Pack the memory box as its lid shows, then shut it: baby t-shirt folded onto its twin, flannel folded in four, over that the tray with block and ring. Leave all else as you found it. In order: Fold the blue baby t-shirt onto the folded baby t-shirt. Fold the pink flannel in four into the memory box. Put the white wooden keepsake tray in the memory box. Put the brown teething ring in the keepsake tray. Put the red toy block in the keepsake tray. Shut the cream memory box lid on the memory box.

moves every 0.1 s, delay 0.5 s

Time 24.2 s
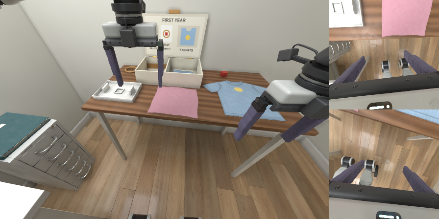C544 R570575295500600500600500495128e629520249 L479556337500600500600500495128e420501292 E502544

hold
E491500
E468500
E436500
E402500
E376500
E362500
E361500
E374500
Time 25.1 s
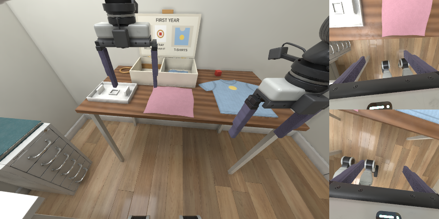C544 R562575302500600500600500506128e626520264 L467556334500600500600500506128e414501282 E496544

E399500
E434500
hold
hold
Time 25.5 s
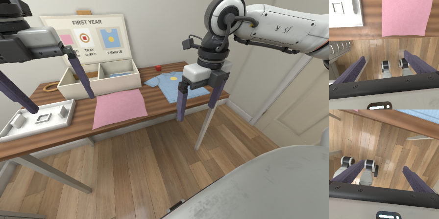C544 R514575325500600500581500558128e588520326 L416556301500600500581500558128e398501229 E464544

hold
hold
hold
hold
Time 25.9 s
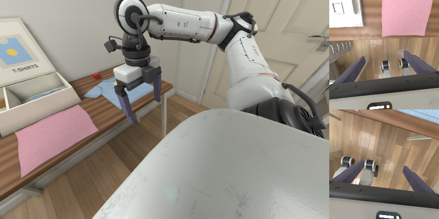C544 R481575324500600500557500582128e550520350 L397556269500600500557500582128e404501195 E444544

hold
B500500497
B500500491
B500500482
B500500473
B500500465
R501500500 L501500501 B500500457
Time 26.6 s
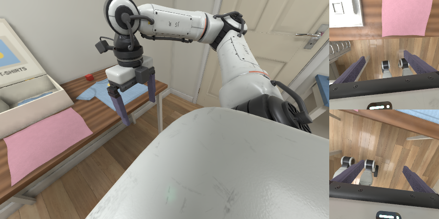C544 R478575324500600500555500584128e547520351 L396556266500600500555500584128e405501193 E443544

B500500450
B500500444
B500500438
B500500432
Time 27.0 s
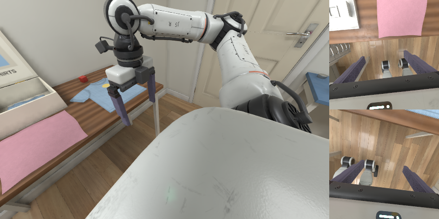C544 R478575324500600500555500584128e549520351 L396556266500600500555500584128e405501194 E443544

R501500501 L500500501 B500500427
B500500424
B500500421
B500500419
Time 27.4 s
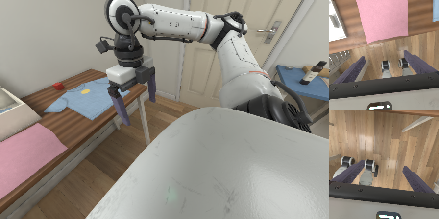C544 R478575324500600500555500584128e551520350 L396556266500600500555500584128e405501196 E443544

B500500418
B500500419
B500500419
B500500421
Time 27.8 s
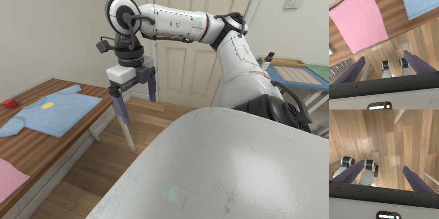C544 R478575324500600500555500584128e552521350 L396556266500600500555500584128e405501197 E443544

B500500423
B500500427
B500500431
B500500437
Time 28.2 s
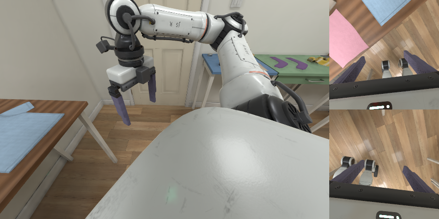C544 R478575324500600500555500584128e552521350 L396556266500600500555500584128e405501197 E443544

B500500443
B500500449
B500500456
R499500500 L500500499 B500500464
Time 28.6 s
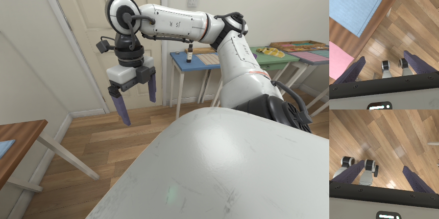C544 R478575324500600500555500584128e548521351 L396556266500600500555500584128e405501193 E443544

B500500472
R499500499 B500500480
B500500488
L499500499 B502500496
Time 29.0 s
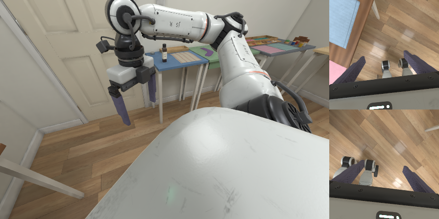C544 R478575324500600500555500584128e550521351 L396556266500600500555500584128e405501195 E443544

B509500500
B521500501
B534500500
B546500500
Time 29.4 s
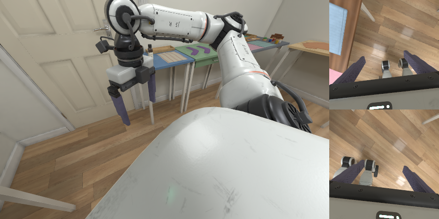C544 R478575324500600500555500584128e547520351 L396556266500600500555500584128e405501193 E443544

B554500500
B560500500
B563500500
B563500501
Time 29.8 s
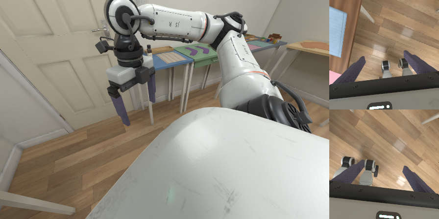C544 R478575324500600500555500584128e545521353 L395556266500600500555500584128e403501194 E443544

B561500501
B556500500
R500500500 B549500500
B540500500
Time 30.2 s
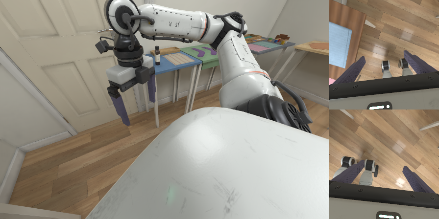C544 R478575324500600500555500584128e544520353 L396556266500600500555500584128e402501194 E443544

B529500500
B516500500
B505500502
B502500507
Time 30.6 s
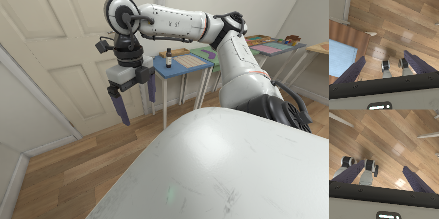C544 R478575324500600500555500584128e545520352 L396556266500600500555500584128e403501194 E443544

B504500515
B507500525
R499500500 B510500534
L500500499 B513501542
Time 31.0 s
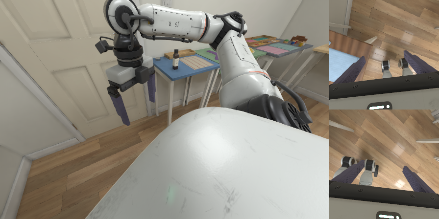C544 R478575324500600500555500584128e547520351 L396556266500600500555500584128e406501192 E443544

R499500500 L499500499 B515501550
B517501558
R499500499 B519501564
B520501569
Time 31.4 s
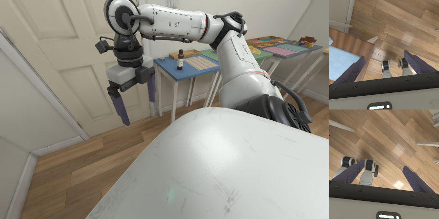C544 R478575324500600500555500584128e544520352 L396556266500600500555500584128e405501191 E443544

B521501573
L500500499 B522502577
B523502579
B524502581
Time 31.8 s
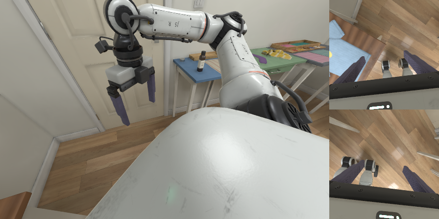C544 R478575324500600500555500584128e542520353 L395556266500600500555500584128e405501190 E443544

B524501581
B523501581
R500500500 B523502579
B522502576
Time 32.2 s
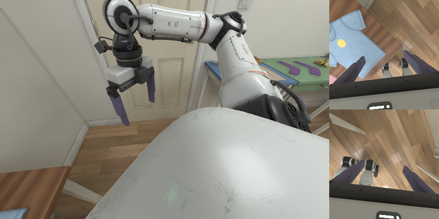C544 R478575323500600500555500584128e541520353 L395556266500600500555500584128e405501189 E443544

B521502571
B519501566
B517501561
B516501555
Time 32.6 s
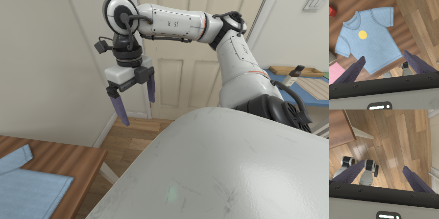C544 R478575323500600500555500584128e541520353 L395556265500600500555500584128e405501189 E443544

L501500500 B514501547
R501500500 B511500538
L501500501 B508500530
L501499501 B506500522
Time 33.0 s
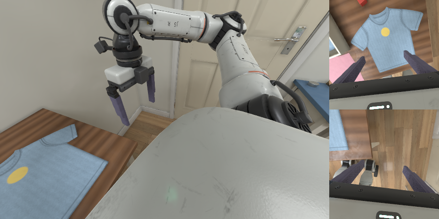C544 R478575323500600500555500584128e543520352 L395556266500600500555500584128e405501190 E443544

B504500512
R501500501 L500500501
hold
hold
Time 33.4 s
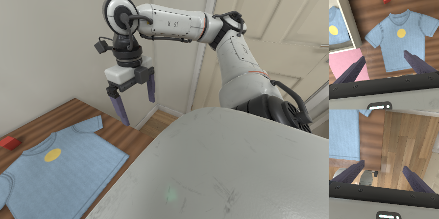C544 R478575323500600500555500584128e547520351 L396556266500600500555500584128e405501192 E443544

hold
E501500
E513500
E537500
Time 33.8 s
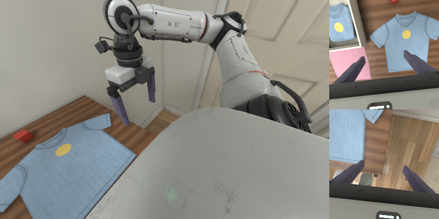C544 R478575324500600500555500584128e547521351 L396556266500600500555500584128e405501193 E443544

E570500
E603500
E628500
E642500
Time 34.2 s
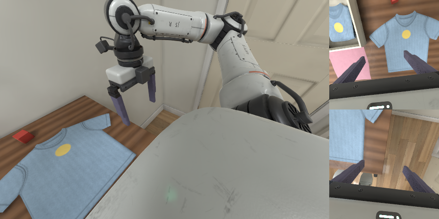C544 R479575324500600500556500583128e548521351 L396556267500600500556500583128e405501194 E443544

E642500
E630500
E606500
E572500
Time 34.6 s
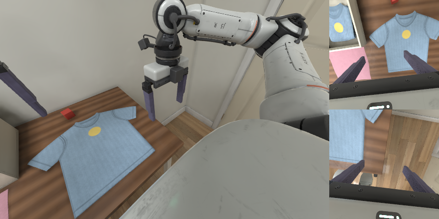C544 R516575324500600500582500557128e590521324 L417556303500600500582500557128e398501231 E465544

hold
hold
hold
hold
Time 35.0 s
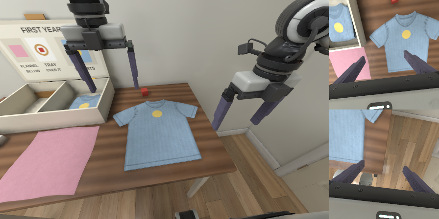C544 R565575300500600500600500503128e627521259 L471556335500600500600500503128e416501286 E498544

hold
hold
hold
R498500503500503500496 L501500501500503500496
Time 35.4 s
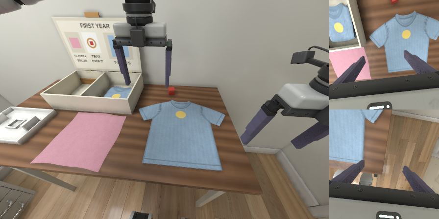C544 R574575291500600500599500489128e630521242 L485556338500600500599500489128e424501296 E506544

R496500508500507500488 L502500502500507500488
R494500513500510500500 L503501503500510500500
R493501516500513500479 L504501504500513500479
R491501519500515500500 L505502506500516500500
R491500521500517500491 L505503507500517500484
R490500522500518500500 L506503506500517500500
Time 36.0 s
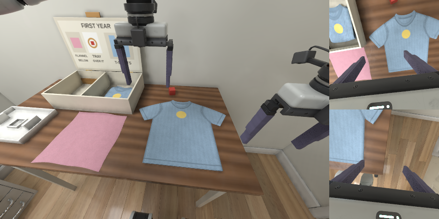C544 R573575292500600500599500484128e629520243 L486556339500600500599500484128e425502297 E506544

R490501522501518500490 L506504506500517500491
R490502522501518500500e487492516 L505505507500518500500
R490502523500518500492e486492516 L505506507500518500491e507503502
R489501523501517500500e486494517 L505507507501518500500
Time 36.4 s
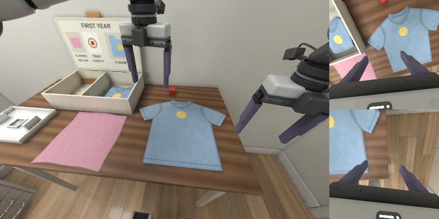C544 R570575300500600500593500463098e625517250 L488557341500600500593500462098e428504298 E506544

R490502523501517500491e486496517 L505507507501518500492
R490503523501518500500e485495516 L505509508500518500500
R489504524500518500492 L505511509500517500491
R489504525500517500500 L505512508500517500500
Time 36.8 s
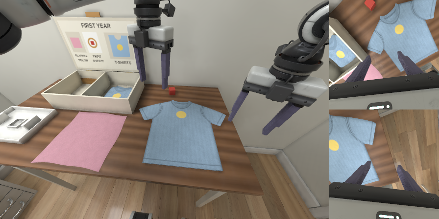C544 R565576310500600499579500439080e619514258 L490559344500600499579499439080e431506300 E506544

R489504525501517500493 L506513508501518500493
R490505525501518500500 L505515509500518500500
R489506526501518500494 L504517510500518500494
R489507527501518500500 L505520510500518500500
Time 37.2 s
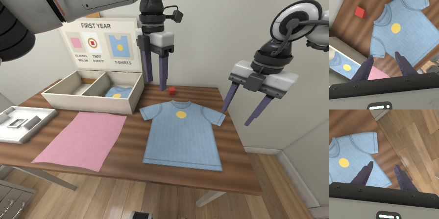C544 R561577320500600500560499420063e612512266 L492563347500600500560500420063e434509302 E506544

R489508527500517500496 L504521511501517500496
R489510528500517500500 L504524512501517500500
R488512530501518500500 L503527512500518500500
R488515531501517500500 L503532513500517500500e509516504
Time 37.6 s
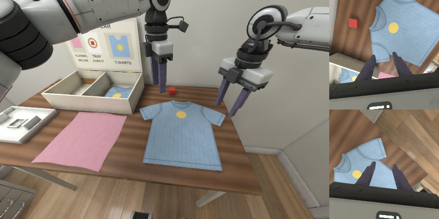C544 R556579331500600500536499407050e604512274 L495569351500600499536500407050e438513304 E506544

R488519530501516500500 L502535514501516500500e509516504
R491525524501512500500 L502534511500512500500e506518502
R494529516501507500500 L501531508500508500500e505516502
R497526510501504500500 L501524505501505500500
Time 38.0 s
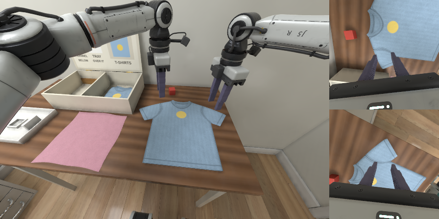C544 R552583342500600499514499401046e597514280 L496578355500600500514500401046e440518305 E506544

R498519507501503500500 L501517503501503500500
R499510504 L500509502
hold
hold
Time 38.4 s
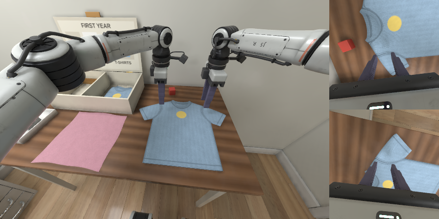C544 R547594354500600499492499400046e583522289 L497594360500600499491499400046e445527307 E506544

hold
R500501500 L499501500
R500502499 L500502499
R500504499 L500504499
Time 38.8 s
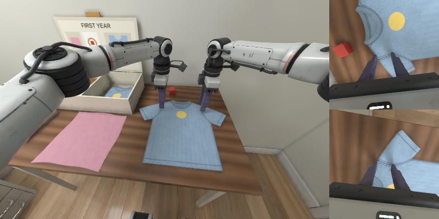C544 R547599356500600500489500401046e582525290 L497599361500600500489500401046e445530307 E506544

R500505499 L500505499
R500505499 L499506499
R500506499 L500506499
R500506499 L500506499
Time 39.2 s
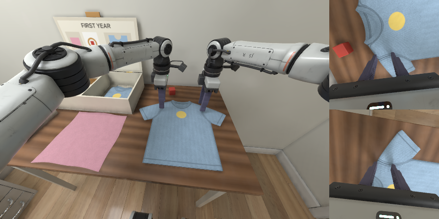C544 R547600356500600500489500401046e582525290 L497600361500600500489500401046e445530307 E506544

R500505500 L500506499
R500503500500500500497 L500504500500500500497
R500503500 L500503500500500500490
L500504500500500500497
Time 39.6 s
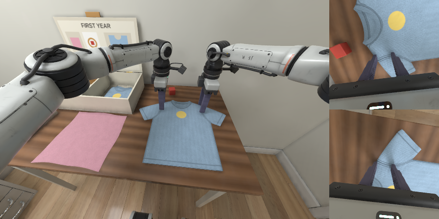C544 R547602355500600500489500401046e583526290 L497602361500600500489500401046e444531307 E506544

R500503500500500500496 L500504500500500500490
R500503500 L500504500500500500504
R500503500500500500503 L500504500500500500504
hold
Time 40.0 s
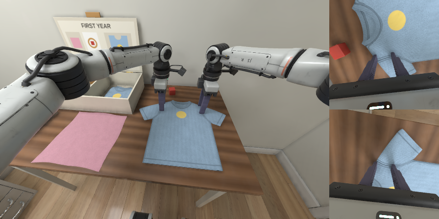C544 R547603355500600500489500401046e583526290 L497603361500600500489500401046e444532308 E506544

hold
hold
hold
hold
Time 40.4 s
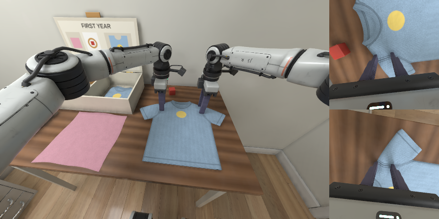C544 R547603355500600500489500401042e583526290 L497603361500600500489500401043e444532308 E506544

hold
R500503500500500500494 L500504500500500500494
hold
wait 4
R500503500500500500494 L500503501500500500494
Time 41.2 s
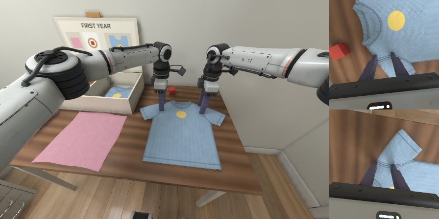C544 R547603355500600500489500401045e583526290 L497603361500600500489500401045e444532308 E506544

hold
R500503501500500500497 L500504501500500500497
hold
hold
hold
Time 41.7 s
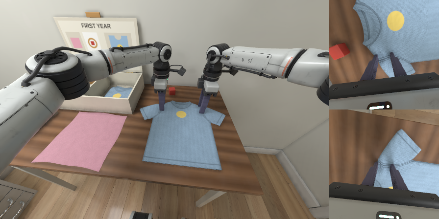C544 R547603355500600500489500401039e583526290 L497603361500600500489500401039e444532308 E506544

R500503501500500500497 L500503501500500501496
hold
R500503500500500500497
hold
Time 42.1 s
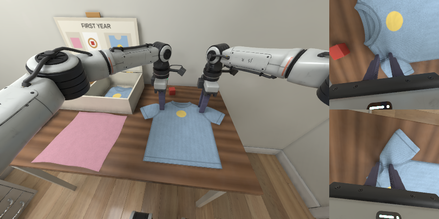C544 R547603355500600500489500401030e583526290 L497603361501600500489500401031e444532308 E506544

hold
hold
R500503500500500499496 L499503501501500500494
hold
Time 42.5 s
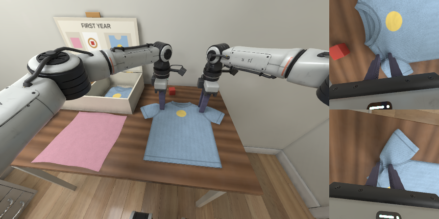C544 R547603355500600500489500401024e583526290 L497603361500600500489500401027e445532308 E506544

R500503501500500500497 L500504501500500500500
hold
L500503501500500500497
hold
hold
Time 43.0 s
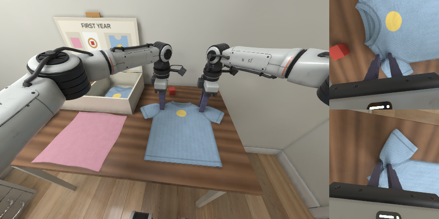C544 R547603355500600500489500401020e583526290 L497603361500600500489500401027e444532308 E506544

hold
R501503500500500500496 L500504500500500500496
hold
hold
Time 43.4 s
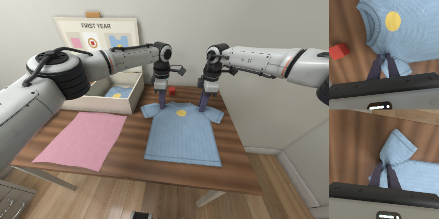C544 R547603355500600500489500401018e583526290 L497603361500600500489500401018e444532308 E506544

L499504501500500500497
R500503501500500500493 L499504501500500500493
R500503501500500499493 L499504500500500501494
hold
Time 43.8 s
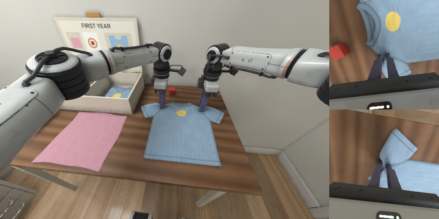C544 R547603355500600500489500401014e583526290 L497603361500600500489500401015e444532308 E506544

R501503500500500500500
hold
R500503501500500500495
hold
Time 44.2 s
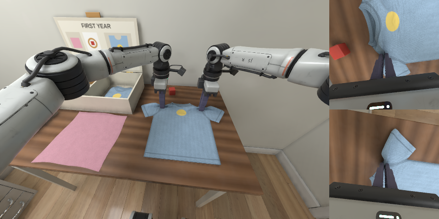C544 R547603355500600500489500401005e583526290 L497603361500600500489500401005e444532308 E506544

hold
R501503500
hold
hold
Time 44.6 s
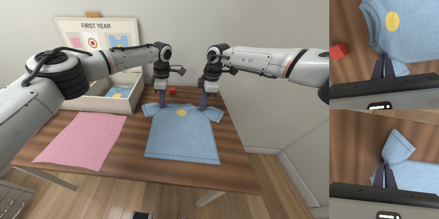C544 R547603355500600500489500401003e583526290 L497603361500600500489500401005e444532308 E506544

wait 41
R501498501 L499498501500500500500
R501492501 L500492502501500500500
R500483502502500499500e500487497 L500482502502500500500
R500475502503500499500 L500475502503500500500
R500470503503500500500 L500470503503500500500
R501469504504500500500 L500468504504500500500
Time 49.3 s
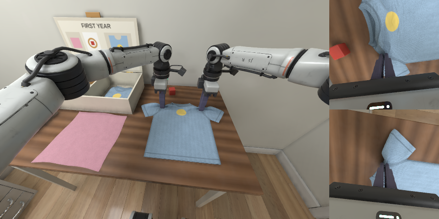C544 R547603355500600500489500401003e583526290 L497603361500600500489500401005e444532308 E506544

R501467504505500499500 L500468504504500500500e497480495
R501467504505500499500 L500468504505500499500
R501468505505500500500 L500467505505500499500
R501468505505500500500 L500468505505500500500
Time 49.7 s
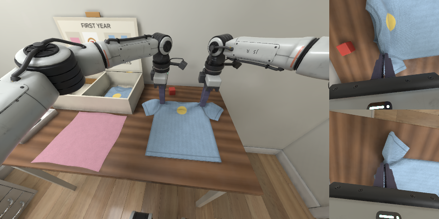C544 R547593356500600504489504401003e584520288 L497593362500600504489504401005e443527307 E506544

R501467505506500499500 L500468506506500500500
R501468506506500499500 L501468506506500499500
R501468506506500499500 L500467506506500499500
R501468506506500499500 L500468506506500500500e500482492
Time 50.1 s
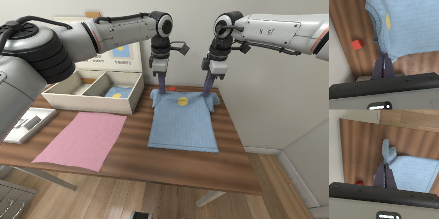C544 R547579358501599511489511401003e585513286 L497579364502599511489512401005e441519305 E506544

R501468507507500499500 L500468506507500500500
R501468507507500499500 L501468507507500500500
R500468508507500499500 L501469508507500499500
R500468508507500499500 L501468508507500499500
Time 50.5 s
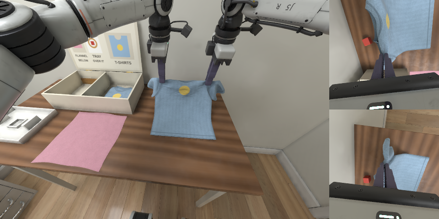C544 R548565360502598520489520403003e585507283 L498564366503598520489520403005e441513303 E506544

R501468509508500499500e496486493 L500468509507500499500
R502468509508500499500e496486493 L501469508507500500500
R501471508507500499500e496489494 L501471508507500500500
R501475508507500499500e495492496 L501474508507500499500
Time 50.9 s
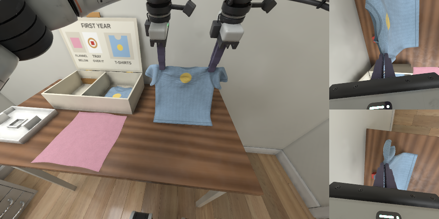C544 R548550363504595530489530405003e583502280 L498550369503595530489530405005e442506300 E506544

R500480507506500500500e497494496 L500480507506500499500
R501486505504500500500 L500486505504500500500
R501493502 L501493503
hold
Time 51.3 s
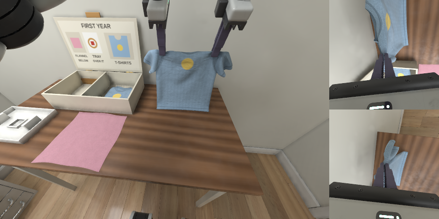C544 R548538367505592539490539408003e582498278 L498539372504592539490539408004e443502298 E506544

hold
hold
R500500500
hold
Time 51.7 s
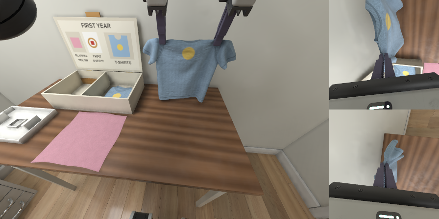C544 R549530369505589545490545411003e580494277 L499530375505589545490545411004e445499296 E506544

hold
hold
hold
hold
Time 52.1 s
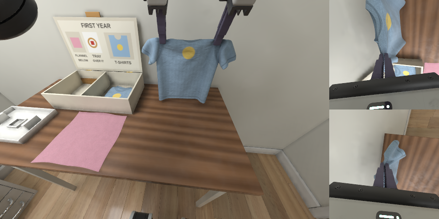C544 R549530369505589545490546412003e580494277 L499530375505589545490545412004e445499296 E506544

hold
hold
hold
hold
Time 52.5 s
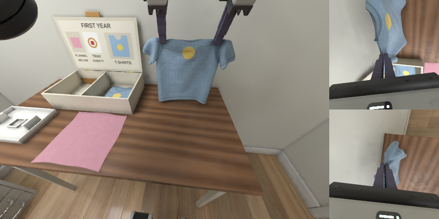C544 R549530369505589545490545411003e580494277 L499530375505589545490545411004e445499296 E506544

hold
hold
hold
hold
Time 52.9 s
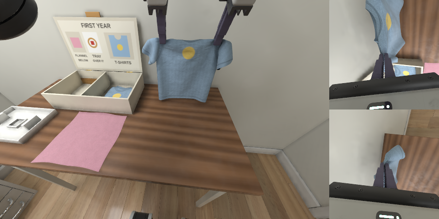C544 R549530369505589545490545411003e580494277 L499530375505589545490545411004e445499296 E506544

hold
hold
hold
hold
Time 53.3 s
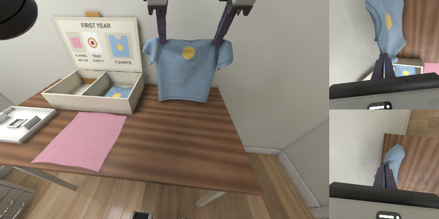C544 R548530369505589545490545411003e580494277 L499530375505589545490545411004e445499296 E506544

hold
hold
hold
hold
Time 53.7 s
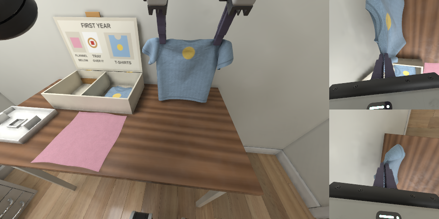C544 R548530369505589545490545411003e580494277 L499530375505589545490545411004e445499296 E506544

hold
R500503497 L499502496
R499506492 L499505492
R499509487 L498509487
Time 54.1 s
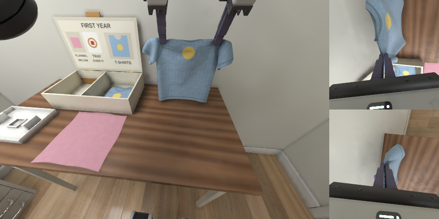C544 R549530369505589545490545411003e580494277 L499530375505589545490545411004e445499296 E506544

R499512483 L498512483e478497499
R498515480 L498515480
R498516479 L498517479
R498517479 L498518479
R498518479 L497518479
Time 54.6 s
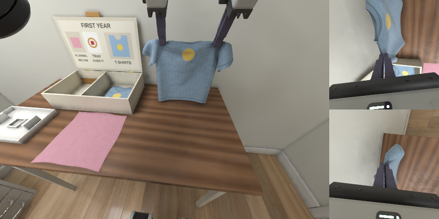C544 R548533366505589546490546412003e584494275 L498533372505589545490546412004e440499296 E506544

R498519479 L497519479
R498519480 L498519479
R498519480 L498520480e487501498
R498519480 L498520480e488501497
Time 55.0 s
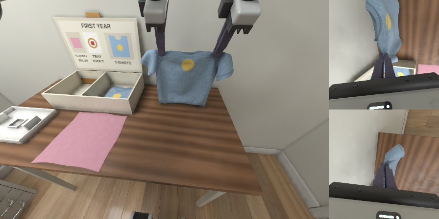C544 R547540357505589546490546412003e592494271 L497540363505589546490546412004e431499296 E506544

R498519480 L498519480e489502498
R498519480 L498519480
R498519480 L497519480
R498519480499500500500 L497520480499500500500
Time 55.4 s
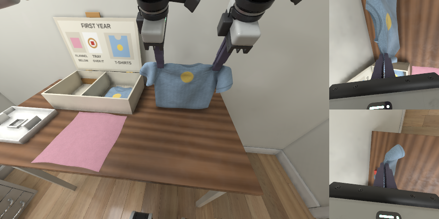C544 R546548348505589546490546412003e598496267 L496548354505589546490546412004e424500296 E506544

R498519481498500500500 L498520481498500500500
R498520481496500500500e504501497 L498519481496500500500
R499520480495500501500 L498519481494500501500
R499519480494500501500 L498520480493500501500
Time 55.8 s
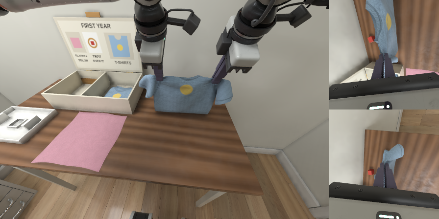C544 R545557339505589546490546412003e603497265 L495557345505589546490546412004e419501295 E506544

R498520481492500501500 L498520480493500501500
R498520481492500500500 L498519481492500501500e499504502
R498520480492500500500 L498520480492500501500e500504502
R498520480492500501500 L498520480492500501500
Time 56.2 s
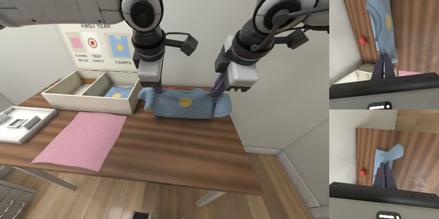C544 R544565331505591541490542410003e605498263 L494565337505591541490541410004e417503296 E506544

R498519481493500501500 L497520480493500501500
R498520480494500501500 L498519481494500501500
R498520480495500500500 L498520480495500500500
R498519481497500500500 L498520480497500500500
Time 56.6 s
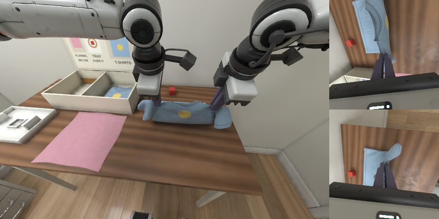C544 R544573323504595532490532406003e606500264 L493572329504595532489532406004e417505297 E506544

R498520481498500500500e502502500 L497520481
R498520481 L498520481499500500500
R498520481 L498520481
R498520481 L498520481e503502502
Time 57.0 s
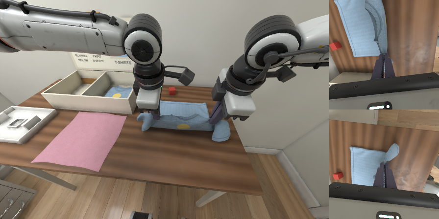C544 R542582314503597522489522403003e607503266 L492582319503597522489522403004e416509298 E506544

R499519480 L498519480
R498518479 L498517480
R498514479 L498515480
R498511480 L498511480
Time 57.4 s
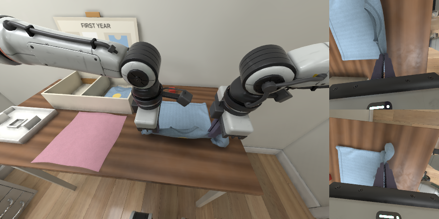C544 R541591305503598521489521403003e607505266 L491591311503598521489521403004e416512299 E506544

R499508484 L498507483
R499505488 L498505488
L499503494
hold
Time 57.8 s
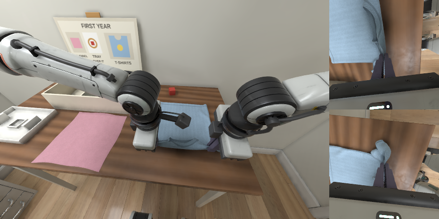C544 R540599297503598521489521403003e608507268 L490599302503598521489521403004e417514300 E506544

hold
hold
R500500499499500500526 L500499500499500501526
R500499498498500500540 L500499499498500501540
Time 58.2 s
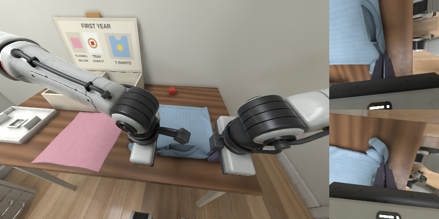C544 R540601292502598521489521403003e607507268 L490601297503598521489521403005e418514301 E506544

R500499498497500501540 L500499498497500500540
R500499498496500501540 L499499497496500500540
R499499498497500500540 L500499498497500500530
R499500499499500500530
hold
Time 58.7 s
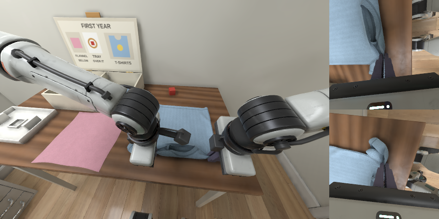C544 R540601291502598520489520403003e607507268 L490601297502598520489520403005e418514301 E506544

hold
hold
hold
hold
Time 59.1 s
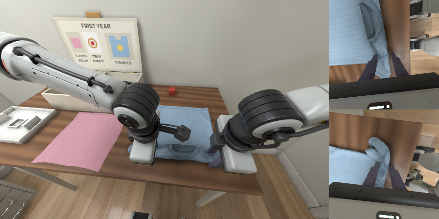C544 R540601290502599515489516402043e608508268 L490601296502599515489515402045e417515301 E506544

R500500500499500500500 L500501500499500500500
R500501500497500500500 L500502500498500501500
R500502501496500500500e498500501 L501502500496500501500
R499502500495500501500e498500501 L501502500494500500500
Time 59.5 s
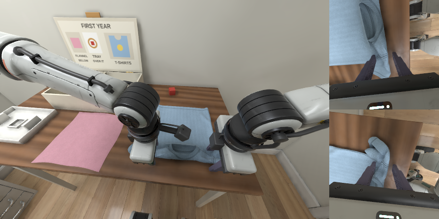C544 R540601290501599516489516402054e608508268 L490601296502599515489516402055e417515301 E506544

R498502500494500501500 L501502500493500500500
R498503500493500500500 L503502499493500501500
R497502499492500500500 L504502498493500501500
R495501497493500501500 L504501497493500501500
R494500494495500501500 L504500493495500500500
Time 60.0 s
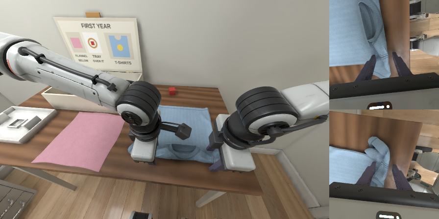C544 R540601290501599511489511401054e608508268 L490601296501599511489511401055e417516301 E506544

R494499491496500501500 L504499490496500500500
R494498489496500500500 L503499488496500501500
R495499488496500500500 L502499488496500501500e505496500
R496499488496500501500 L501499488496500500500e502498500
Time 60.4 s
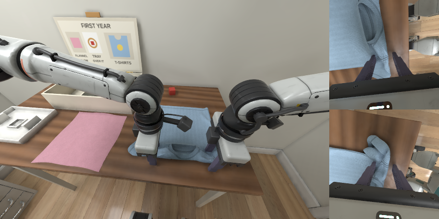C544 R539602290501600501489502401054e606509270 L491602296500600502489502401055e418519302 E506544

R497498488496500501500 L500498487496500500500
R498498488496500500500 L500498487496500500500
R498499487496500500500 L500499487496500500500
R498499487495500501500 L499499487496500501500
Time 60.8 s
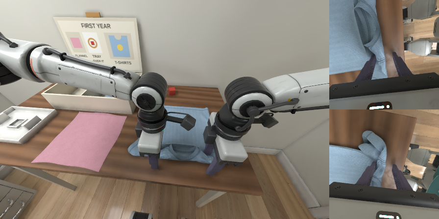C544 R536602286500600494489494401054e605510272 L493602291499600493489493401055e420519303 E506544

R499499487495500501500 L499499487495500501500
R499499488495500500500 L499499488495500500500
R499499488495500500500 L498499488495500500500
R499499488495500501500 L498499488495500501500
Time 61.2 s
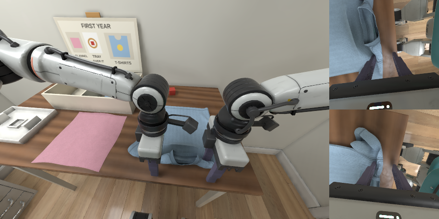C544 R535601281499599488489488401054e605510273 L493601286499599488489488401055e420520303 E506544

R499498487496500501500 L499498488496500501500
R499496488497500500500 L498496488497500500500
R500494490498500500500e501495496 L497494489498500500500
R502493492 L497493492
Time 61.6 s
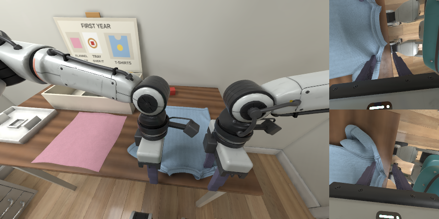C544 R534601275498598481489481402054e605512273 L492601280498598481489481402055e420521304 E506544

R503493493499500500500 L496493494499500500500e497493497
R502494495 L497494496e496495498
R501496497 L498496498e498498499
L499498499
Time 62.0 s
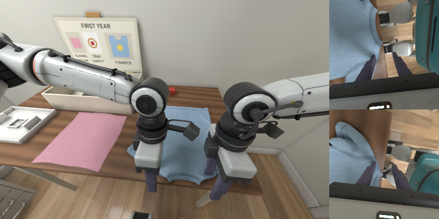C544 R533599270497597475489475404054e606511272 L491599275498597476489475404055e420522304 E506544

hold
R500500500
hold
B501500499
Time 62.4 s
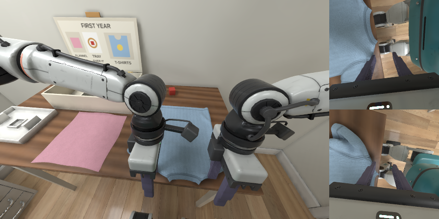C544 R534597267497597475489474404054e607510270 L490597272498597475489474404055e419520303 E506544

B510500491
B524499477
R501501501 B535499466
B536499466
B526500476
R500499499
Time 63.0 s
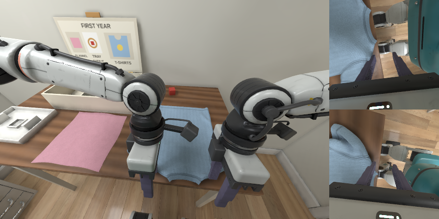C544 R534596267497597474489474404054e607510270 L490596272497597475489474404055e418520303 E506544

hold
R499499499
hold
hold
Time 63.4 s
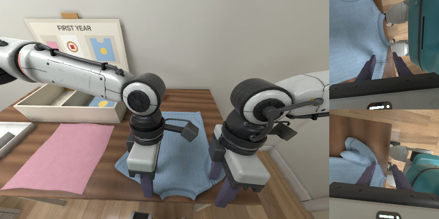C544 R534596267497597474489474404054e607510270 L490596272497597474489474404055e419520304 E506544

hold
R502499501500498500500 L500498506501497501500
R504497502501495501497 L500496513503494501496
R506495503502493502500 L501493520505491501500
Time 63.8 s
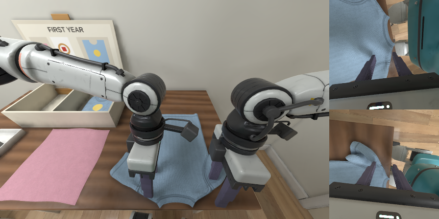C544 R534596267497597474489474404054e607510270 L490596272497597474489474404055e419520303 E506544

R508494503502491502500 L502491526506489502493
R510494504502488502500 L504490531507486502500
R511494505502487502500 L504491533507484502500
R511494505503487502500 L505491533507484502500e504488497
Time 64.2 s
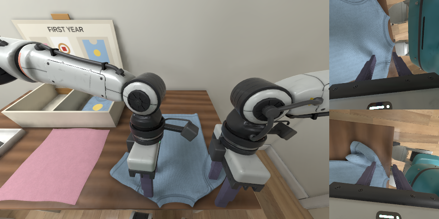C544 R535596268498597475492474404054e608510270 L490596274497597475492475403055e418519302 E506544

R510494505503486502496 L507492533507484502495e507487497
R510494505502485502500 L508493532507484501500e508489498
R509495506502485502500 L509494531506483501500
R509496506503485502500 L509495530505483500500
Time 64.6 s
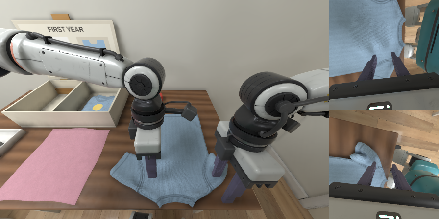C544 R539593269498597477507478403051e612511266 L491592286499599484511484402048e417515301 E506544

R508497505503484503500 L510496529505483500497
R507497505502484502500 L511497528504483500500
R506498506502483502496 L512498526503482500500
R505499507503483502500e503501496 L512500524501482500500
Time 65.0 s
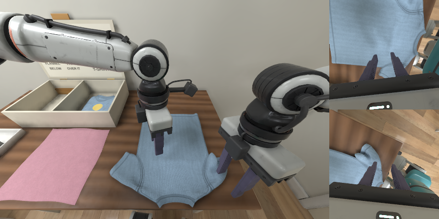C544 R543591271499598481529482406047e615512263 L494589300499600494535494407043e421511300 E506544

R504500506503483502500e503501496 L513501523500483500497
R504500506503483502500e503503497 L515502522501483500500e519500502
R504501507503483502500e504504498 L517503521501483500500e521500502
R503501506502482502500e503504498 L519503520501483500500e523502503
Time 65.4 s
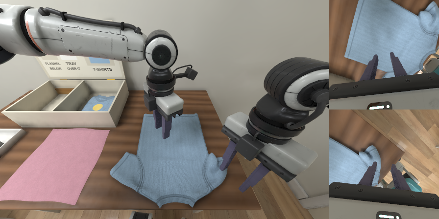C544 R546589274500599485551487415047e618514261 L499587312500600499558500419040e426510301 E506544

R503501506502482502500 L520505520500483499500e524505502
R503501507503483501500 L521506519500484499500
R503501507503483501497 L523507517501485500497
R502501506503482501500 L524508516501485500500
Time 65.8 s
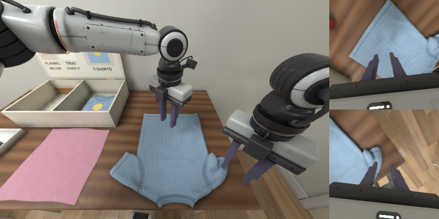C544 R548589276500599489570492429043e619515259 L504587321500600500576500435037e432510302 E506544

R502502506502483501500 L525509515501484500500
R502502506502483501500 L525510514501484499500
R502503506502483501500 L526510512501485499500
R501503506503484500500e500500500 L525510510500487500500
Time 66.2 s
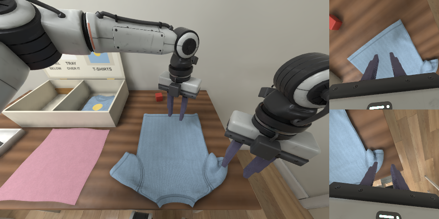C544 R550589280500600493588497452043e620517258 L514589331500600499591500458037e447513303 E506544

R500503506503486500500e500499500 L522510509500488500500
R500502504502489500500 L517508507501491500500
R500502503501492500500 L512506505501494500500
L507503502501497499500
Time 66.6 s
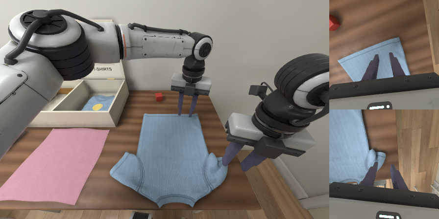C544 R551590282500600496597499474040e621519258 L524593336500600500598500478034e457518303 E506544

R500500500500499500500
hold
L500500500500500500500
L500500500
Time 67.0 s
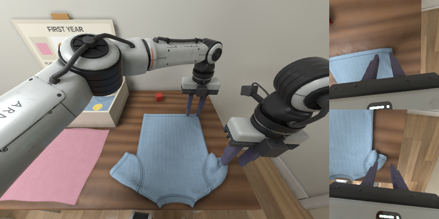C544 R551591284500600500600500496040e621519258 L534597340499600499600501497034e472525299 E506544

L500500500
hold
R499502501 L500501500
R498504501500500500497 L500502500
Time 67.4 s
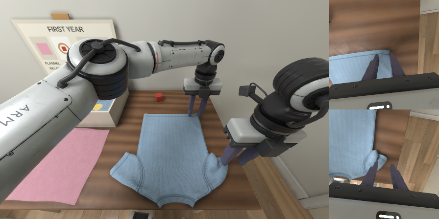C544 R551592284500600500600500499040e621520258 L535598340500600500600500499034e472525299 E506544

R498507502 L501504500
R497509502 L501505500
R497511502 L500506500
R498512501 L500506500
R499513500 L500506500
R500512500 L500506500
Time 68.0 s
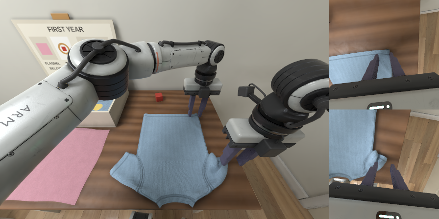C544 R550593285500600500600500499040e621520260 L535598340500600500600500499034e472526299 E506544

R500511500 L500506500
R500510500 L500505500
R500508500 L500504500500500500497
R500506500 L500503500
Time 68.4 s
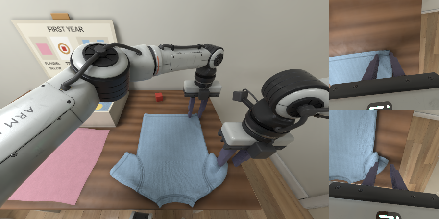C544 R549598285500600500600500499037e620522261 L535601340500600500600500499034e472527299 E506544

hold
R500503500500500500494 L500503500500500500494
L499503500
R499503500499500500488 L498503500500500500495
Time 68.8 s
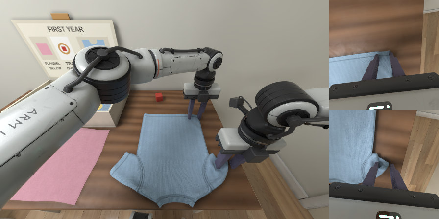C544 R549602285500600500600500499037e620524262 L535603340500600500600500499034e472528300 E506544

L498503500
R500502500499500499494 L498503500499500500495
L497503500
R500503500500500499494 L496503500500500500495e497496502
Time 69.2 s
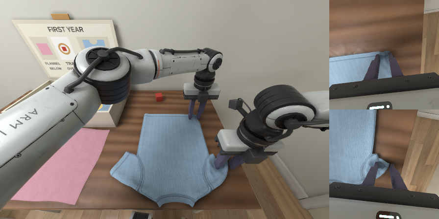C544 R549603286500600501600500499034e620525262 L535603341500600500600500499028e472528300 E506544

R499503500 L496503500
R499503499499500499493 L496503500500500500493
R499503500499500500493 L496503501499500500493
R500503500 L496503501
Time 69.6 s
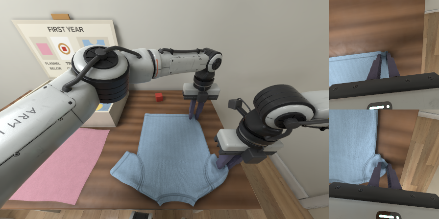C544 R549603286499600500600501499019e620525263 L534603341500600500600500499018e471528300 E506544

L496503500
hold
hold
hold
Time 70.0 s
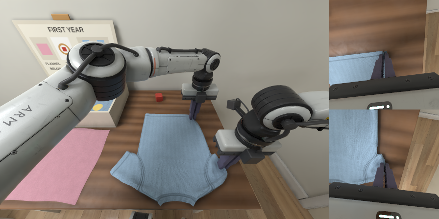C544 R548603286500600500600500499003e619525264 L533603341500600501600500499004e470527301 E506544

R499499499 L499502500500500500500
R498494499500500499500 L499501500500500499500
R496488499500500498500e494489504 L499499500500500498500
R494483500e493486504 L499496500500500497500
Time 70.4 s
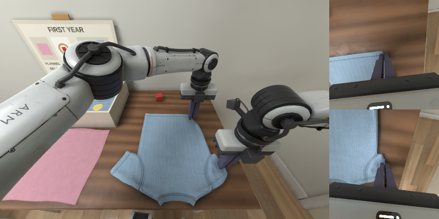C544 R548603286499600500600501499003e619525264 L532603341500600500600500499004e469526301 E506544

R492480500500500499500 L500494501500500496500
R490479499500500498500 L500493501500500495500
R487480499499500497500 L500494500499500494500
R485482499499500497500 L499493500499499494500
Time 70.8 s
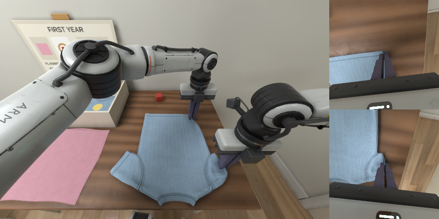C544 R547600285501600500600499499003e618522264 L532603340502600500600498499004e467526302 E506544

R483484499500500498500 L498493500500500494500
R482486500500500498500 L498494500500500494500
R480488500500500497500 L497495500500500494500
R479491499500500497500e473485513 L497496500500500493500
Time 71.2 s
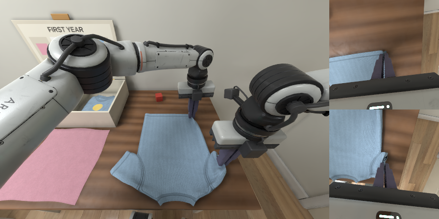C544 R543592285504600500600496499003e613516268 L532600341509600500600491499004e461524303 E506544

R478494499500500497500 L496497500500500493500
R477498500500500497500 L496498500500500493500
R477503500500500497500 L495500500499500493500
R478506499500500497500 L495501500499500494500e482501501
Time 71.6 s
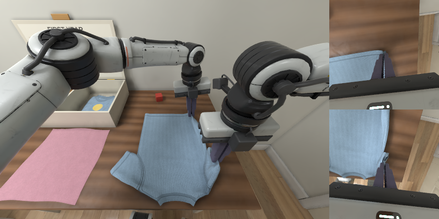C544 R535585285508600500600492499003e603511274 L531598341518598500598482499004e453523305 E506544

R479508499500500497500 L495501500500500494500
R479509499500500497500 L495500500500500494500
R480511500500500496500 L494501500500500494500
R481513500500500496500 L494503500500500495500
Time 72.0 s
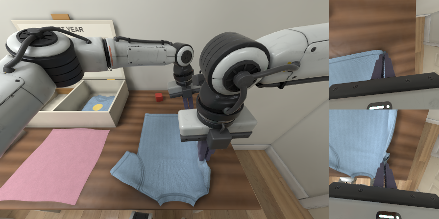C544 R525584285513599500599487499003e590507280 L529597341528596500596472499004e444523306 E506544

R482515499500500497500 L495504499500500496500
R484517499500500497500e473503506 L496504499500500496500
R487517499500500497500 L496504500500500497500
R489515500501500498500 L496504500500500498500
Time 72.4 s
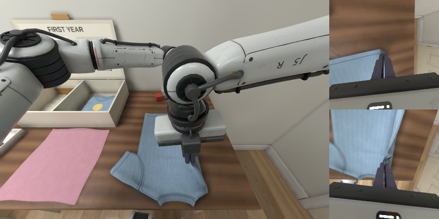C544 R517587284518598500598482499003e580506284 L527597341536593500593464499004e438523306 E506544

R493513500501500499500 L498504501500500498500
R495509499500500499500 L499503500
R497505500 L499502500
hold
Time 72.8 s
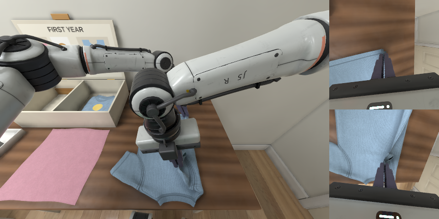C544 R509595284524597499597476499003e565509288 L525599340542591500591458499004e430526306 E506544

hold
hold
R500500500500500504518 L500500500500500507518
R501500500500500508534 L501500500500500513528
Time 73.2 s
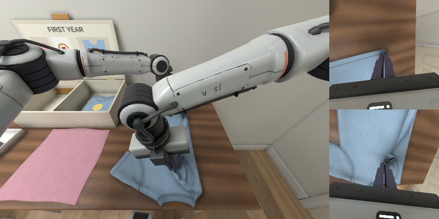C544 R506599284526597500597474499003e560511290 L524600340544590500590456499004e428527306 E506544

R502500500500500509500 L503500500500500516500
R502501501500500509535 L502501500500500517532
R502501501500500509500 L502501500500500516500
R502501500500500509500 L503501500500500515500
L501501500501500510500
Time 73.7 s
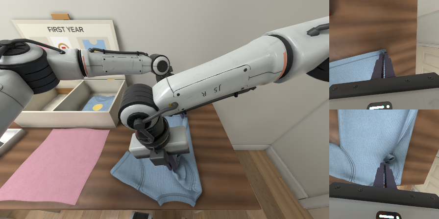C544 R506599284522598500598478499003e565511289 L524600341538593500593462499004e435525307 E506544

R500500500500500502500
hold
hold
L501500500
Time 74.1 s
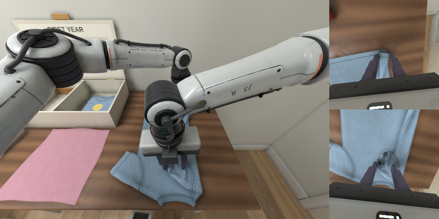C544 R507600284508600500600492499046e575513288 L525600340515599499599485499036e452523305 E506544

hold
R500501501 L500500500500500501500
R500501501500500501500 L500501500500500502500
R500501501500500503500 L500502500500500504500
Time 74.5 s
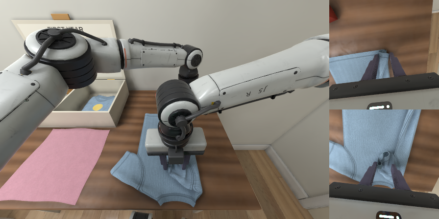C544 R507600284505600500600495499046e577513288 L525601340508600500600492499036e454523305 E506544

R499501502500500503500 L499502500500500505500e515499497
R496502502500500503500 L496502500500500505500e510498497
R492502503 L492501500500500503500e503498500
R489501502500500501500 L489500500
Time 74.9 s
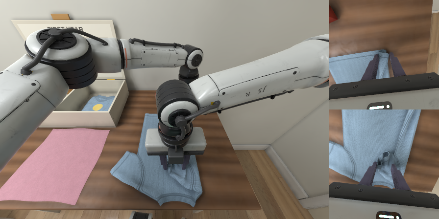C544 R507600285505600500600495499046e577513288 L525601340508600500600492499036e454523305 E506544

R488501501 L488500500
R488501500 L488500500
R488501500 L488500500500500501500
R488500500 L487499500
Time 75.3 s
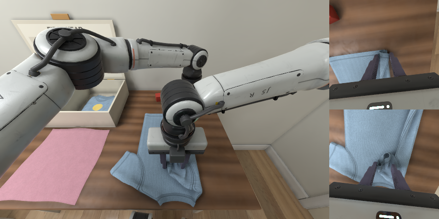C544 R506600286500600500600500499046e578515288 L523601340501600500600499499036e458522303 E506544

R488500500 L487500500
R488500500 L487500500
R488500500 L488500500
R488500500 L488500500
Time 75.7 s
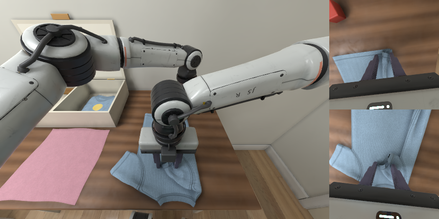C544 R500601286500600500600500499046e573515290 L518601341500600500600500499036e453521304 E506544

R488500500 L487500500
R488500500 L487500500
R489500500e489498500 L488500500e489495499
R490498500e490496499 L488498500
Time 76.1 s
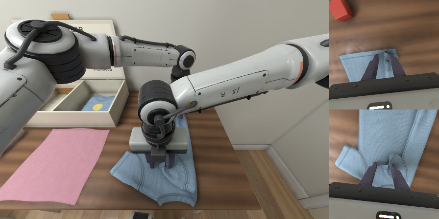C544 R495601286500600500600500499046e568516291 L512601341500600500600500499036e448520305 E506544

R491495501 L489494500
R492492500 L491493500
R494492500 L493493500
R496493500 L495494500
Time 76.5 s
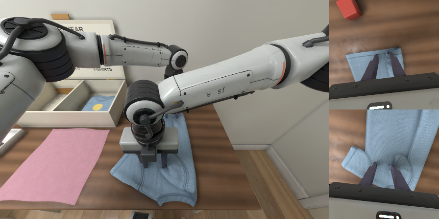C544 R490601286500600500600500499046e563516291 L507601341500600500600500499036e443518305 E506544

R497495500 L497495500
L499497500
hold
hold
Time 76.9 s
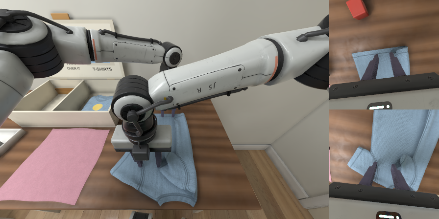C544 R487598286500600500600500499046e560514291 L503598341500600500600500499036e439516305 E506544

R506497500 L493498500
R513495501500500500497 L485495500
R519492501 L477492500
R524490501 L471491499500500500497e474491494
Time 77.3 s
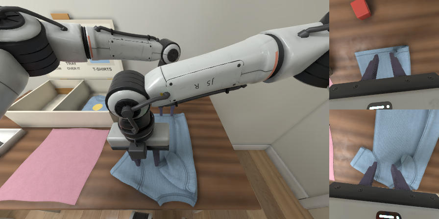C544 R486597286500600500600500499046e559514291 L502597341500600500600500499036e438516304 E506544

R528489503 L465489499e469490492
R529489504 L461488499e466492490
R524491505 L459489498e466495489
R519493508499500499497 L459490496e467496488
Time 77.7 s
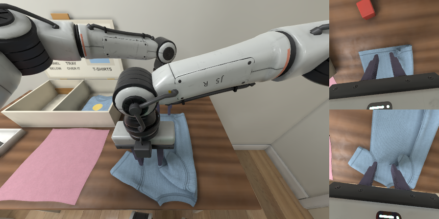C544 R491595286500600500600500499046e565513290 L496595341500600500600500499036e432514304 E506544

R513495512 L461491491e466496485
R509497517500500500500 L462494485e466497483
R506498521 L465495479e466498481
R505498525500500500496 L468495474e467498479
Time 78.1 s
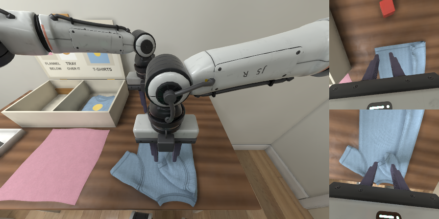C544 R502590288499600500600501499043e577511287 L480590340500600501600500499033e417511299 E506544

R504499528 L471496469
R503499531 L475496466
R502500534 L482497464
R501500537 L488499461
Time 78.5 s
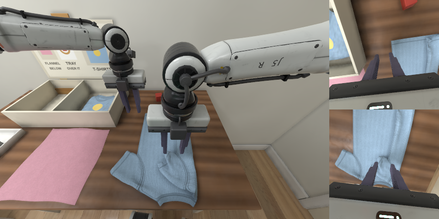C544 R507588295500600500600500499040e581512286 L464587334500600501600500499033e402510292 E506544

R499501539 L496501459e485500484
R495502541501500500497 L502503459e491498488
R491504541501500500497 L505505460e494498491
R488505540 L506507461e496499494
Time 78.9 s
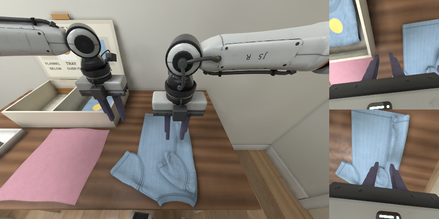C544 R508588308499600499600501499036e581515288 L453586320500600501600500499033e388511282 E506544

R483507537 L509509463e500498499
R478510532 L513512467e506497505
R470513522 L515516476e511496511
R464515512 L517518486e516497516
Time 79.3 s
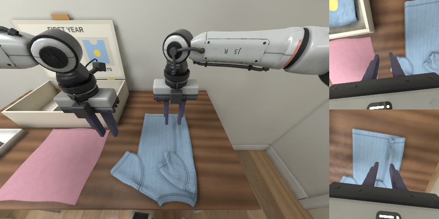C544 R507589324500600499600500499036e576517290 L452587304500600501600500499033e383511277 E506544

R464515506 L516517493e517498517
R468513503 L514515497499500499500e516499515
R475510501501500500500 L511512499
R481507501 L508508499
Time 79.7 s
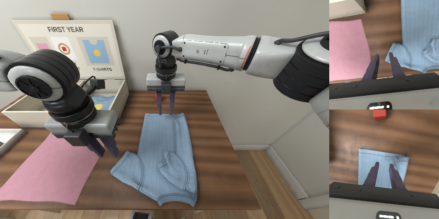C544 R499592338500600499600500499033e561522293 L456591289500600501600500499033e383509276 E506544

R490504501 L504504500
L502501500
R500500500
hold
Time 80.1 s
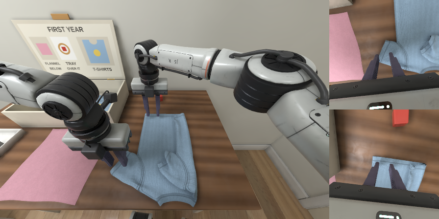C544 R485598341500600499600500499033e544528293 L463598286500600500600500499033e391508283 E506544

hold
R500501500 L500501500
R500503500 L500503500
R500505500 L500505500
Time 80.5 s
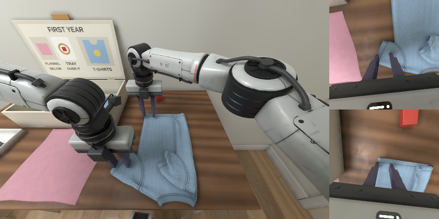C544 R481600341500600500600500499033e538530292 L464600286500600500600500499033e393508285 E506544

R500506501 L500506500
R500507500 L499506500
R500507500 L499506500
R500505500 L500505500
R500503500500500500497 L500504500
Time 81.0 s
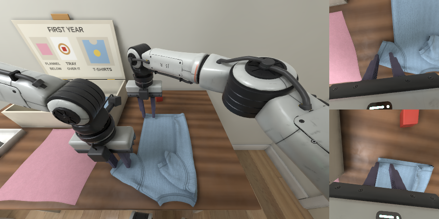C544 R481601341500600500600500499033e538530292 L465601286500600500600500499033e393509286 E506544

R500503500
R500503500500500500494 L500503500500500500495
R501503500 L501503500
R502503500500500500490 L502503500499500500490
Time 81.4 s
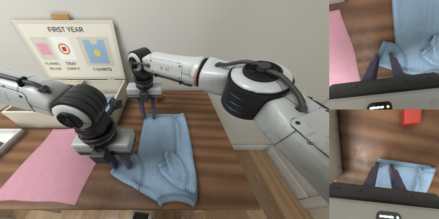C544 R481603341500600500600500499033e538532292 L464603286500600500600500499033e394510286 E506544

R502503500 L503503500
R503503500499500500494 L503503500500500500490
R503503500 L503503500
R503503500500500500496 L503503500500500499495
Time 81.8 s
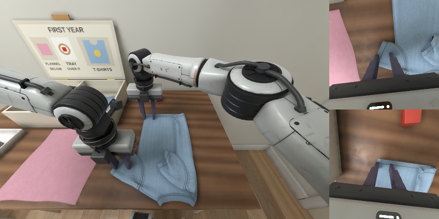C544 R482604341500600500600500499028e538532292 L464603286500600501600500499033e394510287 E506544

R504503500 L503503500
R503503500500500500493 L503503500499500500493
R504503500499500500493 L505503500499500500493
R504503500 L505503500
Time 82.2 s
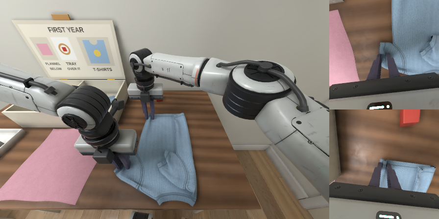C544 R482603341500600500600500499017e539532293 L465603286499600501600501499018e396510288 E506544

R504503500
hold
hold
hold
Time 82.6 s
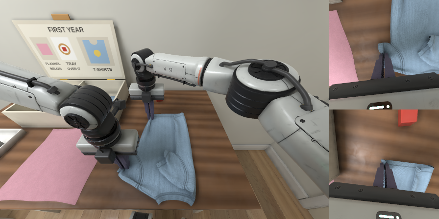C544 R484603341500600500600500499004e541531293 L467603287500600500600500499004e397509289 E506544

R501502500 L502499500
R501501500500500501500 L503495500
R500498500500500502500 L505489500500500501500
R500496500500500503500 L506484500
R500495500500500505500 L508482500500500502500
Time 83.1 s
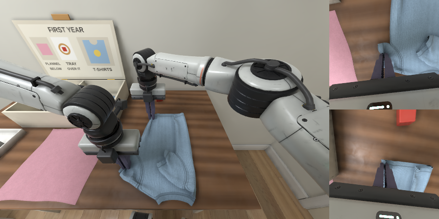C544 R484603341500600500600500499004e542531293 L467603287500600500600500499004e398509289 E506544

R500494500500500505500 L511481500500501502500
R500493500500500506500 L513482500500501502500
R500494500500500507500 L515484500500500502500e520485502
R502495500500500507500 L517485500500499503500
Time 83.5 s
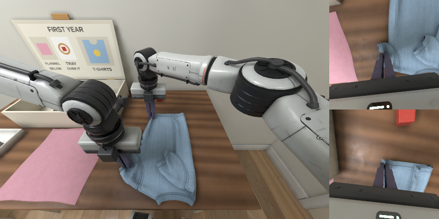C544 R484602341497600500600503499004e544531293 L469599286499600500600501500004e399507289 E506544

R503495500500499507500 L518487500500500503500
R503496500500499507500 L519490500500500503500
R502497500499500507500 L520493500500500503500
R503499499499500508500 L521497500500500503500
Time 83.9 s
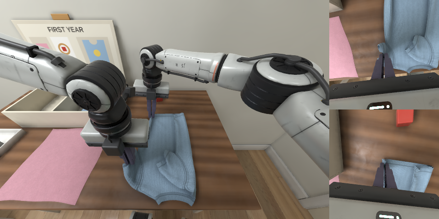C544 R485600341488599500599512499004e552530294 L475591286496600500600504499004e406501290 E506544

R504500500500500508500 L521501500500500504500
R504500500500500507500 L522504500500500504500
R504500500500500507500 L521506500500500504500
R504501500500500506500 L520508500500500504495
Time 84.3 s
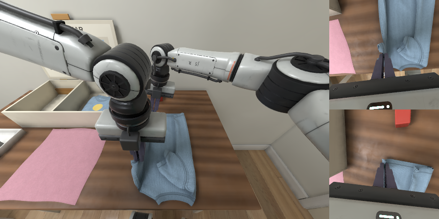C544 R486598341478598500598522499004e560530295 L483586286490600500600510499004e418497292 E506544

R505501500500500506500 L520510500500500504500e532502502
R505502500500500506500e515503498 L518512500500500504500
R505503500500500505500e513503498 L517513500500500503500
R504503500500500504500 L514514500500500503500
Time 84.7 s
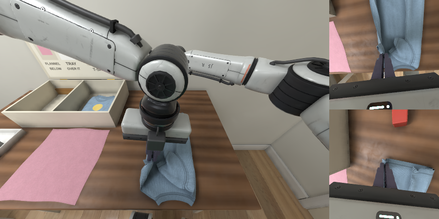C544 R487598341467594500594533499004e569533294 L492588286484599500599516499004e433496295 E506544

R503504500500500503500 L511514500501500503500
R503504500 L508511500
R502502500500500501500 L505508500500500501500
R501501500 L502505500
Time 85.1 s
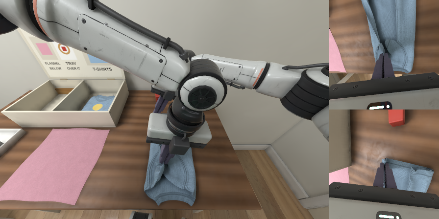C544 R489598341459591500591541499004e575535293 L500592286478598500598522499003e446498296 E506544

hold
hold
hold
R499501500500500493518 L500500501500500497519
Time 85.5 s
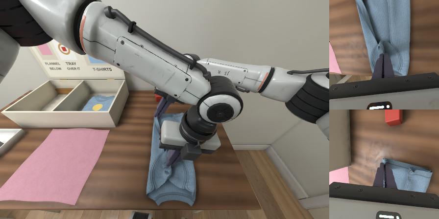C544 R491600341457590500590543499004e578537293 L504597286475597500597525500003e454501296 E506544

R499501500500500487528 L499500500500500493535
R498500500500500484500 L498500499500500490500
R498501500500500483532 L498500499500500490540
R498501500500500483500 L497500499500500491540
R498501500500500484500 L497500498500500491529
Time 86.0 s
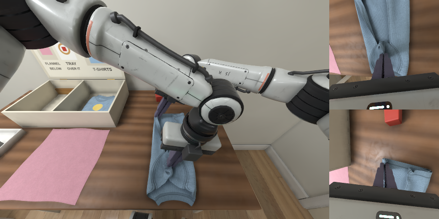C544 R490600341460591500591540499004e576536293 L504598286476597500597524499003e453501297 E506544

R499501500500500486500 L498500497500500492500
R499501500501500488500 L499500497500500493500
R500501500 L500501498
R502501500500500498500 L501501499
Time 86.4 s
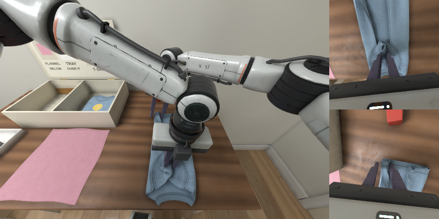C544 R490600341483599500599517499036e560530294 L503598286490600500600510499039e442501298 E506544

R504501501 L503501499
R503501500 L504500499
R505501500 L507500500
R508500500 L510500500
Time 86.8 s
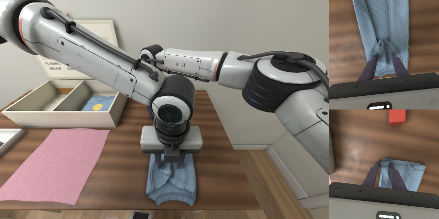C544 R489601341499600500600501499036e549529294 L503598285500600500600500499046e436501298 E506544

R510499500 L511500499
R511499500 L512500499e512499499
R512499500 L512500499e512499499
R513499500 L512500500e512499499
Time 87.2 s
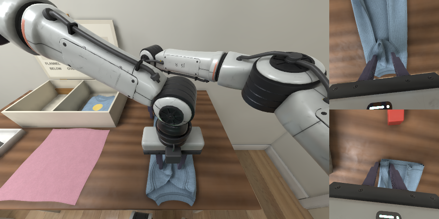C544 R491601341500600500600500499036e550529294 L505598284500600500600500499046e437501298 E506544

R512499500 L513500500
R512500500 L513500500
R512500500 L513500500
R512499500 L513499500
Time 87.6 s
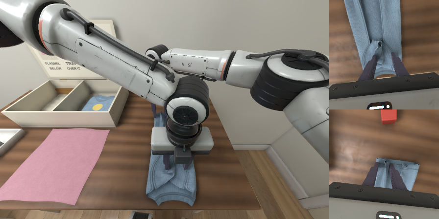C544 R495601341500600500600500499036e553528294 L509598284500600500600500499046e441501298 E506544

R511497499 L512497500
R510495500 L510495500
R508494500 L508493500
R506493500 L505492500
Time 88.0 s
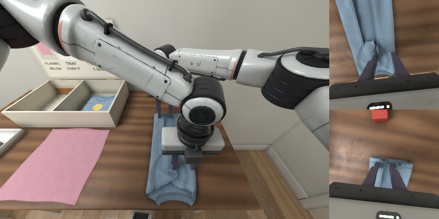C544 R501601341500600500600500499036e560527294 L515598284500600500600500500046e448502298 E506544

R503494500 L503493500
R502495500 L502495500
L501497500
hold
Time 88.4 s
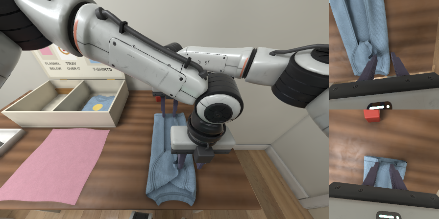C544 R505599341500600500600500499036e563526294 L520597284500600500600500499046e451502297 E506544

hold
hold
B495500505
B483500518
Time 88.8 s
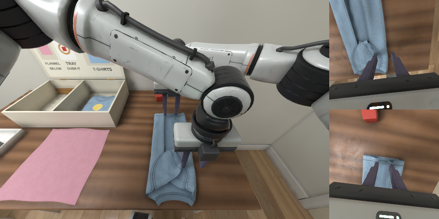C544 R507597341500600500600500499036e565525293 L521594284500600500600500499046e451501297 E506544

B470499532
R498498498 B466499537
B473499529
B488500513
R502502502
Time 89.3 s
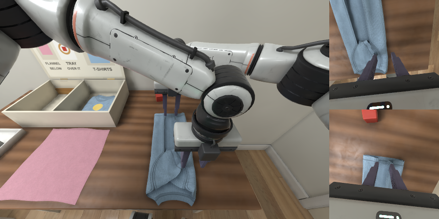C544 R507597341500600500600500499036e564525292 L521594284500600500600500499046e450501294 E506544

hold
hold
R500499499
hold
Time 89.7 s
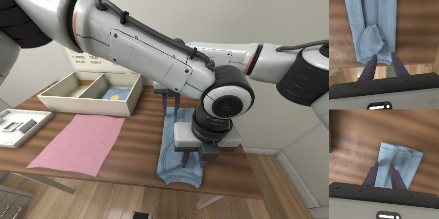C544 R506597341500600500600500499036e565525294 L521594284500600500600500499046e451501297 E506544

hold
R501500500 L499500500
R506499500500503500500 L493498502500503500500
R512497501500506501500 L486496505500506499500
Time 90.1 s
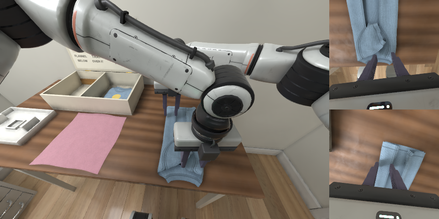C544 R507597341500600500600500499036e565525293 L521594284500600500600500499046e451501297 E506544

R519495502500509501500 L478494508500509499500
R525493503500512501503 L472493511500512499500
R529492503500515502500 L467492514500515499500
R530493503499517502500 L466492515500516499500
R529494503499517502500 L469493517500517500500e463504498
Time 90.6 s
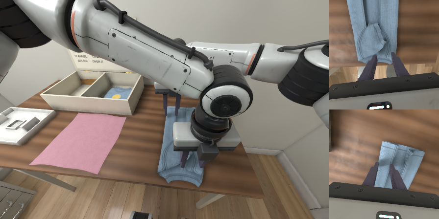C544 R508597341500600500600500498036e566525293 L520593284500600500600500498046e450501297 E506544

R526495503499517502500 L475495517500517500500
R521497503499516502500 L481497517500517499500
R517499504499516501503 L487499518501517499500
R515500504499516501500 L490500520501517499500
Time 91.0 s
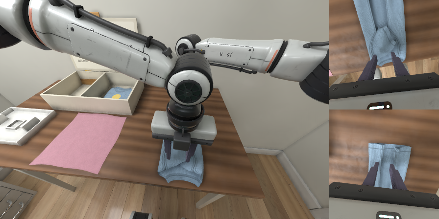C544 R520593342497600501597503477037e579523291 L506590290502600500597498477046e430503299 E506544

R515500504499515501500 L492500520501517500500
R514500504499514502500 L493500521501517500500
R513500503499514502500 L494501522501518499500
R512500503499515501500 L494501523501518499500
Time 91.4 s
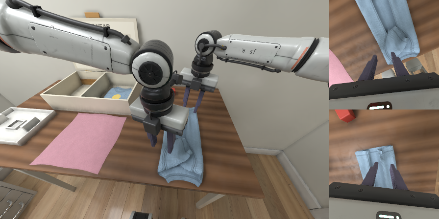C544 R530592343494600500588505453042e586523288 L496588297504600499588496453046e419507298 E506544

R510500503499515501503 L495501524501517499500e496506501
R509500504499515502500 L497501525501517499500
R508500504499515502504 L498501525502517499500
R506500503499515501500 L499502526502517499500
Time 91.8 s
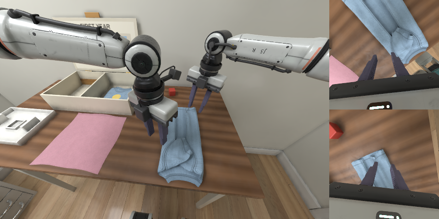C544 R536592345492600501575507434042e590523286 L493588306505600499573496432046e415512299 E506544

R505500503498516501500 L500502527502517498500
R503500503498516502500e500496499 L502502527502517498500
R501501502498516502500 L504502527502516499500
R499500501498517501500 L506502526502515499500
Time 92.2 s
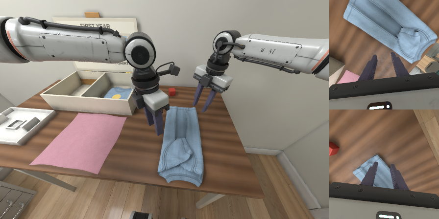C544 R541592346489599501558507419042e593523285 L491589317507600499553495415046e414515300 E506544

R498502502498517501500 L507502526502515498500e514505506
R497502502498517501500 L509503526502515498500e514505505
R497503502498517501500 L511503527502514498500e517507506
R495504502498517502500 L514505527502514498500e522509507
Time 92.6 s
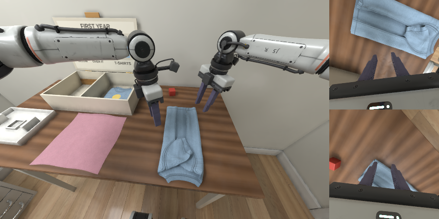C544 R543592348487599501537506407046e593522285 L491589329509600499529496404046e416519302 E506544

R493505502498516502500 L517507527502513498500
R491508502498512501500 L521511524502510498500
R488511501499507500500 L522514519502506499500
R489512501499503500500 L518515511
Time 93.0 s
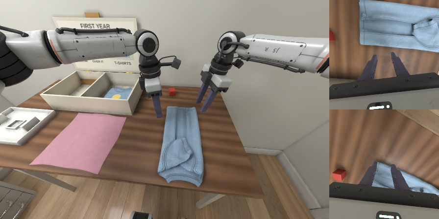C544 R542592348486599501511503401046e593522285 L495590340511599498507498400046e423522305 E506544

R491510501 L513512504
R494505501 L507508501
R498502500
L500500500
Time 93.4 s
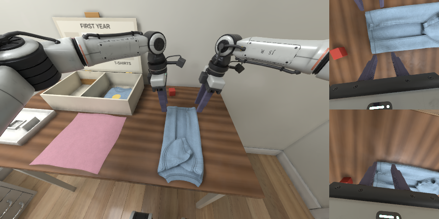C544 R539595349485599502492500400046e591523286 L502593350513599498491499400046e432526307 E506544

hold
hold
hold
R500501500 L500501500
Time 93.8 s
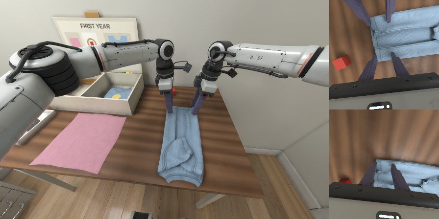C544 R535599350485599501489499401046e588525287 L508599353513599499489500401046e439530307 E506544

R500502500 L500503500
R500505499 L500505499
R500506499 L500506499
R500507499 L500507499
R500506499 L500507499
R500505499 L500505499
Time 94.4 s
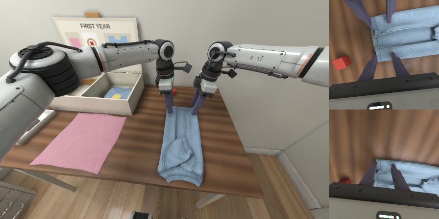C544 R535599349485599501489500401046e589525288 L508599353514599499489500401046e439530308 E506544

R500504499 L500503499
L500503499
R500502499500500500493 L500502500500500500493
R500502498 L500502499
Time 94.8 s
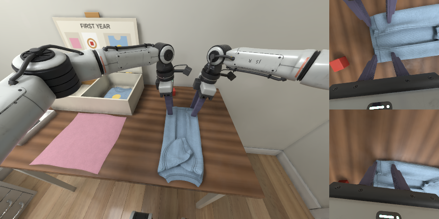C544 R535602349485599501489500401046e589526288 L508602352514599499489500401046e439531308 E506544

R500502497500500500490 L500502497499500500490
R500502497500500500490 L500502497499500500493
R500502497500500500490 L499502497500500500490
R500502497499500500490 L499502496
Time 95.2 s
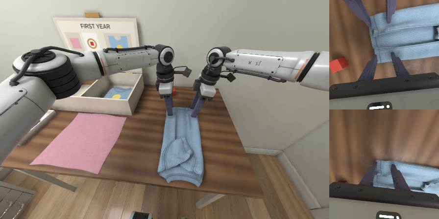C544 R535602349484599502489500401046e589526288 L508603352514599499489501401046e439532308 E506544

R500502496499500500490 L499502496500500500493
R499502496 L500502497
R499502496500500500492 L500502497499500500494e500498500
R500502497 L500502497e501496500
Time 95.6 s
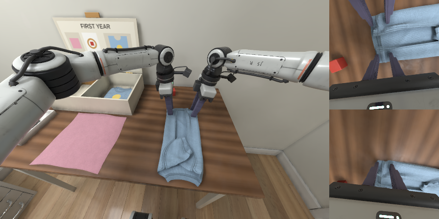C544 R535602348484599502489500401030e591526287 L508602351514599499489500401027e438532308 E506544

R500503497500500500493 L500502496500501500493e498499500
R500503496500500500493 L500502495500501500493e497500500
R500503495 L499502496
hold
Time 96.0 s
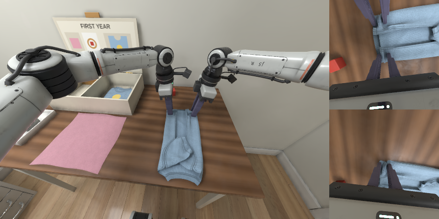C544 R535602347484599502489500401013e591526287 L508602350514599499489501401014e436531308 E506544

hold
L500502499
hold
R500502499
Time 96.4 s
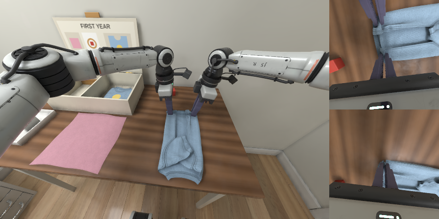C544 R534602345484599503489501401006e592525286 L507602348514599499489501401007e436530308 E506544

R500499498 L500498499
R500494497 L500493498
R500487496 L500487496
R499481495501500499500 L499481494501500500500
R499478492502500499500 L499478491502500500500
R499477489502500500500 L499477489502500500500
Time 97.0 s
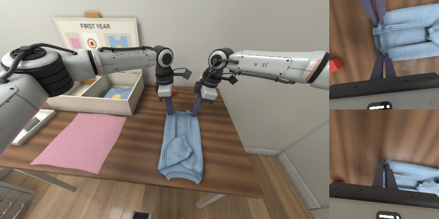C544 R534602345484599503489501401006e593525286 L507602348514599499489501401007e435530308 E506544

R499478486502500500500 L499477487502500500500
R498479484502500500500 L498479484503500500500
R498482481503500500500 L497482481503499500500e487484494
R498484480503500500500 L498484479503499499500e488484494
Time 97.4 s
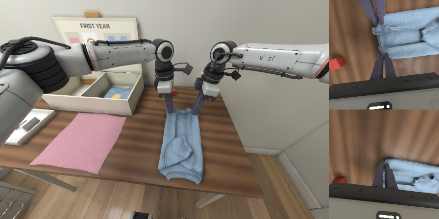C544 R534596343485599503489502401006e594522285 L507596346514599500489501401007e434527307 E506544

R498486478503500499500 L498487478503500499500
R497488477503501499500e509487488 L498488477502500500500
R497490476502501500500e509488487 L497490476502500500500
R498492476502500500500 L498492476503500500500
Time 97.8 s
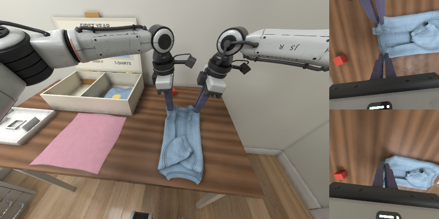C544 R533586335485599508489506401006e599516279 L506586338514599505490506401007e428520305 E506544

R497495475503500500500 L497495475503500500500
R497498474503500500500 L498498474503500500500
R497502474503500500500 L498502474503500499500e493492495
R497505475503500499500 L498505475503500499500
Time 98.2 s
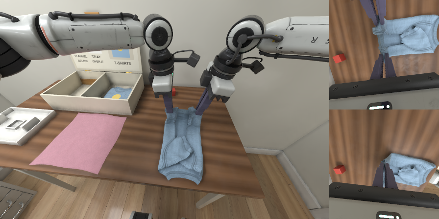C544 R532581327486598513488511401006e603512275 L505581329515598509490510401007e424516303 E506544

R498507476503500499500 L497507475502500500500
R498509476502500500500 L497509476502500500500
R498510476502500500500 L497510476502500500500
R497511476 L497511477
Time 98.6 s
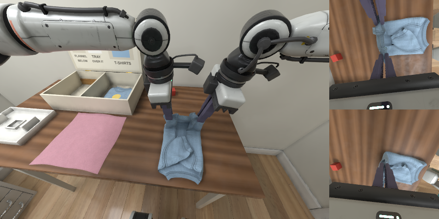C544 R531579314486597518488516402006e608508269 L504579317516598515490517402007e419511300 E506544

R497514477e500498499 L498514478
R498517480 L498517479
R498517482 L498518481
R498517485 L499517485
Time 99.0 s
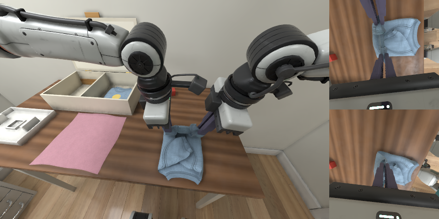C544 R530583303487597522488521403006e610507266 L503583306516597519491521403007e417510299 E506544

R499514489 L499513489e504501501
R500510492 L499510492
R500505496 L500505496
hold
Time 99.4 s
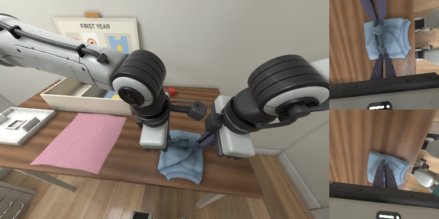C544 R529590294487597522488521403006e610508266 L502590297516597519491521403007e419511300 E506544

hold
hold
R500503499 L500503499
R500505498 L499505498
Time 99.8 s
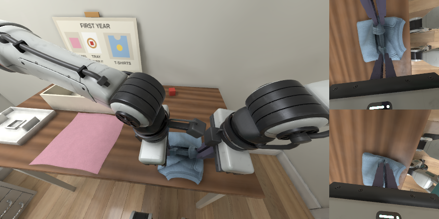C544 R529594291487597522488521403006e609509267 L501594294516597519491521403007e420511300 E506544

R499505497 L499505498
R499504498500500500516 L500504499500500500515
R500503499498500500500 L500503499498500500500
R500501500496500500536 L500501499496500500535
R500500501495500501500 L500500501495500500500
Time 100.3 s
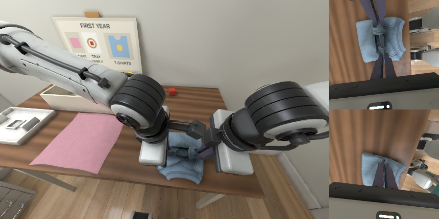C544 R528595291487597522488520403006e609509268 L501595293516597519491520403007e420512301 E506544

R500500501494499501523 L501500501494501501535
R501500501492499501500e500502501 L501500501492501501500
R500500501492500501500 L500500501492501501500
R500500501495500500500 L499500501495500501500
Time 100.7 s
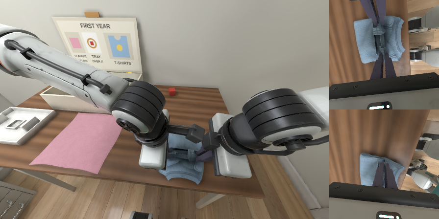C544 R528596290487597520488518402024e609510269 L501596293516597517491519402013e420513301 E506544

hold
hold
hold
hold
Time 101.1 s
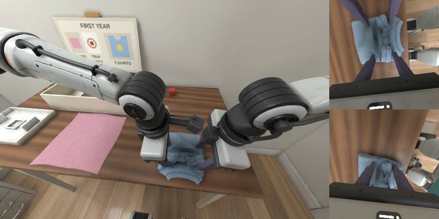C544 R528596290485598510488508401058e610512269 L501597293515599507489508401059e419516302 E506544

hold
R499501499499500501500 L501501500499500500500
R499503499497500501500 L501503499497500500500
R499503498495500500500 L500503497495500500500
R499502495495499500500 L500503495495501500500
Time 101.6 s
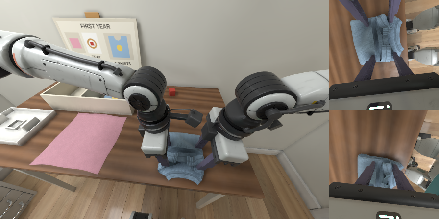C544 R528597290485599507488505401058e609512269 L501597293514599504489505401059e419517302 E506544

R499501491495499501500 L499501491495501500500
R499500489495500501500 L499499488495500501500
R499499487495500500500 L499499487495500501500
R498499487496500500500 L499499487496500500500
R498499487496499501500 L498499487496500500500
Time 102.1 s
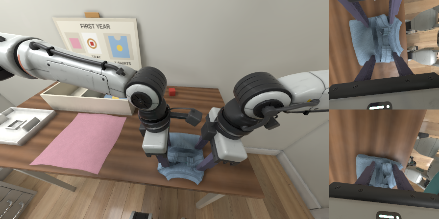C544 R528598290485599502489500401058e609514270 L501598292514599499489500401059e418519302 E506544

R499498487496499501500 L498499487496501501500
R499499487496500500500 L499499487495501501500e501499500
R499499487496500500500 L499499487496500500500
R498499487495500500500 L499499487496500500500
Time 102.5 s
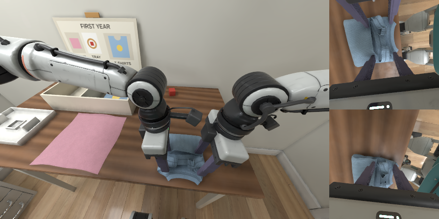C544 R527597285484599495489493401058e609514270 L501597288513599492489493401059e418520303 E506544

R499500487495500501500e500498499 L499500487496500501500
R499501487496499501500e500499499 L499501487496500501500
R499500487497499500500 L498500487496500500500
R498500486497500500500 L498499487497501500500
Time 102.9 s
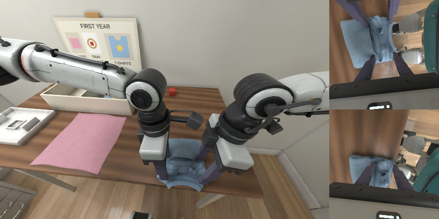C544 R527597279483598489490487401058e610515270 L500597282512598485488487402059e418520303 E506544

R498499487497500500500 L498499487497501500500
R499497488 L499498487
R499495489 L499496490
R499493492 L499493492
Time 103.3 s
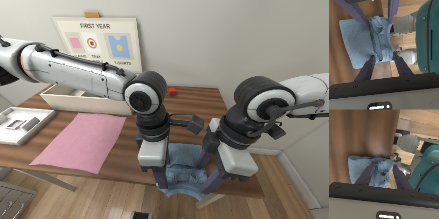C544 R526597273482597483491481402058e610515270 L500597276511597480488481402059e418521303 E506544

R500492496 L500491495
R500492498 L500492498
R500494499 L500494499
R500497500
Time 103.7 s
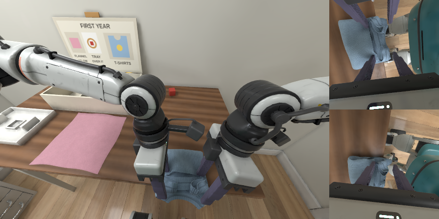C544 R526596268483596480491478403058e610514270 L499596271511597477487478403059e419520303 E506544

hold
L500500501
hold
L500500500
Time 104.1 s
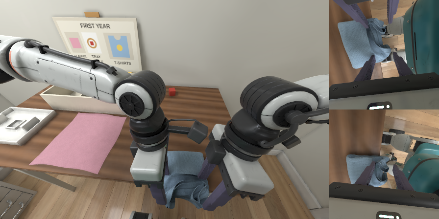C544 R525592266483596480491478403058e610513269 L499592269511597477487478403059e419519303 E506544

hold
hold
hold
hold
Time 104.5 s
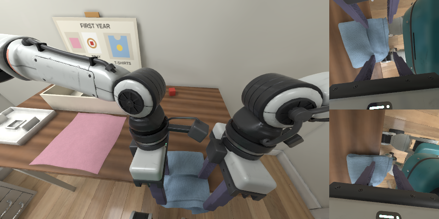C544 R525592266483596480491478403058e610513269 L499592269511597477487478403059e419519303 E506544

hold
hold
hold
hold
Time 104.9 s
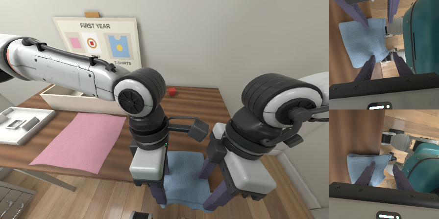C544 R525592266483596480491478403058e610513269 L499592269511597477487478403059e419519303 E506544

hold
hold
hold
hold
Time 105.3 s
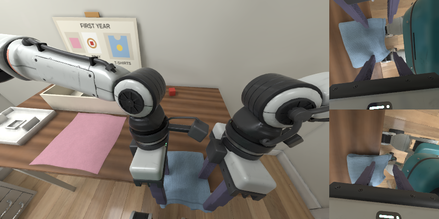C544 R525592266483596480491478403058e610513269 L499592269511597477487478403059e419519303 E506544

hold
R504498501 L501498503500500501497
R509495503 L502497506500500501495
R515492505501500500500 L504495510500500502500
R519491507502500500500 L505494513500500502500e507494500
R523490509503500499500 L506494515500500502497
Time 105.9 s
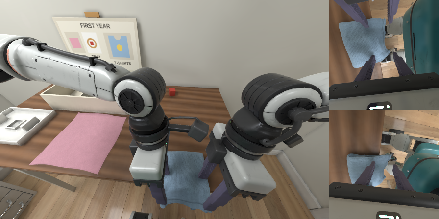C544 R525592266483596480491478403058e610513269 L499592269511597477487478403059e419519303 E506544

R524488511503500498500 L507495516500500503494
R524488513503500498500 L509497517501500503500
R525489514503500498500e511499482 L510500517501501503500
R525489515503500497500 L511501518
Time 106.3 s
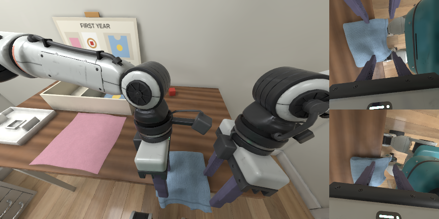C544 R531589268482597481491479403058e616514263 L500590273509597476488477403054e421517303 E506544

R524490515504500496500 L512501518501500502495
R523490516504500496500 L512501517501500503500
R523490517504500496500 L513501516501500502500
R522490518504500495500 L512502515502500502500
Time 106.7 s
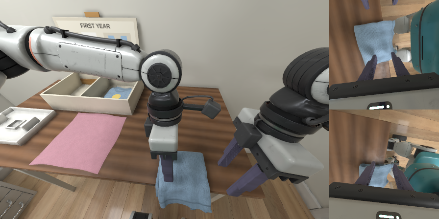C544 R542584273485598486490484402058e622515254 L504589280504597477488478403048e426517304 E506544

R521489517505500495500 L511504512502500502500
R520488515505500495500 L509508509502500502500
R517489513504500495500 L507513507502500501500
R513491511503500496500 L504514504
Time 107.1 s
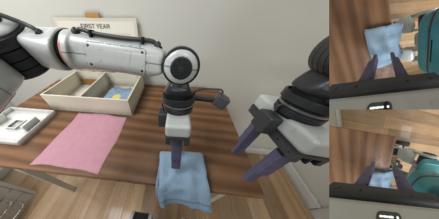C544 R553580280490599491489490401058e625515249 L509589288501597477489478403043e434518305 E506544

R509494508502500497500 L503512502501500500500e505501500
R505497504501500498500 L502508501
L501505501
L499505500
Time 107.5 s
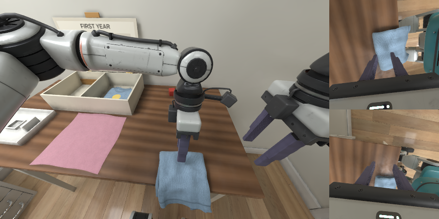C544 R561575287497600498489497401058e626515247 L513593292498598480489480403043e440519305 E506544

L499507500
L500508500
L500509500
L500509500
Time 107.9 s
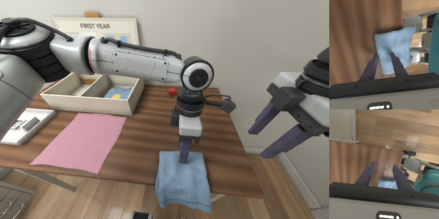C544 R564573289500600500489500401058e625514247 L514596293498598481489481402043e441520306 E506544

L500508500
L500506500
L500504500
hold
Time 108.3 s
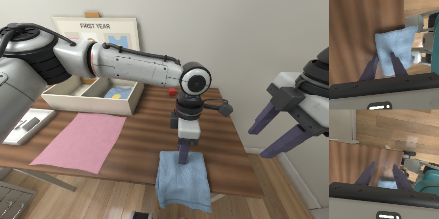C544 R564573289500600500489500401058e625514247 L514600293498598481489481402043e441522306 E506544

hold
L500502501500500500493
L501502501500500500488
L501502502
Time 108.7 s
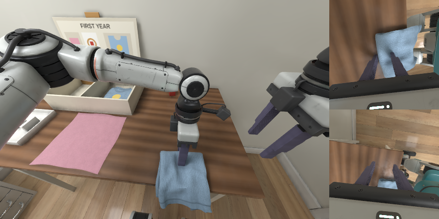C544 R564573289500600500489500401058e626514247 L514602293498598481489481402043e441523306 E506544

L501501503500500500482
hold
L500501502500500500494
L500501502
L500500502501500500494
L500500502
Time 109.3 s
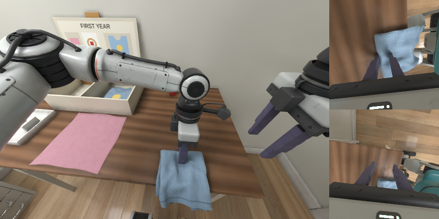C544 R564573289500600500489500401058e625514247 L514602293498598481489481402025e442523306 E506544

L499501502500500500493
L499501502500500500493
L500501503
L500501503
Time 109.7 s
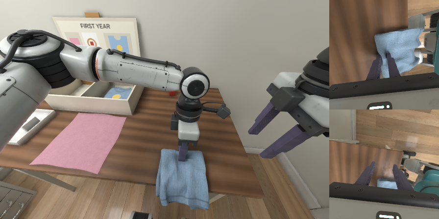C544 R564573289500600500489500401058e626514247 L515602294498598481489481402014e442523306 E506544

L500501503
hold
hold
hold
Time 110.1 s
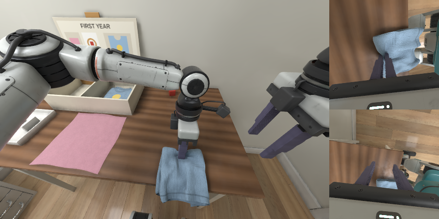C544 R564573289500600500489500401058e626514247 L514602294498598481489481402008e442523306 E506544

L500500505
L501499510
L502497515
L502494519
L502490522
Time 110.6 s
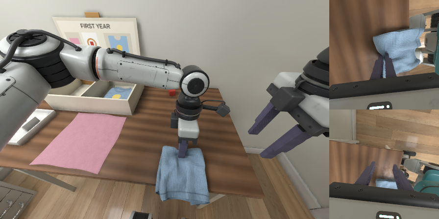C544 R564573289500600500489500401058e625514247 L515602295498598481490481402008e442523306 E506544

L502488523501500500500e504492498
L502485522503500500500e506491498
L502483521504500500500e504492498
L502482519505500500500e503490497
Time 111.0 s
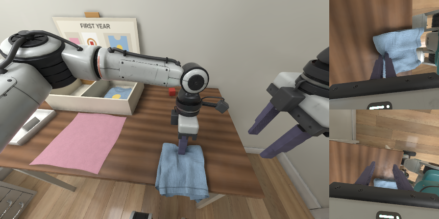C544 R564573289500600500489500401058e625514247 L515601299498598481489481402007e442524306 E506544

L501481518505500499500e502488497
L500480517505500499500
L500478517506500499500
L500478516506500500500
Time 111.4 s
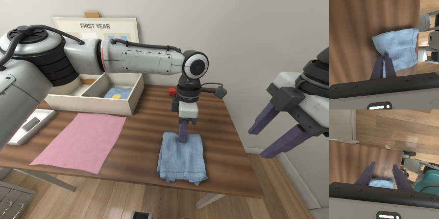C544 R564573289500600500489500401058e625514247 L516595309498599483489483402007e444521306 E506544

L499478515506500500500
L497478514506500500500
L496477513506500499500
L495477513506500499500
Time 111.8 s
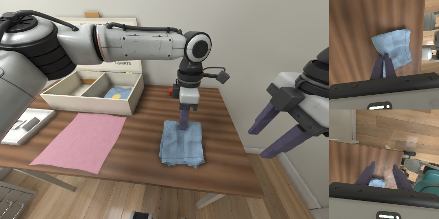C544 R564573289500600500489500401058e625514247 L516587317499600490489490401007e444516304 E506544

L494477512505500500500e496485494
L494477512505500500500
L493477511506500499500
L492477511506500499500
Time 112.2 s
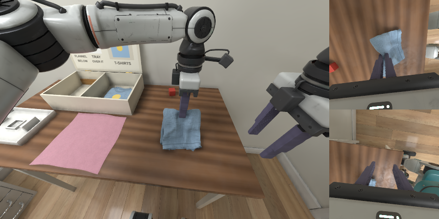C544 R564573289500600500489500401058e625514247 L516577324500600499489499401007e444511303 E506544

L492477512506500500500
L491478512506500500500
L489478511505500500500
L487479510505500499500
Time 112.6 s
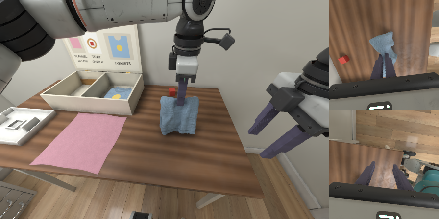C544 R564573289500600500489500401058e625514247 L513567329501600507489507401007e441506300 E506544

L486480511505500499500e488490493
L484481510504500500500e488490493
L484482509504500500500e488492494
L484483509504500500500
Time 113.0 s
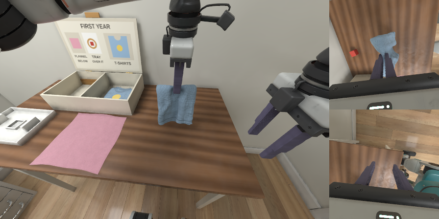C544 R564573289500600500489500401058e625514247 L510558333501599515489515402007e439503299 E506544

L485486508503500500500
L489489506502500500500
L492492503502500500500
L495496502
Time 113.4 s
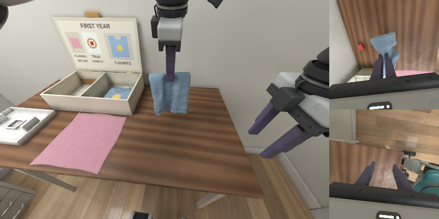C544 R564573289500600500489500401058e625514247 L503548338503597523490523403007e432498296 E506544

hold
hold
L501500500
hold
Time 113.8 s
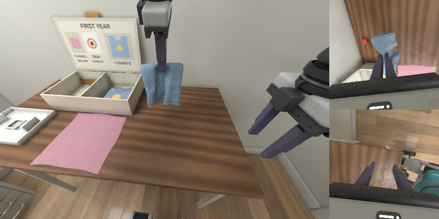C544 R564573289500600500489500401058e626514247 L498543341503596526489526404007e429497294 E506544

hold
hold
hold
hold
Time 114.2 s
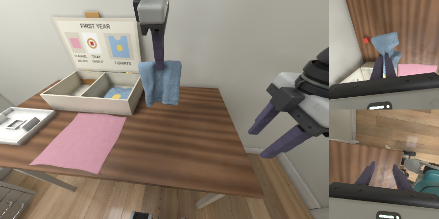C544 R564573289500600500489500401058e625514247 L496542342503596527489527404007e428496294 E506544

hold
hold
hold
hold
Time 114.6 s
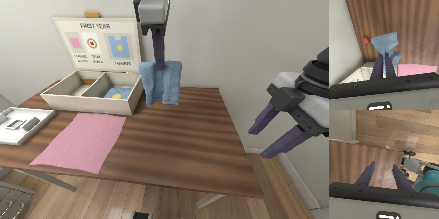C544 R564573289500600500489500401058e625514247 L497542342503596527490527404007e428496294 E506544

hold
hold
hold
hold
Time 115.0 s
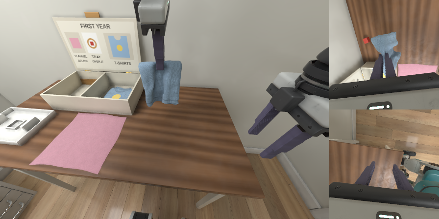C544 R564573289500600500489500401058e625514247 L497542342503596527490527404007e428496294 E506544

hold
hold
hold
hold
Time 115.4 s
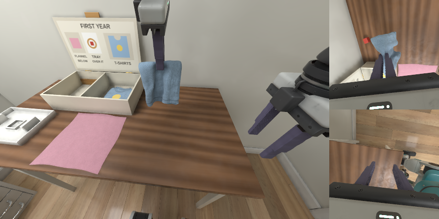C544 R564573289500600500489500401058e625514247 L497542342503596527490527404007e428496294 E506544

hold
hold
hold
hold
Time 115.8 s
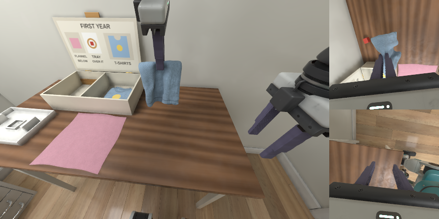C544 R564573289500600500489500401058e625514247 L497542342503596527490527404007e428496294 E506544

L496498502501500500500
L492495505502500500500
L488492509502500499500
L484490511503500499500
L481489513504500500500
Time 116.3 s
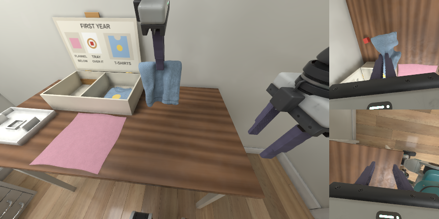C544 R564573289500600500489500401058e625514247 L497542342503596527490527404007e428496294 E506544

L480489514504500500500
L479490515504500500500e486498494
L477491516504500500500
L477493516505500500500
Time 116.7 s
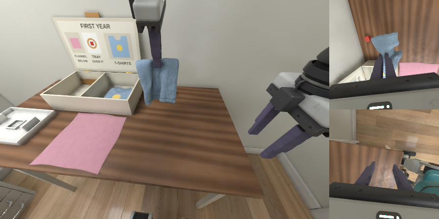C544 R564573289500600500489500401058e625514247 L493539345504595530490530405007e424496293 E506544

L477495516505500500500
L477497515505500499500
L477499516504500499500
L476500515504500500500
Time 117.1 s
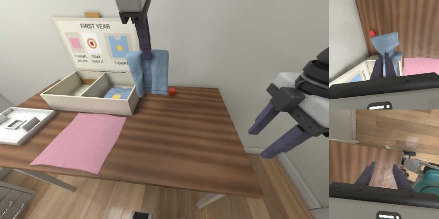C544 R564573289500600500489500401058e625514247 L484535351504593535490536407007e419496291 E506544

L476500515504500500500
L475500515505500500500e484504494
L475500515505500500500e484504493
L476499514504500500500e485505495
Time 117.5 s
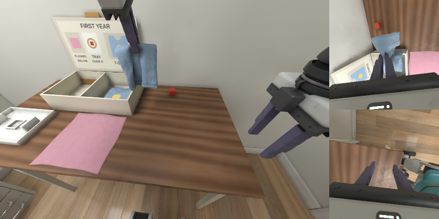C544 R564573289500600500489500401058e625514247 L474533358505591542490542410007e411498290 E506544

L476500514504500499500e486506496
L476500516504500499500
L476500516505500500500
L478499518505500500500
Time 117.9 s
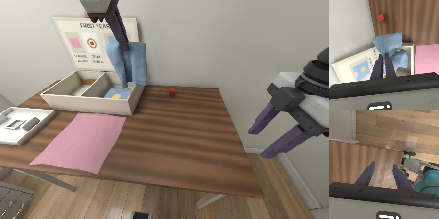C544 R564573289500600500489500401058e626514247 L463533365505588547490548413007e404501288 E506544

L479500518505500500500
L480501520505499499500
L482503521505500499500
L483505522505500500500
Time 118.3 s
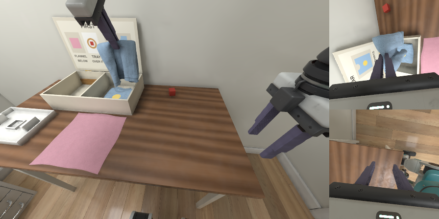C544 R564573289500600500489500401058e626514247 L452533371506585552490553416007e398504286 E506544

L485507523505500500500
L487509523505500500500
L489511523505500499500e498507502
L492514523505500499500
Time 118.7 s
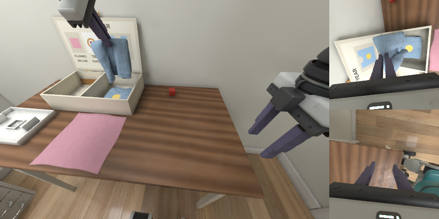C544 R564573289500600500489500401058e626514247 L444533380507581558491559419007e395508286 E506544

L496517521505500500500
L498521518
L500522516503500500500
L501522513
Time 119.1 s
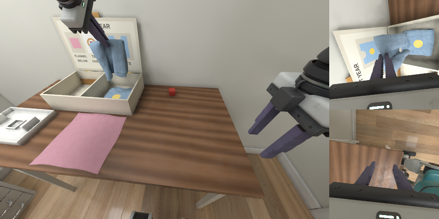C544 R564573289500600500489500401058e625514247 L437537390507577564491564424007e394511288 E506544

L501521509502500500500
L501517506
L500511504
L500506502
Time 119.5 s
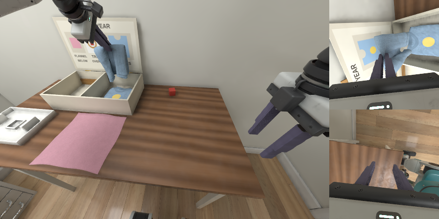C544 R564573289500600500489500401058e625514247 L436544397507574567491568427007e395514289 E506544

hold
hold
hold
hold
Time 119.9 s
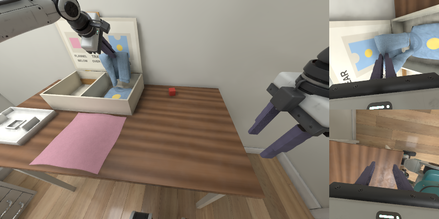C544 R564573289500600500489500401058e625514247 L436553402507572569491569429007e395519291 E506544

hold
hold
hold
hold
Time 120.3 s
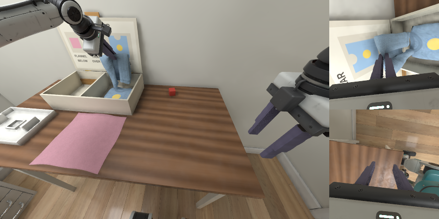C544 R564573289500600500489500401058e625514247 L436554402507572569491570429007e395519291 E506544

hold
hold
hold
hold
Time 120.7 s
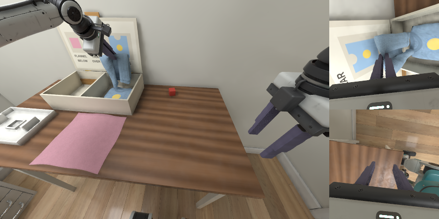C544 R564573289500600500489500401058e625514247 L436554402507572569492570429007e395519291 E506544

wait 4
L500503499
L501506498
L500508493499500500500
L499507488498500500500e493498494
L498505483496500500500
L499502481495500500500
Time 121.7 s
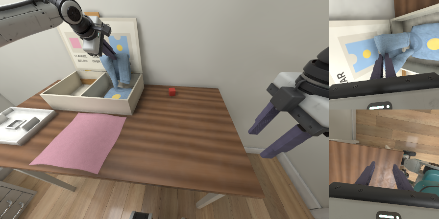C544 R564573289500600500489500401058e625514247 L436554402507572569492570429007e395519291 E506544

L498504480495500500500
L498505481495500501500
L498507481495500501500
L499508481494500500500
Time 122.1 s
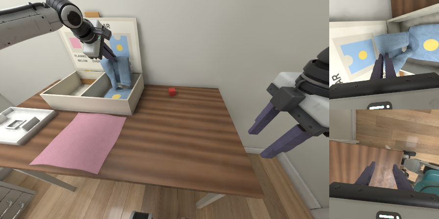C544 R564573289500600500489500401058e626514247 L436557399507573568492568427007e392519289 E506544

L498509482494500500500
L498510483494500501500
L498511483494500501500
L498511483494500500500e496498496
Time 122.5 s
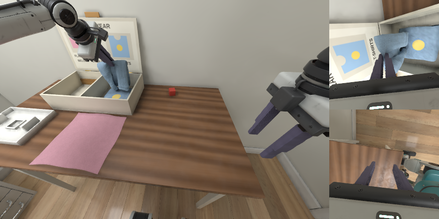C544 R564573289500600500489500401058e626514247 L435559390507578562491562422007e389519286 E506544

L498513483494500500500
L498513484494500501500
L499515485493500501500
L499515486493500501500
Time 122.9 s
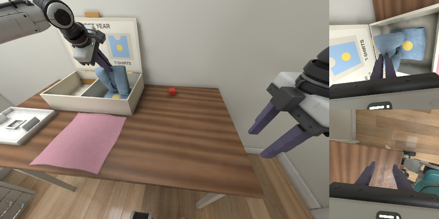C544 R564573289500600500489500401058e626514247 L434563383506583556491556418007e387520285 E506544

L499515486493500501500
L498515486492500501500
L498515487491500501500
L499516487491500501500
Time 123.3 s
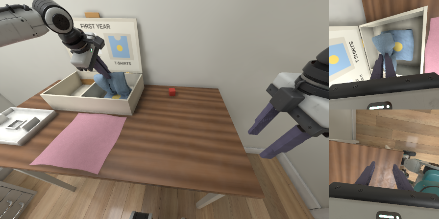C544 R564573289500600500489500401058e626514247 L433569375505588548490548413007e385521284 E506544

L499517488491500501500
L499517489491500501500
L499518490491500501500
L499518491492500501500
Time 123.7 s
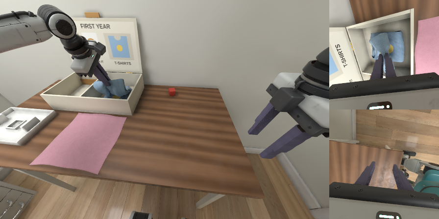C544 R564573289500600500489500401058e626514247 L433576369504593537490538408007e386522284 E506544

L499517493493500500500e504500503
L499515494495500500500e503501503
L500512496497500501500
L500509497497500501500
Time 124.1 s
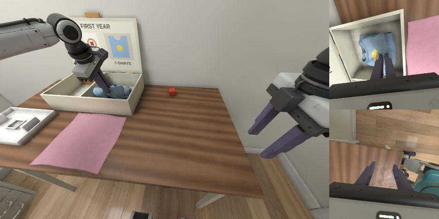C544 R564573289500600500489500401058e626514247 L432583364502597525489525404007e387523287 E506544

L500505499
hold
hold
hold
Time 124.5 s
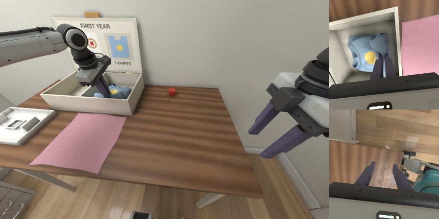C544 R564573289500600500489500401058e625514247 L432590361502599516489516402007e389524288 E506544

hold
L500502501502500499500
L500505503504500499500
L500506504504500499500
L501505504504500500511
L501503503501500500500
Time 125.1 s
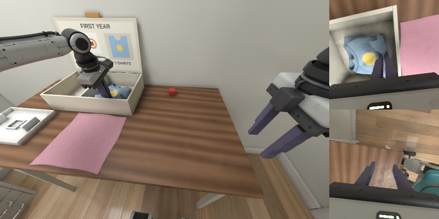C544 R564573289500600500489500401058e625514247 L432592361501599514489514402007e389525289 E506544

L500502502497500500523
L500501502494500501500
L500500502493500501533
L500499501493500501500
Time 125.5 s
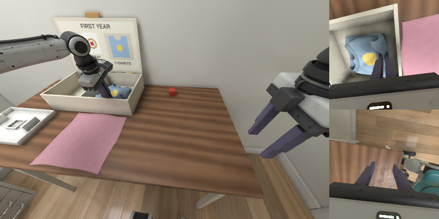C544 R564573289500600500489500401058e625514247 L432593362502598519489519402007e387526287 E506544

L500499501494500501500
hold
L500500500499500500500
hold
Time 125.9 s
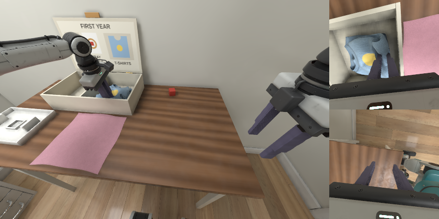C544 R564573289500600500489500401058e626514247 L432594363501599514489514402038e391526290 E506544

L500500500
hold
L500496500
L500492500
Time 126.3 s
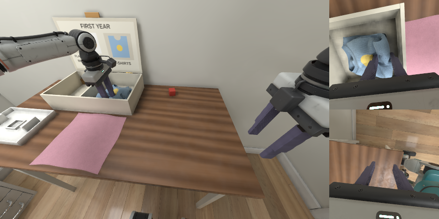C544 R564573289500600500489500401058e625514247 L432594363501600507489507401040e394526293 E506544

L500488501
L501485501499500500497
L502482501498500500500
L503481503498500500491
L507483506497500500500
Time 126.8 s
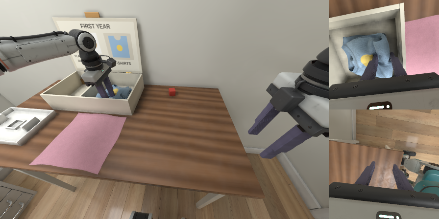C544 R564573289500600500489500401058e626514247 L432592363501600507489507401040e395525293 E506544

L510485508497500501492
L512491510497500501500e526493513
L514496512496500501494
L514502512496500501500
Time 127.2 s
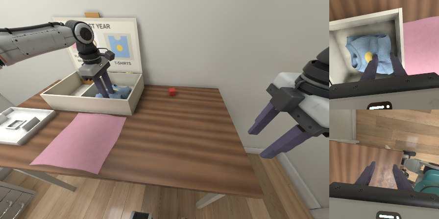C544 R564573289500600500489500401058e625514247 L433586363501600505489505401031e397523294 E506544

L515507511497500500496
L511512509498500500500
L508515507498500500500
L505518504498500500500
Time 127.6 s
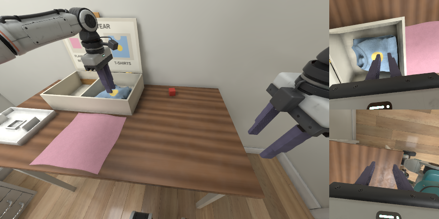C544 R564573289500600500489500401058e625514247 L437580367500600500489500401017e409520300 E506544

L502519502
L500519501500500501500
L499517500
L500513500500500500500
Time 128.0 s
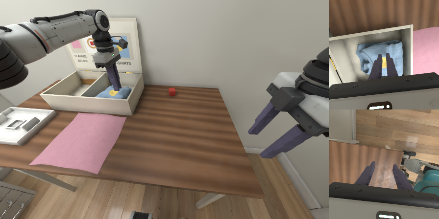C544 R564573289500600500489500401058e625514247 L442584371500600495489495401013e420524304 E506544

L499509500
L499506500
L500504499499500500510
hold
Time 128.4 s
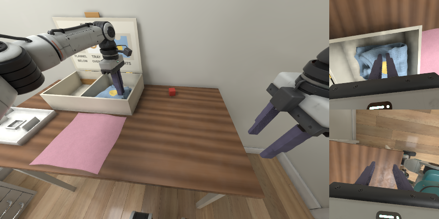C544 R564573289500600500489500401058e626514247 L444592372499600493489493401013e421528305 E506544

L499504498499500500520
L499503497
L499503497500500501530
L499503498
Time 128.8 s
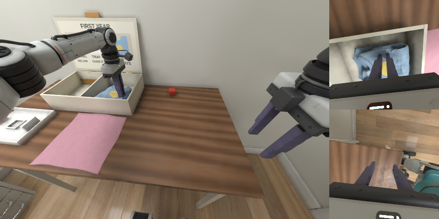C544 R564573289500600500489500401058e625514247 L443594372500600494489494401013e420529305 E506544

L499504499500500500511
L499504498
L500504498499500500511
L500503498
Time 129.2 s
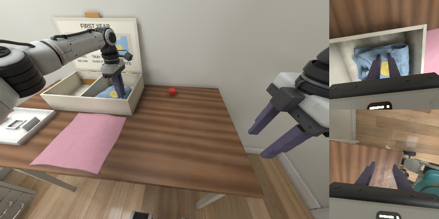C544 R564573289500600500489500401058e625514247 L443594372500600493489493401031e420529305 E506544

L500503499499500500510
L499503499
L499504499500500500511
L499504498
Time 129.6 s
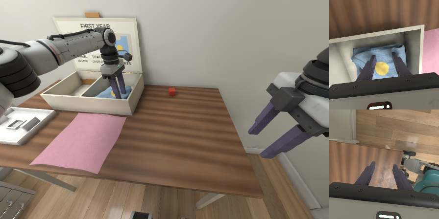C544 R564573289500600500489500401058e625514247 L443594370499600494489494401061e417528305 E506544

L499503498
hold
hold
hold
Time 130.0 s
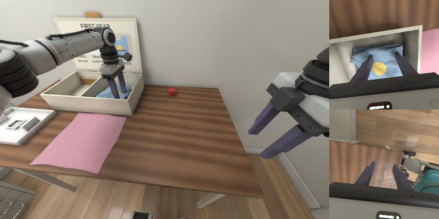C544 R564573289500600500489500401058e625514247 L443594370500600493489493401081e416528304 E506544

L500498499e503495500
L500491499
L500482499501500500500
L500475500502500500496
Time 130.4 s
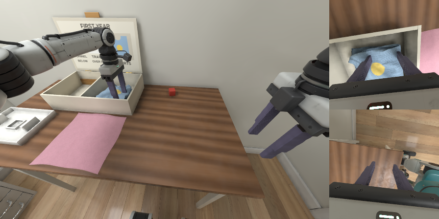C544 R564573289500600500489500401058e625514247 L443594369500600494489494401083e415528304 E506544

L498470499504500500500
L497468498504500500485
L492467496505500499500
L489470494506500499483e479483486
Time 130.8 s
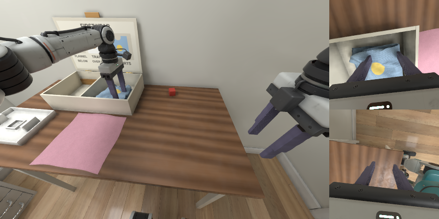C544 R564573289500600500489500401058e625514247 L443590369500600495489495401083e415525303 E506544

L486476492505500499500
L485481491504500500500
L486487492503500500500
L489492493
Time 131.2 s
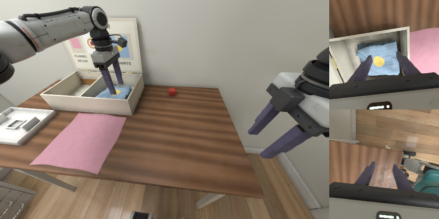C544 R564573289500600500489500401058e625514247 L441576368500600501489501401068e410519300 E506544

L494497496
L498500499500500500497
hold
hold
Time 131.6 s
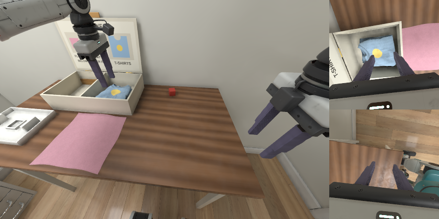C544 R564573289500600500489500401058e625514247 L435567365501600509489509401063e401515294 E506544

hold
hold
hold
hold
L496501501499500500496
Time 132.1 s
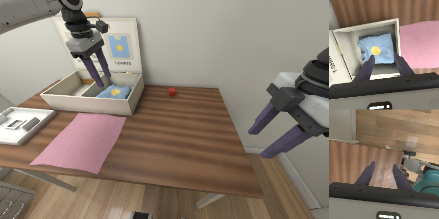C544 R564573289500600500489500401058e626514247 L434567364501600509489509401063e399515292 E506544

L492504502499500500489
L488507503498500500500
L485510504497500500491
L484513504497500500500
L483516504497500501495
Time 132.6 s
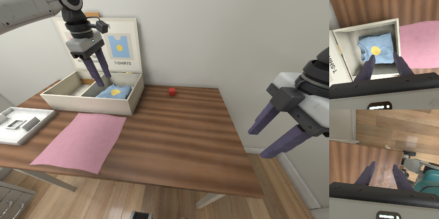C544 R564573289500600500489500401058e625514247 L434567364501600509489509401056e399515293 E506544

L485519503497500501500
L488521503498500500496
L491522503499500500500
L493523502499500501500e500507503
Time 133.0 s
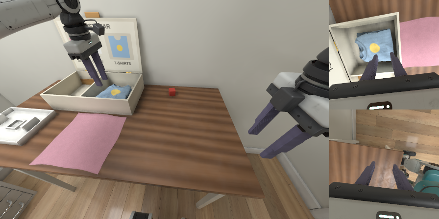C544 R564573289500600500489500401058e625514247 L429570365501600506489506401040e399517293 E506544

L496524502e499507501
L498523501500500500500e498508502
L499522500
L500520500
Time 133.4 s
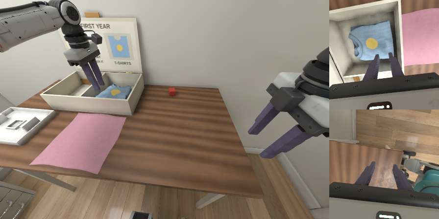C544 R564573289500600500489500401058e625514247 L422579367501600501489501401031e399522295 E506544

L500516500
L500511500
L500506500
L500504500499500500506
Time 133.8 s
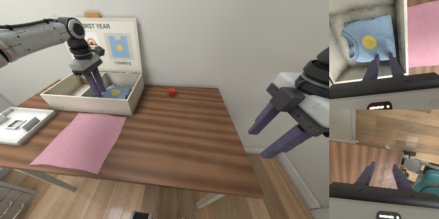C544 R564573289500600500489500401058e625514247 L420589367500600500489500401031e399525295 E506544

hold
L500504500
hold
L500504500500500500507
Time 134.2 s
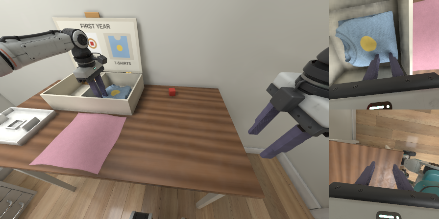C544 R564573289500600500489500401058e625514247 L420594367500600501489501401031e398527296 E506544

L500504501
L500504501500500500508
L500504501
hold
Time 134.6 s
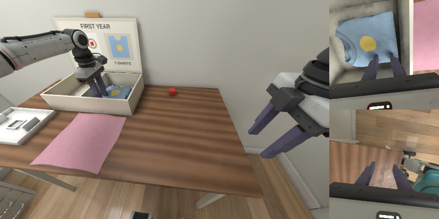C544 R564573289500600500489500401058e625514247 L420594368500600500489500401036e398527296 E506544

hold
hold
L500498501
L500492501
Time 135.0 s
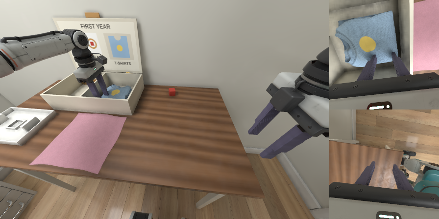C544 R564573289500600500489500401058e625514247 L420594368500600501489501401050e398527296 E506544

L500483501
L500475500
L500470499
L501469498501500500500e502484497
L502468496502500500500
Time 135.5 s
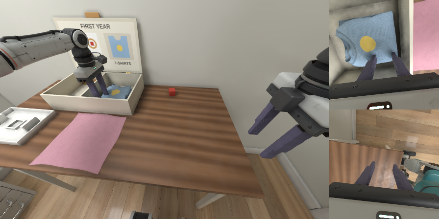C544 R564573289500600500489500401058e625514247 L420593368500600500489500401050e398527296 E506544

L503469492503500500500
L504473489
L504479486501500500500
L505486487501500500500
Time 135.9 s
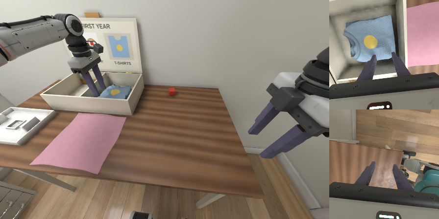C544 R564573289500600500489500401058e625514247 L420583368500600501489501401051e399524296 E506544

L503491489
L502496494
L501499498
hold
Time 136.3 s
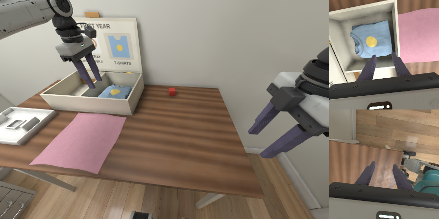C544 R564573289500600500489500401058e625514247 L422569363500600505489505401051e396517291 E506544

hold
R498500499500497500497 L504500498500498500500
R496500499500494500496e498495501 L509500496500495499497
R493500499500490500500 L515500493500492499500
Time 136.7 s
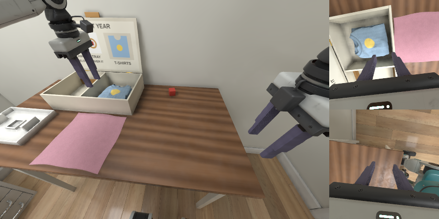C544 R564573289500600500489500401058e625514247 L423566360500600505489505401051e394516289 E506544

R491500499500487500500 L519500491499489499500
R490500498500485500496 L523500490499487500500e505494501
R489500498500483500493 L525500489499486500500
R488500498500482500500 L526500488499485499497
R488500499500483500497 L526500489499485499496
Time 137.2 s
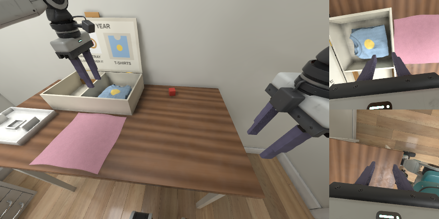C544 R563573289500600500493500400058e625513247 L425567359500600505493505400051e394516289 E506544

R488500498500483500500 L527500490499485499500
R488500498500482501497 L527500490499484499500
R488500499500482501500 L526500490499483499500e511492504
R488500499500483500500e493495508 L527500490499483499496
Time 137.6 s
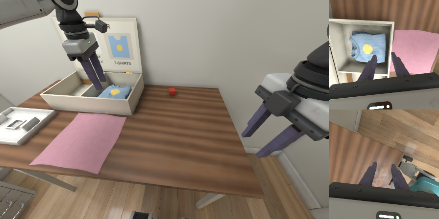C544 R558573288500600500519500402047e622512252 L436567354500600504514504401044e396514290 E506544

R488500499500483500500e492495508 L528500491499483499500
R487500499500483500495e492497509 L527501492499483500500
R487500499500483500500e493499510 L527501492499483500500
R488500499500483500500e493499510 L527501492499483499496
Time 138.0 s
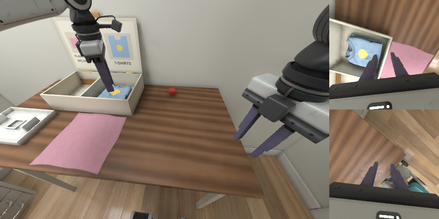C544 R553573287500600500545500411041e620511256 L447567349500600503537503407044e400511291 E506544

R488501499500483500500e492499510 L527502492500483499500
R487501499500483501496e492499509 L526503493500482500500
R487501500500484501500 L526503493499482500500
R488501500500484500500 L526503493499483499497
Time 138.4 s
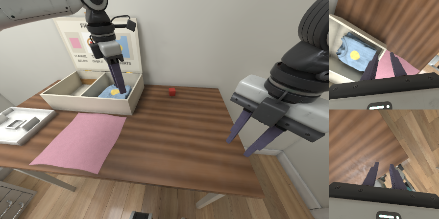C544 R547573287500600500566500425036e616509260 L459567345499600502560502420040e406508294 E506544

R488501500500484500500 L526504494500483499500
R487501500500485500497 L526504494500482499500
R488501500500485500500 L526505494500482500500
R488502499500485500500 L524505495499483500496
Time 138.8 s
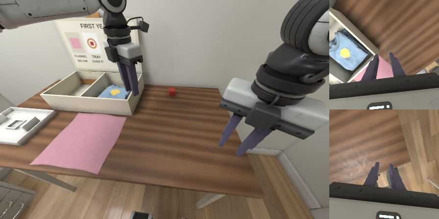C544 R542573286500600500583500445032e613509264 L471568342499600501579501439036e413506296 E506544

R489501499500487501500 L522504496500484499500
R490501500500489501500 L520504497500486499500
R492501500500491500500e494498504 L516503497500489500500e514496500
R495501500500493500500 L511502498500492500500
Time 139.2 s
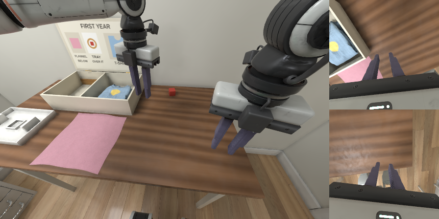C544 R536574286500600500594500466029e608509269 L482569339500600501592500462033e421506298 E506544

R497500500
L502501500
L500501500500500500500
L500500500
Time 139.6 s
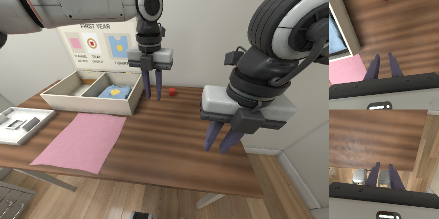C544 R532574286500600500599500484029e605510272 L492571337500600500599500484029e428505299 E506544

hold
B500500503
B500500509
B500500516
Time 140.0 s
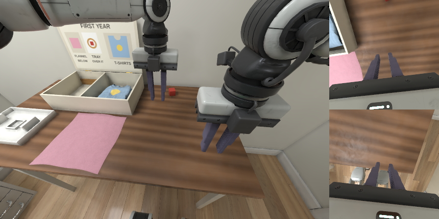C544 R531574286500600500599500489029e604509272 L494572337500600500599500489029e429504299 E506544

B499500523
B499500529
L499500500 B499500535
B499500541
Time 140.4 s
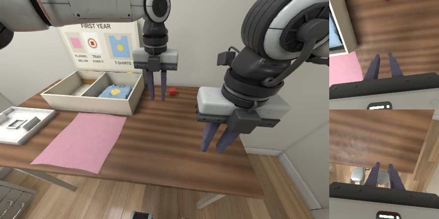C544 R531574286500600500599500489029e604509272 L493572337500600500599500489029e429504299 E506544

B498500547
B498500552
B498500557
L499500500 B498500562
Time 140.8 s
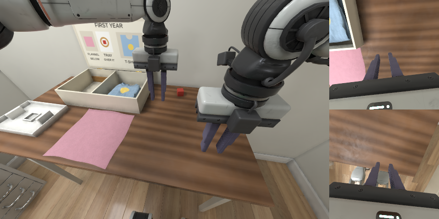C544 R531574286500600500599500489029e604509272 L493572337500600500599500489029e429504299 E506544

R499500500 B498500566
B498500570
B498500573
R500500500500499500500 L500500500500499500500 B497499577
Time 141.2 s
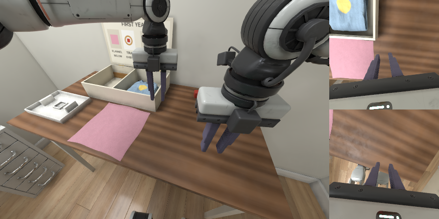C544 R531574286500600500599500489029e604509272 L493572337500600500599500489029e429504299 E506544

B497499579
L500500499 B497500581
B498500583
B498500584
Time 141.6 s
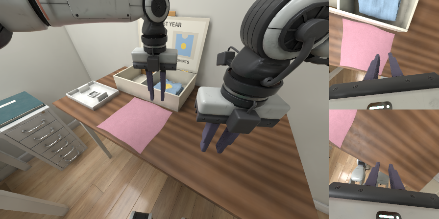C544 R530574286500600500599500489029e604509272 L493572337500600500599500489029e428504299 E506544

B497500584
B497500584
B497500584
B497500583
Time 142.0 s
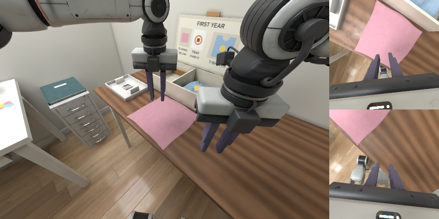C544 R530574286500600500599500490029e604509272 L493572337500600500599500490029e428504299 E506544

B497499581
B498499579
B498500577
B498500574
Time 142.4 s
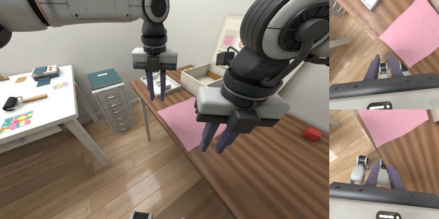C544 R530574286500600500599500490029e604509272 L493572337500600500599500490029e428504299 E506544

B498500570
B498500566
B498500562
B498500557
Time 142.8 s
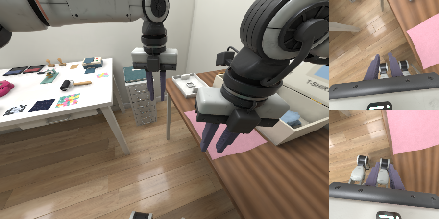C544 R530574286500600500599500490029e604509272 L493572337500600500599500490029e428504299 E506544

B498500552
L501500500 B498500546
B499500541
B499500535
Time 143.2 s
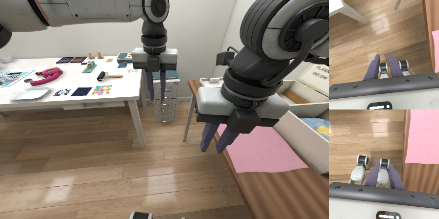C544 R530574286500600500599500490029e606509270 L493572337500600500599500490029e430504300 E506544

B499500529
R501500500500501500500 L501500500500501500500 B499500522
B499500516
R501500500 B500500509
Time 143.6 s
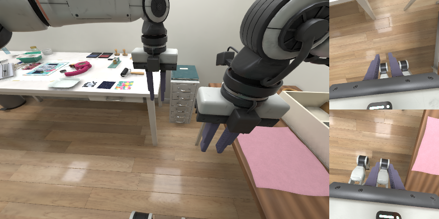C544 R530574286500600500599500490029e604509272 L493572337500600500599500490029e428504299 E506544

B501500503
B507500500
B516500500
B527500500
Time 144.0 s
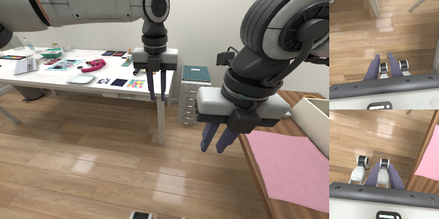C544 R531574286500600500599500489029e604509272 L493572337500600500599500489029e429504299 E506544

B536500500
B545500500
B552500500
B558500501
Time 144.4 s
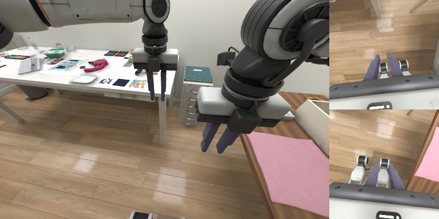C544 R531574286500600500599500489029e604509272 L493571337500600501599500489029e429504298 E506544

B562500501
B565500500
B567500500
B568500500
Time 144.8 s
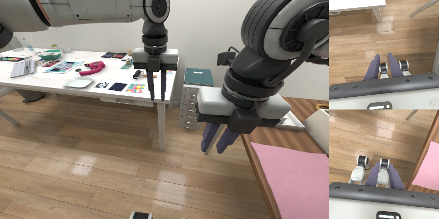C544 R531574286500600500599500489029e604509272 L493572337500600500599500489029e429504299 E506544

B566500500
B563500500
B558500501
B553500501
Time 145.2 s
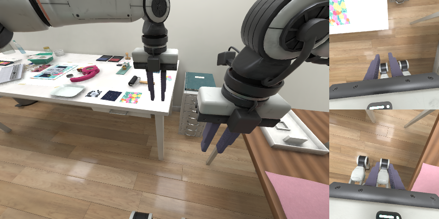C544 R531574286500600500599500489029e604509272 L493572337500600500599500489029e429504299 E506544

B545500500
B537500500
B528500500
B518500500
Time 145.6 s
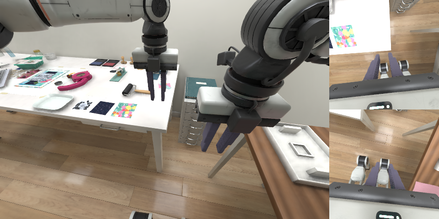C544 R531574286500600500599500489029e604509272 L493572337500600500599500489029e429504299 E506544

B508500500
B502500498
B500500493
B500500486
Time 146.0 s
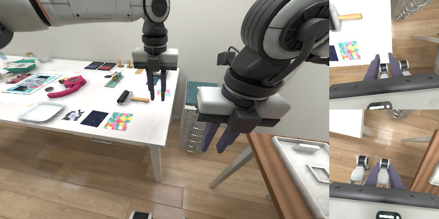C544 R531574286500600500599500489029e604509272 L493572337500600500599500489029e429504299 E506544

B501500479
L501500500 B502500473
B502500467
R501500500 L501500500 B502500462
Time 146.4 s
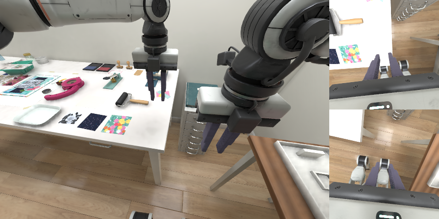C544 R531574286500600500599500489029e605509272 L494572337500600500599500489029e429504299 E506544

B503500456
B503500450
B503500445
B503500441
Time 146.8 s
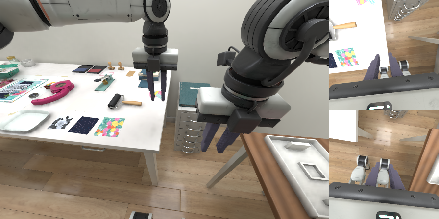C544 R531574286500600500599500489029e604509273 L494572337500600500599500489029e428504298 E506544

B503500437
L501500500 B503499432
B504499428
B504500425
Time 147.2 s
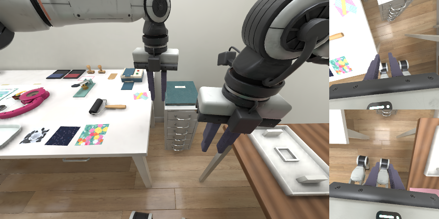C544 R531574286500600500599500489029e605509272 L494572337500600500599500489029e429504299 E506544

B504500423
B504500420
B504500418
B504500417
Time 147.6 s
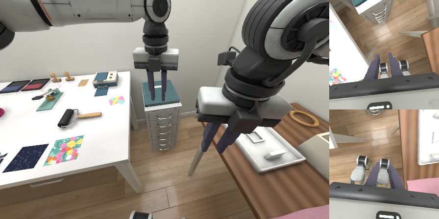C544 R531574286500600500599500489029e605509272 L494572337500600500599500489029e429504299 E506544

L500500500 B504499416
B504499415
B504500415
B504500416
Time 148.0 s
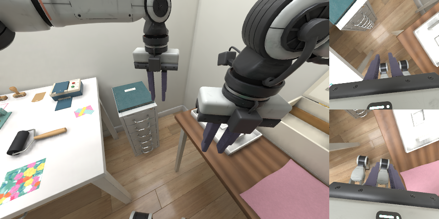C544 R531574286500600500599500489029e605509272 L494572337500600500599500489029e429504299 E506544

B505500417
B505500418
B504500420
B504499423
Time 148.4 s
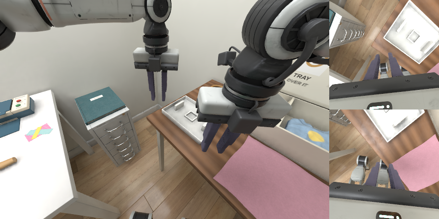C544 R531574286500600500599500489029e605509272 L494572337500600500599500489029e429504299 E506544

B504499426
B503500429
B503500432
B503500436
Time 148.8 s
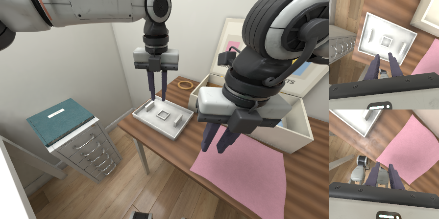C544 R531574286500600500599500489029e605509272 L494572337500600500599500489029e429504299 E506544

B503500441
L499500500 B503500446
B503500451
B502500456
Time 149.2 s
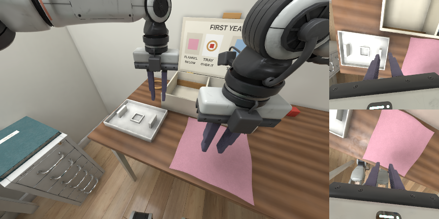C544 R531574286500600500599500489029e605509272 L494572337500600500599500489029e429504299 E506544

B502500461
B502500467
B502500473
B501500480
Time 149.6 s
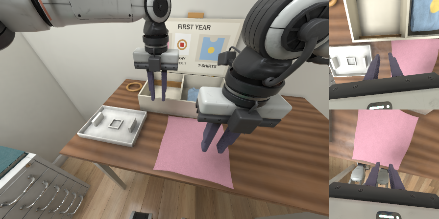C544 R531574286500600500599500489029e604509274 L494572337500600500599500489029e428504298 E506544

L499500500 B500500486
R499500500 B500500493
L499500500
hold
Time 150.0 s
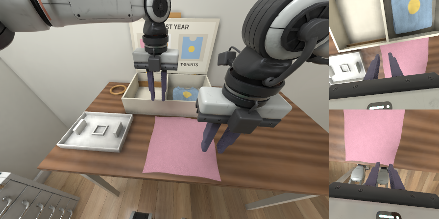C544 R531574286500600500599500489029e605509272 L494572337500600500599500489029e429504299 E506544

hold
hold
R496502500500499500500 L504503500500499500500
R491505499500499500503 L509507499500499500504
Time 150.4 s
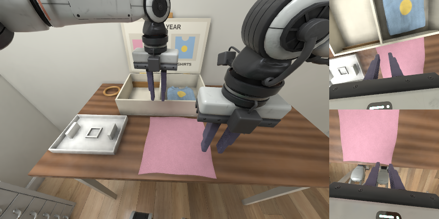C544 R531574286500600500599500489029e604509272 L494572337500600500599500489029e429504299 E506544

R487509499500498500500 L514512499500498500500
R484512498500497500505 L517514499500497500506
R481515498500497500500 L519518499500497500500
R480518498500497500500 L520521498500497500507
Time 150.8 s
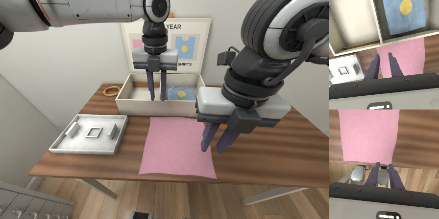C544 R531574286500600500599500489029e604509272 L494572337500600500599500489029e429504299 E506544

R480520499 L520524498
R482522500500498501500 L519525498500498500500e517509504
R483524500 L516526498e515509503
R485525500 L514526498
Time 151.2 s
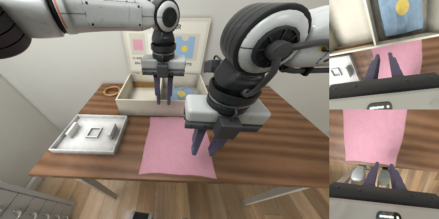C544 R523579286500600500600500493034e598510278 L501578336500600500600500493035e435507301 E506544

R488524501501500500500e486508509 L511525499
R490522501e488506507 L509522499
R493518500e492506505 L506518499
R496513500 L504513500
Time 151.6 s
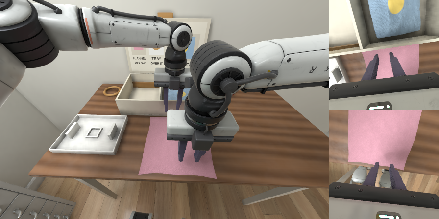C544 R515589285500600499600500496034e590514284 L509589335499600500600501496036e443512303 E506544

R498508500 L502507500
R499505500 L500504500
R500504500 L499504500
R500504500 L500505500
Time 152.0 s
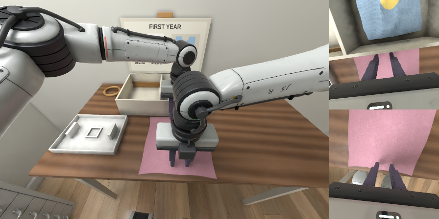C544 R511599285500600500600500496034e584517287 L513599335499600500600501496036e447517304 E506544

R500505500 L500506500
R500506500 L500506500
R500505500 L500505500
R500503500 L500503500
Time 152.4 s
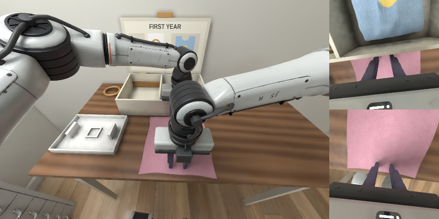C544 R510601286500600500600500496034e584518288 L514601335500600500600500496036e447518305 E506544

hold
hold
R500503499500500500496 L500503500500500500495
hold
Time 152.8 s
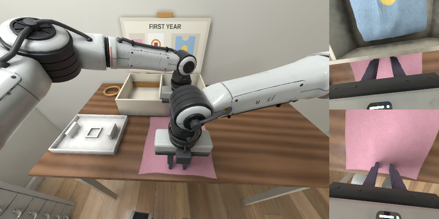C544 R510603286500600500600500496034e583519288 L514603335500600500600500496035e447519305 E506544

hold
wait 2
R501503500499500500497
hold
hold
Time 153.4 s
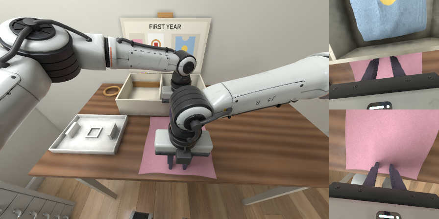C544 R510603286500600501600500496034e584519288 L514603335500600500600500496036e447519305 E506544

hold
hold
hold
R501503500500500499503
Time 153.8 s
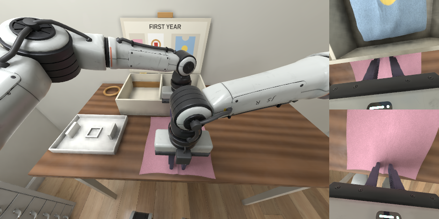C544 R510603286500600500600500496027e584520288 L514603335500600500600500496031e447519305 E506544

hold
R501503500500500500500
hold
R501503500500500500497
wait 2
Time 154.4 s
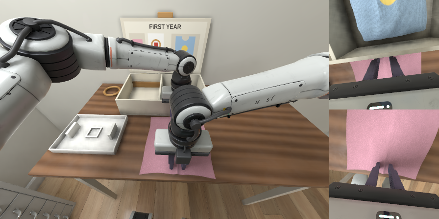C544 R510603286500600500600500496030e583520288 L514603335500600500600500496031e447519305 E506544

R501503500500500499496
R501503500500500499509
hold
hold
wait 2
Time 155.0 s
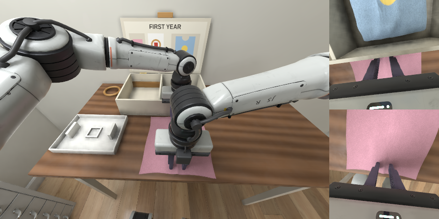C544 R510603286500600500600500496030e584520288 L514603335500600500600500496031e447519305 E506544

hold
hold
hold
hold
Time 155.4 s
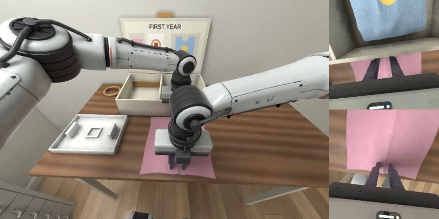C544 R510603286500600500600500496029e583520288 L514603335500600500600500496031e447519305 E506544

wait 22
R500503499500500500495 L500503500500500500494
hold
hold
hold
hold
hold
hold
hold
R501503499499500500494 L500503501500500500494
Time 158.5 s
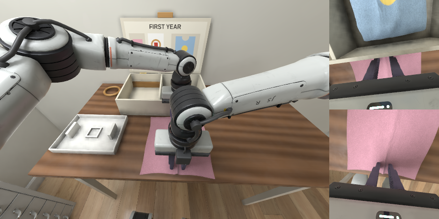C544 R510603286500600501600500496024e583519288 L514603335500600500600500496031e447519305 E506544

hold
hold
hold
hold
hold
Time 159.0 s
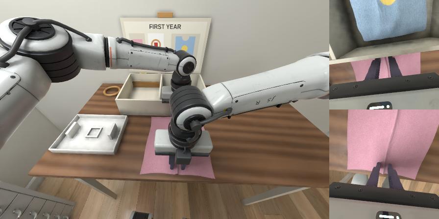C544 R510603286500600501600500496024e584520288 L514603335500600500600500496019e447519305 E506544

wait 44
R501503499500500500495 L500503501500500500495
hold
hold
hold
R500503499499500499497 L500503501500500500497
hold
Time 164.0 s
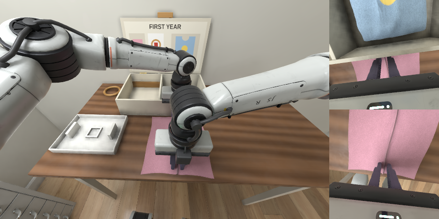C544 R510603286500600500600500496018e584520288 L514603335500600500600500496019e447519305 E506544

R500503499500500500494 L500503501500500500494
R501503499500500500494 L500503501500500500494
R501503499 L500503501
hold
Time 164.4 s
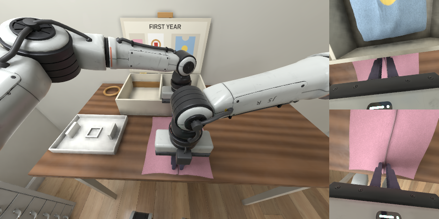C544 R510603286500600500600500496011e583520288 L514603335500600500600500496011e447519305 E506544

hold
hold
hold
hold
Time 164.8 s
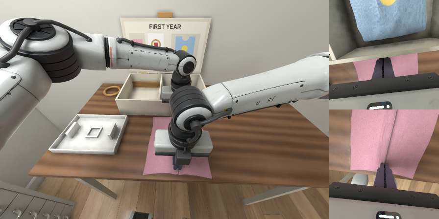C544 R510603285500600501600500496002e583519288 L514603335500600500600500496002e447519305 E506544

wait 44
R501498499 L500498501
R501493499499500499500 L500493501500500499500
R502486499500500498500 L502485501500500498500
R503480499500500498500 L503480500500500498500
R506476499500500497500 L506476500500500497500e499488497
R507475500499500496500 L508475500500500496500e499486496
R510476500499500496500 L510475500500500496500e500490497
R513477499500500496500 L513477500500500496500e502493497
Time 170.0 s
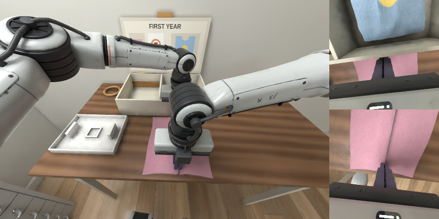C544 R510601285501600500600499496002e583519288 L514601335501600500600499496002e446519305 E506544

R516478499500500495500 L516479499500500496500
R518480499500500495500 L518480499500500496500
R520482499499500496500 L520482500500500496500
R521484499499500496500 L521484500500500495500
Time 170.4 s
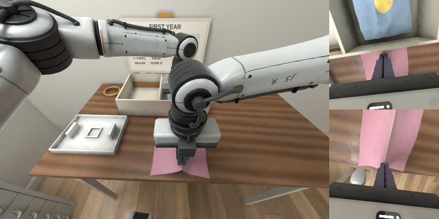C544 R514590285506600500600494496002e584512285 L517590335507600500600493496002e445514303 E506544

R522486499500500495500e511491490 L523485499500500495500
R523487499500500495500e512491489 L523487499500500496500
R523489499499500496500 L522490499500500497500
R520492499 L520492500500500497500
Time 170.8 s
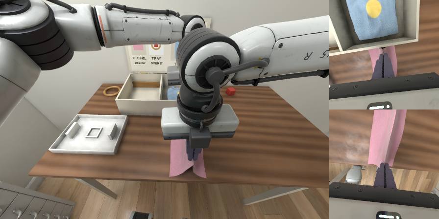C544 R521581285513599500599487496002e588508282 L525581334513599499599487496002e449512302 E506544

R516495500500500498500 L516495500
R512497499 L512497500
R506498500 L506499500501500499500
hold
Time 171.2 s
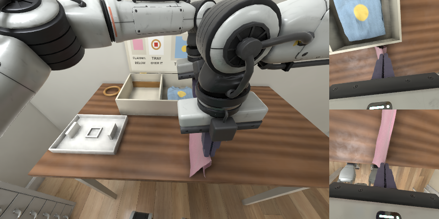C544 R531575284519598499598481496002e593505277 L535575334518598499598482496002e455511301 E506544

R499500500500500499500
hold
hold
hold
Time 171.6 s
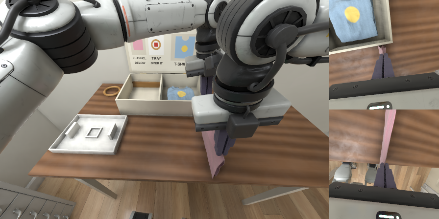C544 R536573284520598499598480496002e597505275 L540573334520598499598480496002e459512300 E506544

hold
hold
hold
hold
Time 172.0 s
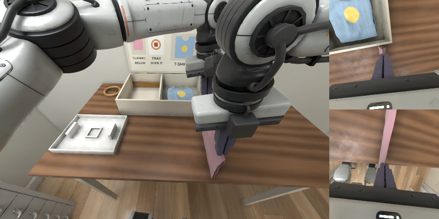C544 R536573284521598499598479496002e597505275 L540573334521598499598479496002e459512300 E506544

hold
hold
hold
hold
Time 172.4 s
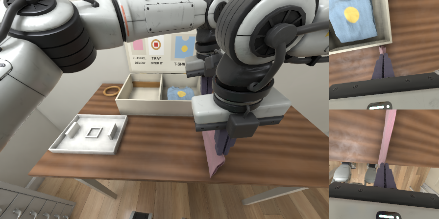C544 R536573284521598499598479496002e597505275 L540573334521598499598479496002e459512300 E506544

hold
hold
hold
Re501510505
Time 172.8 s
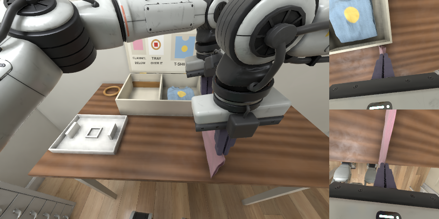C544 R536573284521598499598479496002e597505275 L540573334521598499598479496002e459512300 E506544

Re501517509
Re500515508
R497502500 L497501501
R493504500e493497503 L492504501
R490506500e489495504 L488506501
R487508500500500499500e485498507 L485508501500500499500
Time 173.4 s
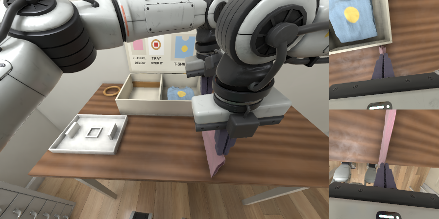C544 R536573284521598500598479496002e597506276 L540573334521598499598479496002e459512300 E506544

R485510500500500498500 L483510501500500498500e477500504
R484510500499500498500 L482510501499500497500e474501504
R483510500499500497500 L482509500500500496500e472502504
R483511501500500496500 L482511501500500495500e470504504
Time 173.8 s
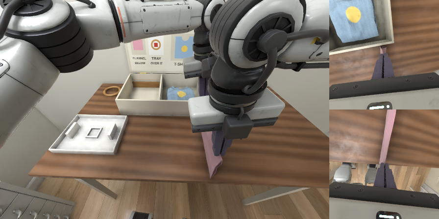C544 R534575284521598500598479496002e595509279 L537575334521598499598479496002e456512301 E506544

R482511501500500495500 L482511501500500494500
R483511500500500495500 L483510500499500494500
R484511500500500495500 L484511500499500494500
R484511501500500495500 L484511501500500494500
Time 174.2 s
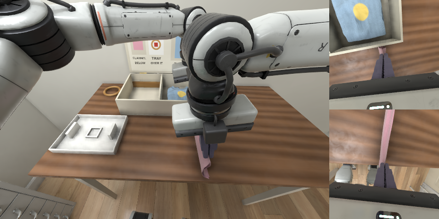C544 R527579284525597499597475496002e585509284 L529579334525597499597475496002e444513303 E506544

R484512501500500495500 L484512501500500494500
R484512500500500495500 L484513501500500494500
R485513500500500496500 L485513501500500495500
R485514501500500496500 L485514501500500495500
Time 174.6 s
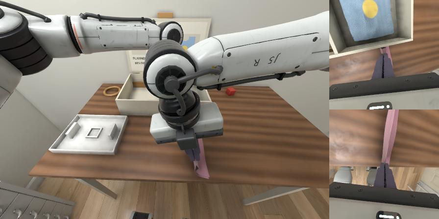C544 R519584285532595499594468496002e572510288 L522584334534594498594466496002e431516304 E506544

R485515501500500496500 L486514501499500496500
R485515500500500496500 L485515500499500496500
R486514500500500496500 L486514500500500496500
R486514500500500496500 L486514501500500496500
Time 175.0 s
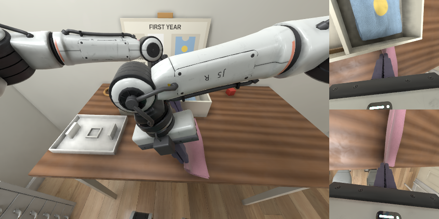C544 R513589285539592498592461496002e562512290 L516589335541591499591459496002e422520304 E506544

R487513500500500497500 L487513501500500496500e483510494
R489511501500500498500 L489512501500500497500e487508495
R492509500500500498500 L492509500500500498500e491504496
R495507500 L495506500500500498500e493504497
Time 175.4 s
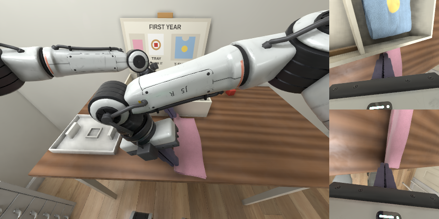C544 R506596285546589498589454496002e548517291 L509596335548588498588452496002e410527302 E506544

R497503500 L497502501
hold
L500500500
hold
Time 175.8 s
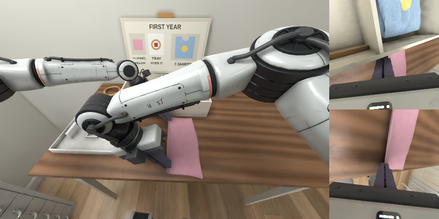C544 R502600285549587498587451496002e541520291 L504600335552586498585448496002e405531300 E506544

R500499500500500500512 L499500500500500500512
R499499500 L499499501
R498498500e499505501 L499498500
Re503514504 L499499500
Re504519505
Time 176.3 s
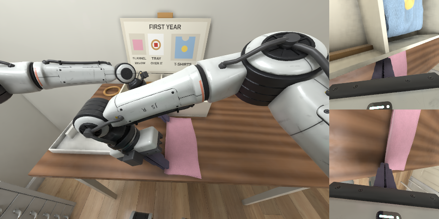C544 R501602285550587498587450496002e539522290 L503601335553585498585447496002e404532299 E506544

R500500501500500500510e503518504 L499500500500500500510
R498499500e500507501 L498498500
R497498500500500500504e495495498 L496498500500500501504
R495496500e495490497 L495497500
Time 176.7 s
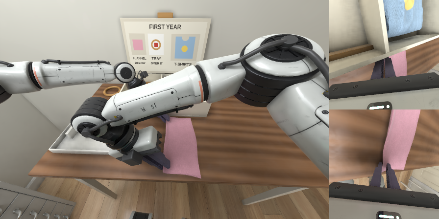C544 R500601285550587498586450496014e539522291 L503601335553585498585447496014e403532299 E506544

R494495501500500502500e496489497 L493496500500500502500
R493494500500500503500e501490498 L493493500500500503500
R493492500500500504500e502488498 L494492500500500504500
R496494500500500503500 L496494500
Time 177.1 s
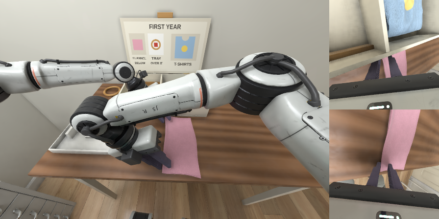C544 R500600285550587498587450496028e540528292 L502600335553585498585447496028e403531299 E506544

L499498500500500501503
hold
hold
hold
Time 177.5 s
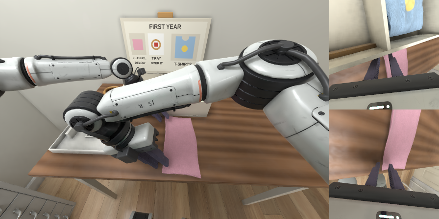C544 R496598286546589498588453496028e539523291 L499598336549587498587451496028e402529298 E506544

hold
hold
R505497500500500503503 L498497499500500501500
R512493500501500506504e524487502 L495493499500501503500
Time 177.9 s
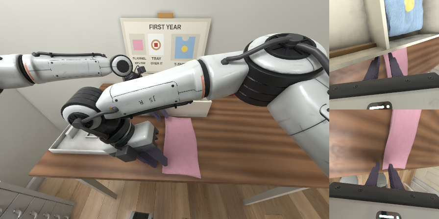C544 R496597286545589498589454496028e539522291 L499597336548587498587451496030e402528298 E506544

R519489500501501509500e539482502 L493489498501501504500
R524486500501502512506 L492486497502502504504
R531487500501504514500 L492487495502504505500
R535490500502507514500 L493489494503506506500
R536494500502510513500 L496493493504509506500
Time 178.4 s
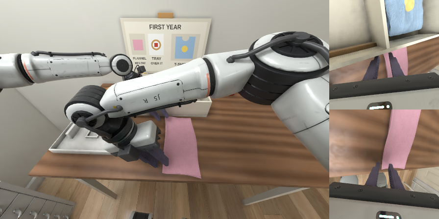C544 R499596286542591499591458496028e544520291 L498596335547588498588453496031e403527298 E506544

R535497501502511512500 L497495493504511505506
R532499501501513510500 L498497493504512504500
R529499501501515509503 L499497493505513503500
R526499501501515507500 L499498492505514502500
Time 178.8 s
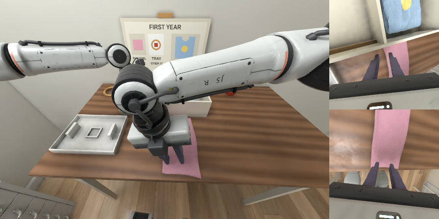C544 R511591286522597499597478489034e571515290 L494591333540592499591460489031e402523297 E506544

R525499501501516506500 L499498492505515503500
R522499502500516506500e533504475 L499499492505515503500e502495499
R519499502499516506500 L499499492505516502500
R515500502499516505500 L499500491505516502500
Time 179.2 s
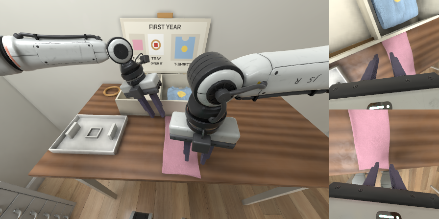C544 R524590286507600500596493473034e591517284 L493589331535594499590466473037e403521297 E506544

R511500502499517503500 L499500490505516502500
R509500502499517503500 L500500489505516502500
R507500503499517503500 L501500489505516502500
R507501503498517502500 L502500489504516502500
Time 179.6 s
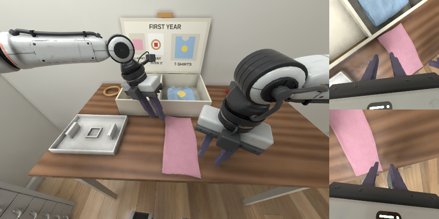C544 R535589287495600500585504448037e612521271 L493588327531595499581473448037e404519297 E506544

R507501503498517502500 L502501488504516502500
R506501503498517502500 L502501488504516502500e502495500
R505501502498517502503 L503501487504517502503
R504501502498517502500 L504500487504517501500
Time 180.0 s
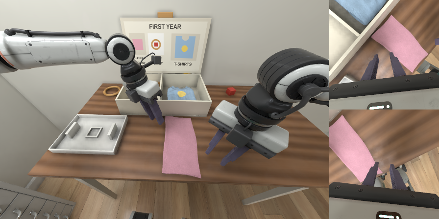C544 R539589287490599501569507428037e618523265 L493588322528596499567480428037e404519297 E506544

R504501503498517502500 L504501486504517501500
R503501503498516501500e505499494 L505501485504516501500
R503501502498516501500 L506501484504516502500
R502500502497517502500 L506501484504517502500
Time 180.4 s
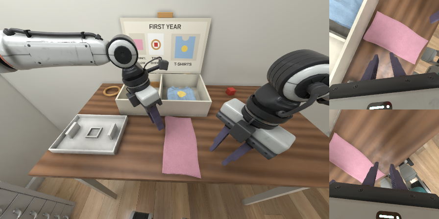C544 R542590289487599500548507412037e621524261 L494588317524597499547487413037e405518297 E506544

R501501502497517502500 L507502484504517501500
R498502502497517501500 L511503482503517501500
R495502502497516501500 L515503480503516501500e517494505
R491503502498515501500 L521504480503515501500e523494507
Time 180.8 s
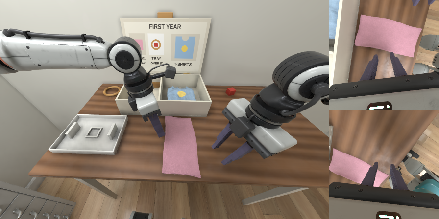C544 R543590290485599501524505403040e623524259 L496589310522597499524494403040e407518298 E506544

R488503501498513501500 L525505482503513501500
R488502501498510501500 L522505486502509501500
R491501501499506501500 L516503490501506500500
R495501501500503501500 L508501494
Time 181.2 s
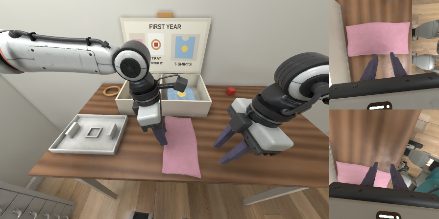C544 R543590290483598500498500400040e623525258 L501590302520598499498499400040e412517300 E506544

R498500500
hold
L500500500500500500500
B501500501
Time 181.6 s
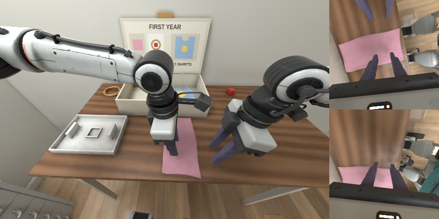C544 R538592291481598501483497401040e620524262 L510592296519598500483503401040e423517303 E506544

B508500511
B520501528
L499501502 B530501543
R499501502 B533501547
B528501539
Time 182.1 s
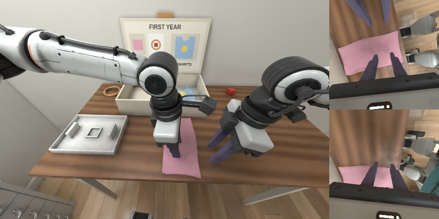C544 R538592291481598501482497402040e620524262 L510592295519598500482503402040e423517303 E506544

B515501522
hold
R501499498 L501499498
hold
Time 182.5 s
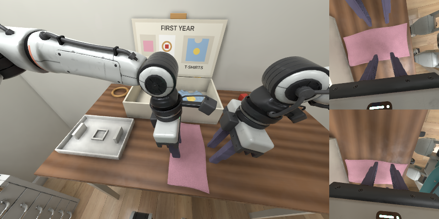C544 R538592291481598501482497402040e620524262 L510592295519598500483503402040e423517303 E506544

hold
hold
R500501499 L502501499
R501503498 L504503499499500500500
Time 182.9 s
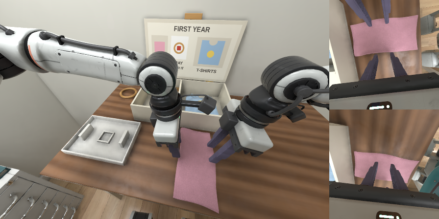C544 R538592291481598501482497402040e620524262 L510592296519598499483503402040e423517303 E506544

R502505496501501500500 L506505498499501500500
R502507496 L507507497499501500500
R501509495501500500500 L508509497499501500500
R501511496501500500500 L507511498
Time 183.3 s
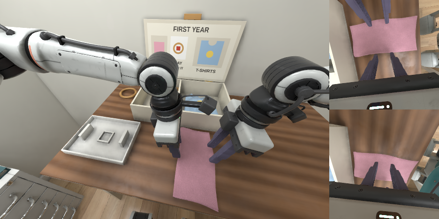C544 R538592291481598501482498402040e620524262 L511592295519598500483503402040e424517303 E506544

R501512497 L506512498499500500500
R501513499501501500500 L504512498
R500512500 L503512500
R500511499 L501511500
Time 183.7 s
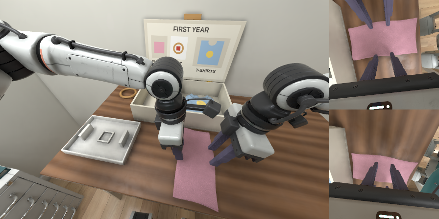C544 R538594290481598502481499402040e621525261 L513594294519598498482501402040e426518304 E506544

R500509500 L500509500
R500506500 L500506500
R500503500 L501503500
R500501500500500500497 L500501500
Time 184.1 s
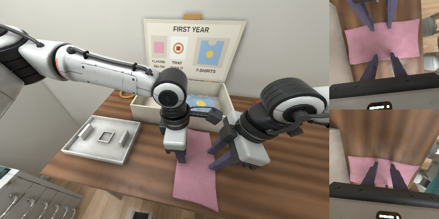C544 R539600289481598504481500402040e622528261 L515600294519598497481500402040e429522305 E506544

R500501500500500500496
R500501500500500500509
hold
hold
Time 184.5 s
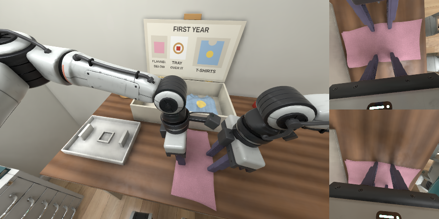C544 R539603289481598504481500402040e622530261 L516603294519598497481500402040e430523306 E506544

hold
R500501500500500500490 L500501500500501500491
hold
hold
hold
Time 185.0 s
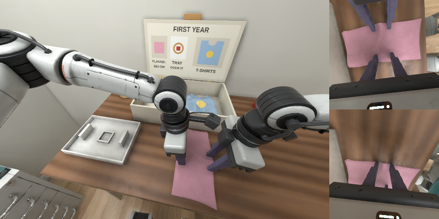C544 R539603289481598504481500402036e622530261 L516603294519598497481500402040e430523306 E506544

hold
R500502500500500500497
hold
hold
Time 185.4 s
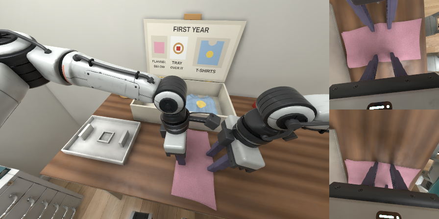C544 R539603289481598504481500402039e622530261 L516603294519598497481501402040e430523306 E506544

R500501500500500500495 L500502500499500500490
hold
R500502500500500500497
hold
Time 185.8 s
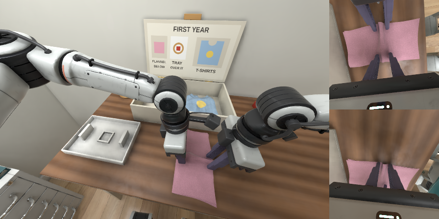C544 R538603289481598504481500402026e622530261 L516603294519598497481501402031e430523306 E506544

hold
hold
R500501500499500500495 L500501500500499500492
hold
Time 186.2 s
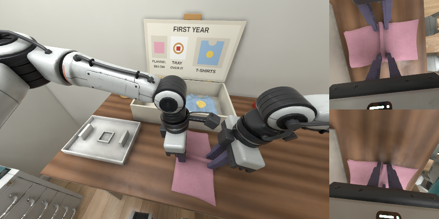C544 R538603289481598504481500402018e622530261 L516603294519598496480500402021e430523306 E506544

R500502501500500500497 L500502500500500500500
hold
L500501500500500500504
hold
R500501500500500500494 L500502500500500500493
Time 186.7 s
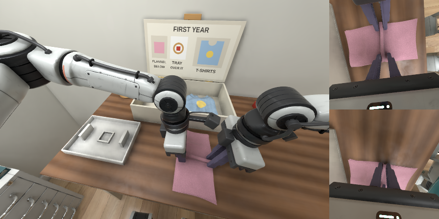C544 R538603289481598504481500402013e622530261 L516603294519598496481500402021e430523306 E506544

R500501500500500500494 L500502500500500500493
L500501500500500500493
hold
hold
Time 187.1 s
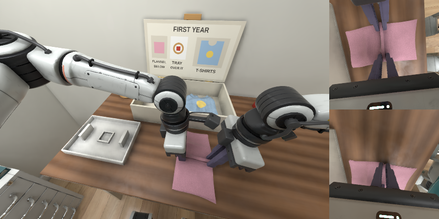C544 R538603289481598504481500402011e622530261 L516603294519598497481500402014e430523306 E506544

L499502499499500501495
hold
hold
hold
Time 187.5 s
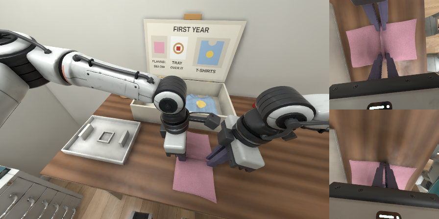C544 R538603289481598504481500402007e622530261 L516603294519598497481501402007e430523306 E506544

L500502500500500500500
hold
hold
R500497500 L500498499
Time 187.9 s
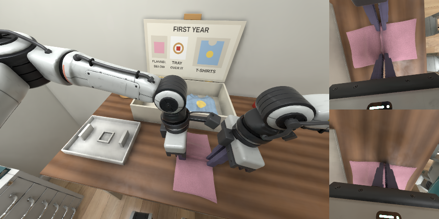C544 R538603289481598504481500402007e622530261 L516603294519598496481500402003e430523306 E506544

R500492500 L499493499
R500486501 L500486499e500489497
R500481501 L500481499
R500477501e500487497 L499478500
R500476501 L499476501
R499475502501500499500 L499475501
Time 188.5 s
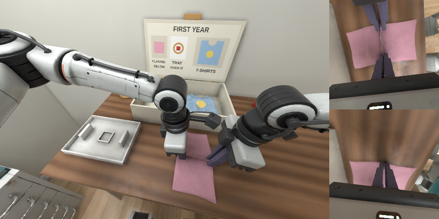C544 R538601288481598504481500402007e622529261 L516601294519598497481500402003e429523306 E506544

R499475502 L499475501501500500500
R498475501501500500500 L498475501502500499500
R498475501502500501500 L498475502
R498475502502500500500 L497475502501500500500
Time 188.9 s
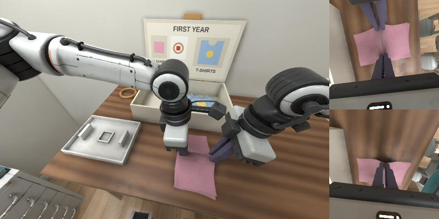C544 R538592289481598504481500402007e622524260 L515592293519598497481500402003e429517304 E506544

R498476503502500500500 L497475503502500500500
R496476504502500500500 L496476504502500499500e494486493
R495476505503500500500 L496476505503499499500e493487493
R494476505503500500500 L494476505503499499500e493489493
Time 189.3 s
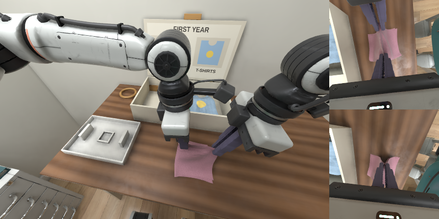C544 R538581290481598506481502402007e621520259 L515581294520598499481502402003e427513302 E506544

R495477506503501500500 L494477506503500499500
R494479507503501499500e492484501 L494479507503500499500
R494481506503500499500e493486501 L494482506503500500500
R495485504 L495486504502500500500
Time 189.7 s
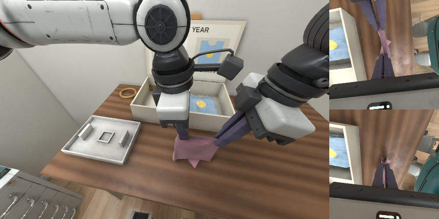C544 R536570291481598510481506402007e619515260 L513570296521598502482506402003e424507300 E506544

R497490504502500500500 L497490503502500500500
L498495502
L499498501
R500500500
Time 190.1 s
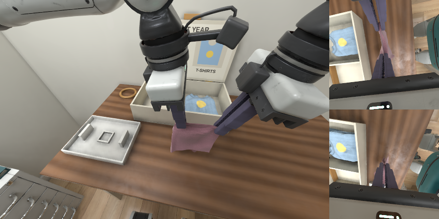C544 R534562294482597514480510403007e617511260 L511562298522597506482510402003e421505298 E506544

hold
hold
hold
hold
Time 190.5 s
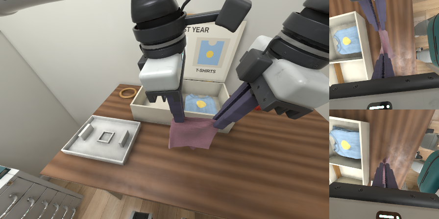C544 R533558295482597516480512403007e615508261 L510558299523597508482512402003e420503296 E506544

hold
hold
hold
hold
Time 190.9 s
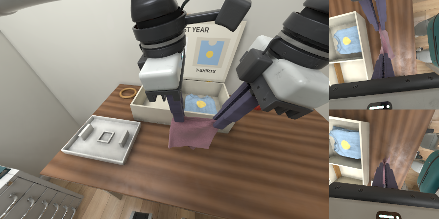C544 R533558295482597516480512403007e615508261 L510558299523597508482512402003e420503296 E506544

hold
hold
R498495502501500500500 L498495502501499500500
R496489504502501500500 L496490505502499499500
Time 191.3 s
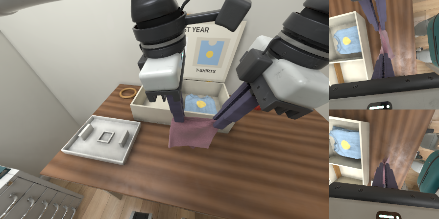C544 R533558295482597516480512403007e615508261 L510558299522597508482512402003e420503296 E506544

R493484507503501499500 L493484508504500499500
R491481510505501499500 L490480510505500499500
R489478514507501499500 L488478514506499499500
R487477517507500498500 L487477517507499499500
R486478520507500498500 L486479520508499499500e487493490
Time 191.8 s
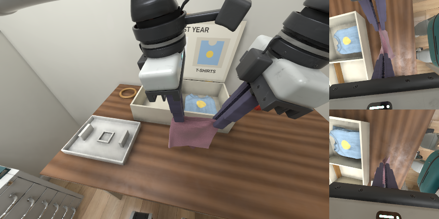C544 R532557295482597517480513403007e614508261 L509557299522597509482513402003e420503296 E506544

R486481523508501499500 L485481523508499499500
R486484525509501499500 L486484525508499498500
R487487526509501499500e485489504 L487487526508499498500
R488490525508501499500 L488489525508499498500
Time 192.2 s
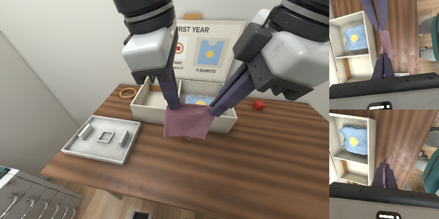C544 R528548300484595525479521405007e608501264 L505548305524595517484521404003e414500293 E506544

R490492523507501500500 L490491522507499499500
R492495518505500500500 L492495518505499499500
R495497513503500500500 L494497514504499499500
R497498507502500500500
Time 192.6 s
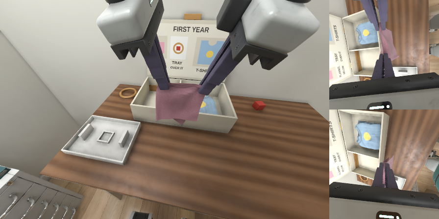C544 R522540311486592536479533408007e600496266 L499540315527592528486533407003e408500290 E506544

L499500502
hold
hold
hold
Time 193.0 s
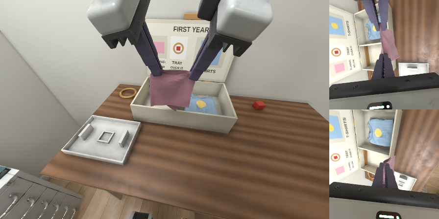C544 R518537320487589544478541411007e596495269 L495537324528589536487541410003e405501289 E506544

hold
hold
hold
hold
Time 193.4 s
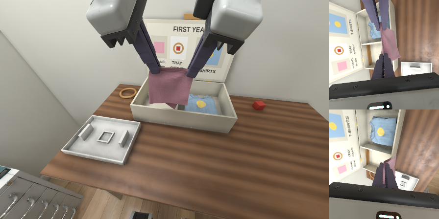C544 R517537321487588545478542412007e596495269 L494537325528588538488542410003e405501289 E506544

hold
hold
hold
hold
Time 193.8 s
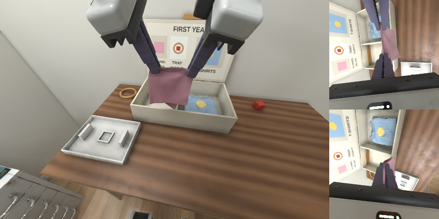C544 R517537321487588545478542412007e596495269 L494537325528588538488542410003e405501289 E506544

hold
R500502499500500502500 L500500499500500502500
R500504499499499505500 L500499498499500504500
R500506498499498508500 L501499497498499507500
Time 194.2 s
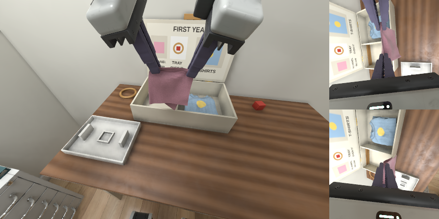C544 R517537321487588545478542412007e596495269 L494537325528588538488542410003e405501289 E506544

R499507497499497510500 L500498497498498509500
R498508496498497512500 L500498496498498510500
R497510496498497514500 L500498495498498511500e522485499
R497510496498497514500 L500498495498498511500e524485498
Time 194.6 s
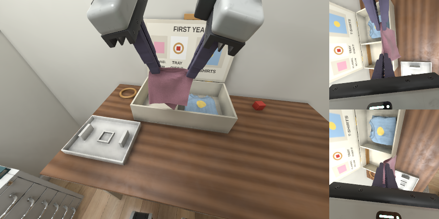C544 R517538320484588545477541412007e598496268 L494537325526589537487541410003e407500289 E506544

R497509496498496514500 L501497495498498511500
R495509496498496514500 L500498495497498511500
R494509496499497514500 L500499495497498512500e525486495
R494509496499497514500 L500498495498499512500e525482490
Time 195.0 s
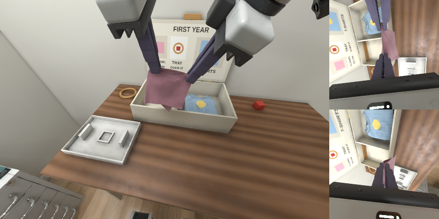C544 R517540319469585542475536410007e605502267 L494536323514593535484537408003e413497290 E506544

R494508496498496514500 L501497495498499511500e525482488
R493507497498496514500 L500498495498498511500e526485487
R493507497499497514500 L500498496498498511500e527486487
R492507497499497514500 L500498495498498511500e528488487
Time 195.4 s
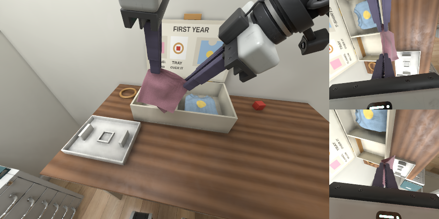C544 R514545317448576538473527408007e616515263 L494535321494595530481529406003e426490288 E506544

R492506496499496514500 L500498495498498511500e528489487
R492505497499497513500 L500498496498498511500e527492488
R493504497499498511500 L500498496498499510500e524493488
R494503498499498509500 L500499497498499507500e519495490
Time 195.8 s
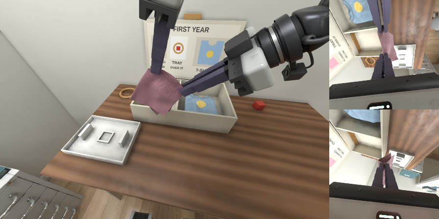C544 R512548316431564534472520406007e622525259 L494534319477593527478522405003e438482283 E506544

R495502499500498506500 L500499498499499505500
R497502499500499503500
hold
R500500500
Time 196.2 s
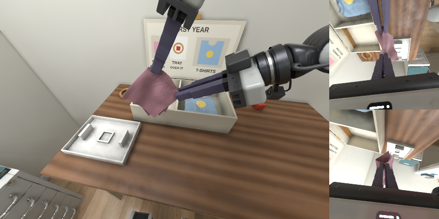C544 R508551314419550529473513404007e626534256 L494533317462589524478516404003e449479277 E506544

hold
L500500500499500500500
hold
hold
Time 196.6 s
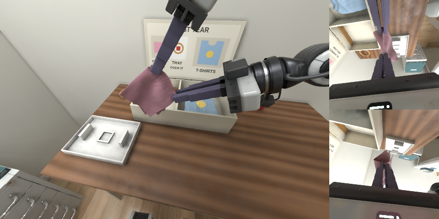C544 R507551314415545528474511404007e626536255 L494533316457588522478514403003e452478276 E506544

hold
hold
hold
R500500500500500500504
hold
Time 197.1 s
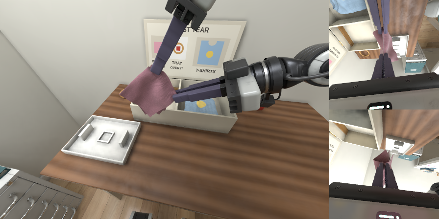C544 R507551314415545528474511404007e626536256 L494533316457588522478513403003e452479276 E506544

R499501500500500500516
R498501500
R497502501500500500505
R495502501
R495503502
R495503502
R496502502
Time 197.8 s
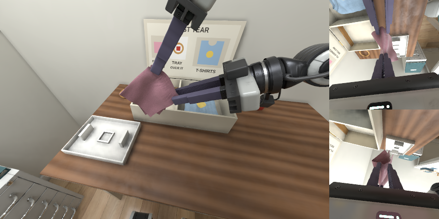C544 R507552314415545528474511404023e626536256 L494533316457588522478513403003e452479276 E506544

R497501501
R498501500
hold
hold
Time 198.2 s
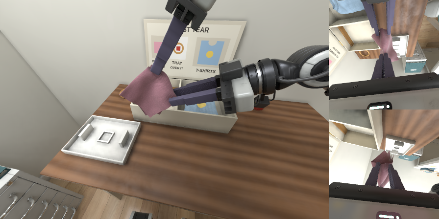C544 R504553315415545528474512404028e625536258 L494533316457588522478513403003e452479276 E506544

hold
hold
hold
hold
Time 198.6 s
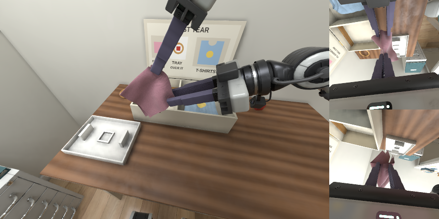C544 R504553315415545528474512404028e624536258 L494533316457588522478513403003e452479276 E506544

hold
R500500501500500500509
hold
hold
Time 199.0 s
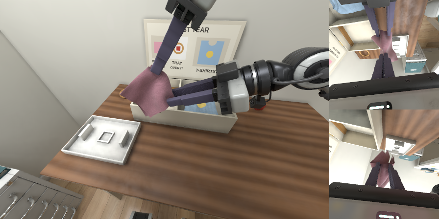C544 R504553315415545528474512404028e624536258 L494533316457588522478513403003e452479276 E506544

hold
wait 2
R500500500500500500515
R500500501
R499500502500500500515
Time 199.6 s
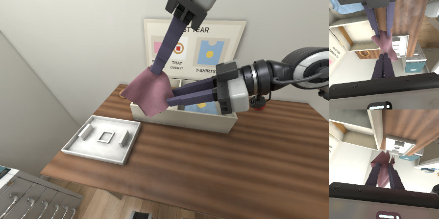C544 R504553315415545528474512404037e624536259 L494533316457588522478513403003e452479276 E506544

hold
R500501502500500500507
hold
R500500501
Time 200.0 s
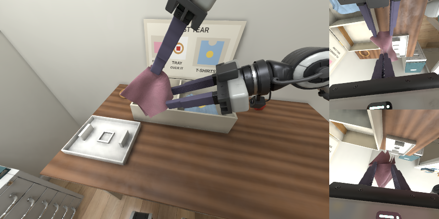C544 R504553315415545528474512404052e624536259 L494533316457588522478513403003e452479276 E506544

hold
hold
hold
hold
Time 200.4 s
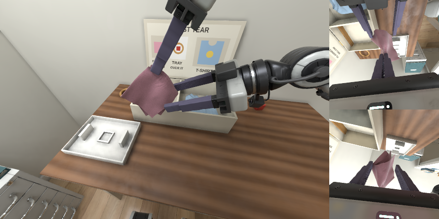C544 R503553316415545528474512404074e624537259 L494533316457588522478513403003e453479276 E506544

hold
hold
hold
hold
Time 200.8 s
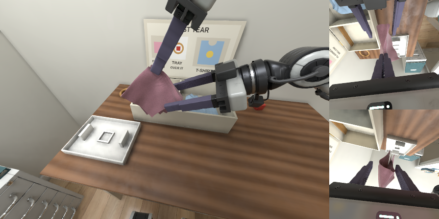C544 R503553316415545528474512404074e624537259 L494533316457588522478513403003e452479276 E506544

hold
hold
hold
hold
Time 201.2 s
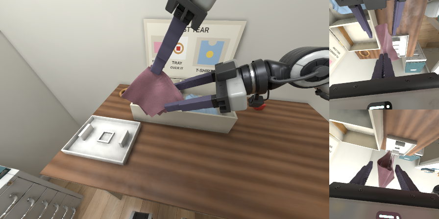C544 R503553316415545528474512404074e624537259 L494533316457588522478513403003e452479276 E506544

hold
hold
hold
hold
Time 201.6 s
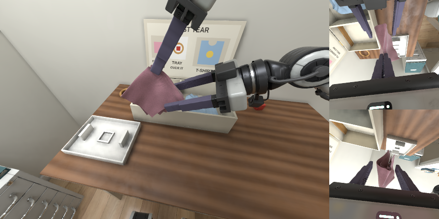C544 R503553316415545528474512404074e624537259 L494533316457588522478513403003e452479276 E506544

R505498499499500500503 L499500500500499499500
R511496498499500499506 L499499500500497498500
R517493496498499499500 L499498499500496496500
R522491494498499499504 L498498499501494495500e494497497
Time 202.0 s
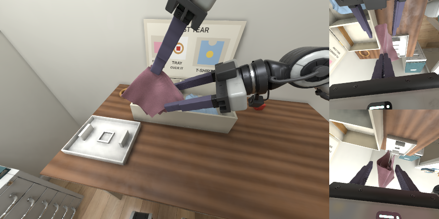C544 R503553316415545528474512404074e624537259 L494533316457588522478513403003e452479276 E506544

R526491494497500499500 L497498499501492494500
R527490494495501498503e509494482 L497498499501490493500
R523492495494502499500 L497498500501487492500
R518494495493502499500 L497498500501486492500
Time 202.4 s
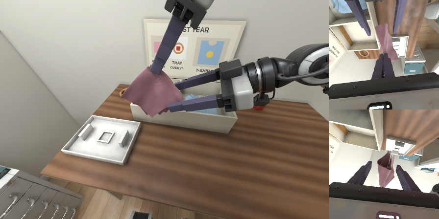C544 R508552315416546527475510404080e626537256 L494533316460589520482514403003e451478276 E506544

R515495496491503500500 L498498500502485492500
R513496497490505501503 L498498499502484492500
R511497497489506501500 L498497499501484493500e491496496
R510497497488507501500 L498498499501485493500
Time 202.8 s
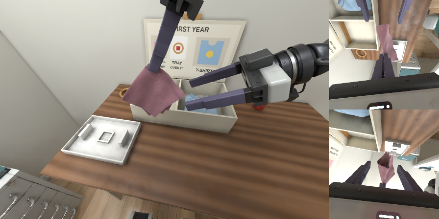C544 R519548313417550525473504404088e630535249 L493532316466593516499517401003e447477276 E506544

R510497497486508502500 L498498499501485494500
R509498497486508502503 L498499499501484494500
R508498497486509502500 L498499500501484494500
R507498497486509503500 L498499500501484494500
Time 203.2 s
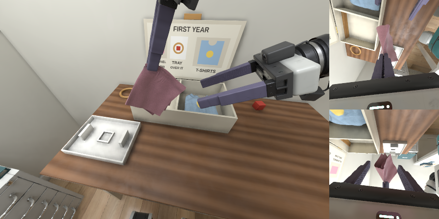C544 R525546311418552523467490406091e631534245 L492531316474596512523518404003e442476275 E506544

R506498498486509503500 L498498499501484495500e494498495
R506498498485509502500 L499499499500485495500
R506498498485509502500 L498499500500485495500
R504499498486509503503 L498499500500485495500
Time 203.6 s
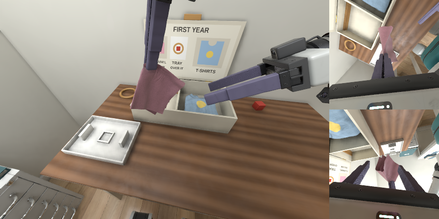C544 R528545310419554522458473414094e631534243 L491530315480598508544517412003e440476275 E506544

R504500498486509503500 L499499499500485495500
R504499498486509502504 L499499499499485495500e490503503
R503498499486510502500 L498499500499485496500
R502499499486510502500 L498500500499485496500
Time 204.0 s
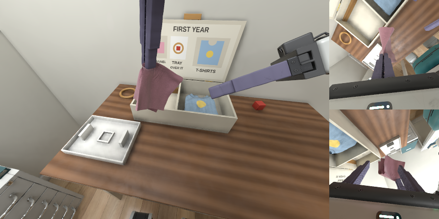C544 R531544309420556521448453429094e632533242 L490530315486599505564513425003e436475273 E506544

R502499499486509502500 L499500499500484495500e489502502
R501499499486509502503 L499500499500484495500e487505505
R500499499486510502500 L498500500499485495500
R500499499486510502500 L498500500498485495500
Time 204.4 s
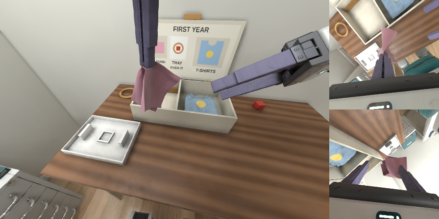C544 R533543308420557521442437448098e632532241 L490529315493600502581507441003e433475274 E506544

R500499499486510502500 L499500499498484495500e489503500
R499499499486510502504e499494500 L499500499499484495500e488505503
R499500499486509502500 L499500500499485495500
R499499500486509502500 L499500500498485495500
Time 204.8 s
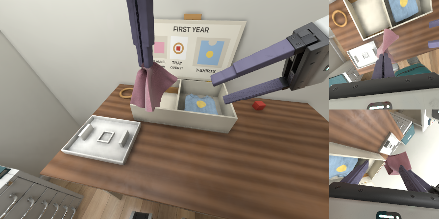C544 R533543307422559520438426475101e632530241 L489529315500600500593500464003e427477275 E506544

R499500500486510502500 L499501499497485496500e489504501
R498500500486510502504 L499501499497486496500
R498500499486510502500 L499501500497486496500e488505502
R498499499486510502500 L498501500497486496500
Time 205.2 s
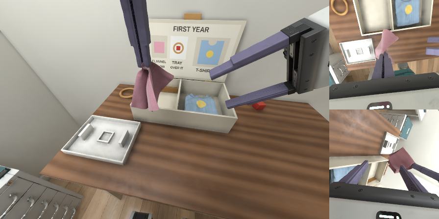C544 R533542307422560519439421501105e632528241 L488529314508600499599492487003e422479275 E506544

R498499500486510501500 L499501500497486496500e488506502
R498500500486510501504 L499501499497486495500
R498500500486511502500 L499502499496486496500e488507501
R498499500487511502500 L499501500496486496500
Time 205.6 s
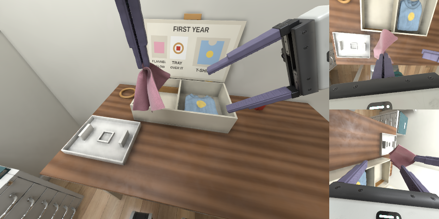C544 R532543307423562517444422527109e631527242 L488530314514599497599486510003e417480276 E506544

R497499500487510501500 L499501500496486496500e490507502
R497500500486510501504 L499502500495486496500
R497500500486511501500 L499502500495486496500e490507502
R497499500487511501500 L499501500495486496500
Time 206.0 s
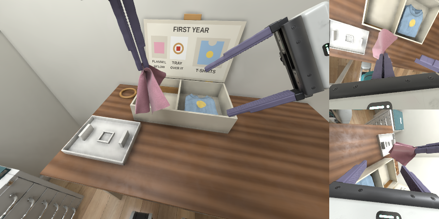C544 R532542307424563516452429552113e630525243 L487530314521598496593481531003e412483276 E506544

R496499500487511501500 L499501500495485496500
R496499501487511501503 L498501500494485496500
R497499501488511501500 L499501500494486497500
R497500501488511501500 L499501500494486497500e492505499
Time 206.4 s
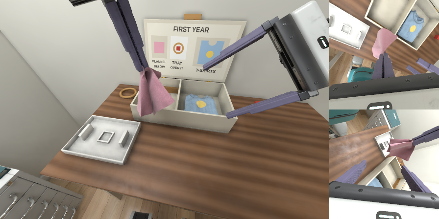C544 R530542307425565515463442572117e629523245 L487531314528596494583479552003e408486277 E506544

R495500501487511501500 L499501500494485497500e490509502
R493499501487511501500 L498502500493485496500
R492499501488512501500 L498502500492485496500
R491498501488512501504 L499501500492485497500
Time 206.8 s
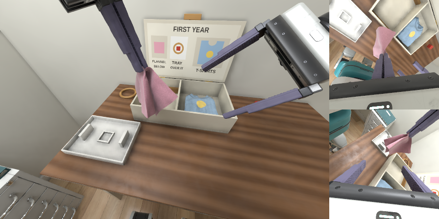C544 R529542307427567514478457587120e628521246 L486532314534594493568480570003e404487276 E506544

R489498502488511500500e492487507 L499500501493485497500
R488499503488511500500e491486507 L499501500492485497500e491509501
R488499502489510501500e492488506 L498502500492486497500
R489499502491509501500e493491506 L499502500493488498500e493509502
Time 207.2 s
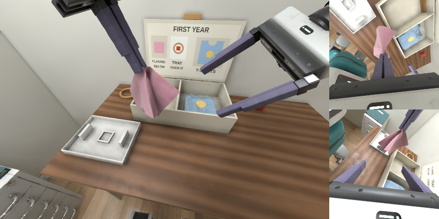C544 R526541308428568514495474596120e627518248 L486532314541591492550485586003e400490276 E506544

R492498501493507500500 L500500500495491498500
R494499501495505500500 L499500500496494499500
hold
L500500500499499500500
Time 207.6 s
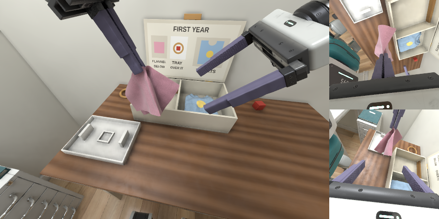C544 R521541308430570513511492599124e623512251 L485533314547588491529494596003e396493276 E506544

R500500500500500500500 L500500500500499500500
hold
hold
hold
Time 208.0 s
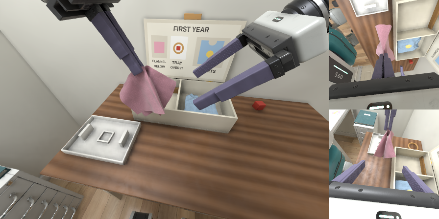C544 R518540309431571513519500598124e621510252 L485533314549587490520500598003e395495276 E506544

hold
hold
hold
hold
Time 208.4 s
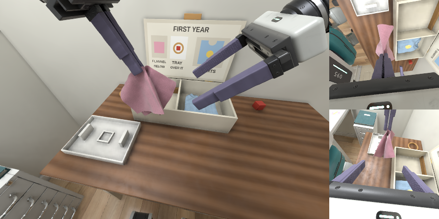C544 R518540309431571513519500598124e621510253 L485533314549587491519500598003e395495276 E506544

hold
hold
hold
hold
R498500499502501500500
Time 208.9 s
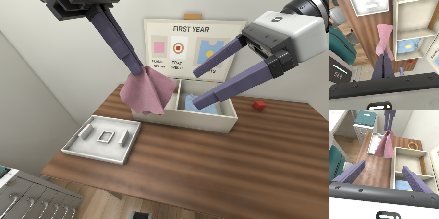C544 R518540309431571513519500598124e621510253 L485533314549587491519500598003e395495276 E506544

R496500499505502500500
R494501498509503499500 L500500500
R493503498511504499500
R491504498513505499500
R489504499514506499500
R489503499512505499500
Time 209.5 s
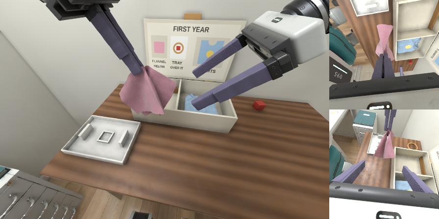C544 R518540309431570516520498598124e621510252 L485533314549587491519500598003e395495276 E506544

R489504499510503499500e494480490
R489505499509502500500e485461479
R487506499508502500500e470441468
R486507500508503499500e451432463
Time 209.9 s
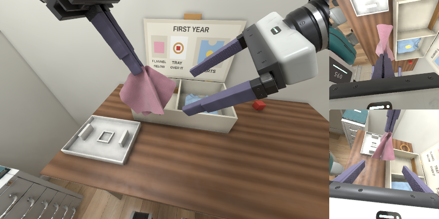C544 R513542308434567535527478594124e622507247 L485533314549587491519500598003e395495276 E506544

R488507505507504499500e443441468
R488508508e449460484
R488510509501501501500e459475500
R489510510
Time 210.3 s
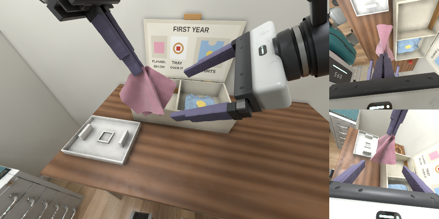C544 R509544308436562545530466589124e619498242 L485533314549587491519500598003e395495276 E506544

R491509508
R493507506
R496504505
hold
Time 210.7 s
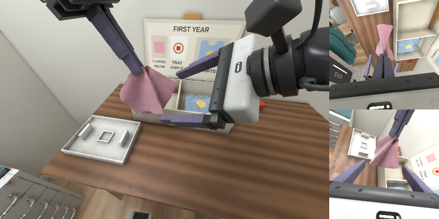C544 R503548310438559552533459585124e598474231 L485533314549587491519500598003e395495276 E506544

hold
hold
hold
hold
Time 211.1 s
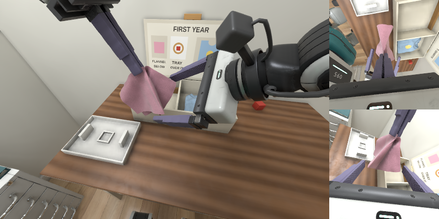C544 R500551313438558552534459585124e587469235 L485533314549587491519500598003e395495276 E506544

hold
hold
R500501500500500500479
hold
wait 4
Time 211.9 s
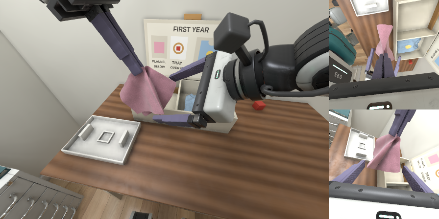C544 R500551313438558552534459585124e586470235 L485533314549587491519500598003e395495276 E506544

R500500500500500500477
hold
hold
hold
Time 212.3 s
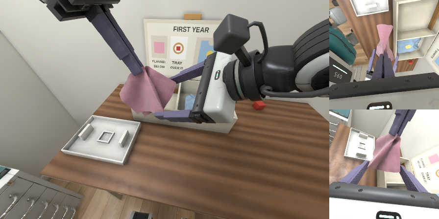C544 R500552313438558552534459585103e586469235 L485533314549587491519500598003e395495276 E506544

R501501500500500500490
R501501500500500500490
R500501500500500500488
R500500500
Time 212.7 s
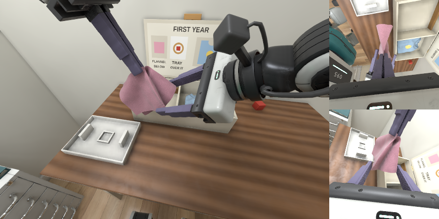C544 R500552313438558552534459585080e586469235 L485533314549587491519500598003e395495276 E506544

hold
hold
hold
hold
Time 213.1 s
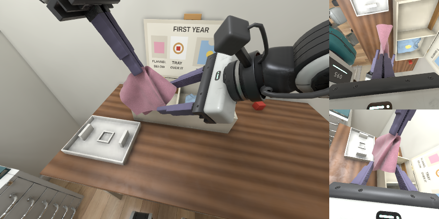C544 R500552313438558552534459585070e586469235 L485533314549587491519500598003e395495276 E506544

hold
hold
hold
hold
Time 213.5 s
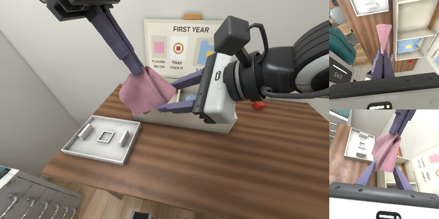C544 R500552313438558552534459585058e586469235 L485533314549587491519500598003e395495276 E506544

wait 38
R500500500500500500490
R500500500500500500490
R500501500500500500490
R500501500500500500490
R500500500500500500490
R500500500500500500490
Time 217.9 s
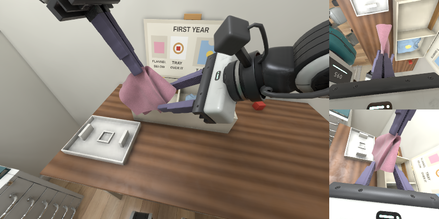C544 R500552313438558552534459585058e586469235 L485533314549587491519500598003e395495276 E506544

hold
hold
R500500500500500500497
hold
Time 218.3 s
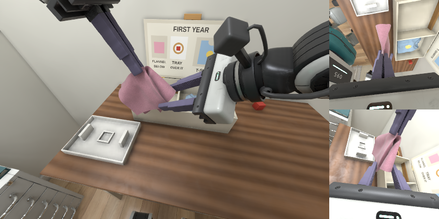C544 R500552313438559552534459585048e586469235 L485533314549587491519500598003e395495276 E506544

hold
hold
hold
hold
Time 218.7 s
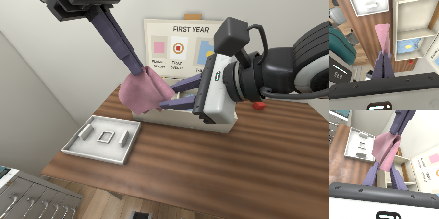C544 R500552313438558552534459585035e586469235 L485533314549587491519500598003e395495276 E506544

hold
hold
R501499501
R503498502
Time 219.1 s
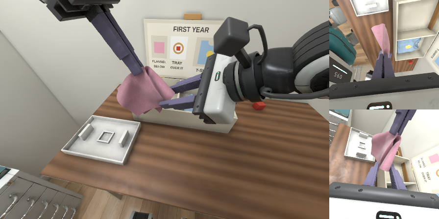C544 R500552313438559552534459585035e586469235 L485533314549587491519500598003e395495276 E506544

R504498504
R504498506
R504497506
R505497506
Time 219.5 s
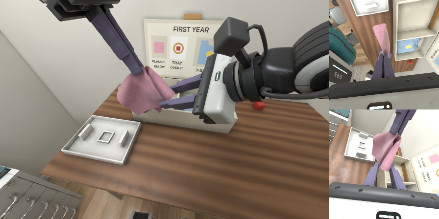C544 R500552313438559552534459585035e586470235 L485533314549587491519500598003e395495276 E506544

R504497505
R503498503
hold
hold
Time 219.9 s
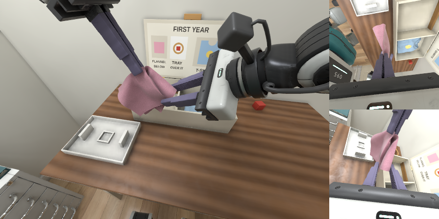C544 R502551315438559552534459585035e591472237 L485533314549587491519500598003e395495276 E506544

hold
hold
hold
hold
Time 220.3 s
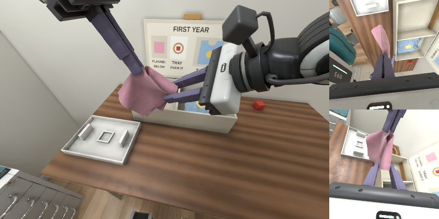C544 R503550317438558552534459585035e594474238 L485533314549587491519500598003e395495276 E506544

hold
R500500500500500500493
hold
hold
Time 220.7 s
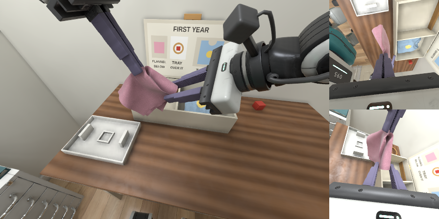C544 R503550317438558552534459585035e594474238 L485533314549587491519500598003e395495276 E506544

hold
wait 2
R500500499500500500493
R501500499
R502500498500500500493
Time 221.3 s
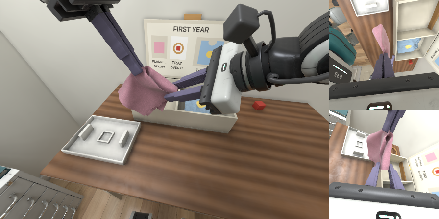C544 R503550317438558552534459585028e594474238 L485533314549587491519500598003e395495276 E506544

R502500497
R502499496500500500493
R502499496500500500493
R503500496500500500495
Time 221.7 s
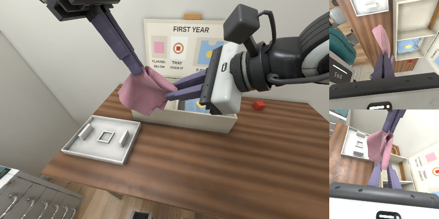C544 R503550317438558552534459585021e594474238 L485533314549587491519500598003e395495276 E506544

R503500496
R502499496e498497494
Re497497495
hold
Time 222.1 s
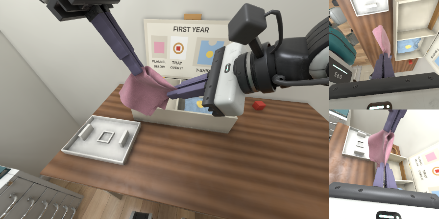C544 R504550315438558552534459585004e595474236 L485533314549587491519500598003e395495276 E506544

hold
hold
hold
hold
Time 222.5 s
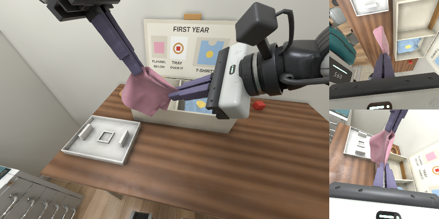C544 R505550314438558553534459585004e595473234 L485533314549587491519500598003e395495276 E506544

hold
hold
hold
R501500500499500498500 L500501501
R503499500497500496500e505503502 L500501502501500500500
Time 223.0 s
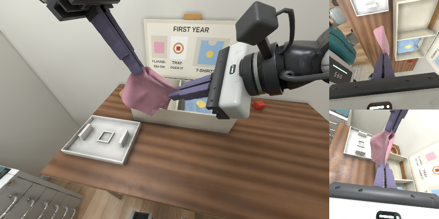C544 R505550314438558553534459585003e595473234 L485533314549587491519500598003e395495276 E506544

R504498500494500494500 L499501503503499499500
R505497500493501493500 L499502503503499499500
R505496500492501491500 L499502504504499499500
R505496501492501489500 L499502505504499500500
R505496502492501488500 L499502506504498500500
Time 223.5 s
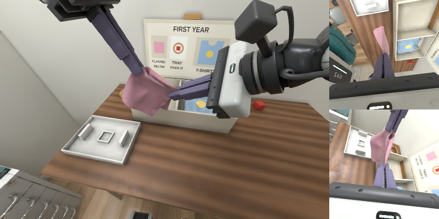C544 R506549314440561551532460586003e595473234 L485533314549587491519499598003e395495276 E506544

R505497502492500488500e489499513 L498503506505498499500
R505496503493501488500e490501517 L497503506505498499500
R506496505493501488500e485498515 L497503506505499499500
R506496506494501487500e477494511 L497502507505499500500
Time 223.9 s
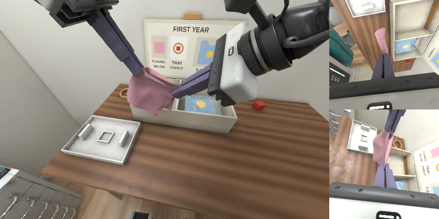C544 R508548314449574544529466589003e595474237 L485534316550586497518493598003e393496275 E506544

R505496506495502486500e473493510 L496502508505498500500
R505495506496502485500e474495512 L496502510505498500500
R505495507497502486500e476498514 L496503511505498500500
R505496509498502487500e475498512 L496504510505498500500
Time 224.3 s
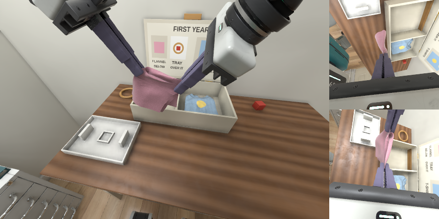C544 R509546315462584537525471592003e591474241 L485535318552585503515487598003e391496274 E506544

R505496509498502488500 L496503510504498500500
R505496507498502489500 L496502509503499500500
R505497505499501492500 L496502507503499500500
R505500503499501495500
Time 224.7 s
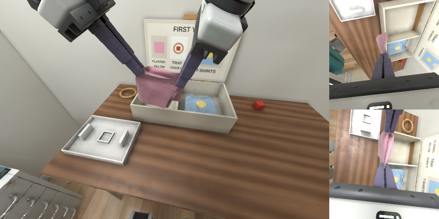C544 R510543318479593531521473594003e581471247 L484536322553584510514480597003e389497273 E506544

hold
hold
hold
hold
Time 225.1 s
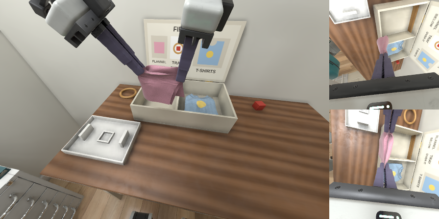C544 R511541321493595529520473594003e571471251 L484538325554583515512474596003e388499272 E506544

hold
hold
hold
hold
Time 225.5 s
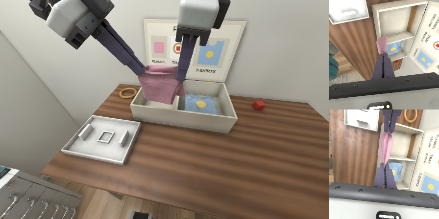C544 R511541322495596529519473594003e569471252 L484538326555582516511473596003e387499272 E506544

hold
hold
hold
hold
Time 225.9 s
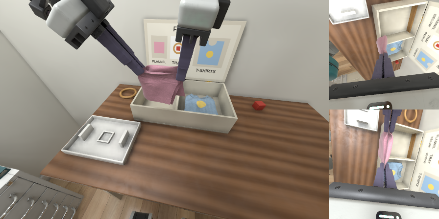C544 R511541322495596529519473594003e569471252 L484538326555582516511473596003e387499272 E506544

hold
hold
hold
hold
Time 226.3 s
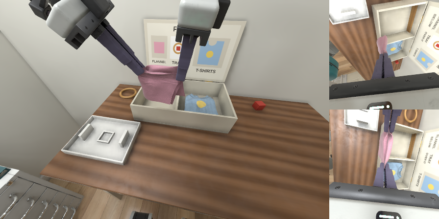C544 R511541322495596529519473594003e569471252 L484538326555582516511473596003e387499272 E506544

hold
hold
hold
hold
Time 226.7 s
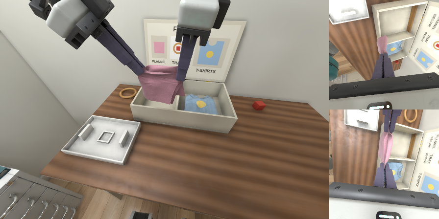C544 R511541322495596529519473594003e569471252 L484538326555582516511473596003e387499272 E506544

R502501501501500501500
R500501501501500503500
R499501501501500504500
R498501501501500504500
R497500502501499505500
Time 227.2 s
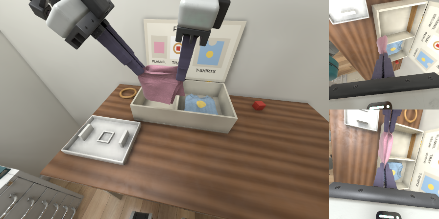C544 R511541322495596529519473594003e569471252 L484538326555582516511473596003e387499272 E506544

R497500501501499505500
hold
hold
R500500501
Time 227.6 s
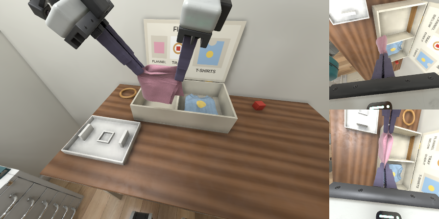C544 R510541322489595530521472594003e572471251 L483538326554582517511473596003e387499272 E506544

hold
hold
hold
hold
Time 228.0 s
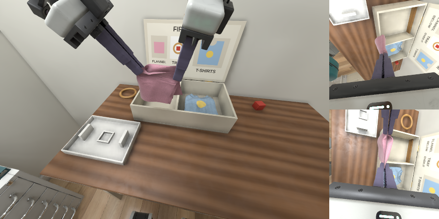C544 R509541322485594531521473594003e575472251 L483538326554583517511473596003e387499272 E506544

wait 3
L500500501
R500500501 L500500502
R499500506501500500500 L500501507501500501500
R499500512502500499500 L499501512502499501500
R499500518503500498500 L499501519503498501500
R499501523503501498500 L499500525505498501500
R499501527504501498500 L499502529505498502500e510496507
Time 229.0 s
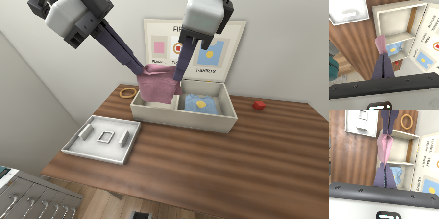C544 R509541323485594531521472594003e574472251 L483538326554583517511473596003e387499272 E506544

R499501530505500498500 L500503531505498502500e511496508
R499501531506500498500 L500502531506498501500e510499509
R500502531506501498500 L500503531506498501500e509500509
R501502530506501498500 L501505532506498501500e510501510
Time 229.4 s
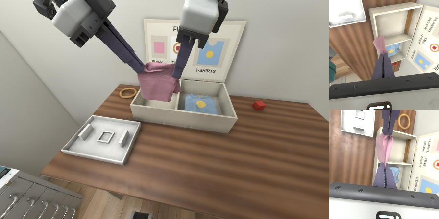C544 R508541329487593534521469593003e571473255 L483538332552583520510471595003e390499275 E506544

R501503530506501498500 L502506532506498501500e510501510
R502505530505501498500 L502507531506498501500e509503510
R502507530506500499500 L501507530507498500500e508504510
R502509530506500499500 L502510530506498500500e509504510
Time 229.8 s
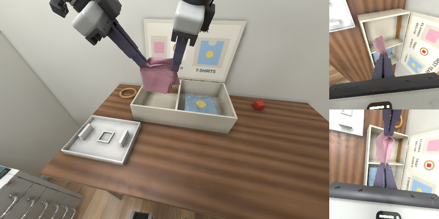C544 R508542342490591540521462590003e565475260 L483539346550582528509464593003e395498279 E506544

R503511529506501499500 L502511529506499500500e509505510
R503512529506501498500 L502514528506499501500
R503514528505500498500 L503515527506498501500
R503517525504500499500 L504518525505498501500
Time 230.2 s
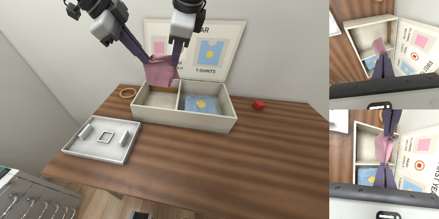C544 R509543355493588547521455587003e561479266 L484542359548580536507456590003e399499283 E506544

R505520523504500500500e500514514 L504521523504498501500
R504522520504500500500e503515514 L503523521504498501500
R503524517504501500500e502515513 L503525518503499501500
R502526514e503516513 L502528514502499501500
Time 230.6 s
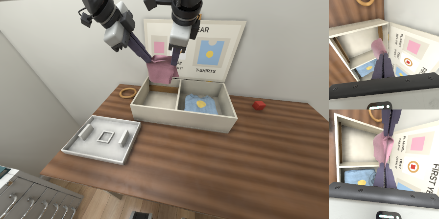C544 R510548366495584554521448583003e558483270 L485547370547578542506450586003e402501287 E506544

R502527510502500499500e502515511 L501529510502499501500
R502526505 L501527505
R501523501 L500523501
R500518500 L499519500
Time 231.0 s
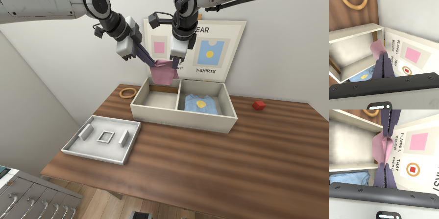C544 R512558377496581558520443580003e557491278 L487557381545575548505444583003e407506293 E506544

R500513500e502506504 L499513500
hold
L500501500
hold
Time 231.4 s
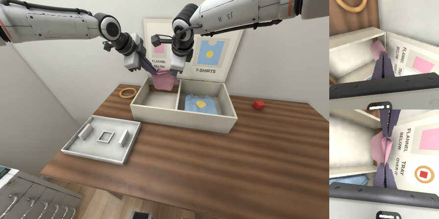C544 R512569381497580560520441579003e558496282 L487569385544575550505443582003e409510295 E506544

L500500500
hold
hold
hold
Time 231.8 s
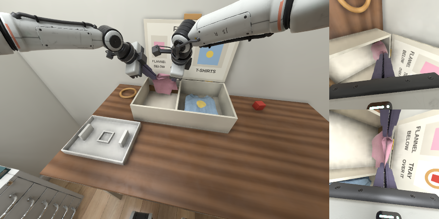C544 R512574381497580560520441579003e558498283 L487574385544575550505442582003e408511296 E506544

hold
hold
hold
hold
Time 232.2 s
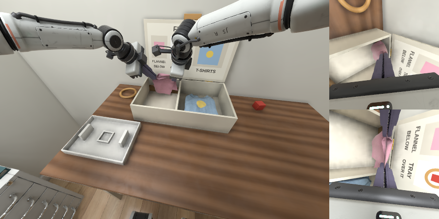C544 R512574381497580560520441579003e558498283 L487574385544575550505443582003e408511296 E506544

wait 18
R500502498 L500503499
R499506496499500500500 L499506497
R498509495 L498509494499500500500e498499499
R498512493499500500500 L498511492e497499498
R498513490499500501500 L498513490498500500500e497499498
R497513488498500501500 L498514489498501501500
R497513488497500500500 L498514487497501501500
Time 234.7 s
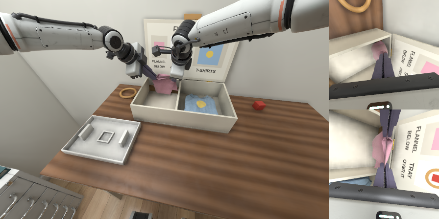C544 R512575380497580560520442579003e558498283 L487575384544575550505442582003e408511296 E506544

R497513487497500500500 L497514487497500501500
R497513486497499500500 L497513487497500501500e493506499
R497512486497499501500 L498512486497501500500e491509499
R497513486497500501500 L497513486497501500500e492506498
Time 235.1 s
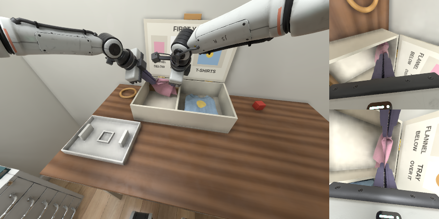C544 R511580376496581558521444580003e558497283 L486580380544576548506445583003e407511295 E506544

R498513486497500500500 L497513486497500501500e494504498
R498512486497500500500 L498512486497500501500e495502498
R497512486496500501500 L498512486497501501500e496501498
R497511486496499501500 L497511486497501501500
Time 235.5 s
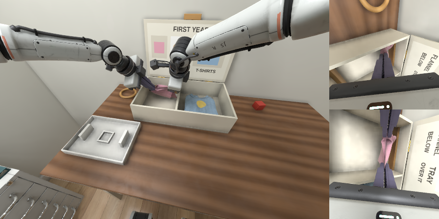C544 R510586370495584554520447583003e558497283 L485586374543579544507449585003e404513295 E506544

R497511485496499500500 L497511485497501501500
R497510484497500500500 L497511484496501501500e494505498
R497510484497500501500 L497511485496500501500e492510499
R498509486497500501500 L497509486497500501500
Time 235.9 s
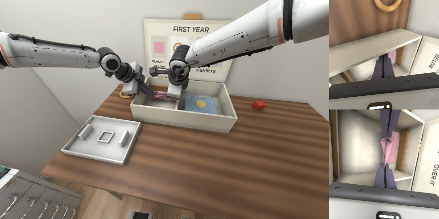C544 R508591364494586550521452585003e558497282 L484591368543581540508452588003e402514294 E506544

R498508488497500500500 L498507488498500502500
R498507489497500500500 L498506490498500502500
R499505492 L498505492498500501500
R500502496
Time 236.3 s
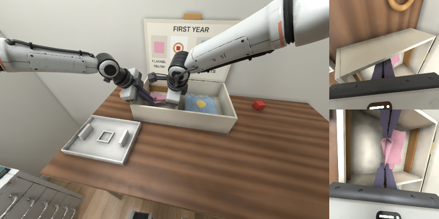C544 R507596357493588546521456587003e558497282 L483596362542584536509457590003e399517293 E506544

hold
R500500500499499500500
hold
hold
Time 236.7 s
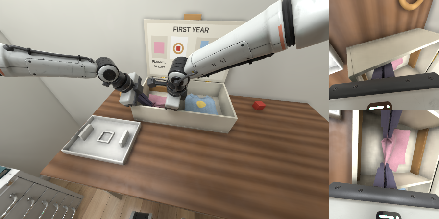C544 R506599353493590543521459589003e558497282 L482599357540585533510460591003e398517292 E506544

hold
hold
R500501500
hold
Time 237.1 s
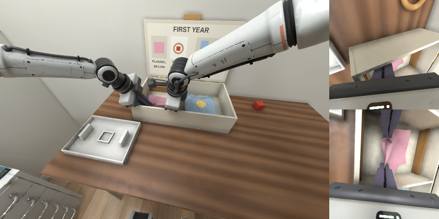C544 R506599353493590542520460589003e558497282 L482599357540585533510460591003e397517292 E506544

hold
hold
R499501500500500500515
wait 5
R500499499
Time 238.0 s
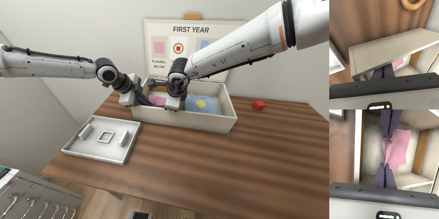C544 R506599353493590543520460589003e558497282 L482599357540585533510460591003e397517292 E506544

R500497496500499499500
R499493494499498498500
R499491492499498498500
R499488491498498498500
R499486490497498497500
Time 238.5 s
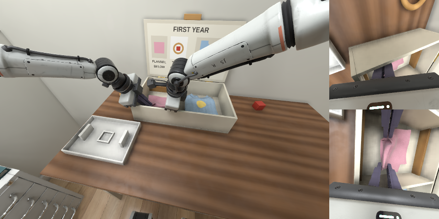C544 R506599353493590542520460589018e558497282 L482599357540585533510460591003e397517292 E506544

R500484493497498497497
R501484497497498497497
R503486503497499497496
R505490510498500497500
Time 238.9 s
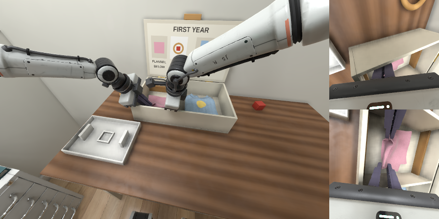C544 R506596350494591541517460590018e559494281 L482599357540585533510460591003e397517292 E506544

R505494516498501497497
R505496518498501497500
R505499518499500497500
R505500518499501498500
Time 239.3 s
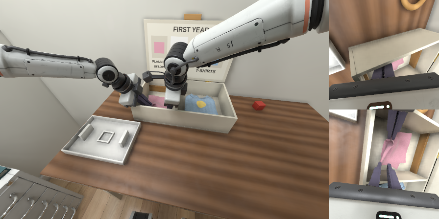C544 R506589347497593537513464592014e560493280 L482599357540585533510460591003e397517292 E506544

R505503517499502498496
R505505517
R505506517500501499495
R504507515500502499500
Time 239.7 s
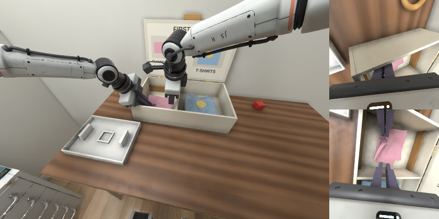C544 R508586354501594534512466593011e558497283 L482599357540585533510460591003e397517292 E506544

R502507512500502499500
R502505509500501499500
R502503505
hold
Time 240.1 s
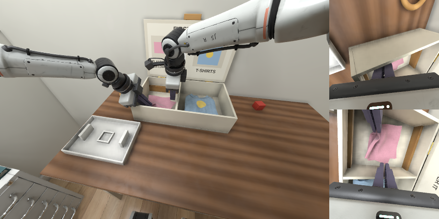C544 R511588361504594533513467594000e556503286 L482599357540585533510460591003e397517292 E506544

hold
R500502501
R501505502
R501507502500501500500e503508504
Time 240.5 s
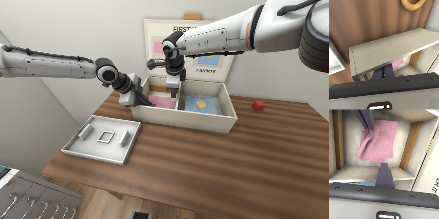C544 R512590366506595532514468594000e553507288 L482599357540585533510460591003e397517292 E506544

R501509503e503511505
R502510503500501501500e504509504
R501512501500501501500e503507503
R500511500e502507503
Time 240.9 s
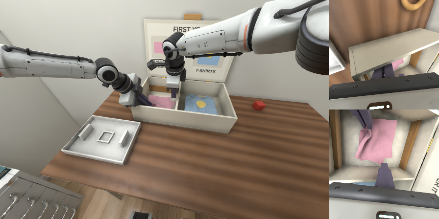C544 R512591366506595532514467593000e553508288 L482599357540585533510460591003e397517292 E506544

R500510500500501500500
R500507501
R500505500500501500500
R500503500
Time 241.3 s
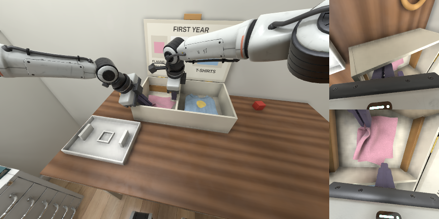C544 R513596367506595532516468593000e555512290 L482599357540585533510460591003e397517292 E506544

R500502500
hold
hold
R500501500
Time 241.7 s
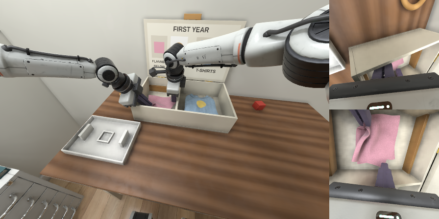C544 R513599367506595532517468593000e555514291 L482598357540585533510460591003e397517292 E506544

R500503500
hold
hold
hold
R500501500
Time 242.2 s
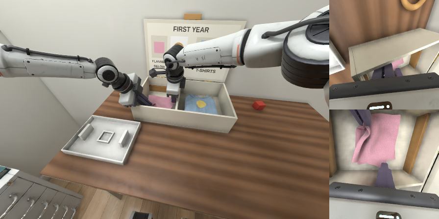C544 R513599367506595532518468593000e555514291 L482598357540585533510460591003e397517292 E506544

hold
R500501500
hold
hold
R500502500
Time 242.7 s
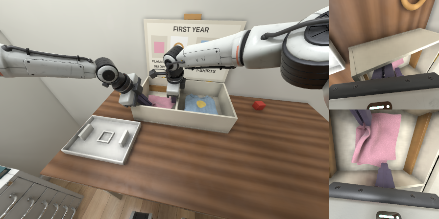C544 R513600367506595532518468593000e555514291 L482598357540585533510460591003e397517292 E506544

hold
R500502500
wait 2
R500502502
R500502503
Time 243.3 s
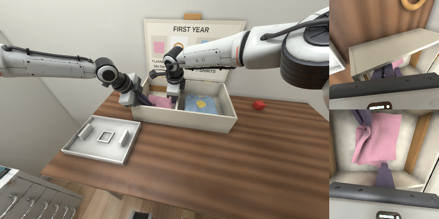C544 R513601367506595532518467593000e555515291 L482598357540585533510460591003e397517292 E506544

R499502504
R499502506501500500500
R499502507
R499502508
R498502508e498512503
R498502508e499512502
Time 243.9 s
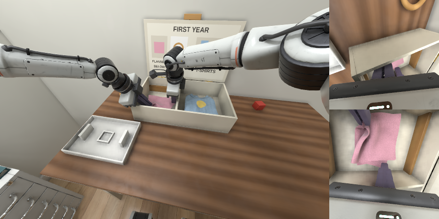C544 R513601368506595532518468593000e554515291 L482598357540585533510460591003e397517292 E506544

R498502507501500501500e499507502
R497502506e497505501
R498502505e498505500
R498502504500500501500
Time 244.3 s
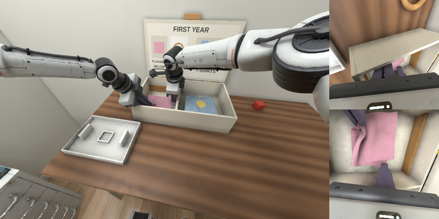C544 R512601371506594533518467593000e553519292 L482598357540585533510460591003e397517292 E506544

hold
hold
hold
R499502501501500500500 L500501499
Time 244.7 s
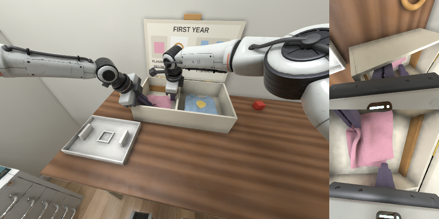C544 R511601374505594534518466592000e552521293 L482599357540585533510460591003e397517292 E506544

R498502502 L500501499499500501500
R497502503502500500500 L499501498
R496502505502500501500 L499500497499500501500
R496502505502500501500 L499500496498500501500
R496502505503499501500 L500500496
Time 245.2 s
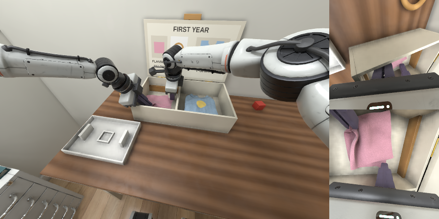C544 R511601375505594534518466592000e552522293 L482598357540585533510460591003e397517292 E506544

R495502505503499501500 L500500496499501501500
R496502505502500501500 L499500496499500501500
R497502504502500501500
R498501503 L500500499499500500500
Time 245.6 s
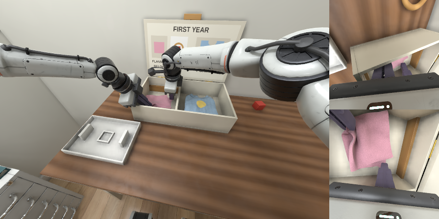C544 R510601376504593536519463591000e551522293 L481598356539586532511461591003e397516292 E506544

L500500499
R499502501
hold
hold
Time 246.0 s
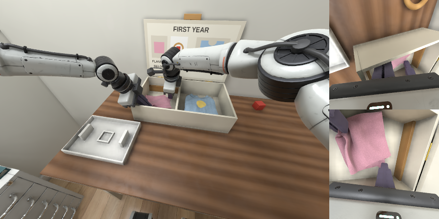C544 R508600378503592540518460590000e551522293 L481598354538587531511462592003e397516292 E506544

R499496498 L500500500
R499490496 L500499500
R501483493501500501500 L500497500
R501478490501500502510 L500495500
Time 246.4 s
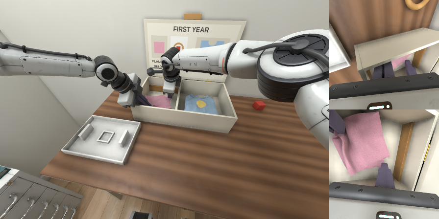C544 R508600379502591541518459590000e550522293 L481598354538587530511463592003e397516292 E506544

R502473489500499503506 L501493501
R502471488500498503509 L501491503
R503471487500498504500 L503488504501500499500
R503471485501498505515 L503487505502500498500
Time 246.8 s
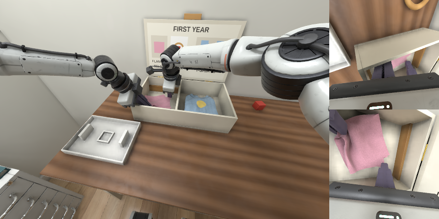C544 R508597377502591541518459589000e552518292 L481597354538587530511463592003e397516291 E506544

R504471485501498505500 L503486506502500497500
R504472484501497506506 L504485507502500497500e499496498
R505474483501497506500 L504484506502500497500e500495498
R507475482501497507507 L504484505502500497500
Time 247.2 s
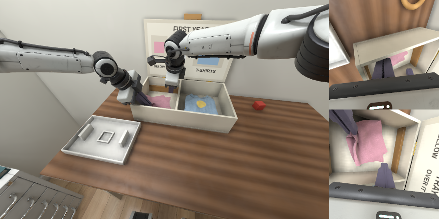C544 R508584371497591542519459589010e560508288 L482594355539587531511463592003e397515291 E506544

R508476481501497507500 L504483505502500497500
R511478480501497507507 L504482505502500498500
R512480479500497507500 L504481505502500498500
R514482478500497508508 L503481505502500497500
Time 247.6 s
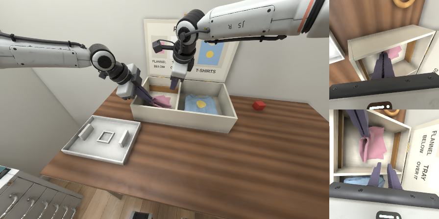C544 R510574365488589544519459589021e569502284 L483588357542585533510460591003e397514291 E506544

R515483478500497508500 L503481504
R514482478501497508508 L504479503501500498500
R513482477501497509500 L505477502501500497500e501493497
R511482476500497510508 L504474502501501497500
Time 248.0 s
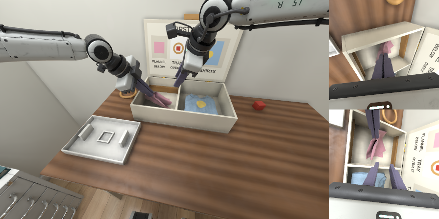C544 R515562356476586545519459589035e586496275 L485579359546582535508457590003e396513290 E506544

R509481476500497510500 L504472500500501497500
R507481475500497510508 L504471498499501496500
R506482476500497510500 L503469496500501496500
R505484478500498510503 L503468495500501497500
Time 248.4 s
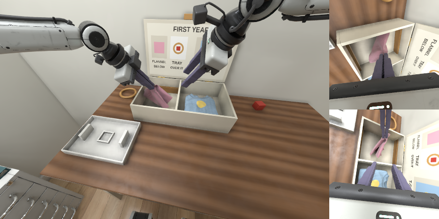C544 R521554346463581545521460589051e602497265 L487570361549579537506455589003e396511288 E506544

R503487482500498508500 L503468494500500497500e501489495
R501490486500498506500 L502468493499500498500
R499494490500499505500 L500469491
R498497493500499503500 L500470489499501500500
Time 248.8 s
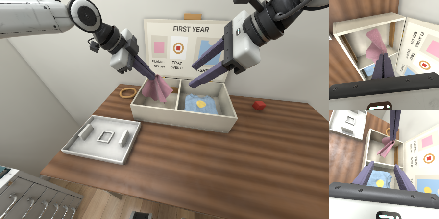C544 R524547336451575544523462590067e612500258 L488559360553577536506455589003e396509288 E506544

R499498495500499502500 L499474488
R499498497 L498477488498500500500
R500499498500500501500 L498483489498500500500
L499488492
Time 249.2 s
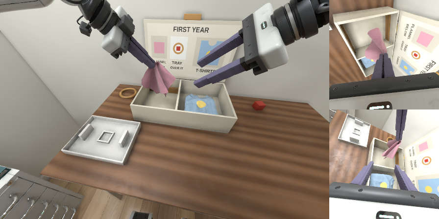C544 R525541329441568544525464590070e620506250 L489543357556575535505455589003e395504285 E506544

L500494496499500500500
hold
L500500500
hold
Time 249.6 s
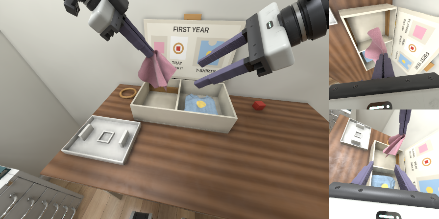C544 R524541327439567543525464590070e621507249 L488533352556576533505457590003e396501282 E506544

hold
hold
hold
hold
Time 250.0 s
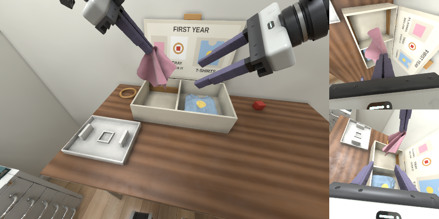C544 R525541327439566543525464590070e622507249 L488532350556577532506458591003e396501282 E506544

hold
hold
hold
hold
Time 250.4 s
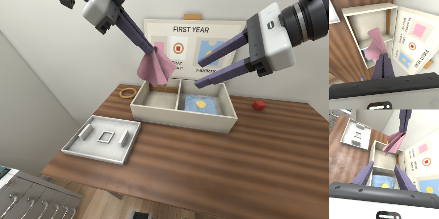C544 R525541327439566543525464590070e622507249 L488532350556577532506458591003e396501282 E506544

hold
hold
hold
hold
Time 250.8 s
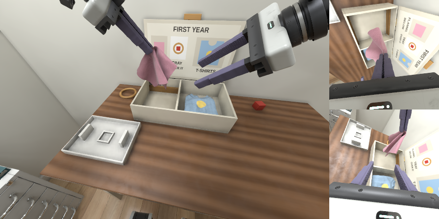C544 R524541327439566543525464590070e622507249 L488532350556577532506458591003e396501282 E506544

L499500500500501498500
L499500499499502495500
R499500500 L498500499498503491500e489510497
L497500498498504489500
L496500498498504487500
L497500498497505485500
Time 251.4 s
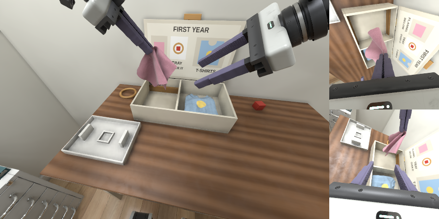C544 R524541327439566543525464590070e622507249 L488532350556577532506458591003e396501282 E506544

L497500497497505485500
L496500497497504485500
L496500497498504485500
L497500498498505485500
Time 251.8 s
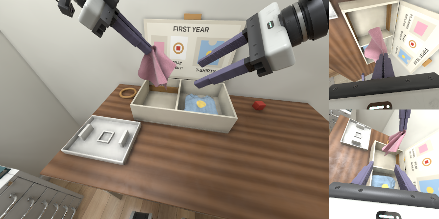C544 R524540327439566543525464590070e621507249 L487532350567569527505460591003e389507281 E506544

L497500498498504486500
L497500498498503487500e493524500
L497500498499503490500
L498500499499502493500
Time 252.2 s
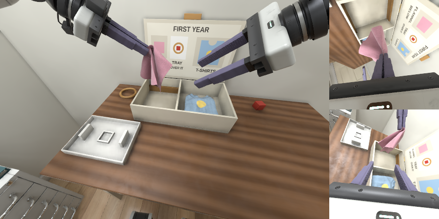C544 R524540327439566543525464590070e621507249 L485532349583553519502463593003e383518280 E506544

hold
L500500500
hold
hold
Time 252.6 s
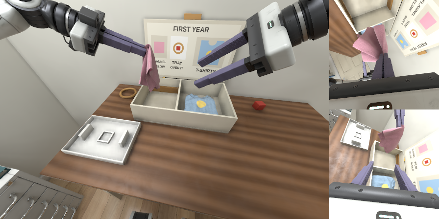C544 R524540327439566543525464590070e621507249 L484532348592537514500465594003e380526280 E506544

hold
hold
L501500499
hold
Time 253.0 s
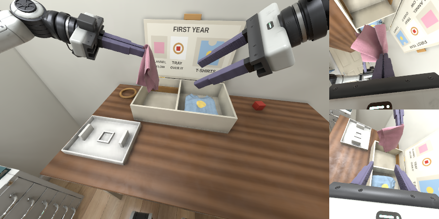C544 R524541327439566543525464590070e622507249 L484532348594532512500466594003e379529280 E506544

hold
L500500500
hold
hold
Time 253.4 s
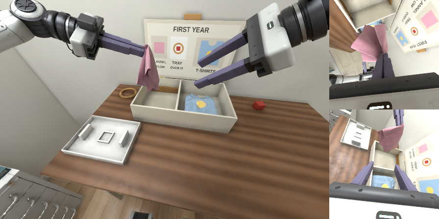C544 R524541327439566543525464590070e622507249 L484532348594532512500466594003e379529280 E506544

hold
hold
hold
hold
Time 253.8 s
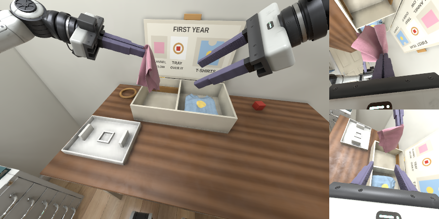C544 R524541327439566543525464590070e622507249 L484532347594532512500466594003e379529280 E506544

hold
hold
hold
R499499500502498499500
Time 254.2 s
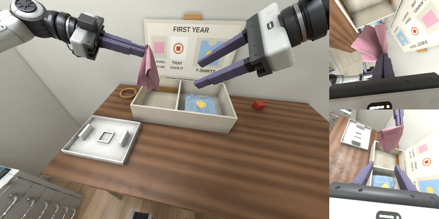C544 R524541327439566543525464590070e622507249 L484532347594532512500466594003e379529280 E506544

R497497499504495498495
R495495499506493496500
R493494499508491495492
R491494499509488494500
R491493499510487493490e495496505
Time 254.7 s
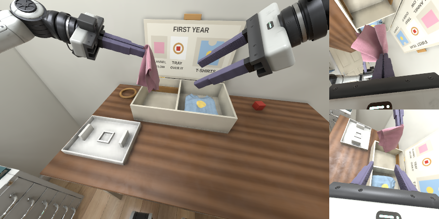C544 R524541327439566543525464590070e622507249 L484532347594532512500466594003e379529280 E506544

R491493499511487493500e495496504
R491493498511487494497
R490494498511487494500
R491495499511488494497
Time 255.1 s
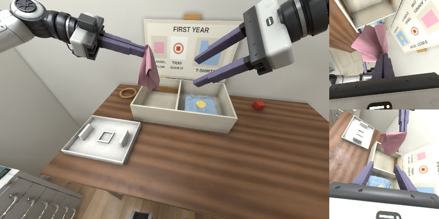C544 R521538326438566542508452587062e620507251 L484532347594532512500466594003e379529280 E506544

R491495500511488493500
R490496500511487493497
R489497500512487494500
R491498500512488494500
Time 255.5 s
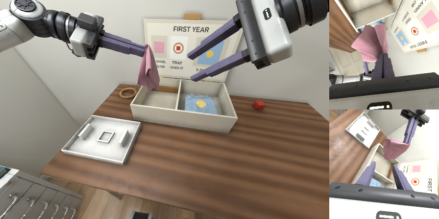C544 R518535326437566540489440580056e619505252 L484532347594532512500466594003e379529280 E506544

R491498499511488493500
R491499500511487493496
R492500500512487493500
R493500500512488494500
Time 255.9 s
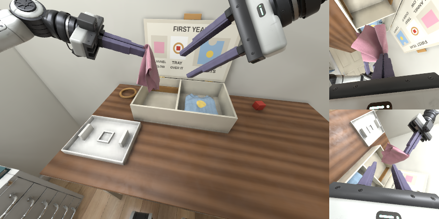C544 R513533326436566539466429562050e616505256 L484532347594532512500466594003e379529280 E506544

R492500499512488494500
R493500500512488493497
R493500500512488493500
R493499500511487493500
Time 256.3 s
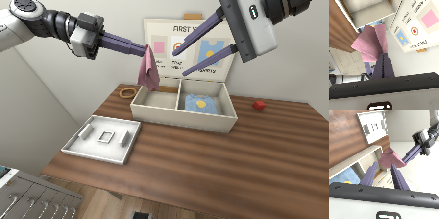C544 R509533326435566538448425540046e614505259 L484532347594532512500466594003e379529279 E506544

R493499500511487493500
R493500500512488494497
R492500500512488494500
R490500500512488494500e494497505
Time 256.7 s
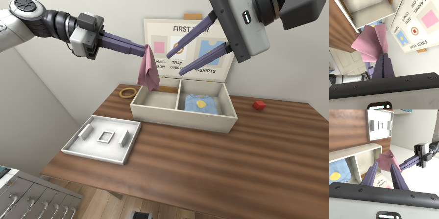C544 R506533325435565538435426516043e613506262 L484532347594532512500466594003e379529280 E506544

R488500501512488493500
R486500502511488494495
R481502504508491496500
R478505506505495497500
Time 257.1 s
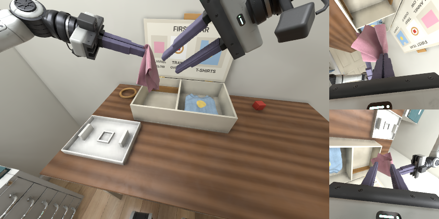C544 R503532325434566537427433490040e611507265 L484532347594532512500466594003e379529280 E506544

R480510507503498499500
R485514508501499500500
R490513506
R492509504
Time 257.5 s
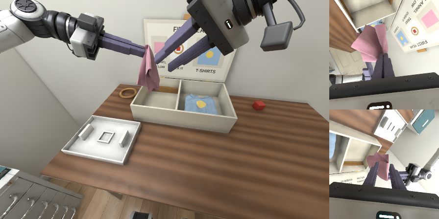C544 R496533326434566537425442468035e606506268 L484532347594532512500466594003e379529279 E506544

R496504502
R499501501
hold
hold
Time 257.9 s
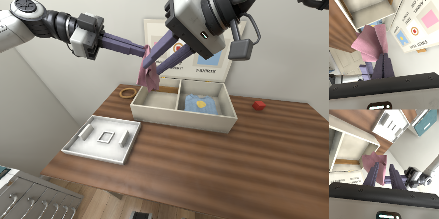C544 R489538329434566536425444464035e601506273 L484532347594532512500466594003e379529279 E506544

R499500502500500500489
R498501504500500500478
R498501503
hold
hold
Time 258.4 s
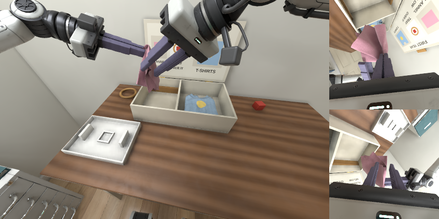C544 R488539330434566537425444464035e600506274 L484532347594532512500466594003e379529280 E506544

hold
hold
R500500500500500500494
R500500500500500500494
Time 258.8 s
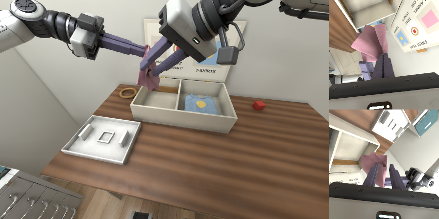C544 R487539331434566536425444464029e599506274 L484532347594532512500466594003e379529279 E506544

hold
hold
hold
hold
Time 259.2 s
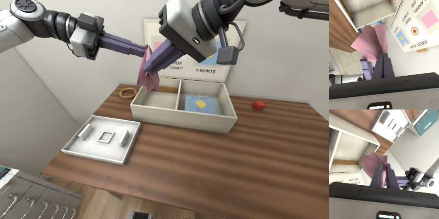C544 R487539331434566537425444464008e599506274 L484532347594532512500466594003e379529280 E506544

hold
hold
hold
hold
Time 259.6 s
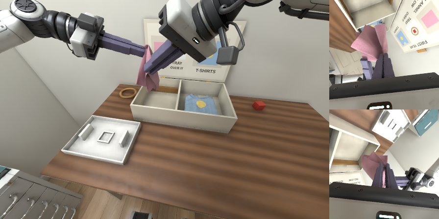C544 R487539331434565537425444464008e599506275 L484532347594532512500466594003e379529280 E506544

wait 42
R504498498501499498500 L501500497499501500500e500506501
R508496495502497496500 L502499494498501500500e500506501
R512493492503494494500 L503499490497502501500e500501500
R516492490503492492500 L504497487496502502500
R519491488504490490500 L506497484495502502500
R520490487504489489500 L508499483495502502500
R520490486504489489500 L508500482495503501500
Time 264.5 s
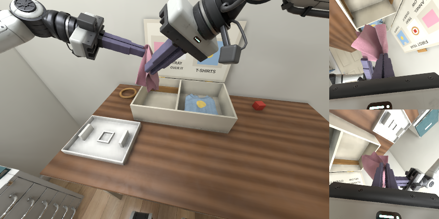C544 R489538330435567536424447462008e600506274 L484532346594532510501467594003e379530280 E506544

R519491485503489489500 L509500481495503501500
R518492484503488490500 L510500480495502502500
R518493483503488490500 L511501480495502502500
R518494482503488490500 L512502479494502502500
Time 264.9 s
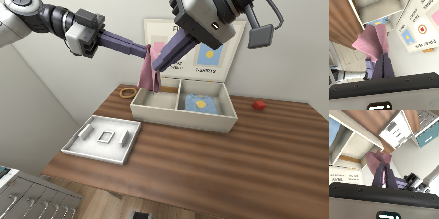C544 R497535325440574531424460449007e602505271 L487531340593536506504474596003e379529280 E506544

R516493482503487490500 L513503479494503501500
R516493482503487491500 L514503479495503501500
R516494482502487491495e501493494 L514504479495502501500
R517494483501487491500 L515504478496502501500
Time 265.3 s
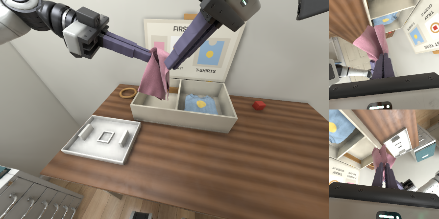C544 R505531318447581525429475434007e603503269 L491531331592538500508481598003e379528279 E506544

R517493484501487491500 L515504478496502501500
R517493484501487491500 L516505479496502501500
R517492484501486491500 L516505479497503501500
R517492485501486491500 L516507478497503501500
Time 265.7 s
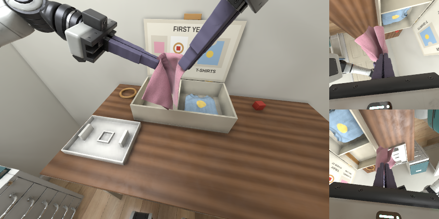C544 R512528310454587519441487420004e604501266 L497532322592540493512489599003e380527280 E506544

R517492486501486492500 L517508479497502500500
R516493487500487493500 L517508480497501500500
R514493488499489494500 L515507482497501500500
R510494491499491495500 L511506487498502501500
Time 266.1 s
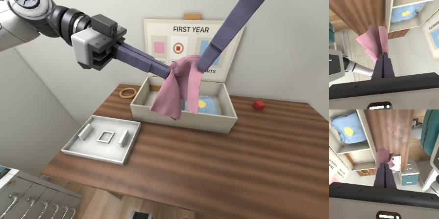C544 R520525303463592513457495410002e604499265 L504534312591541488516494599003e382526281 E506544

R507496494500493496500 L508505491
R504498497 L504504495499500501500
hold
R501498499
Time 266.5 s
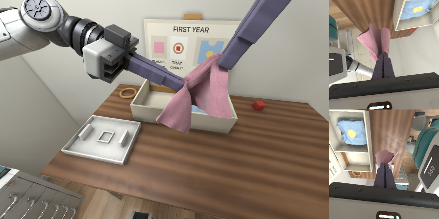C544 R527522297471596507475499403002e603497265 L511537303590540484518499598003e383526283 E506544

L499501501
hold
hold
hold
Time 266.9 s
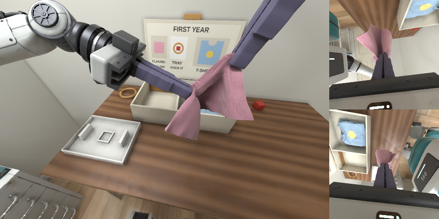C544 R528521296475597505481500402002e602497265 L513539301590540483519500598003e384526284 E506544

hold
hold
R500499500
hold
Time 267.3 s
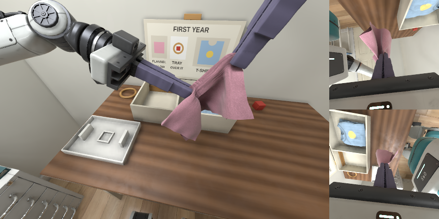C544 R529521295474597505481500402002e603497265 L513538301590540483519500598003e385525284 E506544

hold
hold
hold
hold
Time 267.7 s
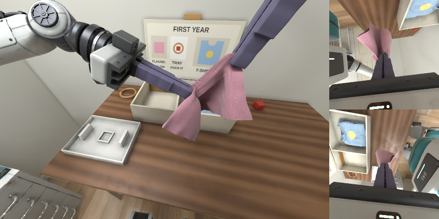C544 R529521295474597505481500402002e603497265 L513538301590540483519500598003e385525284 E506544

hold
hold
hold
hold
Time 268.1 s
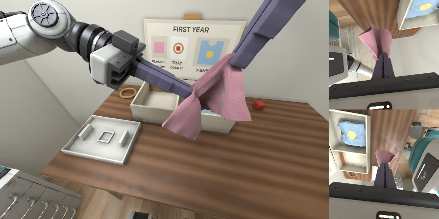C544 R528521295474597505481500402002e603497265 L513538301590540483519500598003e385525284 E506544

hold
hold
L499502500500500501522
hold
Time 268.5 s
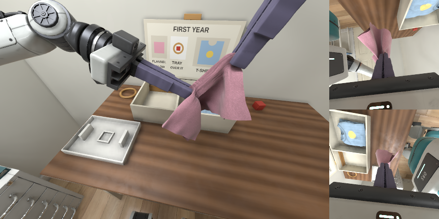C544 R528521295474597505481500402002e603497265 L513538301590540483519500598003e385525284 E506544

hold
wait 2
L497497501
L493495502500500500507
L487493503
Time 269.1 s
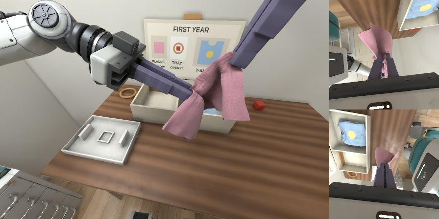C544 R529521295474596505481500402002e603497265 L513539301590541483519500598025e385525284 E506544

L481493504500500500507
L476496505
L474500504500500500507
L474506504e486507484
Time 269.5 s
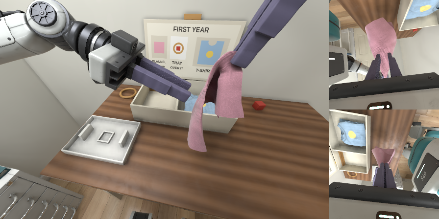C544 R529521295474596505481500402002e603497265 L512538301590541483519500598032e384525284 E506544

L475512503500500500505e487505483
L479518501500501501500e489508486
L484522499501501502503
L491526498
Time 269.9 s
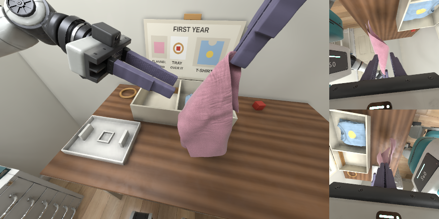C544 R529521295474596505481500402002e603497265 L502536303590541483519500598046e379528278 E506544

L497528498500500502500
L499528498500500502500
L500525498500500502500
L500520499
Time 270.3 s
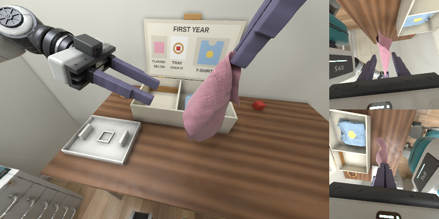C544 R529520295474596505481500402002e603497265 L493543304589542483519500598054e374531272 E506544

L500515499500500502500
L499509499
hold
L500500500
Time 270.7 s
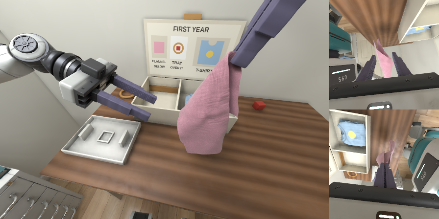C544 R529520295474597505481500402002e603496265 L492555303588544483519500598054e372535271 E506544

hold
hold
hold
hold
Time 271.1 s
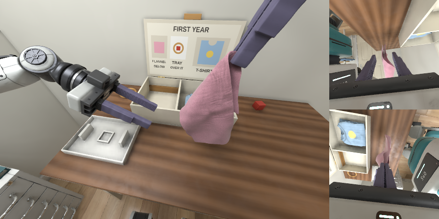C544 R529520295474597505481500402002e603496265 L492559302587545483519500598054e372536270 E506544

L500500501
hold
hold
hold
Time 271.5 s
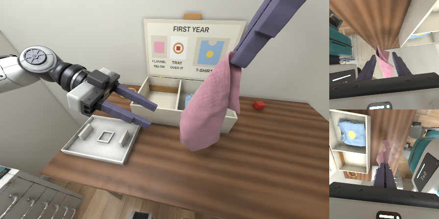C544 R529520295474597505481500402002e603496265 L492559302587546483519500598054e372536270 E506544

hold
hold
hold
hold
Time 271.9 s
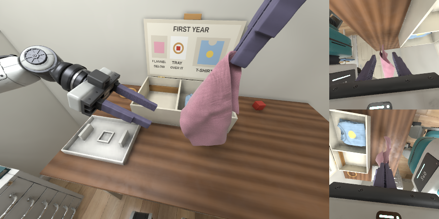C544 R529520295474597505481500402002e603496265 L492559303587546483519500598054e372536271 E506544

hold
hold
hold
hold
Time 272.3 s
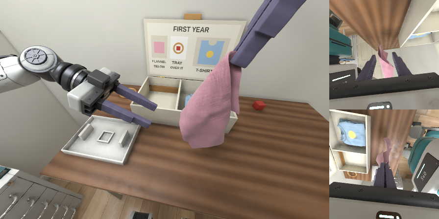C544 R529520295474597505481500402002e603496265 L492559303587546483519500598054e372536271 E506544

hold
hold
hold
hold
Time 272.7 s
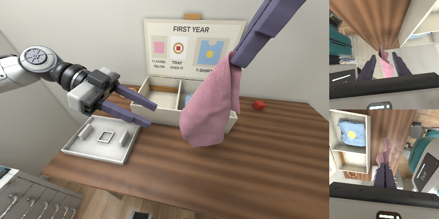C544 R529520295474597505481500402002e603496265 L492559303587546483519500598054e372536271 E506544

hold
hold
hold
hold
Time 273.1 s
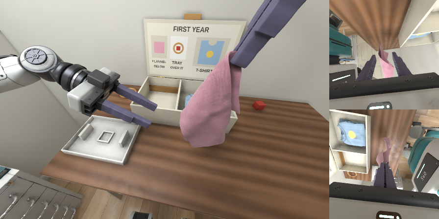C544 R529520295474597505481500402002e603496265 L492559303587546483519500598054e372536271 E506544

hold
hold
hold
hold
hold
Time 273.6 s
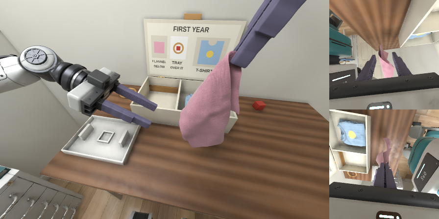C544 R529520295474597505481500402002e603496265 L492559303587546483519500598054e372536271 E506544

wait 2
R503500500499500497500 L501500500
R507501500499500495500e496493498 L502501500
R510501500499499492500e494489495 L503502499
R514501499498499490500e492486493 L505503498
R516501499498500488500e490484492 L507504499
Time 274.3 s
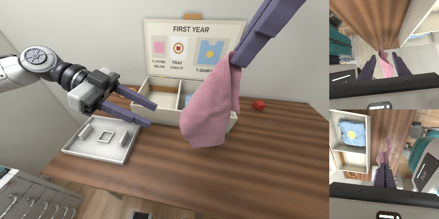C544 R529520295474597505481500402002e603496265 L492559303587546483519500598054e372536271 E506544

R518502499498500486500e489483491 L509505499
R519502498498500485500e488483491 L510505498
R519502499498500486500e488483490 L511505497
R519503499498500486500e487481486 L512505497
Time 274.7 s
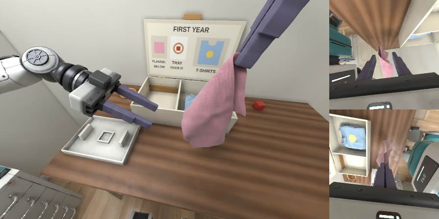C544 R532521295483599503481500402002e600492263 L493560302587546483519500598054e373536271 E506544

R519503499497500486500e484479483 L513505498
R519502498497500486500e483479482 L513505498
R519502499498500486500e482481483 L513505498
R519503499498500486500e482484486 L515505497
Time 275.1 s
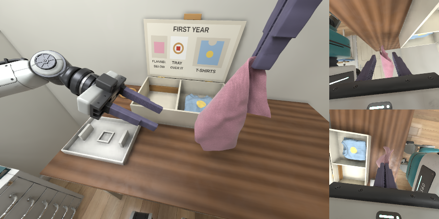C544 R540522295504600499481500402002e595485259 L497562302587546483519500598054e375536274 E506544

R520504499498500486500e482487488 L517506497
R520504499498499486500e483489490 L519506496
R520503499497499486500e484491492 L520506496
R520503499497500486500e484492494 L521506496
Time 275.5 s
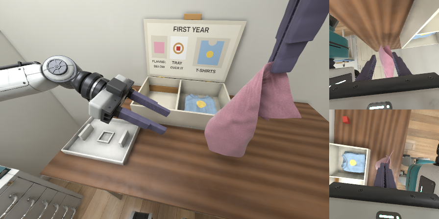C544 R547523294522598495481500402002e590478253 L502564301587546483519500598054e377536277 E506544

R520503499498500486500e486494496 L521506496
R519504499498500487500e489496497 L521506496
R517503499498500489500e491497499 L520506497
R513503499498500491500e493498500 L516504498
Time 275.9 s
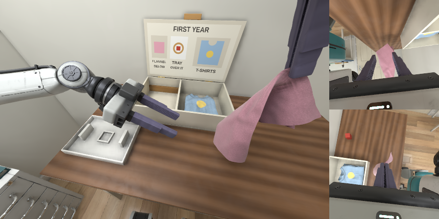C544 R557525294544589492481500402002e580472247 L510566299587546483519500598054e382535284 E506544

R509502499499500493500e495499500 L511503498
R504501500
L502500500
hold
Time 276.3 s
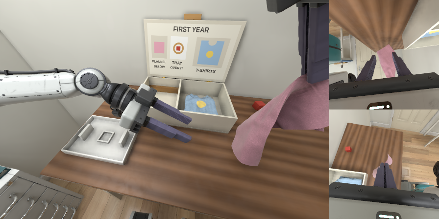C544 R566526293561578488481500402002e575470246 L520569297587546483519500598054e389534290 E506544

R500500500 L500500500
hold
hold
hold
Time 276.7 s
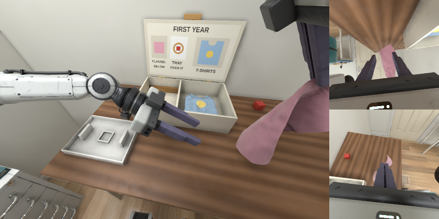C544 R569527293567573487481500402002e574469246 L523570297587546483519500598054e392533292 E506544

hold
hold
hold
hold
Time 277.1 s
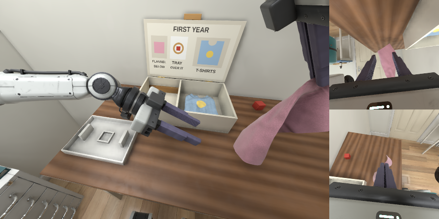C544 R569527293567573487481500402002e574469246 L524570297587546483519500598054e392533292 E506544

hold
hold
hold
hold
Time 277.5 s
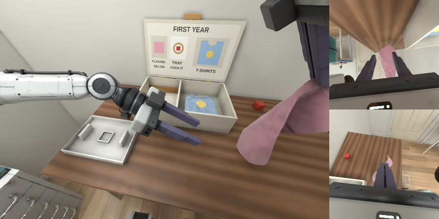C544 R569527293567573487481500402002e574469246 L524570297587546483519500598054e392533292 E506544

hold
hold
hold
hold
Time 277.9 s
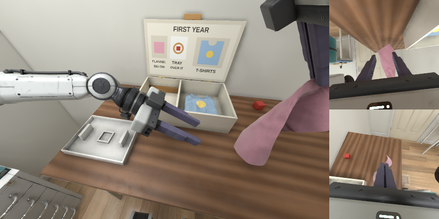C544 R569527293567573487481500402002e574469246 L524570297587546483519500598054e392533292 E506544

hold
hold
hold
hold
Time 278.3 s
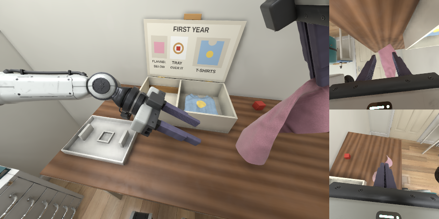C544 R569527293567573487481500402002e574469246 L524570297587546483519500598054e392533292 E506544

hold
hold
hold
hold
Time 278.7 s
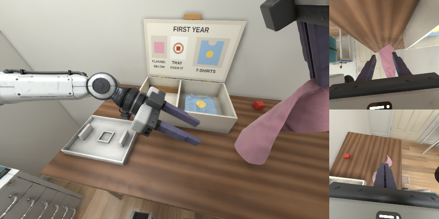C544 R569527293567573487481500402002e574469246 L524570297587546483519500598054e392533292 E506544

R499500499501502501500
R499500499501504502500
R498500499502507503500 L501500500
R497500498503510503500e497499499 L501500501
R497500497503512504500
R497500497503514504500e497498498 L501500501500500500497
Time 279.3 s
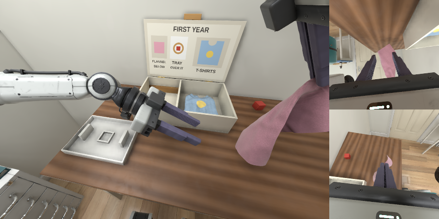C544 R569527293567573487481500402002e574469246 L524570297587546483519500598054e392533292 E506544

R497500497503514504500 L501500501500500500497
R496500497504514504500 L501500501
R496500496504515504500e498499498 L501500501
R497500497503515503500e497499497
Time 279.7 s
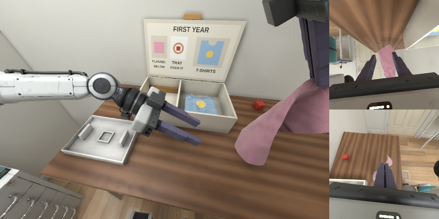C544 R568527292561577481468502405002e574469246 L524570297587546483519500598054e392533292 E506544

R497500497503515503500 L501500501
R497500497504515503500
R497500497504515503500 L502500501
R496500496504515503500
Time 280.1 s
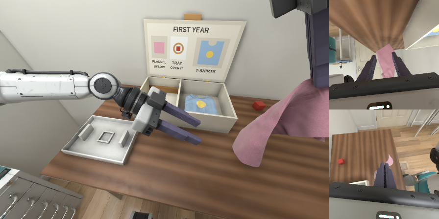C544 R566527291551582474449505414002e573469246 L524571297587546483519500598051e392533293 E506544

R496500496504515503500e510502498 L501500500
R497500496504515503500e513503499 L501500500
R498500497503515503500e513503499 L502500500
R497500497503515503500e513503499 L502500501
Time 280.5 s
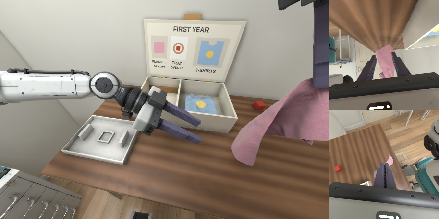C544 R565527289541585468430506429002e573469245 L525570297587546483519500598051e393533293 E506544

R497500496503515503500e514504499
R497499496502516503500e516505499 L501500500
R497499496502516503500e516505500 L502500500
R496500497501515503500e517506499 L502500501
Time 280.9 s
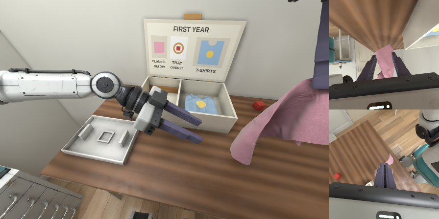C544 R563527288531589465417507444002e577469244 L525570298587546483519500598051e393533293 E506544

R497500496501515503500e517507499
R497500496501516503500e518508498 L501500500
R497500497501516503500e518508498 L502500500
R497499497501516503500e518508498 L502500501
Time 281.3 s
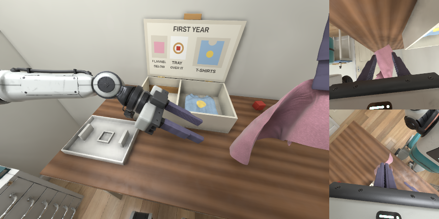C544 R562527286516591463405504468002e585471244 L526570298587546483519500598051e394533294 E506544

R497499497500515503500e518509497 L502500501
R498500497500515503500e517510498 L502500500
R498500498500516503500e517510497 L502500501
R498499498500516503500e517510497 L502500501
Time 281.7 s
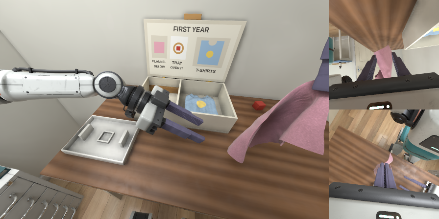C544 R561527285505593462401501488002e590474243 L527570298587546483519500598051e394533294 E506544

R497499498499516503500e517510497 L502500500
R497500499499516503500e516511496 L502500500
R498500499500516503500e516512495 L502500500
R498499499500516502500e517512494 L502500500
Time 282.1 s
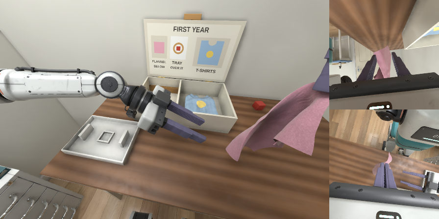C544 R560526283491593464401496514002e600479242 L528570298587546483519500598051e396533295 E506544

R498498498500515503500e517512494 L502500500
R498499499500515503500e516513494 L502500501
R498500499499516503500e516515494 L503500501
R498499499499516503500e515515494 L503500500
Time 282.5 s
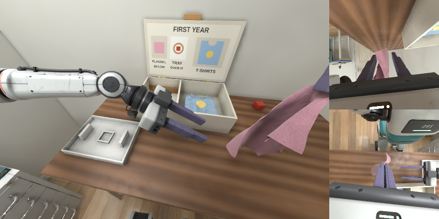C544 R558526283478592467408492538002e607484240 L528570298587546483519500598051e396532295 E506544

R498498499499515504500e515515493 L502500500
R498499499499515504500e515516493 L502500500
R499499499498515503500e514516494 L503500500
R499499499498515504500e513516494 L503500500
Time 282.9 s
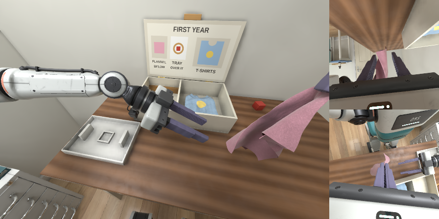C544 R557526282467591474420488558002e614489237 L529570299587546483519500598051e397532296 E506544

R499499499498515504500e513517493 L503500501
R499499499497515504500e512517494 L503500501
R500498499497515504500 L503500501
R500498499497515504500e510515491 L504501501
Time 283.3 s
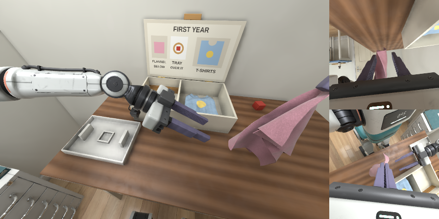C544 R557525282457588481436485575002e621496234 L531570299587546483519500598051e398532296 E506544

R500499498497515504500 L504501500
R500499499497515504500e509517493 L504501499
R500498499497515504500 L504501500
R500498499497514505500 L504501501
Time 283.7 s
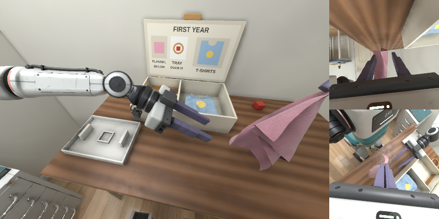C544 R556525281448585489456485588002e626503231 L532571299587546483519500598051e400532297 E506544

R499498498496514505500e507516493 L504501500
R499499499496514505500 L505501500
R500499500497513504500 L505501500e504495502
R500498499498511504500e505513494 L504501500
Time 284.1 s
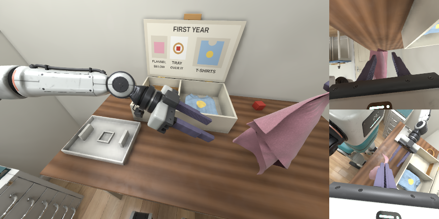C544 R556524281442581498478487597002e629510227 L534571299587546483519500598051e401531298 E506544

R500499499498509503500 L503501501
R500500500498506503500 L502501501
R500499500499503502500
hold
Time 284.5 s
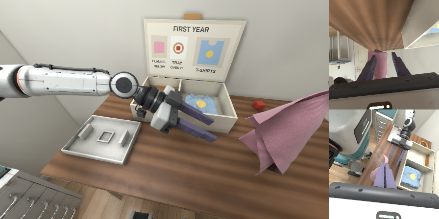C544 R556523280436577507500491600002e632516224 L536571299587546483519500598051e403531299 E506544

hold
hold
hold
hold
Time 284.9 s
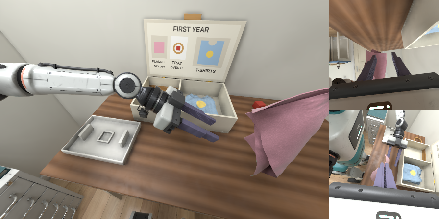C544 R556523280434574512511494599002e633519222 L537572299587546483519500598051e404530299 E506544

hold
hold
hold
hold
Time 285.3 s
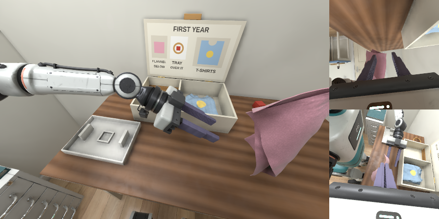C544 R556523280434574512512494599002e633519222 L537572299587546483519500598051e404530300 E506544

R501500500500499499500
R501500500501496498500 L500501499
R502500500501494498500 L500501499500500499500
R503500501502492498500 L500501499500500499497
R503501500502490498500 L500500499500500499497
R503501500502489498500 L500500499
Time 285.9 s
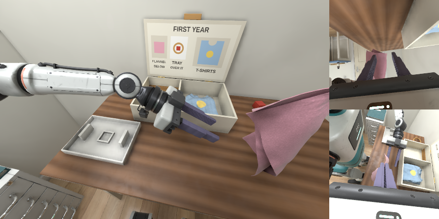C544 R556523280434574512511494599002e633519222 L537572299587546483519500598051e404530300 E506544

R503501500502489498500 L500500499500500499500
R503501500502488498500 L500501499
R504501500501488498500 L500501498500500499500
R504501500501488498500
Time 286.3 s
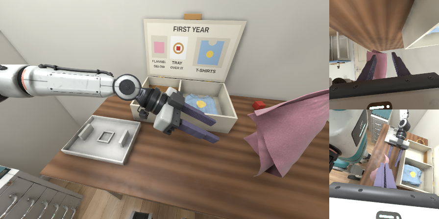C544 R557523280436576506499491600002e632517225 L537572299588545483519500598048e404531299 E506544

R503500500502488499500 L500501499
R503500500502488499500 L500501498500500499500
R504501500502489500500
R503501500501488500500 L500500499
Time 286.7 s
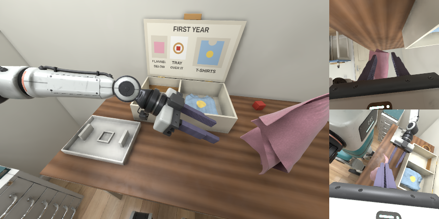C544 R559524280438578497481489598002e631514229 L537572298588543483519500598048e404532299 E506544

R504501500501488500500 L500500499500500499500
R503501500501488500500 L500501499499500499497
R503501500501489500500 L500501499499500499500
R503500500501491501500
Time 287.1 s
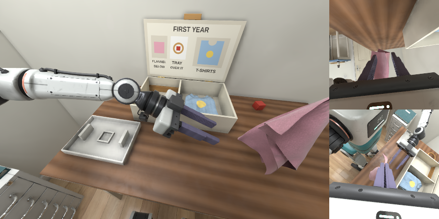C544 R560524280440579488464487592002e630513233 L537573297589542483519500598048e403533299 E506544

R502500500501493501500 L500500499
R502500500501495500500
R501500500500497500500
hold
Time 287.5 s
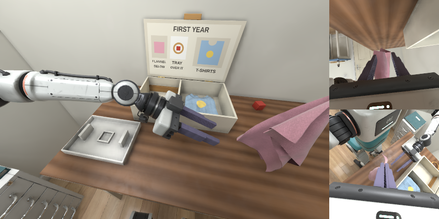C544 R562524280443579478448486584002e628511237 L537573297589541482519500598048e403534299 E506544

hold
hold
hold
hold
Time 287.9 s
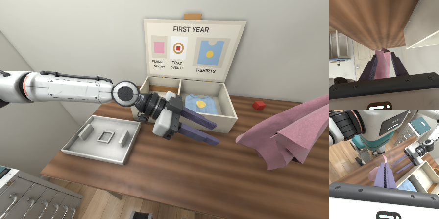C544 R563524280444579475442484580002e627511239 L537573297589541482519500598045e403534299 E506544

hold
hold
hold
L500500499500498499500
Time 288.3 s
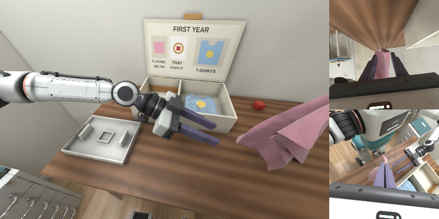C544 R563524280444579474442485580002e627511239 L537573297589541482519500598045e403534299 E506544

L500500499500496499500
L501500499500494500500
L501500498499493500500
L502500497499492499500
L502500497499491498500
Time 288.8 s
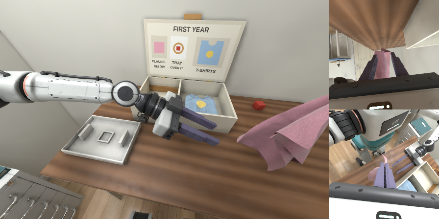C544 R563524280444579475442485580002e627511239 L537573296590541483518500598045e403534299 E506544

L503500497499491498500e521456495
L503501498499491498500
L504501499499490498500
L505500499498490497500
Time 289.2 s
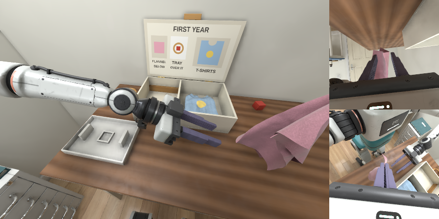C544 R563524280444579475442485580002e627511239 L537573296592540492508501600045e404522298 E506544

R500500500 L507501499498491497500
L508501498499491496500
L510501497499491496500
L512502497499491496500
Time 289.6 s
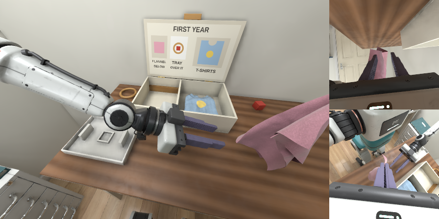C544 R563524280444579474442485580002e627511239 L538573295593537503496503600045e411509296 E506544

L515503496499493496500
L518503496499494496500e533506506
L520503498499496497500e530506505
L520504500e524506503
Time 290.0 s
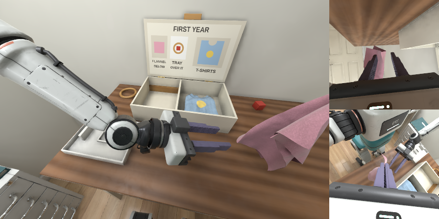C544 R562524280444579475442485580002e627511239 L542573294593532517480506598045e426500296 E506544

L518505503
L516505505
L512504504
L509503502
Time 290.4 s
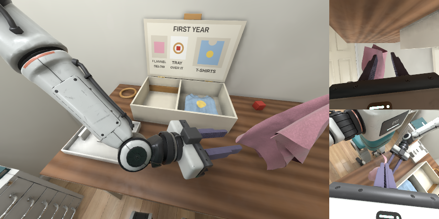C544 R562524280444579475442485580002e627511239 L548575292593527525472509596045e437502298 E506544

hold
L501500501
hold
hold
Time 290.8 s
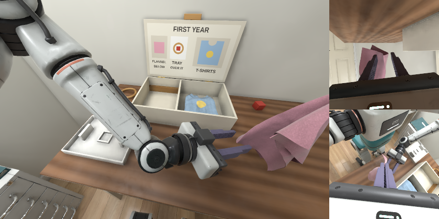C544 R562524280444579475442485580002e627511239 L557577294593527525472509596045e446505300 E506544

L500499500500500500485
L500498500500500500469
hold
hold
hold
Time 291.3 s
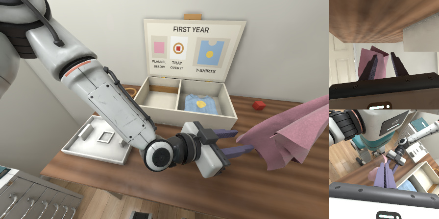C544 R562524280444579475442485580002e627511239 L558577294593527525472509596045e447506300 E506544

hold
hold
L501500500500500500493
L501500500500500500493
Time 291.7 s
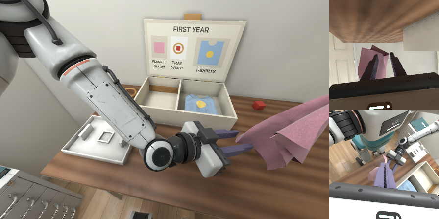C544 R562524280444579475442485580002e627511239 L558577294593527525472509596028e447506300 E506544

L500500500500500500495
hold
hold
hold
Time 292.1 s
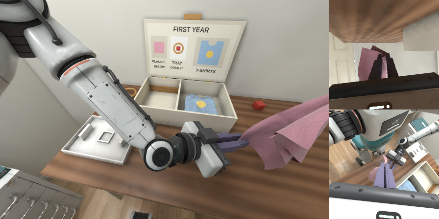C544 R562524280444579475442485580002e627511239 L558577294593527525472509596005e447506300 E506544

hold
hold
hold
R500501500502498500500 L499500500501500501500
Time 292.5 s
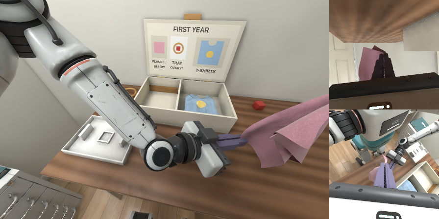C544 R562524280444579475442485580002e627511239 L558577294593527525472509596003e447506300 E506544

R500501501504495500500 L497500500501501502500
R499501502507492500500 L495499499501501503500
R499502502508490499500 L493499500501501503500e496488494
R499503501510489499500e498495500 L491499500501502504500
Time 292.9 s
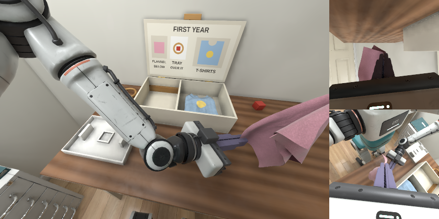C544 R562524280444579475442485580002e627511239 L558577294593527525472509596003e447506300 E506544

R499503502511487499500 L490499500502502505500
R499503503511487499500 L490498501502502506500
R499505503510487499500 L490498501501502506500
R499505503510486499500 L489498501501502506500
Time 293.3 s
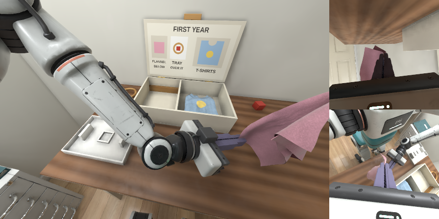C544 R562525281446581476435479573002e627511240 L556577294592529524473507596003e446504299 E506544

R498505503511486499500 L488498501502502506500
R498505503510486499500 L488498502502502506500
R499505504510486498500 L489498502502502506500
R498506504509486498500 L488498502502503507500
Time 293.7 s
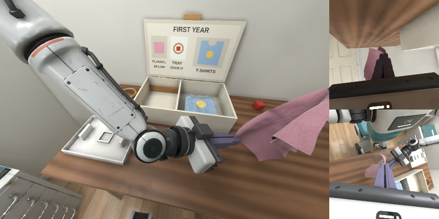C544 R562527282453586480421469553002e626509241 L551576295590537522475502597003e442496294 E506544

R498506503509486498500 L487497502501503507500
R498506503509486498500 L487497502501502507500e492485485
R499506504509485498500 L487497503501502507500e495484483
R499507504509485498500 L486497503502502507500e494485483
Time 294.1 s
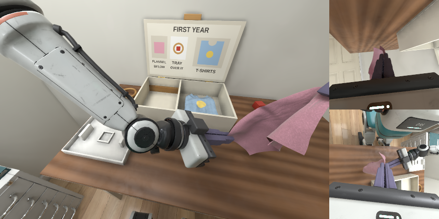C544 R561529283459590484411465530002e625509242 L546575295587544520478497598003e438490290 E506544

R498508504509485498500 L485497505501502508500e491488485
R498508504508485497500 L485497505501503508500e489491486
R498508505508485497500 L485497505501503508500
R497510505507485497500 L484497504501503508500
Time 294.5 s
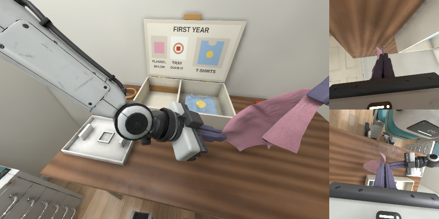C544 R560532285465593488406465505002e625509244 L541574296583553518483494598003e433483284 E506544

R497510505507485497500 L483496505501503509500
R497510505507485497500e499499501 L483496505501502509500
R498510505508485497500 L483495505501502509500
R498510504508484497500 L483495505501503509500e487499494
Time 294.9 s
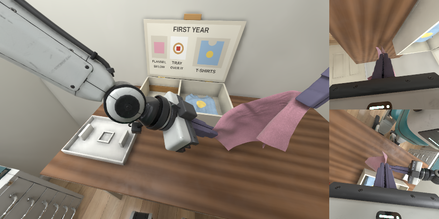C544 R560535287471595492407470479002e624509246 L534572298577562516487490599003e429479278 E506544

R497511505507484497500 L482495505501503510500e487501497
R497511505506485497500 L482496505501503510500e489501497
R497511504506485497500 L483495504501503510500e490501498
R497512504507484497500 L483495503502503510500e491502499
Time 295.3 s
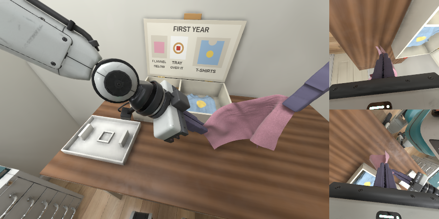C544 R559539289476597496412477459002e624509247 L528571300570570514492488599003e425477274 E506544

R497512505507484497500 L483494503502503510500e492502499
R497511505507484497500 L483494504501502511500e495501498
R496511504507485497500 L483493504501502511500e497501499
R496512504507485497500 L483493503502503511500e497501500
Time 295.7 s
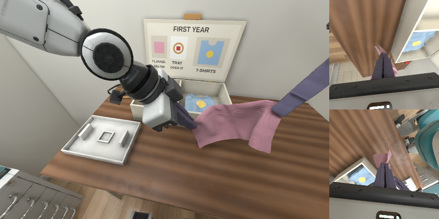C544 R557544291482598502425487435002e623511249 L519568302558580513499485599003e418477272 E506544

R496513504506484497500 L482492503502503512500e500499500
R497513504506484497500 L483492503501503512500e503499501
R496513504507485497500 L483492503501503512500e503500502
R496512504506486497500 L484492503502502512500e505499500
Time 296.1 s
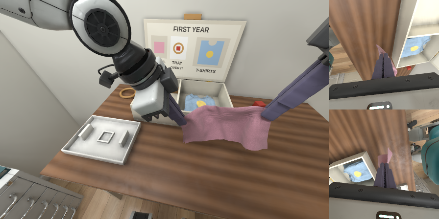C544 R556549293486599508443499418002e624512250 L511565304546588513505483598003e415478271 E506544

R496510504505487497500 L485492503502502511500e508496498
R498508503504490497500 L489494502501502509500e508495497
R498506502503493498500 L492496501500501506500
R499503500502496499500 L496498501
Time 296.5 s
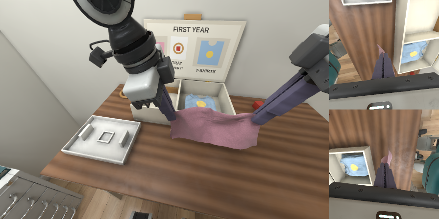C544 R554555295488598515464510407002e624514250 L503562305530594513513482598003e415478271 E506544

R500501500
R500500500
hold
hold
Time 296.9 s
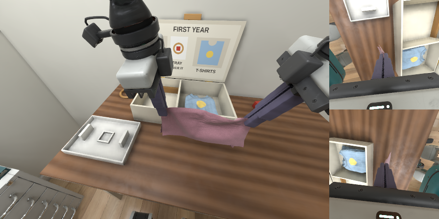C544 R553559296489598519479517404002e624516251 L498559306517597514517483597003e418476271 E506544

hold
hold
hold
hold
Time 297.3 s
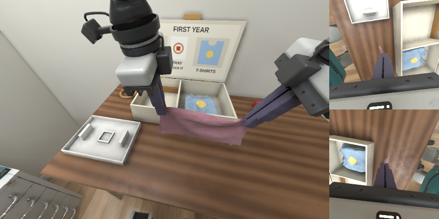C544 R553559296489597520480518404002e624516251 L498559307517598514517483597003e418476270 E506544

hold
hold
hold
hold
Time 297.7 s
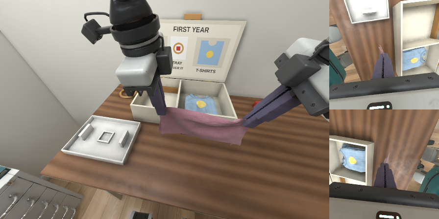C544 R553559296489597520480517404002e624516251 L498559307517598514517483597003e418476270 E506544

R501502504502500499500 L500502504502500500500
R502504508504500498500 L500504508505500500500
R502507512506501498500 L501507512507500500500
R503509516509501497500 L501509516509500500500
R504510519511501497500 L501510520511499500500
R505511520511501496500 L500511521513499500500
R505511519511501496500 L501510520512499499500
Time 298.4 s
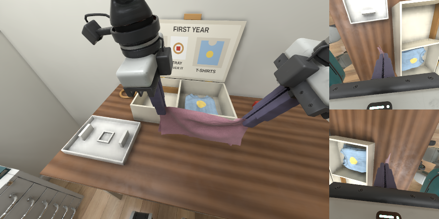C544 R553560297491597522481520404002e624516251 L498560308517597517517480596003e419476270 E506544

R504509517510500497500 L500509517510499499500
R503507513508500498500 L500507514508500500500
R502505509505501498500 L500505510506500500500
R501503505
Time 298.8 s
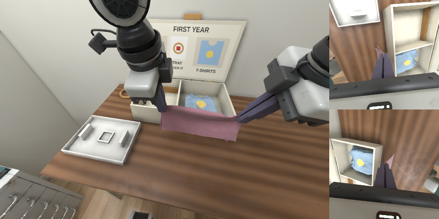C544 R554564304495594534480533408002e625517251 L499564315517594530516467593003e421475269 E506544

R501501502501500499500 L499501502
R501500500
hold
hold
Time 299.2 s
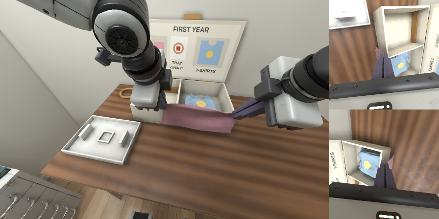C544 R556568311500588547481546413002e625520252 L499568322518588543515454587003e426472267 E506544

hold
hold
hold
hold
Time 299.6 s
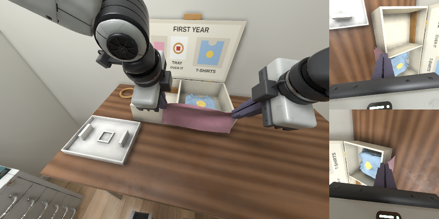C544 R556568312500588548481547414002e625520252 L499568323518588544515453587003e427472267 E506544

hold
hold
hold
hold
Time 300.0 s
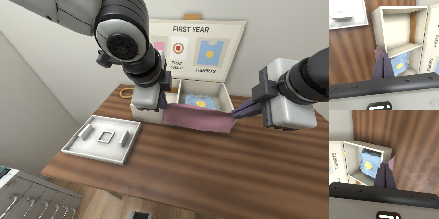C544 R556568312500588548481547414002e625520252 L499568323518588544515453587003e427472267 E506544

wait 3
R501500501 L500500500501500501500
R501500502 L500500502 B498500500
R501500505 L500500505 B495500500
R501500508 L500500508 B492500500
R501500510 L500500510 B490500500
R502500512 L501499513 B488500500
R502499513 L501499514 B486500500
R502500513 L501500514 B486500500
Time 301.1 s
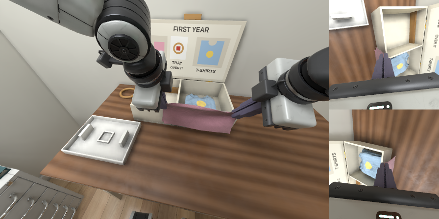C544 R556568312500588548481547414002e625520252 L499568323517588544515453587003e427472267 E506544

R502500513 L501500513 B487500500
R501500513e498497503 L501500512 B488500500
R501500511 L500500510 B489500500
R501499507 L500500507 B492500500
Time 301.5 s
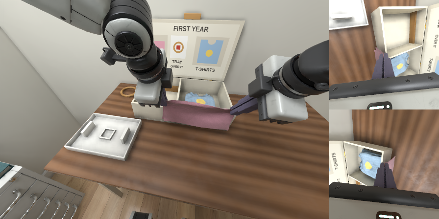C544 R557568317500588547481547414002e624521253 L500568328517588544515453587003e428474270 E506544

R501500504 L500500505 B496500500
hold
hold
hold
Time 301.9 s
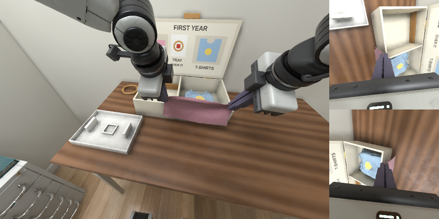C544 R557568323500588548481547414002e623520255 L500568334517588544515453587003e428476273 E506544

hold
R500500500 L500500500
hold
hold
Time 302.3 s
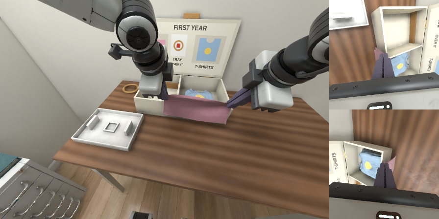C544 R558568324500588548481547414002e623520256 L500568335517588544515453587003e428476274 E506544

hold
hold
hold
hold
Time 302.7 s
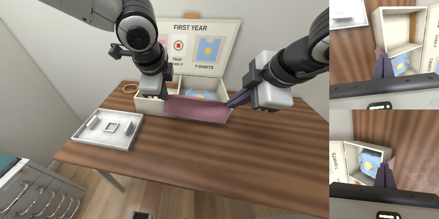C544 R557568324500588548481547414002e623520257 L500568335517588544515453587003e429476274 E506544

hold
hold
hold
hold
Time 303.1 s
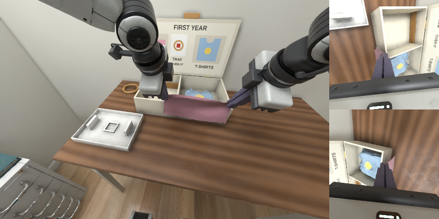C544 R557568324500588548481547414002e623520257 L500568335517588544515453587003e429476274 E506544

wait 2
R497500501 L496501502
R494501503 L493501503
R490503505 L489503505500501500500
R487505506 L486505506
R484508506 L483508506501501501500
R483510505 L483511505501502502500e487507505
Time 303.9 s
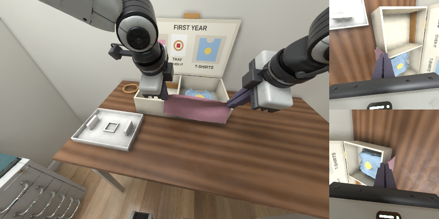C544 R557568324500588548481547414002e622520257 L500568335517588545515453587003e428476274 E506544

R485513504 L483513504501503502500e483512509
R486515502 L485515502500503502500e483514510
R491516496 L490516496500503502500e486513510
R495516490499500500500 L495516491500503503500e490512509
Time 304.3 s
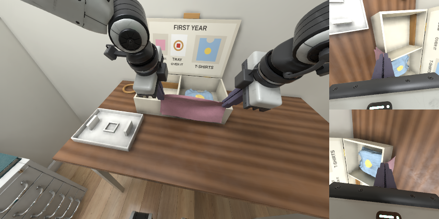C544 R552570326500588548481547414002e619519262 L495570338518588544516453587003e424478275 E506544

R498515487 L497515487500503502500e491512509
R498515485498500500500 L497514485499502501500e490512508
R497514484497500500500 L497513484498501501500e490513508
R498514484497500500500 L497514484497500501500e491515509
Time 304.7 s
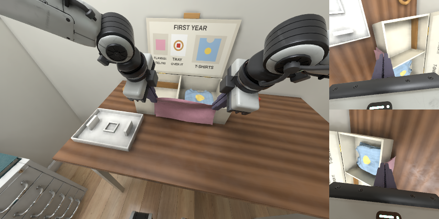C544 R546576328500588548481547414002e615520267 L489576339518588544521453586003e416483279 E506544

R498514484497500500500 L497514484497500501500e491514509
R497514484497500501500 L496514485497500501500e495510506
R497514484497500501500 L496514484497500501500e498506504
R498514484497500500500 L497514484497500501500e496509505
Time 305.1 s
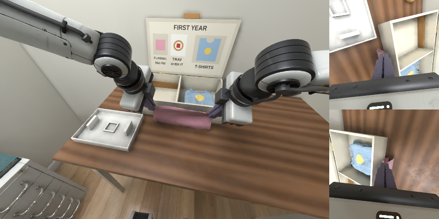C544 R544582323500589546481546413002e616522267 L487582334517589543525454585003e413487282 E506544

R498514485497500500500 L498514485497500501500e493517510
R498514485497500500500 L498515485497501501500e481543519
R498513486497500500500 L498514485497501500500e474569524
R497513486497500500500 L496513487498500500500e479575520
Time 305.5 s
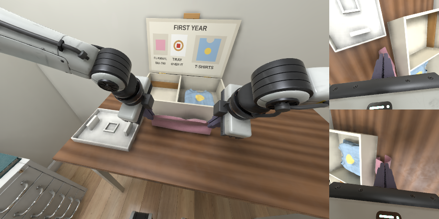C544 R543588315499591542481541411002e616525267 L486588326516591539526458587003e410494286 E506544

R497512486 L496512488499499500500e487563512
R498512487499500500500 L497512488499500501500e492550507
R498510489499500500500 L497510490499500501500e497540504
R499507492 L498508492e498528502
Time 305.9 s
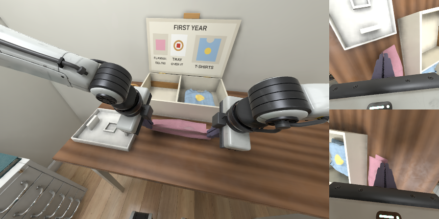C544 R542594309499592539481538409002e616526268 L485594320515592535527462588003e405503290 E506544

R499505495499500500500 L499505495e500517501
R500502498
L500501499
hold
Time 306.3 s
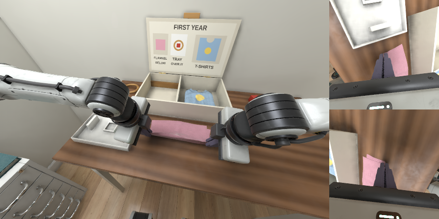C544 R541600303498593536481535408002e616529269 L484599314515593533527464589003e398535297 E506544

R501500500500500500516 L500500500500500500516
hold
hold
hold
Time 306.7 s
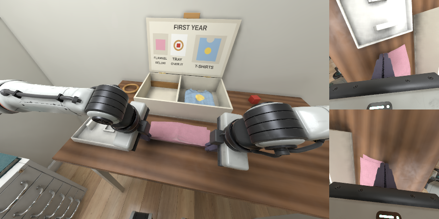C544 R540601301498594535481534408002e616529269 L483601312515593532527465590003e398539297 E506544

hold
R499500498 L500500498
R498500495499500500500 L499500495e500505500
R498499492497500501500 L498499491499501500500e500510499
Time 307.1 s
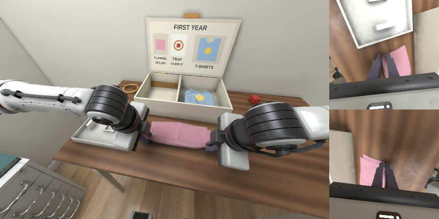C544 R540601301498594535481534408018e616529269 L483601312515593532527465590019e398539297 E506544

R498497488495500501500 L498498488499502501500e500512500
R497495486494500501500 L498495486499504502500e502506501
R497493485493500501505 L498493485497505502505
R498490486492502502500e502492497 L498490486496507503500
R499487488492506503509 L498487488496510504509
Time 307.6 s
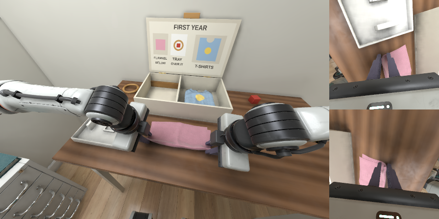C544 R540601300498594535481534408018e616529269 L483601311515593533527465590019e398539297 E506544

R500487492492509503500 L500487491496513505500
R500487497493510503513 L501487496497514504504
R501486501494512503500 L502487499498514504500
R502487503494513503503 L502488500499515504503
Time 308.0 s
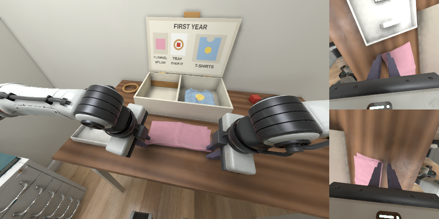C544 R539598293496597525480524405018e616526268 L482598305514595528533468589019e398540297 E506544

R502488506494514502500 L504489500500515504500
R502489509495514501503 L504490501500513504500
R502490512496514501500 L504492502500512503500
R503492514496515501500 L505493503501512503505
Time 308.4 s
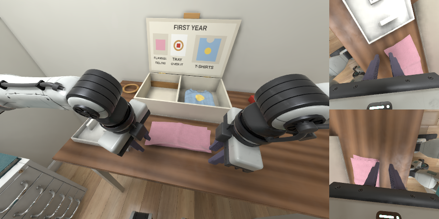C544 R539593291494599515466512407031e617525267 L482593302513597521552475582032e400537298 E506544

R503493515497514501500 L505494503501511503500
R503495514498511500503 L504496504501509502500
R503496512499509500500 L503497503500507501500
R502497509499507500500 L502498503500505501500
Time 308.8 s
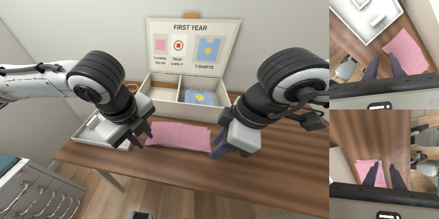C544 R540588293494599509449504414037e616524267 L483589302511598518567479571035e402535299 E506544

R501499505500504500500 L502499502
R500500502
L500500500
hold
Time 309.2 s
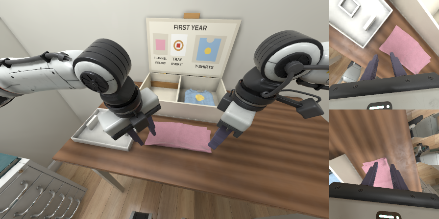C544 R541585300494600505432499427040e615523268 L485586303511598518580481557040e405534300 E506544

hold
R500500502499502500500 L501500500501502501500
R500500505499504500504 L503500500501504501505
R499500508498507501500 L505500501501505501500
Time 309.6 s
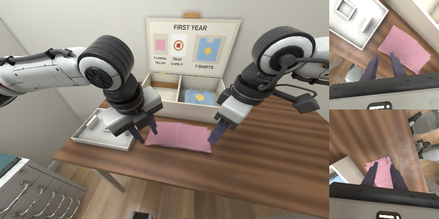C544 R541584302494600505428499431040e614522269 L486586304510598517582482555040e405533300 E506544

R498500511497510501507e494497505 L507500501501507502508
R497501513496513500500e491496508 L510501501501510503500
R496501515495514500503e489497510 L511501501501511503506
R495501515495515500500 L512501502501512503500
R493501515496516500504 L513501502501512504503
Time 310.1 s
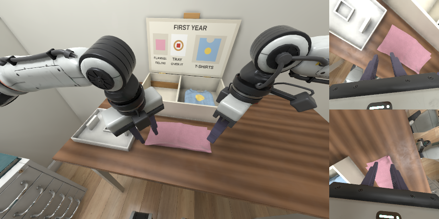C544 R541584304494600503424497435044e614522270 L487586304510598518584482550040e407533301 E506544

R491502515496516499500 L514501502501512504500
R490502515496515499504 L514501502501512503504
R489502514496515498500 L514502502501512503500
R487503512497515498504 L515502502501513503504
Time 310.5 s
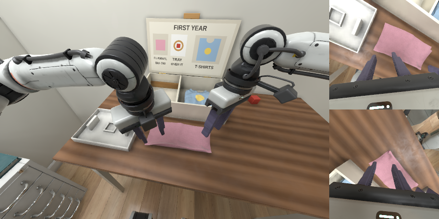C544 R540585310493600497412493453050e609521274 L492586304508598518592486536051e413533303 E506544

R485504512498516498500 L517503503502513503500
R483504511498516498503 L518504503502513503504
R480505510498515498500 L518505503501512503500
R478508509499513497503 L517506504500511503500
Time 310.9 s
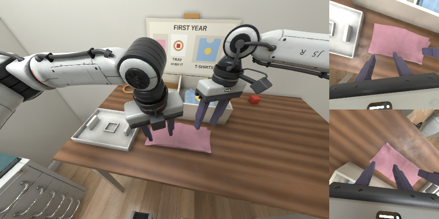C544 R535586316494600492403492475058e602521279 L498587305506598518598491518058e420532306 E506544

R478510508499512497500 L516509504501511503500
R478512508499511498500 L516511503501510502504
R481515506499509498500 L513514502500508501500
R486519504500507498500 L509517501500506501500
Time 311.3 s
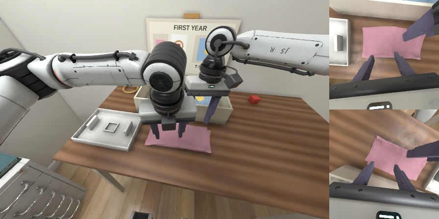C544 R528587321495599489400495499065e592521285 L505588306505598519600496499066e429532307 E506544

R492521501500504499500 L505520498
R496521497 L501520495501501500500
R498518495 L499517494
R499513495 L499512495e499503500
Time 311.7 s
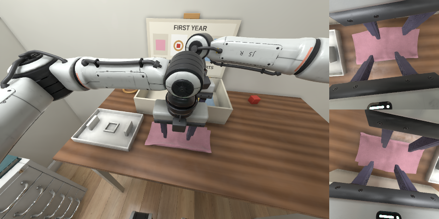C544 R519593324497599488401499515068e582523290 L512593308504598518599499484070e436534308 E506544

R500508496 L500507497
hold
R500501499500500500500
hold
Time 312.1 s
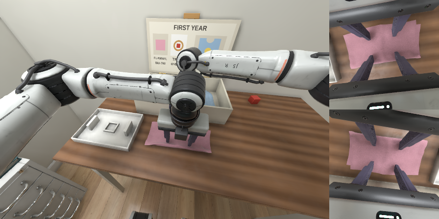C544 R516602324498599488402500519068e580527291 L513602306504598519598500481070e437538308 E506544

hold
R500501500500500500493 L500501500500500500493
hold
R500502500 L500502500499500500493
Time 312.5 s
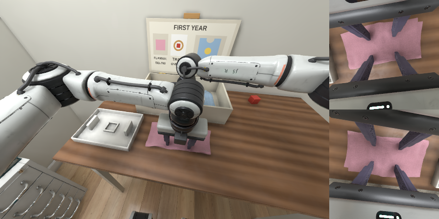C544 R516603323498599488402500519068e581527291 L513603306504598519598500481070e437538308 E506544

R500502500500500500504
L500502500500500500497
hold
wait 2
R501502500499499500497
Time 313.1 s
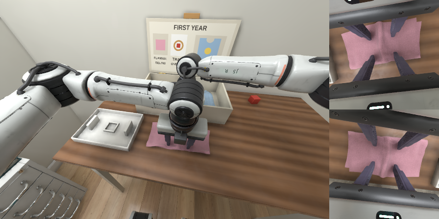C544 R516603323498599489402500519061e581527291 L513603306504598519598500481063e437538308 E506544

hold
L500502500500500500503
R500502500500500500509
hold
L499502500499500501497
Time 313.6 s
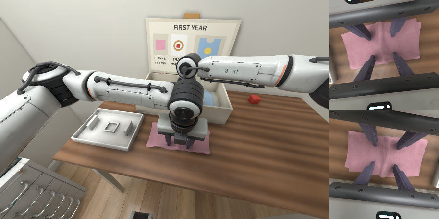C544 R516603323497599489402500519062e581527291 L513603306504598519598500481060e437538308 E506544

hold
L500502500
L500502500500500500509
hold
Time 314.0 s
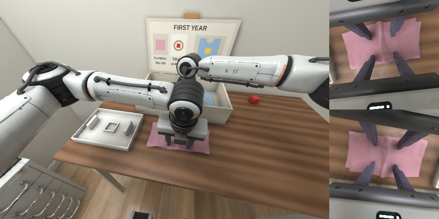C544 R516603323497599488402500519060e581527291 L513603306504598519598500481063e437538308 E506544

hold
hold
hold
hold
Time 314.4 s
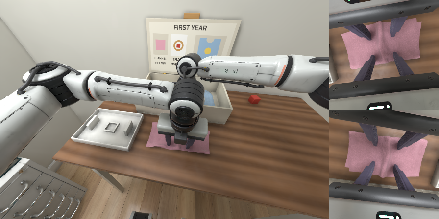C544 R516603323497599488402500519061e581527291 L513603306504598519598500481060e437538308 E506544

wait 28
R501502500500500500490 L500502500500500500490
L500502500500500500490
L500502500500500500490
L500502500500500500490
L499502500500500500497
R500502500499500500497
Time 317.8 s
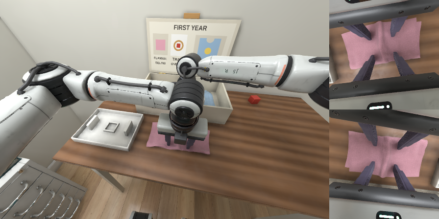C544 R516603323497599488402500519061e581527291 L513603306504598519598500481062e437538308 E506544

hold
hold
R500502500500500500490 L500502500499500501490
hold
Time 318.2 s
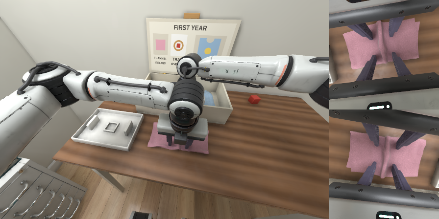C544 R516603323497599489402500519051e581527291 L513603306504598519598500481052e437538308 E506544

R500502500500500500497 L500502500500500500497
hold
hold
hold
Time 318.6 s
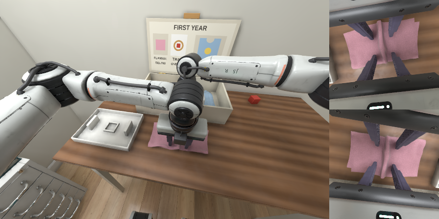C544 R516603323497599488402500519038e581527291 L513603306504598519598500481040e437538308 E506544

R500502500500500500490 L500502500499500500490
R500502500500500500490 L500502500499500500490
R501502500500500500497 L499502500500500501496
hold
R501502500499500500497 L500502500500500500500
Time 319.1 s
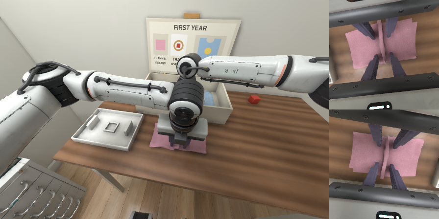C544 R516603323497599488402500519035e581527291 L513603306504598519598500481037e437538308 E506544

L500502500500500500497
R500502500
hold
R500502500500499499490 L499502500499500500490
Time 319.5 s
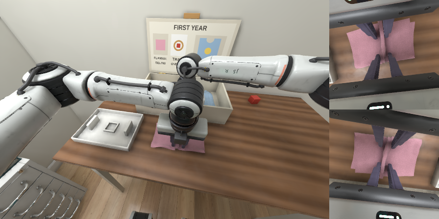C544 R516603323497599489402499519023e581527291 L513603305504598519598500481026e437538308 E506544

R500502500500499499490 L499502500499500500490
R500502500500500500495 L500502500500500500495
R501502500500500500495 L500502500500500500495
R501502500500500500495 L500502500500500500495
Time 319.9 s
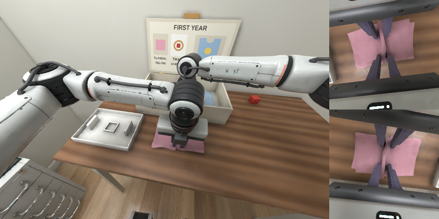C544 R516603323497599488402500519020e581528291 L513603306504598519598500481020e437538308 E506544

hold
hold
hold
hold
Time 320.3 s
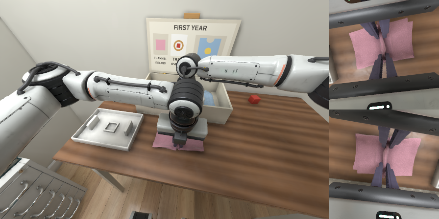C544 R516603323498599488402500519010e581527291 L513603306504598519598500481011e437538308 E506544

L500502500499500501490
hold
hold
hold
hold
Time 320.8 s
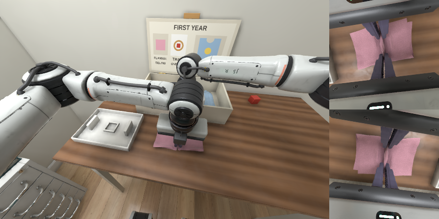C544 R516603323498599488402500519007e581527291 L513603306504598520598500481005e437538308 E506544

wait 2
R500500500500500500505
R500499500500500500511
R500498500499500500500
R500497500498500500500
R499498498496500500500
R499499496495500501500
R499500494495500501500
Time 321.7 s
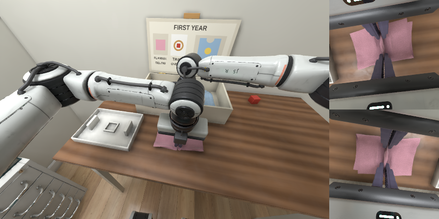C544 R516603323497599488402500519006e581527291 L513603306503598519598500481004e437538308 E506544

R499500492494500501500
R498500491494500501500
R499501492495500501500
R499501495
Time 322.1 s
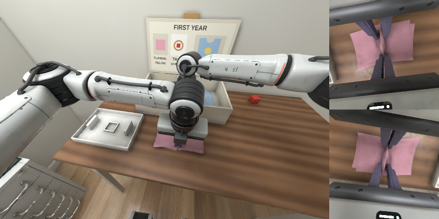C544 R516602322497599484402500519018e580528291 L513603306503598519598500481004e437538308 E506544

R500501497
hold
R500500500
R500500500500500500491
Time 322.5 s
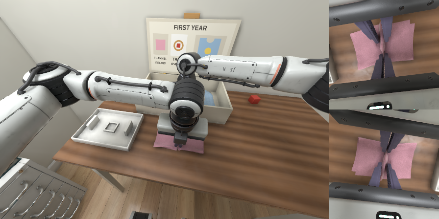C544 R515602319496597476402500519018e580530292 L513603306503598519598500481004e437538308 E506544

R500500500500500500491
R500500500500500500491
hold
hold
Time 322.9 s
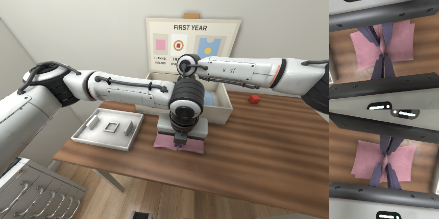C544 R515602317495597475402500519018e580530292 L513603306503598519598500481004e437538308 E506544

R500500500500500500495
hold
hold
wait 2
R500497500 L500498499
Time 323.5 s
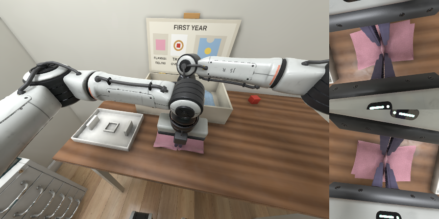C544 R515602317495597475402500519003e580530292 L513603306503598519598500481004e437538308 E506544

R500492500 L500493499
R500486500 L500486500
R500481501 L499481500
R500478501e498485498 L500477500
R500476500e499484497 L500475500
R500475500500501500500 L499475500500501500500
R500475501 L499475501
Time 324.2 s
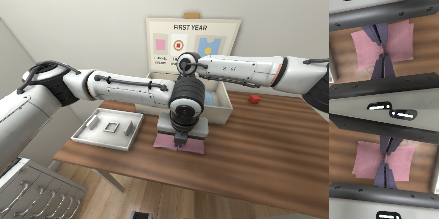C544 R515600317495597475402500519003e580528291 L513601305503598519598500481004e437537308 E506544

R500475502500502500500 L499475501500502500500
R499475501500503500500 L499475501500503500500
R499475501500505500500 L496476502500505500500
R499476502501508500500 L495476503500508500500
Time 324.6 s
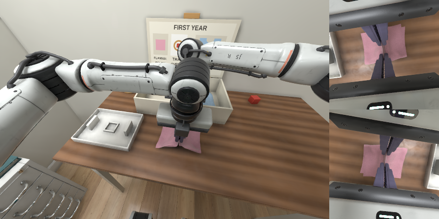C544 R515591317495597475402500519003e579523290 L513592305503598519598500481004e437533308 E506544

R499478503501512500500 L494478504501511500500
R499481503501514500500 L493482505502513500500
R498485502502513500500 L493486504502514500500e488492497
R498488502502512500500 L494489504501512500500e487488496
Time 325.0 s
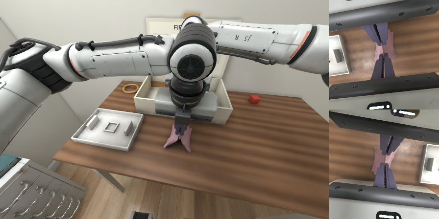C544 R515579318494597475403500523003e579517289 L512580306504598519597500477004e436526307 E506544

R499491502501509500500 L496492503501509500500e490488496
R500494501500506500500 L496494502501507500500e492490496
R500498500500504500500
R500499500
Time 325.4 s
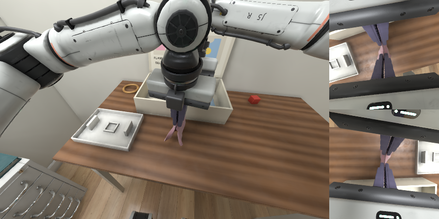C544 R514570319490597478408500540003e580513287 L509571308508598520592501460004e431523306 E506544

L500500500
hold
hold
R499498500501502500500 L498498500500503500500
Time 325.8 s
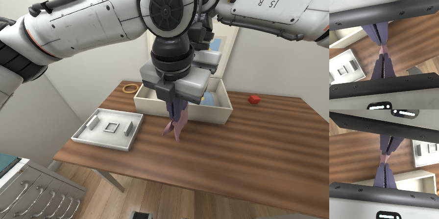C544 R514566319487597481414499551003e581511286 L508567309511597520586501449004e428519304 E506544

R498495501501506500500 L496495501500506500500
R498491501501509500500 L494492502501509500500
R497489502502512501500 L493491504502512501500
R496487503503514501500 L491489506502515501500
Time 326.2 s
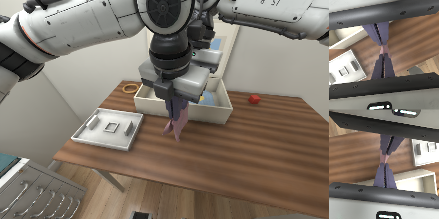C544 R514566319487597481414499552003e581511286 L508567309511597520586501449004e428519304 E506544

R495486504503516500500 L490487507502516501500
R494487504503516500500 L489488509503516501500
R494488505504516501500 L489489510504516501500
R493488506504516502500 L489489511504516501500
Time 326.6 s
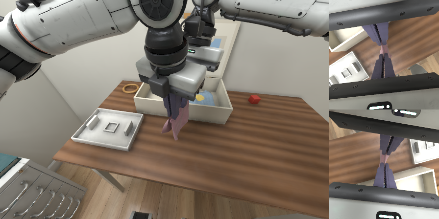C544 R513564319485598484420498560003e582508284 L506565310513597520580502440004e425519304 E506544

R493488507504516501500 L489489512504516501500
R492489507504516501500 L488489514504515501500
R492490508504515501500 L488490515504515502500
R492491508504515502500 L488490515505516502500
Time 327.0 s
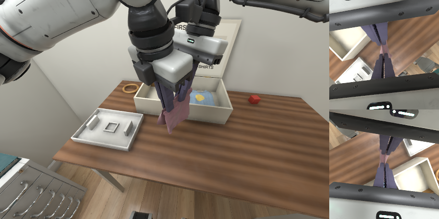C544 R511558321482598492436494577003e583504282 L501559313516596521564506423004e419519303 E506544

R491491509504516502500 L488491516505516502500
R490492510504516502500 L488491516505515503500
R490492512505515502500 L488491517506515503500
R490493514505515502500 L488492519506515503500
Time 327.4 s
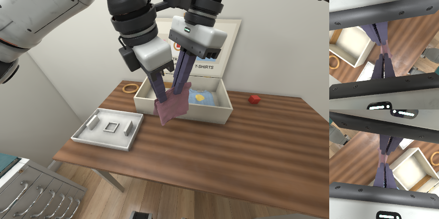C544 R508553324480598502454489588003e582501280 L497555318520596522546510412004e415520302 E506544

R489493515505515503500 L488492521506515503500
R489494518506515503500 L488492524506515503500
R489494520507514503500 L489493526506514503500e494499497
R490495523507512502500 L490495529507512503500
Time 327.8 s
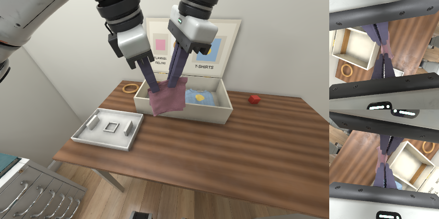C544 R504550328479597512476482596003e580497278 L492551325522595523524518405004e411521301 E506544

R491497526508509502500 L492496532507510502500
R494500529508506501500 L494500534507507501500
R497502530508503500500 L497502534507504500500
R499504531507502500500 L499504534507502500500
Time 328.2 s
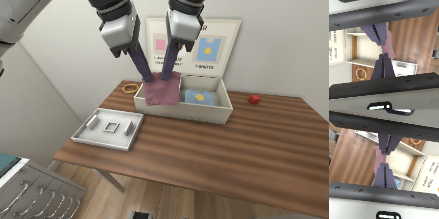C544 R498546335479594527502473596003e574493277 L486547336524593526499528404004e407522299 E506544

R500505533507502500500 L499505534507502500500
R501506533506501500500 L500506534507501500500
R502508533506501499500 L501507533507501499500
R504509533506501499500 L503508533506500499500e506502503
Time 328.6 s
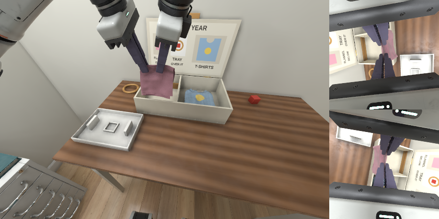C544 R495545347481590539514463592003e569493279 L483546350526591532486536408004e408523300 E506544

R504510532506501499500 L504509532506500500500e507503503
R505513530505501500500 L505512530506500500500
R506517529504500500500 L505516529505500499500
R506521527504500499500 L505520527504500499500
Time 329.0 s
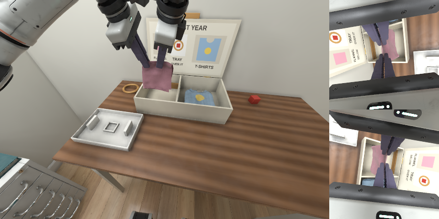C544 R495548361483586548516455588003e564497282 L484549364527588540484545412004e410526301 E506544

R505522525504500499500 L504522525504500499500
R504522522504500499500 L504521522504500499500
R504521518 L503520518503500500500
R503517513502500499500 L502516513502500500500
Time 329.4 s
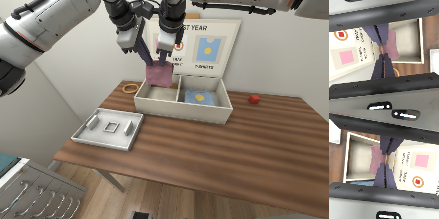C544 R497552373484583554517449584003e561501285 L485553376528584546483551416004e413527303 E506544

R502512509 L502512509502500500500
R501506504 L501506505
R501502501
hold
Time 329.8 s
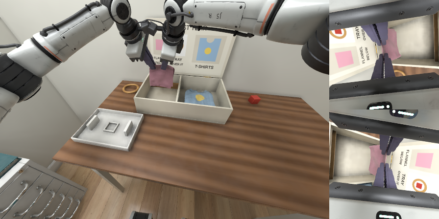C544 R499562385485580558516444581003e558510289 L487563388529581550484556419004e417534305 E506544

hold
hold
hold
hold
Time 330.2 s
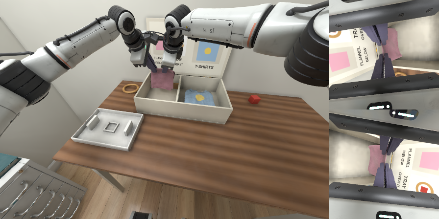C544 R500567389486579559516443581003e557513290 L488567391529580552484557420004e418536305 E506544

hold
hold
L499500500
hold
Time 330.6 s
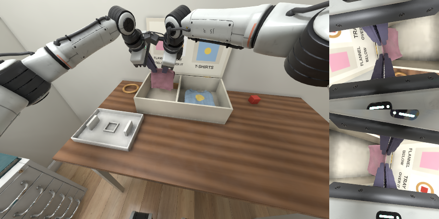C544 R500567389486579559516443581003e557513290 L488567391529580552484557420004e418536305 E506544

R500501500 L500501500
R501503500501500500500 L500503500
R501506501 L500506501
R501508502 L501508502501500500500
R501510503501500500500 L501510503502500500500
R501511505502500500500 L501511505502500499500
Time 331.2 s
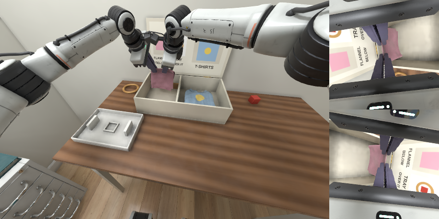C544 R500567389486579559516443581003e557513290 L488567391529580552484557420004e418536305 E506544

R502510507502500499500 L501510507502500499500
R502508509502500499500 L501508510502500500500
R502508509502500500500 L502507510502500500500
R502508508502500500500 L502508508502500500500
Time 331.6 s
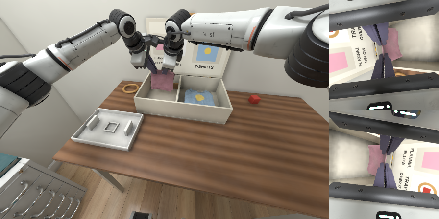C544 R500569389485579560516442580003e558514291 L488570392529580552484558420004e418538305 E506544

R501509505 L500509504
R500510499 L499510499501500500500
R499509494 L499509494
R498506490e505492498 L498507490500500500500e490500497
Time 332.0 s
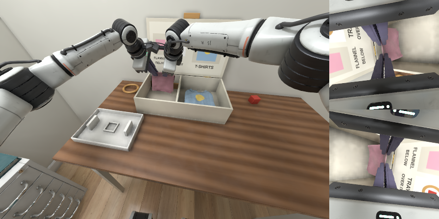C544 R501573392486577562515440579003e557516292 L489574395530579554485560421004e419539305 E506544

R498505488499500500500e505491497 L497505488499500500500
R498505487 L497504488498500500500
R499506488498500500500 L498507488
R499506489498500500500 L498507489498500501500
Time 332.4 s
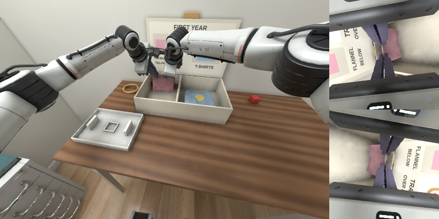C544 R501578393486576563515439578003e558519292 L489578396530577556485561423004e418542305 E506544

R498507489498500500500 L497508490
R499508491498500500500 L498507491498500500500
R499507493 L498507493
R499505495499500500500 L499505495499500501500
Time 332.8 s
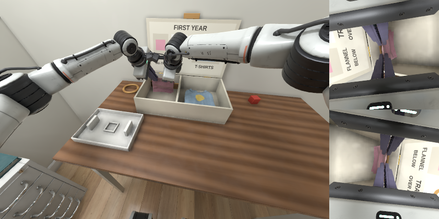C544 R500580388486577562515439578003e560515291 L488581391530578554485560422004e414543304 E506544

R500503497 L499503497
R500502498499500500500 L500501499
hold
hold
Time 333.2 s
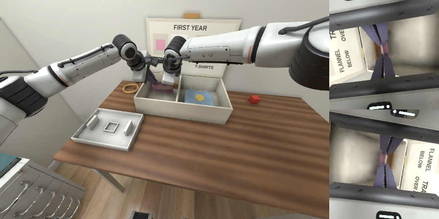C544 R499583384485579560515442580003e561515291 L487584387530580552485558420004e411544303 E506544

hold
hold
R500500498 L499500497
R500500495 L499500494499500500500
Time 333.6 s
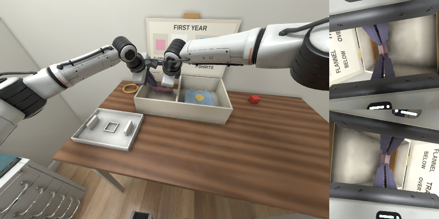C544 R499585383485579559515443581003e561515291 L487585386529580552484558420004e411544303 E506544

R499499491499500500500 L498500492
R498500489498501501500 L498500490498500500500
R497501487498500501500 L497501487498500500500
R498501486497500500500 L497501485497500501500
R498502485497500500500 L497503485497500501500
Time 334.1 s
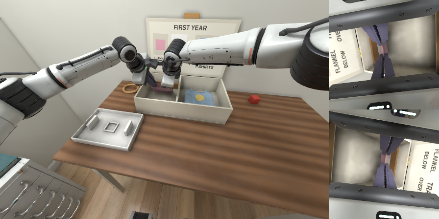C544 R499585382485579559515443581003e562515291 L487585384529581551484557419004e410544303 E506544

R498504485496500501500 L497504486497500501500
R498506487496500501500 L497506487496500501500
R498507488496500500500 L497507488495500501500
R498509490496500500500 L498509490496500501500
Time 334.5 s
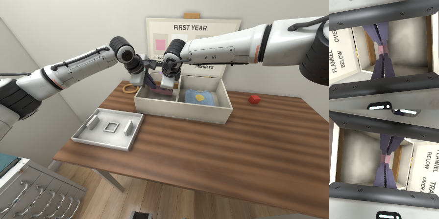C544 R498585377484581557516445582003e563513290 L486585380529582550485555418004e408544302 E506544

R499510492496500501500 L498510493497500501500
R499508495497500501500 L499509495497501501500
R500506497498500500500 L499506497
L499503499499500500500
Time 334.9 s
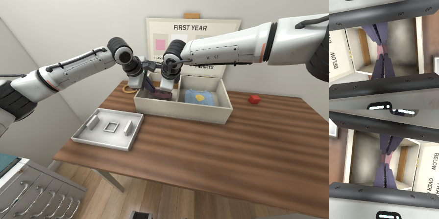C544 R497587371484583553516450585003e564512290 L485587374528585545484550415004e406545301 E506544

R500501499
L500500500
hold
hold
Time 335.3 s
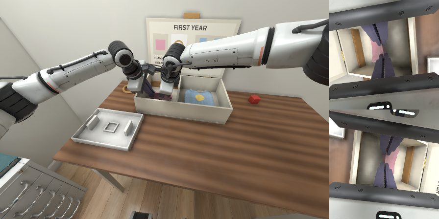C544 R496590368483586548517454587003e565513290 L484591371527587541483546413004e406546301 E506544

R500503499 L500502499
R500505499499500500500 L499505499499500500500
R500508498498500501500 L499509498498500501500
R500510497497500501500 L499511497497500501500
R500512497497500500500 L499512497497500501500
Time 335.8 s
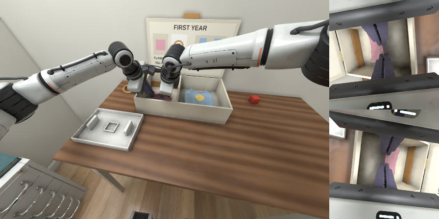C544 R496591368483586548517455587003e565514290 L484592371527587540483545412004e406546301 E506544

R500511497497500500500 L499511497497500501500
R500509498497501500500 L499509498
R500506499 L500506499498500500500
R500504499499500500500
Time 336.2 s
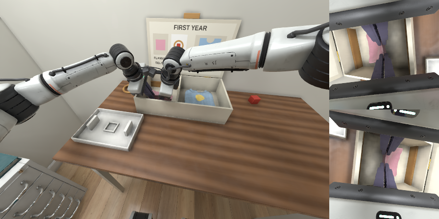C544 R496594367482587546517456588003e565515291 L484594370527588538483544412004e406547301 E506544

L500501500
hold
hold
hold
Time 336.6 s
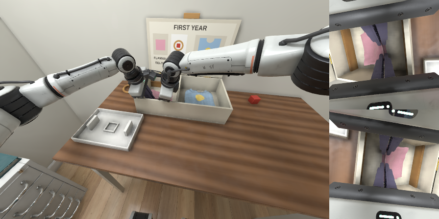C544 R496598366482589543518460590003e564518292 L484599369526590535483540410004e407548301 E506544

hold
R500501500500500500513 L499501500500500501512
hold
L500500500
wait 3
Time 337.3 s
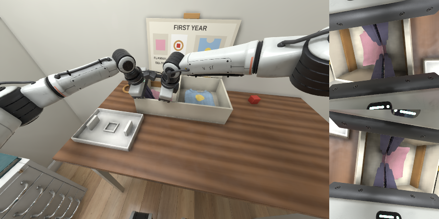C544 R496598366482589542517461590003e564518292 L484599369526590534483539410004e407549301 E506544

hold
hold
hold
hold
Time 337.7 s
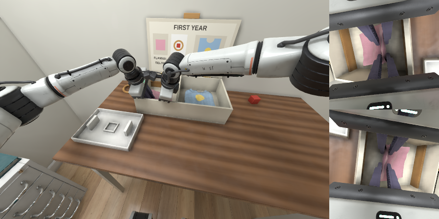C544 R496599366482589542518461590016e564518292 L484599369526590534482539410016e407549301 E506544

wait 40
R500499499499500500500 L500499499499500500500
R500497497497500501500 L500498497498500500500
R499495495496500501500 L499496495496500500503
R498494493496500501500 L499494492495500501500e501492501
R498493491495500501500 L498493491495500501500
R498492490493500501500 L498492490494500501500
R498491490493500501500 L498491490493500501500
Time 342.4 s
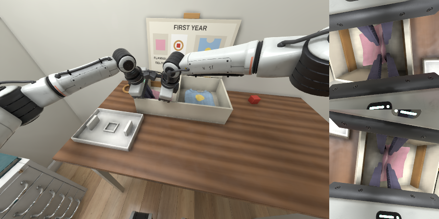C544 R496598365481590540518463591016e564518292 L484599368526591533483538409016e407548301 E506544

R498490490495500501500 L499489491494500501497
R499488492496500501500 L499488492496500501500
R499488494 L499488494497500501500
R499487497498500500500 L499487496
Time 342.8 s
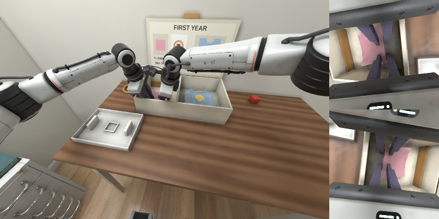C544 R495595362480592533518470594016e565518292 L483596364524594526482530406019e408546302 E506544

R500486498498500500500 L500486498498500500500
R500486500 L500486500
R500486500499500500500 L500486500
R499486500 L500486500499500501500
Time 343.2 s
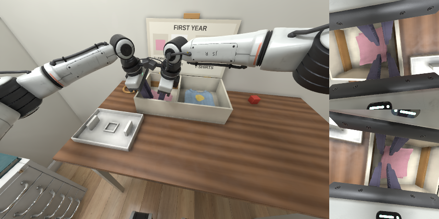C544 R494590358479594527519476595016e565517291 L482591361523595519482523405019e409543302 E506544

R500488500 L500488500
R500490500 L500490500500500500503
R500492500 L500492500
R500495500 L500495500
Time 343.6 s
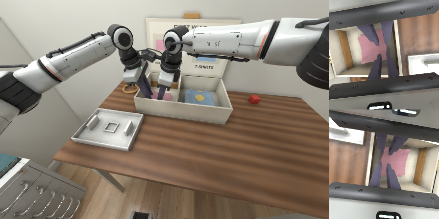C544 R494584358479594525519478596016e564514291 L482585360523596517482522404016e411540303 E506544

hold
L500500500500500500503
hold
hold
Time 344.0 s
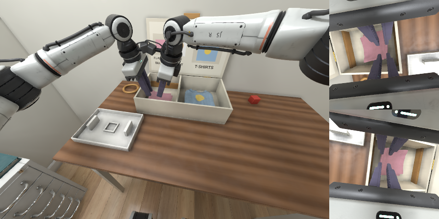C544 R494580358479594525519479596016e564513290 L482580360523596517482521404016e412538303 E506544

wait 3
R502494500499499500504 L499494498499499501500
R505487499499498500508 L497487496497497501500
R509479498500498500500 L496479493496494501500
R513477498500497499507 L495477490495491502503
R517479497500497499500 L493483487494488503500e502485499
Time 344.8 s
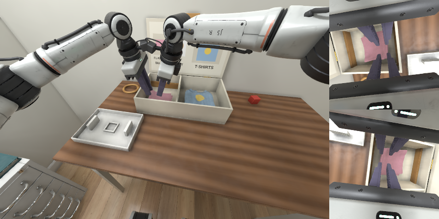C544 R494579358479594525519479596016e564513290 L482580360523596517482521404019e412537303 E506544

R518485497499497499503 L491491485494486503500
R519490497 L490495485494485502500
R519492497500498499503 L490497485495484501500
R519493496500498499500 L490497485495484501500
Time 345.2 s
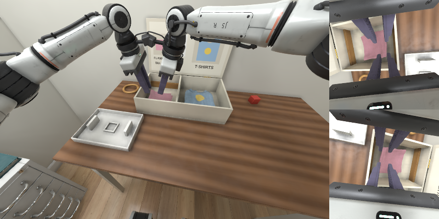C544 R497573357478595524516479596029e566510289 L481573358520597514488516402019e414533304 E506544

R518494496 L490498485495484502500
R517495497499499499500 L491498486496484502500e492491495
R518496497500498499505 L491499486496484502500e491488494
R518497496500498499500 L490499486496484501500e490492494
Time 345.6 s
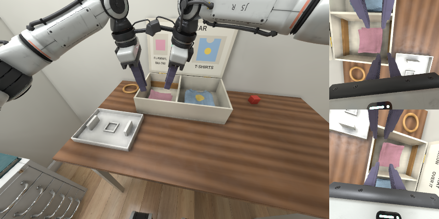C544 R505567356479595523512480597035e573507287 L477569352514599509509508401022e412530303 E506544

R517498497500498499503 L492500485497484501503
R516499497500498499500 L493501486497484502500
R516498497500498499500 L493502487497484502500e494495496
R516498497500498499500 L494503487497483502500e493494495
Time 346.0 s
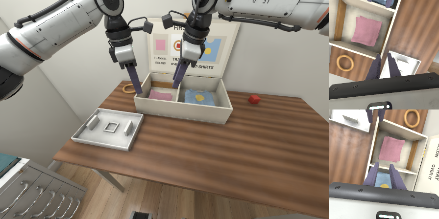C544 R513564355479595522509480597040e579506284 L473568346510599506533503406022e408527301 E506544

R515498497500498499505e509496494 L494503487498483502500
R514499497500498499500 L494505488498484502500
R514499497500498498503 L494506488498484502500
R514500497500498498500 L495508487498484502500
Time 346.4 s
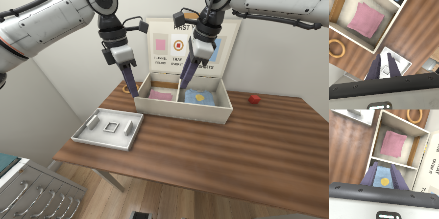C544 R520563353480596522506479598042e584506282 L469568339506600504555500416025e405525299 E506544

R516499498500497499500 L495509487498483501500
R517499497501497499500 L495510488499483501500
R518500496501497498506 L495512488499484501500
R521500496500496497500 L496516487499484501500
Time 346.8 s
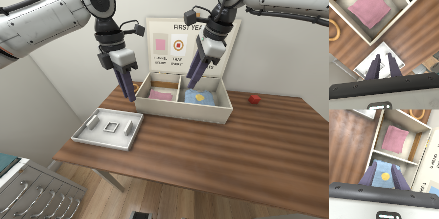C544 R527562352480596521503479598051e588505280 L466570334503600502574499433025e402525297 E506544

R523500496500495497500 L496520488499484500500
R523500496500495497500 L496525490500486500500
R521499496500495497503 L497527491500489500500e491507495
R517500497500496497500 L498523493500492500500e495505497
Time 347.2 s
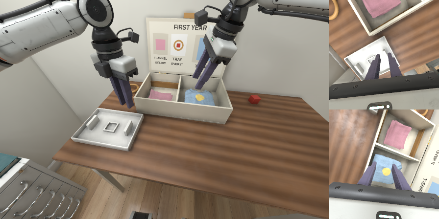C544 R534562350482596521498478598057e594505277 L464574329500600501588500453025e399526296 E506544

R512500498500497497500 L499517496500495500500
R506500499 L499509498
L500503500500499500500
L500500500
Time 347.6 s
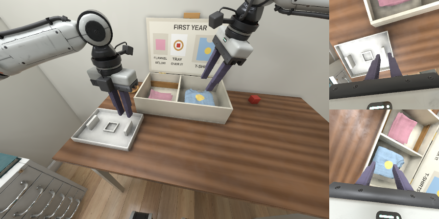C544 R544562349484597520490478597060e599506274 L462584324500600500597500474025e395530294 E506544

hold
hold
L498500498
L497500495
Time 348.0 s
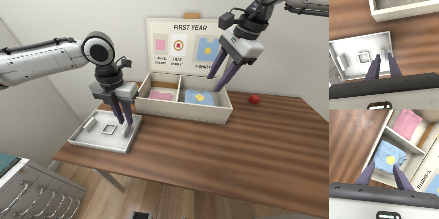C544 R548562348487597520486478597059e600506273 L462590322500600500598500481025e393532293 E506544

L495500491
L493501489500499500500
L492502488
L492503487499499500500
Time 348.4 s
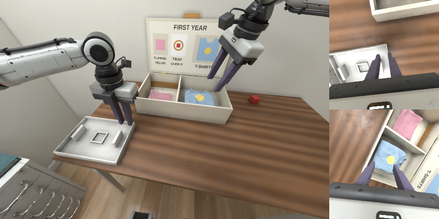C544 R548562348487597520486478597059e600506273 L462590322500600500598501481025e393532293 E506544

L493507487499498500500
L495511489
L497514494
L499516498
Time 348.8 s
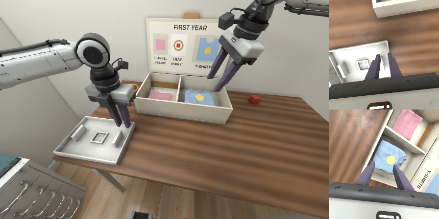C544 R548562348487597520486478597059e600506273 L459590318500600501598500482025e390532290 E506544

L500516499
L500514499
L500511500
L500508501
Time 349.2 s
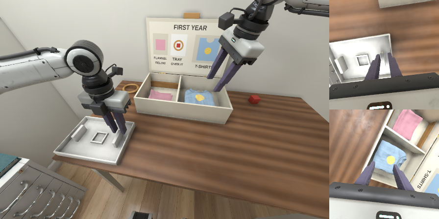C544 R548562348487597520486478597059e600506273 L457594313500600500599500484025e387534288 E506544

hold
hold
hold
L498500498
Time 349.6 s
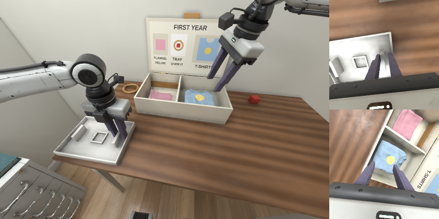C544 R548562348487597520486478597059e600506273 L457600313500600500599500484025e386537288 E506544

L497500496
L497500495
L497500494500500500495
L497500495
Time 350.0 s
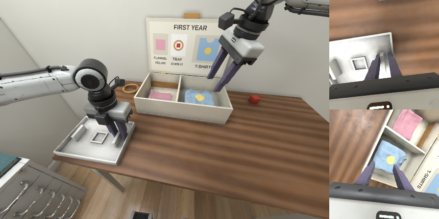C544 R548562348487597520486478597059e600506273 L457602313500600500599500484025e386537288 E506544

L498500497
hold
L500500499
L500500499500500500480
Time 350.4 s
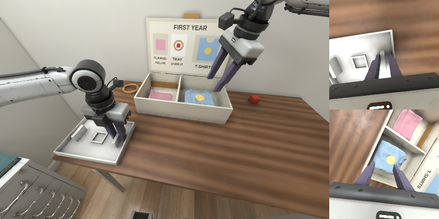C544 R548562348487597520486478597059e600506273 L455602311500600500599500484025e385538286 E506544

L500500500
hold
hold
hold
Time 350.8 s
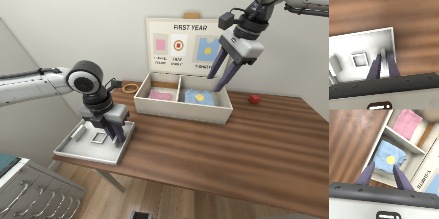C544 R548562348487597520486478597059e600506273 L455602310500600500599500484020e384538286 E506544

hold
L500495500
L500490500
L500483500
L500478500
L501474501
L501472501500501500500e503484501
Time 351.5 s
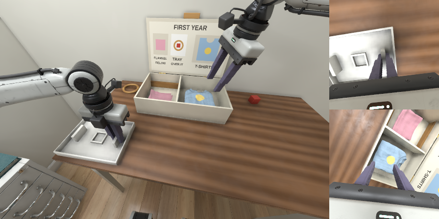C544 R548562348487597520486478597059e600506273 L455602310500600500599500484011e384538286 E506544

L502472502500503501500e503484502
L504472503500504501500
L505472504500506501500
L506473505500508500500
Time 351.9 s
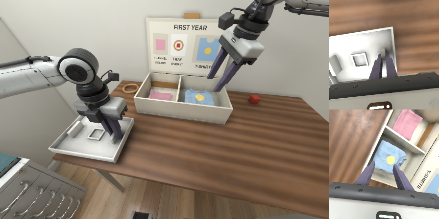C544 R548562348487597520486478597059e600506273 L455592310500600500599500484011e384534286 E506544

L506476506500509500500
L507479507500510500500
L506484506500509501500
L505489505501507501500e506488502
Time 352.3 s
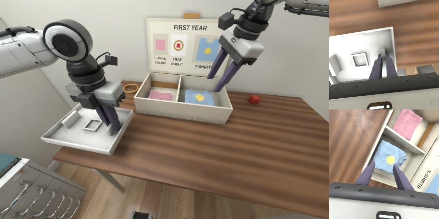C544 R548562348487597520486478597059e600506273 L456580311500600500597500478011e387528287 E506544

L502494502
hold
L500500500
hold
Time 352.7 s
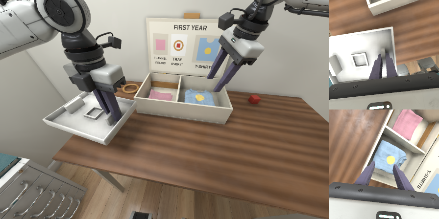C544 R548562348487597520486478597059e600506273 L459571314500600499593500464011e391525290 E506544

hold
hold
L501499501500503501500
L503499503500506501500
L505498505500508500500
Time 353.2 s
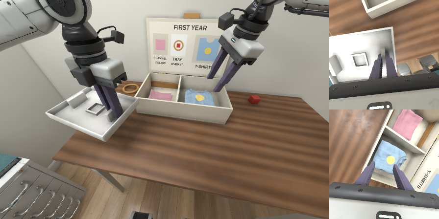C544 R548562348487597520486478597059e600506273 L460570314500600500592500461011e392522290 E506544

L506498505500510500500
L507497506501512500500e507493503
L508497508501513501500e508490503
L509497508501513501500e509492504
L509498508500513501500e510497506
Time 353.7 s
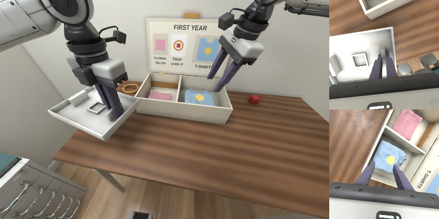C544 R548562348487597520486478597059e600506273 L461570315500600500590500456011e393523291 E506544

L509498509500514500500e510499506
L510499510500514500500
L509499510501513500500
L509499510501514501500
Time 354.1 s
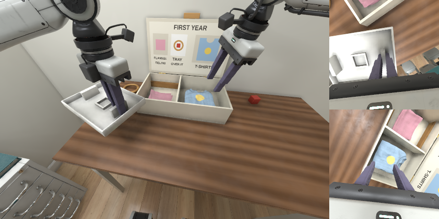C544 R548562348487597520486478597059e600506273 L464569318500600500582500442011e396520292 E506544

L510499510501514501500
L511499510501513500500
L510499510501513500500
L510500510500514500500
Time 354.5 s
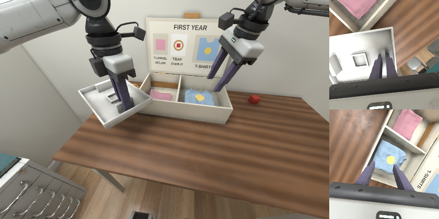C544 R548562348487597520486478597059e600505273 L468568322500600499566500425011e401520296 E506544

L511500511500514500500
L510500511501513500500
L510500511501513500500
L511501512501514500500
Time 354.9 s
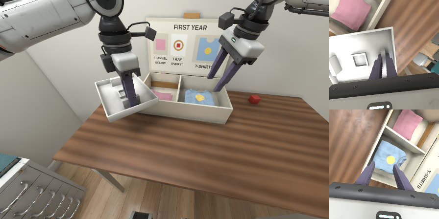C544 R548562348487597520486478597059e600505273 L473568326500600500549500413011e407520298 E506544

L512501514501514501500
L512501515501514500500e515496504
L512501517501513500500e516497504
L512501519501513500500
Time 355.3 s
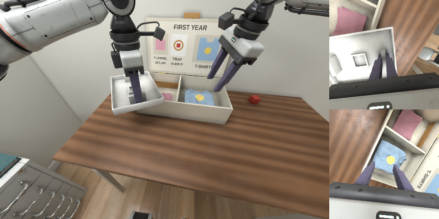C544 R548562348487597520486478597059e600505273 L477568331500600500529500404011e412521301 E506544

L512502521501513500500
L511502524501511500500
L511503525502510500500
L510504525502509500500
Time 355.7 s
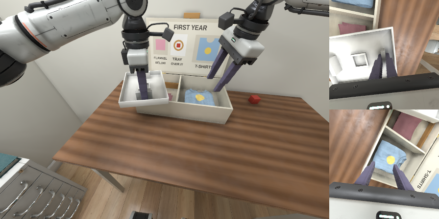C544 R548562348487597520486478597059e600505273 L482569337500600499508499400011e420521303 E506544

L508506523501506500500
L506508519501503500500
L504509513
L502508508501501500500
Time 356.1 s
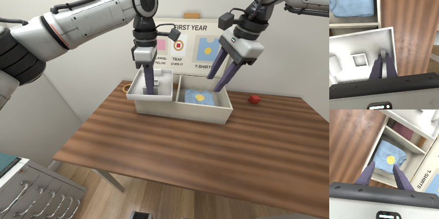C544 R548562348487597520486478597059e600506273 L487570347500600499489499401011e430522305 E506544

L501505503
hold
hold
hold
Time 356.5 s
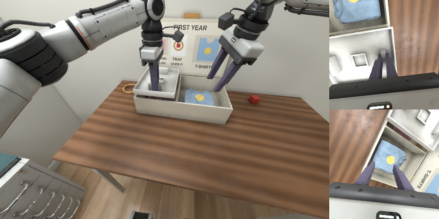C544 R548562348487597520486478597059e600506273 L491573355499600500481500402011e438523306 E506544

L501500501
L501501501501499499500
L501503500
L500503500
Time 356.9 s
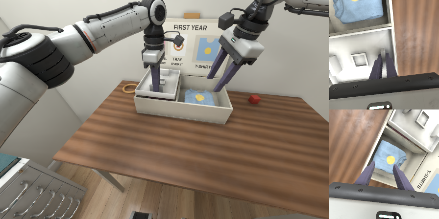C544 R548562348487597520486478597059e600506273 L491575357499600500480500402011e438524307 E506544

L501504500
L500505500
L500505500
L500505500
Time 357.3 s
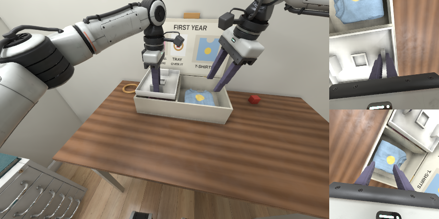C544 R548562348487597520486478597059e600506273 L491576357500600500481500402011e438525307 E506544

L501504500
L500504500
hold
hold
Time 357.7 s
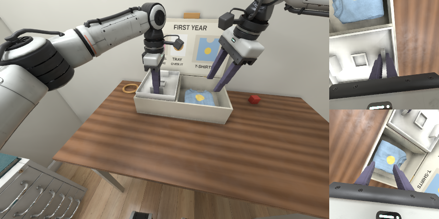C544 R548562348487597520486478597059e600506273 L492578357500600500481500402011e437526307 E506544

hold
L500501500
L500503500
L500506500
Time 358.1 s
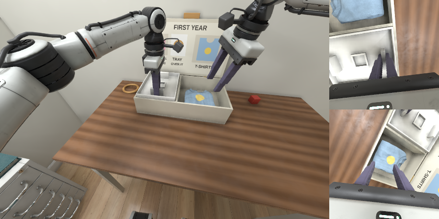C544 R548562348487597520486478597059e600506273 L492580357500600500481500402011e437527307 E506544

L500507500e499500501
L500508500
L501507501
L500508501
L500508500
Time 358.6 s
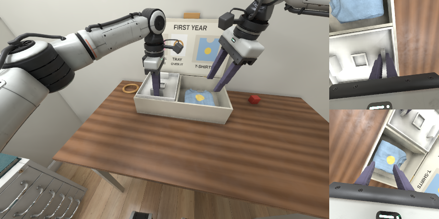C544 R548562348487597520486478597059e600506273 L492581357500600500481500402011e436528307 E506544

L500508500
L500507500
L500505500
L500504500
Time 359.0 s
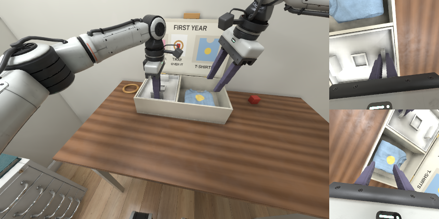C544 R548562348487597520486478597059e600506273 L492585357500600500481500402011e436529307 E506544

L500503501
L500502501
L500501500
hold
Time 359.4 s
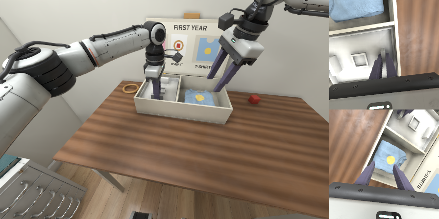C544 R548562348487597520486478597059e600506273 L492589357500600500481500402011e435531308 E506544

L500501500
hold
hold
L500500500500500500511
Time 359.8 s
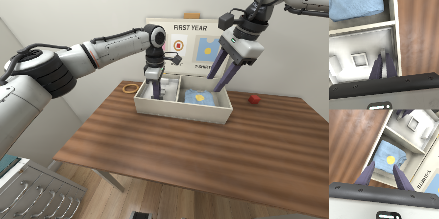C544 R548562348487597520486478597059e600506273 L492590357500600500481500402011e435531308 E506544

L500499500
L500491500
L500482500
L501478500
L500479501
L500479502
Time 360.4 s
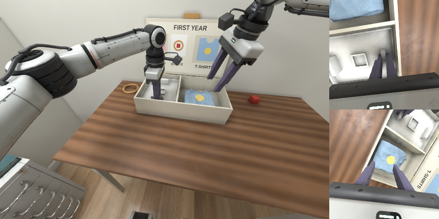C544 R548562348487597520486478597059e600506273 L492590357500600500481500402017e435531308 E506544

L500480502
L500488501
L500496500
hold
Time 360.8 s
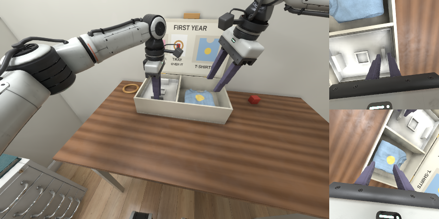C544 R548562348487597520486478597059e600506273 L492582357500600500481500402022e437528307 E506544

hold
R505500499501497499500 L496496502501498500504
R510501499502494499500 L492492504502495500512e493492498
R515501499502491498500 L488487506502491499500
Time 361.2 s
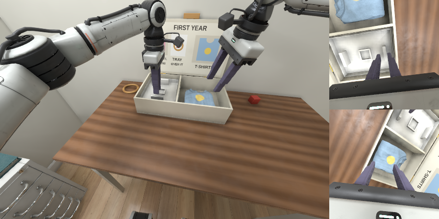C544 R548562348487597520486478597059e600506273 L492576357500600500481500402022e438525307 E506544

R519501499502489496500 L486485508503488499521
R523501499502487495500 L483488509503486499500
R525501499502486496500 L482492509502485499509
R525502499502486496500 L482495509502484499500
R524502500503486495500 L482497510502484499508
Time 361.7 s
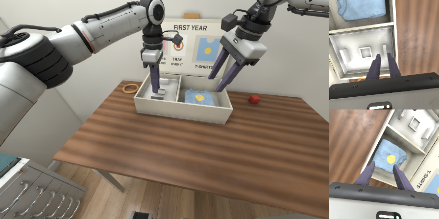C544 R550562347487597521482477596059e602506272 L490575358500600502485502401023e437523306 E506544

R523502501503486495500 L482498509502484498500
R522502502502486496500 L482499509501484498508
R522502502501487496500 L482500509501484499500
R523502502501487495500 L483499509501484499508
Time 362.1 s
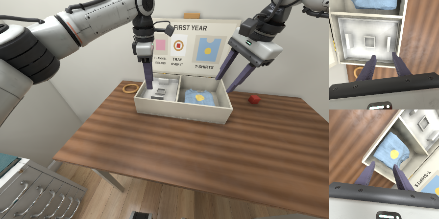C544 R561563347489597521460476588059e608509269 L482569362501600506508506400053e431521305 E506544

R522502501502487495500 L483499508501484498500
R522503502502487495500 L483499508501484498508
R523503502502487495500 L483500509501484498500e493497498
R523503502501486496500 L483500510501484498507
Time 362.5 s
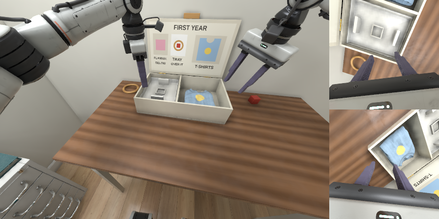C544 R571563347490597523441476577059e612511266 L474568367502600508532507406069e426521305 E506544

R524503502501486496500 L483499509501484498500
R525504502502486495500 L484500509501484498508
R526505501502486495500 L484502510501484498500
R525505501501486495500e505501494 L485503510502484498507
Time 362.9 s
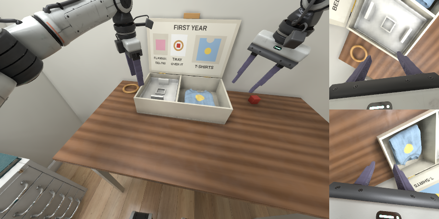C544 R580564348493597523425479563059e615513264 L467568370502599510554508416085e423521304 E506544

R526506501501486494500 L485505510502484498500
R526506501501486494500 L485506510501485497507
R527508502501486495500 L485507511501485497500
R529509503501486495500 L485508511501484498506
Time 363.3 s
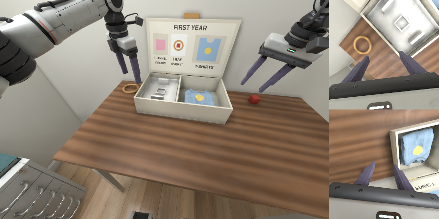C544 R591566349494597524412484545059e618516262 L460568374503599512573506432100e421521304 E506544

R530512503501486495500 L485511511501484498500
R530515503501486495500 L486514511501485497500
R526519503501489496500 L488518510501488498500
R521521504501492497500 L491521508500491499500
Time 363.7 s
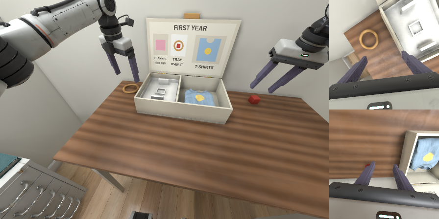C544 R602569349497597525404491525059e620517260 L453570379503599515587504452114e419523304 E506544

R514518504501495498500 L494519505500495499500
R509514503500497498500 L497514504500497499500
R504507501 L498507501
hold
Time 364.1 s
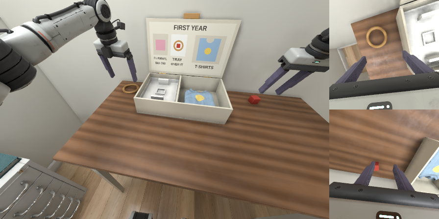C544 R615575350498597525400497504059e622521259 L447576384503599517596501473120e418526304 E506544

L500500500
hold
hold
hold
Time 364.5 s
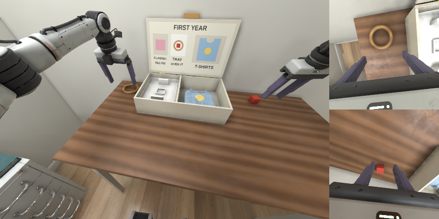C544 R621582352499597526400500497059e622524259 L444583386504599517598500481120e418530305 E506544

B504500500
B516500500
B530500500
B537500500
B532500500
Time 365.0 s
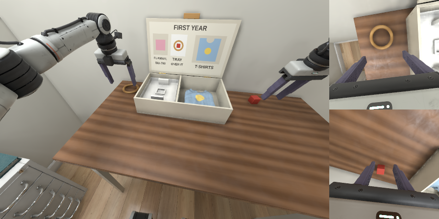C544 R621582352500597526400500497059e622524259 L444583386503599517598500481120e418530305 E506544

B517500500
hold
R500498498
hold
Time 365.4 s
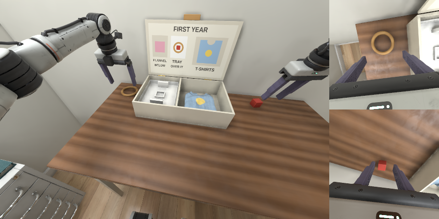C544 R621582352500597526400500497059e622524257 L444583386503598517598500481120e417530302 E506544

hold
hold
hold
R500504501 L500503500500500500503
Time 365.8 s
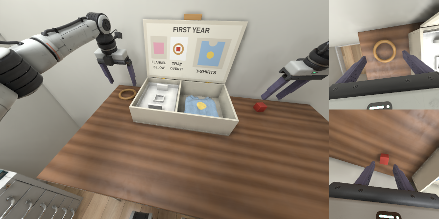C544 R621582352500597526400500497059e622524260 L444583386503599517598500481120e418530305 E506544

R500508501 L501507501
R500512502 L501512502
R500516503 L501516502
R500519504 L501519503
R500519504500500500497 L501521503
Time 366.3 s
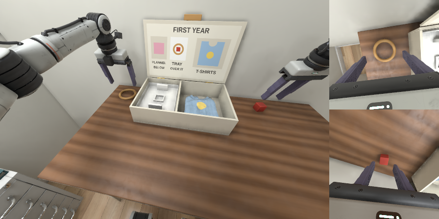C544 R621582352500597526400500497059e622524260 L444584386503599517598500481120e418530305 E506544

R499519504 L501521503
R499518504 L501521503
R500516504 L501520503
R501513504 L500517503
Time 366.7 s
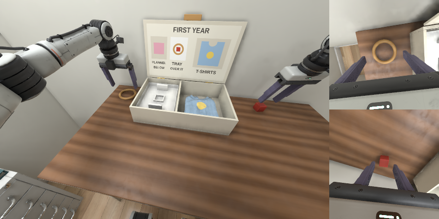C544 R621589353500597526400500497059e622527261 L445590387503599517598500481123e418533305 E506544

R500510502 L500513503
R500507502 L500509501
L500505500
hold
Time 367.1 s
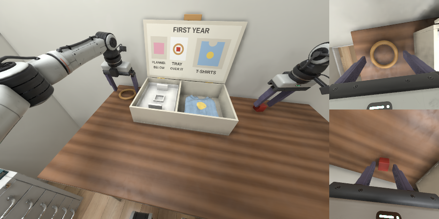C544 R621597355500597525400500497056e621530262 L445599388503599517598500481123e419538306 E506544

hold
hold
R500500500500500500489 L500500500500500500489
hold
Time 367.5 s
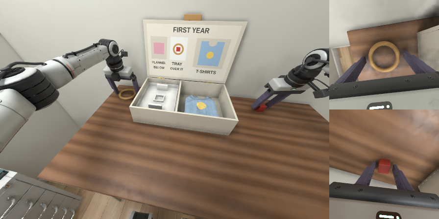C544 R621600356500597525400500497056e621531263 L445604389503599517598500481123e420540306 E506544

hold
hold
R500500500500500500490 L500500500500500500490
hold
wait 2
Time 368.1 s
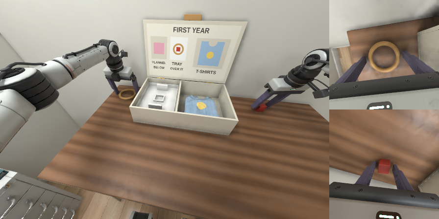C544 R621600356500597526400500497045e621531263 L445604389503599517598500481112e420540306 E506544

R500500500500500500490 L500500501500500500490
R500500500500500500490 L500500501500500500490
R500500500500500500490 L501500500500500500490
hold
hold
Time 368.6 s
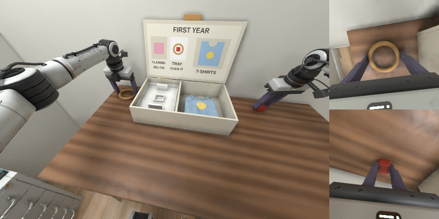C544 R621600356500597526400500497036e621531263 L445604389503599517598500481104e420540306 E506544

hold
hold
hold
hold
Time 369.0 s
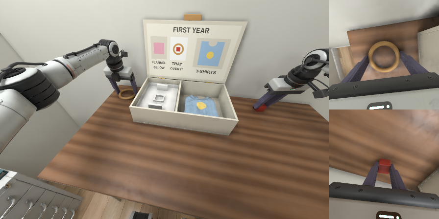C544 R621600356500597526400500497034e621531263 L445604389503599517598500481103e420540306 E506544

R500494499 L499498500
R499486499 L499495500
R499477499 L500491499
R499471497 L500488499
R495468495 L499487499
R491466493500502500500 L499486498
R486467491500503501500 L499486498
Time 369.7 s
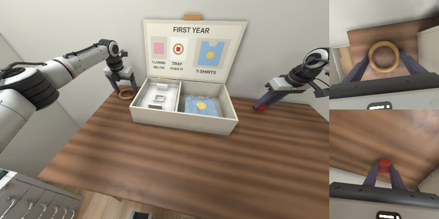C544 R621598355500597526400500497034e621531263 L445603389503599517598500481103e420540306 E506544

R480470490500504501500 L499486498
R475475490500504500500e499485496 L498486498
R471478491500504500500 L498486498e497490498
R467482493499503500500 L498487497
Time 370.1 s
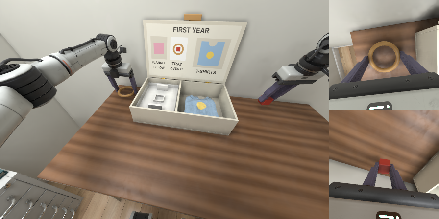C544 R619584353500597526400500498034e621525261 L445597388503599517598500481103e420537306 E506544

R465486495499503500500 L498488497
R464489496500503500500 L498489498
R464490497500502501500 L498490498
R464492497500502501500 L497490497
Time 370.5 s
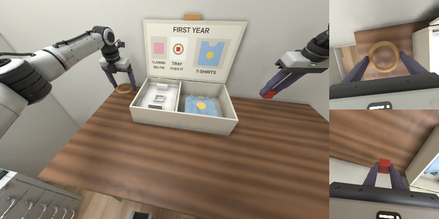C544 R608572349501596526400500504034e621519258 L444591387504599517598500481103e419534305 E506544

R463494499500502500500 L497491497
R462495501500502500500 L497491497
R462496502500502500500 L498492498
R462499503500502500500e481490514 L498493498
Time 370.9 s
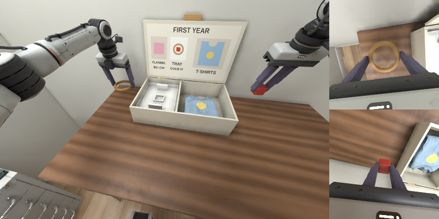C544 R595567348503596526400500508034e619516260 L444587387503599517598500481103e418532305 E506544

R463500504500502500500 L498493497
R463500505500502501500 L498493497
R462500504500502501500 L498493497
R462501505 L498494497
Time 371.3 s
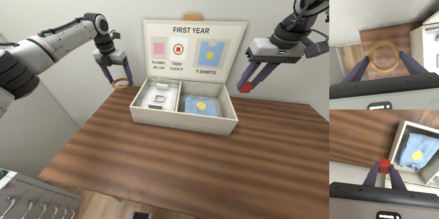C544 R577565348503597526401500512034e612512266 L442582385503598517598500481103e416530304 E506544

R463500505500501500500 L498494497
R463501506500502500500 L498495498
R463501506 L498495498
R463501506501501500500 L498495498
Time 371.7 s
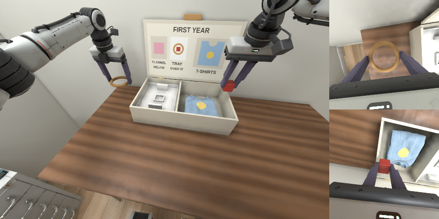C544 R560565350504597525401500515034e603509273 L441579384503599517598500481103e414528303 E506544

R463501506501501500500 L498495497
R462501506 L498495497
R462501506500501501500 L498495498
R463502507 L498495498
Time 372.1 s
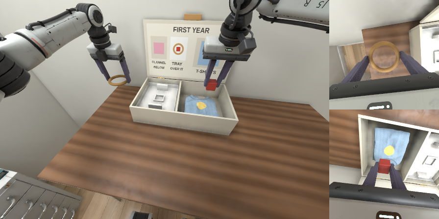C544 R544565352505597525402500517034e591508280 L440577383503599517598500481103e413527303 E506544

R463503508 L498495497
R463504508 L498495497
R463504507 L498495498
R463505508 L499496498
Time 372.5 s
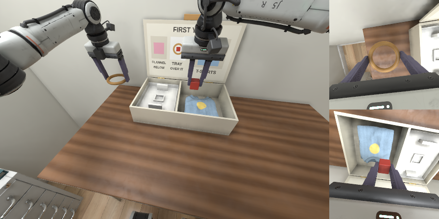C544 R527565355505597525402500519034e578508285 L440575382503599517598500481103e412527302 E506544

R464507508 L499496498
R468513508 L499496498
R473520507 L499497497
R481525506 L499498498
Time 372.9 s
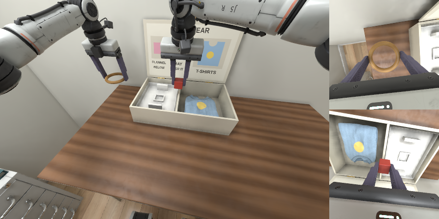C544 R511567358505597525402500519034e562510289 L439573381503599517598500481103e411526302 E506544

R489527504 L499498499
R496523502
R498517500
R500509500 L500500499
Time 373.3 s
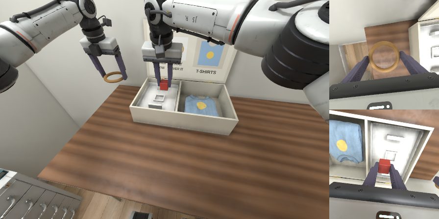C544 R497573361504597525402500519034e545516290 L438571380503599517598500481103e410525301 E506544

hold
hold
R500499500
R500499500500500499500
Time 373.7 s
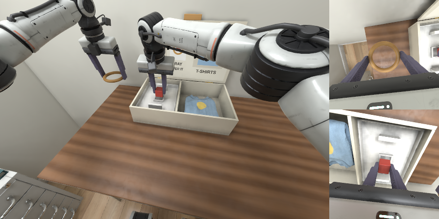C544 R494582362504597525402500519034e543520291 L438571380503599517598500481103e410525301 E506544

hold
hold
R499500500
R498501499500499500500
R498502499
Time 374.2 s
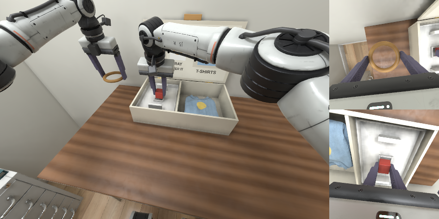C544 R494583363504597525402499519034e543521291 L438571379503599517598500481103e409525301 E506544

R499502500
R500503500
R500504500
R500504500
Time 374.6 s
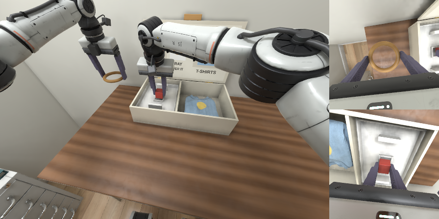C544 R494583362505597525402500519034e542521291 L438571379503599517598500481103e409525301 E506544

R500503500
hold
hold
hold
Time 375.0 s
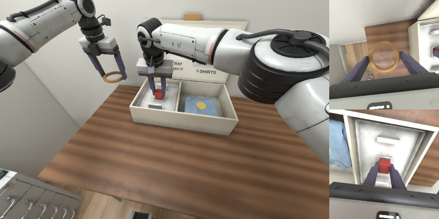C544 R493585362505597525402500518034e543522291 L438571379503599517598500481103e409525301 E506544

R500502499
R500503499
R500503500
R500503500
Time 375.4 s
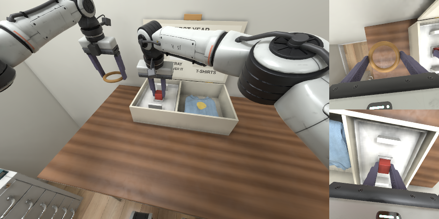C544 R493586362505597525402500518034e543522291 L438571379503599517598500481103e409525301 E506544

hold
R500502500
hold
hold
R500501500500500500515
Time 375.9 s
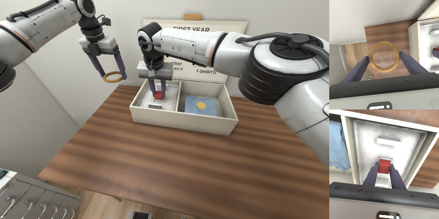C544 R494587362505597525402500518034e543522292 L438571379503599517598500481103e409525301 E506544

hold
R500500500
hold
R500498500
R500492499
R499486497
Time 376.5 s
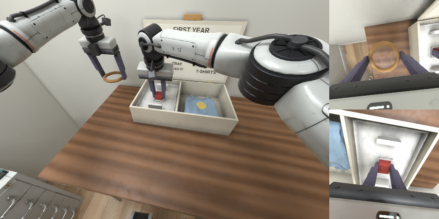C544 R493587362505597525402500518034e543523292 L438571379503599517598500481103e409525301 E506544

R499483496
R500482496
R501482496501501500500
R502483495502501500500
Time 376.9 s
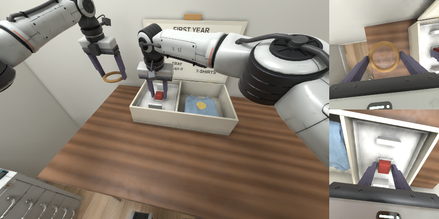C544 R493587362505597525402500518049e543522291 L438571379503599517598500481103e409525301 E506544

R501490497
R500497499
hold
hold
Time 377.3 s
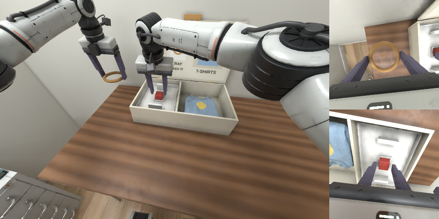C544 R493580361505597526402500518049e544519291 L438571379503599517598500481103e409525301 E506544

R503495498
R507489496501500500503e509487498
R512483495502500499500e516483496 L502499499
R515479493503500499506 L505499498
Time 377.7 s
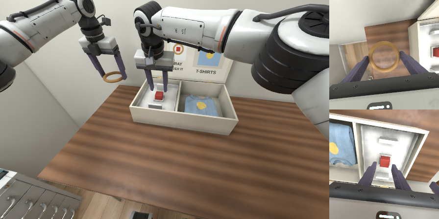C544 R494576359505596527402500519049e545516290 L438571379503599517598500481103e409525301 E506544

R520477492503500499500 L507500497
R524477491504500499504 L509500497
R527478491504500500500 L513499495e501495499
R529480492504500500503 L518499494e502495499
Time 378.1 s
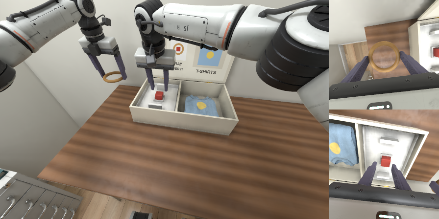C544 R496573358505596528402500519049e549511289 L438571379503599517598500481103e409525301 E506544

R531482493504500499500 L522498493e504499501
R531484493504500498504 L525499492e506500502
R532485493504500499500 L528500491
R532485493505500499504 L530500490
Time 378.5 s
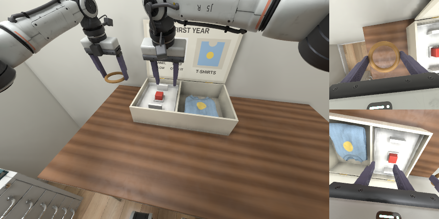C544 R503564355507594533402500519059e558506287 L441571378503599517598500481103e409525301 E506544

R531484493505500499500 L531500490
R531483494505500498505 L531500490
R530484494506501498500 L532500490
R529485494506501499504 L534501490
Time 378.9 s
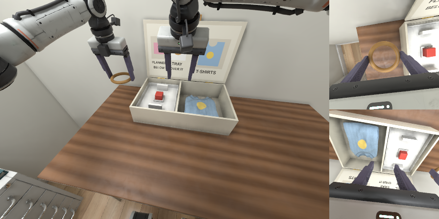C544 R518555351508591540402500519066e577499281 L451570375503598517598500481103e412524302 E506544

R528485495505500499500 L535502490
R527485495505500499505 L535503490e518498504
R524484496506500498500 L535504490e518497503
R521483496507500498503 L533505491e519499503
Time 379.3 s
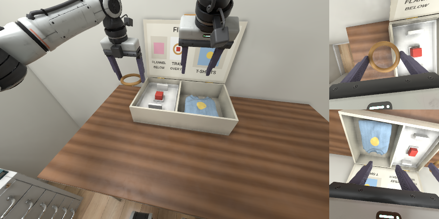C544 R532548348509587548402500519075e589496274 L465570370503599517598500481103e417524303 E506544

R517482498507500498500e513496484 L529510493
R513483500506500499500e509496487 L523514495
R508486502505500499500 L516515496
R505491502504500499500 L510513497
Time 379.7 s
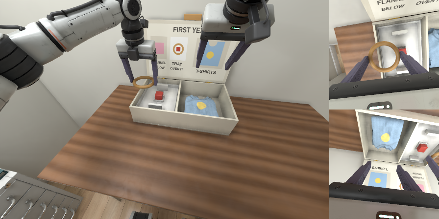C544 R542542346510583555402500519084e598495268 L478571366503599517598500481103e423523305 E506544

L505507499
R500499500501501500503
hold
R500500500
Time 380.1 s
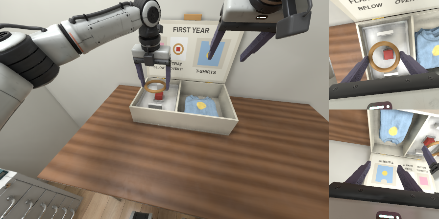C544 R550534345512577563402500519087e604494261 L491575363503599517598500481103e431524306 E506544

hold
R500500500500500500503
hold
hold
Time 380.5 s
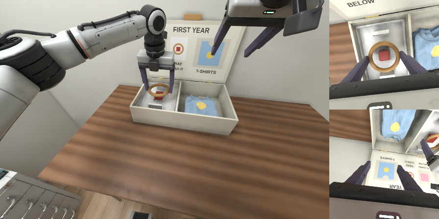C544 R551532346513574566402500519087e604494260 L494578362503599517598500481103e432526307 E506544

L500502500
L500505500
L499509500
L499511500
L500512500
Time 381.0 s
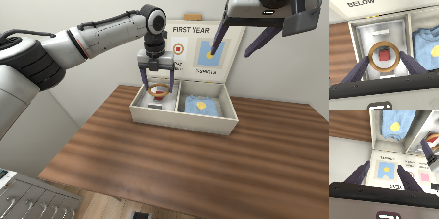C544 R551532346513574566402500519090e604494260 L494578362503599517598500481103e432526307 E506544

L501512500
L500512500
L499511500
L499509500
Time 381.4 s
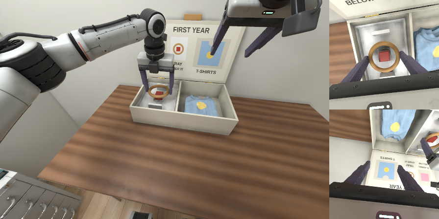C544 R551532346513574566402500519090e604494260 L493582362503599517598500481103e432528307 E506544

L500508500
L501507500
L500505500
L500504500
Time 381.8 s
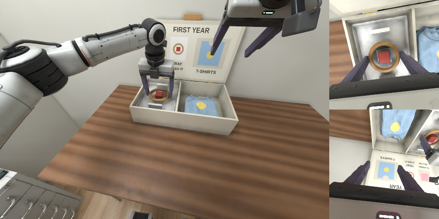C544 R551532346513574566402500519090e604494260 L493587362503599517598500481103e431530307 E506544

L500503500
L500502500
L500501500
hold
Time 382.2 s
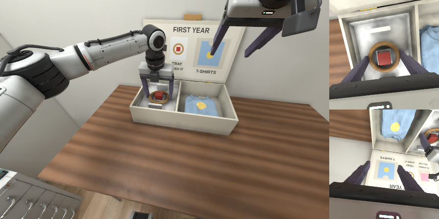C544 R551532346513574566402500519090e604494260 L493590362503599517598500481103e431532307 E506544

hold
L500501500500500500514
L500500500
hold
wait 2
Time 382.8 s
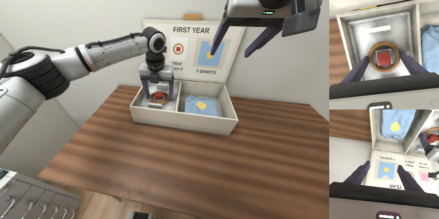C544 R551532346513574566402500519090e604494260 L493591362503599517598500481103e431532307 E506544

hold
L500494499
L500485499
L500477498
L500476497e501485498
L499476497
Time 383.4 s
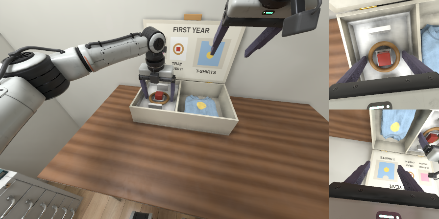C544 R551532346513574566402500519090e604494260 L493591362503599517598500481117e431532307 E506544

L498476497
L498482497
L499491499
L500498500
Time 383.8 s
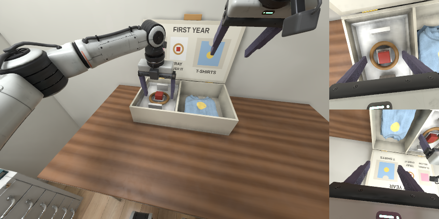C544 R551532346513574566402500519090e604494260 L493585362503599517598500481117e431530307 E506544

hold
hold
R500499501 L497495498
R500498503501500500500 L493489496501500500500
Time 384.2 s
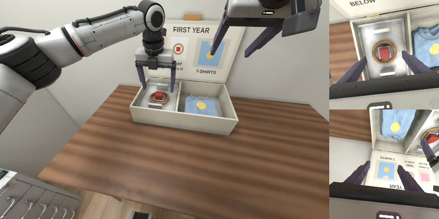C544 R551532346513574566402500519090e604494260 L493575360503598517598500481117e431524306 E506544

R499496504503500499500 L489483493
R498494506505500499503 L485480490501500500500
R496492508506500499500 L478481488501500500500
R495490511507500499500 L473484486
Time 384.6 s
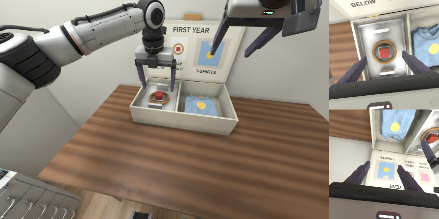C544 R551532346513574566402500519090e604494260 L493575360503599517598500481117e431524306 E506544

R493489513509500498500 L469489485501501500500e468495490
R491489514509500498500 L468492485501503500500e466497488
R489488514509499498500 L466493485500503501500e466500486
R490488515509500498500 L466494485500503501500
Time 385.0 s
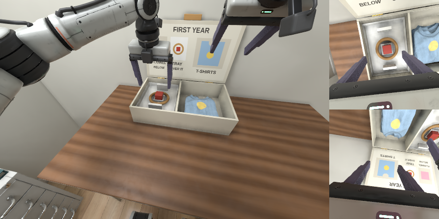C544 R551530348514570570402500519090e603493260 L487567357504598519598500481117e423521304 E506544

R489489515509500499500 L467496484500503501500
R488489516509500499500 L467498484499503501500
R488489517510500498500 L467499484499503501500
R487489518510500498503 L467500483500504501500
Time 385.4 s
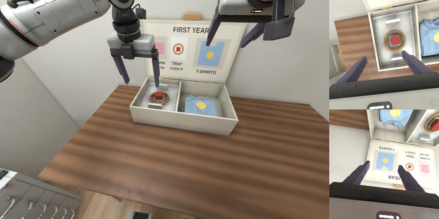C544 R547525354515561578402500519093e600492262 L474563351504598521598500478117e408520299 E506544

R486489518510500498500 L467500482500504501500
R486488518510500498500 L468500481499503501500
R485489519509500498500 L468500481499503501500
R485490521509499498500e482499509 L468500481500504501500e476504475
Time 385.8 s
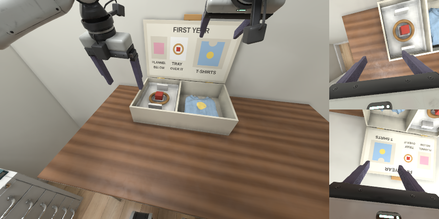C544 R543520361517549585402500519093e595491265 L459561344504598521596502474117e395522292 E506544

R485492523510499498500 L468500481500503501500e477504473
R485493525511500499500 L470500481499502501500
R487496527510500499500 L473501482
R489498527509500498500 L478503485
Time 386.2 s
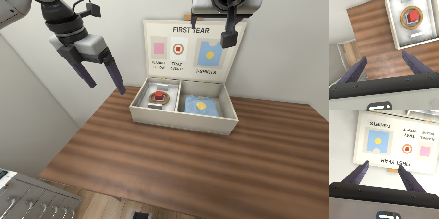C544 R537516368518537591402500519096e590491269 L446561337504598521595503469117e386524285 E506544

R493499521507500498500 L484503489
R496500515505500499500 L490503493500500500500
R498500508 L495501497
L499500499
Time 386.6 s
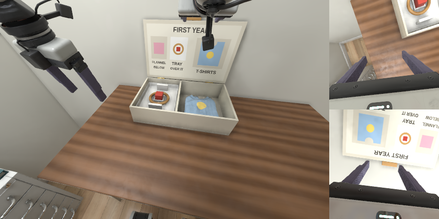C544 R530512379519522596402500519096e580493275 L431561328504598521593504464117e374528271 E506544

hold
hold
R500500502
R500500504501500500497
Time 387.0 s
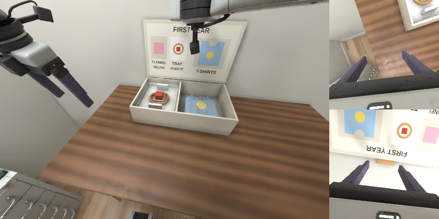C544 R527512388519513597402500520096e576496279 L425562323504598521593504464117e371529266 E506544

R501501506
R501501508500500500500
R501500509
R501501510
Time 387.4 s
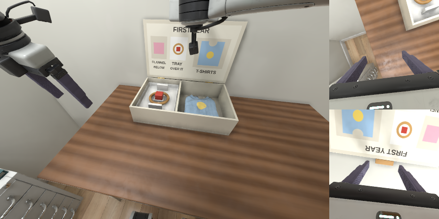C544 R527512388519513597402500519096e575496279 L425562323504598520593504464117e371529266 E506544

R502501511500500500496e496501502
R502501511500500500494
R501501509
R501502508
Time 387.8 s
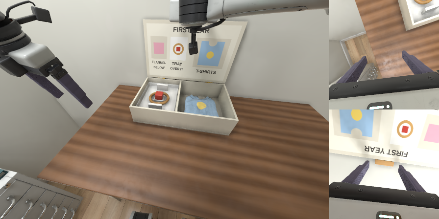C544 R527512391519512597402500519093e574497281 L425562323504598520593504464117e371529266 E506544

R501500506
R501500504
hold
hold
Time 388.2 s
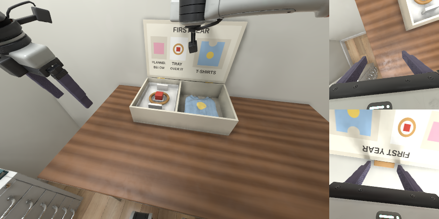C544 R528513395519512597402500519087e573499282 L425562323504598520593504464117e371530266 E506544

R500500501
hold
hold
R500501500500500500495
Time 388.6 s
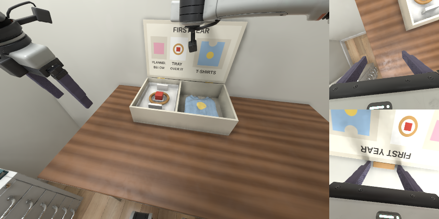C544 R529513398519512597402500519087e572500283 L425562323504598520593504464117e371530266 E506544

R501501501
hold
hold
R500500500500500500495
hold
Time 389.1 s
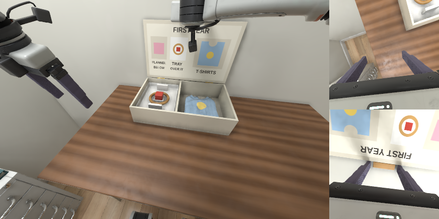C544 R529513398519512597402500519087e572500283 L425562323504598520593504464117e371530266 E506544

R500500500500500500496
hold
hold
R500500500500500500495
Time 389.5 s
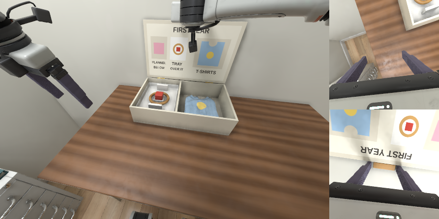C544 R529513398519512597402500519077e572500283 L425562323504598520593504464117e371530266 E506544

hold
R500500500500500500495
hold
hold
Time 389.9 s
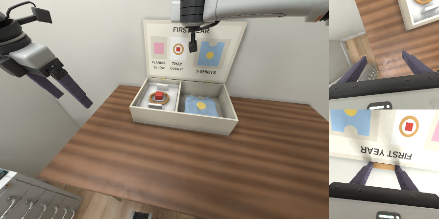C544 R529513398519512597402500519073e572500283 L425562323504598520593504464117e371530266 E506544

hold
R499500498
R499499496499500500500
R499499494
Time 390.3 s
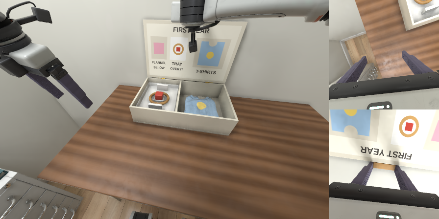C544 R529513398519512597402500519069e572500283 L425562323504598520593504464117e371530266 E506544

R498499492498500500500
R498499490498500500500
R498499489497500500500
R498499490497500500500
R498499491498500500500
R499500494499500500500
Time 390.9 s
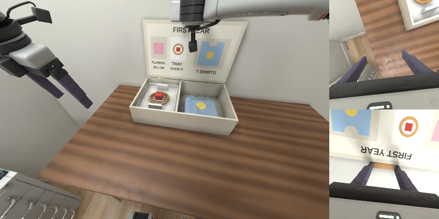C544 R529513397519513597402500519070e573499282 L425562323504598520593504464117e371529266 E506544

hold
R500499500
hold
R500499499
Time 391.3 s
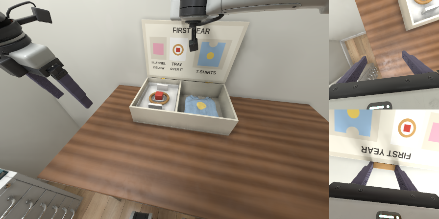C544 R528513393519516597402500519070e574497281 L425562323504598520593504464117e371529266 E506544

R499499495499500500500
R498499491497500500500
R497500486496500500500
R496500482497500500500e503491493
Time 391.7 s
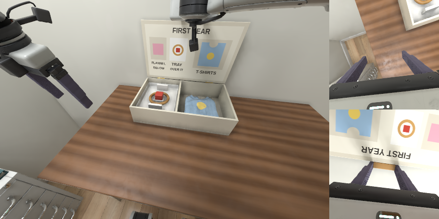C544 R528513391519517597402500519069e574497280 L425562323504598520593504464117e371530266 E506544

R496501480496500500500e503491492
R496502479495500501500e504492492
R496503479495500501500
R496504479495500500500
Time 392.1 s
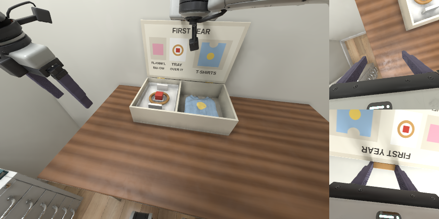C544 R527513389519520596402500519070e575496279 L425562323504598520593504464117e371529266 E506544

R496505480495500501500
R496505480495500501500
R496507480495500501500
R496507480495500501500
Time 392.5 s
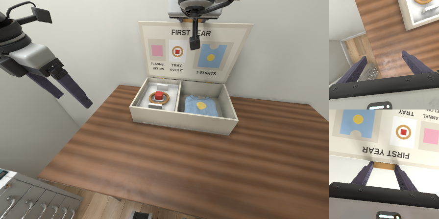C544 R525514380518526595402500519070e577492276 L425562323504598520593504464117e371529266 E506544

R496508481495500501500
R497507483495500500500
R497506487496500500500
R498505490497500500500e499496497
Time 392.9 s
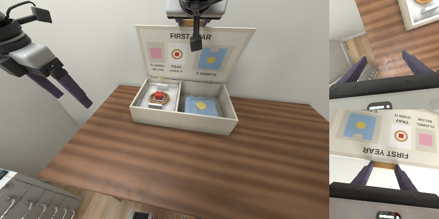C544 R524516371518532593402500519070e578490274 L425562323504598520593504464117e371529266 E506544

hold
R499501498
hold
hold
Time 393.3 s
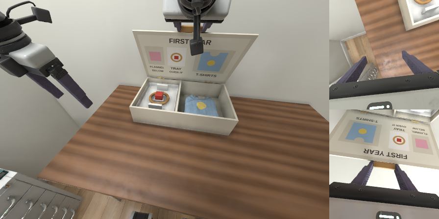C544 R522519364517538591402500519070e580489273 L425562323504598520593504464117e371529266 E506544

R499502496499500500500
R498505492498500500500
R497507488497500500500
R497509485496500500500
R496511483495500501500
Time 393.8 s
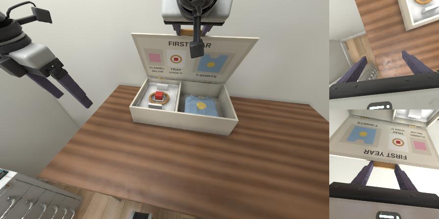C544 R522520362517540590402500519069e579488272 L425562323504598520593504464117e370530266 E506544

R496513481495500501500
R496515480495500500500
R496516479495500501500
R496518479495500501500
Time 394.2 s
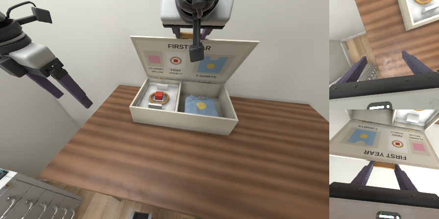C544 R521523357517543589402500519070e580488271 L425562323504598520593504464117e370530266 E506544

R496518480495500501500e498499499
R496519481494500501500e497499500
R496519483495500501500e498501502
R496521483495500500500e498502503
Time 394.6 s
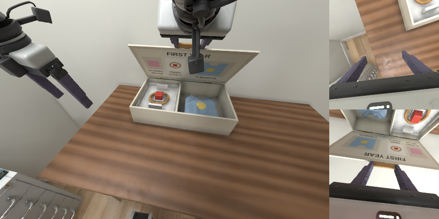C544 R519529348516549586402500519070e580488271 L425562323504598520593504464117e371529266 E506544

R496522483495500501500
R497522485495500501500
R497522486496500500500
R497522487497500500500
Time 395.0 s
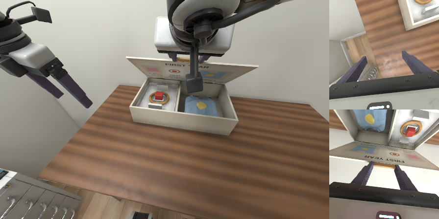C544 R518536341516554583402500519070e580488271 L425562323504598520593504464117e370530266 E506544

R497522489498500500500
R497520490
R498519492498500500500
R498518493
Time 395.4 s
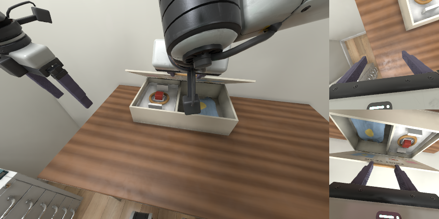C544 R516547334515560579402500519070e579490273 L425562323504598520593504464117e371529266 E506544

R498516494
R498512496e494501502
R499508497
R499504499499500500500
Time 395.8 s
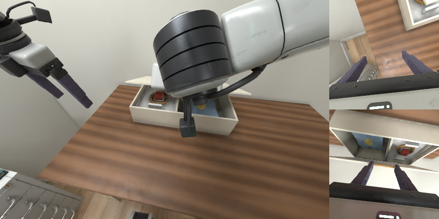C544 R516556329515561578402500519070e577492276 L425562323504598520593504464117e371529266 E506544

hold
R499499500
hold
R499499500
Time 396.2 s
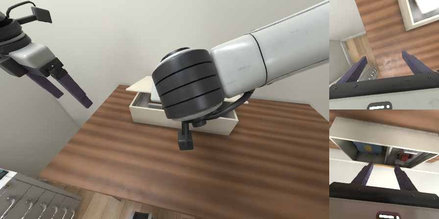C544 R515561328515562577402500519070e576493277 L425562323504598520593504464117e371529266 E506544

R499502499
R499506498
R499511497
R499513497
R499515497
R499516497
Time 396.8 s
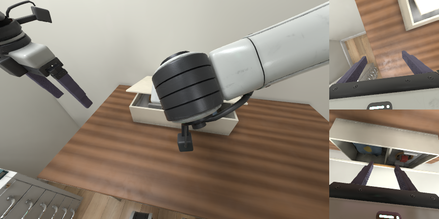C544 R515562327515562577402500519069e575493277 L425562323504598520593504464117e371529266 E506544

R499515498
R499513498
R499512499
R499511499
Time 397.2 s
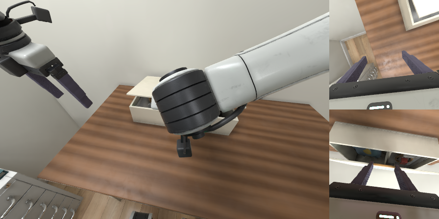C544 R515567326515562577402500519070e574496280 L425562323504598520593504464117e371529266 E506544

R499509499e495502502
R499509500e495501502
R499507500
R499506500
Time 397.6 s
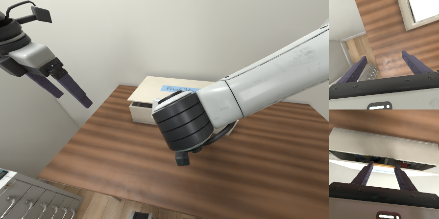C544 R515573325515562577402500519070e572499282 L425562323504598520593504464117e371529267 E506544

R499504500
R499503501
hold
hold
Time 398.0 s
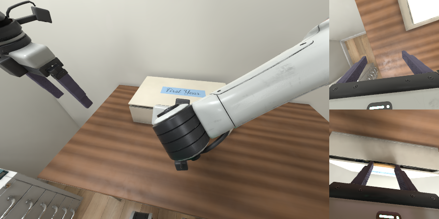C544 R515577325515562577402500519070e570499283 L425562323504598520593504464117e371529267 E506544

hold
R499500500
R499501500
R499502500
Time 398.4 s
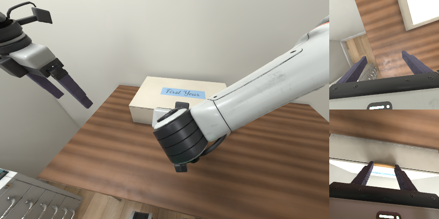C544 R515579325515562577402500519070e569501284 L425562323504598520593504464117e370530266 E506544

hold
R499503500
hold
hold
R499502501499500500490
R499500501499500500522
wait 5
R501500499
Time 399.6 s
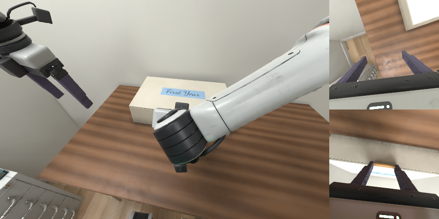C544 R515579325515562577402500519069e569501284 L425562323504598520593504464117e370530266 E506544

R500496496499500500500
R499490492497500501500
R501482489494500501503
R504477488491500502500
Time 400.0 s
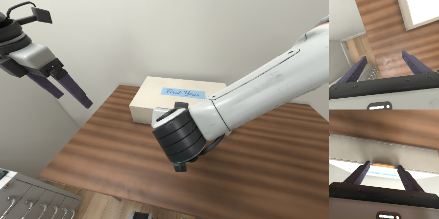C544 R514579325515562577402500519091e569501284 L425562323504598520593504464117e371530266 E506544

R512475487489500502500
R521477486489500502500
R528482485491500502500
R532487485493501501500
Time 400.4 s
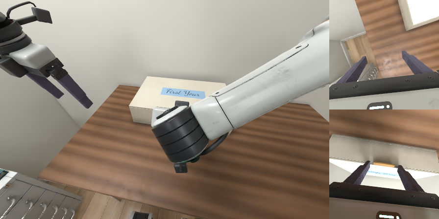C544 R514576323514565575402500519091e572498282 L425562323504598520593504464117e371530266 E506544

R534491485494501500500e538501477
R535493486495500500500e538504475
R535494486495500501500e538509475
R536495487495500501500e537512474
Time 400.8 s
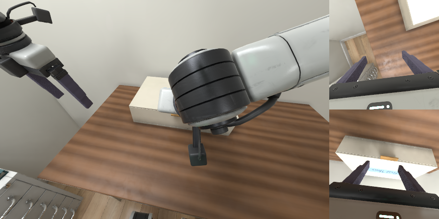C544 R521566317512576564402500519094e588496274 L425562323504598520593504464117e371530266 E506544

R536497487495501500500e535514473
R536498486496501500500e532516471
R536498486496500500500e531519469
R536498487495500500500e530520468
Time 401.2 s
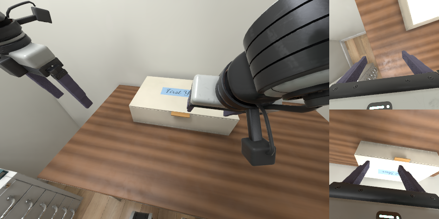C544 R536562310511581557402500518094e605498264 L425562323504598520593504464117e371529266 E506544

R536499487495501501500
R536499487496501501500
R536499487496500500500
R536499488496500500500
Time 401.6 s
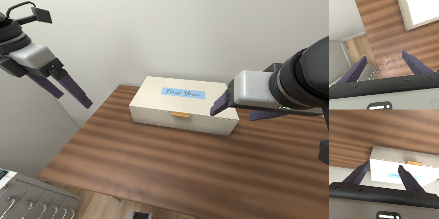C544 R551560304510585552402500519094e620505250 L425562323504598520593504464117e371529266 E506544

R534499489497500500500
R530500490497501500500
R523500493
R516500495
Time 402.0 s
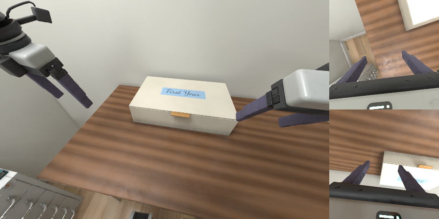C544 R567560298508588546402499519094e630517236 L425562323504598520593504464117e371530266 E506544

R509500497499500499500
hold
hold
hold
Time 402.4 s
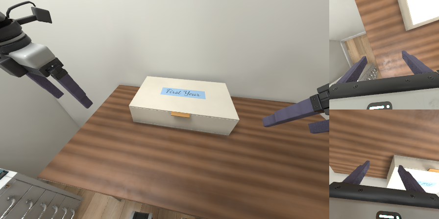C544 R581560293507590542402499519094e635526225 L425562323504598520593504464117e370530266 E506544

hold
hold
hold
hold
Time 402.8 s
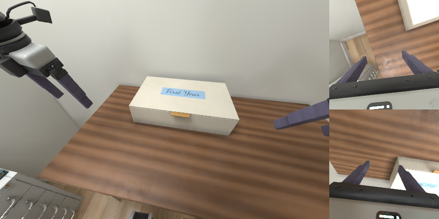C544 R584560292508591541402500519094e635527223 L425562323504598520593504464117e371529266 E506544

hold
hold
hold
hold
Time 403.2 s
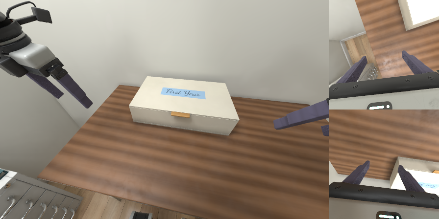C544 R584560292508591541402500519094e635527223 L425562323504598520593504464117e371529266 E506544

hold
hold
hold
hold
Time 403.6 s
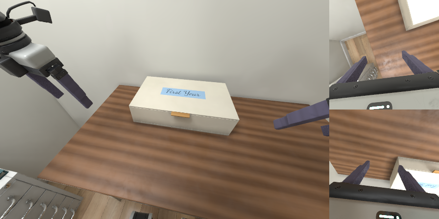C544 R584560292508591541402500519094e635527223 L425562323504598520593504464117e371529266 E506544

done
